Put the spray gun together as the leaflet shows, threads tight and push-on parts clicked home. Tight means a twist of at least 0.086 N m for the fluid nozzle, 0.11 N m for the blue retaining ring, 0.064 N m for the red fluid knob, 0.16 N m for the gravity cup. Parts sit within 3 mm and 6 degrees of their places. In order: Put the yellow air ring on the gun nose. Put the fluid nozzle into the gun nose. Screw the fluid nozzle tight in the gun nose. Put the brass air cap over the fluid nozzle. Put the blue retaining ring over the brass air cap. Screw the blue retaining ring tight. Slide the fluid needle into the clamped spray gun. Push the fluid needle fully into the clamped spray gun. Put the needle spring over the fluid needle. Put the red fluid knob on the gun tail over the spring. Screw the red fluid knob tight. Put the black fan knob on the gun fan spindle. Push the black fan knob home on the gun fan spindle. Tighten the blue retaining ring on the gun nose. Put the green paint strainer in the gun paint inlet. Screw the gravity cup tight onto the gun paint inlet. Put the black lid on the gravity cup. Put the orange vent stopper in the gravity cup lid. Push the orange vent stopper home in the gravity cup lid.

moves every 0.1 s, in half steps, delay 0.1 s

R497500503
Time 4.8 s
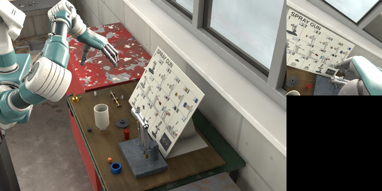C534 R457666541500600500600500505096t515488623i521606624m504606625r487607622l472604602e433634458

Rm500498500
Ri498500500m500481499r500489501l500498501
Ri496500500m500456485r500458494l502476507
Ri495500500m502445462r502436467l506446496
Rm502458456r503449447l507439468
Ri498500500m502482468r502476456l504462454
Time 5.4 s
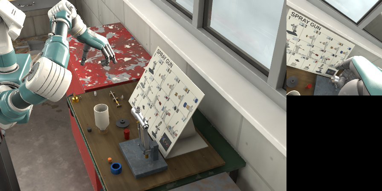C534 R457666541500600500600500505076t515488623i517605624m505553600r488550603l476563606e433634458

Rl502488463
Rm500499494l500500483
Rm500500496r500501495l501500494
Rr500500498 B500502503
Rr500500498 B499508510
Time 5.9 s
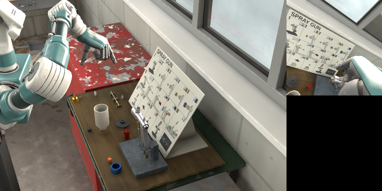C534 R457666541500600500600500505072t515488623i516605624m506544575r490540568l479539560e433634458

Rr500500499 B498516521
B496525532
B495532542
B494539550
B492545558
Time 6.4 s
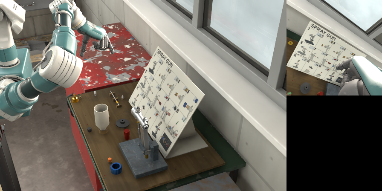C534 R453666564500600500599500516072t515488623i516605624m506544575r490540567l479539559e438634476

R497498499 B491550565
B490553570
B489556574
B488559578
B488561580
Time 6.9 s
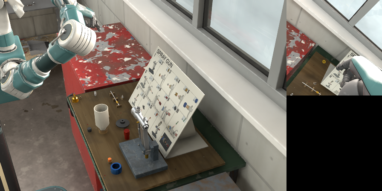C534 R435666614500600500591500540072t515488623i516605624m506544575r490540567l479539559e442634522

B488561580
B488560579
B489558576
B489555572
B490551567
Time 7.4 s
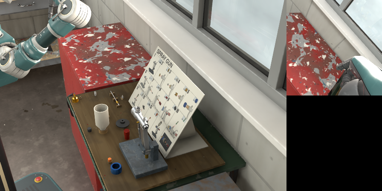C534 R398666663500600500576500565072t515488623i516605624m506544575r490540567l479539559e432634578

B492546561
B493540553
B494533544
B496526535
B498519525
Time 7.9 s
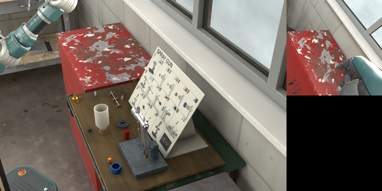C534 R365666690500600500561500580072t515488623i516605624m506544575r490540567l479539559e415634616

B499512515
hold
hold
hold
hold
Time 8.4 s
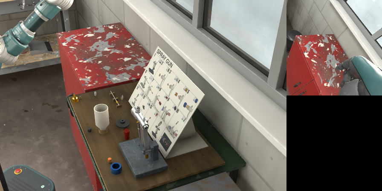C534 R359666694500600500558500582072t515488623i516605624m506544575r490540567l479539559e409634624

hold
R503504497500502500500t500501500i500499500
R519512489500504500500t500506502i500494502
R539522480500508500500t500511501i500489501
R557530475500512500500t500514500i500485498
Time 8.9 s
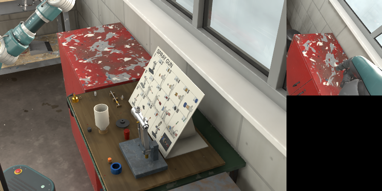C534 R362668692500600500559500581067t515491624i516602625m506544575r490540567l479539559e411635622

R571536468500516500500t500512498i500488496
R580542464499518498500t500509493i500490489
R584544462499518498500t500510487i500489484e535548432
R582544463499518498500t501510485i501489487
R582544463499518498500t501510488i500497493
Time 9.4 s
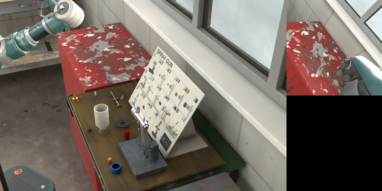C534 R384679683500600501571500570036t516511615i516579611m506544575r490540567l479539559e421646608

R585546464499518498500t500505494i500497499
R585544464500518500500t500503498i500498500
R584544462500518500500t500502499i500498499r500500499
R582544463499518498500t500506499i501495498m500500498r500501498l500501499
R582544463499518498500t500501500i500498500m500500499r500500499l500501500e499550435
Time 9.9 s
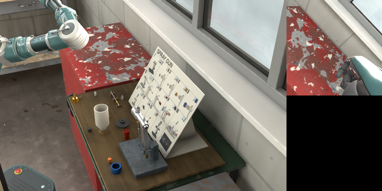C534 R408691673499600500582501557025t516519606i516574607m506544575r490540566l479539559e426662590

R583544465499518498500t500503500i500496500m500500498r500500498l500500499e495548436
R584542462501520497500t500498500i499502501m500500501r500500501l500500501e493550440
R584544462501520497500t500499500i500502500e490546448
R585544464499518498500r500500501e489540450
R585544464500518500500i500501500
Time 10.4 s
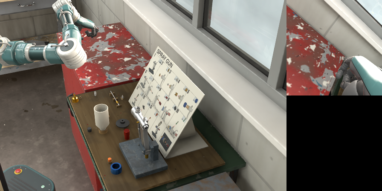C534 R431704663500600500591500542023t516520606i517573607m506544574r490540566l478539559e425675575

R585544464499518498500
R584544462499518498500
R584544462501518497500
R584544462501518497500
R585544464499518498500
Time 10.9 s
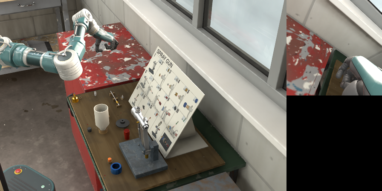C534 R455716653500600500597500526024t516520606i517574607m506544574r490540566l478539560e422683566

R585542464499520498500
R585542464502520499500
R585542464502518499500
R584544462499518498500
R585544464499518498500
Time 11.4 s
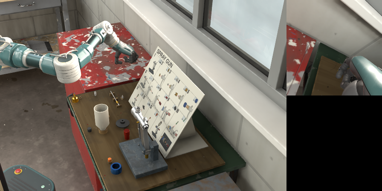C534 R479729643499600500600501509024t516520606i517574607m506544574r490540566l478539560e421685564

R585544464501518497500
R585542464501518497500
R583540465501518497500
R575536471501516497500
R563532474499514498500
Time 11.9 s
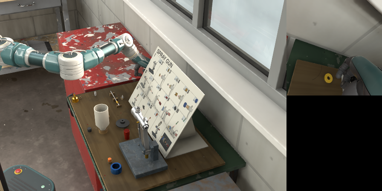C534 R503741633499600500600501492024t516520606i517574607m506544574r490540566l478539560e424686569

R545522482499510498500
R525510491501506497500
R509502496
Re503486512
R496498502
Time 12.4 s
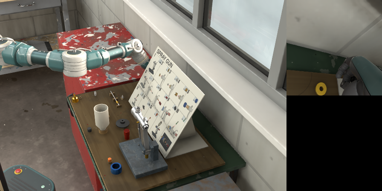C534 R512746629500600500599500486024t516520606i517574607m506544574r490540566l478539560e426686575

hold
hold
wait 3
R495496498
hold
hold
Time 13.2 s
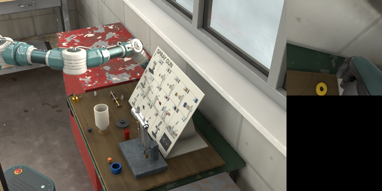C534 R512746629500600500599500486024t516520606i517574607m506544574r490540566l478539560e426684575

R496498500
hold
R496502500500502500500
R496510502
R498520505
R500530509501500502500
R500536509
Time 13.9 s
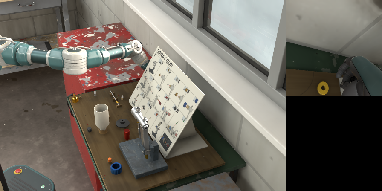C534 R512748630500600500599500485024t516520606i517574607m506544574r490540566l478539560e427685576

R498532505
R496524502
R496514502
R496506500
hold
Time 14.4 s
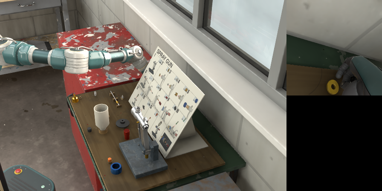C534 R512756631499600500599501485024t516520606i517574607m506544574r490540566l478539560e428686580

R497498499
hold
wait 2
R496500500
hold
R497502499
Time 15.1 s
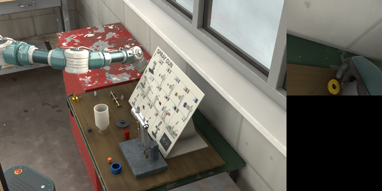C534 R512757631499600500599501485024t516520606i517574607m506544574r490540566l478539560e428686580

R497502499
hold
R496500500t500504500i500496500
hold
Rt501505500
Ri501496501
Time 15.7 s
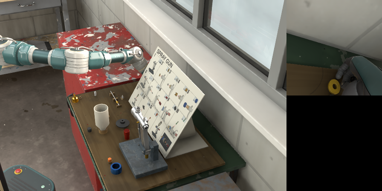C534 R513757631500600500599500485020t516523606i517571607m506544574r490540566l478539560e428687580

Ri501496501
Rt500501500i500496501
Rt500502500i500495500
Rt500503500i500495500
Ri501495500
Rt500500499i500499500
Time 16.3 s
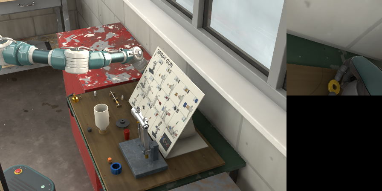C534 R513757631500600500599500485013t517527606i517567608m506544574r490540566l478539560e428687580

Rt500502499i500497499m500500497r500500497l501500498
Ri500497498
Rt501503499i501496498m500500497r500500497l501500497
Rm500500497r500500497
Ri501495499m500500497r500500497l500500498
Rm500500497r500500497l500500498
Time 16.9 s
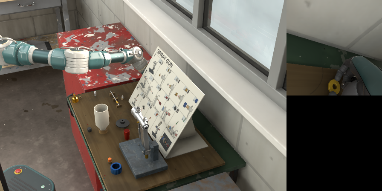C534 R513757631500600500599500485013t517527606i517567607m506544571r490540563l479540557e428687580

hold
R496496500m500500497r500501497l500501498
R496490500
R497478499
R496464500t499503499m500501498r500501499l500501499
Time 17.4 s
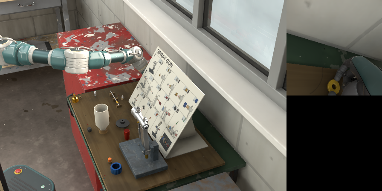C534 R512756631499600500599501485013t518527606i518566608m506544566r490540559l478540554e428686580

R487454499496498500500
R477450502490494502500
R461450502484490503500
R446456502476486504500
R436458505472484506500
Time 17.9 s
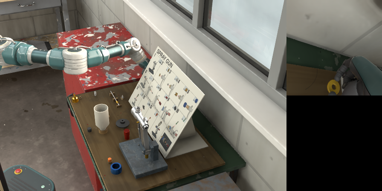C534 R508745631498600493599501489013t517527606i518566608m506545564r490541558l478541553e427684576

R430460505468482508500
R427462504467480508500
R428464502467480508500
R436464489467480508500
R446464472467480508500
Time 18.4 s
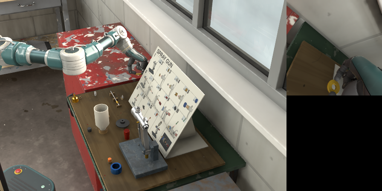C534 R490735631496594465600506505013t517527606i518566608m506545564r490541558l478541553e426683574

R461464452468480508500
R474464433468480508500
R483466422468478508500
R485466419468478508500
R485464417468478508500
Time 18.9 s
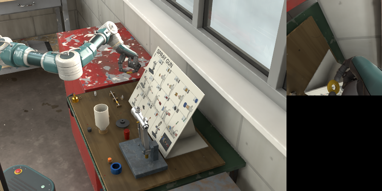C534 R481725616500579439596517521013t517527606i518566608m506545564r490541558l478541553e422685565

R485464417468478508500
R486466416468478506500e466528454
R487468414468478506500e464534455
R492474414468480508500e462536454
R496480414467482508500
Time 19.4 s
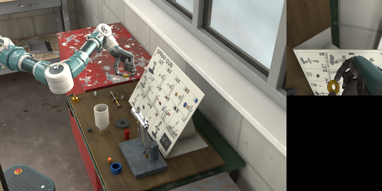C534 R478715592510558419589531534013t517527606i518566608m506545564r490541558l478541553e413692552

R502486411467482508500
R505492410467482510500
R510496410466484511500
R510496410465484509500
R510496410465484509500
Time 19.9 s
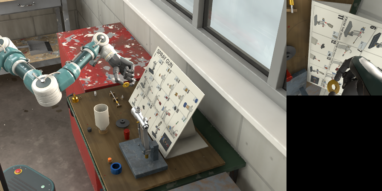C534 R480711567521534408579550536013t517527606i518566608m506545564r490541558l478541553e403698541

R510496410467484508500e454510466
R511496412468484508500e453512469
R512498414470486507500
R511498423475488507500
R511498436483492506500
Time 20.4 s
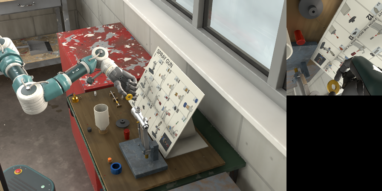C534 R484710542532507406569566529013t517527606i518566608m506545564r490541558l478541553e390700532

R509498456490494502500
R506500475
R503500488
hold
hold
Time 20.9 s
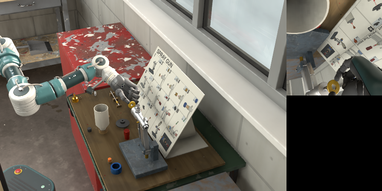C534 R487710531536500407566570526013t517527606i518566608m506545564r490541558l478541553e385699530

hold
hold
hold
R500498504
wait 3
R499500498498506501500
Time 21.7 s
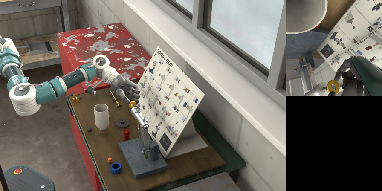C534 R487710531537500407566570526013t517527606i518566608m506545564r490541558l478541553e386699530

R499502494499512503500
R501502488501512502500
R504502485501510502500
R504500485
R502498490e503506503
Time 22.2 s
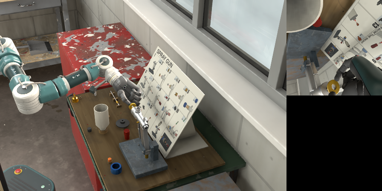C534 R487710529529501404567571521013t517527606i518566608m506545564r490541558l478541553e389698531

hold
hold
hold
R498500501
hold
R499500498
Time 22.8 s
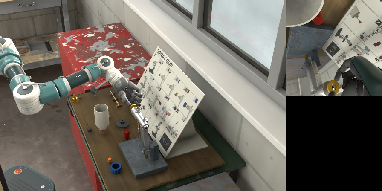C534 R488710527528501404567572520013t517527606i518566608m506545564r490541558l478541553e389698531

R500498496
R501498493
R501498493
R501498493
R501498493
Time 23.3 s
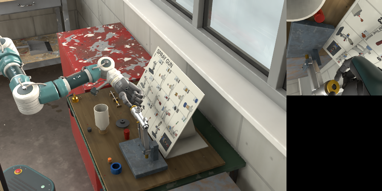C534 R488710525528501404567572520013t517527606i518566608m506545564r490541558l478541553e389698531

R501498493
R502498495
R500498496
Rt501503499r499501499
hold
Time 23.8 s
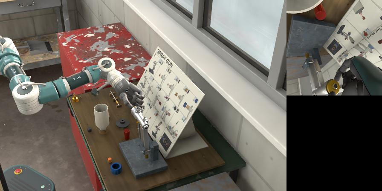C534 R489710524528501404567572520013t517527606i518566608m506545564r490541558l478541553e388698531

hold
Rt500501500i500498499
Rt499500500i500500501r501499500
Rt500499500i500501500
Rt500498500i500502500
Rt500497501i500503500
R498500501t499496501i499504500
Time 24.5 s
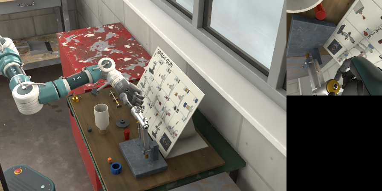C534 R489710524528501404567572520015t518526606i518567608m506545564r491541557l478541553e388698531

Rt499494500i499508500m500499504r500500503l500500502
Ri499507500m500500506r500500504l500500503
Ri500503500m500500506r500499503l501498505
Rm500500505r499500502l500499503
Ri500499500m500499504r499500502
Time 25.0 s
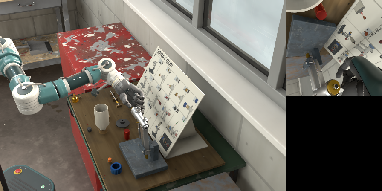C534 R489710523528501404567572520025t517520607i517574608m506545570r491541561l479540556e388698531

Rm500499503r500500502l500500502
Rr500500502
Rm500500501r500500502
R496498506r500500502
R493498514r500500502l501499501
R489498525
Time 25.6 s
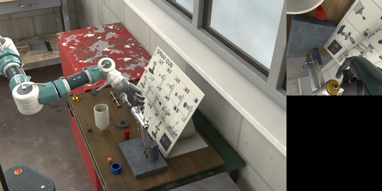C534 R489710524528501404567572520024t517520607i517574608m506544574r490541565l478540559e388698531

R486498537
R484498538
R487500530
R493500519
Re503506503
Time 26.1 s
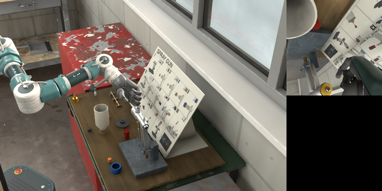C534 R486710532528501404567572520024t517520607i517574608m506544574r490540566l479539560e389697531

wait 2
R496498502
Rt500500501i500501502m500500501
Rt501496508i500508510m500501511
Rt501486515i501520516m499514534
Rt499475515i503527513m499536546
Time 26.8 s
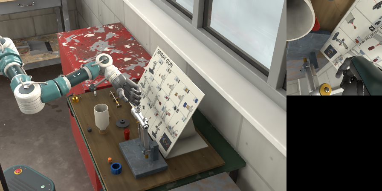C534 R486710532528501404567572520026t517519609i516576611m506543577r490540566l479539560e390698532

Rt498475509i506521506m501557538
Rt501481502i504510501m501544518
Rt499492499i504504500m501526502
Rt499497499m500512499
hold
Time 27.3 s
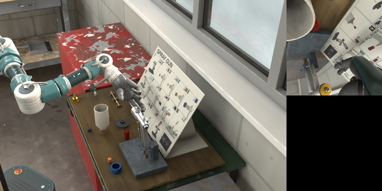C534 R486710532528501404567572520096t517489623i522605624m506599626r490540566l479539560e390698532

hold
hold
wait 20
R497500508503500503500t500506502i501498501m500498500
R494504516509498505500t500512502i501493501m500493500
R492506530513494509500t500516501i500488500m500488500
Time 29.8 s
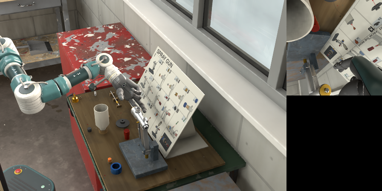C534 R486711533528503404566572522096t515490624i524603625m506605625r490540566l479539560e390698532

R488510541519492513500i500489500m500488500
R486514552523492516500t499508499i500490499m500488500
R486518557526492519500t499509500i500489500m500488500
R485518559529490520500t500513500i500488500m500488500e517510512
R484518558529490520500t500513500i500488500m500488500e514512511
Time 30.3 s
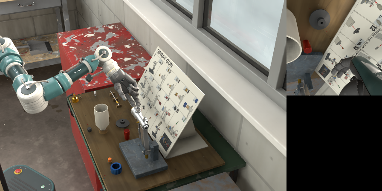C534 R483716546534526410553574541061t515509624i524584625m506586625r490540566l479539560e392699533

R484518558529490520500t500510500i500488500m500488500e517510514
R485518559529490520500t500509500i500493500m500489500
R486520561529490520500t500502500i500498500m500498500l500500499
R488520565529492520500t500499500i500498500m500499500l500500499
R487520567529492520500t500499500i500499500m500499500l500500499
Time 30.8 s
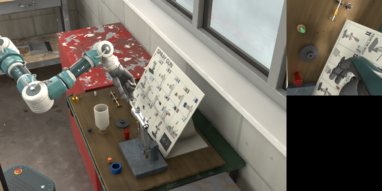C534 R480722563535556424534568565035t515522625i524572625m506572625r490540566l479539559e396701536

R488520571531490519500t500505499i500497499m500496499
R488520571531490519500t500502500i500498500m500498500l500500501
R487520569529492520500t500502500e522504519
R490520566529492520500t501505499i500497500m500498499r500500498l500500499
R491520559531490519500t500501500i500499500m500499500r500499500l501500500
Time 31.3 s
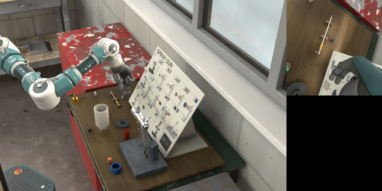C534 R477729583528579446516552584031t515524624i524569625m506570625r490541566l479539560e401701541

R493520553531490519500r500500501
R494520549531490519500l500500501
R495520546531490519500i500501500
R494522545531490519500
R494522545529490520500
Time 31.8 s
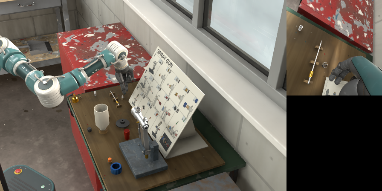C534 R475735598515595473500528596029t515525624i524568625m506569625r490540566l479539560e405700544

R496520546528492518500
R497516541527492516500
R495516533524492513500
R495512524516496510500
R496506515510498507500
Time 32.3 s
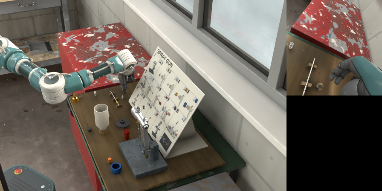C534 R474740610502600497490503599029t515525624i524569625m506569625r490540566l478539560e409698547

R496502506505498502500
hold
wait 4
R496498500
hold
hold
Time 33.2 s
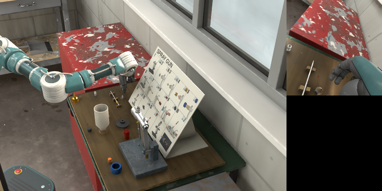C534 R474741611500600500489500599029t515525624i524569625m506569625r490540566l478539560e410697548

hold
R492506497
R488514497e497510497
R488524497e494514496
R488532497
R490534498
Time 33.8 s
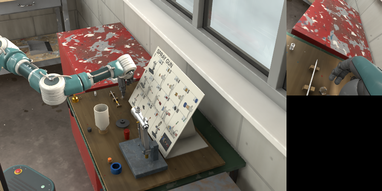C534 R473745611500600500489500599029t515525624i524569625m506569625r490540566l478539560e408699547

R493528499
R496520500
R497514499
hold
hold
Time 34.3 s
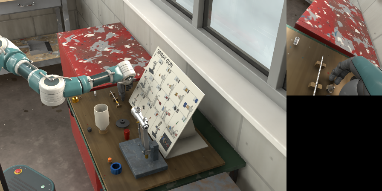C534 R472752610500600500489500599029t515525624i524569625m506569625r490540566l478539560e408700546

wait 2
R496500502
R496502500
R496502500
hold
R498500501
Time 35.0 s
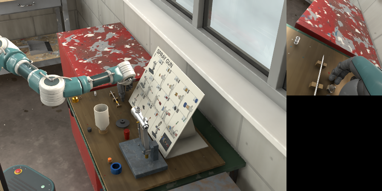C534 R472752611500600500489500599029t515525624i524569625m506569625r490540566l478539560e407700546

R498500501t500505500i500496500m500495500
hold
R497500499i500495500m500495500
R497502499t500504500i500495500m500495500
Rt500504500i500494500m500495500
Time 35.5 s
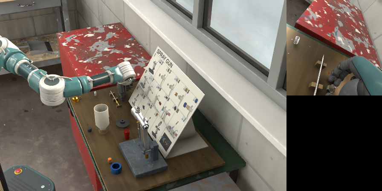C534 R472752611500600500489500599021t515529624i524566626m506564625r490540566l478539560e408700547

Rt500504500i500494500m500495500
R497502497t500504500i500493499m500495500
Rt500499500i499492499m501500500
R497500497i499492499
Rt500501500i500498500m500498499
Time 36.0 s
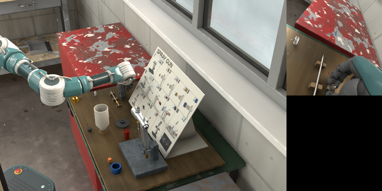C534 R472752611500600500489500599012t515532625i524559626m506560626r490540566l478539560e408700547

R497502499t500507498i500500499m500496498r500500499l501500499
Rt501511497i499497498m499494498r500500497l501500497
R496500500t501514496i499495498m500494498
Ri499496499m500493498r500500497l501500497
R496500502t501512497r500500497l501500497
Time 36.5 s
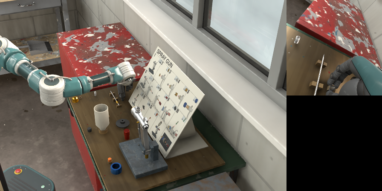C534 R472752610500600500489500599009t515534624i524556625m506559625r490540564l479539557e408700546

hold
Rr500500497l500500498
Rt500512496m499494497r500500497l500500498
hold
R496498502r500501497l500501498
R496492502
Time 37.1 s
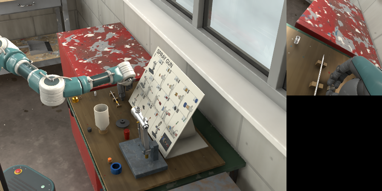C534 R472752610500600500489500599009t515534624i523556625m506559625r490540559l479539553e408700546

R498480501t500509498i499497499
R497468499t499507498i500498499m500495498r499501499l500501499
R498462495497500499500
R499460487493498499500r499502499l500501499
R500466476487496499500
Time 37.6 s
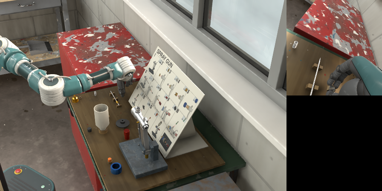C534 R472746610500600499489501599009t515533624i524556625m506559625r490542557l478541551e407700546

R501474464478494499500
R503482453472492497500
R502488446470492496500
R502492446470492496500t500510497m500494498
R502492451472492497500t500511496i499498499m500494497
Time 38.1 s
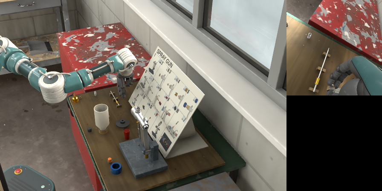C534 R473741597503597477483524596009t515533624i524556625m506559625r490543556l478541551e409697547

R501494462477494497500t500512496i499497499m500493497
R499496474484496498500t500511497m499493497
R499496487490498498500
R498498496
R497498499
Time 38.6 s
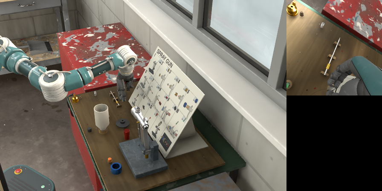C534 R474740589506592462480538590009t515534624i524557625m506559626r490543556l478541551e409696547

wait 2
R496496502
R496486502e504490505
R496470500e503472503
R497456499e503460503
R496450500e504460505
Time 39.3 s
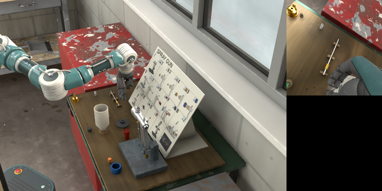C534 R474736589506592462480538590009t515534624i524557625m506559626r490543556l478541551e409693548

R498450501e504458505
R497454499e503454503
R497456499e503454503
R496456502e503454503
R496458502e503454503
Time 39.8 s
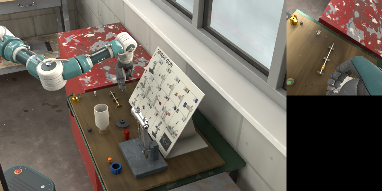C534 R474723589506592462480539590009t515534624i524557625m506559626r490543556l478541551e409682548

R496456500e503454503
R497454499e503454503
R497458499e503456503
R496470500e501458502
R496484500
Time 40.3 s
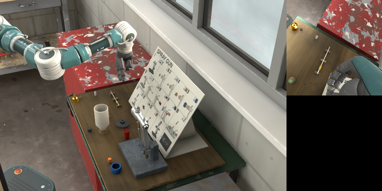C534 R474712589506592462480539590009t515534624i524557625m506559626r490543556l478541551e409670548

hold
hold
hold
hold
R497498497496498500500t499510496
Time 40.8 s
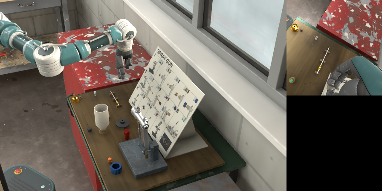C534 R474710589506592462480539590009t515534624i524557625m506559626r490543556l478541551e409667547

R499498492491498500500
R500498485484496498500
R500498476477494497500
R499498470472492497500
R500498465468492497500
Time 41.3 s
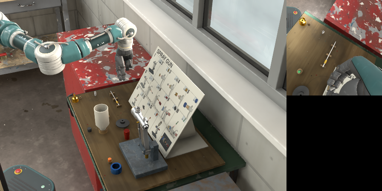C534 R475710584509586449477551583009t514534624i524556625m506559626r490543556l478541551e410666548

R500500465465492496500
R501500464465490496500
R501500464465490496500
R501500462465492496500
R500500461466492498500
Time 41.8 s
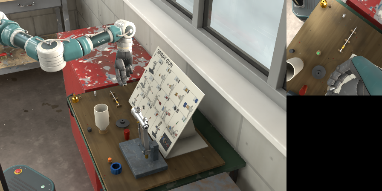C534 R476710573516565426473575560009t514534624i524556625m506559626r490543556l478541551e411663550

R502500460466490498500t500510497i499498499m500492496
R503502457465490496500
R505502452465490496500
R506504445467492495500
R508504439467492495500
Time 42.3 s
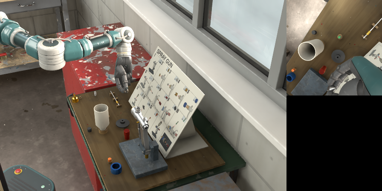C534 R478710560525538411472591531009t514534624i523557624m506559625r490543556l478541551e412662550

R508504435465490496500
R510506434465490496500
R511506436470490496500e493508494
R510504439474492496500e495506494
R508502446481494497500
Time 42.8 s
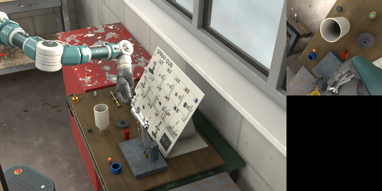C534 R482710543533509406474596500009t514534624i523557624m506559625r490543556l478541551e410663548

R509500456488496499500
R507498471495498498500
R502500484
R499498494
R497498499
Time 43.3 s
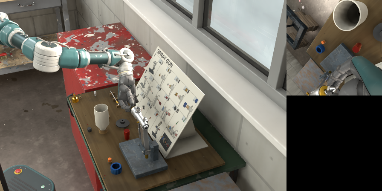C534 R485711534535501406475597492009t514534624i523557624m506559625r490543556l478541551e409663546

hold
hold
R498498496497496499500
R500496491495492498500
R500496489495492498500
R500498489497494499500
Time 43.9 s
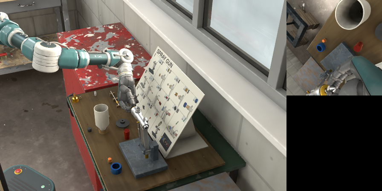C534 R485710532538499407476597489009t514534624i523557624m506559625r490543556l478541551e408663545

hold
hold
hold
hold
R497496499
hold
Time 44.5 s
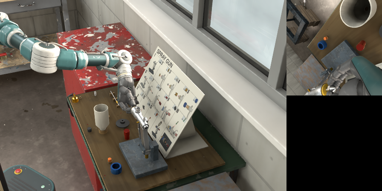C534 R486710531540498408477596488009t514534624i523557624m506559625r490543556l478541551e407663545

R498498496
R499498494
R500498491
R499498494
R499498494
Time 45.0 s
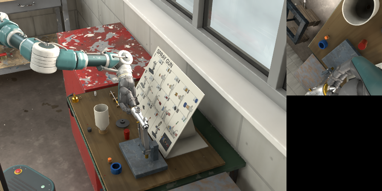C534 R486710529540498408477596488009t515534624i523557624m506559625r490543556l478541551e407663544

R501498493
R498498501
hold
hold
R497498499
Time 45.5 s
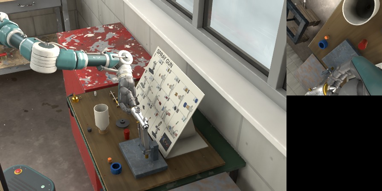C534 R486710529540498408477596488009t515534624i523557624m506559625r490543556l478541551e407663544

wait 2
R498498496
R498498495501498497500
R498500496504500485500
R498500496510500474500
R498498496514500467500
R499498498513500466500
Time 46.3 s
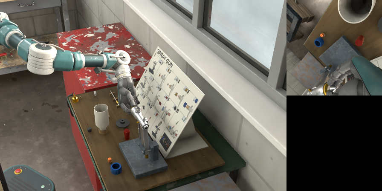C534 R486710529540497408490599492009t515534624i523557624m506559625r490543556l478541551e404663542

R501500497513500466500
R499498498513500466500
R499498498513500466500e474514481
R501498497514500467500
R500498500514498467500
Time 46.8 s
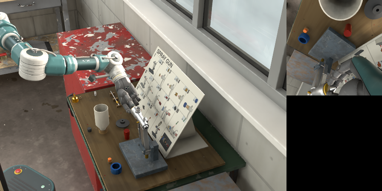C534 R486710529538496408521598504009t515534624i523557624m506559625r490543556l478541551e398665537

R500498500513498466500
R502498499513500466500
R500498500512500468500t499508498i500499500m500493497
R500496500506500480500t500503499m500498499
R499496503t500499500i500501500m500501500e498512501
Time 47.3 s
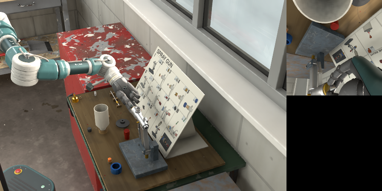C534 R486710529537495407548587514010t515534624i523557625m507559625r490543556l478541551e391668533

Rt500499500i500501500e501508502
Rt500498500i500502500m500501500
Rt500497500i500502500m500502500
R496498500t500494500i500507500m500506500r500499501l500499501
R480502494498500505500t500492500i500511500m500509500r500498504l501498503
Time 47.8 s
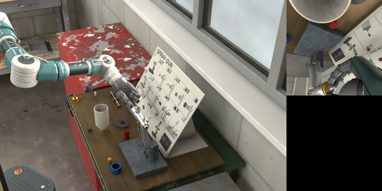C534 R487710529537494407549586514016t515531624i524560625m507562625r490543556l478541551e391669532

R465502490496500511500r500499503l501498505
R469488494495500513500i500505500m500504500r500499507
R487474501496502515500
R510474508496502515500r500499505l500500502
R528478514495502513500r500500502l500500502
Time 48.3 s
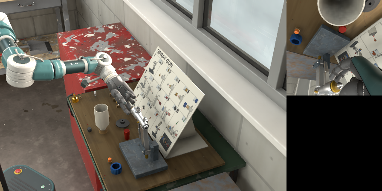C534 R481708528537496407539591511034t515524624i524570625m507575626r490541564l479539556e388668531

R537478518494500511500m498493499r500500502
R537482518494500511500m498489498l500500502
R534494517494500511500m499491498
R524512513495502513500i498490499m500498499
R493524499496502515500i499493500m500502501l501500501e511504510
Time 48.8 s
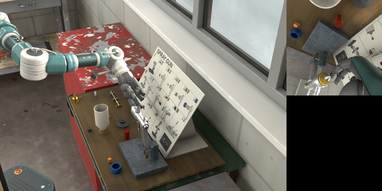C534 R491706531537496407527596507032t515523624i524572625m506568625r490540566l478539559e398665537

R463526486496500515500i500499501m500503501
R449512479495500513500i500501500
R452496480495500513500
R474480490495500513500
R498472501496502515500
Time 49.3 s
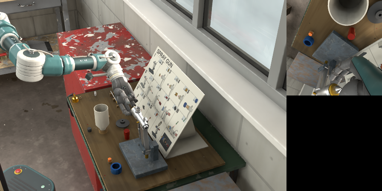C534 R482709528537497407513599502032t515523624i523570625m506570625r490540566l479539560e396665535

R518480511496502515500
R533488516495502513500
R541494519494500511500m499494498
R541498519494500511500m499490498
R534510517494500511500i499497500m499490498
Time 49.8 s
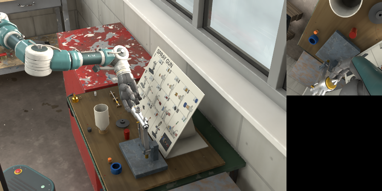C534 R488706530536499407499600498036t515523624i525576626m506574626r490540566l479539560e402663540

R520520511495500513500i498492499m500497499
R486518498495500513500i499493499m500501500
R456508485497500512500i500499500
R446494478498500514500m500502501e472508473
R454480481496502515500e478508479
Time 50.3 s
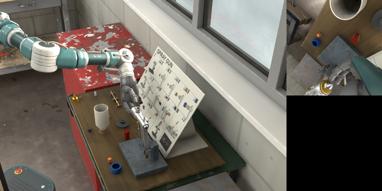C534 R487710530537499407486599494031t515523624i524569625m506569625r490540566l479539560e407662544

R481474493495502513500i500501500
R507474506495502513500
R523486512
R531500515
R539508518499498498500
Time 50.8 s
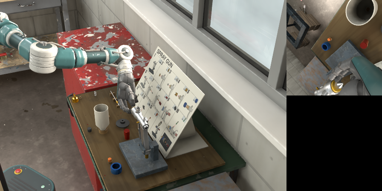C534 R485705529535501406475597492035t515523624i524570625m508575626r490540566l479539560e406662543

R541510519m498492498
R530518513m499491498
R512524508i498493499m500497499
R479516496i499493499m500500501
R453500484i500498500m500502501
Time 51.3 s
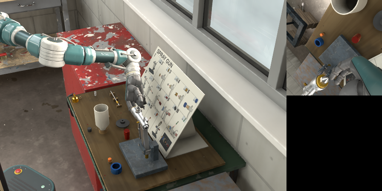C534 R492710532536500407476597491031t515523624i524570625m506569625r490540566l479539560e413661551

R446484478i500501500
R455476483
R480474496i500501500
R506476504
R523488512
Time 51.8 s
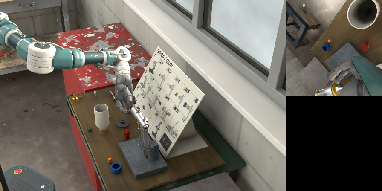C534 R483706528536500407477597491032t515523624i524570625m506571626r490540566l479539560e404661542

R531502515
R539508518m499496499
R540510517m499492498
R530518513m499491498
R512524508i498493499m500497499
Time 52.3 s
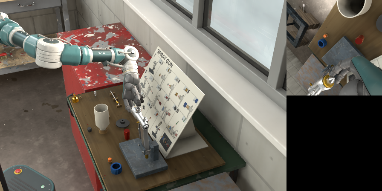C534 R491707531535500406476597491035t515523624i525576626m506571625r490540566l479539560e411661549

R479514496i499494499m500500501
R452500486i500499500m500502501e469510466
R446486478
R457478482
R482474495
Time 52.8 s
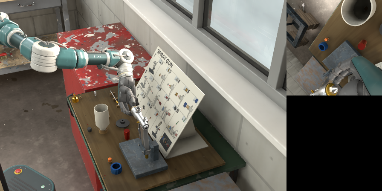C534 R484708528536500407476597491032t515523624i524570625m506570626r490540566l479539560e407662545

R502474504
R507484506
hold
Rm500497499
hold
R502498504
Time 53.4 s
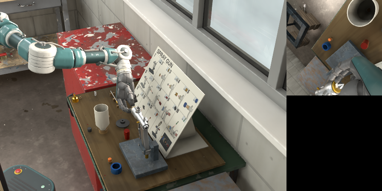C534 R483705528536500407476597491033t515523624i524570625m507573626r490540566l479539560e405662543

R514502507m499496499
R527506512
R539508518m499494498
R541510519m498490498
R531518515m499489498
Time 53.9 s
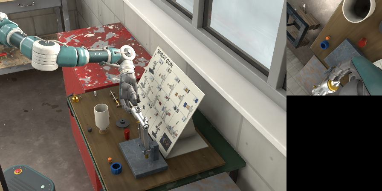C534 R488706530535500406476597491036t515523624i524571626m507576626r490540566l479539560e409661547

R512522508i498493499m500497499
R479514496i499494500m500502501
R451500485i500499500m500504501
R446486478
R457478482i500501500e465510465
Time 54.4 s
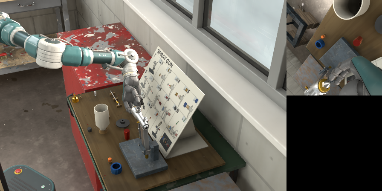C534 R488710531536500407476597491031t515523624i524569626m506569625r490540566l479539560e409661547

R482474495
R504476505
R523488512
R531502515
R539506518
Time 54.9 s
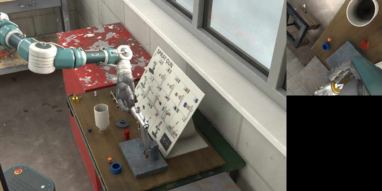C534 R484705528535500406476597491033t515523624i524570626m507574626r490540566l479539560e406662543

R539510518m499492499
R528518514m499491498
R514524507i498493499m500497500
R480514496i499494499m500501500
R453500484i500499499
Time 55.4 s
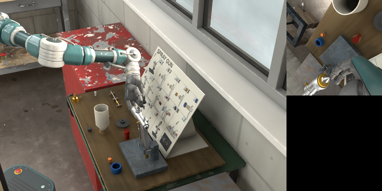C534 R492710532536500407476597491031t515523624i524571626m506569625r490540566l479539560e413661551

R444486479
R455478483i500501500
R482474495
R506476504
R523488512
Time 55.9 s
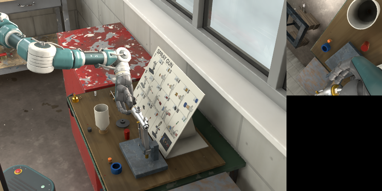C534 R482706528536500407477597491032t515523624i524570625m506571625r490540566l479539560e405661542

R531500515
R537506518m499496499
R539510518m498491499
R530518513m499490498
R515524509i498493499m500496499
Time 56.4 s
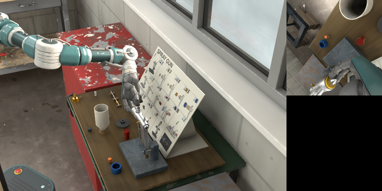C534 R490707530535500406476597491036t515523624i525576626m506572625r490540566l479539560e411661549

R480516496i499493499m500501500
R451502485i500499500
R444486479e459510457
R455476483
R482474495
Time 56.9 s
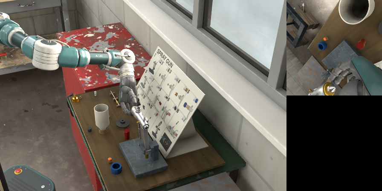C534 R485709529536500407477597491031t515523624i524569625m506570625r490540566l479539560e407661545

R506476504
R523488512
R531500515
R539506518
R540510517m499492499
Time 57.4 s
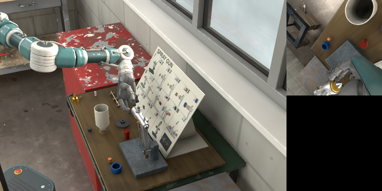C534 R486705529535501406476597491035t515523624i524570625m507577626r490540566l479539560e407661545

R530518513m499490499
R518524510i498493499m500496499
R502516505i498494499m500501500
R496504502i500499500
hold
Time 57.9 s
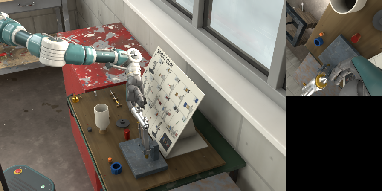C534 R493710532536500407476597491031t515523624i523570625m506569625r490540566l479539560e413661552

hold
hold
hold
R473498493
R449494484
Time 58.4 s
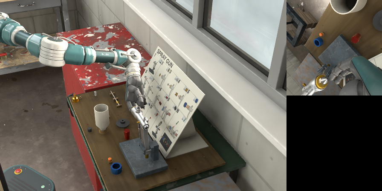C534 R493710532536500407476597491032t515523624i524570625m506570625r490540566l479539560e413661552

R444484479
R458476484
R482474495
R506476504
R523488512
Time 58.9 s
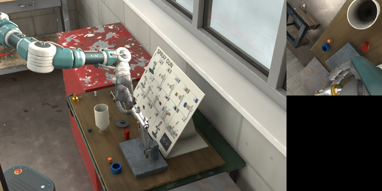C534 R482706528536500407477597491032t515523624i524570625m506570625r490540566l479539560e405661542

R529502515
R537508518
R540510517m498492499
R530518513m499491498
R513524509m500496499
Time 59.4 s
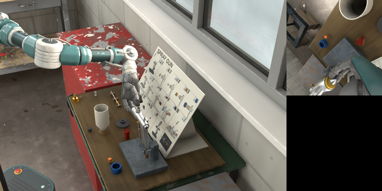C534 R490707530535500406476597491036t515523624i526576626m506572626r490540566l479539560e411660549

R480514496i498494499m501500500
R453500484i499499500e469506466
R444486479m500502500e461508456
R455478483m500501500e467504466
R482474495e488502488
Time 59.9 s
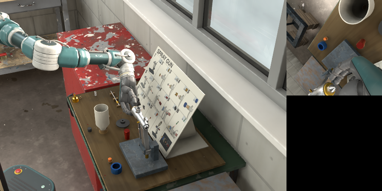C534 R485709529536500407477597491031t515523624i523570625m507570625r490540566l479539560e407661545

R506476504
R523488512
R531500515
R537508518
R540512517m498493499
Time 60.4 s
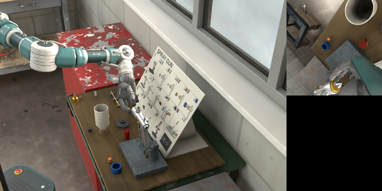C534 R486705529535500406476597491035t515523624i523570625m508577626r490540566l479539560e407661545

R533518514m497490498
R515524509i499495499m499494499
R481516497i499494499m500499500
R451500485i500499500m501502501
R444484479
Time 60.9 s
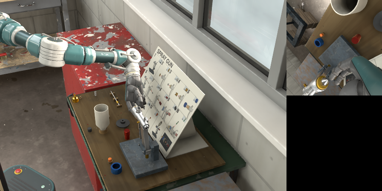C534 R491710532536500407476597491031t515523624i524570625m506568625r490540566l479539560e412661550

R455476483
R482474495
R506476504
R523490512
R531502515
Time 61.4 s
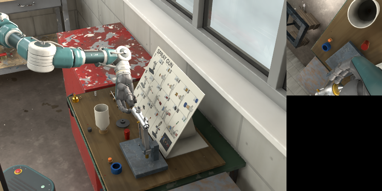C534 R483705528536500407477597491032t515523624i524570626m507571626r490540566l479539560e405660543

R539508518m498497499
R539510518m498493498
R530518513m498490498
R519526507500498500500t500501500i498496499m499498499
R486516498497500503500t501503500i498494499m500499500r500500499
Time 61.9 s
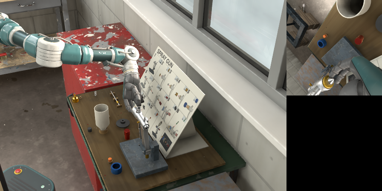C534 R491708531535500406476597491034t515523624i525575626m506570625r490540566l479539560e412660550

R457502488497500508500t501511498i499493499m500496499r500500497l500500498
R462494489t502520495i499490498m500491497
Rt500499500i501500500m500499500r500500501l500500501
Rt499492502
Ri501501501m500502502
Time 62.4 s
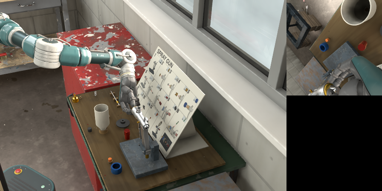C534 R486710530536500407472595490012t516536621i523563624m506564623r490540564l479539558e410660548

R498500501m500497501
Ri500496500
Ri500496500m500495500
Ri500496500m500495500
Ri500496500m500495500
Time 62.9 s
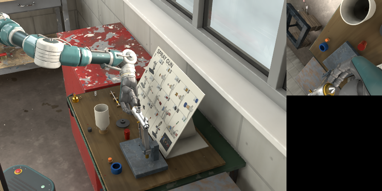C534 R487710530536500407472595490023t515526624i524563625m506563625r490540566l479539560e410660548

Ri500496500m500495500
Ri500496500m501500500
Ri500496500
Ri500495500m500501499
Ri500495500
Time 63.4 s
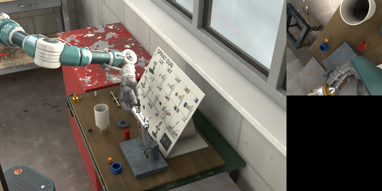C534 R487710530536500407472595490018t515526624i524557625m507560626r490540566l479539560e410660548

Rt500504499i499499499m500498499l500500499
Rt501513497i498496498m500493498r500500498l500500498
Rt502522494i497492496m499489496r500500497l501500497
Rt503524491i497488495m499487494r500500497
Rt502519493m499487494r500500497l501501497
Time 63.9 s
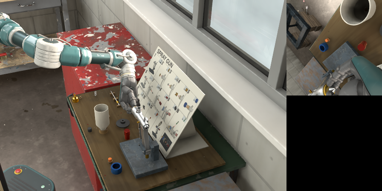C534 R487710530535500406472595490007t516535622i523553624m506559625r490540565l478539558e410660548

Rm499485492r500500497
Rt501517494i498490496m499484493r500500497l501501498
Rt501518493m499483492r500500497l500500498
Rl500500498
Rt501519493i499492497m500482491r500501497l500500498
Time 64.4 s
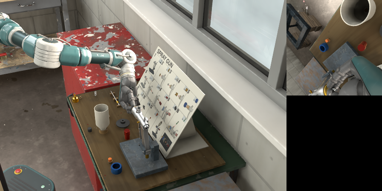C534 R486710530535501406472595490002t516537622i522550623m505559626r490540560l479540555e410660548

hold
Rt501518493i499492497r500501498l500501498
hold
R499500498505498487500e490510492
R499500498511498471500t499519492m502483491r500501499l500501499
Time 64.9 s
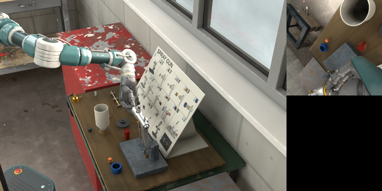C534 R486710530535501406472595490000t516538622i523546623m503557625r490541557l478541552e410660548

R499498498512500464500
R499498498512500464500
R500498500515500465500
R500498500515500465500
R500498500514500463500t499519492m503483491r499501499
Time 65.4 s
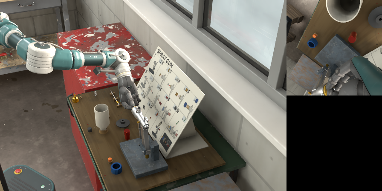C534 R486710530535500406501600501000t515538622i523546623m502556625r490542556l478542551e403662541

R500498500512500464500
R500498500512500464500e474516481
R499498498514500463500t503520491m501484492
R499498498514500463500
R499498498512500464500
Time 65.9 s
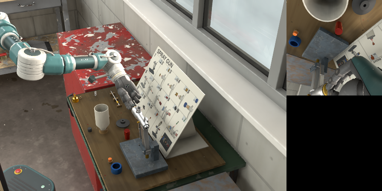C534 R486710530535501407533594513000t514538622i523545622m505558626r489543556l478542551e395665535

R502498499512500464500
R502496499513500466500
R502496499514500463500
R502496499513500466500t504520492m500482491
R502496499507500477500
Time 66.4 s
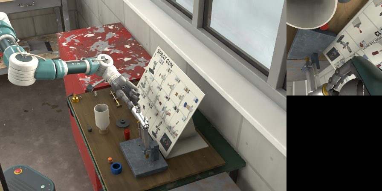C534 R487710530535500406561576523000t514539622i523545622m505559627r489543556l478542551e389667531

Re498512501
R498498501500500500500
hold
hold
Rt504521492i497493498m499481491
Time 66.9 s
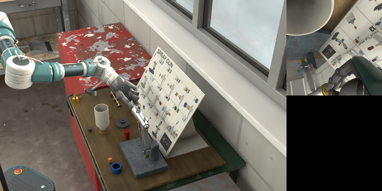C534 R487710530536501407567570526000t514539622i523545622m506559627r489543556l478542551e387669530

hold
hold
R501498502501500493500t505522491i498491496
R503498501504500485500
R501500502507500481500t504522490m504485493
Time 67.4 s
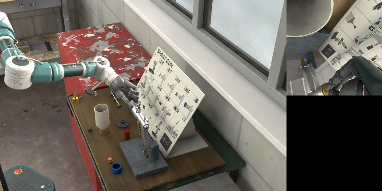C534 R486710530536500407569567527000t514540623i524544623m502553626r489543556l478542551e386670530

R500502500509500481500t503524489m503486493
R497504499507500486500t503522490m501484491
R502510499t504516493
Rt504513494
hold
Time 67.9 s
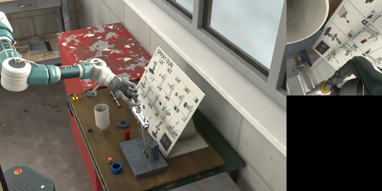C534 R486709531536499407577557530000t513548620i526547625m506558628r489543556l478542551e384672529

R503502501500500500500
hold
hold
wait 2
R499500503500500500500
hold
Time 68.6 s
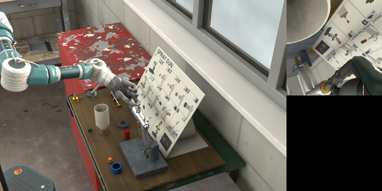C534 R486709531537499407577557530000t513548620i526547625m506558628r489543556l478542551e384671529

hold
hold
R499498503500500500500
hold
hold
hold
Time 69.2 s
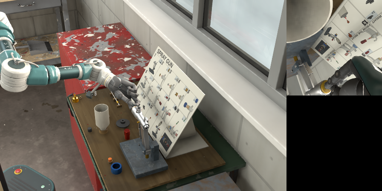C534 R486709531538498407576557530000t512550619i527547625m506559628r489543556l478542551e383671528

R500500504t505510495i493489495
R503506501503504501500t504501499i495495498m499487493r500499502l500499501
R504510500t503486504i498509501m500500496r500499504l501498505
R506510499503504501500t503477505i499518501m501507497r501498508l501498506
R506506499503502501500t504477505i500519501m501508497r500499505
Ri501519501m501508499
Rt500495501i499509500m500504500r500500502l500500502
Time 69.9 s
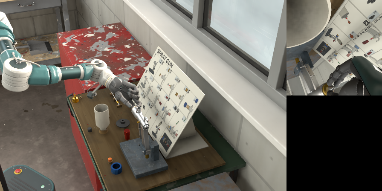C534 R487710530536500407577557529017t515531624i524561626m506564625r490541563l479540556e384671529

Ri499503500m500501500
Rr500500502l500500502
Ri500499500m500499500r500500502
R499500503499500503500i500499500
R499500503493500514500
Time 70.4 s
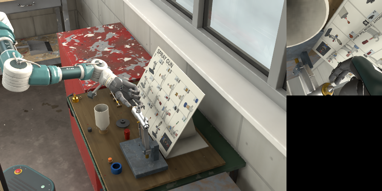C534 R487710530536501407577557529028t515526625i523568625m506568625r490541565l478540559e384671529

R499500503490500526500
R499500503488500532500l501499501
R498500501488502532500
R500498500487502530500e526490514
R499500498487500530500
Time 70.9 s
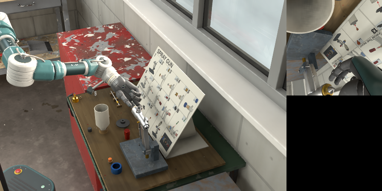C534 R487711530535501406562575524027t515526625i524567625m506568625r490541566l479539560e389667531

R498500501488500532500
R498498501488500532500
R498498501488502532500
R498500501487502530500
R498500501487500530500
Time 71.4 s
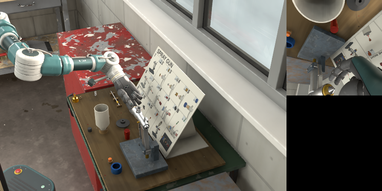C534 R487711530535501406536592514027t515526625i524567625m506568625r490541566l479539560e396664535

R497500499488500532500
R500498500488502532500
R500498500487502530500
R498500501487500530500e529502526
R497500499488500532500
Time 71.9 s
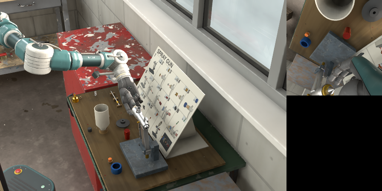C534 R487711530535500406508600503027t515526625i524567625m506568625r490541566l479539560e403661541

R497498499488502532500
R497500499487502530500
R498500501487500530500
R498498501489500529500
hold
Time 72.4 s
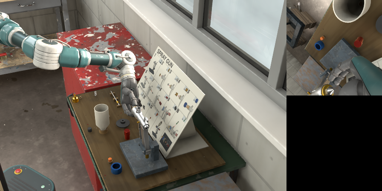C534 R487711530534500406478597491027t515526625i524567625m506568625r490541566l479539560e410661548

hold
R496498500500500500500t500502499
Rt500507499i500495500m500496500
Rt500506500
Rt500499500i500495500m500496500
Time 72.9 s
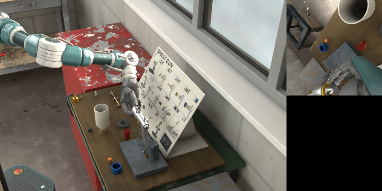C534 R487711530534500406471595489024t515528624i524567625m506567625r490541566l479539560e411660549

Ri500495500m500496500
Ri500495500m500496501
Ri500495500m500496500
Ri500495500m500495500
Ri500495500m500495500
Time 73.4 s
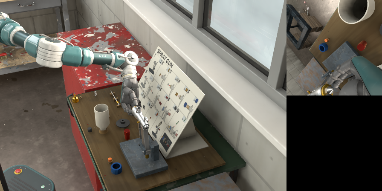C534 R488711530534500406471595489017t515527624i524558626m506560626r490541566l479539560e411660549

Ri500494500m500495500
Ri500499499m500495500
Rt500501500i500498499m500497500
Rt501509498i498494497m500498498r500500499l500500499
Rt502515496i498491497m500496496r500500497l500500497
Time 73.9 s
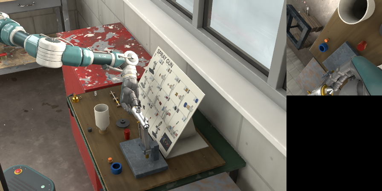C534 R487711530534500406471595489013t515527624i524555626m506553626r490541566l479539560e411660549

Rt501513497m500496497l501500497
Rt502514497i498490497r500500497
Rt502516495i497489496m499496498r500500497l501501497
Rt502517495m499495498
Rt502519494i497487495m499493497r500500497
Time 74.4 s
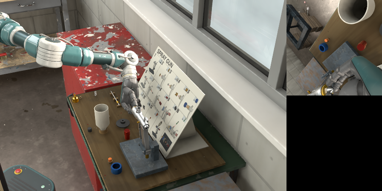C534 R487711530534500406471595489008t515530624i524554626m506552624r490541562l479539556e411660549

R497500499i497487495m500494498r500500497l500500498
Rl500500498
Rt503522493m500494497r500501497l500500498
R497498499503500492500t503524491i496487495m500493496l500501498
R500498500509500476500t504527490i495486494m500492496
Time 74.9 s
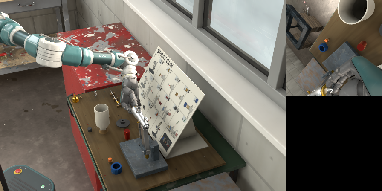C534 R487711530534500406471595489006t514530624i525552625m506551624r490541558l479540553e411660550

R500498500514500467500m499491495r499501499
R499498498513500466500t504527490i494484494m499489495l500501499
R499496498512500464500t506527490i496483493m499488494r499501499
R502496499512500464500
R499494498515500465500e474514477
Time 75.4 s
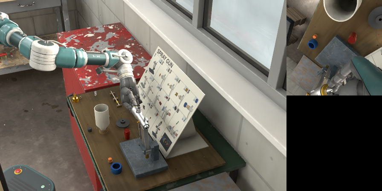C534 R488711530534500406497600499006t512532624i518554626m508552625r490542556l478541551e406661544

R498492496515500465500i500481492m497487493r500501500
R498492496512500464500
R498492496512500464500t509524491m496486492
R498492496512500464500t511523492m496485491
R498492496512500464500
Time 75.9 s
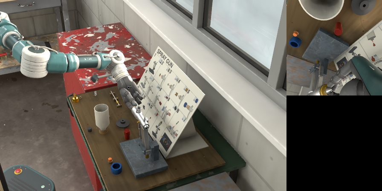C534 R488711531534501406529595512003t509535623i521553626m508552626r490543556l478541551e398663537

R499490498514500463500t513522492i498480491m499487492
R499492498514500463500t508522491i498482492m501493496
R499492498512500464500e476518487
R496492495512500464500e474520486
R493492494512500464500t506519493i497483493m497492496e475520487
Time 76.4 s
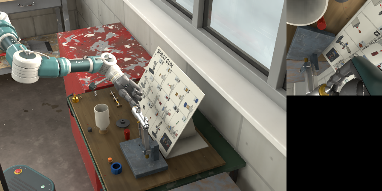C534 R489710531535502406558578523000t511538622i523553626m508547623r490543556l478541551e391666533

R493492494513500466500t506513497i498486495m498494498l500500501e475522489
R493492494510502474500t505507499i498489496m499496499r500499501l500500502e484516494
Rt505501500i497491497m502498499r500499503l501499503
Rr500499504l501499503
R494496492499500498500l501499503
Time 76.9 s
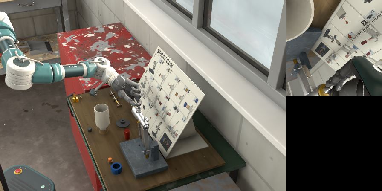C534 R489710531535502406575559529000t511539623i525552626m506549625r490542558l478541552e386670530

Rm500497499r500499502
R496498500500500500500r500499502
Rl500500501
hold
hold
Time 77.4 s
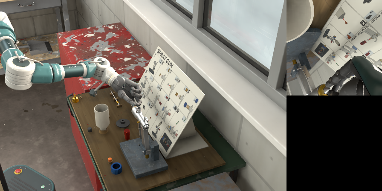C534 R489710532536503407575559530000t512537623i525551626m506548625r490541562l478540556e386670530

hold
R496498500500500500500
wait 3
R497498497i498494498m500499499
R494496492497502499500t503500500i500503500m500505500r500500501l501500501
R492494488497504499500t503493501i501510500m501513501r500500502l500500502
Rt503490502i500516500m500515501
Rt502489502i500515499m500514501r500500502l500500502
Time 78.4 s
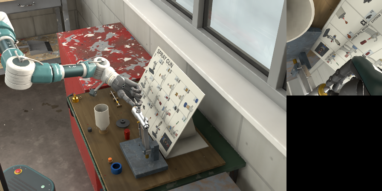C534 R488709531535502406576558529007t514534623i525556627m507556625r490541563l478540557e386670530

Rt501494500i499512498r500500502
Rt500498500i499504499
Ri499500500l500499501
hold
R498498501l501499501
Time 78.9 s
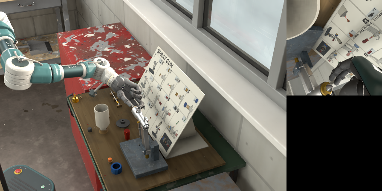C534 R488709530534502406576559529027t515526625i524568625m507567626r490541566l478539559e386670530

R498498501497500503500l501500500
R498498501494500516500
R496500502490500526500
R496500502487500530500
R496498500487498530500
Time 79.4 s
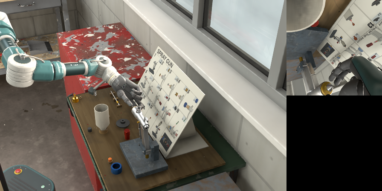C534 R488709530534501406567570525026t515526625i524568625m507567626r490541566l479539560e388668531

R497498499487500530500
R496498500487500530500e524492513
R496498500487500530500
R496498500488500532500
R497498499488500532500
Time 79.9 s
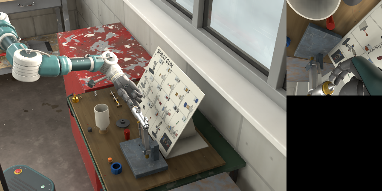C534 R487709529535500406543589517026t515526625i524568625m507567626r490541566l479539560e393664533

R498498501487500530500
R496498500487500530500
R496498500487500530500
R496498500487500530500
R496500500487500530500
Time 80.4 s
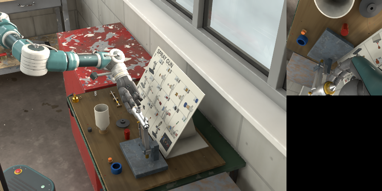C534 R487709529535500406516599506026t515526625i524568625m507567626r490541566l479539560e399661538

R496500500487500530500
R496498500487502530500
R496498500487502530500
R496498500487500530500
R495498498487500530500
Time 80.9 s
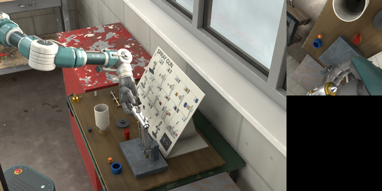C534 R486709529535499406487599494026t515526625i524568625m507567625r490541566l479539560e406660544

R495498498490500526500
R496498500496500515500
hold
R496498502500500500500
Rt500505500i500496500m500496500
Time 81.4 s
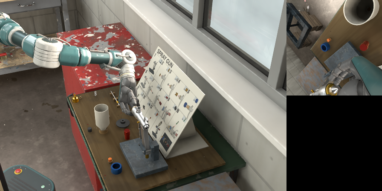C534 R486709529536500407472595489026t515526625i524568625m507567626r490541566l479539560e409659547

Rt500506500i500495500m500494500
Rt500506500i500495500
Rt500505500i500495500m500499499
Rt500505500i500495500
Rt500505500i500495500
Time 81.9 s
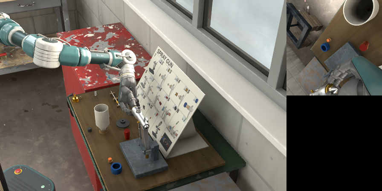C534 R486709529536500407471595489015t515533625i524561626m507565626r490541566l479539560e409659547

Rt500500499i500495500
Ri500495500
Ri500494500
Rt500501500i500497500
Rt501509498i499497498m499495498r500500499l500500499
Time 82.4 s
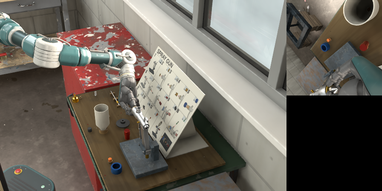C534 R486709529536500407472595489011t515533624i524553626m507565625r490541566l479539560e409659547

Rt502518494i498494496m499491496r500500497l500500497
Rt503526489i497490494m499487494
Rt502524490i498491496m499486494r500500497
Rm500490496r500500497l501501498
Rl501501498
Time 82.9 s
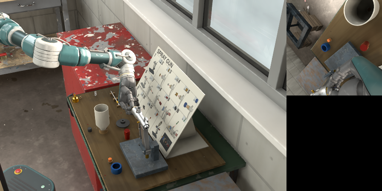C534 R486709529536500407472595489000t518542622i522549623m506561624r490541562l479539557e409659547

Rr500500497l501501498
Rt500519491i498491496m499490496l500500498
Rr500501497l500500498
Rl500500498
Rm500489496r500501498l500501498
R501500502500500496500r500501498
R501500502505500482500l500501499
R501500502511500471500r499501499l500501499
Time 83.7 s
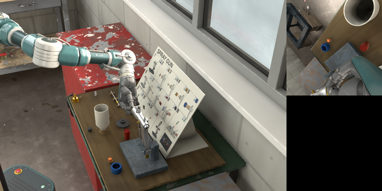C534 R486709529535499407473596489000t518542622i523550624m506561624r490542557l478541552e409659547

R501500502515498465500e474510477
R501500502514498463500
R501500502514500463500t501520491
R503500503515500465500
R503498503515498465500i497490496
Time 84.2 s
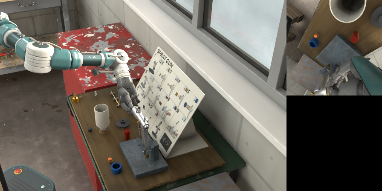C534 R485710529535499406502600500000t517543622i523550624m507561624r489543556l478542551e402661540

R503498503512498464500
R505498502512500464500
R505498502514500463500i498488495m498488495e475516483
R505496502514498463500
R508496503513498466500
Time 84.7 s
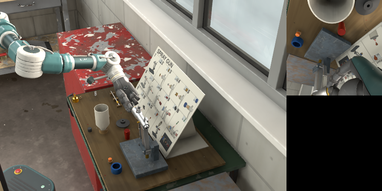C534 R485711529534500406533593512000t516544622i523551625m508561625r489543556l478542551e395663535

R508494503508498474500t503518492i496491496
R499498503497500508500t502516493i497493497m499490496
Rt501511496i498495498m499493498r500500501l501499501
Rt500507497i499496498m500495498r500500502
Rt500509496m499495498l501499502
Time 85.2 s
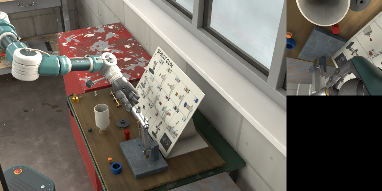C534 R485711529535501406541590516000t516542623i524549624m506560624r489542556l478542551e393663533

R498496501499500498500t501510496i498495498r500500502
R498498501500500496500t501511496m500494498
R500498500506500484500t501512495i498494497m500493497
R501498502511500471500t501514495i498493497
R501498502512500468500t502515494m499492497r500500499e480518489
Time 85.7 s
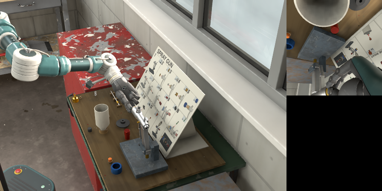C534 R485711529535500406545587517000t516542623i524549624m507560624r490542559l479541553e392664533

R501498502511500471500t502516493
R501498502507500481500t503516493i497493497m499491496l500500499
Rt503517492i497492496m499490495r500500499
Rt503518491m499489495l500501499
R501496502t504520491i498491496m499488495r500501499
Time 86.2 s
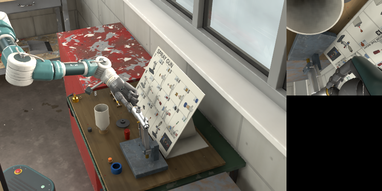C534 R485712529534501406561575523000t514542623i523548624m506561624r490542558l478541552e388666531

Rt502514494i499494497m500492497
Rt501503499i500499500m500498500r500500501l500499500
Rt500499500i500501500m500501500r500499501
Rt500498500i499502500m500502500
R500496500t499498500i499502500m500502500
Rt499497500i500502500m500502500
Rt499491501i500510500m500507500r500500502l501500502
Rt500484501i500515500m500512500r500500503l500500503
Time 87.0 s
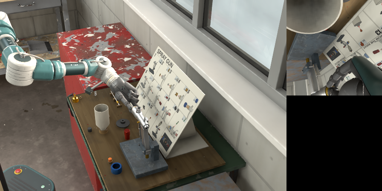C534 R485711529535501406562575523003t515540623i523552625m506564625r490542558l478541552e388666531

Rt500484501i500514501m500508500r500500504l501499503
Rt501492501m500502500r500500503l501498503
Rm500497501l501498503
Ri501501500m500496500r500500502
Rt500501500m500497500r500500502l500500502
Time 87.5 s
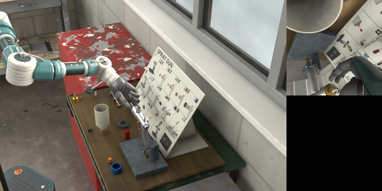C534 R486711529535501406562575523030t515524624i523567625m506572625r490542563l479539557e388666531

Ri500501500m500498500
Rr500499501
Rr500499501l500501501
R498498501499500503500
R497498503497500508500r500499501
R499498507493500514500
R499498507489500525500
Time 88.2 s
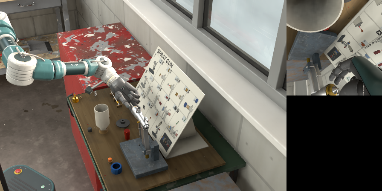C534 R485711529535501406559577522028t515525624i523568625m506569625r490541565l478539559e388666531

R499496507487500530500
R498496510488500532500
R498496510488500532500
R498496510486500533500
R497498508486500533500
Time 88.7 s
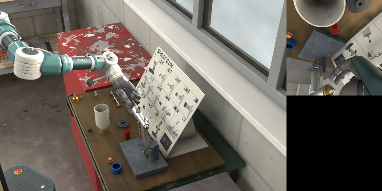C534 R485711531535500406536592514028t515525624i523568625m506569625r490540566l478539559e395662535

R499498507488500532500e530498524
R499496507488500532500
R497496508488500532500
R497496508486500533500
R497496508486500533500
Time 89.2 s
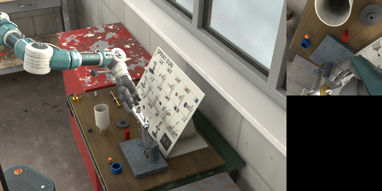C534 R486710533536500407506600503028t515525624i523568625m506569625r490540566l478539559e403661540

R497496508488500532500
R497496508488502532500
R497496508487502530500
R498498505491500524500
R497498503494500516500
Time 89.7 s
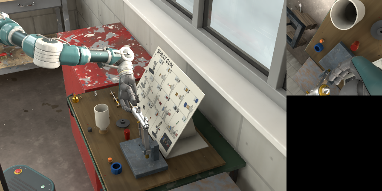C534 R485710535535500406476597491028t515525624i523568625m506569625r490540566l478539559e410659548

hold
hold
hold
R498498495
R501498488
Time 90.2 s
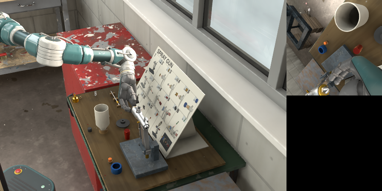C534 R486710535535500407469594489028t515525624i523568625m506569625r490540566l478539559e412659550

R503500483499500498500
R504500480
R505498482499502498500
R503498488
R499498494
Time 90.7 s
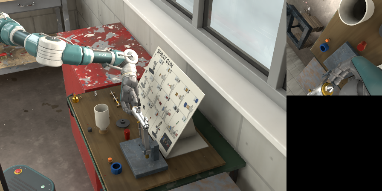C534 R487710531535499406470595488028t515525624i523568625m506569625r490540566l478539559e412659550

hold
R496498500
Rt500503500i500498500m500497500
Rt500505500i500495500m500495500
Rm500495500
Rt500504500i500495500m500495500
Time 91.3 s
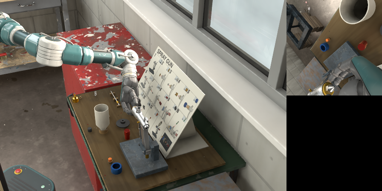C534 R487710530535499406470595488024t515527624i523566625m506566625r490540566l478539559e412659550

Rt500504500i500495500m500495500
Rt500504500i500495500m500495500
Rt500504500i500495500m500494500
Rt500504500i500499500m500499500
Rt500501500i500499500m500498499
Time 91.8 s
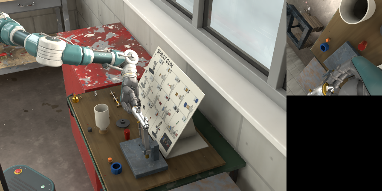C534 R487710530535499406470595488012t515533624i524560626m506560626r490540566l478539559e412659550

Rt501510497i499494498m499494497r500500499l501500499
Rt502520493i498489496m499489495r500500497l501500497
Rt503526489i497486494m499486493
Ri498488495r500500497
Ri498487495m499485493r500500497l500500498
Rt502517494i499491497m500488495l501500498
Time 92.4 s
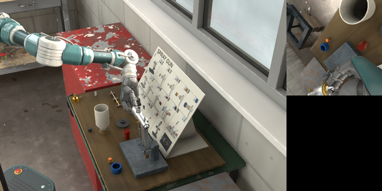C534 R487710530535499406470595488007t515536624i524557625m506559626r490540562l479539556e412659550

Rt503518493r500500497l501501498
Rt503521492i498491497m500487494r500500497l500501498
Rt502518493i498492497m499488494l500500498
Rt502521492i497490496m499486493r500501497l500500498
Rt503523490i497489496m499485492l500501498
Rt504524490
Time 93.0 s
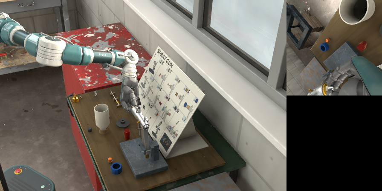C534 R487710530535500406470595489006t515536624i524556625m506558626r490540558l479540552e412659550

R497498499501500497500r499501499
R499500498502500490500r499502499l500501499
R500500500506500484500
R500498500509498481500
R497498499508498479500t505526489i497488495m500486493
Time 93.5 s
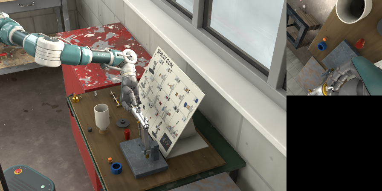C534 R487710531534500406477597491004t514537624i524556625m505556625r490542556l478542551e411659549

R497500499508500479500
R500500500508500479500e486508489
R500500500508500479500
R500500500506500480500
R500500500506500484500
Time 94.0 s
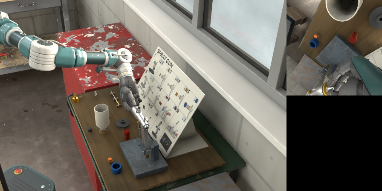C534 R487710530534499406496600498003t513537624i523555625m504555625r490542556l478542551e406660544

R500500500504498489500
R500498500503498492500
R502498499503500492500
R502500499503500492500
R502500499503500492500
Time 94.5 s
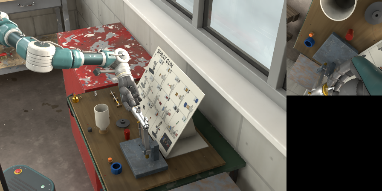C534 R487710530534500406505600501003t512538624i523554625m503556625r490542556l478542551e404660542

R502498499505500487500
R503498501507500481500t508525489m502486492r500501500
R503498501506498484500
R500500500504500489500
R497498499503500492500t504524489i497488495m498486493
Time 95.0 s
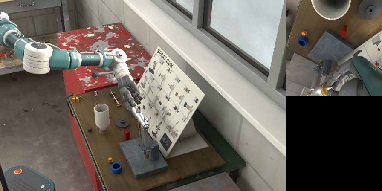C534 R488710531535500406516599506004t514537624i524555625m508557626r490543556l478542551e402661540

R497498497501500493500
R497498497501500493500
R499498498502500490500
R501498497505500487500
R499498498507500481500
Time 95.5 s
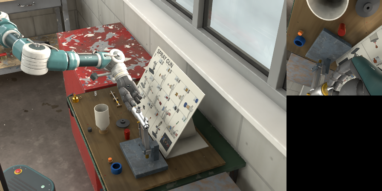C534 R487710531535500406523597508003t512538623i523555625m506557626r490543556l478542551e400661538

R499498498506500480500
R501498497506500480500e484510490
R502498499508500479500
R502498499508500479500
R502496499504500485500t509523491i498490496m499486492
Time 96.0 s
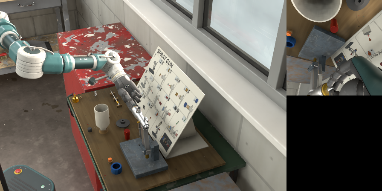C534 R487710530534500406540591514002t510539623i523554624m506557626r490543556l478542551e396663535

R502496499502500490500
R502496499502500490500
R502498499502500490500
R502498499503498492500
R500498500503498492500t510522490i497488495m502490495
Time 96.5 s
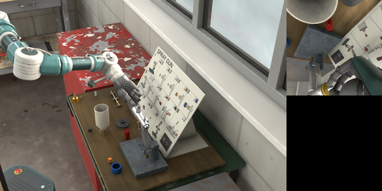C534 R487710531534500406548586517000t510540623i524554625m504553624r490543556l478542551e394663534

R502498499505500487500
R502500499506500484500t509523490i497487495
R499500498503500488500
R498500501498500505500
Rt508516494i496489496m499493497
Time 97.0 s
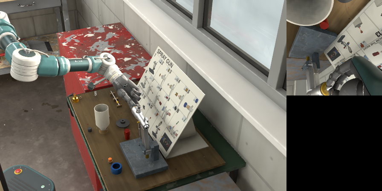C534 R487710531535499406555581520000t512541623i525555625m506552624r490543556l478542551e392664533

Rt507513495i496490496m499494497r500499501l500499501
Rt504508497i497494498m500496498r500499502l501499502
Rt504503499i499497499m501499499r500499503l501499503
R498498501
Rr500499503l500499503
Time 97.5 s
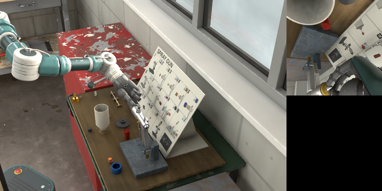C534 R487710531535500406552583519000t512539623i525555626m506552624r490542558l479541553e393663533

Rt503505499
Rr500499502
R496498502l501500501
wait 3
Rt502504499m500499500
R497498499t501501500i499498500m500499500
R497500497t500499500i500501500m500501500
Rt500499500i500501500m500502500
Rt500498500i500502500m500503500
Rt501497500i500503500m500504500
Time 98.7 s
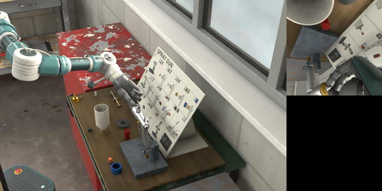C534 R487710531535500406552583519002t512538624i525558626m506552624r490541562l479540556e393663533

Rt501494500i500506499m500508500
Rt502488500i500512499m500517501r500500502l500500502
R498500501t502490501i499509500m501519502
Rt502494501i499505500m500510501r500499503
Ri499500500m500501501r500500502l500500502
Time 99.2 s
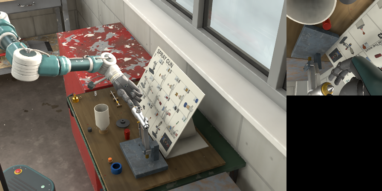C534 R487710530534500406552583519028t514527624i524569626m506570625r490541563l479540557e393663533

Rr500500502
hold
Rl500499501
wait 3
R498500501496500511500
R497500499491500524500
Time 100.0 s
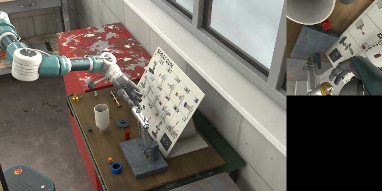C534 R487710531535500406552583519027t515526625i524568625m506568625r490541566l478539560e393663533

R498500501488500532500
R498500501487502534500
R499500503487502534500
R499498503486500533500
R498498501486500533500
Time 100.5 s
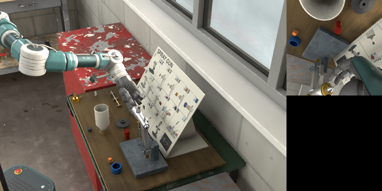C534 R488710531534500406526596510027t515526625i524568625m506568625r490541566l478539560e399661538

R497498499487500534500
R497498499487500534500
R497498499486502533500
R499498498486502533500
R499498498489500534500
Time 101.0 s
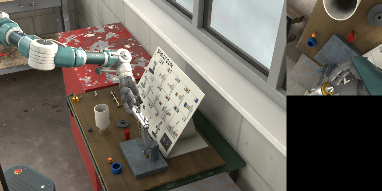C534 R488710530535499406495600497027t515526625i524568625m506568625r490541566l478539560e407659544

R497498499489500534500
R497496499488502532500
R497498499491502519500
R498498501496500506500
hold
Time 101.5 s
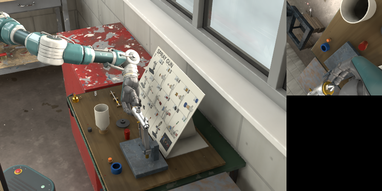C534 R488710530534500406467594488027t515526625i524568625m506568625r490541566l478539560e413659551

R496498500
Rt500503500i500498500m500497500
Rt500506500i500495500m500495500
Rm500495500
Rt500505500i500495500m500494500
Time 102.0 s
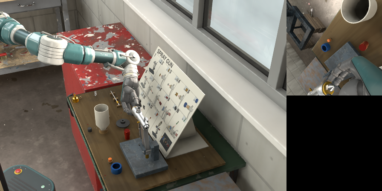C534 R488710530534499406467594487023t515528625i524566625m506566626r490541566l478539560e413659551

Rt500505500i500495500m500494500
Rt500505500i500495500m500494500
Rt500505500i500499500m500494500
Rt501509497i499495498m500496498l501500499
Rt502518492i498490496m500492495r500500497l501500497
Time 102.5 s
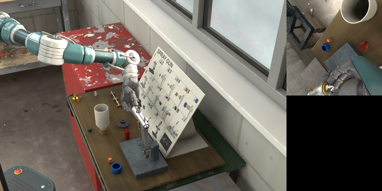C534 R488710530534499406467594487011t515534625i524562626m506559626r490541566l478539560e413659551

Rt502520492i498489496m500492495
Rt502517493m500494496r500500497
Rt501518494i498489497m499493497r500500497l501501497
hold
Rr500500497
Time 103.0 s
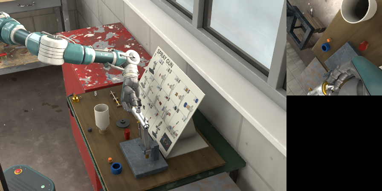C534 R488710530534499406467594487008t515536624i524560625m506557625r490540562l479539556e413659551

Rt502518493r500500497l500500498
hold
Rt502519493r500501497l500500498
Rt502520492i497489496m500493497l500501498
Rt503521491i497488495
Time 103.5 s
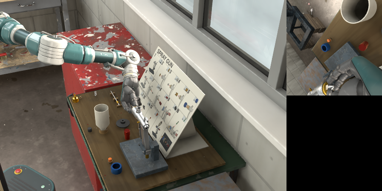C534 R488710530534499406467594487006t515536624i524560626m505556625r490541558l479540553e413659551

Rt503524490i497487495m500491496r499501499
R497498499504500494500t503525489i497486494m500491495l500501499
R497498497507500486500r499501499
R498500496507500481500r500502499
R498500496506500480500i498487495e486506489
R499500498506498480500
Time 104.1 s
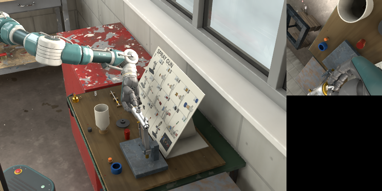C534 R488710530534500406475596491006t514537624i523559625m505556625r490542556l478542551e411658549

R499500498507498481500
R499500498507500481500
R501500497506500480500
R501500497506500480500t507525489
R498500496507498481500
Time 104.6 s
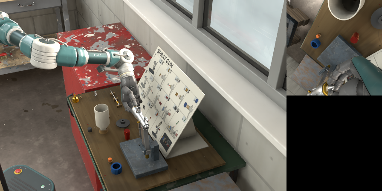C534 R488710530534500406492600497005t512537624i524558625m505556624r490543556l478542551e407659545

R498500496507498481500
R498500496506500480500
R498500496506500480500t509525489m500492496
R498500496506500480500
R498500496507500481500
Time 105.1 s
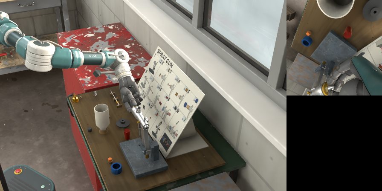C534 R488710530534500406510599503005t511537624i524557624m505555624r490543556l478542551e403660541

R500500496507500481500
R500500496505500487500t511526489
hold
hold
R498500496501500493500t513526489e494510496
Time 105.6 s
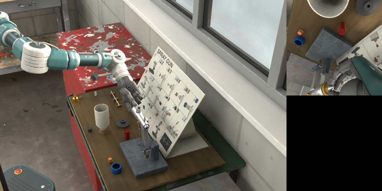C534 R488710530534500406522597508004t510537624i524557624m505556624r490543556l478542551e401660539

R498500496503500488500
R500500496504500485500
R498500496505500487500
R498500496505500491500t514526489
hold
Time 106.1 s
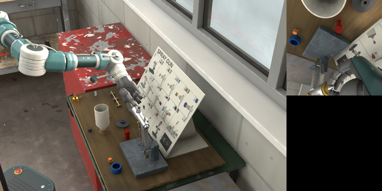C534 R488710530534500406530595511005t510537624i524557624m505556624r490543556l478542551e398661537

R500500496499500498500t515526488m500490496
hold
R498498501500500500500
hold
Rt515526488i497488495m500490495
R497500499
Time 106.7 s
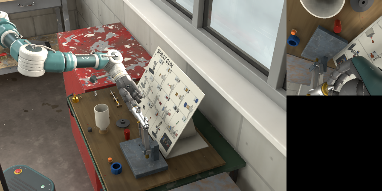C534 R488710530535501406531594512005t511537623i524557624m506556625r490543556l478542551e398661537

R498498501500500500500
Rt516526488
hold
hold
R498498501500500500500
Ri496487494m499489494
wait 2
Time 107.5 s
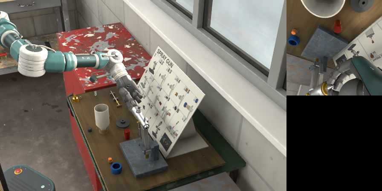C534 R488710530535501406530595512005t513537624i525558625m507557625r490543556l478542551e398661537

hold
R497500499t509515495i497492497m499493497
R498502496498502496500t501501500i500499500m500499500
R499502494t500499500i500501500m500501500
Rt501499500i500502500m501502500
R498500495501500497500t501499500i500502500m500503500
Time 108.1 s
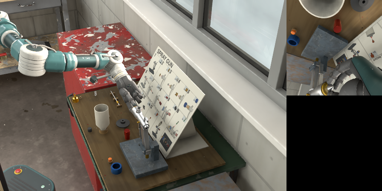C534 R488710530534500406531594511008t512535624i525559625m506557625r490543556l478542551e398661537

Rt501499500i500503500m500504500
Rt502492499i500508500m500509500r500499502l500499501
Rt503490499m500509500r500498506l500498505
Rt504490500i499505501m500509501r500498504l500499504
Rt501497501r500497504l501498504
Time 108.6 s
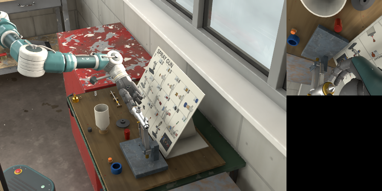C534 R488710529534500406532594512026t514526623i525567625m507567625r490542559l478540554e398661536

Rt500501501m500501500r500498504l501499504
Rm500499500l501499504
R496498506m500498500l500501503
R495498513r500500502l500500501
R491500524l500500501
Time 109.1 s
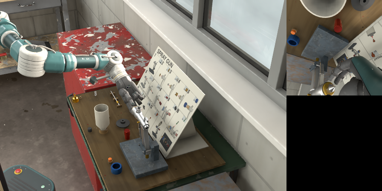C534 R488710529534500406532594512028t515525624i524568626m507568625r490539564l479539559e398661536

R485500535r500501501
R482498539r500501501
R487498530
R491498519
hold
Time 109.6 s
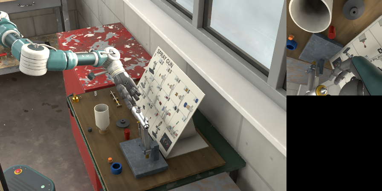C534 R485710538535500406532594512027t515526624i524568626m507568625r490540566l478539560e399661538

hold
hold
R492498510503500501500t500496500i500504500m500505500
R487496524508500503500t500494500i500506500m500506500
R478494543515500504500
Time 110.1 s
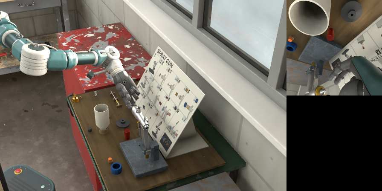C534 R484710539534502406532594513031t515524625i524570626m507570625r490540566l478539560e399661538

R468494560521502504500e497514499
R458492578527502506500
R455492586529502507500
R453492589530502508500
R453492591533502509500
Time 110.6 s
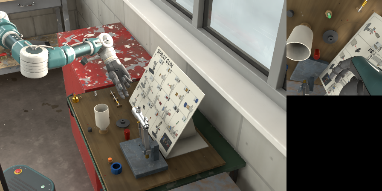C534 R475709558533524409527590534039t515520624i524574626m507574626r490540566l478539560e399663537

R455490590533500509500e508514507
R454492587532502508500
R457494579529502507500
R465494568525502506500
R476494548518502505500
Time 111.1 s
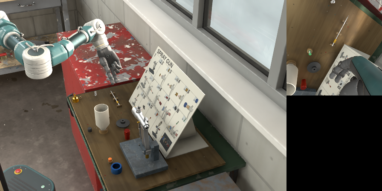C534 R463708582531551420521578558039t515520624i524574626m507574626r490540566l478539560e401665539

R483496530512500503500
R491498513
R495500504
hold
hold
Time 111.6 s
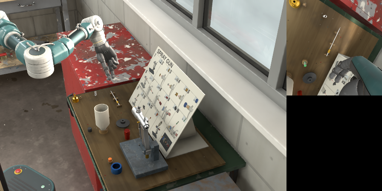C534 R460708588529558424520574564039t515520624i524574626m507574626r490540566l478539560e402665541

hold
hold
B497499500
B490495500
B479489500
B468482501
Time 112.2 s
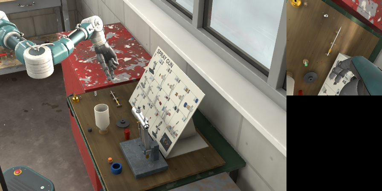C534 R460708586529557424520575564039t515520624i524574626m507574626r490540566l478539560e402665539

R496498491 B458477501
B451474500
B446472500
B444470501
B444470502
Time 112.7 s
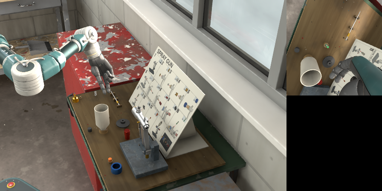C534 R457708557529558424520574564039t515520624i524574626m507574626r490540566l478539560e399665513

B446471501
B451474500
B457477500
B465482501
B475487501
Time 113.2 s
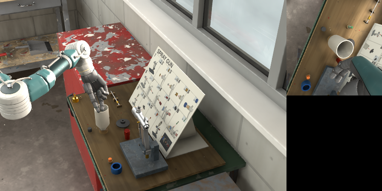C534 R453708526530558424520574564039t515520624i524574626m507574626r490540566l478539560e396665482

B486492500
hold
hold
hold
hold
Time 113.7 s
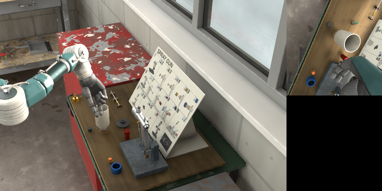C534 R453708522530558424519574564039t515520624i524574626m507574626r490540566l478539560e395665474

hold
R493500508503500501500
R486502522507500501500
R476504544512498503500
R468506560517498508500
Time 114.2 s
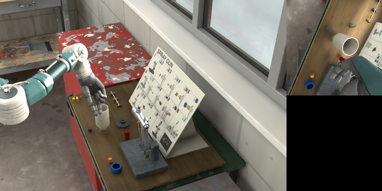C534 R451709525529561426519572567039t515520624i524574626m507574626r490540566l478539560e396665474

R461510575522500510500
R456512583526500510500
R455514586526498510500
R457518585526498510500e518502520
R459524584526502510500
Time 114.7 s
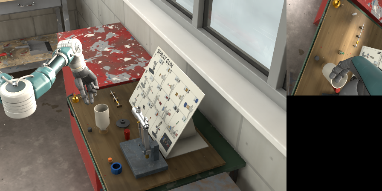C534 R441713547525577441512558581039t515520624i524574626m507574626r490540566l478539560e401663479

R462528585528504509500
R463534583528504509500
R464538582527504512500
R464540582527504512500
R466540581528504509500
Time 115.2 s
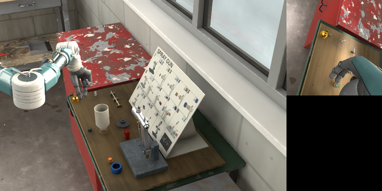C534 R432722570515591462510537592039t515520624i524574626m507574625r490540566l478539560e407660486

R465540579528506509500
R465540579528506509500
R464542582528504509500
R465542579528504509500
R468538571526504508500
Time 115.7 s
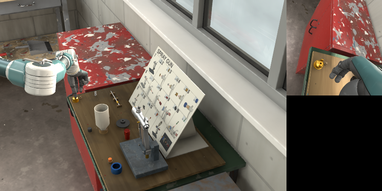C534 R423734594506599485512514598039t515520624i524574626m507574625r490540566l478539560e414657498

R472530561521504508500
R480522544516504506500
R488514527512502503500
R492506512
hold
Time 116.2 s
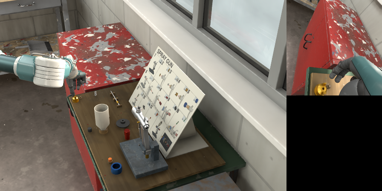C534 R418740607500600500515500599039t515520624i524574626m507574625r490540566l478539560e419657508

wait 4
R498500501
hold
hold
hold
R494506501
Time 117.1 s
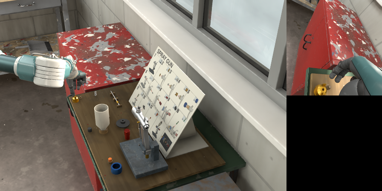C534 R418741608500600500515500599039t515520624i524574626m507574625r490540566l478539560e419657509

R493514503
R493526503
R492534501
R494534501
R496530500
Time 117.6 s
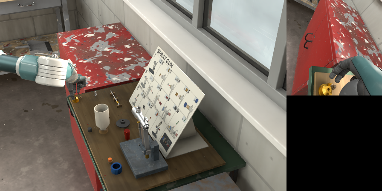C534 R417747608500600500515500599039t515520624i524574626m507574625r490540566l478539560e420659512

R496522500
R496514500
R497506499
hold
hold
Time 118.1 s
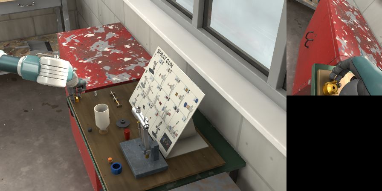C534 R417751608500600500515500599039t515520624i524574626m507574625r490540566l478539560e421661514

Rt500504500i500496500m500497500
Rt500506500i500494500m500495500
Rt500506500i500494500m500495500
Rt500505500i500494500m500494500
Rt500504500i500494500m500494500
Rt500504500i500494500m500494500
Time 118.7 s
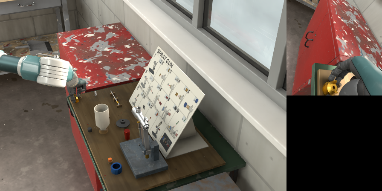C534 R417751608500600500515500599027t515526624i524567626m507568626r490540566l478539560e421661514

Rt500505500i500493500m500494500
Rt500503499i499497499m500498499
Rt501510497i499495498m500496498r500500498l501500498
Rt502516495i498493497m499494497r500500497
Rt502518495i498491497m499492497l501500497
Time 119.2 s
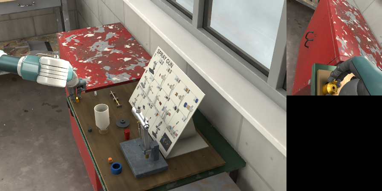C534 R417751608500600500515500599021t515528625i524563626m507563626r490540566l479539559e421661514

Rt501518495i498490497m499491497r500500497l501500497
Rr500500497
Rr500500497l500500498
Rr500500497l500500498
hold
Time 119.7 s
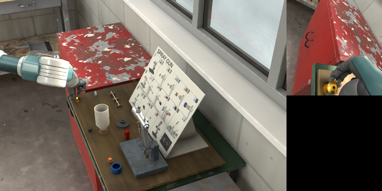C534 R417751608500600500515500599019t515529624i524563626m506563626r490540561l479539555e421661514

R496494500r500501497l500501498
R497486499
R497472499
R499462498497500499500r499501499l500501499
R507454492492500497500
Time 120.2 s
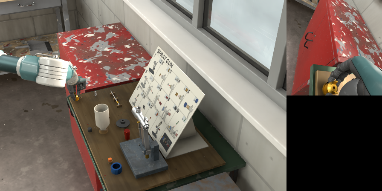C534 R417747608500600500515500599019t515529624i524563626m506563626r490541557l479540553e420660512

R520452482487500495500
R534456469481500493500m500492496r500501499l500501499
R545460458474500490500
R552462450468500488500
R558464448466500487500
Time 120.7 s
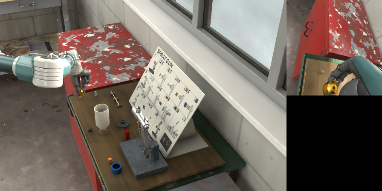C534 R426736599506598483516516597019t515529624i524562626m506563625r490542556l478542551e418656507

R561466446464500488500
R561466446464500488500
R560466444466500487500
R560466444465500485500
R561466442463498486500e503486512
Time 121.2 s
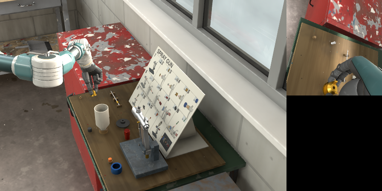C534 R443727583516587453519544588019t515529624i524563626m506563625r490542556l478542551e418654506

R561468442464498488500e503486512
R560468444464498488500e504488514
R560468444463498486500
R557472446465498485500
R551478448465498485500
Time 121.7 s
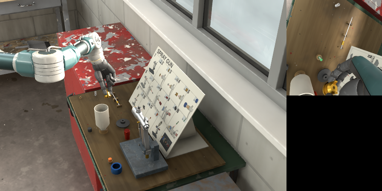C534 R460717567525565428523568569019t515529624i524563626m506563625r490542556l478542551e419651509

R545482453463498486500
R541486460463500486500
R536490462466500487500
R534492463466498487500
R532492464464498488500t500517495r500501499
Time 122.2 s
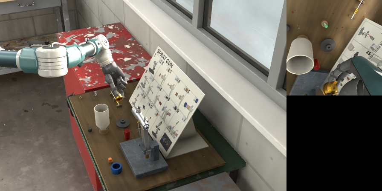C534 R473713554531535412532584544019t515529624i524563626m506563625r490542556l478542551e421651515

R531494462466498487500
R531494462468498488500e504516514
R528494459472500491500e502522505
R522494462479500492500e501514502
R517496466487498495500e499502498
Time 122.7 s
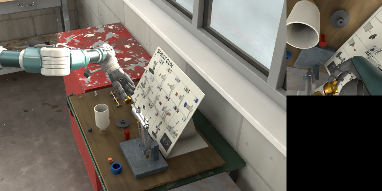C534 R482710543533505406540590519019t514529624i524562626m506563625r490543556l478542551e422653519

R511496475e499502492
R503496483
R498498490499500498500
R497500497
hold
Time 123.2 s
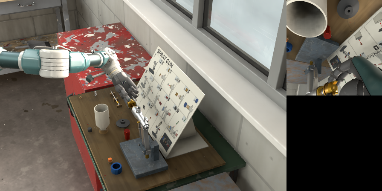C534 R484710538534500406541590515019t514529624i524562626m506563625r490543556l478542551e422654517

hold
R498498496498502505500
R500498491496504511500
R504498485498504510500
R504496480498502505500
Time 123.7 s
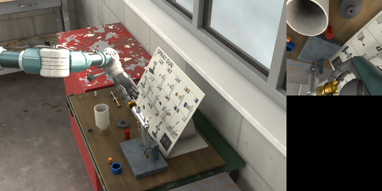C534 R485710537533500405537592513019t514529624i524562626m506563625r490543556l478542551e422654518

R504496480497502503500
R501498487
R499498494
hold
hold
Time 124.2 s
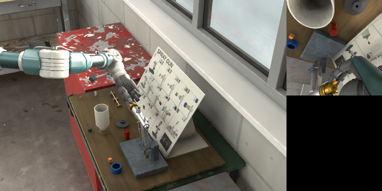C534 R486710534532499405535593511019t514529624i524562626m506563625r490543556l478542551e422654517

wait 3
R498498496
R499496492
R499496492
R499498492
R499498492
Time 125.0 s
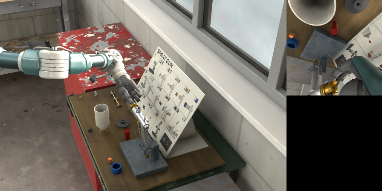C534 R487710533532500405535593511019t514529624i524562626m506563625r490543556l478542551e421654516

R500498491
R500498491
R499498492
R498498495
R498498495
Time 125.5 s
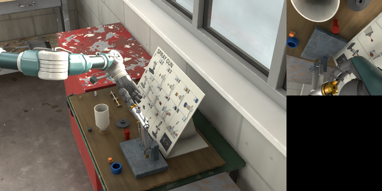C534 R487710531532500405535593511019t514529624i524562626m506563625r490543556l478542551e421654515

hold
Rt502517495m500493498
hold
R498498495
R500498491
R501498487
R502498484
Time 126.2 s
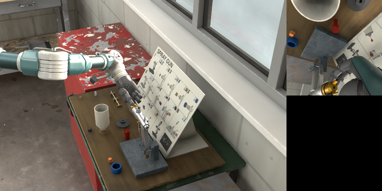C534 R488710531532500405535593511019t514529624i524562626m506563625r490543556l478542551e421654515

R503498481
R503498481
R503496481
hold
hold
hold
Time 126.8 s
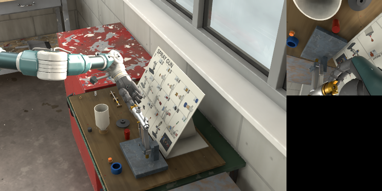C534 R488710530533500405534593512019t515529624i524562626m506562624r490543556l478542551e421655514

R499498492
R496498500499502498500t501513496i499492498m500495499
Rt500505499i500497499m500498499
Rt500499500i500501500m500501500
Rt500499500i500502500m500502500
Rt500499500i499502500m500503500
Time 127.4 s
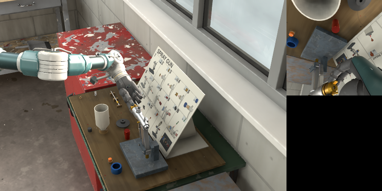C534 R488710530532500405535593512020t514527624i524563626m506562624r490543556l478542551e421655514

R496498495t500498500i500503500m500503501
Rt500495500i500507500m500507501r500499501l500499501
Rt501493500i500508500m501511502r500499502
Rt501496500m501513502r500499505l501498505
Rm501506501r500499504l501499504
Rm500500501r500499506
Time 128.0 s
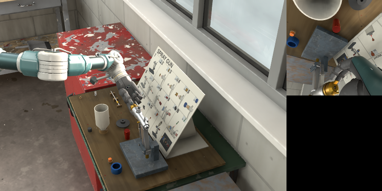C534 R488710530532500405535593511037t515521624i524572626m506573625r490542558l478540553e421655514

Rm500497500r500499505l501499503
R496496502r500499505
R493496510r500500502l500499503
R489498520r500500501
R484500533r500500501
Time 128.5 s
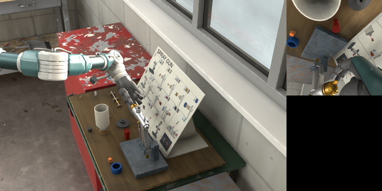C534 R487710531532500405535593511037t515521624i524573626m507573625r490540565l479539558e421655515

R479498542
R482498537
R487498525
R492498512
hold
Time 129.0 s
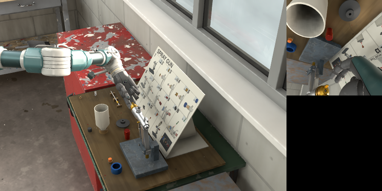C534 R484710540532500405535593511037t515521624i524573626m507573625r490540566l478538559e422654521

hold
hold
hold
R492500497504500500500t500495500i500505500m500505500
R488502492509502500500t500492500i500508500m500509500
R481504487519502503500t500492500
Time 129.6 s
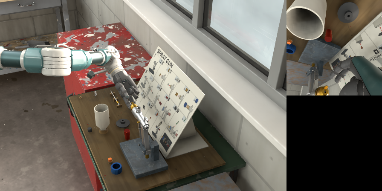C534 R483710540531502405535593513042t515519624i524575626m507575626r490540566l478538559e422654521

R474506481526502504500
R469508475531504506500
R466508474536506506500
R464510473538506507500
R464510473538506507500
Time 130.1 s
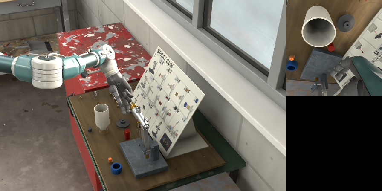C534 R476714535528529408532587537054t515512624i524581626m507582626r490540566l478538559e418655505

R466512469537506505500
R468516464537508505500
R470518459538508507500
R475520454538508507500
R477522449536508506500
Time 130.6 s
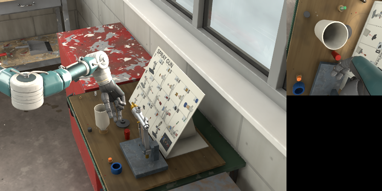C534 R468720526520561423530571564054t515512624i524581626m507582626r490540566l478538559e406660485

R479524448536508506500
R482524446537508505500e436532445
R489526446537508505500e441538456
R498526446537508505500
R507524448537508505500
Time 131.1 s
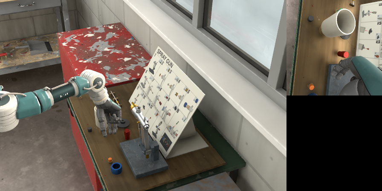C534 R464728512511585448533546582054t515512624i524581626m507582626r490540566l478538559e389668469

R515524450537508505500
R519524450536508506500
R521524449536508506500
R519524450536508506500e500540511
R517522455533506505500
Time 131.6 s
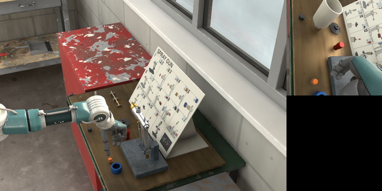C534 R469735499504598480538517591054t515512624i524581626m507582626r490540566l478538559e382675466

R514518463528504505500
R508514474519504503500
R504508485512504501500
R499502494
hold
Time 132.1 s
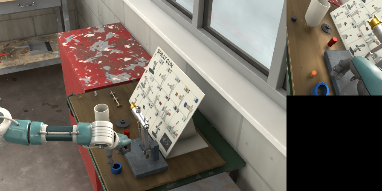C534 R472739492500600500541500591054t515512624i524581626m507582626r490540566l478538559e383682469

hold
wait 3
R499500503
hold
hold
R497498503
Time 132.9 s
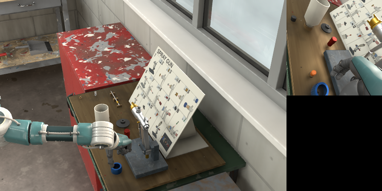C534 R472740492500600500541500591054t515512624i524581626m507582626r490540566l478538559e384682469

hold
hold
R496506502
R495516502
R493528503500498500500
R493536503
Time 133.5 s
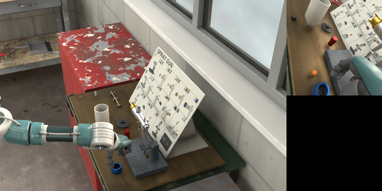C534 R472741492500600500541500591054t515512624i524581626m507582626r490540566l478538559e383683469

R495534504
R497530503
R496520502
R496512502
hold
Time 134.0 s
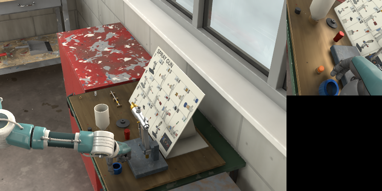C534 R471750493500600500540500592054t515512624i524581626m507582626r490540566l478538559e384686471

R496500502
Rt500504500i500497500m500497500
Rt500506500i500495500m500495500
Rt500506500i500495500m500495500
Rt500505500i500494500m500495500
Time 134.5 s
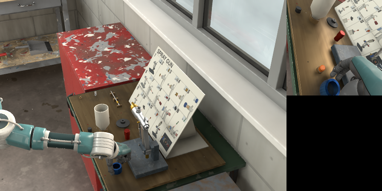C534 R471751493500600500540500592047t515516624i524577626m507578626r490540566l478538559e384686471

Rt500504500i500494500m500495500
Rt500504500i500494500m500495500
Rt500499500i500499500m500494500
Rm500494500
Rt500506499i499496499m500498499r500500499
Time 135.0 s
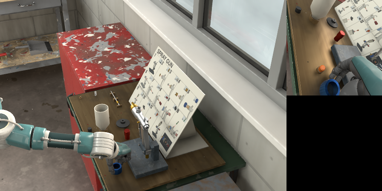C534 R471750493500600500540500592039t515518625i524572626m507572626r490540566l478538559e384686471

Rt501513498i499493499m500497499r500500497l501501498
Rt501512498i500495499m500499498
Ri500495499m500497499r500500497l501501497
Rt501511498i499494498m500496498r500500497
Ri499493499r500500497l500500498
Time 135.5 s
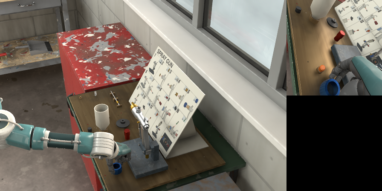C534 R471751493500600500540500592037t515520624i524571626m507572625r490540563l479540556e384686471

Rr500500497l500500498
Rt501511498r500500497l500500498
Rt501512498l500501498
R497492503r500501497l500501498
R497484503m499495499l500501498
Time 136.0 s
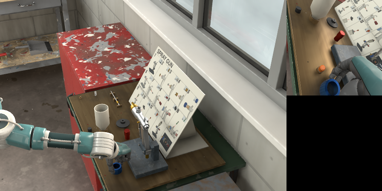C534 R471750493500600500540500592036t515520624i524571626m507572625r491540559l479540553e384686471

R497472503t501513498i499492498
R496462506498498501500r499501499l500501499
R492452517495496502500
R487446534489492500500t501514497r499501499
R481446555483488501500r500502499
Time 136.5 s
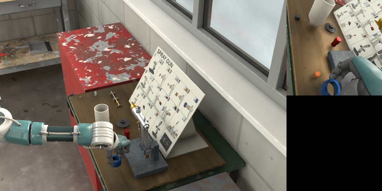C534 R470741495499600497538503592036t515520624i524571625m506571625r490542557l478542551e383683469

R474448569477484502500t501515497i499492498m500494498
R473448580473480503500
R471450586471480504500
R480452588469482503500
R491456587469482503500e563466542
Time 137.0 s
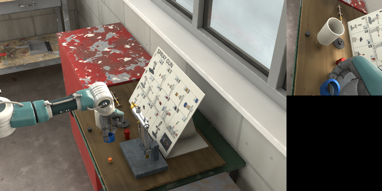C534 R464727514500596473523526594036t515520624i524571625m506571625r490543556l478542551e386672468

R506464587469484503500
R523470586466488502500
R534472586466488502500
R539474586465488500500
R536478576464490499500
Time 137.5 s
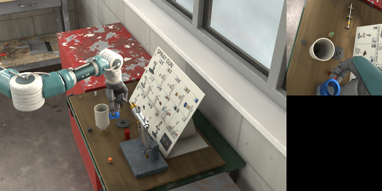C534 R470718536503583445509555583036t515520624i524571625m506571625r490543556l478542551e406661485

R531480563464490499500
R522484543466488498500
R513488525466488498500
R509492509466488498500e520484563
R505496502466486498500
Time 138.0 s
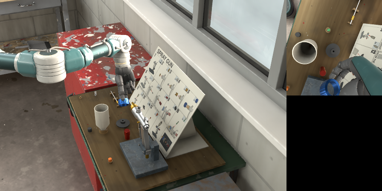C534 R477713548510561421503579561036t515520624i524571625m506571625r490543556l478542551e420653510

R504496500466486498500
R502498499465488496500
R502498499465488496500
R502498499466486498500t500514497
R502496499466486498500
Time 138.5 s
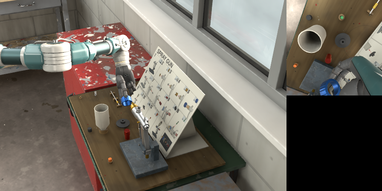C534 R480711547522532408499595533036t515520624i524571625m506571625r490543556l478542551e423651523

R503496497466488498500
R504498494468488497500
R503498488472490497500
R505498482481492497500
R507498477487494499500
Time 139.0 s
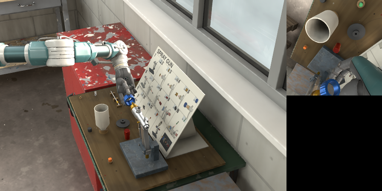C534 R482710546532504405499600504036t515520624i524571625m506571625r490543556l478542551e424652532

R504498479m501495499
R502498484497500499500
R499498492
hold
hold
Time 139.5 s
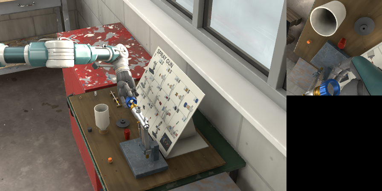C534 R484710542534500406499600500036t514520624i524571625m507572625r490543556l478542551e424653531

hold
hold
hold
R494496496
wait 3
R499500494t502514497i498491498
R501500488
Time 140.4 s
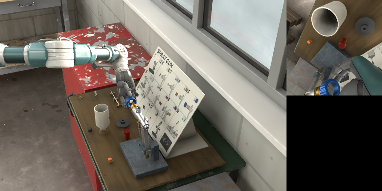C534 R484710541534500406499600500036t514520624i524571625m507572625r490543556l478542551e424653530

R504498479
R504498474500498500500
R506498473
R505498476
R504498480
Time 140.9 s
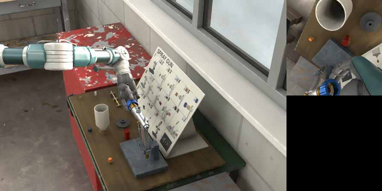C534 R485710536535500406499600500036t515520624i523571625m507571625r490543556l478542551e423653527

R502498486
R499498492
hold
hold
hold
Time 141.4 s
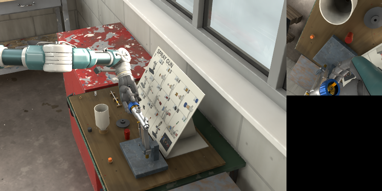C534 R487710533535500406499600500036t515520624i523571625m507571625r490543556l478542551e423653525

hold
R497498497
R498498495
R500498491
R500498489
R500498489t503514497
R500498489
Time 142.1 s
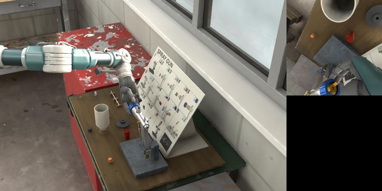C534 R487710531535500406499600500036t515520624i523571625m507571625r490543556l478542551e423653524

R500498489
R500498491
R500498491
R500498489
R500498489
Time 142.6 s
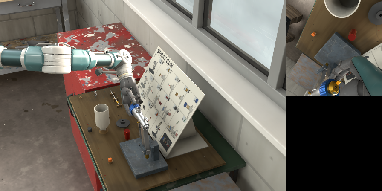C534 R488710529535500406499600500036t516520624i523571625m507571625r490543556l478542551e423653522

R496498500t500515497
hold
hold
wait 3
R498498496
R499498494502500495500
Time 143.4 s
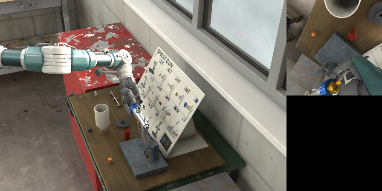C534 R488710529535500406499600500036t516520624i523571625m507571625r490543556l478542551e423653522

R498498495508500479500
R498498496515500460500e493512459
R498498496520500452500
R498498496519500450500
R499498498519500450500
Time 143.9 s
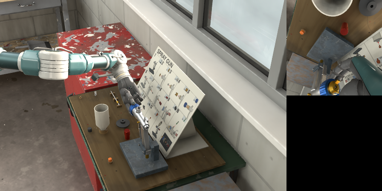C534 R488710529535500406523597509036t515520624i523571625m507571625r490543556l478542551e421655515

R499498498519500450500
R498498496519500450500
R499498498518500452500t500511498i500494499m500496499
R497498499510500469500t500504500i500498500m500499500
R497498499503498488500t500499500i500501500m500501500
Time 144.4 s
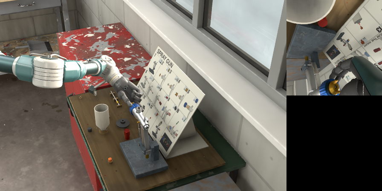C534 R489710529534500406563574523036t515520624i524571625m507571625r490543556l478542551e418657506

Rt500499500i499501500m500501500
Rt500499500i499502500m500502500
Rt500498500i500503500m500503500
R493500499t500495500i500506500m500507500r500499501l500499501
R470510492498500505500t500492500i500509500m500509500r500499502l500500503
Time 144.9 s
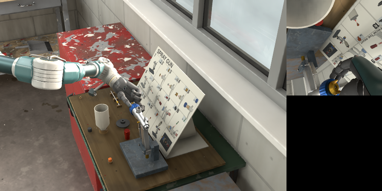C534 R489710529535500406567570525041t515517624i523573625m507573625r490543556l478542551e418657506

R449518484497500512500t500494500r500498506l500499504
R453500484495500513500t500497500m499504500r500499504l501497504
R476476491495502513500r500499507l501498504
R511466504495502513500r500499505l501499504
R538464516495500513500r500499503
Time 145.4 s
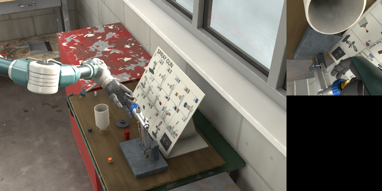C534 R481710526535500406560577522058t515510624i523582625m507585626r490541562l479539556e416657501

R548458518495500513500m498493499r500500502
R543456518494502511500i500498500m499491499r500500501l500500501e515484544
R535478515494500511500i499493500e516488545
R524508509495500513500i500492500m500499500e513492543
R491534495495500513500i500498500m500501500
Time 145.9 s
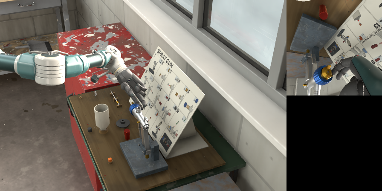C534 R492702530534500406549585518058t515510624i524584625m506581625r490540566l479539559e420654510

R458546484495500513500
R436536474495500513500
R434512475495500513500i500501500
R456488485496500515500
R486472498496500515500
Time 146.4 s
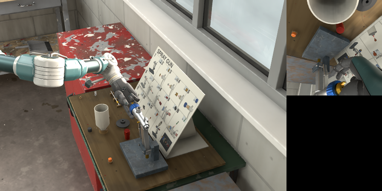C534 R483710526535500406538592514057t515510624i524582625m506582625r490540566l479539560e418656507

R519472509493500514500
R546478519493500514500m500499500
R558478522494502511500
R555476519494500511500m498491500
R540492515496500511500i498492500m499495500
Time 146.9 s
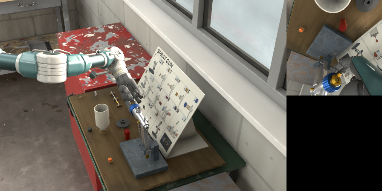C534 R489705529534500406524597509062t515510624i525589625m507586625r490540566l479539560e421654514

R519516507497500512500i499492500m500499500
R481530491495498513500i500498500
R444530477495498513500
R428510471495500513500i500502500m500501500
R434490475495502513500
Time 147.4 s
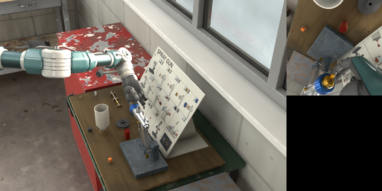C534 R490709529535500406512599504056t515510624i524581625m506582625r490540566l479539560e422655518

R462474489496502515500i500501500e494490483
R494468501495502513500
R525482513497500508500
R546498519
R558496522499500498500m499494499
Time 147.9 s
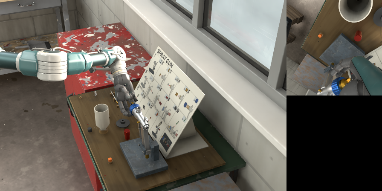C534 R484705527534501406499600501060t515510624i524583625m508588626r490540566l479539560e421654515

R556492521m499491499
R537502514i498492500m499494499
R512518503i499492500m500499500
R473524488i500498500
R439518477m500502501
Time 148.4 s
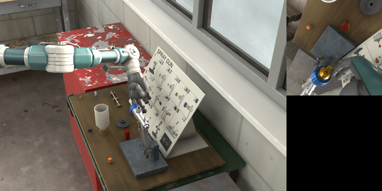C534 R496707531534500406500600500056t515510624i523582625m506581625r490540566l479539560e424656528

R425500470i500501500
R432484476
R462474489
R494472501
R525484511
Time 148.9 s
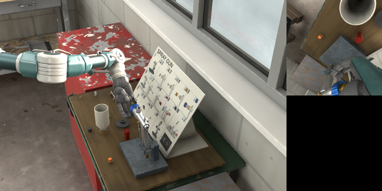C534 R482706526535500406500600501057t515510624i523582625m506583626r490540566l479539560e420655513

R546496519
R558496522m499493499
R556492521m499489499
R540502515i499491501
R513520505i499491500m500499500
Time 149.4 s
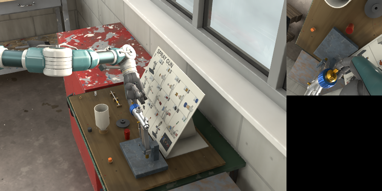C534 R493705530534500406500600500061t515510624i524589625m506583625r490540566l479539560e423655525

R473524488i500497500m500502500
R438518475i500501500
R425500470
R432486476
R462474489
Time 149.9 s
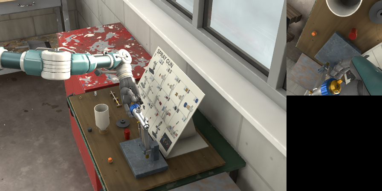C534 R486709527535500406500600500057t515510624i524582625m506583625r490540566l479539560e422656517

R496470502
R525484513
R546498519
R558496522m498493500
R555490519m498490500
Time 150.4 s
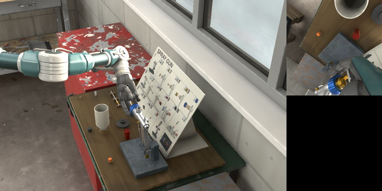C534 R487705528534500406499600500063t515511624i524585626m508591625r490540566l479539560e422656518

R529488511i498491500m499493500
R503494503i499490500m500499500
R495496498m500501500
Ri500493500
R496500500m500502500
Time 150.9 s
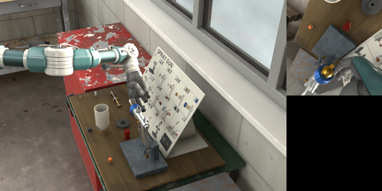C534 R495704531534500406500600501058t515510624i523585625m506581625r490540566l479539560e423656525

R503512501
R502522499i501494500
R472524491i501499500
R440518479i500503500
R428500471i500504500
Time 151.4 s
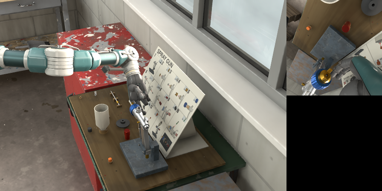C534 R494709530534500406500600500055t515510624i524578625m506583625r490540566l479539560e423658525

R433484473
R461474487i500502500
R495472502
R525484513
R546498519m500498500
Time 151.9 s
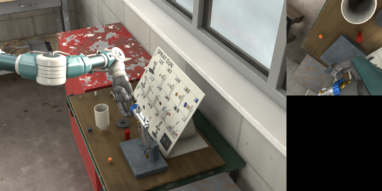C534 R482705526535500406500600500058t515511624i524582625m506584626r490540566l479539560e420656512

R558496522
R556492521m499490499
R537502514i499492500
R512518503i499492500m500499500
R473524488i500498500m500502500
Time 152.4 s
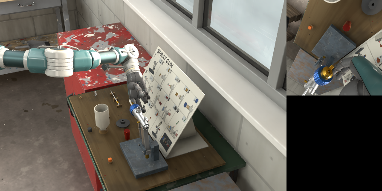C534 R495706531534500406500600500057t515510624i524584625m506581625r490540566l479539560e423658526

R438518475e493494446
R426502472i500501500
R432486476
R462474489
R494470501
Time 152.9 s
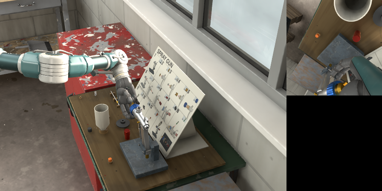C534 R483708526535500406500600500057t515510624i524582625m506583625r490540566l479539560e421657513

R525484511
R545498517
R558496522m498493500
R556492521m498490500
R538502516i498492500
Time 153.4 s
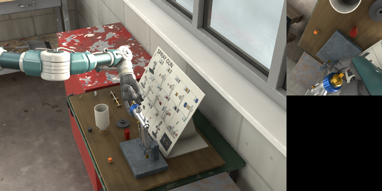C534 R490706529534501406499600500063t515510624i525590625m506587625r490540566l479539560e422657521

R513518505i499491500m500499500
R473524488i500498500m501501500
R438518475m501502500
R425502470i500502500
R432486476m500501500
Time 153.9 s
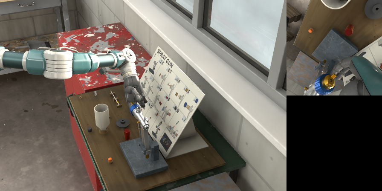C534 R490709529534500406500600500056t515510624i523582625m506582625r490540566l479539560e422658521

R462474489
R495470502
R526482510
R545498517e514498551
R558496522m498493499e517496567
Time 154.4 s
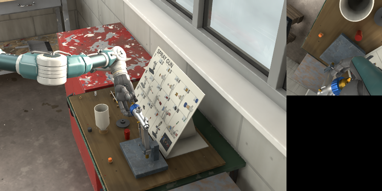C534 R484705526534500406500600500060t515510624i523583625m508589626r490540566l479539560e421657514

R556492521m498490499
R537502514i499492500m499493499
R511520504i500491500m500499500
R474524490i500497500m500502500
R439518477i500500501
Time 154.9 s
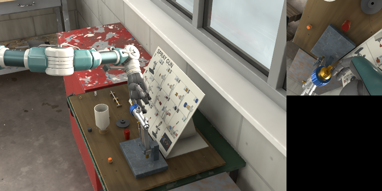C534 R496707531534500406500600500056t515510624i524582625m506580625r490540566l479539560e423658527

R425500470
R434486475i500501500
R462474489m500500501
R494470501
R526484510
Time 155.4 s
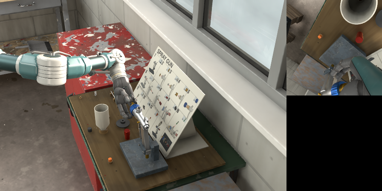C534 R482707525535500406500600500057t515510624i524582625m506583625r490540566l479539560e420657512

R547498516
R558496522m499493499
R556492523m499490499
R540502517i497492500m499492499
R514518507t500502500i498498501m500497500
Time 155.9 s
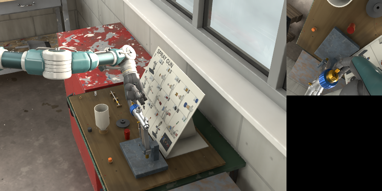C534 R494705529534501406499600500061t515510624i525590625m506583625r490540566l479539560e423657524

R475522489t500505500i500500501
R445518476t501511499i500497500m500497499r500500498l500500498
R455508478t500501500i500497499m500501500r499500500l501500500
R481502491i500497499r500500501
Rr500500501l500500501
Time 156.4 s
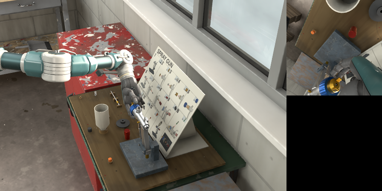C534 R489710527535500406500600500048t516518624i523582625m506579625r490540565l479539559e422658519

hold
Rt500499500
Rt500503500i500497500m500497500
Rt500505500i500495500m500495500
hold
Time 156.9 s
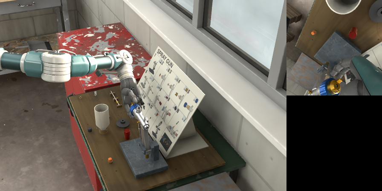C534 R489710527534500406500600500052t515514624i523581625m506580625r490540566l478539560e422658519

Rt500504500i500496500m500495500
Rt500504500i500496500m500495500
Ri500496500
Rt500504500i500496500m500495500
Rt500499500i500496500m500500501
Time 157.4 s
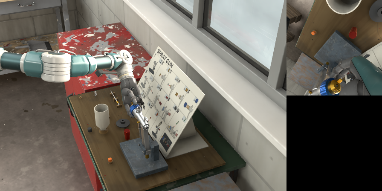C534 R489710527534500406500600500039t515519624i523574625m506573625r490540566l478539560e422658519

Rt500503499i500500501m500499499
Rt501510498i500497499m500496498r500500498l501500498
Rt501517497i499494499m500493498r500500497
Rt501517497i499493498m500492498r500500497l501501497
Rt501517497i499492499m500492498r500500497
Rm500491497r500500497l501500497
Rt501517496r500500497l500500498
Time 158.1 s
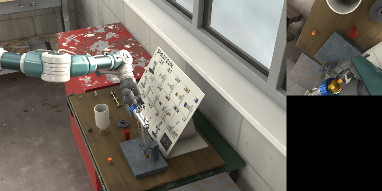C534 R489710527534500406500600500035t515522624i524572625m506571625r490540563l479540557e422658519

Rr500500497l500500498
Rm500492498r500500497l500500498
hold
Ri499492498r500501498l500501498
hold
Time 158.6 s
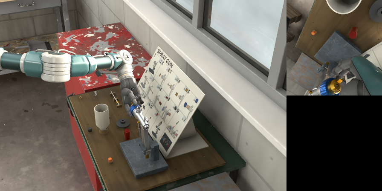C534 R489710527534500406500600500035t515522624i524572625m506571625r490541558l479540552e422658519

R497498497
Rr499501499l500501499
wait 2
Rr500501499
R497498497501500497500
R497498499505500487500e499492494
R496498500510500474500
R496498500513500466500
R497498499513500466500t505517496m499491497r500501499
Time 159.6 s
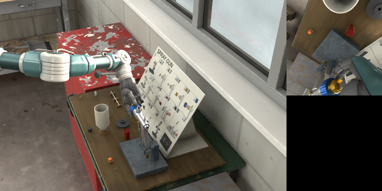C534 R489710527534500406510599504035t513522624i524572625m507571625r490542556l478541551e421657517

R498498501510500474500
R497496499508500483500
R497496499505500487500
R498498501505500487500t507517496
R497498499505500487500
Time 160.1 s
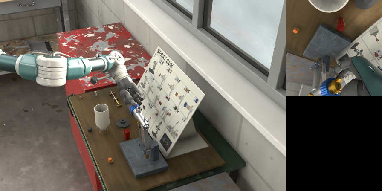C534 R489710527534500406531594512035t512522624i524572625m506572625r490543556l478541551e420657511

R496498500499500503500
R496498500
Rt507517496
hold
hold
Rt504510498i499495499m500495498
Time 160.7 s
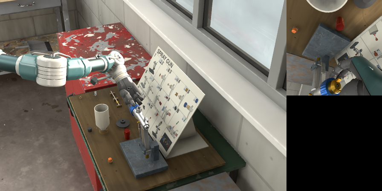C534 R489710527534500406531594512037t514521624i524572625m506572625r490543556l478541551e420657511

Rt501502500i500499500m500499500
Rt500499500i500501500m500501500
Rt500499500i500502500m500501500
Rt500498500i500502500m500502500
Rt500498500i500503500m500502500
Rt501494500i500506500m500507500r500498502l500499502
Rr500499504l500499503
Rr500497505l501497504
Ri499501500r500499506l501499505
hold
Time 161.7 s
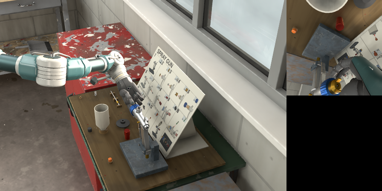C534 R489710527534500406532594512051t514514624i524580625m506580625r490541559l478540554e420657511

Rr500500504l500500503
R496498502
R493498508r500500502l500500502
R489498518
R484498532r500500501
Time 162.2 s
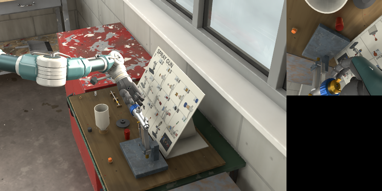C534 R488710528534500406532594512052t514514624i523580625m506580625r490540565l478539559e420657511

R481498541
R480498544
R482498539
R486498526
R490498516
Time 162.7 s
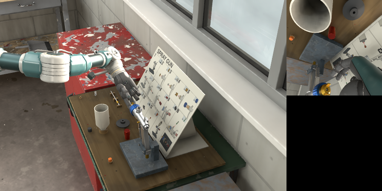C534 R485710538534500406532594512052t514514624i523580625m506580625r490540566l478539560e422658518

hold
hold
R497498499
hold
R496498502t501505500i500496500m500496500
R495500504504502498500t501510500i500490500m500490500
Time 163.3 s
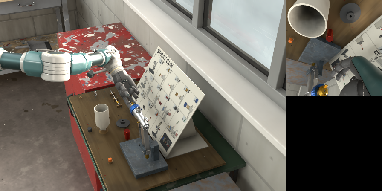C534 R484710540534500406532594512052t514514624i523580625m506580625r490540566l478539560e422658519

R494504511510506498500t500512500i500488500m500488500
R492508521518510496500t500511500i500488500m500488500
R489510529524514494500t500501500i500499500m500499500
R488512536529518491500t501506499i500497500m500497499r500500499l501500499
R489516538532518492500t500501500i500498500m501497500r500500501l501500500
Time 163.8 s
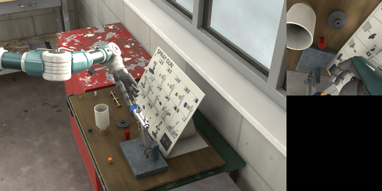C534 R482712546526513404537590522027t515526624i523568625m506568625r490540566l478539560e422658521

R489516538533518492500t500503500r500500501
R486516537533520492500t500502500m500499500r499500500
R486514537533520492500t500499500m500499500r500500499
R489514538533518492500t500502500i500498500m500498500e502496504
R486516537532518492500t500508498i500496499m500495498r500500498l500500498
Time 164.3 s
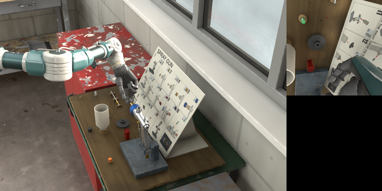C534 R479718557511541409549577541021t515529624i523564625m506564625r490540566l479539559e423659523

R486516537532520492500t499500500i501500500m500501500r500500501l499500500
R485516535533520492500t500499500i500501500m500502500r500500501l500500501
R487516534533518492500t500496501m500503501l500500501
R485516535533518492500
R485516535533520492500
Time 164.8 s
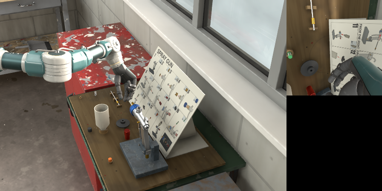C534 R476724567500566425563558551019t515530624i524564625m506564625r490540566l479539560e422659521

R485516535533520492500
R485516535532518492500
R485516535532518492500
R485518535533518492500
R484518533533518492500
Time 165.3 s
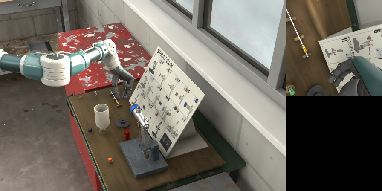C534 R473730578495586448576537553020t515529624i523564625m506564625r490540566l478539560e422660518

R484518533533520492500
R484518533533520492500
R483518534533518492500
R483518534532518492500
R484520532532518492500
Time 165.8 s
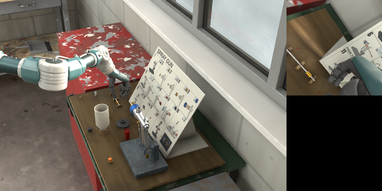C534 R470736589496597478587514546020t515529624i523564625m506564625r490540566l478539560e420662513

R485518529528516494500
R487514524524514496500
R490508518516510497500
R493504510510504498500
R495502504504502498500
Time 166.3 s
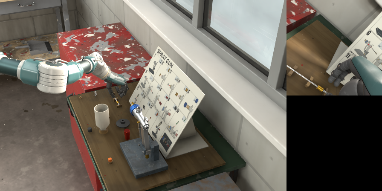C534 R468740596499600499593501537020t515529624i523564625m506564625r490540566l478539560e420664512

hold
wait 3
R497496499
hold
hold
R497498499
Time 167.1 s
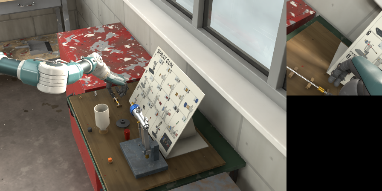C534 R468740597499600500593501536020t515529624i523564625m506564625r490540566l478539560e420665512

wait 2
R498506501
R497516503e503502512
R496528506e504502514
R499534507501500497500
R498536505
R496532502
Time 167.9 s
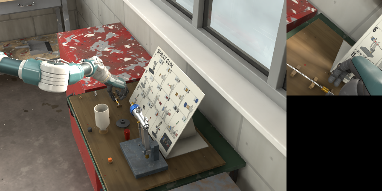C534 R468746598500600500593500536020t515529624i523564625m506564625r490540566l478539560e421666515

R497522499500502500500
R496510500
R496504500
hold
hold
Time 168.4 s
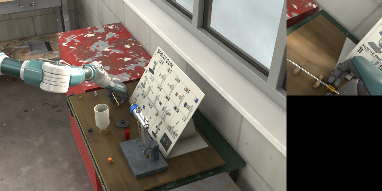C534 R468751598500600500594500535020t515529624i523564625m506564625r490540566l478539560e421668517

Rt500502500i500498500m500498500
Rt500504500i500496500m500495500
Rt500504500
Rt500504500i500496500m500495500
Rt500503500i500496500m500495500
Rt500503500i500496500m500495500
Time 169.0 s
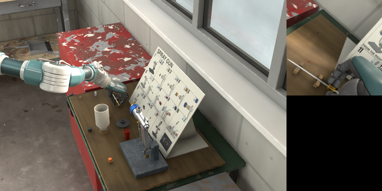C534 R468751598500600500594500535011t515533624i523560625m506559625r490540566l478539560e421668517

Rt500504500i500495500m500495500
Rt500499500i500495500m500500499
Rt500504499i500499499m500498499
Rt501511496i499497498m499495497r500500497l500500498
Rt501518494i498494497m499492497l501500497
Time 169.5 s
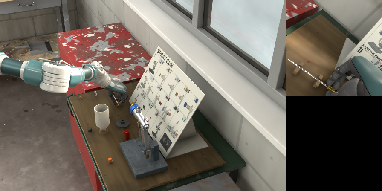C534 R468751598500600500594500535007t515534625i524556626m507556625r490540566l478539560e421668517

Ri498493497r500500497
Ri498492497r500500497l501501497
Rm500492496r500500497
Rr500500497l500500498
Rr500500497l500500498
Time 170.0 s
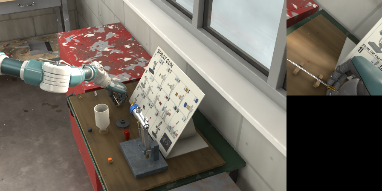C534 R468751598500600500594500535004t516537624i523556625m506555625r490540561l479540555e421668517

hold
R496496502r500501497l500501498
R496492502
R497484499
R497474499r500501499l500501499
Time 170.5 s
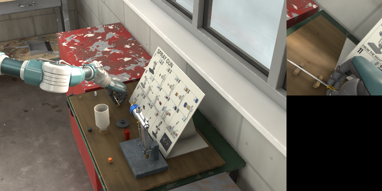C534 R468750599500600500594500535004t516537624i523556625m507555625r490541557l478541552e421668517

R497462497
R494448492500500504500
R493438484498500510500r499501499l500500499
R488430474495500518500
R484424465495500524500
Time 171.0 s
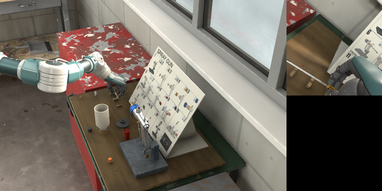C534 R467738596495600499594505535004t516537624i523556625m507555625r490542556l478542551e420664512

R481420458495500528500
R481418454492500532500
R479416453492500532500
R479418454492500532500
R481426458493500529500
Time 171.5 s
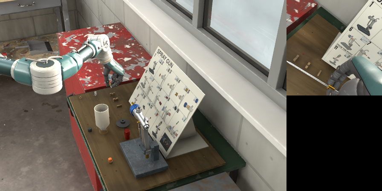C534 R461716584468595494588532534004t516537624i523556625m507555625r490542556l478541551e417658504

R484436464494500527500
R486454473496500520500
R490472483497500512500
R494486492
hold
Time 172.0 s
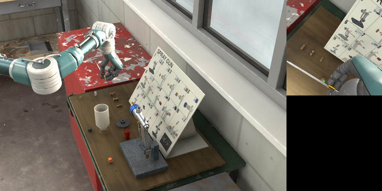C534 R457703576452587491581548533004t516537624i523556625m507555625r490542556l478541551e416657502

R497498499498500501500
hold
hold
hold
B500498500
B499494500
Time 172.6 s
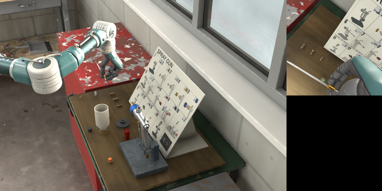C534 R457703576451587490581549533004t516537624i523556625m507555625r490542556l478541551e417657502

B498489500
B497484500
B496480500
B496476500
B495473500
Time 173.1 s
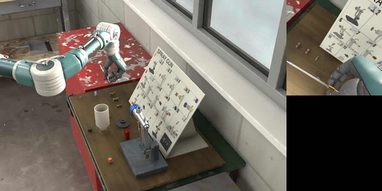C534 R462703572451587490581549533004t516537624i523556625m507555625r490542556l478541551e421657498

Rt499515494r500501500 B495469501
B494466501
B494463501
B493460500
R496498500t500512496i500494498m499493497 B493458500
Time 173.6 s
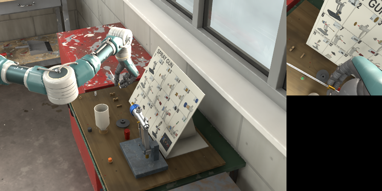C534 R475703560451587490581549533004t515537624i523556625m507555625r490543556l478541551e434657486

Rt500509497i500496498m499494497 B492456500
B492455501
Rt500510497i499496499 B492453501
B492453501
B492453500
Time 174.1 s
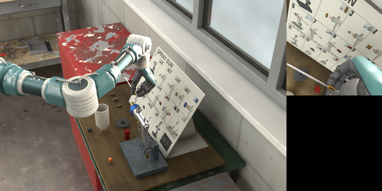C534 R492703543451587490581549533004t515536624i524556625m506555625r490543556l478541551e452657469

B492453500
B492453500
B492455501
B492456501
B492458501
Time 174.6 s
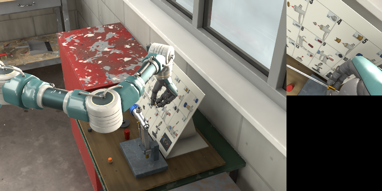C534 R511703525451587490580549533004t515536624i524556625m506555625r490543556l478541551e470657451

B493460500
B494463500
B494466500
B494470501
B495473501
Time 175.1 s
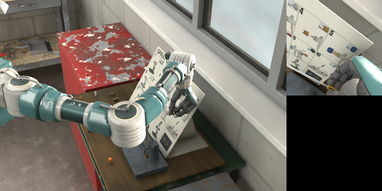C534 R526703511451587490580549533004t515536624i524556625m506555625r490543556l478541551e486657437

B496477500
B497481500
B498485500
B498489500
B499493500
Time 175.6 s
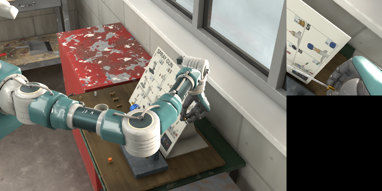C534 R535703503451587490580549534004t515536624i524556625m506555625r490543556l478541551e495657429

hold
Rt501510497i499495498
hold
hold
hold
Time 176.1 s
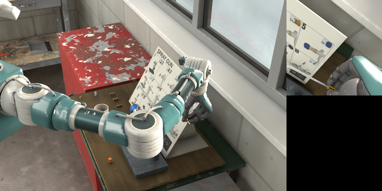C534 R536703502451587490580549534004t515536624i524555625m506555625r490543556l478541551e496657427

R492500488499500503500
R485502476497500508500t501511496m500495498
R475506459495500513500
R467510440491500519500t502512496i498495498m500494498
R459512424487498525500i498494498
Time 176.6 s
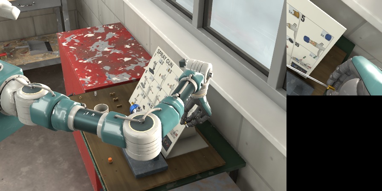C534 R533704497446584488577554533004t515536624i524555625m506555625r490543556l478541551e495657424

R452514414485498531500t501513496m499493497
R451516410484498532500t501514495i499493497m499492496
R450516413481498531500t501515495i499492497
R453514425482498528500
R456512441485498524500
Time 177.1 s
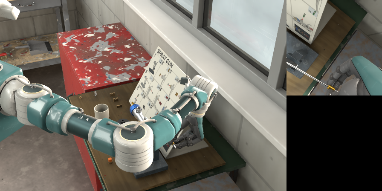C534 R521708474427564477559577524004t516537624i524555625m506555625r490543556l478541551e489656415

R465508465489498518500
R472506486492498512500
R481502502
R489500509
hold
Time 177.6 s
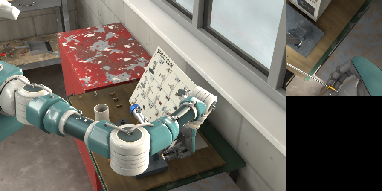C534 R512709465419550471547586518003t516537624i524555625m506555625r490543556l478541551e487655412

hold
R496498500
hold
R496498502499500498500
R500496504498502495500
R500496509495502489500
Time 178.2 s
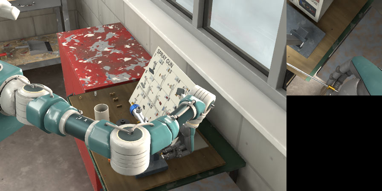C534 R512709467419551470547586518003t516537624i524555625m506555625r490543556l478541551e488655412

R496496515494504487500
R493496519495504489500
R492496517497502493500
R493498514
hold
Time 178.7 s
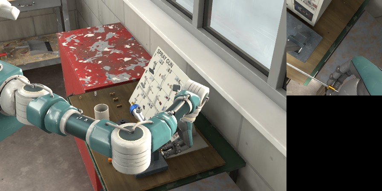C534 R512709470423556470555582512003t516537624i524555625m506555625r490543556l478541551e488656413

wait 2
R496498500
hold
R495498502
R495498502
R495498502
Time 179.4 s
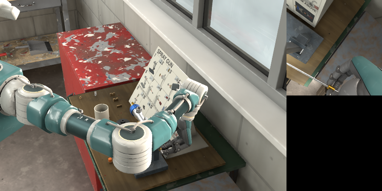C534 R511709472423556470555582512003t516537624i524555625m506555625r490543556l478541551e489656414

R495498504
hold
R496500502
R496500502
R495498502
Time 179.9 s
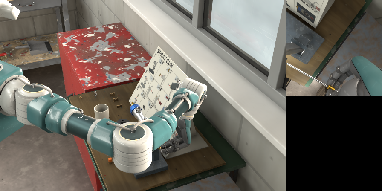C534 R511709473423556470555582512003t516537624i524555625m506555625r490543556l478541551e489656415

R495498502
R495498504
R495498504
R494498505
R494498507
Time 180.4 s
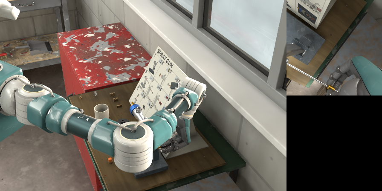C534 R511709474423556470555582512003t516537624i524555625m506555625r490543556l478541551e489656415

R493500508
R494500507
hold
hold
hold
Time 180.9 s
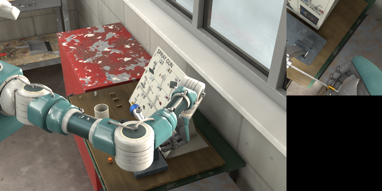C534 R510709475423556470555582512003t516537624i524555625m506555625r490543556l478541551e490656416

R494498505
R491498513
R487498524t500514495i498491496
R485498531
R483500536
R482500539
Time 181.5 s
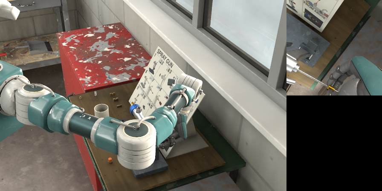C534 R508709480423556470556582512003t515536624i524555625m506555625r490543556l478541551e492657419

R482498539
R482498537
R482498537
R483498534
R487500525
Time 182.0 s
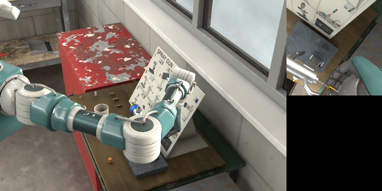C534 R504709490423556470556582512003t515536624i524555625m506555625r490543556l478541551e495658425

R491500515t500511496i498494498m500494497
R494498507t500504499i499498499m500498499
R495498502t500499500i500501500m500501500
Rt500499500i501501500m500501500
Rt500498500i500502500m500502500
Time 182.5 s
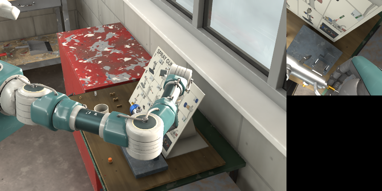C534 R503709495423556470556582512005t515535624i524556625m506555625r490543556l478541551e496659428

Rt500498500i500502500m500503500
Rt500495500i500505500m500506500r500499501l500499501
Rm500506500r500500503
Rt500496500i500504500r500499504l501498505
Rt500497500r500498507l501499504
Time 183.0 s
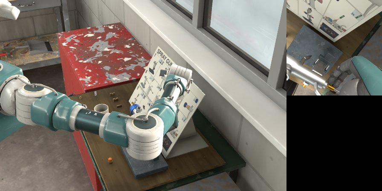C534 R503709495423556470556582512015t515531624i524561625m506561625r490542557l478541551e496659428

hold
Rr500499504l500500502
Rr500500502
Rt501499501r500500502l500500502
R497498497
R501498487l501500502
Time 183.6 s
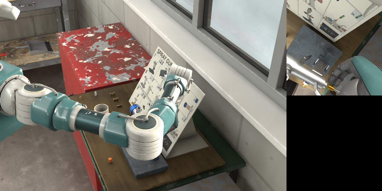C534 R503709495423556470555582512020t514528624i524563625m506563625r490540565l478539557e496659428

R506498475
R512498459t500502500
R515496450l500500501
R505490458
R493482475
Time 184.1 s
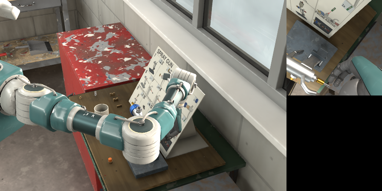C534 R506709487423556470555582512019t515529625i524563625m506563625r490540566l479539559e494658422

R487484495
R488490508t500501500
R490496511
R492498510
hold
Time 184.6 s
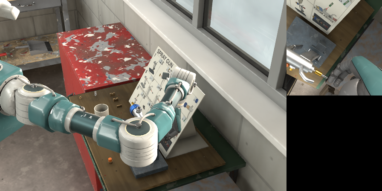C534 R504706485423556470556582512018t515530625i524563625m506563625r490540566l478539559e493657421

R496498502
hold
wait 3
R496500500
hold
hold
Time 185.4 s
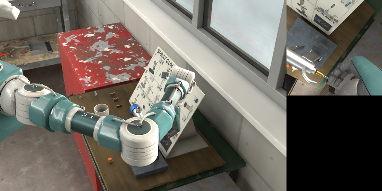C534 R504706486423556470556582512017t515531625i524563625m506563625r490540566l478539559e493657421

hold
R496498502
R495498504
R493496510
R493496510
R493496508
R494496507
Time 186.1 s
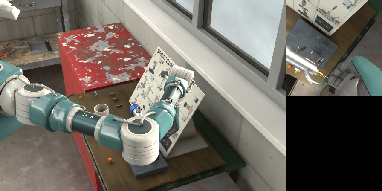C534 R503706487423556470556582512017t515531625i524563625m506563625r490540566l478539559e494657422

R494496507
R495498509
R494498507
Ri500501501
R496498500
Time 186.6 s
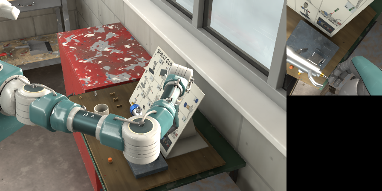C534 R503705489423556470556582512017t515531625i523563625m506563625r490540566l478539559e494658424

hold
hold
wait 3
R499500494
R502500486
R506498473i501500500
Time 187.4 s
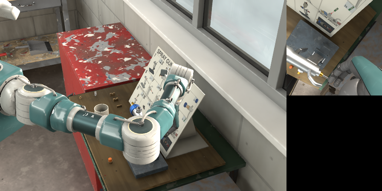C534 R503705488423556470556582512018t515531625i523563626m506563625r490540566l478539559e494658423

R509498465
R508498470
R504498480
R500498491i499500500
hold
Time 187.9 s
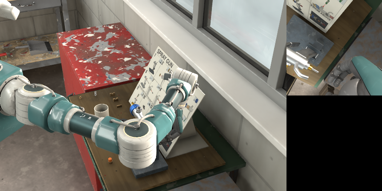C534 R506705482423556470555582512018t515531625i524563626m506563625r490540566l478539559e492657419

hold
R490490498504500500500t500499500m500501500
R480478494506502499500
R467458491513502499500
R456442489517502499500
R447436495521502497500
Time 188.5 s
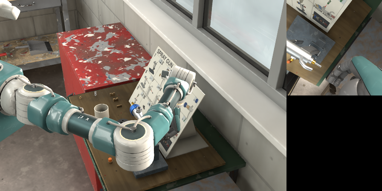C534 R502701481423558474556581516019t515530625i523563626m506564625r490540566l478539559e489655414

R444440508521500497500
R445460534520492495500
R448482556519486494500
R450502579516482493500
R453514591516480491500
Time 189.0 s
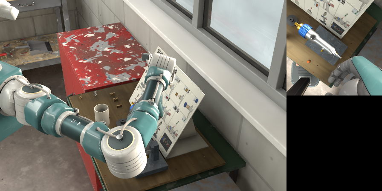C534 R488689486427566482558574534019t515530625i523563626m506564625r490540566l478539559e485654409

R453518596516478491500
R453520596515478489500
R452520594515478489500
R452520592515478489500e535508578
R452518592515478489500
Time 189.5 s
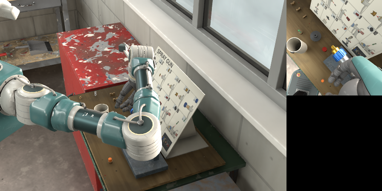C534 R477694512438575477555563555019t515530625i523563626m506564625r490540566l478539559e496657428

R452518594517478488500
R452520592515478489500
R452520592515478489500
R452520594517478488500
R453520591517478488500
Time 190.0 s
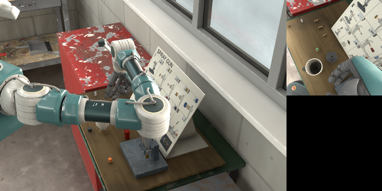C534 R465700538451584476547549573019t515530625i523563626m506564625r490540566l478539559e503661453

R455524590515480489500e497514585
R459530589515482489500e490512586
R463538589516484486500
R467544587515486484500
R471546586513486485500
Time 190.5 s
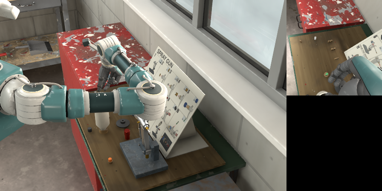C534 R455708563465592479537533587019t515530625i523563626m506564625r490540566l478539559e501665478

R473550587513486485500
R473552587513488485500
R473552587514488483500
R473552587514488483500e463518565
R472552585513488485500
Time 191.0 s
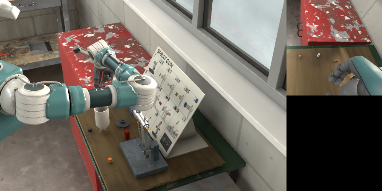C534 R448721588481597486528519594019t515530625i523563626m506564625r490540566l478539559e493672499

R475550586513488485500
R476552583515488484500
R477546576513488485500
R480540564509490487500
R487528545508494490500
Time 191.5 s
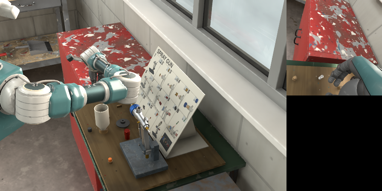C534 R442735611495600496518505598019t515530625i523563626m506564625r490540566l478539559e480678516

R493518527506496495500
R499508512
hold
hold
hold
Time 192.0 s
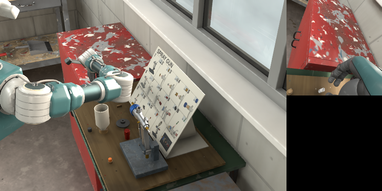C534 R440739619499600500514501599019t515530625i523563626m506564625r490540566l478539559e475681520

hold
hold
R499500498
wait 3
R497508499
R496516500501500497500
R494528501
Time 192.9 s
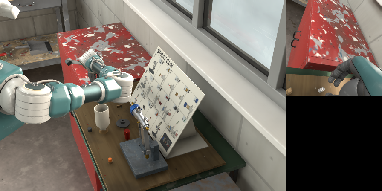C534 R441741618499600500514500599019t515530625i523563626m506564625r490540566l478539559e475681520

R493536503e487512506
R494536501500502500500
R496528500
R497520499
R497512499
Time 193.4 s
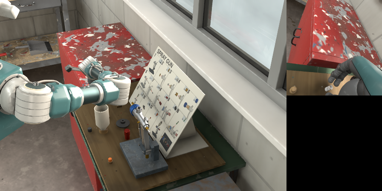C534 R440749619500600500515500599019t515530625i523563626m506564625r490540566l478539559e472685521

R497506499
hold
hold
Rt500504500i500496500m500497500
Rt500506500i500494500m500495500
Rt500506500i500494500m500495500
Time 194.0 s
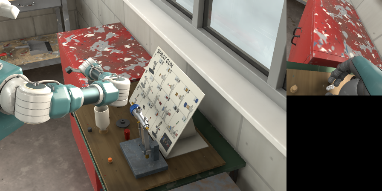C534 R440751619500600500515500599018t515530625i523563626m506564625r490540566l478539559e472686521

Rt500506500i500493500m500494500
Rt500506500i500493500m500494500
Rt500506499i500493499m500494499
Rt500501500i500498499m500494500
Rt500506498i499495498m500498499r500500499
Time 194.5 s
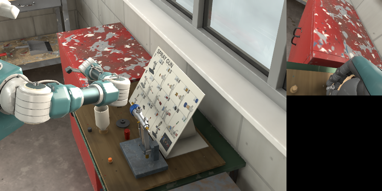C534 R440750619500600500515500599002t515538625i524554627m506555626r490540566l478539559e472686521

Rm500500499r500500498l501500498
Rt501508498i499494499m500500499r500500497
Rt501506498m500499499r500500497l500500497
Rm500498499
hold
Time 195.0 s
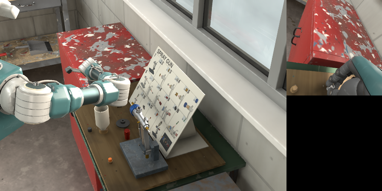C534 R440750619500600500515500599000t515540625i525553627m506554625r490540563l479539557e472686521

R497498499r500501499l500501499
R497492499
R497484499
R499472498
R500462496
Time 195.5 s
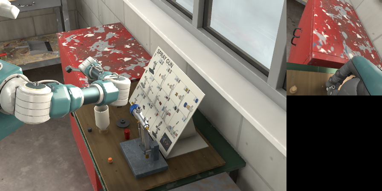C534 R440749619500600500515500599000t514539624i525552626m506554625r490541562l478540555e472685521

R512450488500504504500
R524442480499506512500
R541438470498510521500e546474462
R556438459498514525500e553478448
R566436453500518529500e556480435
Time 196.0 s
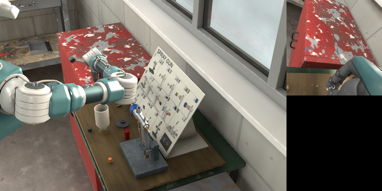C534 R445736615492600500520502598000t514539624i525552626m506554625r490541562l478540555e480679515

R569438449499518531500e552484430
R569436449498518534500e547484428
R569436449498518534500e540484429
R569436449499518531500
R569438449498518529500
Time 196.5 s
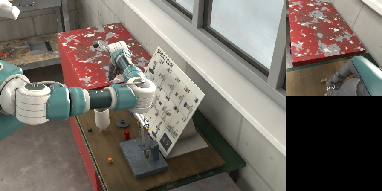C534 R464718601463593503534510593000t514539624i525552626m506554625r490541562l478540555e494675496

R563446454497516528500
R553454461498514525500
R535466471499510518500
R520478482499506512500
R507490492
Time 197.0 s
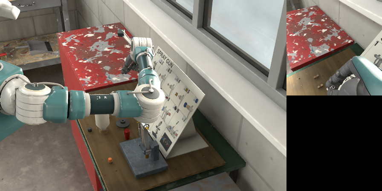C534 R479704590443582509543520588000t514539624i525552626m506554625r490541562l478540555e499672481

hold
hold
hold
hold
R495500498
hold
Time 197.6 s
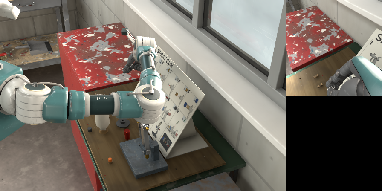C534 R480703589441580509544522587000t514539624i525552626m506554625r490541562l478540555e499672480

hold
hold
B500501497
B499503487
R496498500 B497507474
B496511460
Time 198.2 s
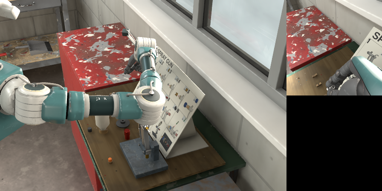C534 R482703587442580511546522586000t514539624i525552626m506554625r490541562l478540555e499672479

B495515449
B494518439
B494519432
B494520427
B494521425
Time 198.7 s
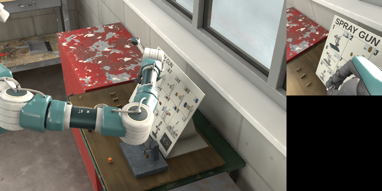C534 R495703564445581523563521574000t514539624i525552626m506554625r490541562l478540555e490672457

B494521426
B494520429
B494519435
B495516442
B496513452
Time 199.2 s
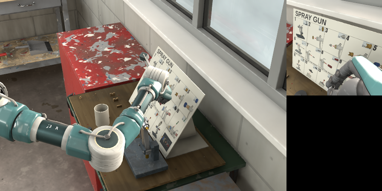C534 R505703533453580537581522555000t514539624i525552626m506554625r490541562l478540555e471672431

B497510465
B498506478
hold
hold
hold
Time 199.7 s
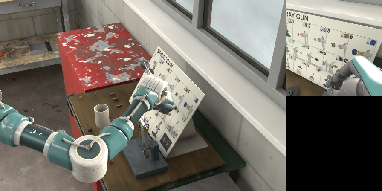C534 R506703522457580541586522547000t514539624i525552626m506554625r490541562l478540555e461672421

R499498494502502504500 B500500499
R503498481505506506500
R510498463508510512500
R515498450510514517500
R521496436514516522500
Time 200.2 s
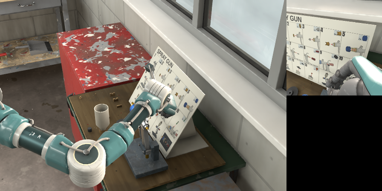C534 R508703516454575547586526544000t514539624i525552626m506554625r490541562l478540555e459673418

R524498428518518525500
R525498425519520527500
R524500426517520528500
R519502430517520528500
R511504438517520528500e477504469
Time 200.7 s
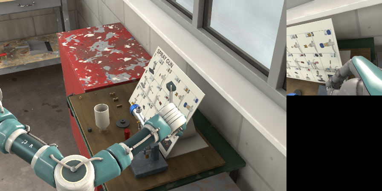C534 R515702497448554566585540534000t514539624i525552626m506554625r490541562l478540555e453675407

R499510448517520528500
R488512459519520527500
R479518468519520527500
R475520474519520527500
R473522475519518527500
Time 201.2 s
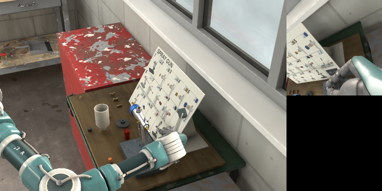C534 R514704485452528583578556526000t514539624i525552626m506554625r490541562l478540555e445678398

R472520477519518527500
R472518482518518525500
R472516491516516521500
R475512503512512517500
R479508512508508512500
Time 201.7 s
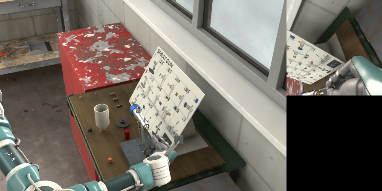C534 R508709481463504593568569525000t514539624i525552626m506554625r490541562l478540555e436679390

R485504516
R489500514
R495498509
hold
hold
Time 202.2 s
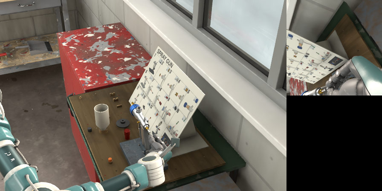C534 R505709484465500594566571525000t514539624i525552626m506554625r490541562l478540555e435680389

R496498502
hold
hold
R496498502
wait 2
R494498507503502501500
R494498511505504502500
R492498512
R493498510504502500500
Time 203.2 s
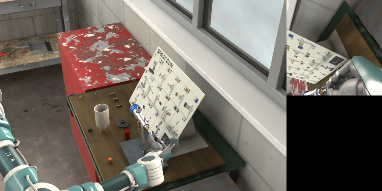C534 R505709485466498594566571525000t514539624i525552626m506554625r490541562l478540555e435680389

R494500507
hold
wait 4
R495500504
R495500509
R494498511
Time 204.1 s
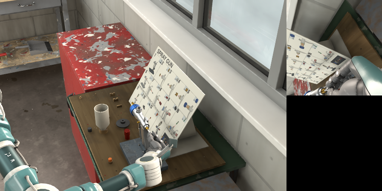C534 R504709486467496594566570526000t514539624i525552626m506554625r490541562l478540555e435681389

R494496511
R492498510
R492498510
R493498510
R494498511
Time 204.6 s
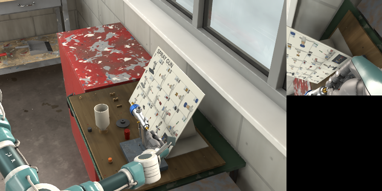C534 R503709489467496594566570526000t514539624i525552626m506554625r490541562l478540555e435681389

R494500511
R493500510
R494498507
R495498504
hold
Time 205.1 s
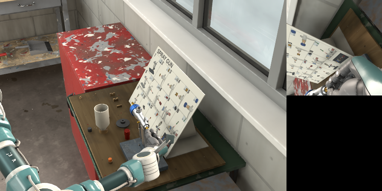C534 R503709491467496594566570526000t514539624i525552626m506554625r490541562l478540555e436682390

hold
Rt501504499i499498499m500499500
Rt501499500i500505501m500503500r500500502l501500501
Rt501493500i499507499m500508500r500499503l501498503
Rt501491500i500512500m500510500r500499503
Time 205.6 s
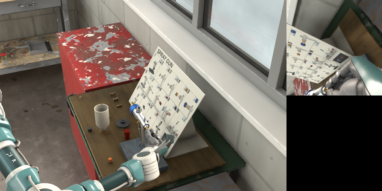C534 R503709491467496594566570526000t514538625i524551626m506554625r490541562l478540556e436682390

Ri501512499m500509500r500500502l500499503
Ri500508499m500504500r500500502
Ri500502500
hold
Rm500499500
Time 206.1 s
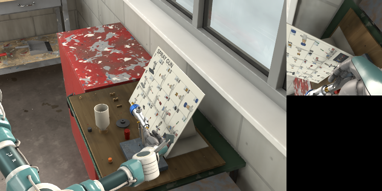C534 R503709491467496594566570526020t515530625i524564625m506565625r490540566l479539560e436682390

hold
hold
hold
R497498499
R501498493
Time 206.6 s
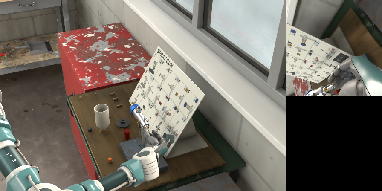C534 R503709491467496594566570526019t515529625i524564626m506564625r490540566l479539560e436682390

R505498482
R509500472e498490495
R508500470
R505498478
R503498488
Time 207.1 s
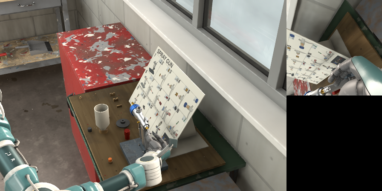C534 R505709485467496594566570526019t515529625i524564626m506564625r490540566l479539560e435680389

hold
hold
hold
R497490499497498497500t500495500i500506500m500505501
R499476494495494494500t500492500i500509500m500509501
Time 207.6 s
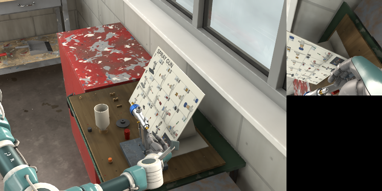C534 R505709484467497594566570526020t515529625i524564626m506564625r490540566l479539560e435680388

R501456488492490486500m500508500
R504440485489488481500
R504424480485484476500
R504414479481480473500
R504412480481480471500
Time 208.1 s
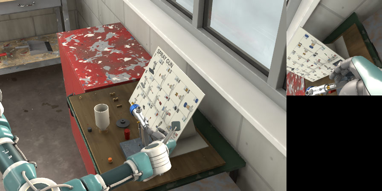C534 R506695479457513589574562527036t515522625i524572626m506573625r490540566l479539560e436675387

R502420486481480473500
R491438504481480473500
R478458525481480473500
R463482550480480474500
R452502568478480475500
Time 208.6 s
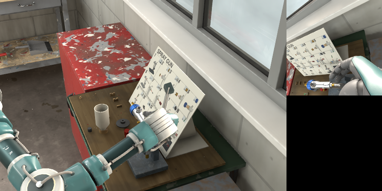C534 R504680479448540576582547531036t515522625i524573626m506573625r490540566l479539560e440669390

R444514580477480478500e523496522
R442516585477480478500
R442518585477480478500
R441520584479480477500
R441520584478480475500
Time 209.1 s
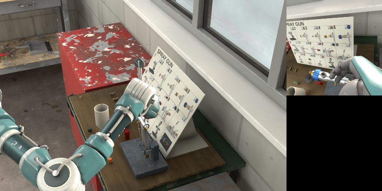C534 R490685500448566554585537538036t515522625i524573626m506573625r490540566l479539560e447668398

R439520584476480476500
R439520584477480478500e543492566
R439520584477480478500
R441520584478480475500
R439522584478480475500
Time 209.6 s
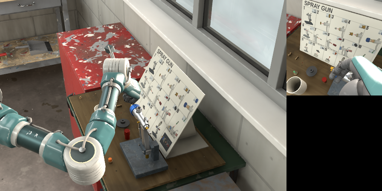C534 R475692522457586528584527547036t515522625i524573626m506573625r490540566l479539560e459668415

R439522584477480478500
R441522584477480478500
R446526579478480475500
R452532570480480474500e509486599
R472542550481482473500e503488575
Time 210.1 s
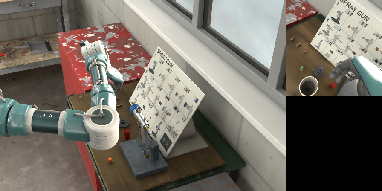C534 R461699543475597501580520557036t515522625i524573626m506573625r490540566l479539560e467665444

R494556527483482472500
R519570503487480471500
R536580488489480470500
R544584480489480470500
R543584478489480470500
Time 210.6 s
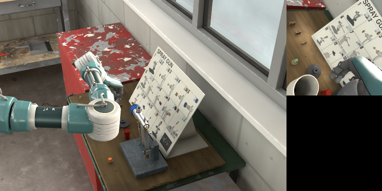C534 R466717545503599485572509569036t515522625i524573626m506573625r490540566l479539560e467666455

R539576480490482472500e497520484
R532564483492484477500e497516488
R524546489494488483500e498514490
R515530493497494488500
R505512498499498494500
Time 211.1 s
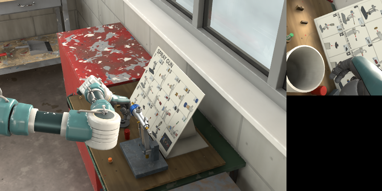C534 R477734540526594478563501578036t515522625i524573626m506573625r490540566l479539560e466672452

hold
hold
R498508501
R502518499
R504528498
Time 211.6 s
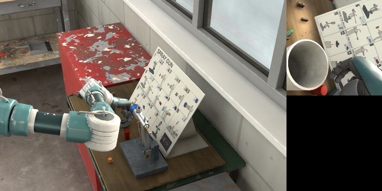C534 R478737540527594479562500578036t515522625i524573626m506573625r490540566l479539560e466673451

R505534498501500502500
R507534497
R506528495
R503522497
R499512498
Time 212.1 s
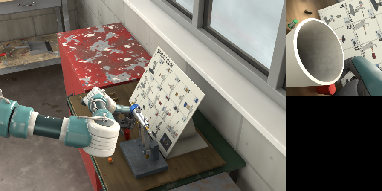C534 R480745539526594479562500578036t515522625i524573626m506573625r490540566l479539560e465678450

R498506501
hold
hold
Rt500504500i500496500m500498500
Rt500507500i500494500m500495500
Ri500494500
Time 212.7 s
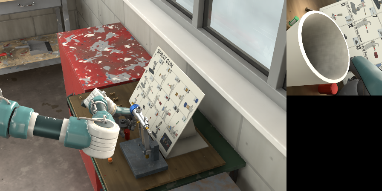C534 R481746539526594479562500578035t515522625i524572626m506572625r490540566l479539560e465679450

Rt500505500i500493500m500495500
Rt500505500i500493500m500495500
Ri500493500m500495500
Rt500500499i500498499m500495500
Rm500495500
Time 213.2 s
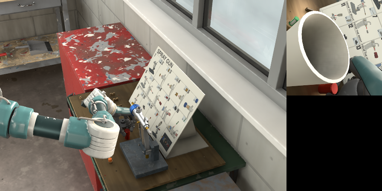C534 R481746539526594479562500578019t515529625i524563626m506564625r490540566l479539560e465679450

Rt501503499i499496499m500500499
Rt501509498i499494499m500500499r500500499l500500499
Rt501513498i499493499m500498499r500500497l501500497
hold
Rt501510498m500496499r500500497l501501497
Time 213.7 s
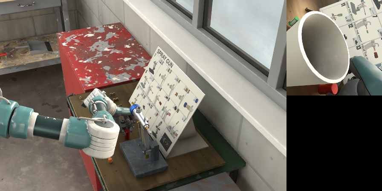C534 R481746539526594479562500578017t515530624i524561626m506563625r490540565l479539559e465679450

Rr500500497l501500497
Rt501510497i498493498m500495498r500500497
Rr500500497l500500498
Rt501511497r500500497l500500498
Rl500501498
Rr500501498l500501498
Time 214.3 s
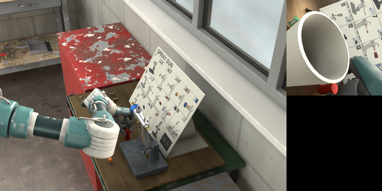C534 R481746539526594479562500578017t514530624i524561626m507562625r491540559l479539553e465679450

Rt501512497i499492498
R497500499r499501499l500501499
Rr499501499
Rl500501499
Rt502513496i498492497r500501499
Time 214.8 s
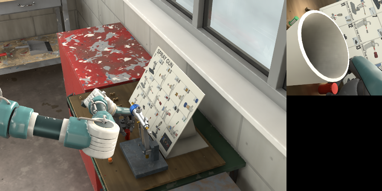C534 R481746539527594479562500578016t514530624i524561626m507562625r490541557l479541552e465679450

hold
R498496501m499495497r500502499
R498490501t502513496
R497478503e505480502
R497464503
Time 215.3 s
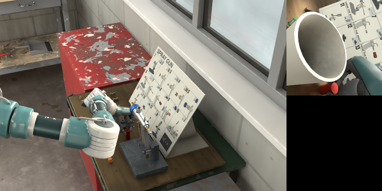C534 R481745539526594479562500578016t515530624i524561626m506562624r490543556l478541551e465679450

R494450511500502504500
R490442522500504511500
R486434537504504518500
R483432549505508526500
R479430542505510531500
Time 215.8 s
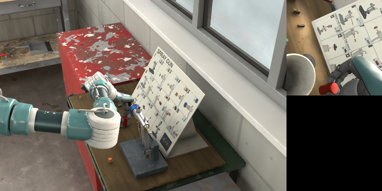C534 R478731544516597480564505576016t515530624i524561626m506562624r490543556l478541551e467672452

R478430523508512532500
R482430489510516533500e504476474
R485430452510520533500e503476439
R485430428510522533500e500480421
R485432417511522530500e493488407
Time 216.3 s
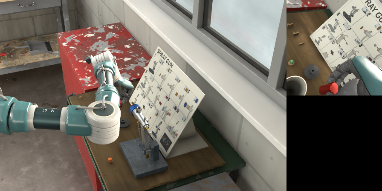C534 R472712543484598489571519568016t515530624i524561626m506562624r490543556l478541551e467665450

R487432412511522530500t501513496m500496499e486488401
R485434413509522531500e481486403
R485434413509522531500e474486404
R486434414509520531500e468486405
R485434413509520531500
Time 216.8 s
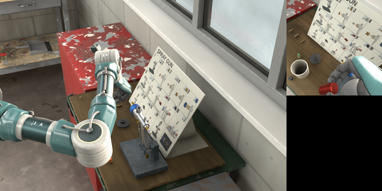C534 R467694519457590506576533556016t514531624i524561626m506562625r490543556l478541551e463661424

R487434412509522531500
R487438412510522533500
R490442415510522533500
R503460424509522531500
R520486436509524529500
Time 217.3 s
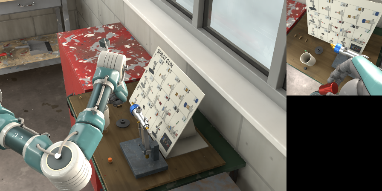C534 R464676496436573526574549545016t514531624i524561626m506563625r490543556l478541551e451658401

R541516449507524530500
R559540460507526530500
R568556467506526528500
R572564470505526526500
R573566472507526525500
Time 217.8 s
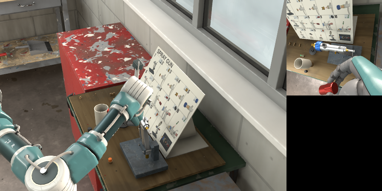C534 R478683485428551547568566532016t514531624i524561626m506563625r490543556l478541551e444662392

R573564472507526525500
R573564472505528526500e508518512
R571564472505528526500
R566562477507526525500
R558558483506524524500
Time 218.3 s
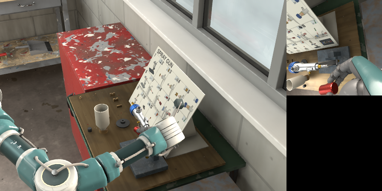C534 R499700478432529567556580522016t514531624i524561626m506563625r490543556l478541551e446668395

R543544494504520518500
R527530506503514512500
R510516513501508508500
R498506516
R494500511500502500500
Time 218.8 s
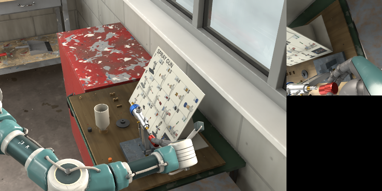C534 R508709478438517577546587518016t514531624i524561626m506563625r490543556l478541551e450674402

R494498507
hold
hold
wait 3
R495498502
hold
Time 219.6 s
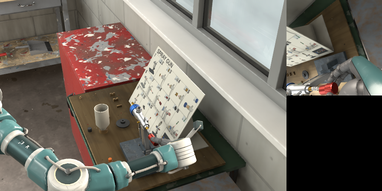C534 R508709479439517577547587518016t514531624i524561626m506563625r490543556l478541551e450674402

R496498502
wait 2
R495498504500506500500
R493498508502512499500t501512497i499491497m500494498
R489496509502516499500
R489496514502514499500
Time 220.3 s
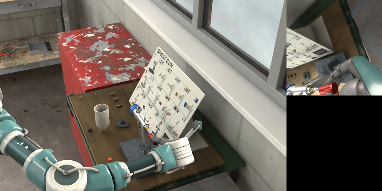C534 R508709480442517580548586517016t514531624i524561626m506562625r490543556l478541551e448674400

R488498521502508499500
R488498527
R488498527
R487498525
R489498518
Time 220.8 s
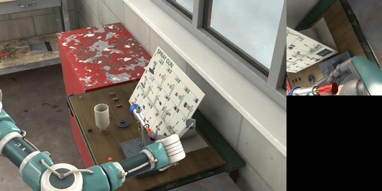C534 R506709486447516584549586514016t514530624i525560626m506562625r490543556l478541551e447674398

R491498513
R495500509
hold
hold
R496498500
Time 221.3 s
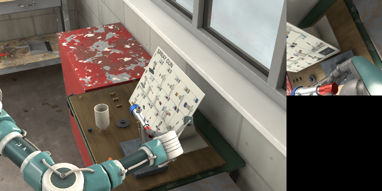C534 R505709489447516584549586514016t514530624i525560626m506562625r490543556l478541551e447674399

hold
hold
hold
R495498504t503513497
R494498507
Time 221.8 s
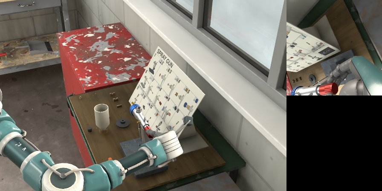C534 R504709488447516584549586514016t514530624i525560626m506562625r490543556l478541551e447674399

R493498510
R493500510e503496503
R495500509
R494496507
R493498508
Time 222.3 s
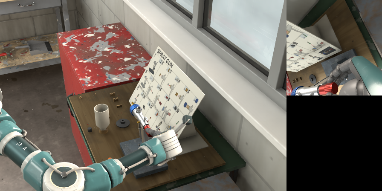C534 R504709490447516584549586514016t514531625i525560626m506562625r490543556l478541551e447674399

R496498502
R496498502
hold
hold
hold
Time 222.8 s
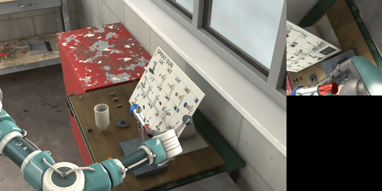C534 R504709490447516584549586514016t514531624i525560626m506562625r490543556l478541551e447674399

hold
hold
R494498505
R494498507498500501500
R494498507495500513500
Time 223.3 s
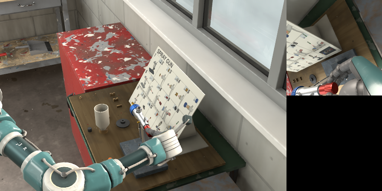C534 R504709490448516584549586514016t514531624i525560626m506562625r490543556l478541551e447674399

R494500507490500526500
R494500507488500532500
R494500507486500533500
R494500507486500533500
R494500507486498533500
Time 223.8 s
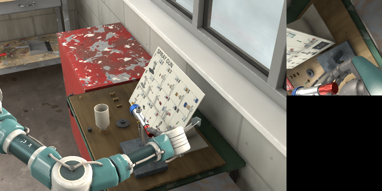C534 R504709490445511583526596505016t514531624i525560626m506562625r490543556l478541551e451673404

R494500505487498534500
R494500505487500534500
R494500505486500533500
R494500505486500533500
R494500505487500534500
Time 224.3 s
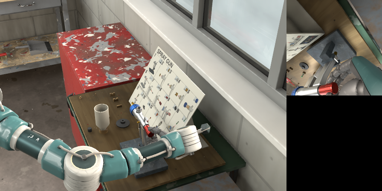C534 R504709490442503582495600494016t514531625i525560626m506562625r490543556l478541551e457674414

R492500506488498532500t502510497i498494498m500496498
R492498506491498519500t501503499i499498499m500499499
R494498505t500499500i500501500m500501500
Rt500499500m500501500
Rt500498500i500502500m500502500
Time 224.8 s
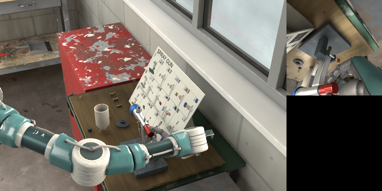C534 R504709490442498581478597486018t514529624i525561626m506563625r490543556l478541551e460674421

Rt500498500i500502500m500502500
Rt500495500i500507499m500506500r500499501l500499501
Rt501491500i500513499m500510500r500500503l501497503
Ri499510500m500508501r500499504l500498505
Rt501496500r500497504
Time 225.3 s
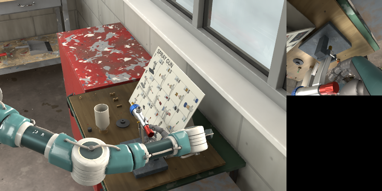C534 R503709491442498581478597486034t514522625i525572625m506571625r490542558l479539553e460674422

Ri499500500r500498506l500500503
hold
Rl501500502
Rr500500502
Rl501500502
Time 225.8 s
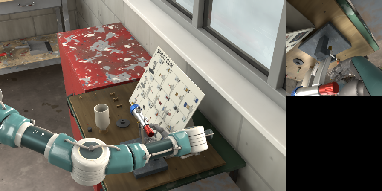C534 R504709491442498581478596486039t515520624i524574625m506574626r490540565l479539557e460674422

Rl500500502
Rr500500501
R501498493
R508500483
R514500472
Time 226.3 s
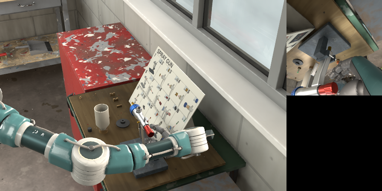C534 R504709489442498581478596486039t515520624i524574625m506574626r490540566l478539559e460674422

R517498466
R515498469
R508498479500500500500
R502498490
hold
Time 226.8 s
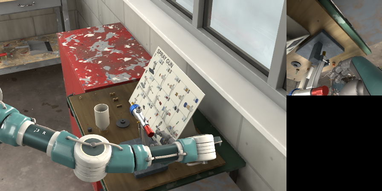C534 R509709482442498581477596487039t515520624i524574625m506574626r490540566l478539559e462674424

hold
hold
R496500500501502497500e502494499
R494500501503502492500
R494498501508504483500
R494498501512508479500
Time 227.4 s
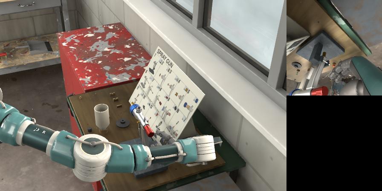C534 R509710482443498582480597488039t515520624i524574625m506574626r490540566l478539559e461673423

R490498498513510475500
R490498498515512469500
R491498500516512468500
R492496501516510468500
R492498501515510469500
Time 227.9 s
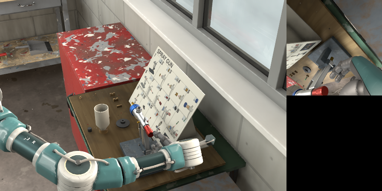C534 R508710481450501587504600502039t515520624i524574625m506574626r490540566l478539559e453674407

R493498499515512469500
R492498497516512468500
R490498498516512468500
R491498500514510472500
R494498501512508477500
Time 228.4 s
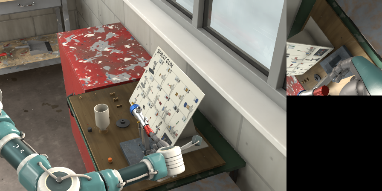C534 R507709481459501591534593514039t515520624i524574625m506574626r490540566l478539559e444675395

R496500500508506483500
R496500502506504489500
hold
hold
R496498502
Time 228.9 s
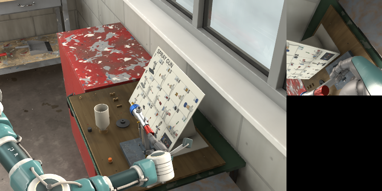C534 R507710481464500593547586518039t515520624i524574625m506574626r490540566l478539559e439675391

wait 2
R493498510
R489498518e503494501
R485498529
R484496533500502500500
R486498533
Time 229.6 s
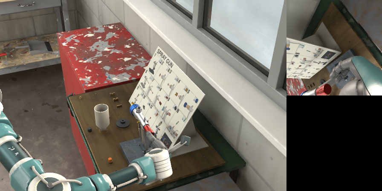C534 R505709485464500593547586518039t515520624i524574625m506574626r490540566l478539559e440674391

R488498523
hold
hold
hold
R498498501
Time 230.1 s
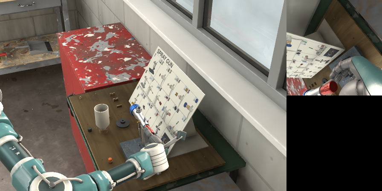C534 R503709489465500594547586518039t515520624i524574625m506574626r490540566l478539559e441675392

hold
R501496502
R516482506
R526466510
R511466506
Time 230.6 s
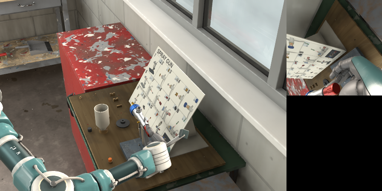C534 R506707490465500594547586518039t515520624i524574625m506574626r490540566l478539559e442675393

R488476497
R469496490
R459514488
R452524486m499494498
R452522486m499491498
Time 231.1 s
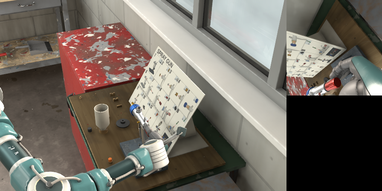C534 R502706488465500594547586518043t515520624i524576625m507580627r490540566l478539559e440673390

R465526491m500493498
R488526499i498491500m500499500
R523512512m500501501
R547492523i500499500m500502501
R550472524i500501500
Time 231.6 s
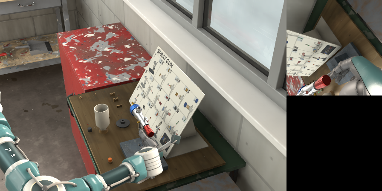C534 R501710488465500594547586518038t515520624i523572626m506573625r490540566l478539559e438675389

R536462517e526492523
R509464505
R485476496
R469498490
R461516487
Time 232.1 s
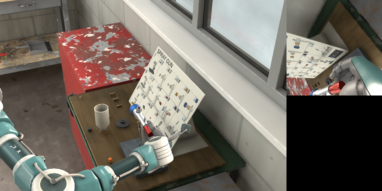C534 R506703490465500594547586518040t515520625i523573626m507577626r490540566l478539559e442673393

R452524486m499494499
R452520486m499492498
R465524491i499494499m499494498
R488526499i499492499m500499500
R523512512m500501501
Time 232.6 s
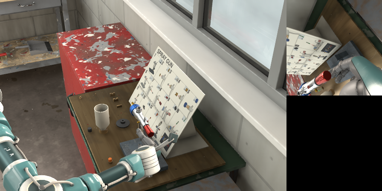C534 R497709486465500594547586518038t515520624i524574625m506572625r490540566l478539559e436672387

R547492523i500499500m500502501
R552472523i500501500m500501500
R537462518
R507464506
R482474495
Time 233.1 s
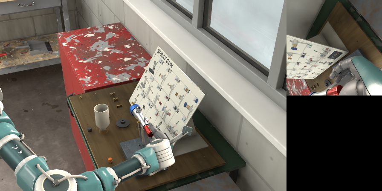C534 R508705491464500593547586518039t515520624i523574625m506574625r490540566l478539559e443675394

R469496490
R462516489
R454524486m499494499
R452520486m499491498
R465526491i499494500m499493498
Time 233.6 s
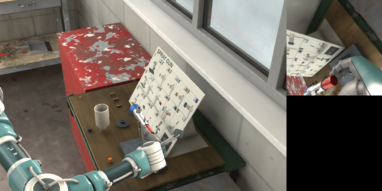C534 R500707488465500594547586518043t515520624i525581626m506575626r490540566l478539559e438673389

R488526499i499491500m500499500e501504502
R523512512m500502501e521512521
R549490522i500499500e535510535
R550472524i500501500e533506534
R536462517i500502500e524500524
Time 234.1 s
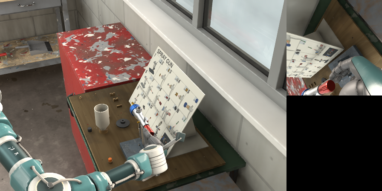C534 R504709489465500593547586518038t515520624i524572626m506574626r490540566l478539559e440675391

R507466506e507494506
R483476497e490490487
R469496490e482492480
R461514487
R454524486m499494499
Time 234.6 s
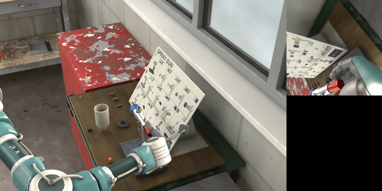C534 R504704489465500594548586518042t515520624i524574626m508581627r490540566l478539559e441673392

R452522486m499491498
R465526491i499494499m499493498
R488526499i498491499m500499499
R523512512i499496499m500501500
R547492523i500499500
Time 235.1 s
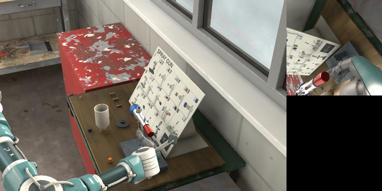C534 R498711487465500594547586518038t515520624i523573625m506572625r490540566l478539559e436673388

R550472524i501501500
R536462517m500501500
R509462505i500501500
R485474496
R469496490
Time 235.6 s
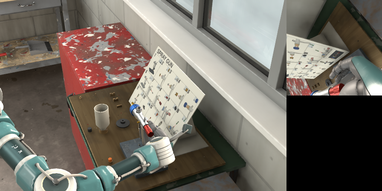C534 R507703490464500593547586518039t515520624i524573625m506574625r490540566l478539559e443674394

R462516489m500499500
R452526486m499494499
R451522485m499491499
R465526490m499493499
R488526499i498492500m500499500
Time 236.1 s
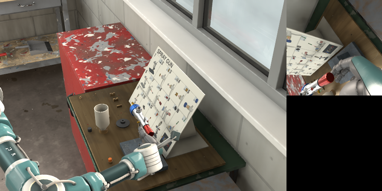C534 R498708487465500594547586518041t515520624i524579626m506573625r490540566l478539559e437673388

R522512514m500501500e521512521
R545494522i500499500m500502500e532510532
R534488517e524506524
R510494507i501501500e509504509
hold
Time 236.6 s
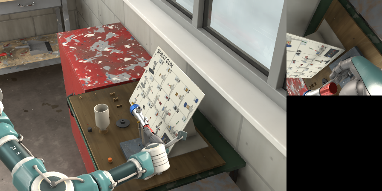C534 R504710490464500593547586518038t515520624i523573625m506574625r490540566l478539559e441675392

hold
hold
hold
R499500503
R500500500
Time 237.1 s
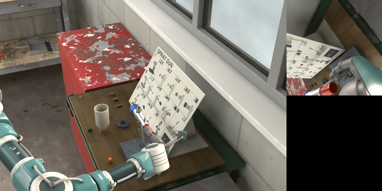C534 R504709489465500594547586518039t515520625i524574626m506574625r490540566l478539559e441675392

hold
hold
hold
R512482508
R524466513
R510464508
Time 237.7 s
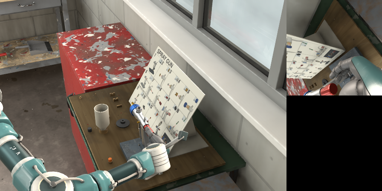C534 R505708489465500594547586518039t515520624i524574626m506574625r490540566l478539559e442675393

R486476498
R469496490
R461514487
R454524486
R454522486m499492499
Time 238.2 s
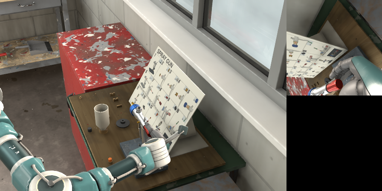C534 R503705489465500594547586518042t515520624i524574626m507580626r490540566l478539559e440673391

R465526491i498495499m500494499
R488526499i498492499m500499500
R523512512
R547492523i500499500e535510535
R550472524i500501500m500501500e538500536
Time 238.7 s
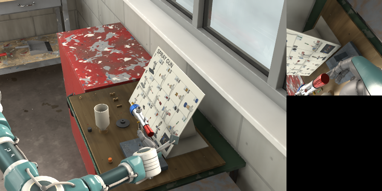C534 R499711487465500594547586518038t515520624i524573625m506573625r490540566l478539559e438675389

R536462517
R507464506
R485474496
R469496490
R462516489
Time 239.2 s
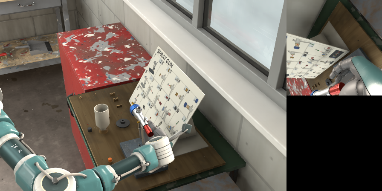C534 R506703490465500594547586518039t515520625i524574625m506574625r490540566l478539559e442673393

R454526486m499495499
R453522484m499492499
R465526490m500494499
R488526499i499492500m500499500
R524512513m500501500
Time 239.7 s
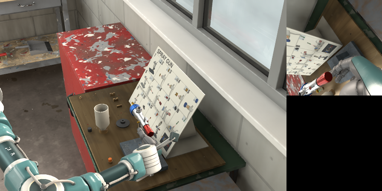C534 R497709487465500594547586518039t515520624i524576625m506573625r490540566l478539559e436672387

R547492523i500499500
R550472524i500501500
R536462517
R509462505
R485474496
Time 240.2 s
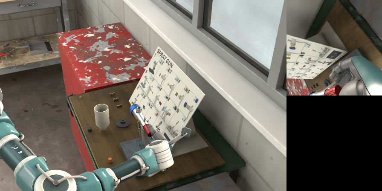C534 R507706491464500593547586518038t515520625i524573626m506573625r490540566l478539559e443675394

R467496491
R462516489
R454526486
R452522486m499492499
R465526491m499494499
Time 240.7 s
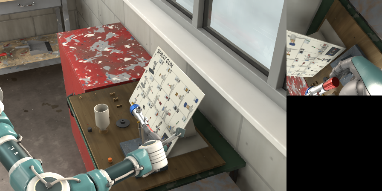C534 R501706488465500594547586518043t515520624i525578626m507577626r490540566l478539559e438673389

R488526499t500502500i499497499m500497500e501504502
R520512515t500505499i500499499r500500499e520508520
R541492528t501510498i500497499m500497499r500500497l501500498
R530490522t501500500i500498500m500501500r499500500l501500500
R508494507t500500501i500500501m500499500r500500501
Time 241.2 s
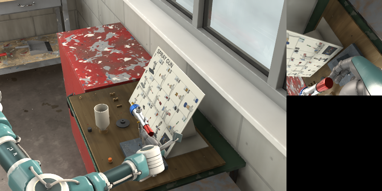C534 R502710490465500594547586518033t515525624i524575625m506571625r490540565l479539559e440675391

Rt499495501i500499501m500502501l500500501
Ri500498500m500501500
hold
Rt500503500i500496500m500497500
Rt500505500i500495500m500495500
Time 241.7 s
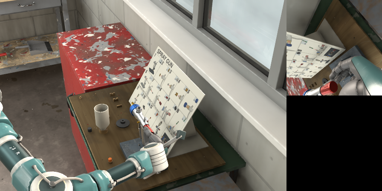C534 R503709490465500594547586518035t515522624i524572625m506572625r490540566l479539559e441675392

Rt500505500i500495500
Rt500504500i500494500m500495500
Rt500504500i500495500m500495500
Rt500504500i500494500m500495500
Rt500504500i500494500m500495500
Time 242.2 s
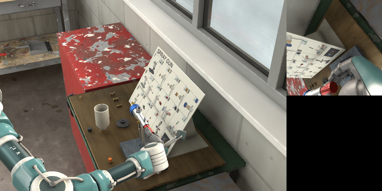C534 R503709490465500594547586518021t515528624i524564626m506565625r490540566l479539559e441675392

Rt500499500i500499500m500495500
Rt500505499i499497499m500498499r500500499
Rt501511497i499495498m500497498r500500497l500501498
Rt501514496i499493498m500496497l501500497
Rt501510497i499495498m500496498r500500497l501500497
Ri499494498r500500497l501501498
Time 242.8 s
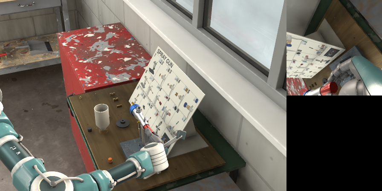C534 R503709490465500594547586518017t515531624i524562626m506562625r490540564l479539558e441675392

Rr500500497l501500498
Rr500500497l500500498
Rt502510497r500500497l500500498
Rm500495498l500500498
Rr500501497l500501498
R497498499t502511497i498493498l500501498
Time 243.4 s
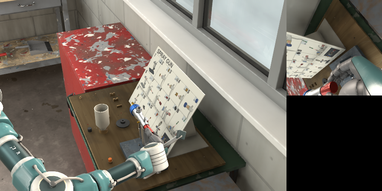C534 R503709490465500594547586518016t515531624i524562626m506562625r490540559l479540553e441675392

hold
Rr499501499l500501499
Rt502512497m499494498
Rr499502499
Rt502513496i499492497
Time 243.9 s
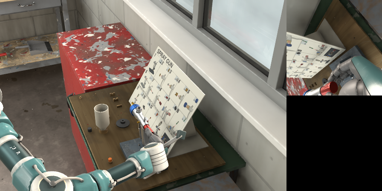C534 R503709490465500594547586518016t515531624i524562626m506562625r490541556l478541551e441675392

hold
R496498500497500508500
R496498500492500521500
R498498501487500530500
R498498501486500533500
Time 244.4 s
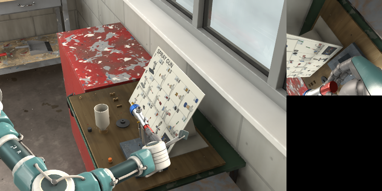C534 R503709490465500594538591515016t516531624i525563625m506561625r490543556l478542551e442674393

R497498499487500534500
R497498499487500534500
R497498499487500534500t500512497
R497498499487500534500
R496498500487498534500
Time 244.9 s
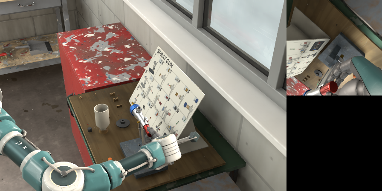C534 R503709490465500594506600503016t515531624i525563625m506561625r490543556l478542551e447673398

R496498500487498534500
R496498500487500534500e522492530
R496498500487500534500
R496498500487500534500
R496498500487500534500
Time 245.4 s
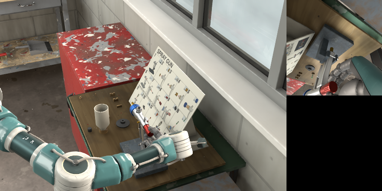C534 R503709490465500594474596491015t514531624i525563625m506561625r490543556l478542551e453672406

R496498500487500534500
R496500500486498533500t503508498i498493499m501498499
R496498500487498534500
R496498500485500535500t504510497i498493498
R496498502490500526500t505512496m500497498
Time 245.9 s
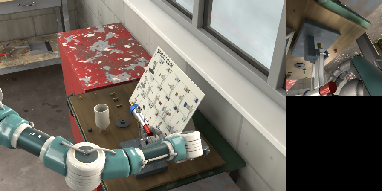C534 R503709490464500593445581479016t513530624i524562626m507561625r490543556l478542551e458673415

R496498502495500513500m499496498
R496498500499500503500t505513496i498492497m499495498
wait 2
Rt503507498i499496499m500498499
Rt499500500i500500501m500501500
Rt500499500i500501500
Rt500499500i500501500m500502500
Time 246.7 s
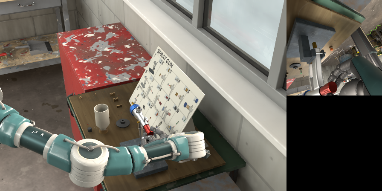C534 R503709490464500593438575476017t513530624i524563626m506561625r490543556l478542551e460673419

R496500502t500498500i500502499m500503500
Rt500498500i500503500m500503500
Rt501493500i500507500m500507501r500500503l500499502
Rt502495500r500499504l501498505
Rm500505500r500498507l500499504
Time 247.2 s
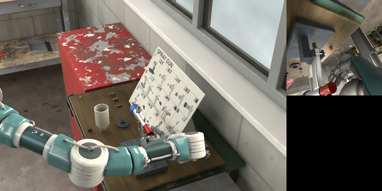C534 R503709490464500593438575476025t513526624i524567626m506565625r490543557l478541552e460674420

Ri499501500
Rr500501503l500500502
Rr500500502
R496498502503500492500r500500502
R496498502507500481500l500500502
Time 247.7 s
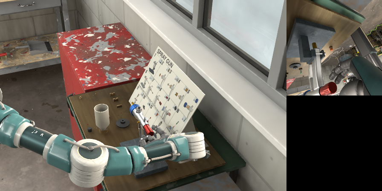C534 R503709490464500593438575476033t515523624i524571626m506570625r490541564l478540557e460674420

R496498500511500471500
R496498500512500468500r500499501
R496498502512500468500l501500501e487492471
R496498502512500468500
R496498502512500468500
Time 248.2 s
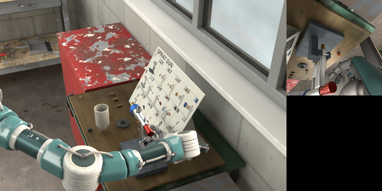C534 R503709490464500593458589484033t515523624i523571626m506570625r490540566l478540559e456672412

R496498502512500468500l500499501
R496500502510500469500
R498498501510500469500
R498500501513500470500
R496500502513500470500l501500500
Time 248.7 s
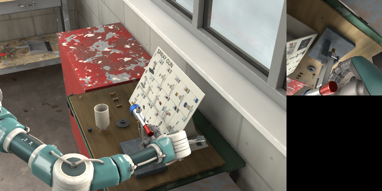C534 R503709490464500593486599494033t515523624i523571626m506570625r490540566l478539560e452672404

R496498502512500468500
R496498500512500468500
R496498502512502468500
R496500502512502468500
R496500502513500470500
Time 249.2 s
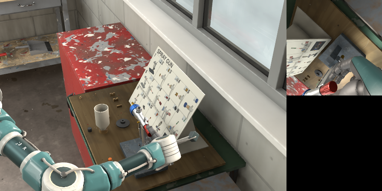C534 R503709490464500593516599506033t515523624i523571626m506570625r490540566l479539560e446674397

R498500501511500471500
R498498501510500469500e487500486
R496498502512500468500
R496498502509500476500
R496500502504500489500
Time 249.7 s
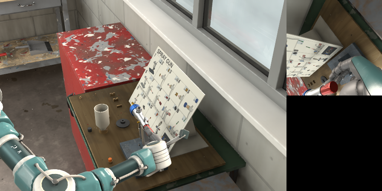C534 R503709490464500593543589517033t515523624i523571626m506570625r490540566l479539560e442674393

R498498501
hold
Rt500504501i500494500m500496501
hold
Rt500505500i500494500m500496500
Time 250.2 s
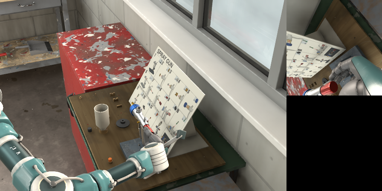C534 R503709490464500593547586518029t515524625i524568626m506569625r490540566l479539560e441675392

Rt500506500i500494500m500494500
Rt500506500i500494500m500494500
Rt500505500i500499500m500495500
Rt500501499i500500499m500494499
Rt500506498i499494498m500498498
Rt501511497i499491498m500496498r500501498l500500498
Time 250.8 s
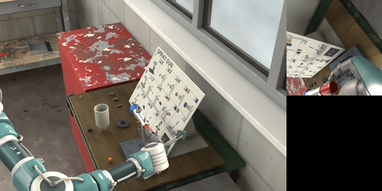C534 R503709490464500593547586518018t515530625i524564626m506561626r490540566l479539560e441675392

Rt501512497i499491498m500496498r500500497l501500497
Rm500495498
Rr500500497l501501497
Rr500500497
Rt501512497i498491498l500500498
Rr500500497l500500498
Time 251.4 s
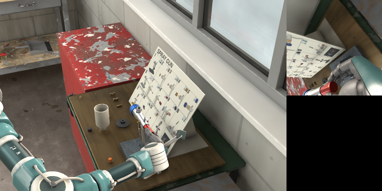C534 R503709490464500593547586518016t515531624i524562626m506561625r490540561l479540555e441675392

Rt501514496i498490497m500494498l500500498
Rt502515495r500501497l500501498
R496498502497500508500i498489496m500493497l500501498
R496498502492500521500t502516495r500501498l500501498
R496498502489500529500
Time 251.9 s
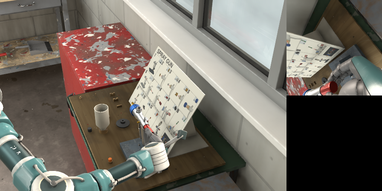C534 R503709490464500593543589517015t515531624i524562626m506561625r490541558l478541552e441675392

R494498501486500533500r500501499l500501499
R494498501485500535500m499492497
R494498501487500534500t505517495r500501499
R494498501487498534500i498489497r499501499
R494498501487498534500
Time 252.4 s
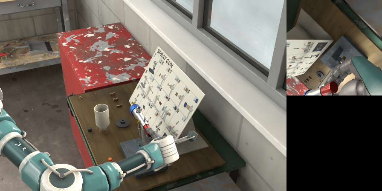C534 R503709490465500594514599505015t512532624i524562626m506562625r490542556l478542551e446673397

R494498501487500530500
R494498501492500521500
R494498501496498515500t507516495i497488496r500501500
R496498500495498513500e511494515
R496498502500500500500
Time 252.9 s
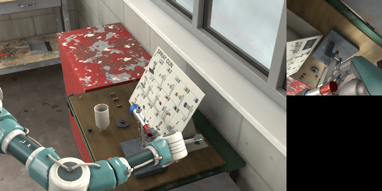C534 R503709490464500593492600497014t512532624i525562626m505561625r490543556l478542551e450673402

hold
Rt509517495
hold
hold
Rt508515495i497489496
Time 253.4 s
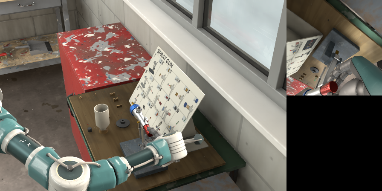C534 R503709490465500594493600498014t513532624i525562626m505561625r490543556l478542551e450672402

Rt503507499i499495499m500497499
R496498502500500500500t500499500i500501500m500501500
Rt500499500
Rt500498500i499502500m500502500
Rt500498500i499502500m500502500
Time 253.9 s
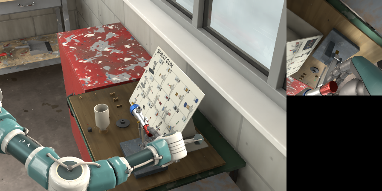C534 R503709490465500594493600498018t512531624i525564627m505562625r490543556l478542551e450672402

Rt500496500i500503500m500504500
Rt501492500i500509499m500509500r500498503l501498502
Rt502493500i499507499m501507500r500497504l501497503
Rt502496500i499504499r500499505l500499504
Rr500500503l500499503
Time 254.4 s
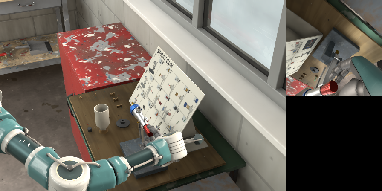C534 R503709490465500594493600498034t513523624i524572626m506571625r490540559l479539553e450672402

Rt501500500r500500502
Rr500500502l501500502
Rr500500502l501500502
Rr500500502
R498498495r500500502l500500502
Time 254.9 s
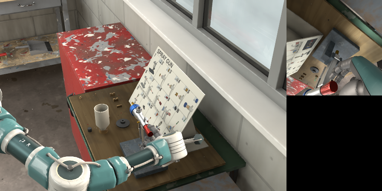C534 R503709490465500594493600498034t515522624i524572625m506571626r490541563l479539557e450672402

R501498488r500500502
R505500478r500500502l500500502
R508500470
R507498473
R504498480
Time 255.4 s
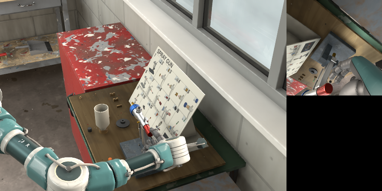C534 R505709485465499594493600498034t515522624i524572625m506571626r490541566l478539560e450672401

R500500491
R498500496
hold
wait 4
R497498503
hold
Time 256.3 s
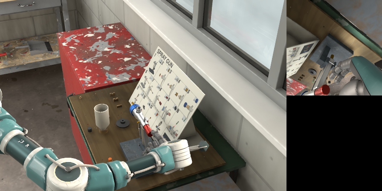C534 R506709483465499594493600498034t515522624i524572625m506571626r490541566l478539560e449672401

hold
hold
R496500495497500499500t500501500m500499500
R493502490495502498500t501506499i499497500m500497499l501500499
R493502485495504498500t500502500i500498500m500498500l501500500
R493504484493504499500t501505499i500497499m500497499
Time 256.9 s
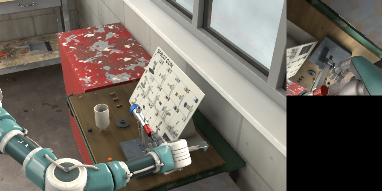C534 R505710481466502594494600496030t515525624i524570625m506569625r490541566l479539559e449672400

R493504484493502499500t500498500i500499500m500501500
R494502487495502498500m500501500
hold
hold
hold
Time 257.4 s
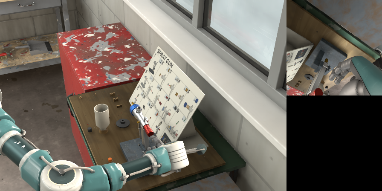C534 R505711478468506594495600492030t515524624i524569625m506569625r490541566l479539560e447671397

B498502500
B494509500
B487518500
B480528500
B474536500
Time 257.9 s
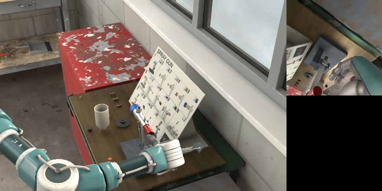C534 R500711481467506594494600492030t515524624i524569625m506570625r490541566l479539560e443670400

B469543499
B465548499
B463552500
B462553500
B462552500
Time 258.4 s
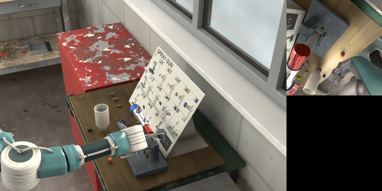C534 R473711498468506594495600492030t515524624i524569625m506570625r490541566l479539560e418670415

B463550500
B466547500
B470541500
B475534500
B481526500
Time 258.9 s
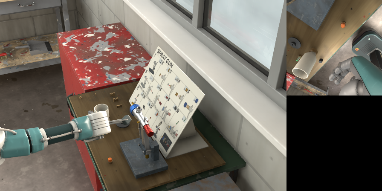C534 R447710515468506594495600492030t515524624i524569625m506570625r490541566l479539560e391671433

B488518499
B495508500
hold
hold
hold
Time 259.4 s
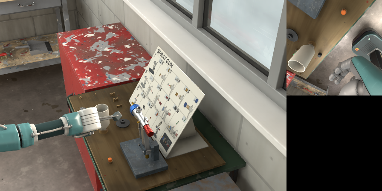C534 R441711519468506594495600492030t515524624i524569625m506570625r490541566l479539560e383671439

hold
hold
hold
hold
R493504510496500500500
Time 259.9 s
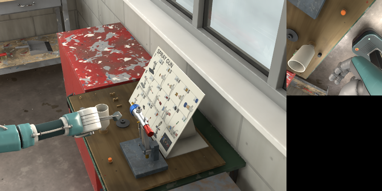C534 R441711519468506594495600492030t515524624i524569625m506570625r490541566l479539560e383671438

R488510521490500498500
R482518539483500497500
R478528554476502495500
R472538570472502495500
R469544578467502495500
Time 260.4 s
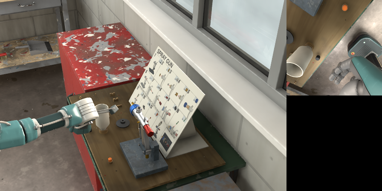C534 R437717528469521593497597477030t515524624i524569625m506570625r490541566l479539560e384670441

R469542578464500494500
R473538571464502492500
R477534556464502492500e534488557
R486526541464502492500e533482558
R494516525465502490500
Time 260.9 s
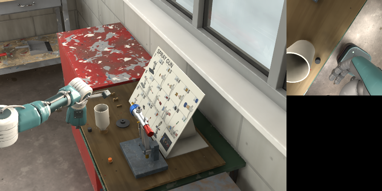C534 R431729546472552581502584446030t515524624i524569625m506570625r490541566l479539560e393670454

R499512513465502490500
R502508510466502489500
R504508509466502489500
R503510507465502490500
R502510510464500488500
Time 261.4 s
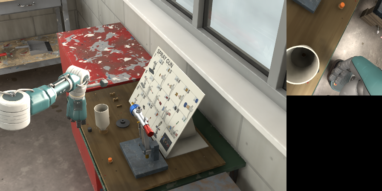C534 R433733548480577560507562422030t515524624i524569625m506570625r490541566l479539560e399665467

R502510510464500488500
R502508510466502487500
R503510507466502489500e510490566
R503510507465502490500
R504510509464502488500
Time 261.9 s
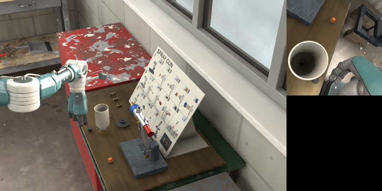C534 R435737549489594532511533406030t515524624i524569625m506570625r490541566l479539560e403662484

R502512510466502487500
R501510508469500490500
R501508506474500492500
R500506504481502493500
R499504503487502495500
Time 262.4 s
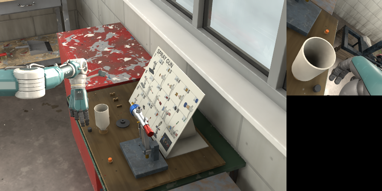C534 R436740550499600504512504401030t515524624i524569625m506570625r490541566l479539560e403663502

hold
hold
R496500502
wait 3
R501506502
R505516502
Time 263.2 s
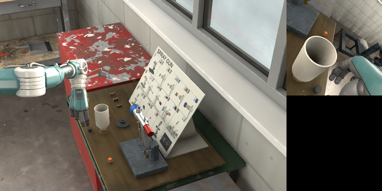C534 R436740550500600500511500401030t515524624i524569625m506570625r490541566l479539560e402664505

R510528502
R511534504
R506536504e492520517
R503530503e493516514
R500520500e495512509
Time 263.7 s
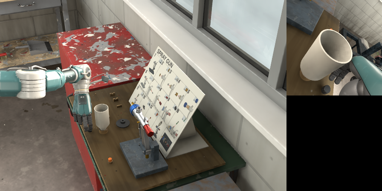C534 R439748551500600500511500401030t515524624i524569625m506570625r490541566l479539560e401669509

R497512499e497508508
hold
R496500502
hold
Rt500504500i500495500m500495500
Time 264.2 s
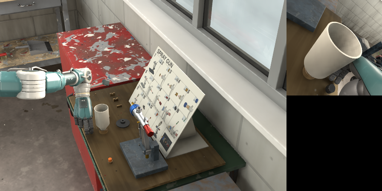C534 R440751551500600500511500401030t515524624i524569625m506570625r490541566l479539560e401670510

hold
Ri500495500m500495500
Rt500503500i500495500m500495500
Ri500495500m500495500
Rt500503500i500495500m500495500
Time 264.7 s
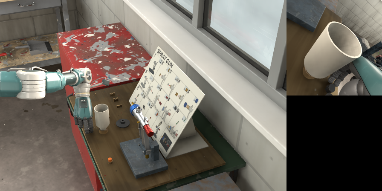C534 R440751551500600500511500401019t515529624i524562626m506563625r490541566l479539560e401670510

Rt500503500i500495500m500495500
Rt500503500i500495500m500495500
Rt500499500i500499499m500495500
Rt500502499i500498499m500499499
Rt501508498i499496498m500498498r500500499l500500499
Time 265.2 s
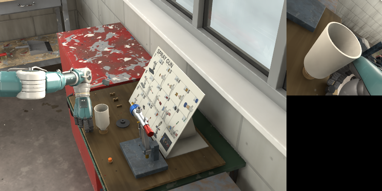C534 R440751551500600500511500401013t515529624i524557625m506556626r490541566l479539560e401670510

Rt501511498i499495499r500500497l500500497
Rt500508498i499496499
Rt500508498i499495499m500497499r500500497l501500497
Ri499495498r500500497l501501497
Rt501508498
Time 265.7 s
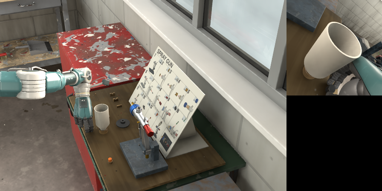C534 R440751551500600500511500401011t515531624i524557626m507557625r490541562l479539556e401670510

Ri499495498m499496498r500500497l500500498
Rt501509498r500501497l500500498
Rl500500498
R497500499r500501497l500501498
Ri499494498
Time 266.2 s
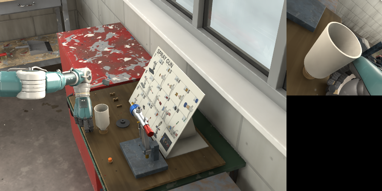C534 R440751551500600500511500401010t515531624i524557625m506557625r490541558l479540553e401670510

Rt502510497r500501498l500501499
Rl500501499
Rr499501499
Rt501511497i498494498
R498494501m500496498l500501500
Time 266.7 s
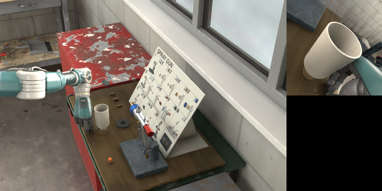C534 R440751551500600500511500401010t515532624i524556625m506557625r490543556l478541551e401670510

R498486501
R497472499i498493498
R497458497502500499500
R493448485507502501500
R491444469512506501500
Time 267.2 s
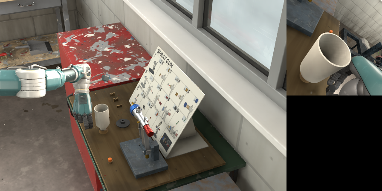C534 R440745550500600501511501401010t515532624i523557626m506557625r489543556l478542551e402667508

R490442449519512503500
R486440436525516502500e503462385
R483440424529518502500e495462373
R482440420532518503500
R484440420532518503500
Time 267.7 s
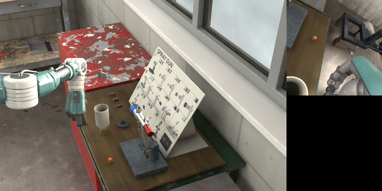C534 R437729534501597523498523403010t515532624i523557626m506557625r489543556l478542551e403657481

R484442420530518504500
R483446429528518505500
R486454440523514503500
R490468458516510502500
R493480475512506501500
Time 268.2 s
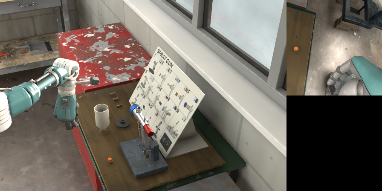C534 R433715516504588547484547413010t515532624i523557626m506557625r489543556l478542551e392654450

hold
R497498499
hold
hold
R496498500 B501500501
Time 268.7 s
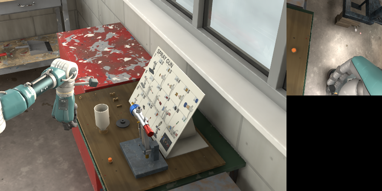C534 R433713514504586550482550415010t515532624i523557626m506557625r489543556l478542551e389653445

Ri499492497m500497499 B506502508
B516507522
B528513537
B537518549
B542520556
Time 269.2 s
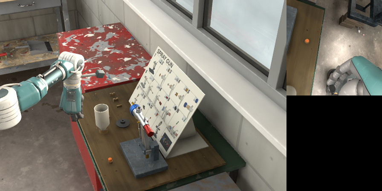C534 R439713531501586551489550414010t515532624i524556626m506557625r489543556l478542551e398653456

B543521558
B540520556
B534517548
B526513537
B516508522
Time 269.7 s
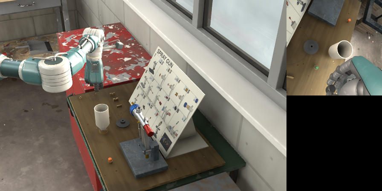C534 R451713580490587549506550413010t515532624i524556626m506557625r489543556l478542551e426653498

hold
hold
R498496490503502501500 B500500500
R502498490507506501500
R507498486510512502500
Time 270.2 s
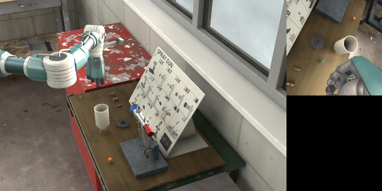C534 R451712584489586550507551414010t515532624i524556626m506557625r489543556l478542551e429653505

R509494472515518504500
R508490455520524506500
R508488446523526507500
R511488447525526506500
R513490450525526506500
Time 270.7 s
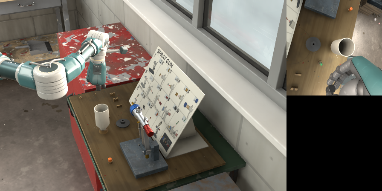C534 R455710575497575566489565425010t515532624i524556626m506557625r489543556l478542551e424655492

R511490451525526506500
R510490449525526506500
R510490449525526506500
R510490449524526505500
R510490449522526505500
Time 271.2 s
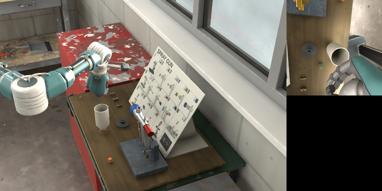C534 R459708562511558581468579448010t515532624i524556626m506557625r489543556l478542551e412657475

R510492449523528507500
R512494449524528505500
R509498448523528503500t503511497i498492496
R509502448521528502500
R509502448520530500500
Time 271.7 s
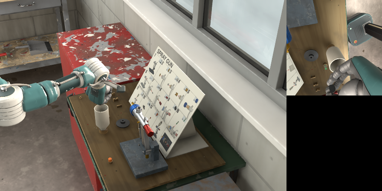C534 R463706548531541586455586476010t515532624i524556625m506557625r489543556l478542551e398657463

R510502445520530500500
R508504446520530500500
R511504447520532500500
R509504448522530499500
R509504448522530499500
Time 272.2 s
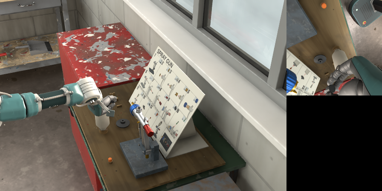C534 R468706533555525580452587506010t515532624i524556625m506557625r489543556l478542551e384656455

R511504447520530500500
R512502449521530502500
R513502450520530500500e457540488
R513504450520532500500
R511504451520530500500
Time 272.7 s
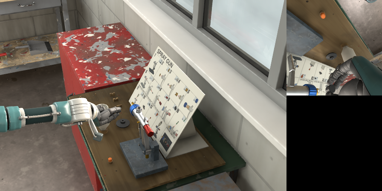C534 R472707518576510564458583536010t515532624i524556625m506557625r489543556l478542551e373660450

R510504449520530500500
R514502452520530500500
R516502458518528501500
R519502465515524500500
R523502479513518499500
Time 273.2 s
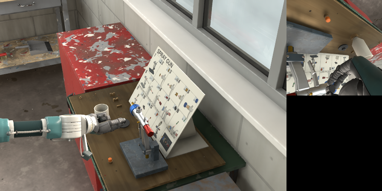C534 R477708504591501542471574561010t515532624i524556625m506557625r489543556l478542551e364666449

R525500491509512500500t501511496i498492497m500497499
R520500500
R513498505500502500500
R507498506
hold
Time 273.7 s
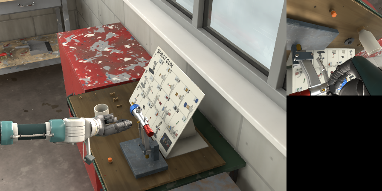C534 R483708502594499535476571566010t515532623i523556625m506557625r489543556l478542551e366668450

hold
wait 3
R498498505
hold
hold
hold
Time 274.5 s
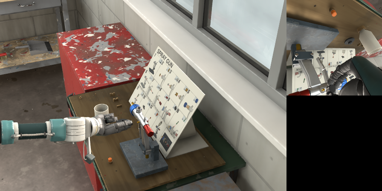C534 R483708502594499535476571566010t515532623i523556625m506557625r489543556l478542551e367668450

R502500504499502503500
R505502506
R510502508499504503500
R514502507499504503500
R512502508499502503500
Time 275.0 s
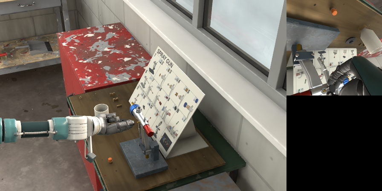C534 R485709503594501533476571566010t515532623i523556625m506557625r489543556l478542551e369667450

R507500506
R502498504
hold
hold
R499498503
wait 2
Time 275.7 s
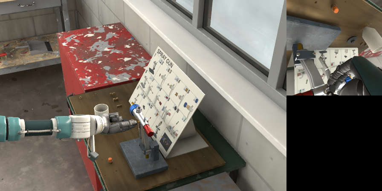C534 R487709504594502533475571566010t515532623i523556625m506557625r489543556l478542551e372666451

R501498502
R503498503
R506500504
R506500504
R506498504
R507498506
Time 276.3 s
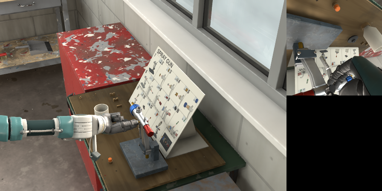C534 R488709504594502533475571566010t515532623i523556625m506557625r489543556l478542551e373666451

R505498506
hold
R499498503
hold
hold
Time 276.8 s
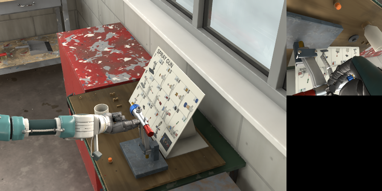C534 R489709504594502533475570566010t515532623i523556625m506557625r489543556l478542551e374666451

Rt501510498m500496499
hold
R499498503
hold
R499498503
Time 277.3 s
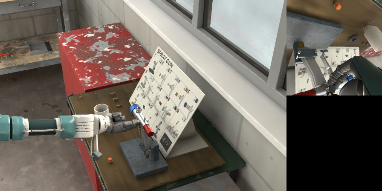C534 R489709504594502533475571566010t515531624i523556625m506557625r489543556l478542551e374666451

hold
hold
hold
hold
hold
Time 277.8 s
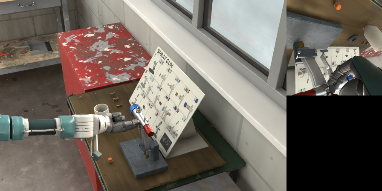C534 R489709504594502533475571566010t515531624i523556625m506557625r489543556l478542551e374666451

hold
hold
Ri499493498m500497498
Rt500504499i500497499m500499499
Rt500499500i500501500m500501500
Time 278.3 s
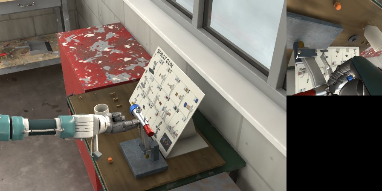C534 R489709504594502533475571566010t515531624i523556625m506557625r489543556l478542551e374666451

hold
Rt500498500i499502500m500502500
Rt500498500i500502500m500502500
Rt500496500i500504500m500504500
Rt500492500i500511500m500512500r500500503l501498503
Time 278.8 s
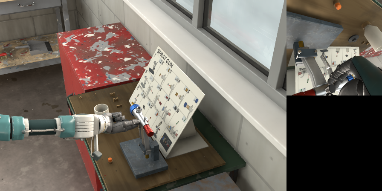C534 R490709504594502533475571566015t515529624i523559625m506559625r489543556l478542551e374666451

Rt500494500m500510500r500499504l500499503
Rt500497500r501498507l500499504
Rm500502500r500499504l500499502
Rr500501504l501498504
Rr500500502
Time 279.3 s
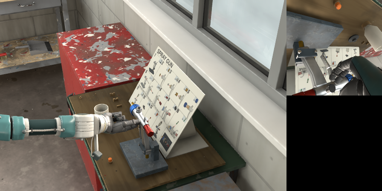C534 R490709505594502533475571566032t515523624i523570625m506570625r490541562l478540555e374666451

Rr500500502l501499503
hold
Rr500499501l500500502
Rt500499500i500502500m500502500r500499501
R488498499t500493500i500508500m500508500
R478498495t500488500i500513500m500513500r500500501
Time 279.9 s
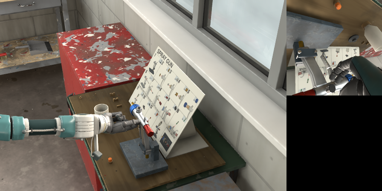C534 R489709504594502533475571566034t515522624i523571625m506571625r490540565l478539560e374666451

R470498492t501488500i500512500m500512500
R470496492m500507500
R474494496493494494500
R479492498483486486500t500499500
R483488501477480482500
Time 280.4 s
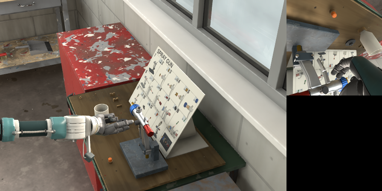C534 R483708502593501536475574563060t515510624i523584625m506584625r490540566l478539560e368665450

R486486502474478481500
R488486503474480481500
R490486502476480480500
R490486502476478480500
R490486502476478480500
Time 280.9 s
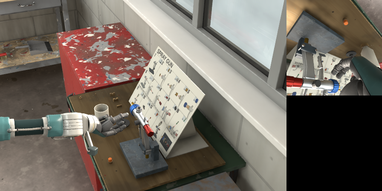C534 R479705503584495554481590539060t515509624i523584625m506584625r490540566l478539560e365665449

R493484503476480480500
R495484504476480480500
R495484504477478482500
R497484503477478482500e505508502
R497484503476480480500e505508502
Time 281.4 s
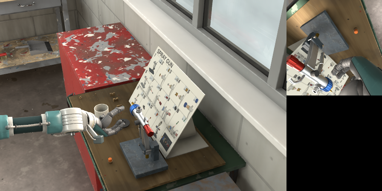C534 R477701504570495571492599514060t515509624i523584625m506584625r490540566l478539560e364665449

R497482503476480480500e505506502
R497482503475478483500
R500484504475478483500
R502484504477478482500
R502484504477478482500
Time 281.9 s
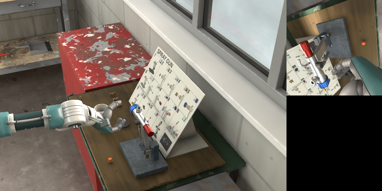C534 R476697505554502584509599491060t515509624i523584625m506584625r490540566l478539560e366665449

R502482505477478482500
R504482505477478482500
R504484505477478482500
R504484505477478482500
R505484506477478482500
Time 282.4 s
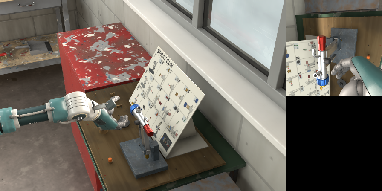C534 R477693506537514592529592474060t515509624i523584625m506584625r490540566l478539560e369664450

R505484506475476483500
R507484506475476483500
R507484506475478483500
R507486506476478485500e520500506
R507486506477476484500e523500507
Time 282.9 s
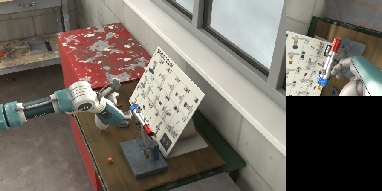C534 R478690507521531593550578463060t515509624i523584625m506584625r490540566l478539560e374662451

R507486506477476482500e526500508
R507488506475478483500
R508488507476478485500
R508488507476476485500
R510488507476476485500
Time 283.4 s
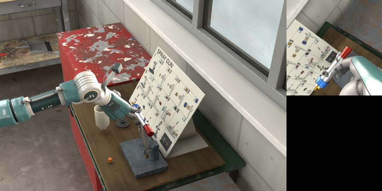C534 R480688507506550586569560460060t515509624i523584625m506584625r490540566l478539560e379662453

R510490507476478485500
R508492507474478486500
R508492507474476486500
R508494507476476485500
R509494505476476487500
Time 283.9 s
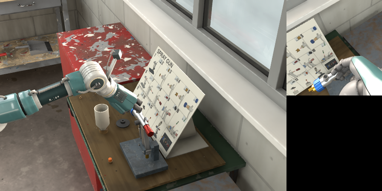C534 R483686508497569572585540466060t515509624i523584625m506584625r490540566l478539560e385660455

R509494505475478487500
R508496507474478486500
R508498507474476486500
R508500507473476488500
R507502506473476488500
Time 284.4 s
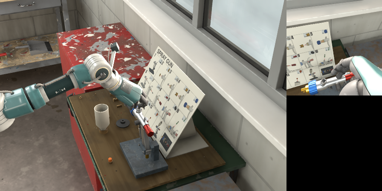C534 R486686509492585553595522478060t515509624i523584625m506584625r490540566l478539560e390658457

R507502506475476487500
R508502507475478487500
R507504506473478488500
R505508506471478489500
R505510506473478488500
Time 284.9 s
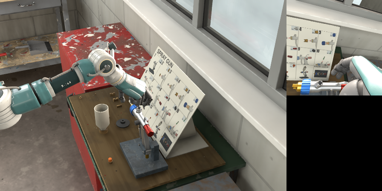C534 R489688509493596528600508496060t515509624i523584625m506584625r490540566l478539560e394657460

R505510506473478488500
R504512505471478489500
R504514505472478491500
R504516505472478491500
R504518505472478491500
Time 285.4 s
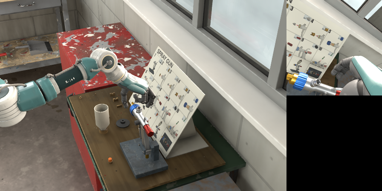C534 R492692509500600501599500516060t515509624i523584625m506584625r490540566l478539560e397657462

R504520505472478491500
R504522505470478492500
R502524504470480492500
R499516503480486494500
R498504501492494497500
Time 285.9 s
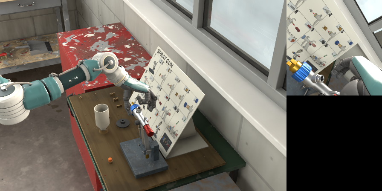C534 R494698509510596475594500535060t515509624i523584625m506584625r490540566l478539560e400656464

hold
R496498500
hold
R496502500
R497508497
R496516495
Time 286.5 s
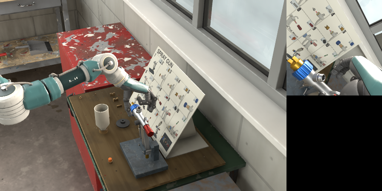C534 R494699509511596473593500536060t515509624i523584625m506584625r490540566l478539560e400656464

R495524494
R494528492499502498500
R494528492
R495522494
R496516495
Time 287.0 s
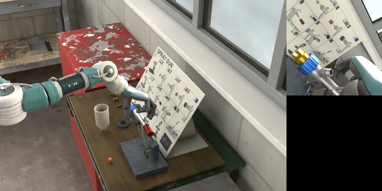C534 R494706507511596473594499535060t515509624i523584625m506584625r490540566l478539560e398656463

R497508497
hold
hold
Rt500505500i500496500m500496500
Rt500506500i500495500m500495500
Ri500495500m500495500
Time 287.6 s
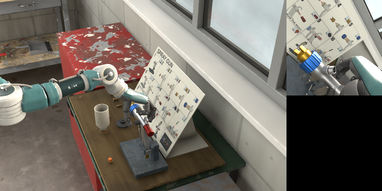C534 R494708506511596473594499535056t515512624i523582625m506582625r490540566l478539560e398656463

Rt500504500i500495500m500495500
Rt500504500i500495500m500495500
Ri500495500m500495500
Rt500504500i500501500m500495500
Rt500504500m500499500
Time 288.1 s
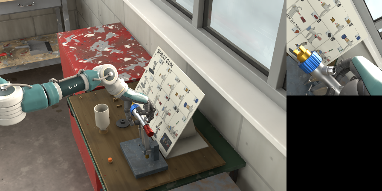C534 R494708506511596473594499535043t515518624i524577625m506575626r490540566l478539560e398656463

Rt500504500m500501500
Rt500504500
Rt500504500
Rt500501500i500499500m500498499
Rt500508498i500495499m500493498r500500498l501501498
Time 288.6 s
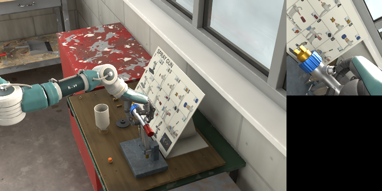C534 R494708506511596473594499535041t516522624i524579625m506577626r490540566l478539560e398656463

Rt501519495i499489499m500488497r500500497l501500497
Rt502530490i499485497m499484495r500500497l501500497
Ri499486498r500500497l501500497
Rt502530490i499485497m499484495r500500497
Rr500500497l501501498
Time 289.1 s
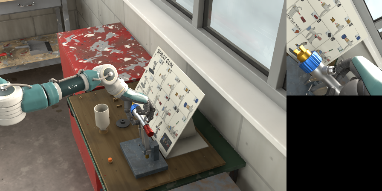C534 R494708506511596473594499535036t515525624i524576625m506574625r490540562l479539556e398656463

Rr500500497l500500498
Rl500500498
Rr500501497l500500498
Rl500501498
Rr500501498
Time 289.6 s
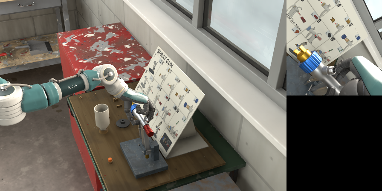C534 R494708506511596473594499535035t515525624i524576625m506574625r490541558l479540553e398656463

Rr500501498l500501499
Rl500501499
Rr499501499l500501499
Rr499502499
hold
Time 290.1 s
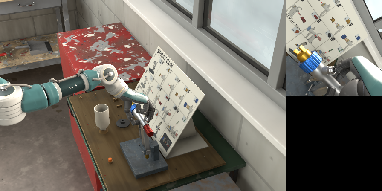C534 R494708506511596473594499535035t515525624i524576625m506574625r490542556l478541551e398656463

Rr500501500
hold
hold
hold
hold
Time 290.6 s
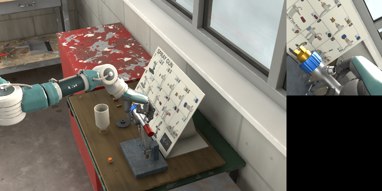C534 R494708506511596473594499535035t515525624i524576625m506574625r490543556l478542551e398656463

hold
hold
hold
hold
hold
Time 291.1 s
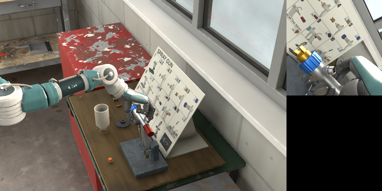C534 R494708506511596473594499535035t515525624i524576625m506574625r490543556l478542551e398656463

hold
Ri498485497
hold
Rm500485496
Ri499485497
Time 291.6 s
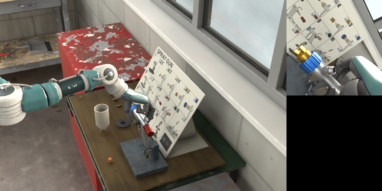C534 R494708506511596473594499535035t515525624i523576625m506574625r490543556l478542551e398656463

hold
hold
hold
hold
hold
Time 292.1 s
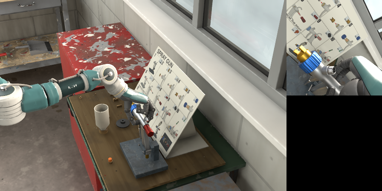C534 R494708506511596473594499535035t515524624i523576625m506574625r490543556l478542551e398656463

hold
hold
hold
hold
hold
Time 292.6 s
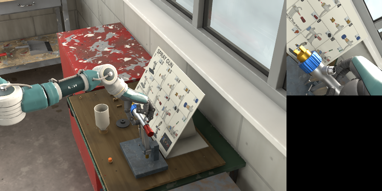C534 R494708506511596473594499535035t515524624i523576625m506574625r490543556l478542551e398656463

hold
hold
hold
hold
hold
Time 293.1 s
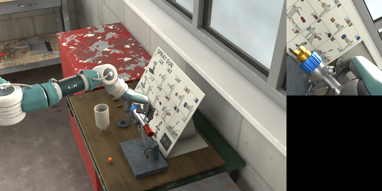C534 R494708506511596473594499535035t515524624i523576625m506574625r490543556l478542551e398656463

hold
hold
R496498500
R495498498
hold
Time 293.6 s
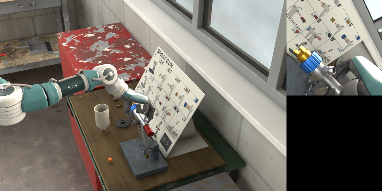C534 R494708506511596473594499535035t515525624i523576625m506574625r490543556l478542551e398656463

Rt502528490
hold
hold
hold
hold
Rt501520494i499489498m500489497
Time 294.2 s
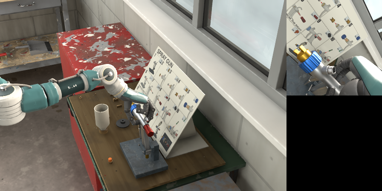C534 R494708506511596473594499535035t515525624i523576625m506574625r490543556l478542551e398656462

R496500500t500506499i500497500m500497499
Rt500499500i500501500m500501500
R496500500499500503500t500499500i500501500m500501500
Rt500498500i500501500m500501500
Rt500498500i500501500m500501500
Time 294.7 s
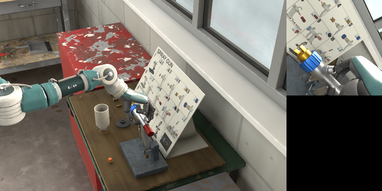C534 R494708506511596473594499535039t515523624i523579625m506576626r490543556l478542551e398656463

Rt500491500i500506500m500505500r500499502l500499501
Rt500489500i500509500m500508500r500498503l500499504
Ri500507500r500498507l500499503
Ri500501500m500502500r500500504l501499505
Ri500497500m500499500r500499503
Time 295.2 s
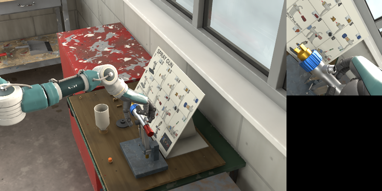C534 R493708506510596472594500535058t515513624i524587625m506584626r490541559l478540554e398656463

Ri500495500m500498500r500500502l500500503
R496496502i500497500l500500502
R495488502r500500502l500500502
R494480505r500500502
R493468510
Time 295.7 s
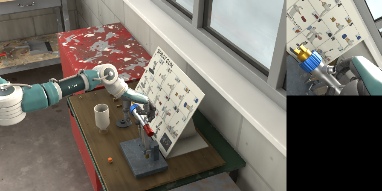C534 R493707506510596472594500535057t515511624i524583625m506583626r490541564l478540558e398656463

R494462511r500499501
R493466510r500499501l501499501
R494478507
R495488504
hold
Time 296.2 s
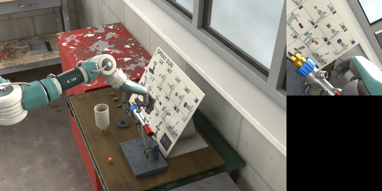C534 R493699508510596473594500535057t515511624i524583625m506583626r490540566l479539560e398656463

hold
R502492505496498500500t500502500i500499500m500499499
R508486514492496501500t500501500
R517478528485492507500i500499500m500499500
R524472539480490509500
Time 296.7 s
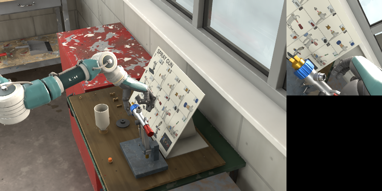C534 R494698510510595470593502537055t515512624i523582625m506582625r490540566l479539560e401656465

R524474548474486512500
R516482550471484513500
R501496550469484514500
R489508549469484514500
R484518547469484514500
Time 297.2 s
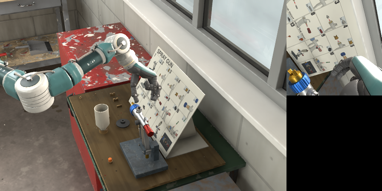C534 R499693521504586449586522546054t515512624i523582625m506581625r490540566l479539560e415657479

R481522546469484514500
R479524547469484514500
R479524547469484514500
R479524547469484514500
R478522545471484513500e526500554
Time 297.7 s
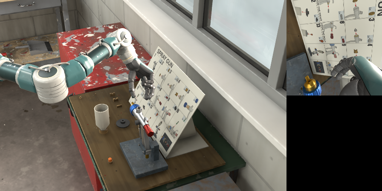C534 R494698533503569427574547548054t515512624i523582625m506581625r490540566l479539560e424658493

R478524545472484515500
R478522545469484514500
R479524540469484514500
R480522533469482514500
R481520517471482513500
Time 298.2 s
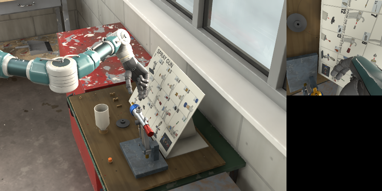C534 R490704544508546411559569541054t515512624i523582625m506581625r490540566l479539560e430659508

R483516501470482511500
R484514485470480511500
R487512475470480511500
R489510470472480510500
R489510470472480510500
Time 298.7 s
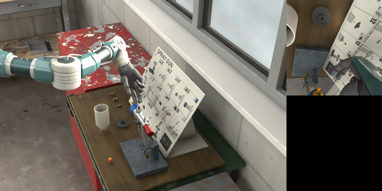C534 R487708543520521404544586528054t515512624i523582625m506581625r490540566l479539560e431661513

R490508472474482510500
R489506476477486508500
R490504483485490505500
R493502490490492502500
R496500495
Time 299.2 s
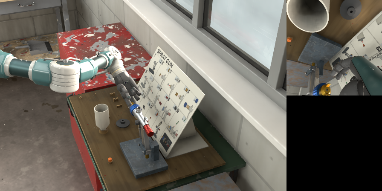C534 R486710537534502406533593514054t515512624i523582625m506581625r490540566l479539560e431662509

hold
hold
hold
R499498492
R503498483
R507496473498502501500
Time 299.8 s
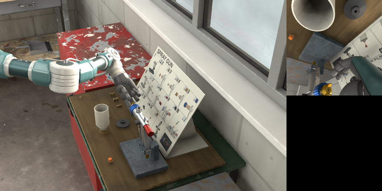C534 R486710535535501406532594513054t515512624i523582625m506581625r490540566l479539560e430662509

R509496467e494494481
R507496471e494494483
R504496479e497492488
R501498488e497500493
Re498504496
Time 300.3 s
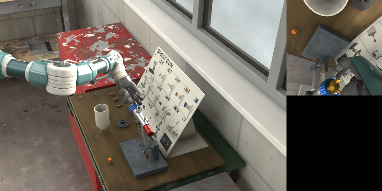C534 R488709528534500406532594512054t515512624i523582625m506581625r490540566l479539560e429661504

hold
Rt500503500i500497500m500497500
Rt500505500i500495500m500495500
Ri500495500m500495500
Rt500504500i500495500m500495500
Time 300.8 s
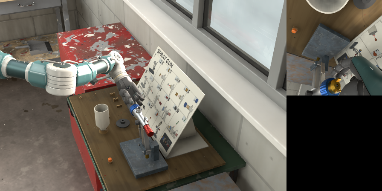C534 R489709528535500406532594512050t515514624i523579625m506579625r490540566l479539560e429661504

Rt500504500i500495500m500495500
Ri500495500m500495500
Rt499503500i501500500m500498500
Rt499503501i500501500m500501500
Rt500503501m500501500
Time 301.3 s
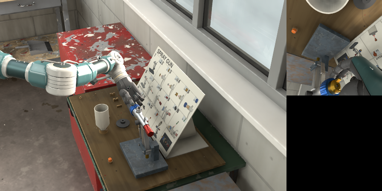C534 R489709528535500406532594512039t515520624i524574625m506573626r490540566l479539560e429661504

Rt500502500i499497500m500497499
Rt501508498i499494499m500492498r500501498l500501498
Rt501514496i499491498m500489497r500500497l501500497
Rt501516496i499491498
Rt501517496i499490498m499490497r500500497l501500497
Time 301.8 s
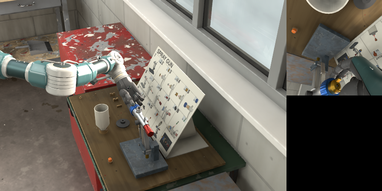C534 R489709527535500406532594512036t515522624i523573625m506572625r490540564l479539558e429661504

Rm499490497r500500497
Rt502518496m500489497l500500498
Rr500500497l500500498
Rl500500498
Rt502519495r500501497l500501498
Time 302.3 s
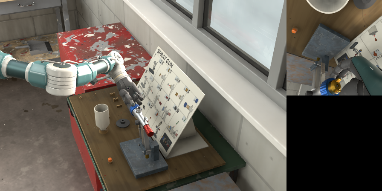C534 R489709527535500406532594512035t515522624i524572625m506572625r490540560l479539554e429661504

Rl500501498
R496496502
Ri499490498r500501498l500501499
hold
hold
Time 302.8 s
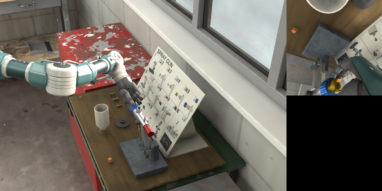C534 R489709528535500406532594512035t515523624i524573625m507572625r490541557l479541552e429661504

R495496502502500495500r499502499l500501499
R495496502504500489500
R496496502505500487500
R496496502505500487500
R496496502505500487500
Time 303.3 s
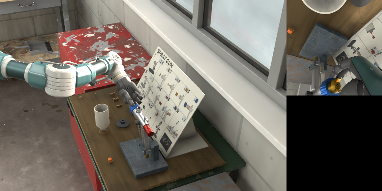C534 R489709527535501406538591515035t514523624i524573625m507573626r490543556l478542551e428661503

R496496502505500487500
R496496502503500488500t506518496m499487496
R496498502497500503500
R496498502497500508500
hold
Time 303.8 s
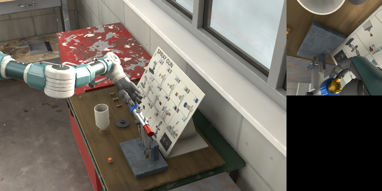C534 R489709527535500406541590516035t513523624i525573625m507573626r490543556l478542551e428661502

hold
Rt507519495
hold
hold
Rt504510498i499494499m499493498
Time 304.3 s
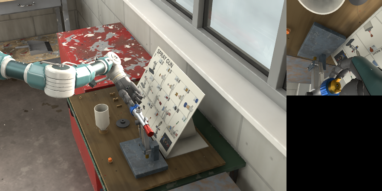C534 R489709527535501406541590516035t513523624i525572625m507573626r490543556l478542551e428661502

R496498500t500501500i500499500m500499500
Rt500499500i500501500m500501500
Rt500499500i500502500m500502500
Rt501498500i500502500m500502500
Rt501497500i500502500m500502500
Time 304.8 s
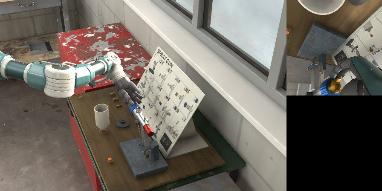C534 R488709528535501406541590516039t513521624i525575625m507575626r490543556l478542551e428661502

Rt501493500i499506500m500506500r500499502l500499501
Rt501494500m500505499r500498506l501498505
Ri499503500m500503499r500499505l500498504
Rt501498500r500499503l501498504
Rr500498504l501498503
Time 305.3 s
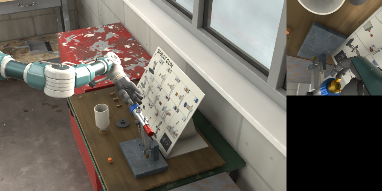C534 R488709527535501406541590516051t514514624i524580625m507581625r490541561l478540555e428661502

Rl501499503
R495498504
R494498511r500500502
R490498522l500500501
R484498533r500501501
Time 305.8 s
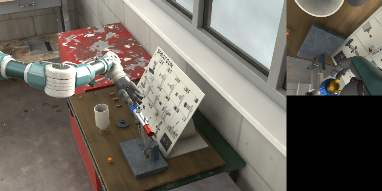C534 R488709529535501406541590516052t515514624i524580625m507581625r490539565l479538558e428662502

R481498539r500501501l500501501
R480498544
R482498539
R486498528
R490498516
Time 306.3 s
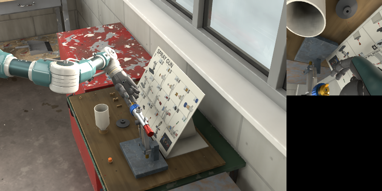C534 R484709539535501406541590516052t515514624i524580625m507581625r490540566l478539559e431663509

hold
hold
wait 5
R495500502503498501500t500505500i500495500m499495500
R492502506505496506500t500511500i500489500m499490500
R487506510509492511500t500512500i500488500m500488500
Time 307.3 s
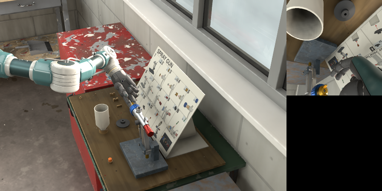C534 R483709541535502406541590517050t515514624i524579625m507580625r490540566l478539559e431663511

R482508515514490516500t500511500i500488500m500488500
R480510520518488520500t500508500i500495500m500495500
R478510523521486523500t500502500i500496500m500495500
R477512521522484525500t500503500
R477512521522484525500t500502499i499497499
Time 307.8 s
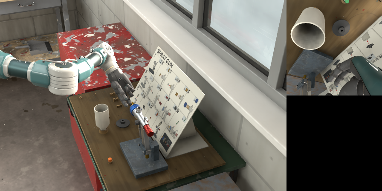C534 R480713545543521412524591533022t515529624i524565625m506566625r490540566l478539559e430662507

R477514521522484525500t500501500i500499500e494494483
R478514523520484526500t500503499i500498499m500498499e494492483
R479512522520486526500t501509498i499495499m500495498r500500497l501500498
R479512521522486525500t500501500i500499500m500499500r500499500l501500500
R479512521521486523500t500504499i500498500m500498500r500500499l500500499
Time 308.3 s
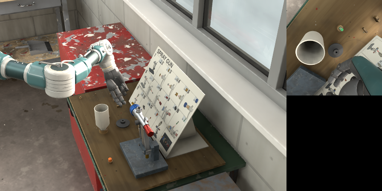C534 R475718552547548426495585552014t515533623i524561625m506561624r490540565l479539559e428661502

R480514518521484523500t499495502i501504501m500503502r500500502l500500501
R480514520522484525500t500496501
R480514520522484525500r500500501
R480514520522486525500m500501500
R480514520520486526500
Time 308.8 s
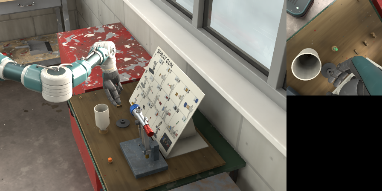C534 R470723558543572446469568566017t515531624i524563625m506563626r490540566l479539559e426662498

R481514522520484526500
R481516522521484523500
R480516520521484523500
R480516520522484525500
R482516519522486525500
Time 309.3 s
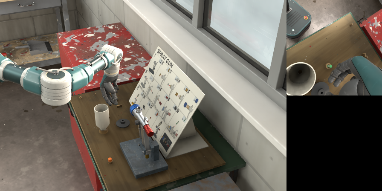C534 R465728565530590467445544571018t515530624i524563625m506563626r490540566l479539559e426665497

R483516521522486525500
R480518520520484526500
R482516519520484524500
R484514518518486520500e507512521
R485514516517488519500
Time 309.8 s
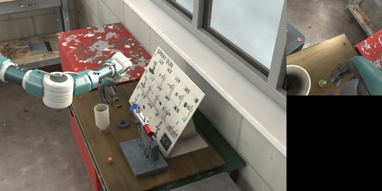C534 R460733571511599490427515567018t515530624i524563625m506563626r490540566l479539559e426669499

R490508511513492514500
R492506506506496508500
R495502502502498504500
hold
hold
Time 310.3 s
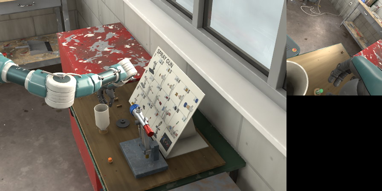C534 R458736574500600500422500563018t515530624i524563625m506563626r490540566l479539559e427672503

R495506498
R494516496
R495528494
R495534494500498500500
R496534495
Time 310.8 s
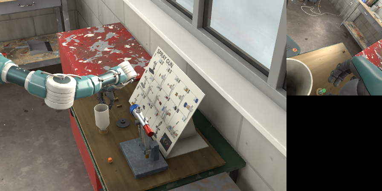C534 R458739574500600500422500563018t515530624i524563625m506563626r490540566l479539559e427673502

R496530500
R496520500
R497510499
R497504499
hold
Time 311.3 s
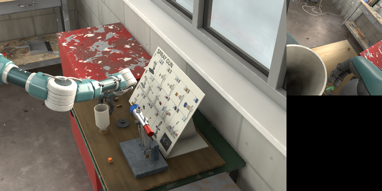C534 R457746573500600500422500562018t515530624i524563625m506563626r490540566l479539559e427676504

hold
Rt500504500i500495500m500495500
hold
Rt500504500i500495500m500494500
Rt500504500i500495500m500494500
Ri500495500m500494500
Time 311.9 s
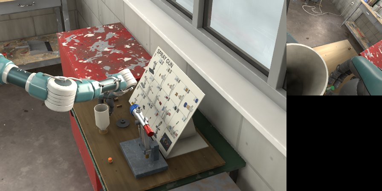C534 R457747573500600500422500562010t515534624i524559625m506558626r490540566l479539559e427676504

Rt500504501i500494500m500494500
Rt500504500i499494499
Rt500503500i499496500
Rt500503498i499498499m500498498r500500499
Rr500500498l500500498
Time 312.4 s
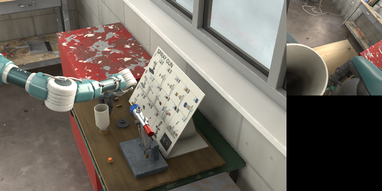C534 R457746573500600500422500562000t515537625i524553626m506552626r490540566l479539559e427676504

Rt500506499i499496499m500496499r500500497
Rl500500498
hold
Rr500501498l501500499
hold
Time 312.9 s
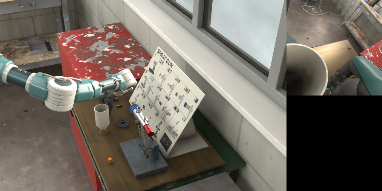C534 R457746573500600500422500562000t515537625i524552626m507550626r490540563l478539557e427676504

hold
hold
R496494502
R496486502
R497472499
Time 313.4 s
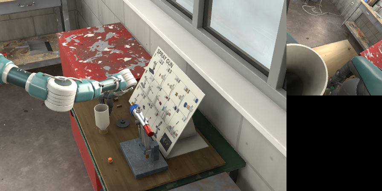C534 R457746573500600500422500562000t515537625i524552626m507550626r490541562l479539556e427676504

R499460498502502499500
R506446493503506501500
R510436484502512504500e499474483
R521430473502518505500
R530424465505524506500
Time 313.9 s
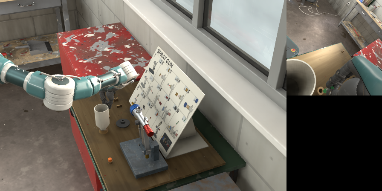C534 R459735571499600501425498566000t515537625i524552626m507550626r490541562l479539556e426671500

R536420458508530507500
R538418452508534507500
R539418450506534508500
R538422448504532509500
R537424446503532507500
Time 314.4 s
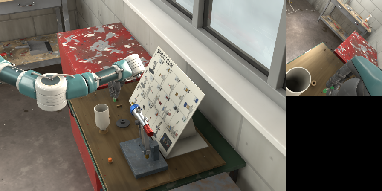C534 R469713559493599508446489583000t515537625i524552626m507550626r490541562l479539556e423665490

R536426440501534506500
R536432433500534504500
R536440429500534504500e492478482
R537450422502534505500
R537458417504534505500
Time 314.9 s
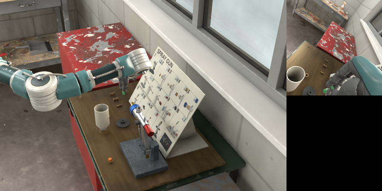C534 R480695542490599513475485596000t515537625i524552626m507550626r490541562l479539556e419659484

R538466415504534505500
R538468413505534506500
R535476421504532505500
R527486433503526503500
R516498453503520501500
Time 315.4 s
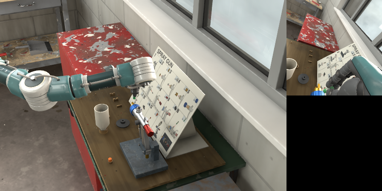C534 R491686520490597521507479598000t515537625i524552626m507550626r490541562l479539556e417657481

R507508473501512502500
R502512490500506500500
R496512502
R493508503
hold
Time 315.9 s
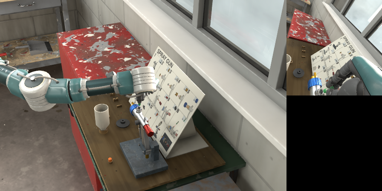C534 R494688513491597524518478596000t515537625i524552626m507550626r490541562l479539556e417658481

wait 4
R495498502
hold
hold
R494498501
hold
hold
R495504502504500500500
R495510504507498501500
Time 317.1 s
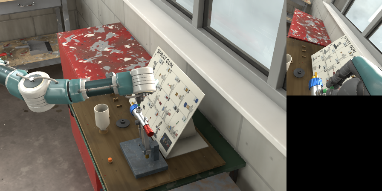C534 R494688513491597524517478596000t515537625i524552626m507550626r490541562l479539556e416658480

R495514504
R495512504503498501500
R495506502
hold
hold
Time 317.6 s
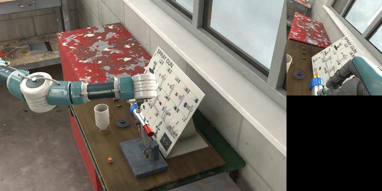C534 R494691514490596528516474595000t515537625i524552626m507550626r490541562l479539556e417659481

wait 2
R495500502
R495502502
R495506502
R495506502
R495506502
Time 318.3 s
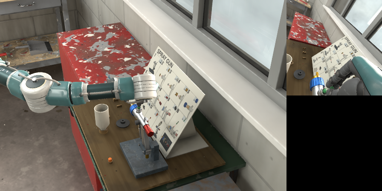C534 R494692514490596528516474595000t515537625i524552626m507550626r490541562l479539556e417659481

R493508503
R494508505
R494506505
R494506505
R495504502
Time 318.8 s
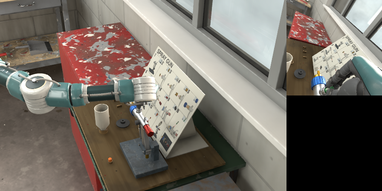C534 R494694515490596528516474595000t515537625i524552626m507550626r490541562l479539556e417660481

hold
R494498501
hold
hold
hold
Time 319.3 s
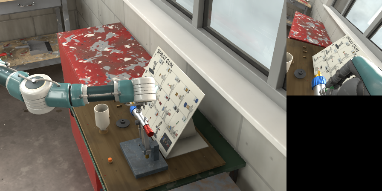C534 R493695515490596528516474595000t515537625i524551626m507550626r490541562l479539556e416660481

hold
hold
Rt500505498i500498499m499498499
Rt500500499i500504500m500504499r500500502l500500501
Rt500495499i500509499m500511499l500500502
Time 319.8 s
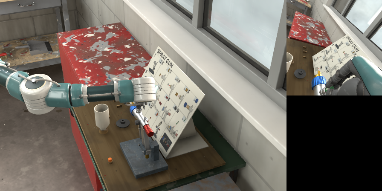C534 R493695515490596528516474595000t515537625i524551626m507550626r490541562l479539556e416660481

Rt500493500i500511500m500512500r500500502
Ri500509499m500511500r500500502l500500502
Ri500505500m500505500r500500502
Rt500499500
hold
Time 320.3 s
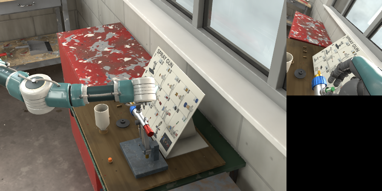C534 R493695515490596528516474595018t515531625i524563625m506564625r490541565l479539559e416660480

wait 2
R496498502
hold
R496496500
R495488498
R497478497
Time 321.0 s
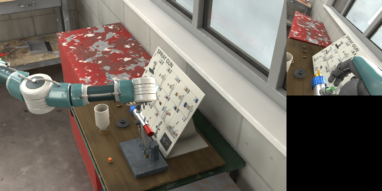C534 R494694515490596528516474595018t515531625i524564625m506564625r490541566l479539559e417660481

R498468495
R497468493
R498474495
R497482497
hold
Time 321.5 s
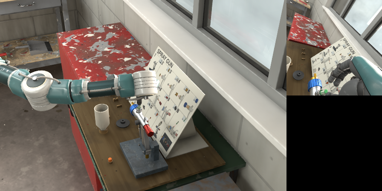C534 R494687513490595528516474595018t515531625i524564625m506564625r490541566l479539559e418658483

hold
hold
R486504508497504499500t500495500i500504500m500504500
R474512516496508500500t500489500i500510500m500510500
R457522526494512501500t500485500i500515500m500514500
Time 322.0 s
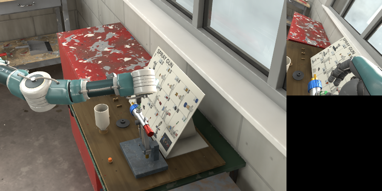C534 R493688514490596526518476595022t515528625i524566625m506566625r490541566l479539559e417658481

R443532539489518500500t500483500i500517500m500517500
R430542554486522502500t500483500i500516500m500516500
R423548563486524502500i500511500m500511500
R424552569485526500500
R425552573485528500500
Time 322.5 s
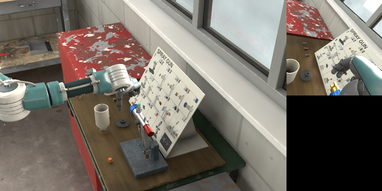C534 R477699526493598516536488592068t515506625i524588626m507588625r490541566l479539559e401654465

R428552574486528498500
R430550573485526496500
R436542568487522495500e499500498
R446534560490520493500
R460524542495516494500
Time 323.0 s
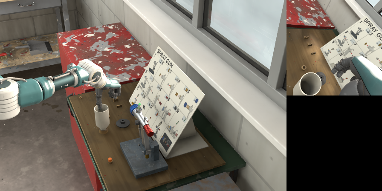C534 R460712545498600503557499582070t515504625i524589625m507589625r490541566l479539559e396651461

R475514527497510497500
R486506513
hold
R497500499499500498500
hold
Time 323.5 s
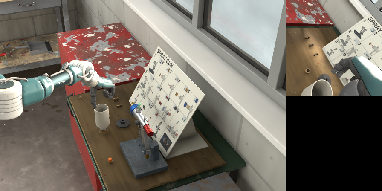C534 R456715550500600500562500578070t515504625i524589625m507589625r490541566l479539559e397652462

R496498502
R496498502
R494506501
R491516500501500502500
R489526500
R489534500
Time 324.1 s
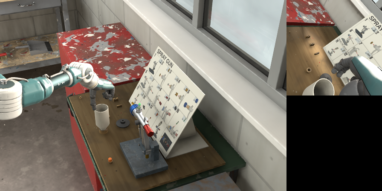C534 R456718550500600500562500578070t515504625i524589625m507589625r490541566l479539559e397652462

R491534500
R496528500
R496522500
R496514500
hold
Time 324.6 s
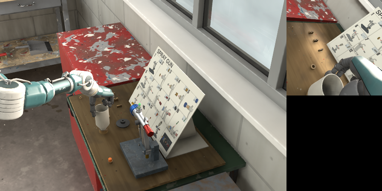C534 R455726549500600500562500578070t515504625i524589625m507589625r490541566l479539559e399652463

R496500502
Rt500501500i500498500m500497500
Rt500503500i500495500m500495500
Rm500495500
Rt500503500i500495500m500495500
Rt500503500i500495500m500495500
Ri500495500m500495500
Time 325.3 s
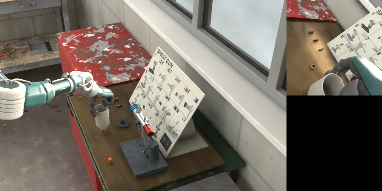C534 R455726549500600500562500578062t515507625i524584625m506584625r490541566l479539559e399653463

Rt500503500i500495500m500495500
Rt500503500i500495500m500495500
Rt500504500i500495500m500495500
Rt500502500i500499500m500499500
Rt500508499i499497499m500498499r500500499l500500499
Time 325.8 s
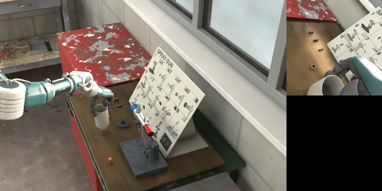C534 R455726549500600500562500578054t515509625i524578626m506577625r490541566l479539559e399653463

Rt501514499i499495499m500495499r500500497l500500497
Rt501515498i499493499m500494498l501500497
Rt501515498i500491499m500491498r500500497
Rr500500497l501501498
Ri499491499l500500498
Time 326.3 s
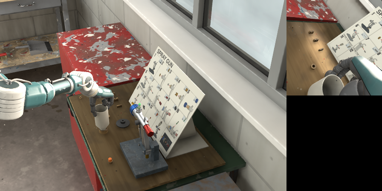C534 R455726549500600500562500578052t515511624i524578625m507577625r490541563l479539556e399653463

Rt501516499r500500497l500500498
Rl500500498
R496494500r500501497l500501498
R496486502
R496472502
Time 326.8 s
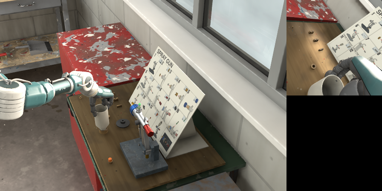C534 R455726549500600500562500578051t515510624i524577625m507576625r490541559l479540553e399652463

R498462501r499501498l500501498
R501452497500502500500
R504444494501504502500
R513440485504508505500
R523438474506514508500
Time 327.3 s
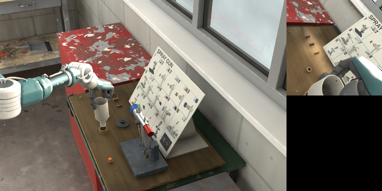C534 R455715549499600501563500577051t515510624i524577625m507576625r490542556l478541551e396651462

R533442466507516510500
R533448466509516509500
R525462473507514506500
R515474484503510503500
R506486493
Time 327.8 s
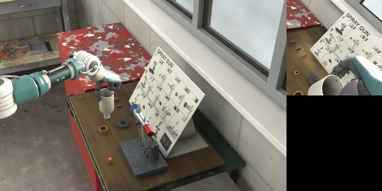C534 R463701541492599508573500568051t515510624i524577625m507576625r490542556l478541551e393649460

hold
R496498502500500500500
R496500502
R496498500
R496490500e499498498
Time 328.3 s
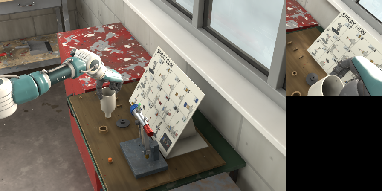C534 R464700540492599509574500567051t515510624i524577625m507576625r490542556l478541551e393649460

R496472502e500482500
R496458502e500470500
R496454500e500466500
R496454502e500462500
R496462502e500460500
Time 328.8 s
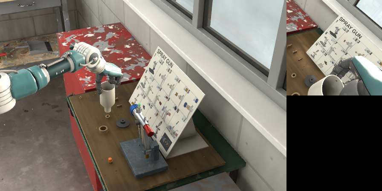C534 R464692540492599509574500567051t515510624i524577625m507576625r490542556l478541551e393644460

R498462501e500462500
R498460501e500462500
R496466500e500462500
R496482500e500470500
R496494502
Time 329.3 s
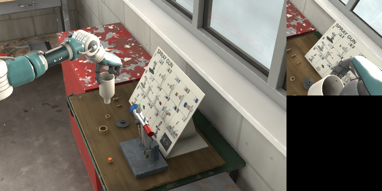C534 R464682540492599509574500567051t515510624i524577625m507576625r490542556l478541551e393633460

hold
hold
hold
R501490493501504502500
R508482483501508502500
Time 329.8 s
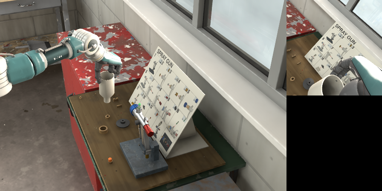C534 R464682540492599509574500567051t515510624i524577625m507576625r490542556l478541551e393632460

R521472469503514503500
R530460456504522505500
R541450444505528506500
R546446437506530508500
R550444436506532508500
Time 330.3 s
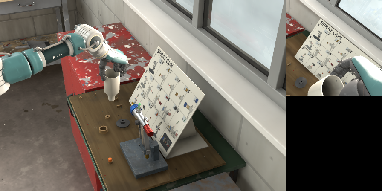C534 R471673530489598514584501554051t515510624i524577625m507576625r490542556l478541551e392631459

R552446435505532506500
R555452436504532505500
R557462437503532503500
R557478446503530503500
R552492455503526501500
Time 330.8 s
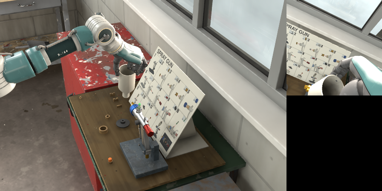C534 R486660513489597523596505527051t515510624i524577625m507576625r490542556l478541551e395632461

R537504470502518499500
R521512484499512498500
R506514495499506498500
R496510502
R495506502
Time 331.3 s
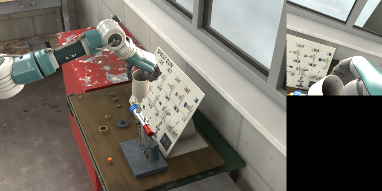C534 R496662505492596526599505512051t515510624i524577625m507576625r490542556l478541551e399634464

hold
hold
R496498502
hold
R499500503499500503500
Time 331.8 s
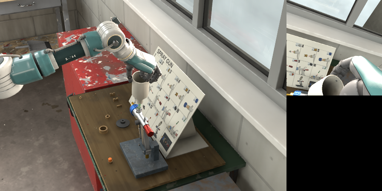C534 R496663506492596526599505512051t515510624i524577625m507576625r490542556l478541551e399633463

R504502505500500504500
R505506506500500504500
R504506505498500505500
R499506503
R495508504
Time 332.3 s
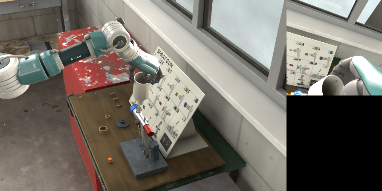C534 R498665506488596525599509512051t515510624i524577625m507576625r490542556l478541551e402635466

R493510503
R495508502
R495508504
R495510504
R495510504
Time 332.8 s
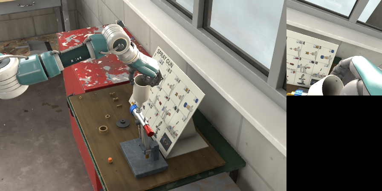C534 R497668507488596525599510512051t515510624i524577625m507576625r490542556l478541551e402635466

R495508502
R493508503
R496508502501500502500
R503506501502500505500
R506506499503498507500
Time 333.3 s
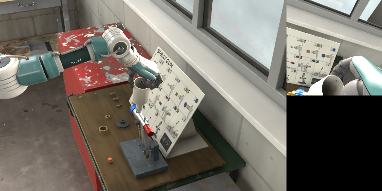C534 R497671508487596526599511512051t515510624i524577625m507576625r490542556l478541551e402635465

R507506501503498507500
R506506499503498507500t500516498i500492499m499492498r500501500
R504506500503498507500
R504506498503498507500
R503504501503500507500
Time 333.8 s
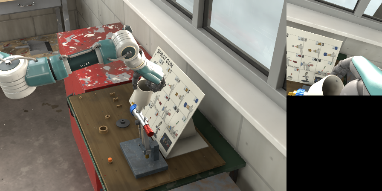C534 R500673508479594529597517514051t515510624i524577625m506576625r490543556l478541551e406638469

hold
hold
hold
hold
R496498500
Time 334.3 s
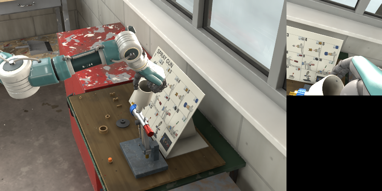C534 R500673508477593530597520514051t514510624i524577625m506576625r490543556l478541551e408639471

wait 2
R495500502
R495502502
R495504502
R494506505
R488504508
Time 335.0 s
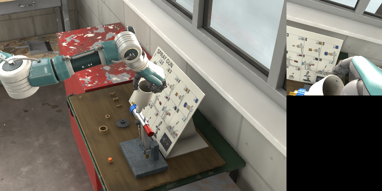C534 R500673508477593530597519514051t514510624i524577625m506576625r490543556l478541551e408639471

R485504507498498501500t502516499
R483504506
R483504506499500498500
R484502503499502494500
R484502503497502493500
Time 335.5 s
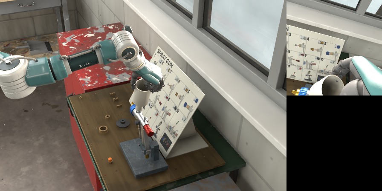C534 R498673509478593529597518514051t515510624i525577625m506576624r490543556l478541551e406637469

R484502503495502489500
R488502503495502489500i499494499m500495499
R491502504497500493500
R493502503498500496500
hold
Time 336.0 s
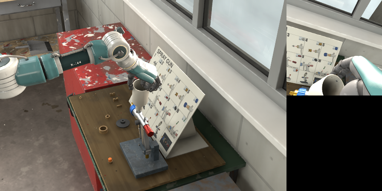C534 R496673509487596526599510512051t515511624i525577625m506576625r490543556l478541551e401634465

hold
hold
hold
Ri498491499m501492499
hold
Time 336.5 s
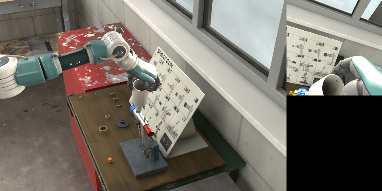C534 R496673509487596526599510512051t515511624i524578625m506576625r490543556l478541551e400634465

hold
hold
hold
hold
hold
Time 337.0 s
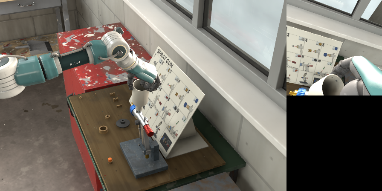C534 R496673509488596526599510512051t515511624i524578625m506577626r490543556l478541551e400634465

hold
hold
hold
hold
hold
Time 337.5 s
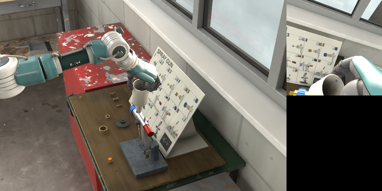C534 R496673509488596526599510512051t515511624i524578625m506577626r490543556l478541551e400634465

hold
hold
hold
hold
R496496502
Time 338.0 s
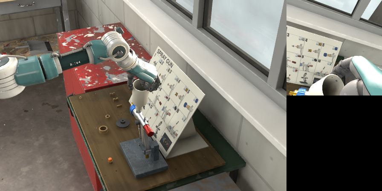C534 R496673509488596526599510512051t515511624i524578625m506577626r490543556l478541551e400634465

R497492499
R506494495502500505500
R514496492506498513500
R519500489507498515500
R521500488505498515500t500518498i499495499m500496498
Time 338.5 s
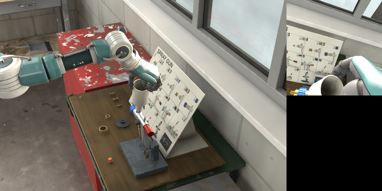C534 R497673509482594528598515513052t516508625i524575625m507574625r490543556l478541551e404636467

R513502494
R501500502501498502500
Ri500493499m499493498
hold
hold
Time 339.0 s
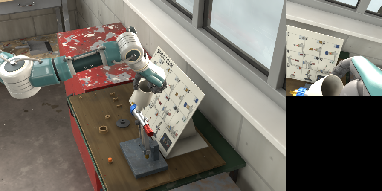C534 R500673507475592530596521516051t515510624i524577625m507576625r490543556l478541551e409639472

R496500502
R495500502
R495502502
R495504502
R491504504
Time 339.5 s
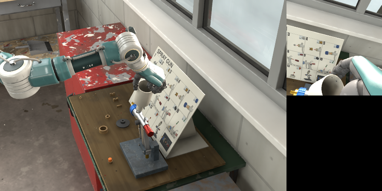C534 R500674507475592530597521515051t515510624i524577625m506576625r490543556l478541551e409639471

R487504506
R484504507
R484504507
R484504507499502498500
R484506507498502495500
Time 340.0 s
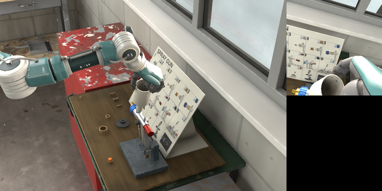C534 R498673508477592530597520515051t515510624i524577625m506576625r490543556l478541551e407638470

R484506507495502494500
R484506507494502492500
R488508508497502493500
R492510506498500495500
hold
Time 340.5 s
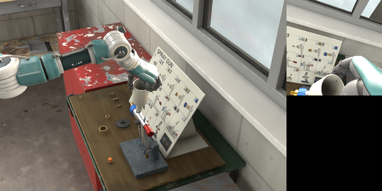C534 R496673509485595528599512511051t515510624i524577625m506576625r490543556l478541551e402635466

R495510504
hold
hold
R497504503
R499498503499500503500
R506500504500498509500
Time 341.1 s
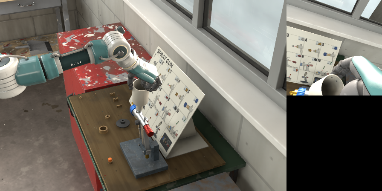C534 R496673508485595527599512512051t515510624i524577625m506576625r490543556l478541551e401634465

R513502505500496515500
R518502505499494518500
R518504505499496518500
R509502505499498512500
hold
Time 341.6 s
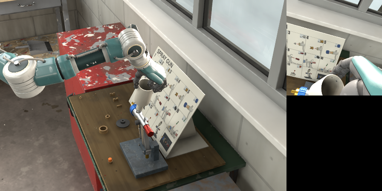C534 R501673509471592527595526515051t515510624i524577625m506576625r490543556l478541551e411640474

hold
hold
hold
hold
hold
R497500499
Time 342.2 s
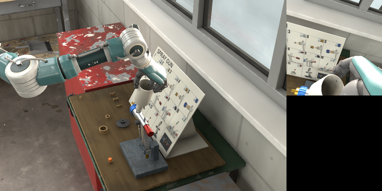C534 R501673509471592526595526515051t515510624i524577625m506576625r490543556l478541551e412641475

hold
Rt500516499i499492499m501493498
R496498502
hold
hold
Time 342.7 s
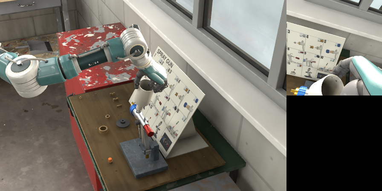C534 R501673509471592526595526515051t515510624i524577625m507576625r490543556l478541551e412641476

R496500502
R497502503
R495506504
R493506503
R487506501
R486506502
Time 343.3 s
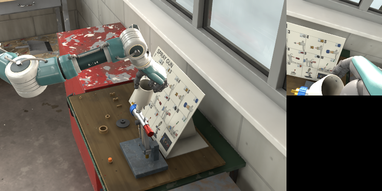C534 R501674509471592527595526515051t514510624i524577625m507576625r490543556l478541551e412641476

R483506501
R481506502499500498500
R479506503499500494500t502516499m499493499
R478506501500500491500
R480508500501502488500
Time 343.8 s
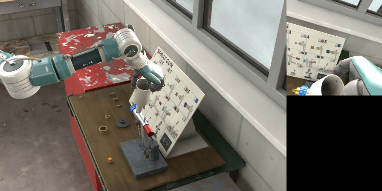C534 R498673509475593527597521515051t515510624i524577625m507575624r490543556l478541551e408639471

R484510503500502491500
R489510505500502496500
R494512505501500497500
hold
hold
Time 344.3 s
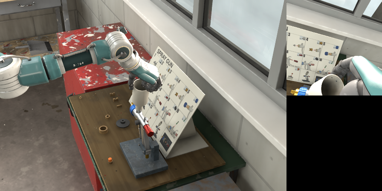C534 R497674509483594528598514513051t515510624i524577625m506575625r490543556l478541551e403635466

R495504504
hold
R497502503
R498494501
R501494497502500504500
R506498493508500507500
R510502489512498512500
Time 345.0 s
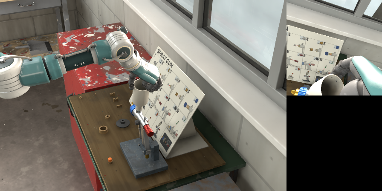C534 R497673509481594528598515514051t515510625i524577625m506575625r490543556l478541551e403636467

R512504488513498514500
R508504490509498511500
R500502496
hold
hold
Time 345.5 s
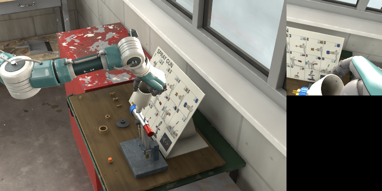C534 R500674506472589536596523517051t516510625i524577625m506575625r490543556l478541551e409639472

hold
R497502499
R498504501
R496506502
R495506504
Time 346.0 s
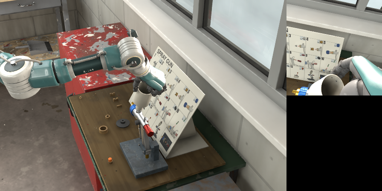C534 R500674506472589536596523517051t516510625i524577625m506575625r490543556l478541551e409639472

R492506506
R489506509
R487506510
R487504510t500516498m500495499
R485504511497502497500
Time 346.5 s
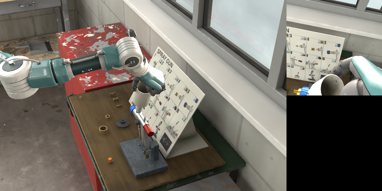C534 R499674507473589537596522516051t516510625i524576625m506575624r490543556l478541551e408639471

R483502512492504493500
R483502510490502492500
R486504508491500491500
R492504506492500493500
hold
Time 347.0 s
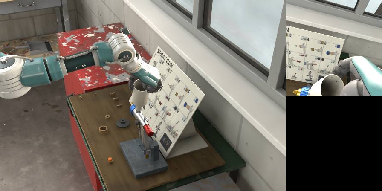C534 R497674509480593532598516513051t515510624i524576625m506575624r490543556l478541551e403636467

R496506502497500499500
hold
hold
R495506504
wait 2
R495508504500502500500
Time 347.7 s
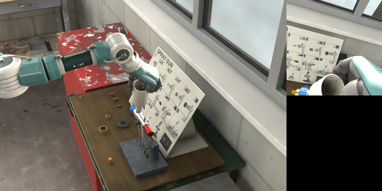C534 R497674509482594530598515513051t515510624i524577625m506575625r490543556l478541551e403635466

R495508502497514503500
R494508501497528508500
R495508502496534511500
R494508501495534509500
R494508501495534509500
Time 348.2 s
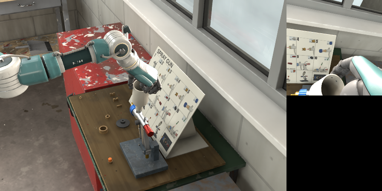C534 R497674508484593532598520492051t515510624i524577625m506575625r490543556l478541551e402635466

R492508501496534511500
R494508501496534511500
R494506501496534511500
R492506501495534509500
R492506501495534509500
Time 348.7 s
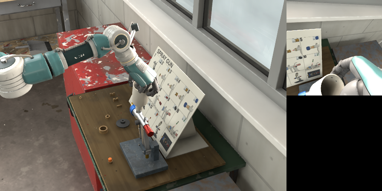C534 R496674508486593534588527462051t515510624i524577625m506575625r490543556l478541551e404636468

R492506501496534511500
R494506501496532511500t500512499i498494499m500496499
R494506501498520505500t500504500i499498500m500498500
R494504501499508503500t500499500i500501500m500501500
Rt500499500i501502500m500502500
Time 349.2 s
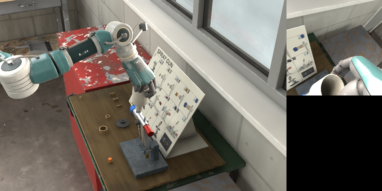C534 R496674508489593535575531441052t515509624i524577625m506575625r490543556l478541551e407638470

Rt500499500i501502500m500502500
Rt500498500i500503500m500503500
R499496503
R519486509499494498500t500493500i500510500m500511500r500500503l500499503
R540478515500488496500t500496500i500509500r500499504e536518536
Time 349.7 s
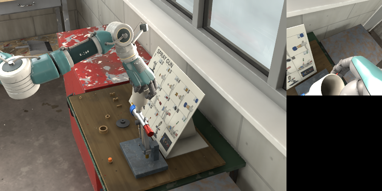C534 R496675508488593534574531441059t515506624i524581625m506579625r490543556l478541551e408639471

R547486512499486494500r500497505l501498506e534514537
R543498503499486494500t500502500r500498505l500499504e524508529
R537504490499486494500r500500504l500500503
R533504481499486494500t498505501m500501501r500501503l500500502
R525506473499486494500r500500502
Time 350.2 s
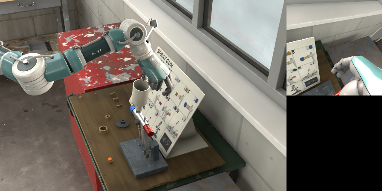C534 R508673510488594533583528452074t519500624i524589625m507588625r490541563l478540557e415642479

R516506468499486494500t494505500r500500502l501500501
R504506465498486495500t492505500l501500501
R493508464498486495500t489502500r500500501
R481506467499484494500t489498500
R471502476501484493500t491495499l500500501
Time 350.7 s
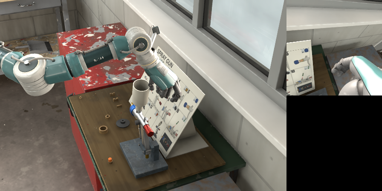C534 R512675502488594531590524462064t516510625i524589625m507589625r490541566l479539559e416642480

R465498485499484494500t495493499
R460498494499486494500t497493499
R462494504499486494500t503497500
R464492512500486496500t505499500
R466490522500484496500t505500500
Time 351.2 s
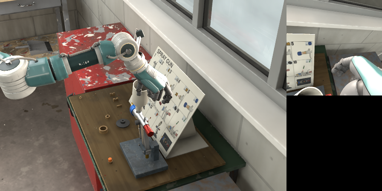C534 R504675499489595528595518475071t510504624i524589625m507589625r490541566l479539560e406638469

R470490531502484495500t505500500
R478488538502486495500t506500500
R487486543500486496500
R501486546500486496500t506501501
R513488544500486496500t506503501
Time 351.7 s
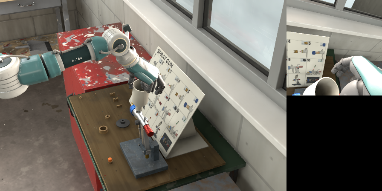C534 R498672508490596527598514489073t514502624i524589625m507589625r490541566l479539560e402635466

R522492538500488496500
R528494529500488496500t503506501
R533496520500486496500t500507501
R534500511499486494500t498507501
R532502499499486494500t496506500
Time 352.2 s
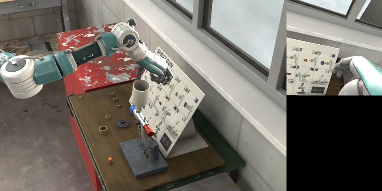C534 R506671516490596526599510502071t520503625i524589625m507589625r490541566l479539560e410640473

R530502489499486494500t495505500
R522506477t493503499
R514508467t492500499
R503508463t492497499
R494508463t494495500
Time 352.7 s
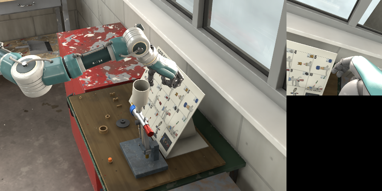C534 R514673512491596525599507510063t517511624i524589625m507589625r490541566l479539560e415643478

R482506464t495493500
R472504471t497492500
R464502479t500492500
R460500485t502492499
R458496495t503494499
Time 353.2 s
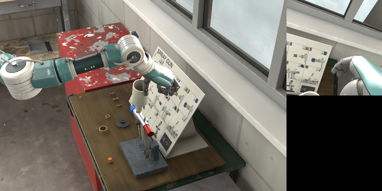C534 R509674503491596525599507510069t510505624i524589625m507589625r490541566l479539560e409640472

R459494505t504496499
R464492516t504498500
R469490525t504500501
R476490530t504501501
R485488535t505503501
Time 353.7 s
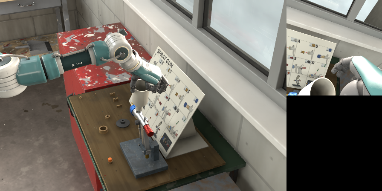C534 R500673506491596525599506510075t513499624i524589625m507589625r490541566l479539560e402634466

R497490537t504504501
R506492537t503505501
R517492534t502507501
R526496528t502508500
R532498518t500508500
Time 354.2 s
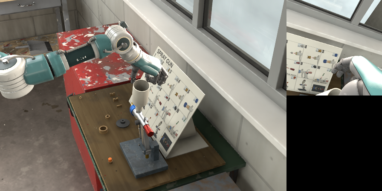C534 R502671515491596525599507510074t518500624i524589625m507589625r490541566l479539560e405637468

R536500506t498508500
R535504495
R530506484t495505500
R523506474t494502500
R515506471t493500500
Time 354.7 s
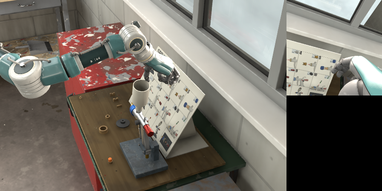C534 R511672516490596525599507510065t520509625i524589625m507589625r490541566l479539560e413643477

R506504480t493497500
Rt494495500
Rt495494499
Rt496493499
R492498497t497491499
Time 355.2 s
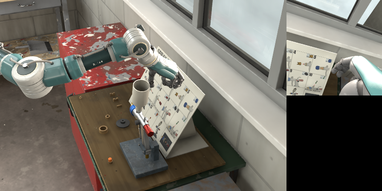C534 R514673512491596525599507510064t514511625i524589625m507589625r490541566l479539560e415644479

R492502482t498490499
R490506467t498489499
R484506464t498488499
R473504468t499487499
R463502477t501488499
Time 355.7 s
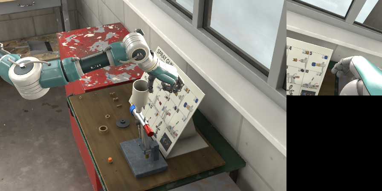C534 R513674506491596525599507510067t511507624i524589625m507589625r490541566l479539560e413643476

R459500486t503490499
R456498496t505494500
R458494504t505497500
R462492513t505501501
R468492521t504503500
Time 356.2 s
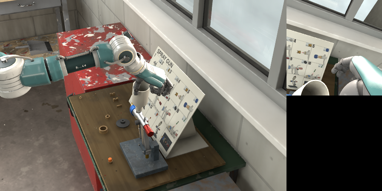C534 R503674503491596525599506510078t514496623i524589625m507589625r490541566l479539560e404636467

R476492529t503504501
R484488533t502505500
R495488537t501505501
R504490538t501506500
R516492535t501507501
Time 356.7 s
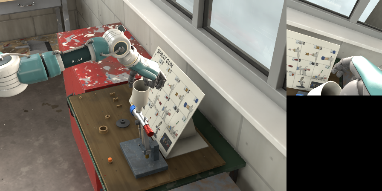C534 R499672512491596525599507510076t516499624i524589625m507589625r490541566l479539560e402634466

R524494529t501508501
R531498519t499509501
R535502509
R536504497t496508500e530522533
R534504487
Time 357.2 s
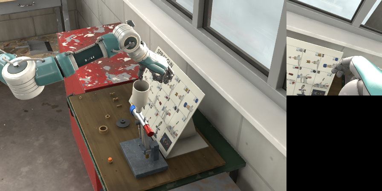C534 R507671518491596525599507510069t519505625i524589625m507589625r490541566l479539560e410641474

R524506476t494503499
R516508468t493500499
R509508465t493497500
R499508463t494494500
R487506462t496493500
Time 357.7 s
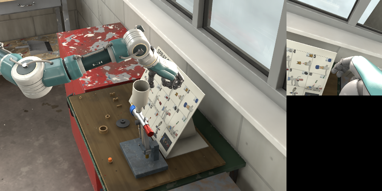C534 R514674511491596525599507510063t515512624i524589625m507589625r490541566l479539560e415644478

R476504467t497492500
R467502475t499491499
R461500482t501492499
R459498492t503493499
R457494502t504495500
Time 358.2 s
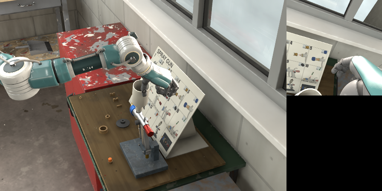C534 R508675503491596525599507510071t511503624i524589625m507589625r490541566l479539560e408639471

R458492508t504497500
R458490514t504500501i499499500
R461490526t503503501i499500500
R465490533t501504501
R476498524t500504500
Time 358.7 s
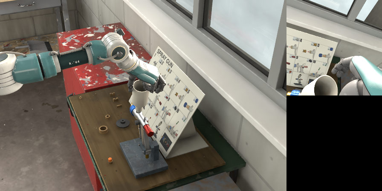C534 R498673507492597525599506510072t515502624i523589625m507589625r490541566l479539560e400631464

R485506511
R493506503
hold
hold
Rt500505500i500494500m500495500
hold
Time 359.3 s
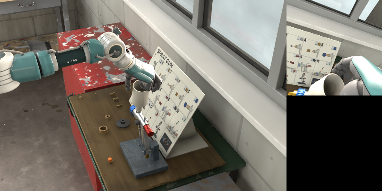C534 R496674509491596525599507509069t515505624i523589625m507589625r490541566l479539560e398630463

Rt500505500i500494500m500495500
Rt500505500i500495500m500495500
Rt500505500i500495500m500495500
Ri500499500m500495500
Rt500499500i500501500m500495500
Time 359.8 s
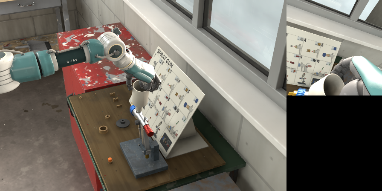C534 R496674509491596525599507510054t515512624i523581625m506581626r490541566l479539560e398630463

Rt500504500i500498500m500498499
Rt500511499i500494500m500496499r500500498l500500498
Rt501518498i500491499m500493498r500500497
Rt501518498m500492498l501500497
Rt501518498i499490499m500490498r500500497
Rr500500497l501501498
Rl501500498
Rt501518497r500500497l500500498
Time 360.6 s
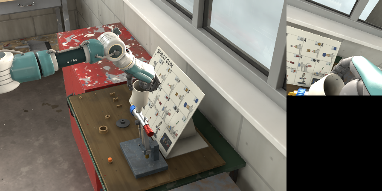C534 R496674509491596525599507510051t515514624i524580625m506580625r490541562l479540556e398630463

hold
Rr500501497l500500498
R496498500499508503500
R496498500498522505500r500501498l500501498
R496498500497532508500
R496498500497534508500
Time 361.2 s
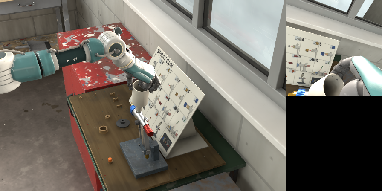C534 R496674509491596525600509502051t515514624i524580625m507580625r490541558l479540553e399630464

R496498500497536508500r499501499l500501499
R496498500495536509500
R496498500495536509500
R496498500496536511500
R496498500498536510500
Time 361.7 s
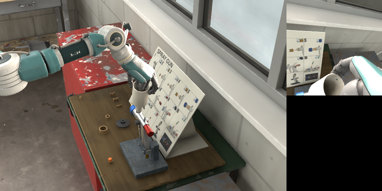C534 R495674509491596525594516469051t515514624i524580625m507580625r490542556l478542551e402633466

R496498500497534508500
R496498500495534509500
R496498500495536509500
R496498500495536509500
R496496500495536509500
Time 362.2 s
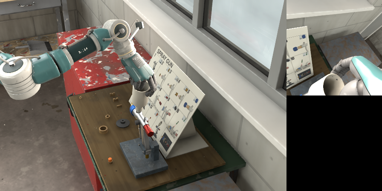C534 R495674509491596525576523439051t515514624i524580625m507580625r490542556l478542551e409640472

R496496500498536510500
R496496500497534508500
R493496499496526506500
R493496499497514503500
hold
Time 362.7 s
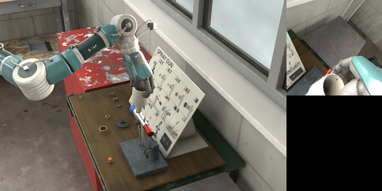C534 R495674509491596525552526419051t515514624i524580625m507580625r490542556l478542551e415646480

hold
Rt501514498i499493499m500493498
R496496500t500505500i500497500m500498500
Rt500499500i500501500m500501500
R496498500t499499500i500501500m500501500
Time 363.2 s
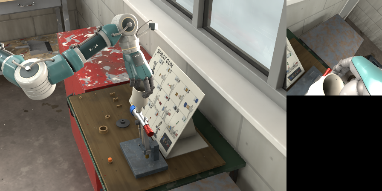C534 R495674509491596525550526417053t516513625i524581625m507580626r490542556l478542551e416647480

R496498500t499498500i500502500m500502500
Rt499498500i500502500m500502500
Rt500494500i500505500m500506500r500499501l500499501
Rt500491500i499509500m500509500r500499504l500498504
Rt500493500i499507500l500499503
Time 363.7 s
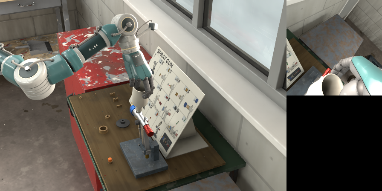C534 R495674509491596525550526417062t516508625i525585625m507585626r490542557l478541552e416647480

Rr500499507l501498503
Rl501499504
Rm499500500r500499505l501499504
Rl500501503
Rl501500502
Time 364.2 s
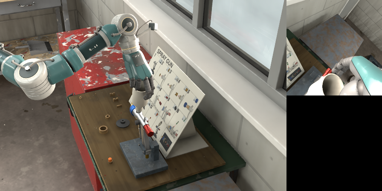C534 R495674509491596525550526417073t515502625i524591625m506591626r490540565l478539558e416647480

R500498500500498500500t500502500i500499500m500499500
R523492498501486497500t500504500i500498500m500498500e507496510
R544488496503474492500t500501500i500499500m500499500e518498520
R551492490502468490500t500504500i500498500m500497500e515500518
R544502487502468490500t499501500i501500500m500500499
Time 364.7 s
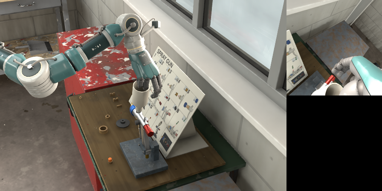C534 R502673509490596525561526425073t515502624i524589625m506589626r490540566l479539560e417646483

R537504481502468490500i501500500
R532506473502468490500t498507500i500501500m500501500
R521508469502468490500t495509500
R509508465502468490500t492510501
R493506466503468492500t490506500
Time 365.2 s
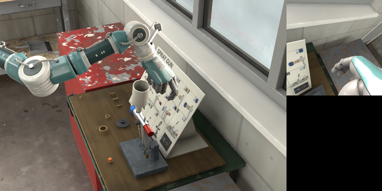C534 R512675505490596525583522448070t524505624i524589625m506589625r490540566l479539560e418646483

R480502470503468492500t489501500
R470500483504466489500t491497499
R467496495504466489500t494496500
R465494505503468492500t501496500
R464494512503468492500t504496500
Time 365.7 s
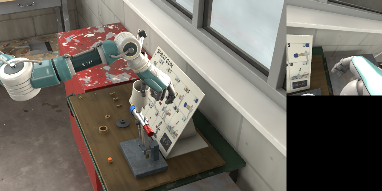C534 R507675498491596525596515475067t510507624i524590625m506589625r490540566l479539560e409641472

R461492520505468491500
R457488526506468493500t504499500i500499500
R459484536504468494500t504499500
R464486542503472492500
R475496533502482495500t501500500
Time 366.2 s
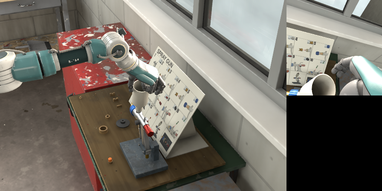C534 R497673506491597524600508506070t516504624i524589625m506589625r490540566l479539560e400630464

R487506515t499500500
R494506505
R496502500
hold
Rt500504500i500497500m500497500
Rt500506500i500495500m500495500
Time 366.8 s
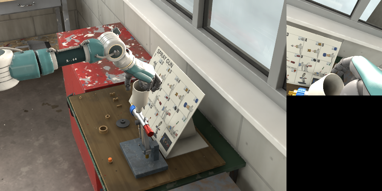C534 R495674509491596525599507511070t515504624i524589625m506589625r490540566l479539560e398628463

Rm500495500
Rt500505500i500495500m500495500
Rt500505500i500495500m500495500
Ri500495500m500495500
Rt500504500i500501500m500495500
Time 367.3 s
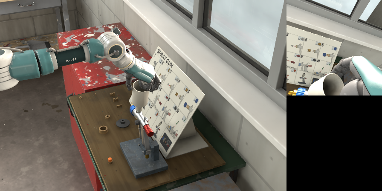C534 R495674509491596525599507511056t515512624i524582625m506582625r490540566l479539560e398628463

Rt500502500i500499500m500499500
Rt500509500i499496500m500496499r500501498l500501499
Rt501515498i499492499m500493498r500500497l500500497
Rt501517498i499491499m500491498l501500497
Rt501517497i499490499m500490498r500500497l501500497
Rm500490498r500500497l501501497
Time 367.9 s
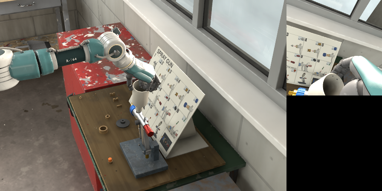C534 R495674509491596525599507511051t515515624i524581625m506581625r490540563l479539557e398628463

hold
Rr500500497l500500498
Rt502518497i499489499m500489498l500500498
Rt502520497r500501497l500500498
R496498500500502500500l500501498
R496498500499516503500r500501498
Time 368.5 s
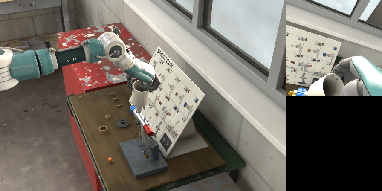C534 R495674509491596525599507511051t515515624i524581625m506580625r490540559l479540553e398628463

R494498501497528508500
R494498501496534511500
R496498500498536510500i499489499r500501499l500501499
R494498501497538508500
R496498500495536509500t506520497m499488497r500502499
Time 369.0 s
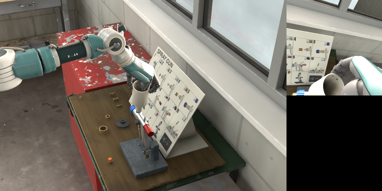C534 R495674509490596525598513487051t512515624i524580625m507581626r490541557l478541551e399629464

R496498500497526508500
R496498500501494497500t508520497
hold
hold
hold
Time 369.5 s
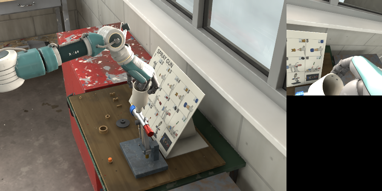C534 R495674509491596525596515477051t515515624i525581626m506580625r490543556l478542551e400629465

hold
Rt504516498i498492499m500492498
Rt501505500i499497500m500497500
Rt500499500i500501500m500501500
Rt500499500m500501500
Rt500498500i500502500m500502500
Rt501498500i500502500m500502500
Rt501494500i500506500m500505500r500499501l500499501
Rt500493500i500506500m500506500r500497503
Ri499504500m500504500r500498506l501498505
Rr500499504l501499504
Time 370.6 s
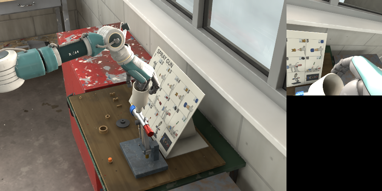C534 R495673509491596525596515477064t515508625i525588626m506587626r490541557l478541551e400630465

Rt500499500r500500503
Rr500500502l501499503
hold
R497490499r500500502l500499503
R498480496r500500502
R499468492r500500502
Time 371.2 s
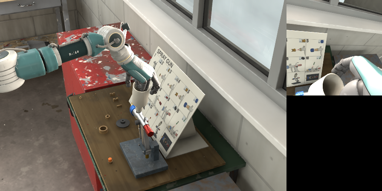C534 R495673509491596525596515477069t515505625i524589626m506588626r490540563l479539558e401630465

R499458492r500500502l500501501
R499462492
R499474494
hold
hold
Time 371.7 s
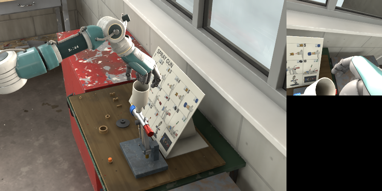C534 R496665507491596525596515477069t515505625i524589626m506588626r490540566l479539559e402631466

hold
R495492513498498496500t500505500i500496500m500494500
R494486527498494495500t500510500i500490500m500489500
R491486548494490492500t500511500i500489500m500488500
R490490566491488489500t500511500i500489500m500489500
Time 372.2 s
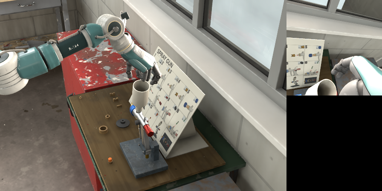C534 R496663509493597524597513479060t515509625i524585626m506583626r490540566l479539559e402632466

R484506577488488488500t500509500i500495500m500494500
R478526582487492491500t500503500i500494500m500496500
R470552579487496495500t500503500
R466570575487498499500t500502499m500497499
R464578571485500500500t501509498i500495499m500495498r500500498l500500499
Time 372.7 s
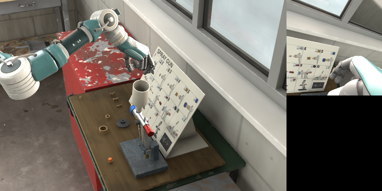C534 R492668529499599513599503486037t515520625i524572626m506572626r490540566l479539559e408640471

R466580570487502499500t500501500i500499500m500500499r499500500l501500500
R469584562489500500500i500501500m500502501
R469590553491500500500i500502500m500503501r500500501l500500501
R469596543
R471598533498500501500
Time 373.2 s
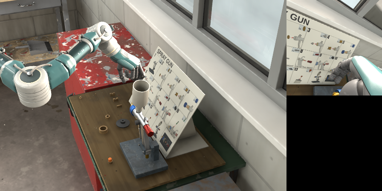C534 R485691546499600501599501485033t515523624i524571625m506571625r490540566l479539559e414654479

R471600528e499534513
R473602528e500534515
R473604528
R473600528
R476590524
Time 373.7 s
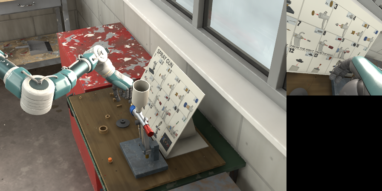C534 R478719554499600500599501485034t515522624i524571625m506571625r490540566l478539560e414664484

R479576521501500497500
R483554516
R489534509
hold
R496504502
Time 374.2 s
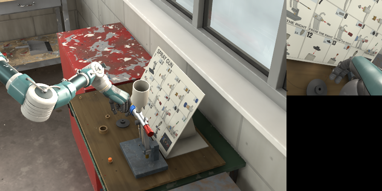C534 R474738559500600500599500485034t515522624i524571625m506571625r490540566l478539560e412674488

hold
hold
R499504503
R500514504
R503526507
R503536507
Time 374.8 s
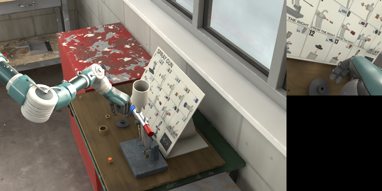C534 R474740559500600500599500485034t515522624i524571625m506571625r490540566l478539560e412675489

R502536505
R500530504
R497518503499498498500
R498510501
R497504499500500500500
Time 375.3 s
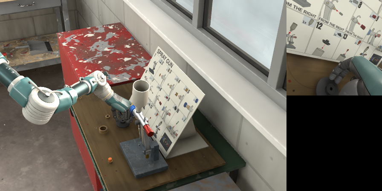C534 R475749561500600500599500485034t515522624i524571625m506571625r490540566l478539560e412680493

hold
hold
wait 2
R498500501
R498502501
R496502502
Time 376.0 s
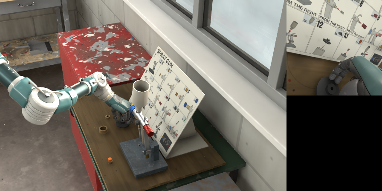C534 R476750561500600500599500485034t515522624i524571625m506571625r490540566l478539560e411680493

R496502500
Rt500504500i500498500m500498500
Rt500506500i500496500m500495500
Ri500496500
Rt500506500i500496500m500495500
Rt500506499i500496500m500495500
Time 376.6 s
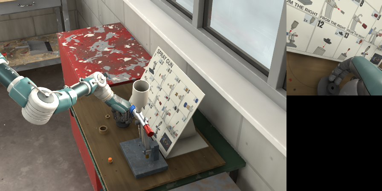C534 R475750561500600500599500485027t515525625i524568625m506567625r490540566l478539560e411681493

Rt500507499i500496500m500495500
R499500498i500495500m500495500
Ri500495500m500495500
Rt500502500i500495500m500501500
Rt501500500i500495500m500501500
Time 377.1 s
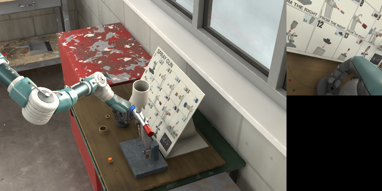C534 R476750561500600500599500485017t515529625i524561625m506561626r490540566l478539560e411680493

Rt500501500i500499500m500499500
Rt501508498i499497499m500495499r500500499l501500499
Rt501516495i499494497m499492497r500500497l501500497
Rt502520494i498491497m499491496
R496500502t501519494r500500497
Rm500491496r500500497l500500498
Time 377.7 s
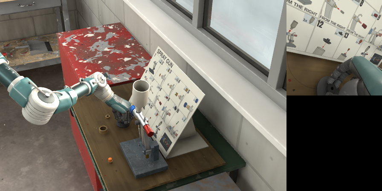C534 R476750561500600500599500485014t515531624i524559625m506560625r490540563l479539557e411680493

Rl500500498
Rr500500497l501500498
Ri499491497r500500497l501501498
hold
R497494499r500501498l500500498
R497486499r499501498l500500498
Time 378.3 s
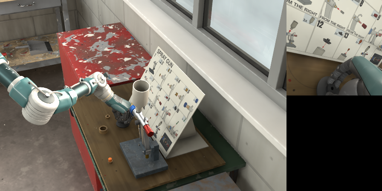C534 R476750561500600500599500485013t515531624i524559625m506560625r491540559l479540554e411681493

R498470501
R497456499
R501438493r500501499l500501499
R503426488
R506412480501500502500
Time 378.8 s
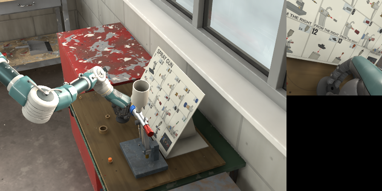C534 R476741560500600500599500485013t514531624i524558625m506560625r490541557l479541552e412677490

R507406473503500503500r500502499
R511400466
R510396465503500503500
R510396465
R510396465502498504500
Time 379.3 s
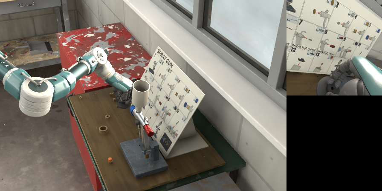C534 R479715552498600502599502485013t514531624i524558625m506560625r490543556l478541551e413662482

R512398464503498503500
R513398461503500503500
R516400458505502502500
R519402454507504501500
R521404449510506502500
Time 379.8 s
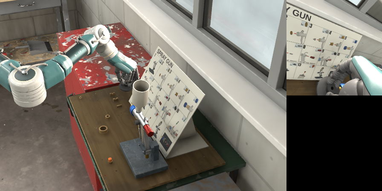C534 R482688542496600506599505486013t514531624i524558625m506560625r490543556l478541551e411648475

R521406444510506502500
R522410442510506502500
R523416439510504502500
R525434434510502502500
R527454424510502502500
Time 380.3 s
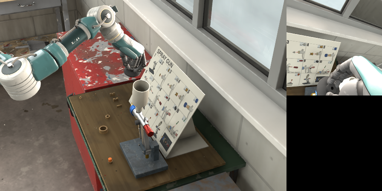C534 R489664527494599516598509482013t514531624i524558625m506560625r490543556l478541551e408640471

R526478422510500502500
R525498425507496501500
R518512443505496502500
R509520465
R501520487502500499500
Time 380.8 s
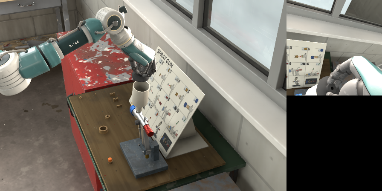C534 R496659508491597524598513485013t514531624i524558625m506560625r490543556l478541551e403633467

R497514499
R495506502
hold
hold
hold
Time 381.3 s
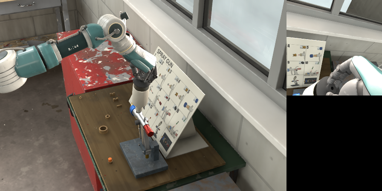C534 R497662506491597525598513485013t514531624i524558625m506560625r490543556l478541551e401630466

R495504502
R495512504503498501500
R495514504t503518494i498491496
R495512504
R495506502
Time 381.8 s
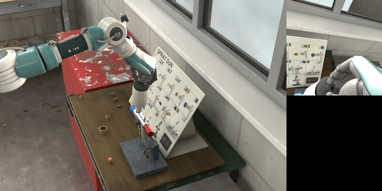C534 R497665507490596526598514486013t514531624i524558625m506560625r490543556l478541551e401630465

hold
hold
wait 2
R496498502498498501500
R495500504496498502500
R495502504
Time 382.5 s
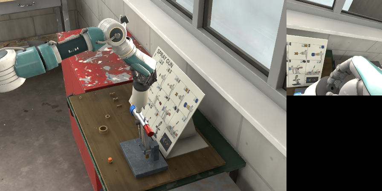C534 R496666507490596525598514486013t515531624i524558625m506560625r490543556l478541551e401630465

R495504502
R495504502
R495504502
R496504502
R496504502
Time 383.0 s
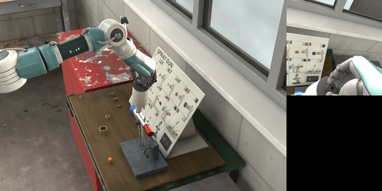C534 R496667508489597524598514486013t515531624i524558625m506560625r490543556l478541551e401630466

hold
R496498502
hold
hold
hold
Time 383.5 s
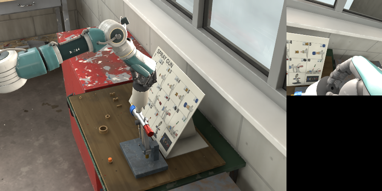C534 R496667508489596524598514486013t515531624i524558625m506560625r490543556l478541551e402630466

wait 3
R495502502
R495504502
R495508502
R495510504
R495514504
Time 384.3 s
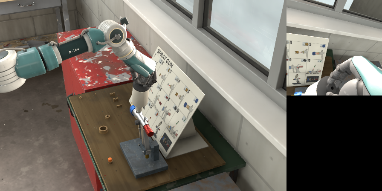C534 R496668508490596524598514486013t515531624i524559625m506560625r490543556l478541551e401630466

R495516504
hold
R496514506
hold
hold
R495506504
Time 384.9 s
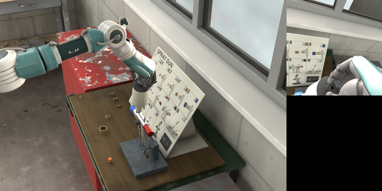C534 R496668508490596525598513486013t515531624i524559625m506560625r490543556l478541551e401630466

R496498502t502513497i498493498m500494498
Rt501504499i499497499m500498499
Rt500499500i500501500m500501500
R495498502i500502500m500501500
Rt500499500i500502500m500502500
R496498502t500498500i500502500m500502500
Rt500494500i500507500m500507500r500499501l500499501
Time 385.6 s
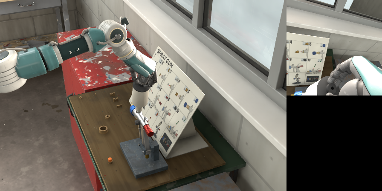C534 R496668508489597524598514486017t514529624i524561625m506562625r490543556l478541551e401630466

Rt501492500i500510500m500509500r500499502l501498503
Rt501494500i500508500m500508500r500498506l500498505
Rt500499500m500503500r500499504
Rt500501500i500502501r500497504
Rr500498503l501500502
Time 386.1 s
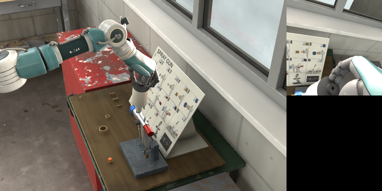C534 R496668508489596524598514486033t515522624i524570625m506571625r490541561l478539555e401630466

Ri500500501r500499503
R497492499r500500502l501500502
R498484496r500500502l500500502
R499472494r500500502
R499466492i500500499r500501501
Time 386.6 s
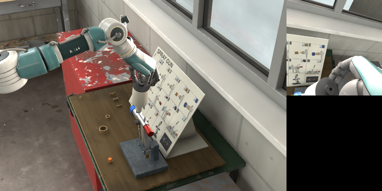C534 R497665507489596524598514486032t515523624i524570626m506571625r490539565l479539559e402631466

R498470495r500501501l500500501
R498478496
R497488499
hold
hold
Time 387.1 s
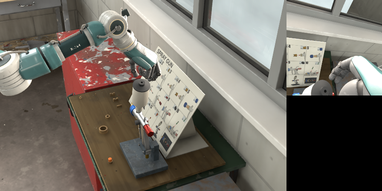C534 R497660506489596524598514486032t515523624i524570625m506571625r490540566l478539560e403633467

R491500489497500499500t500502500i500498500m500497500
R487504475493502499500i499500500m500499500
R478514462488504499500t501508499i499497500m500497499r500500499l500500499
R472526451488504497500t500499500i500501500m500500501r499500500l501500500
R463546451488504497500t500506499i500497500m500497499r500500499l500500499
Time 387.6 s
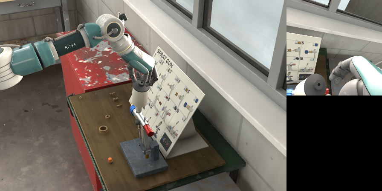C534 R495663500490598518598513484026t516528624i523569625m506568625r490540566l478539559e399627464

R456564461489504496500t499498500i500499500m500499500r500500501l500500501
R452582480494500496500t500504499m500498499r500501500l500500499
R451594494496498495500t501509498i500496499m500496499r500501498l501501498
R452600500496498495500t500500501i501500500m500500501r499500500l501500500
R451600504497498497500t500495502m500502501r500499501l500500501
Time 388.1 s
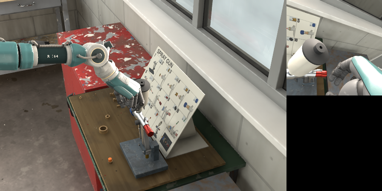C534 R484684492495599511598507482017t516533623i523566625m506565624r490541565l479540558e387615460

R453600508497498497500t499493502i500502501
R455602512496498495500m500501500
R455602518494498496500
R457600522495498498500
R461600524495498498500
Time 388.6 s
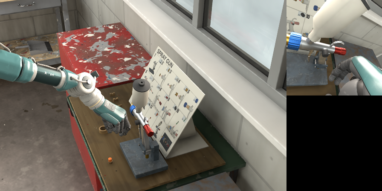C534 R472712495498600506599503483026t515527625i524567625m506567625r490540566l478539560e388616460

R462600524493498499500
R466590522493498499500
R470576520495498498500
R477554513497498497500
R484534507
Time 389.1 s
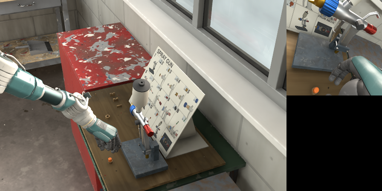C534 R464736500500600501599501485026t515527625i524567625m506567625r490540566l478539560e396628462

R491514504497500499500
hold
hold
hold
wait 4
R501506502
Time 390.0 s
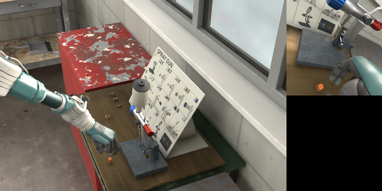C534 R463739501500600499599500485026t515527625i524567625m506567625r490540566l478539560e398631463

R504516505
R508528507
R508536507
R505536506502500499500
R502532504
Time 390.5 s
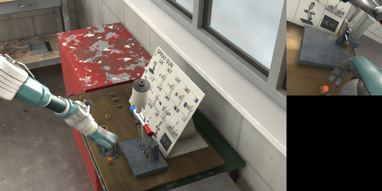C534 R465746502500600500599500485026t515527625i524567625m506567625r490540566l478539560e401635465

R499522503500500500500
R496512502
hold
R497500499
hold
Rt500507500i500495500m500495500
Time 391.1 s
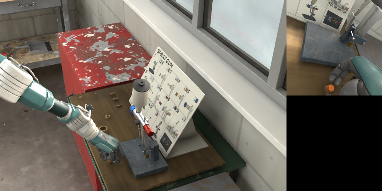C534 R466750502500600500599500485026t515527625i524567625m506567625r490540566l478539560e403639466

hold
Ri500494500m500495500
Rt500506500i500494500m500495500
Rt500505500i500494500m500495500
Rt500506500i500494500m500495500
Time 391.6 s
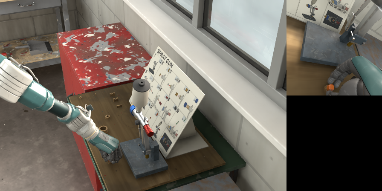C534 R466750502500600500599500485011t515534625i524560626m506560625r490540566l478539560e403639466

Rt500500499i500499499m500495500
Rm500495500
Rm500495500
Rt501504499i500498500m500500499
Rt501510498i499496500m500499499r500501499l501500499
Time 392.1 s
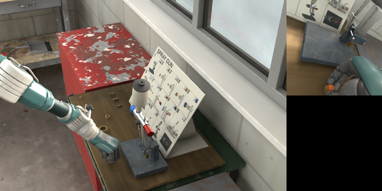C534 R466750502500600500599500485008t515534625i524559625m506554626r490540566l478539560e403639466

Rt501511497i499496499m500499498r500500497l501500497
Rt500509498m500497499
Ri499495498r500500497
Rt500507498m499496498r500500497l500500498
Rt501508498r500500497l500500498
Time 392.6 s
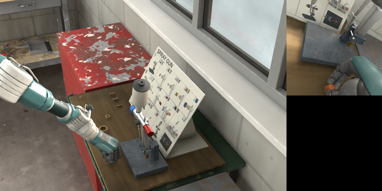C534 R466750502500600500599500485006t515536625i524559626m507555625r490540563l479539557e403639466

Rr500500497l500500498
R498496501i499494498r500500497l501501498
R498490501l501501498
R498478501t501509497r500501498l500501498
R498464501
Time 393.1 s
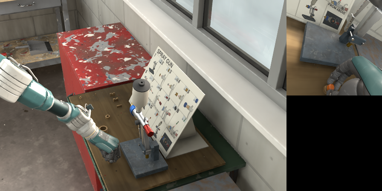C534 R466749502500600500599500485005t515536625i524558626m506554624r491540559l479540553e403639466

R500450500l500501499
R505436496503500501500i498493498r499501499l500501499
R511422491505502502500
R517412488507502501500
R522404486509500500500r500501499e464456483
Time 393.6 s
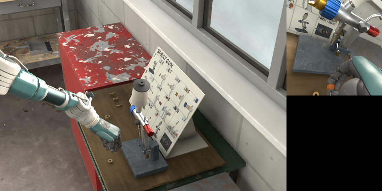C534 R468732501499600502599501484004t515537624i524559626m506554624r490541557l478541552e397630463

R523400483512500501500l500500499
R525398482512500501500t501509497i499492497m501499500r500501499
R527398481510502502500r500501499
R527398486508502503500
R527398488506502504500e480482496
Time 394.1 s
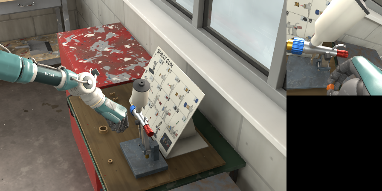C534 R475705496498599512599504484004t514537624i524558626m506554625r490542556l478542551e388617460

R526400490504502505500
R527398492502502505500
R529398496502502505500
R530400499502502505500
R535408509504500505500
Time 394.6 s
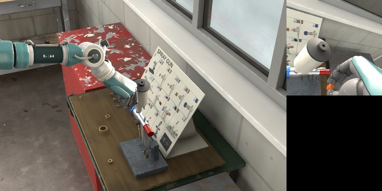C534 R483677494493598516598510483004t514537624i524558625m507554625r490543556l478542551e385614459

R540414521506500504500
R543428533508500503500
R545446541509500500500
R536468541508498499500
R524488533
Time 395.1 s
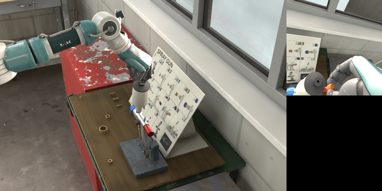C534 R494658501490597523598514484004t514537624i524558625m507554625r490543556l478542551e397623463

R510502522502500499500
R499510513
R495506504
R494502501
R496500502502500499500
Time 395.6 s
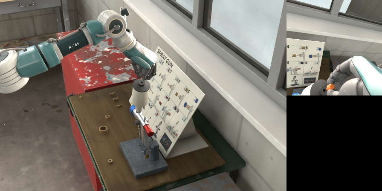C534 R497659505490596524598514485004t514537624i524558625m507554625r490543556l478542551e402631466

hold
hold
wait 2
R494496501
hold
Rt502509497i498492497
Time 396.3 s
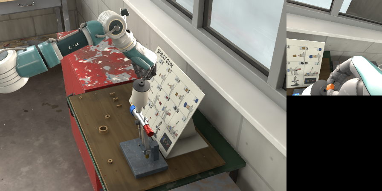C534 R497659506490596525598514485004t514537624i524558625m507554625r490543556l478542551e402630466

hold
hold
R495504502498500495500
R490512502499500492500
R489514500499498494500
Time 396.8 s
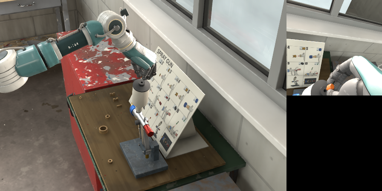C534 R497660506492597524598512485004t515537624i524558625m507554625r490543556l478542551e401629466

R492512501500500496500
R495508502501500497500
hold
hold
hold
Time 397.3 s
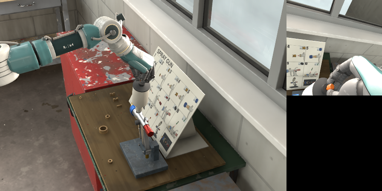C534 R496663506495597524599509485004t515537624i524558625m507554625r490543556l478542551e398625464

R498498501
hold
R498504501
R497506503
R495506504
R495506502
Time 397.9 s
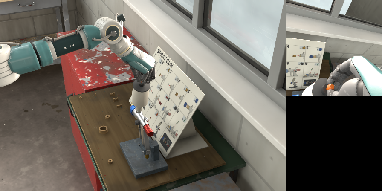C534 R496664506495597525599509485004t515537624i524558625m507554625r490543556l478542551e398625464

R495506502
R495506502
hold
R496502502
R496498502
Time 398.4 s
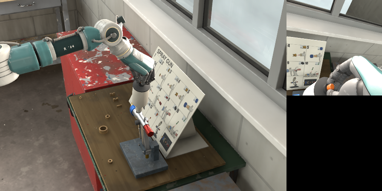C534 R496665507495597525599509485004t515537624i524558625m507554625r490543556l478542551e398625464

hold
hold
hold
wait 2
Rt502505499i499496499m500499500
Rt500501500i500499500m500499500
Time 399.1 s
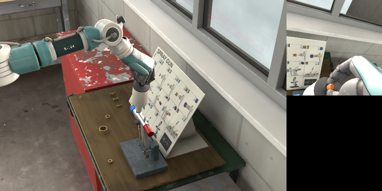C534 R496665507495597524599509485004t515537624i524558625m507554625r490543556l478542551e398625464

Rt500499500i500501500m500501500
Rt500499500i500501500m500502500
Rt500498500i500502500m500503500
Rt500497500i500503500m500504500
Rt500492499i499508499m500512500r500498502l500499501
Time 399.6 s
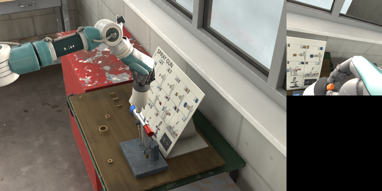C534 R496665507495597524599509485009t514534625i525560626m506556625r490543556l478542551e398625464

Rt500494500i499506500m500512501r500498506l501498505
Rm500508501r500500505l500499504
Rm500502500r500499504l501498504
Ri500499500m500499500r500500502l500499504
Rr500500502l501499504
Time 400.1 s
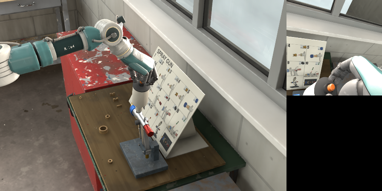C534 R496665507495597524599509485025t514527625i524567626m506567625r490541561l478539556e398625464

Rr500500502l500501503
Rr500500502l501500502
R497496499r500500502l500500501
R498490496r500500502
R498480496499500503500
R499468494500498504500
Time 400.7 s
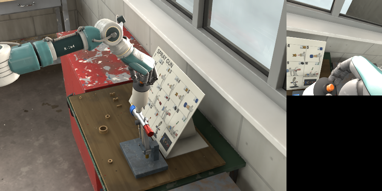C534 R496664506495597524599509485024t514527625i524566626m506566625r490541565l479539560e398625464

R501466493500498504500
R501472493500500504500
R498484496
R496492500
hold
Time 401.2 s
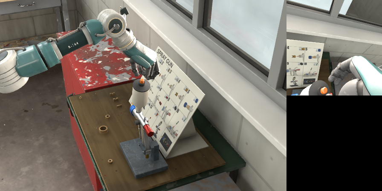C534 R497658505491597524598513486024t514527625i524566626m506566625r490541566l478539560e402631466

hold
hold
Rt504501500i500504500m500501500
Rt526513498i502522501m500512503r500499504l500500501
Rt546531486i503551492m500540503r499504529l500499511
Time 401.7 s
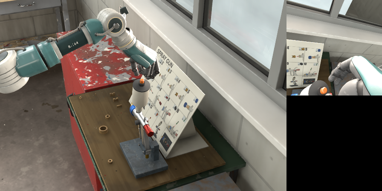C534 R497657505491597524598513486025t517528625i524568626m506567625r490541566l478539560e402631466

Rt547549470i502561480m499569490r494542553l494519539
Rt524557458i501552472m498566479r491595534l484562539
Rt498549461r490598502l479578516
Rt488529477m499516488r499564478l486563488
Rt493509493i499499501m499508493r502513491l496522489
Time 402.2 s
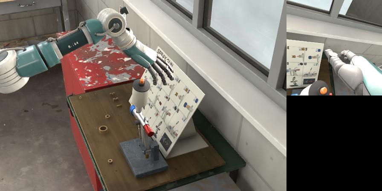C534 R497657505491597524598513486031t565596579i527640600m505645610r480634608l461604600e402631466

Rt499494505i494479518m499486509r503494505l500505496
Rt495479513i491445529m499438518r503454519l501487509
Rt483467513i491422522m501403491r505414498l510445509
Rt470458503i497432508m502416456r506413461l517425482
Rt471464493i501458497m500457451r505448446l514441460
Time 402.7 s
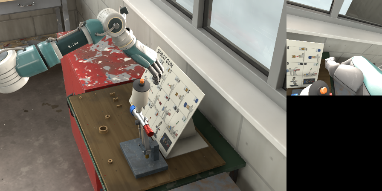C534 R497657505491597524598513486000t548577590i517575629m507568616r486571615l466580604e402631466

Rt479474492i500489498m500488475l510477460
Rt491489495i500496499m501499492
Rt496496498
R496502502t498498499i500497499l501500498
R495508502503500501500t498498499i500498499
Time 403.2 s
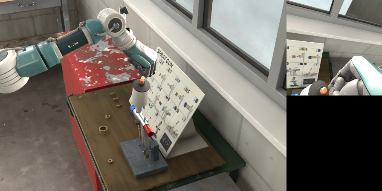C534 R497657505491597524598513486000t523546581i518549625m506544575r490540566l477539561e402631466

R495512502i500498499
R495514502i500499500
R493514503i500498500
R495508502i500499500
R495504502i500501500
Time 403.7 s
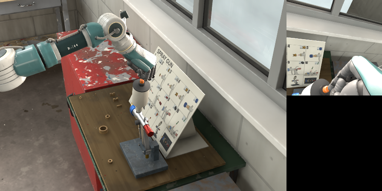C534 R497661505490596525598513486000t521544580i518547624m506544575r490540566l478539560e401629466

hold
Ri500501500
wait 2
R496502502500498500500i499502501
R495506502
R495508502
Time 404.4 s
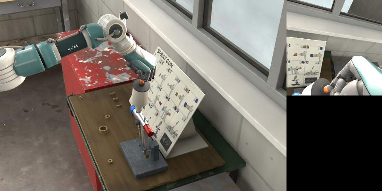C534 R497662506490596525598513487000t521544580i517546624m506544575r490540566l478539560e401629465

R495510502i500502501
R495514502
R494518505i500503501
R494518505i499503501
hold
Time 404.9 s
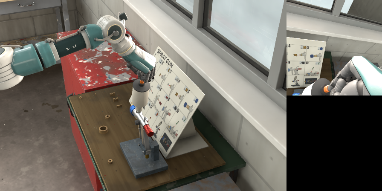C534 R496662506491596526598512487000t521544580i518546624m506544575r490540566l478539560e400628465

Ri499504501
hold
hold
R496506502
R496496500i499505502
R497488499498500501500i499505502
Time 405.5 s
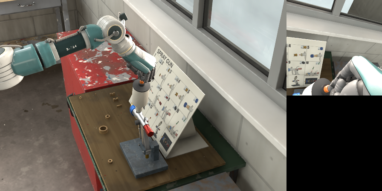C534 R496663506491596526598513487000t521544580i518546624m506544575r490540566l478539560e400628465

R498478496i499506502
R499460492i499500500
R501446488i500498499
R502440486
R502446486
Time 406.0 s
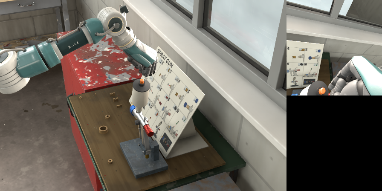C534 R497655504491596525598513487000t521544580i517549625m506544575r490540566l478539560e404633467

R500460491i500499500
R498472496i500500501
R495484498i500499500
Ri500499500
Ri500501500
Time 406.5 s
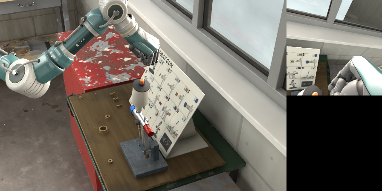C534 R498645501490596526598514487000t521544580i517547624m506544575r490540566l478539560e412643476

Ri500501500
hold
hold
Rt500501502i499505502
Rt499499517i499517505m500500511r500500503l500500501
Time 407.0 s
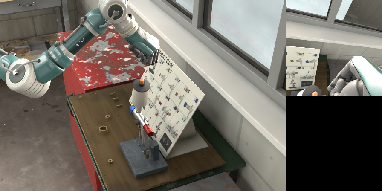C534 R498645501490596525598514487000t521544580i518546624m506544575r490540566l478539560e413643476

Rt497482538i500539505m499509531r500501525l501498514
Rt495453540i501550500m498538546r498527551l499509538
Rt495449526i504538498m498560538r497554551l494540547
Rt497462507i503521497m499552519r497563529l493566527
Rt499482498i503513496m500528503r500536507l496553506
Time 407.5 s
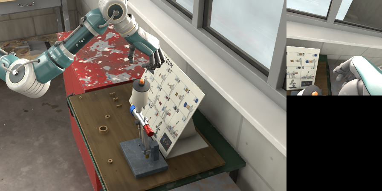C534 R498645501490596525598514487078t516499625i519596627m504589626r487576622l475560607e413643476

Rm500510499r501517498
Rm500503499r501508498l501507497
Ri500502500l500505497
hold
R493498499
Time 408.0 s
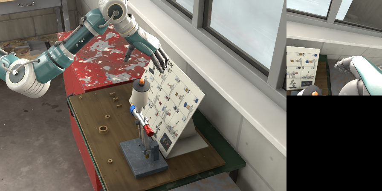C534 R498645501490596525598514487096t515488623i521606624m504606625r488607622l473602603e413643476

R485500496
R476500491499500498500
R466498487e438422440
R459496488e425398441
R454496486e434414460
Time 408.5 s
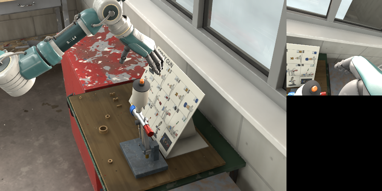C534 R494646499491597524598513487096t515488623i521606624m504606625r488607621l473602604e405635468

R443498480
R429500473
R417498467503502501500
R415498466
R423498471
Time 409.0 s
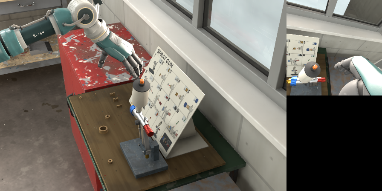C534 R477645493491596525598513486096t515488623i521606624m504606625r488607621l473602603e383616457

R435500477
R451500485
R469500490
R485500496
hold
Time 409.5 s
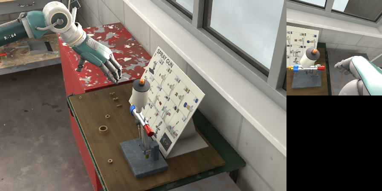C534 R463646487491596525598513486096t515488623i521606624m504606625r488607621l473602603e366613453

hold
hold
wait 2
R500498504
hold
hold
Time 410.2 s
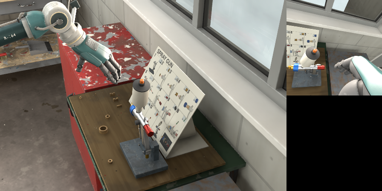C534 R463645487491596525598513486096t515488623i521606624m504606625r488607621l473603603e366613453

hold
hold
hold
hold
hold
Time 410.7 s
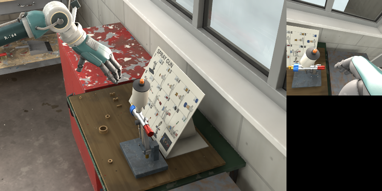C534 R463645488491596525598513486096t515488623i521606624m504606625r488607621l473603603e366613453

hold
hold
hold
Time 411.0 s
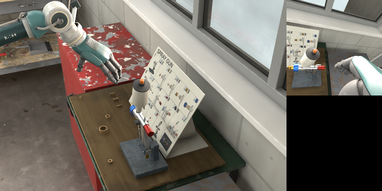C534 R463645488491596525598513486096t515488623i521606624m504606625r488607621l473603603e366613453

hold
hold
hold
hold
hold
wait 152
done
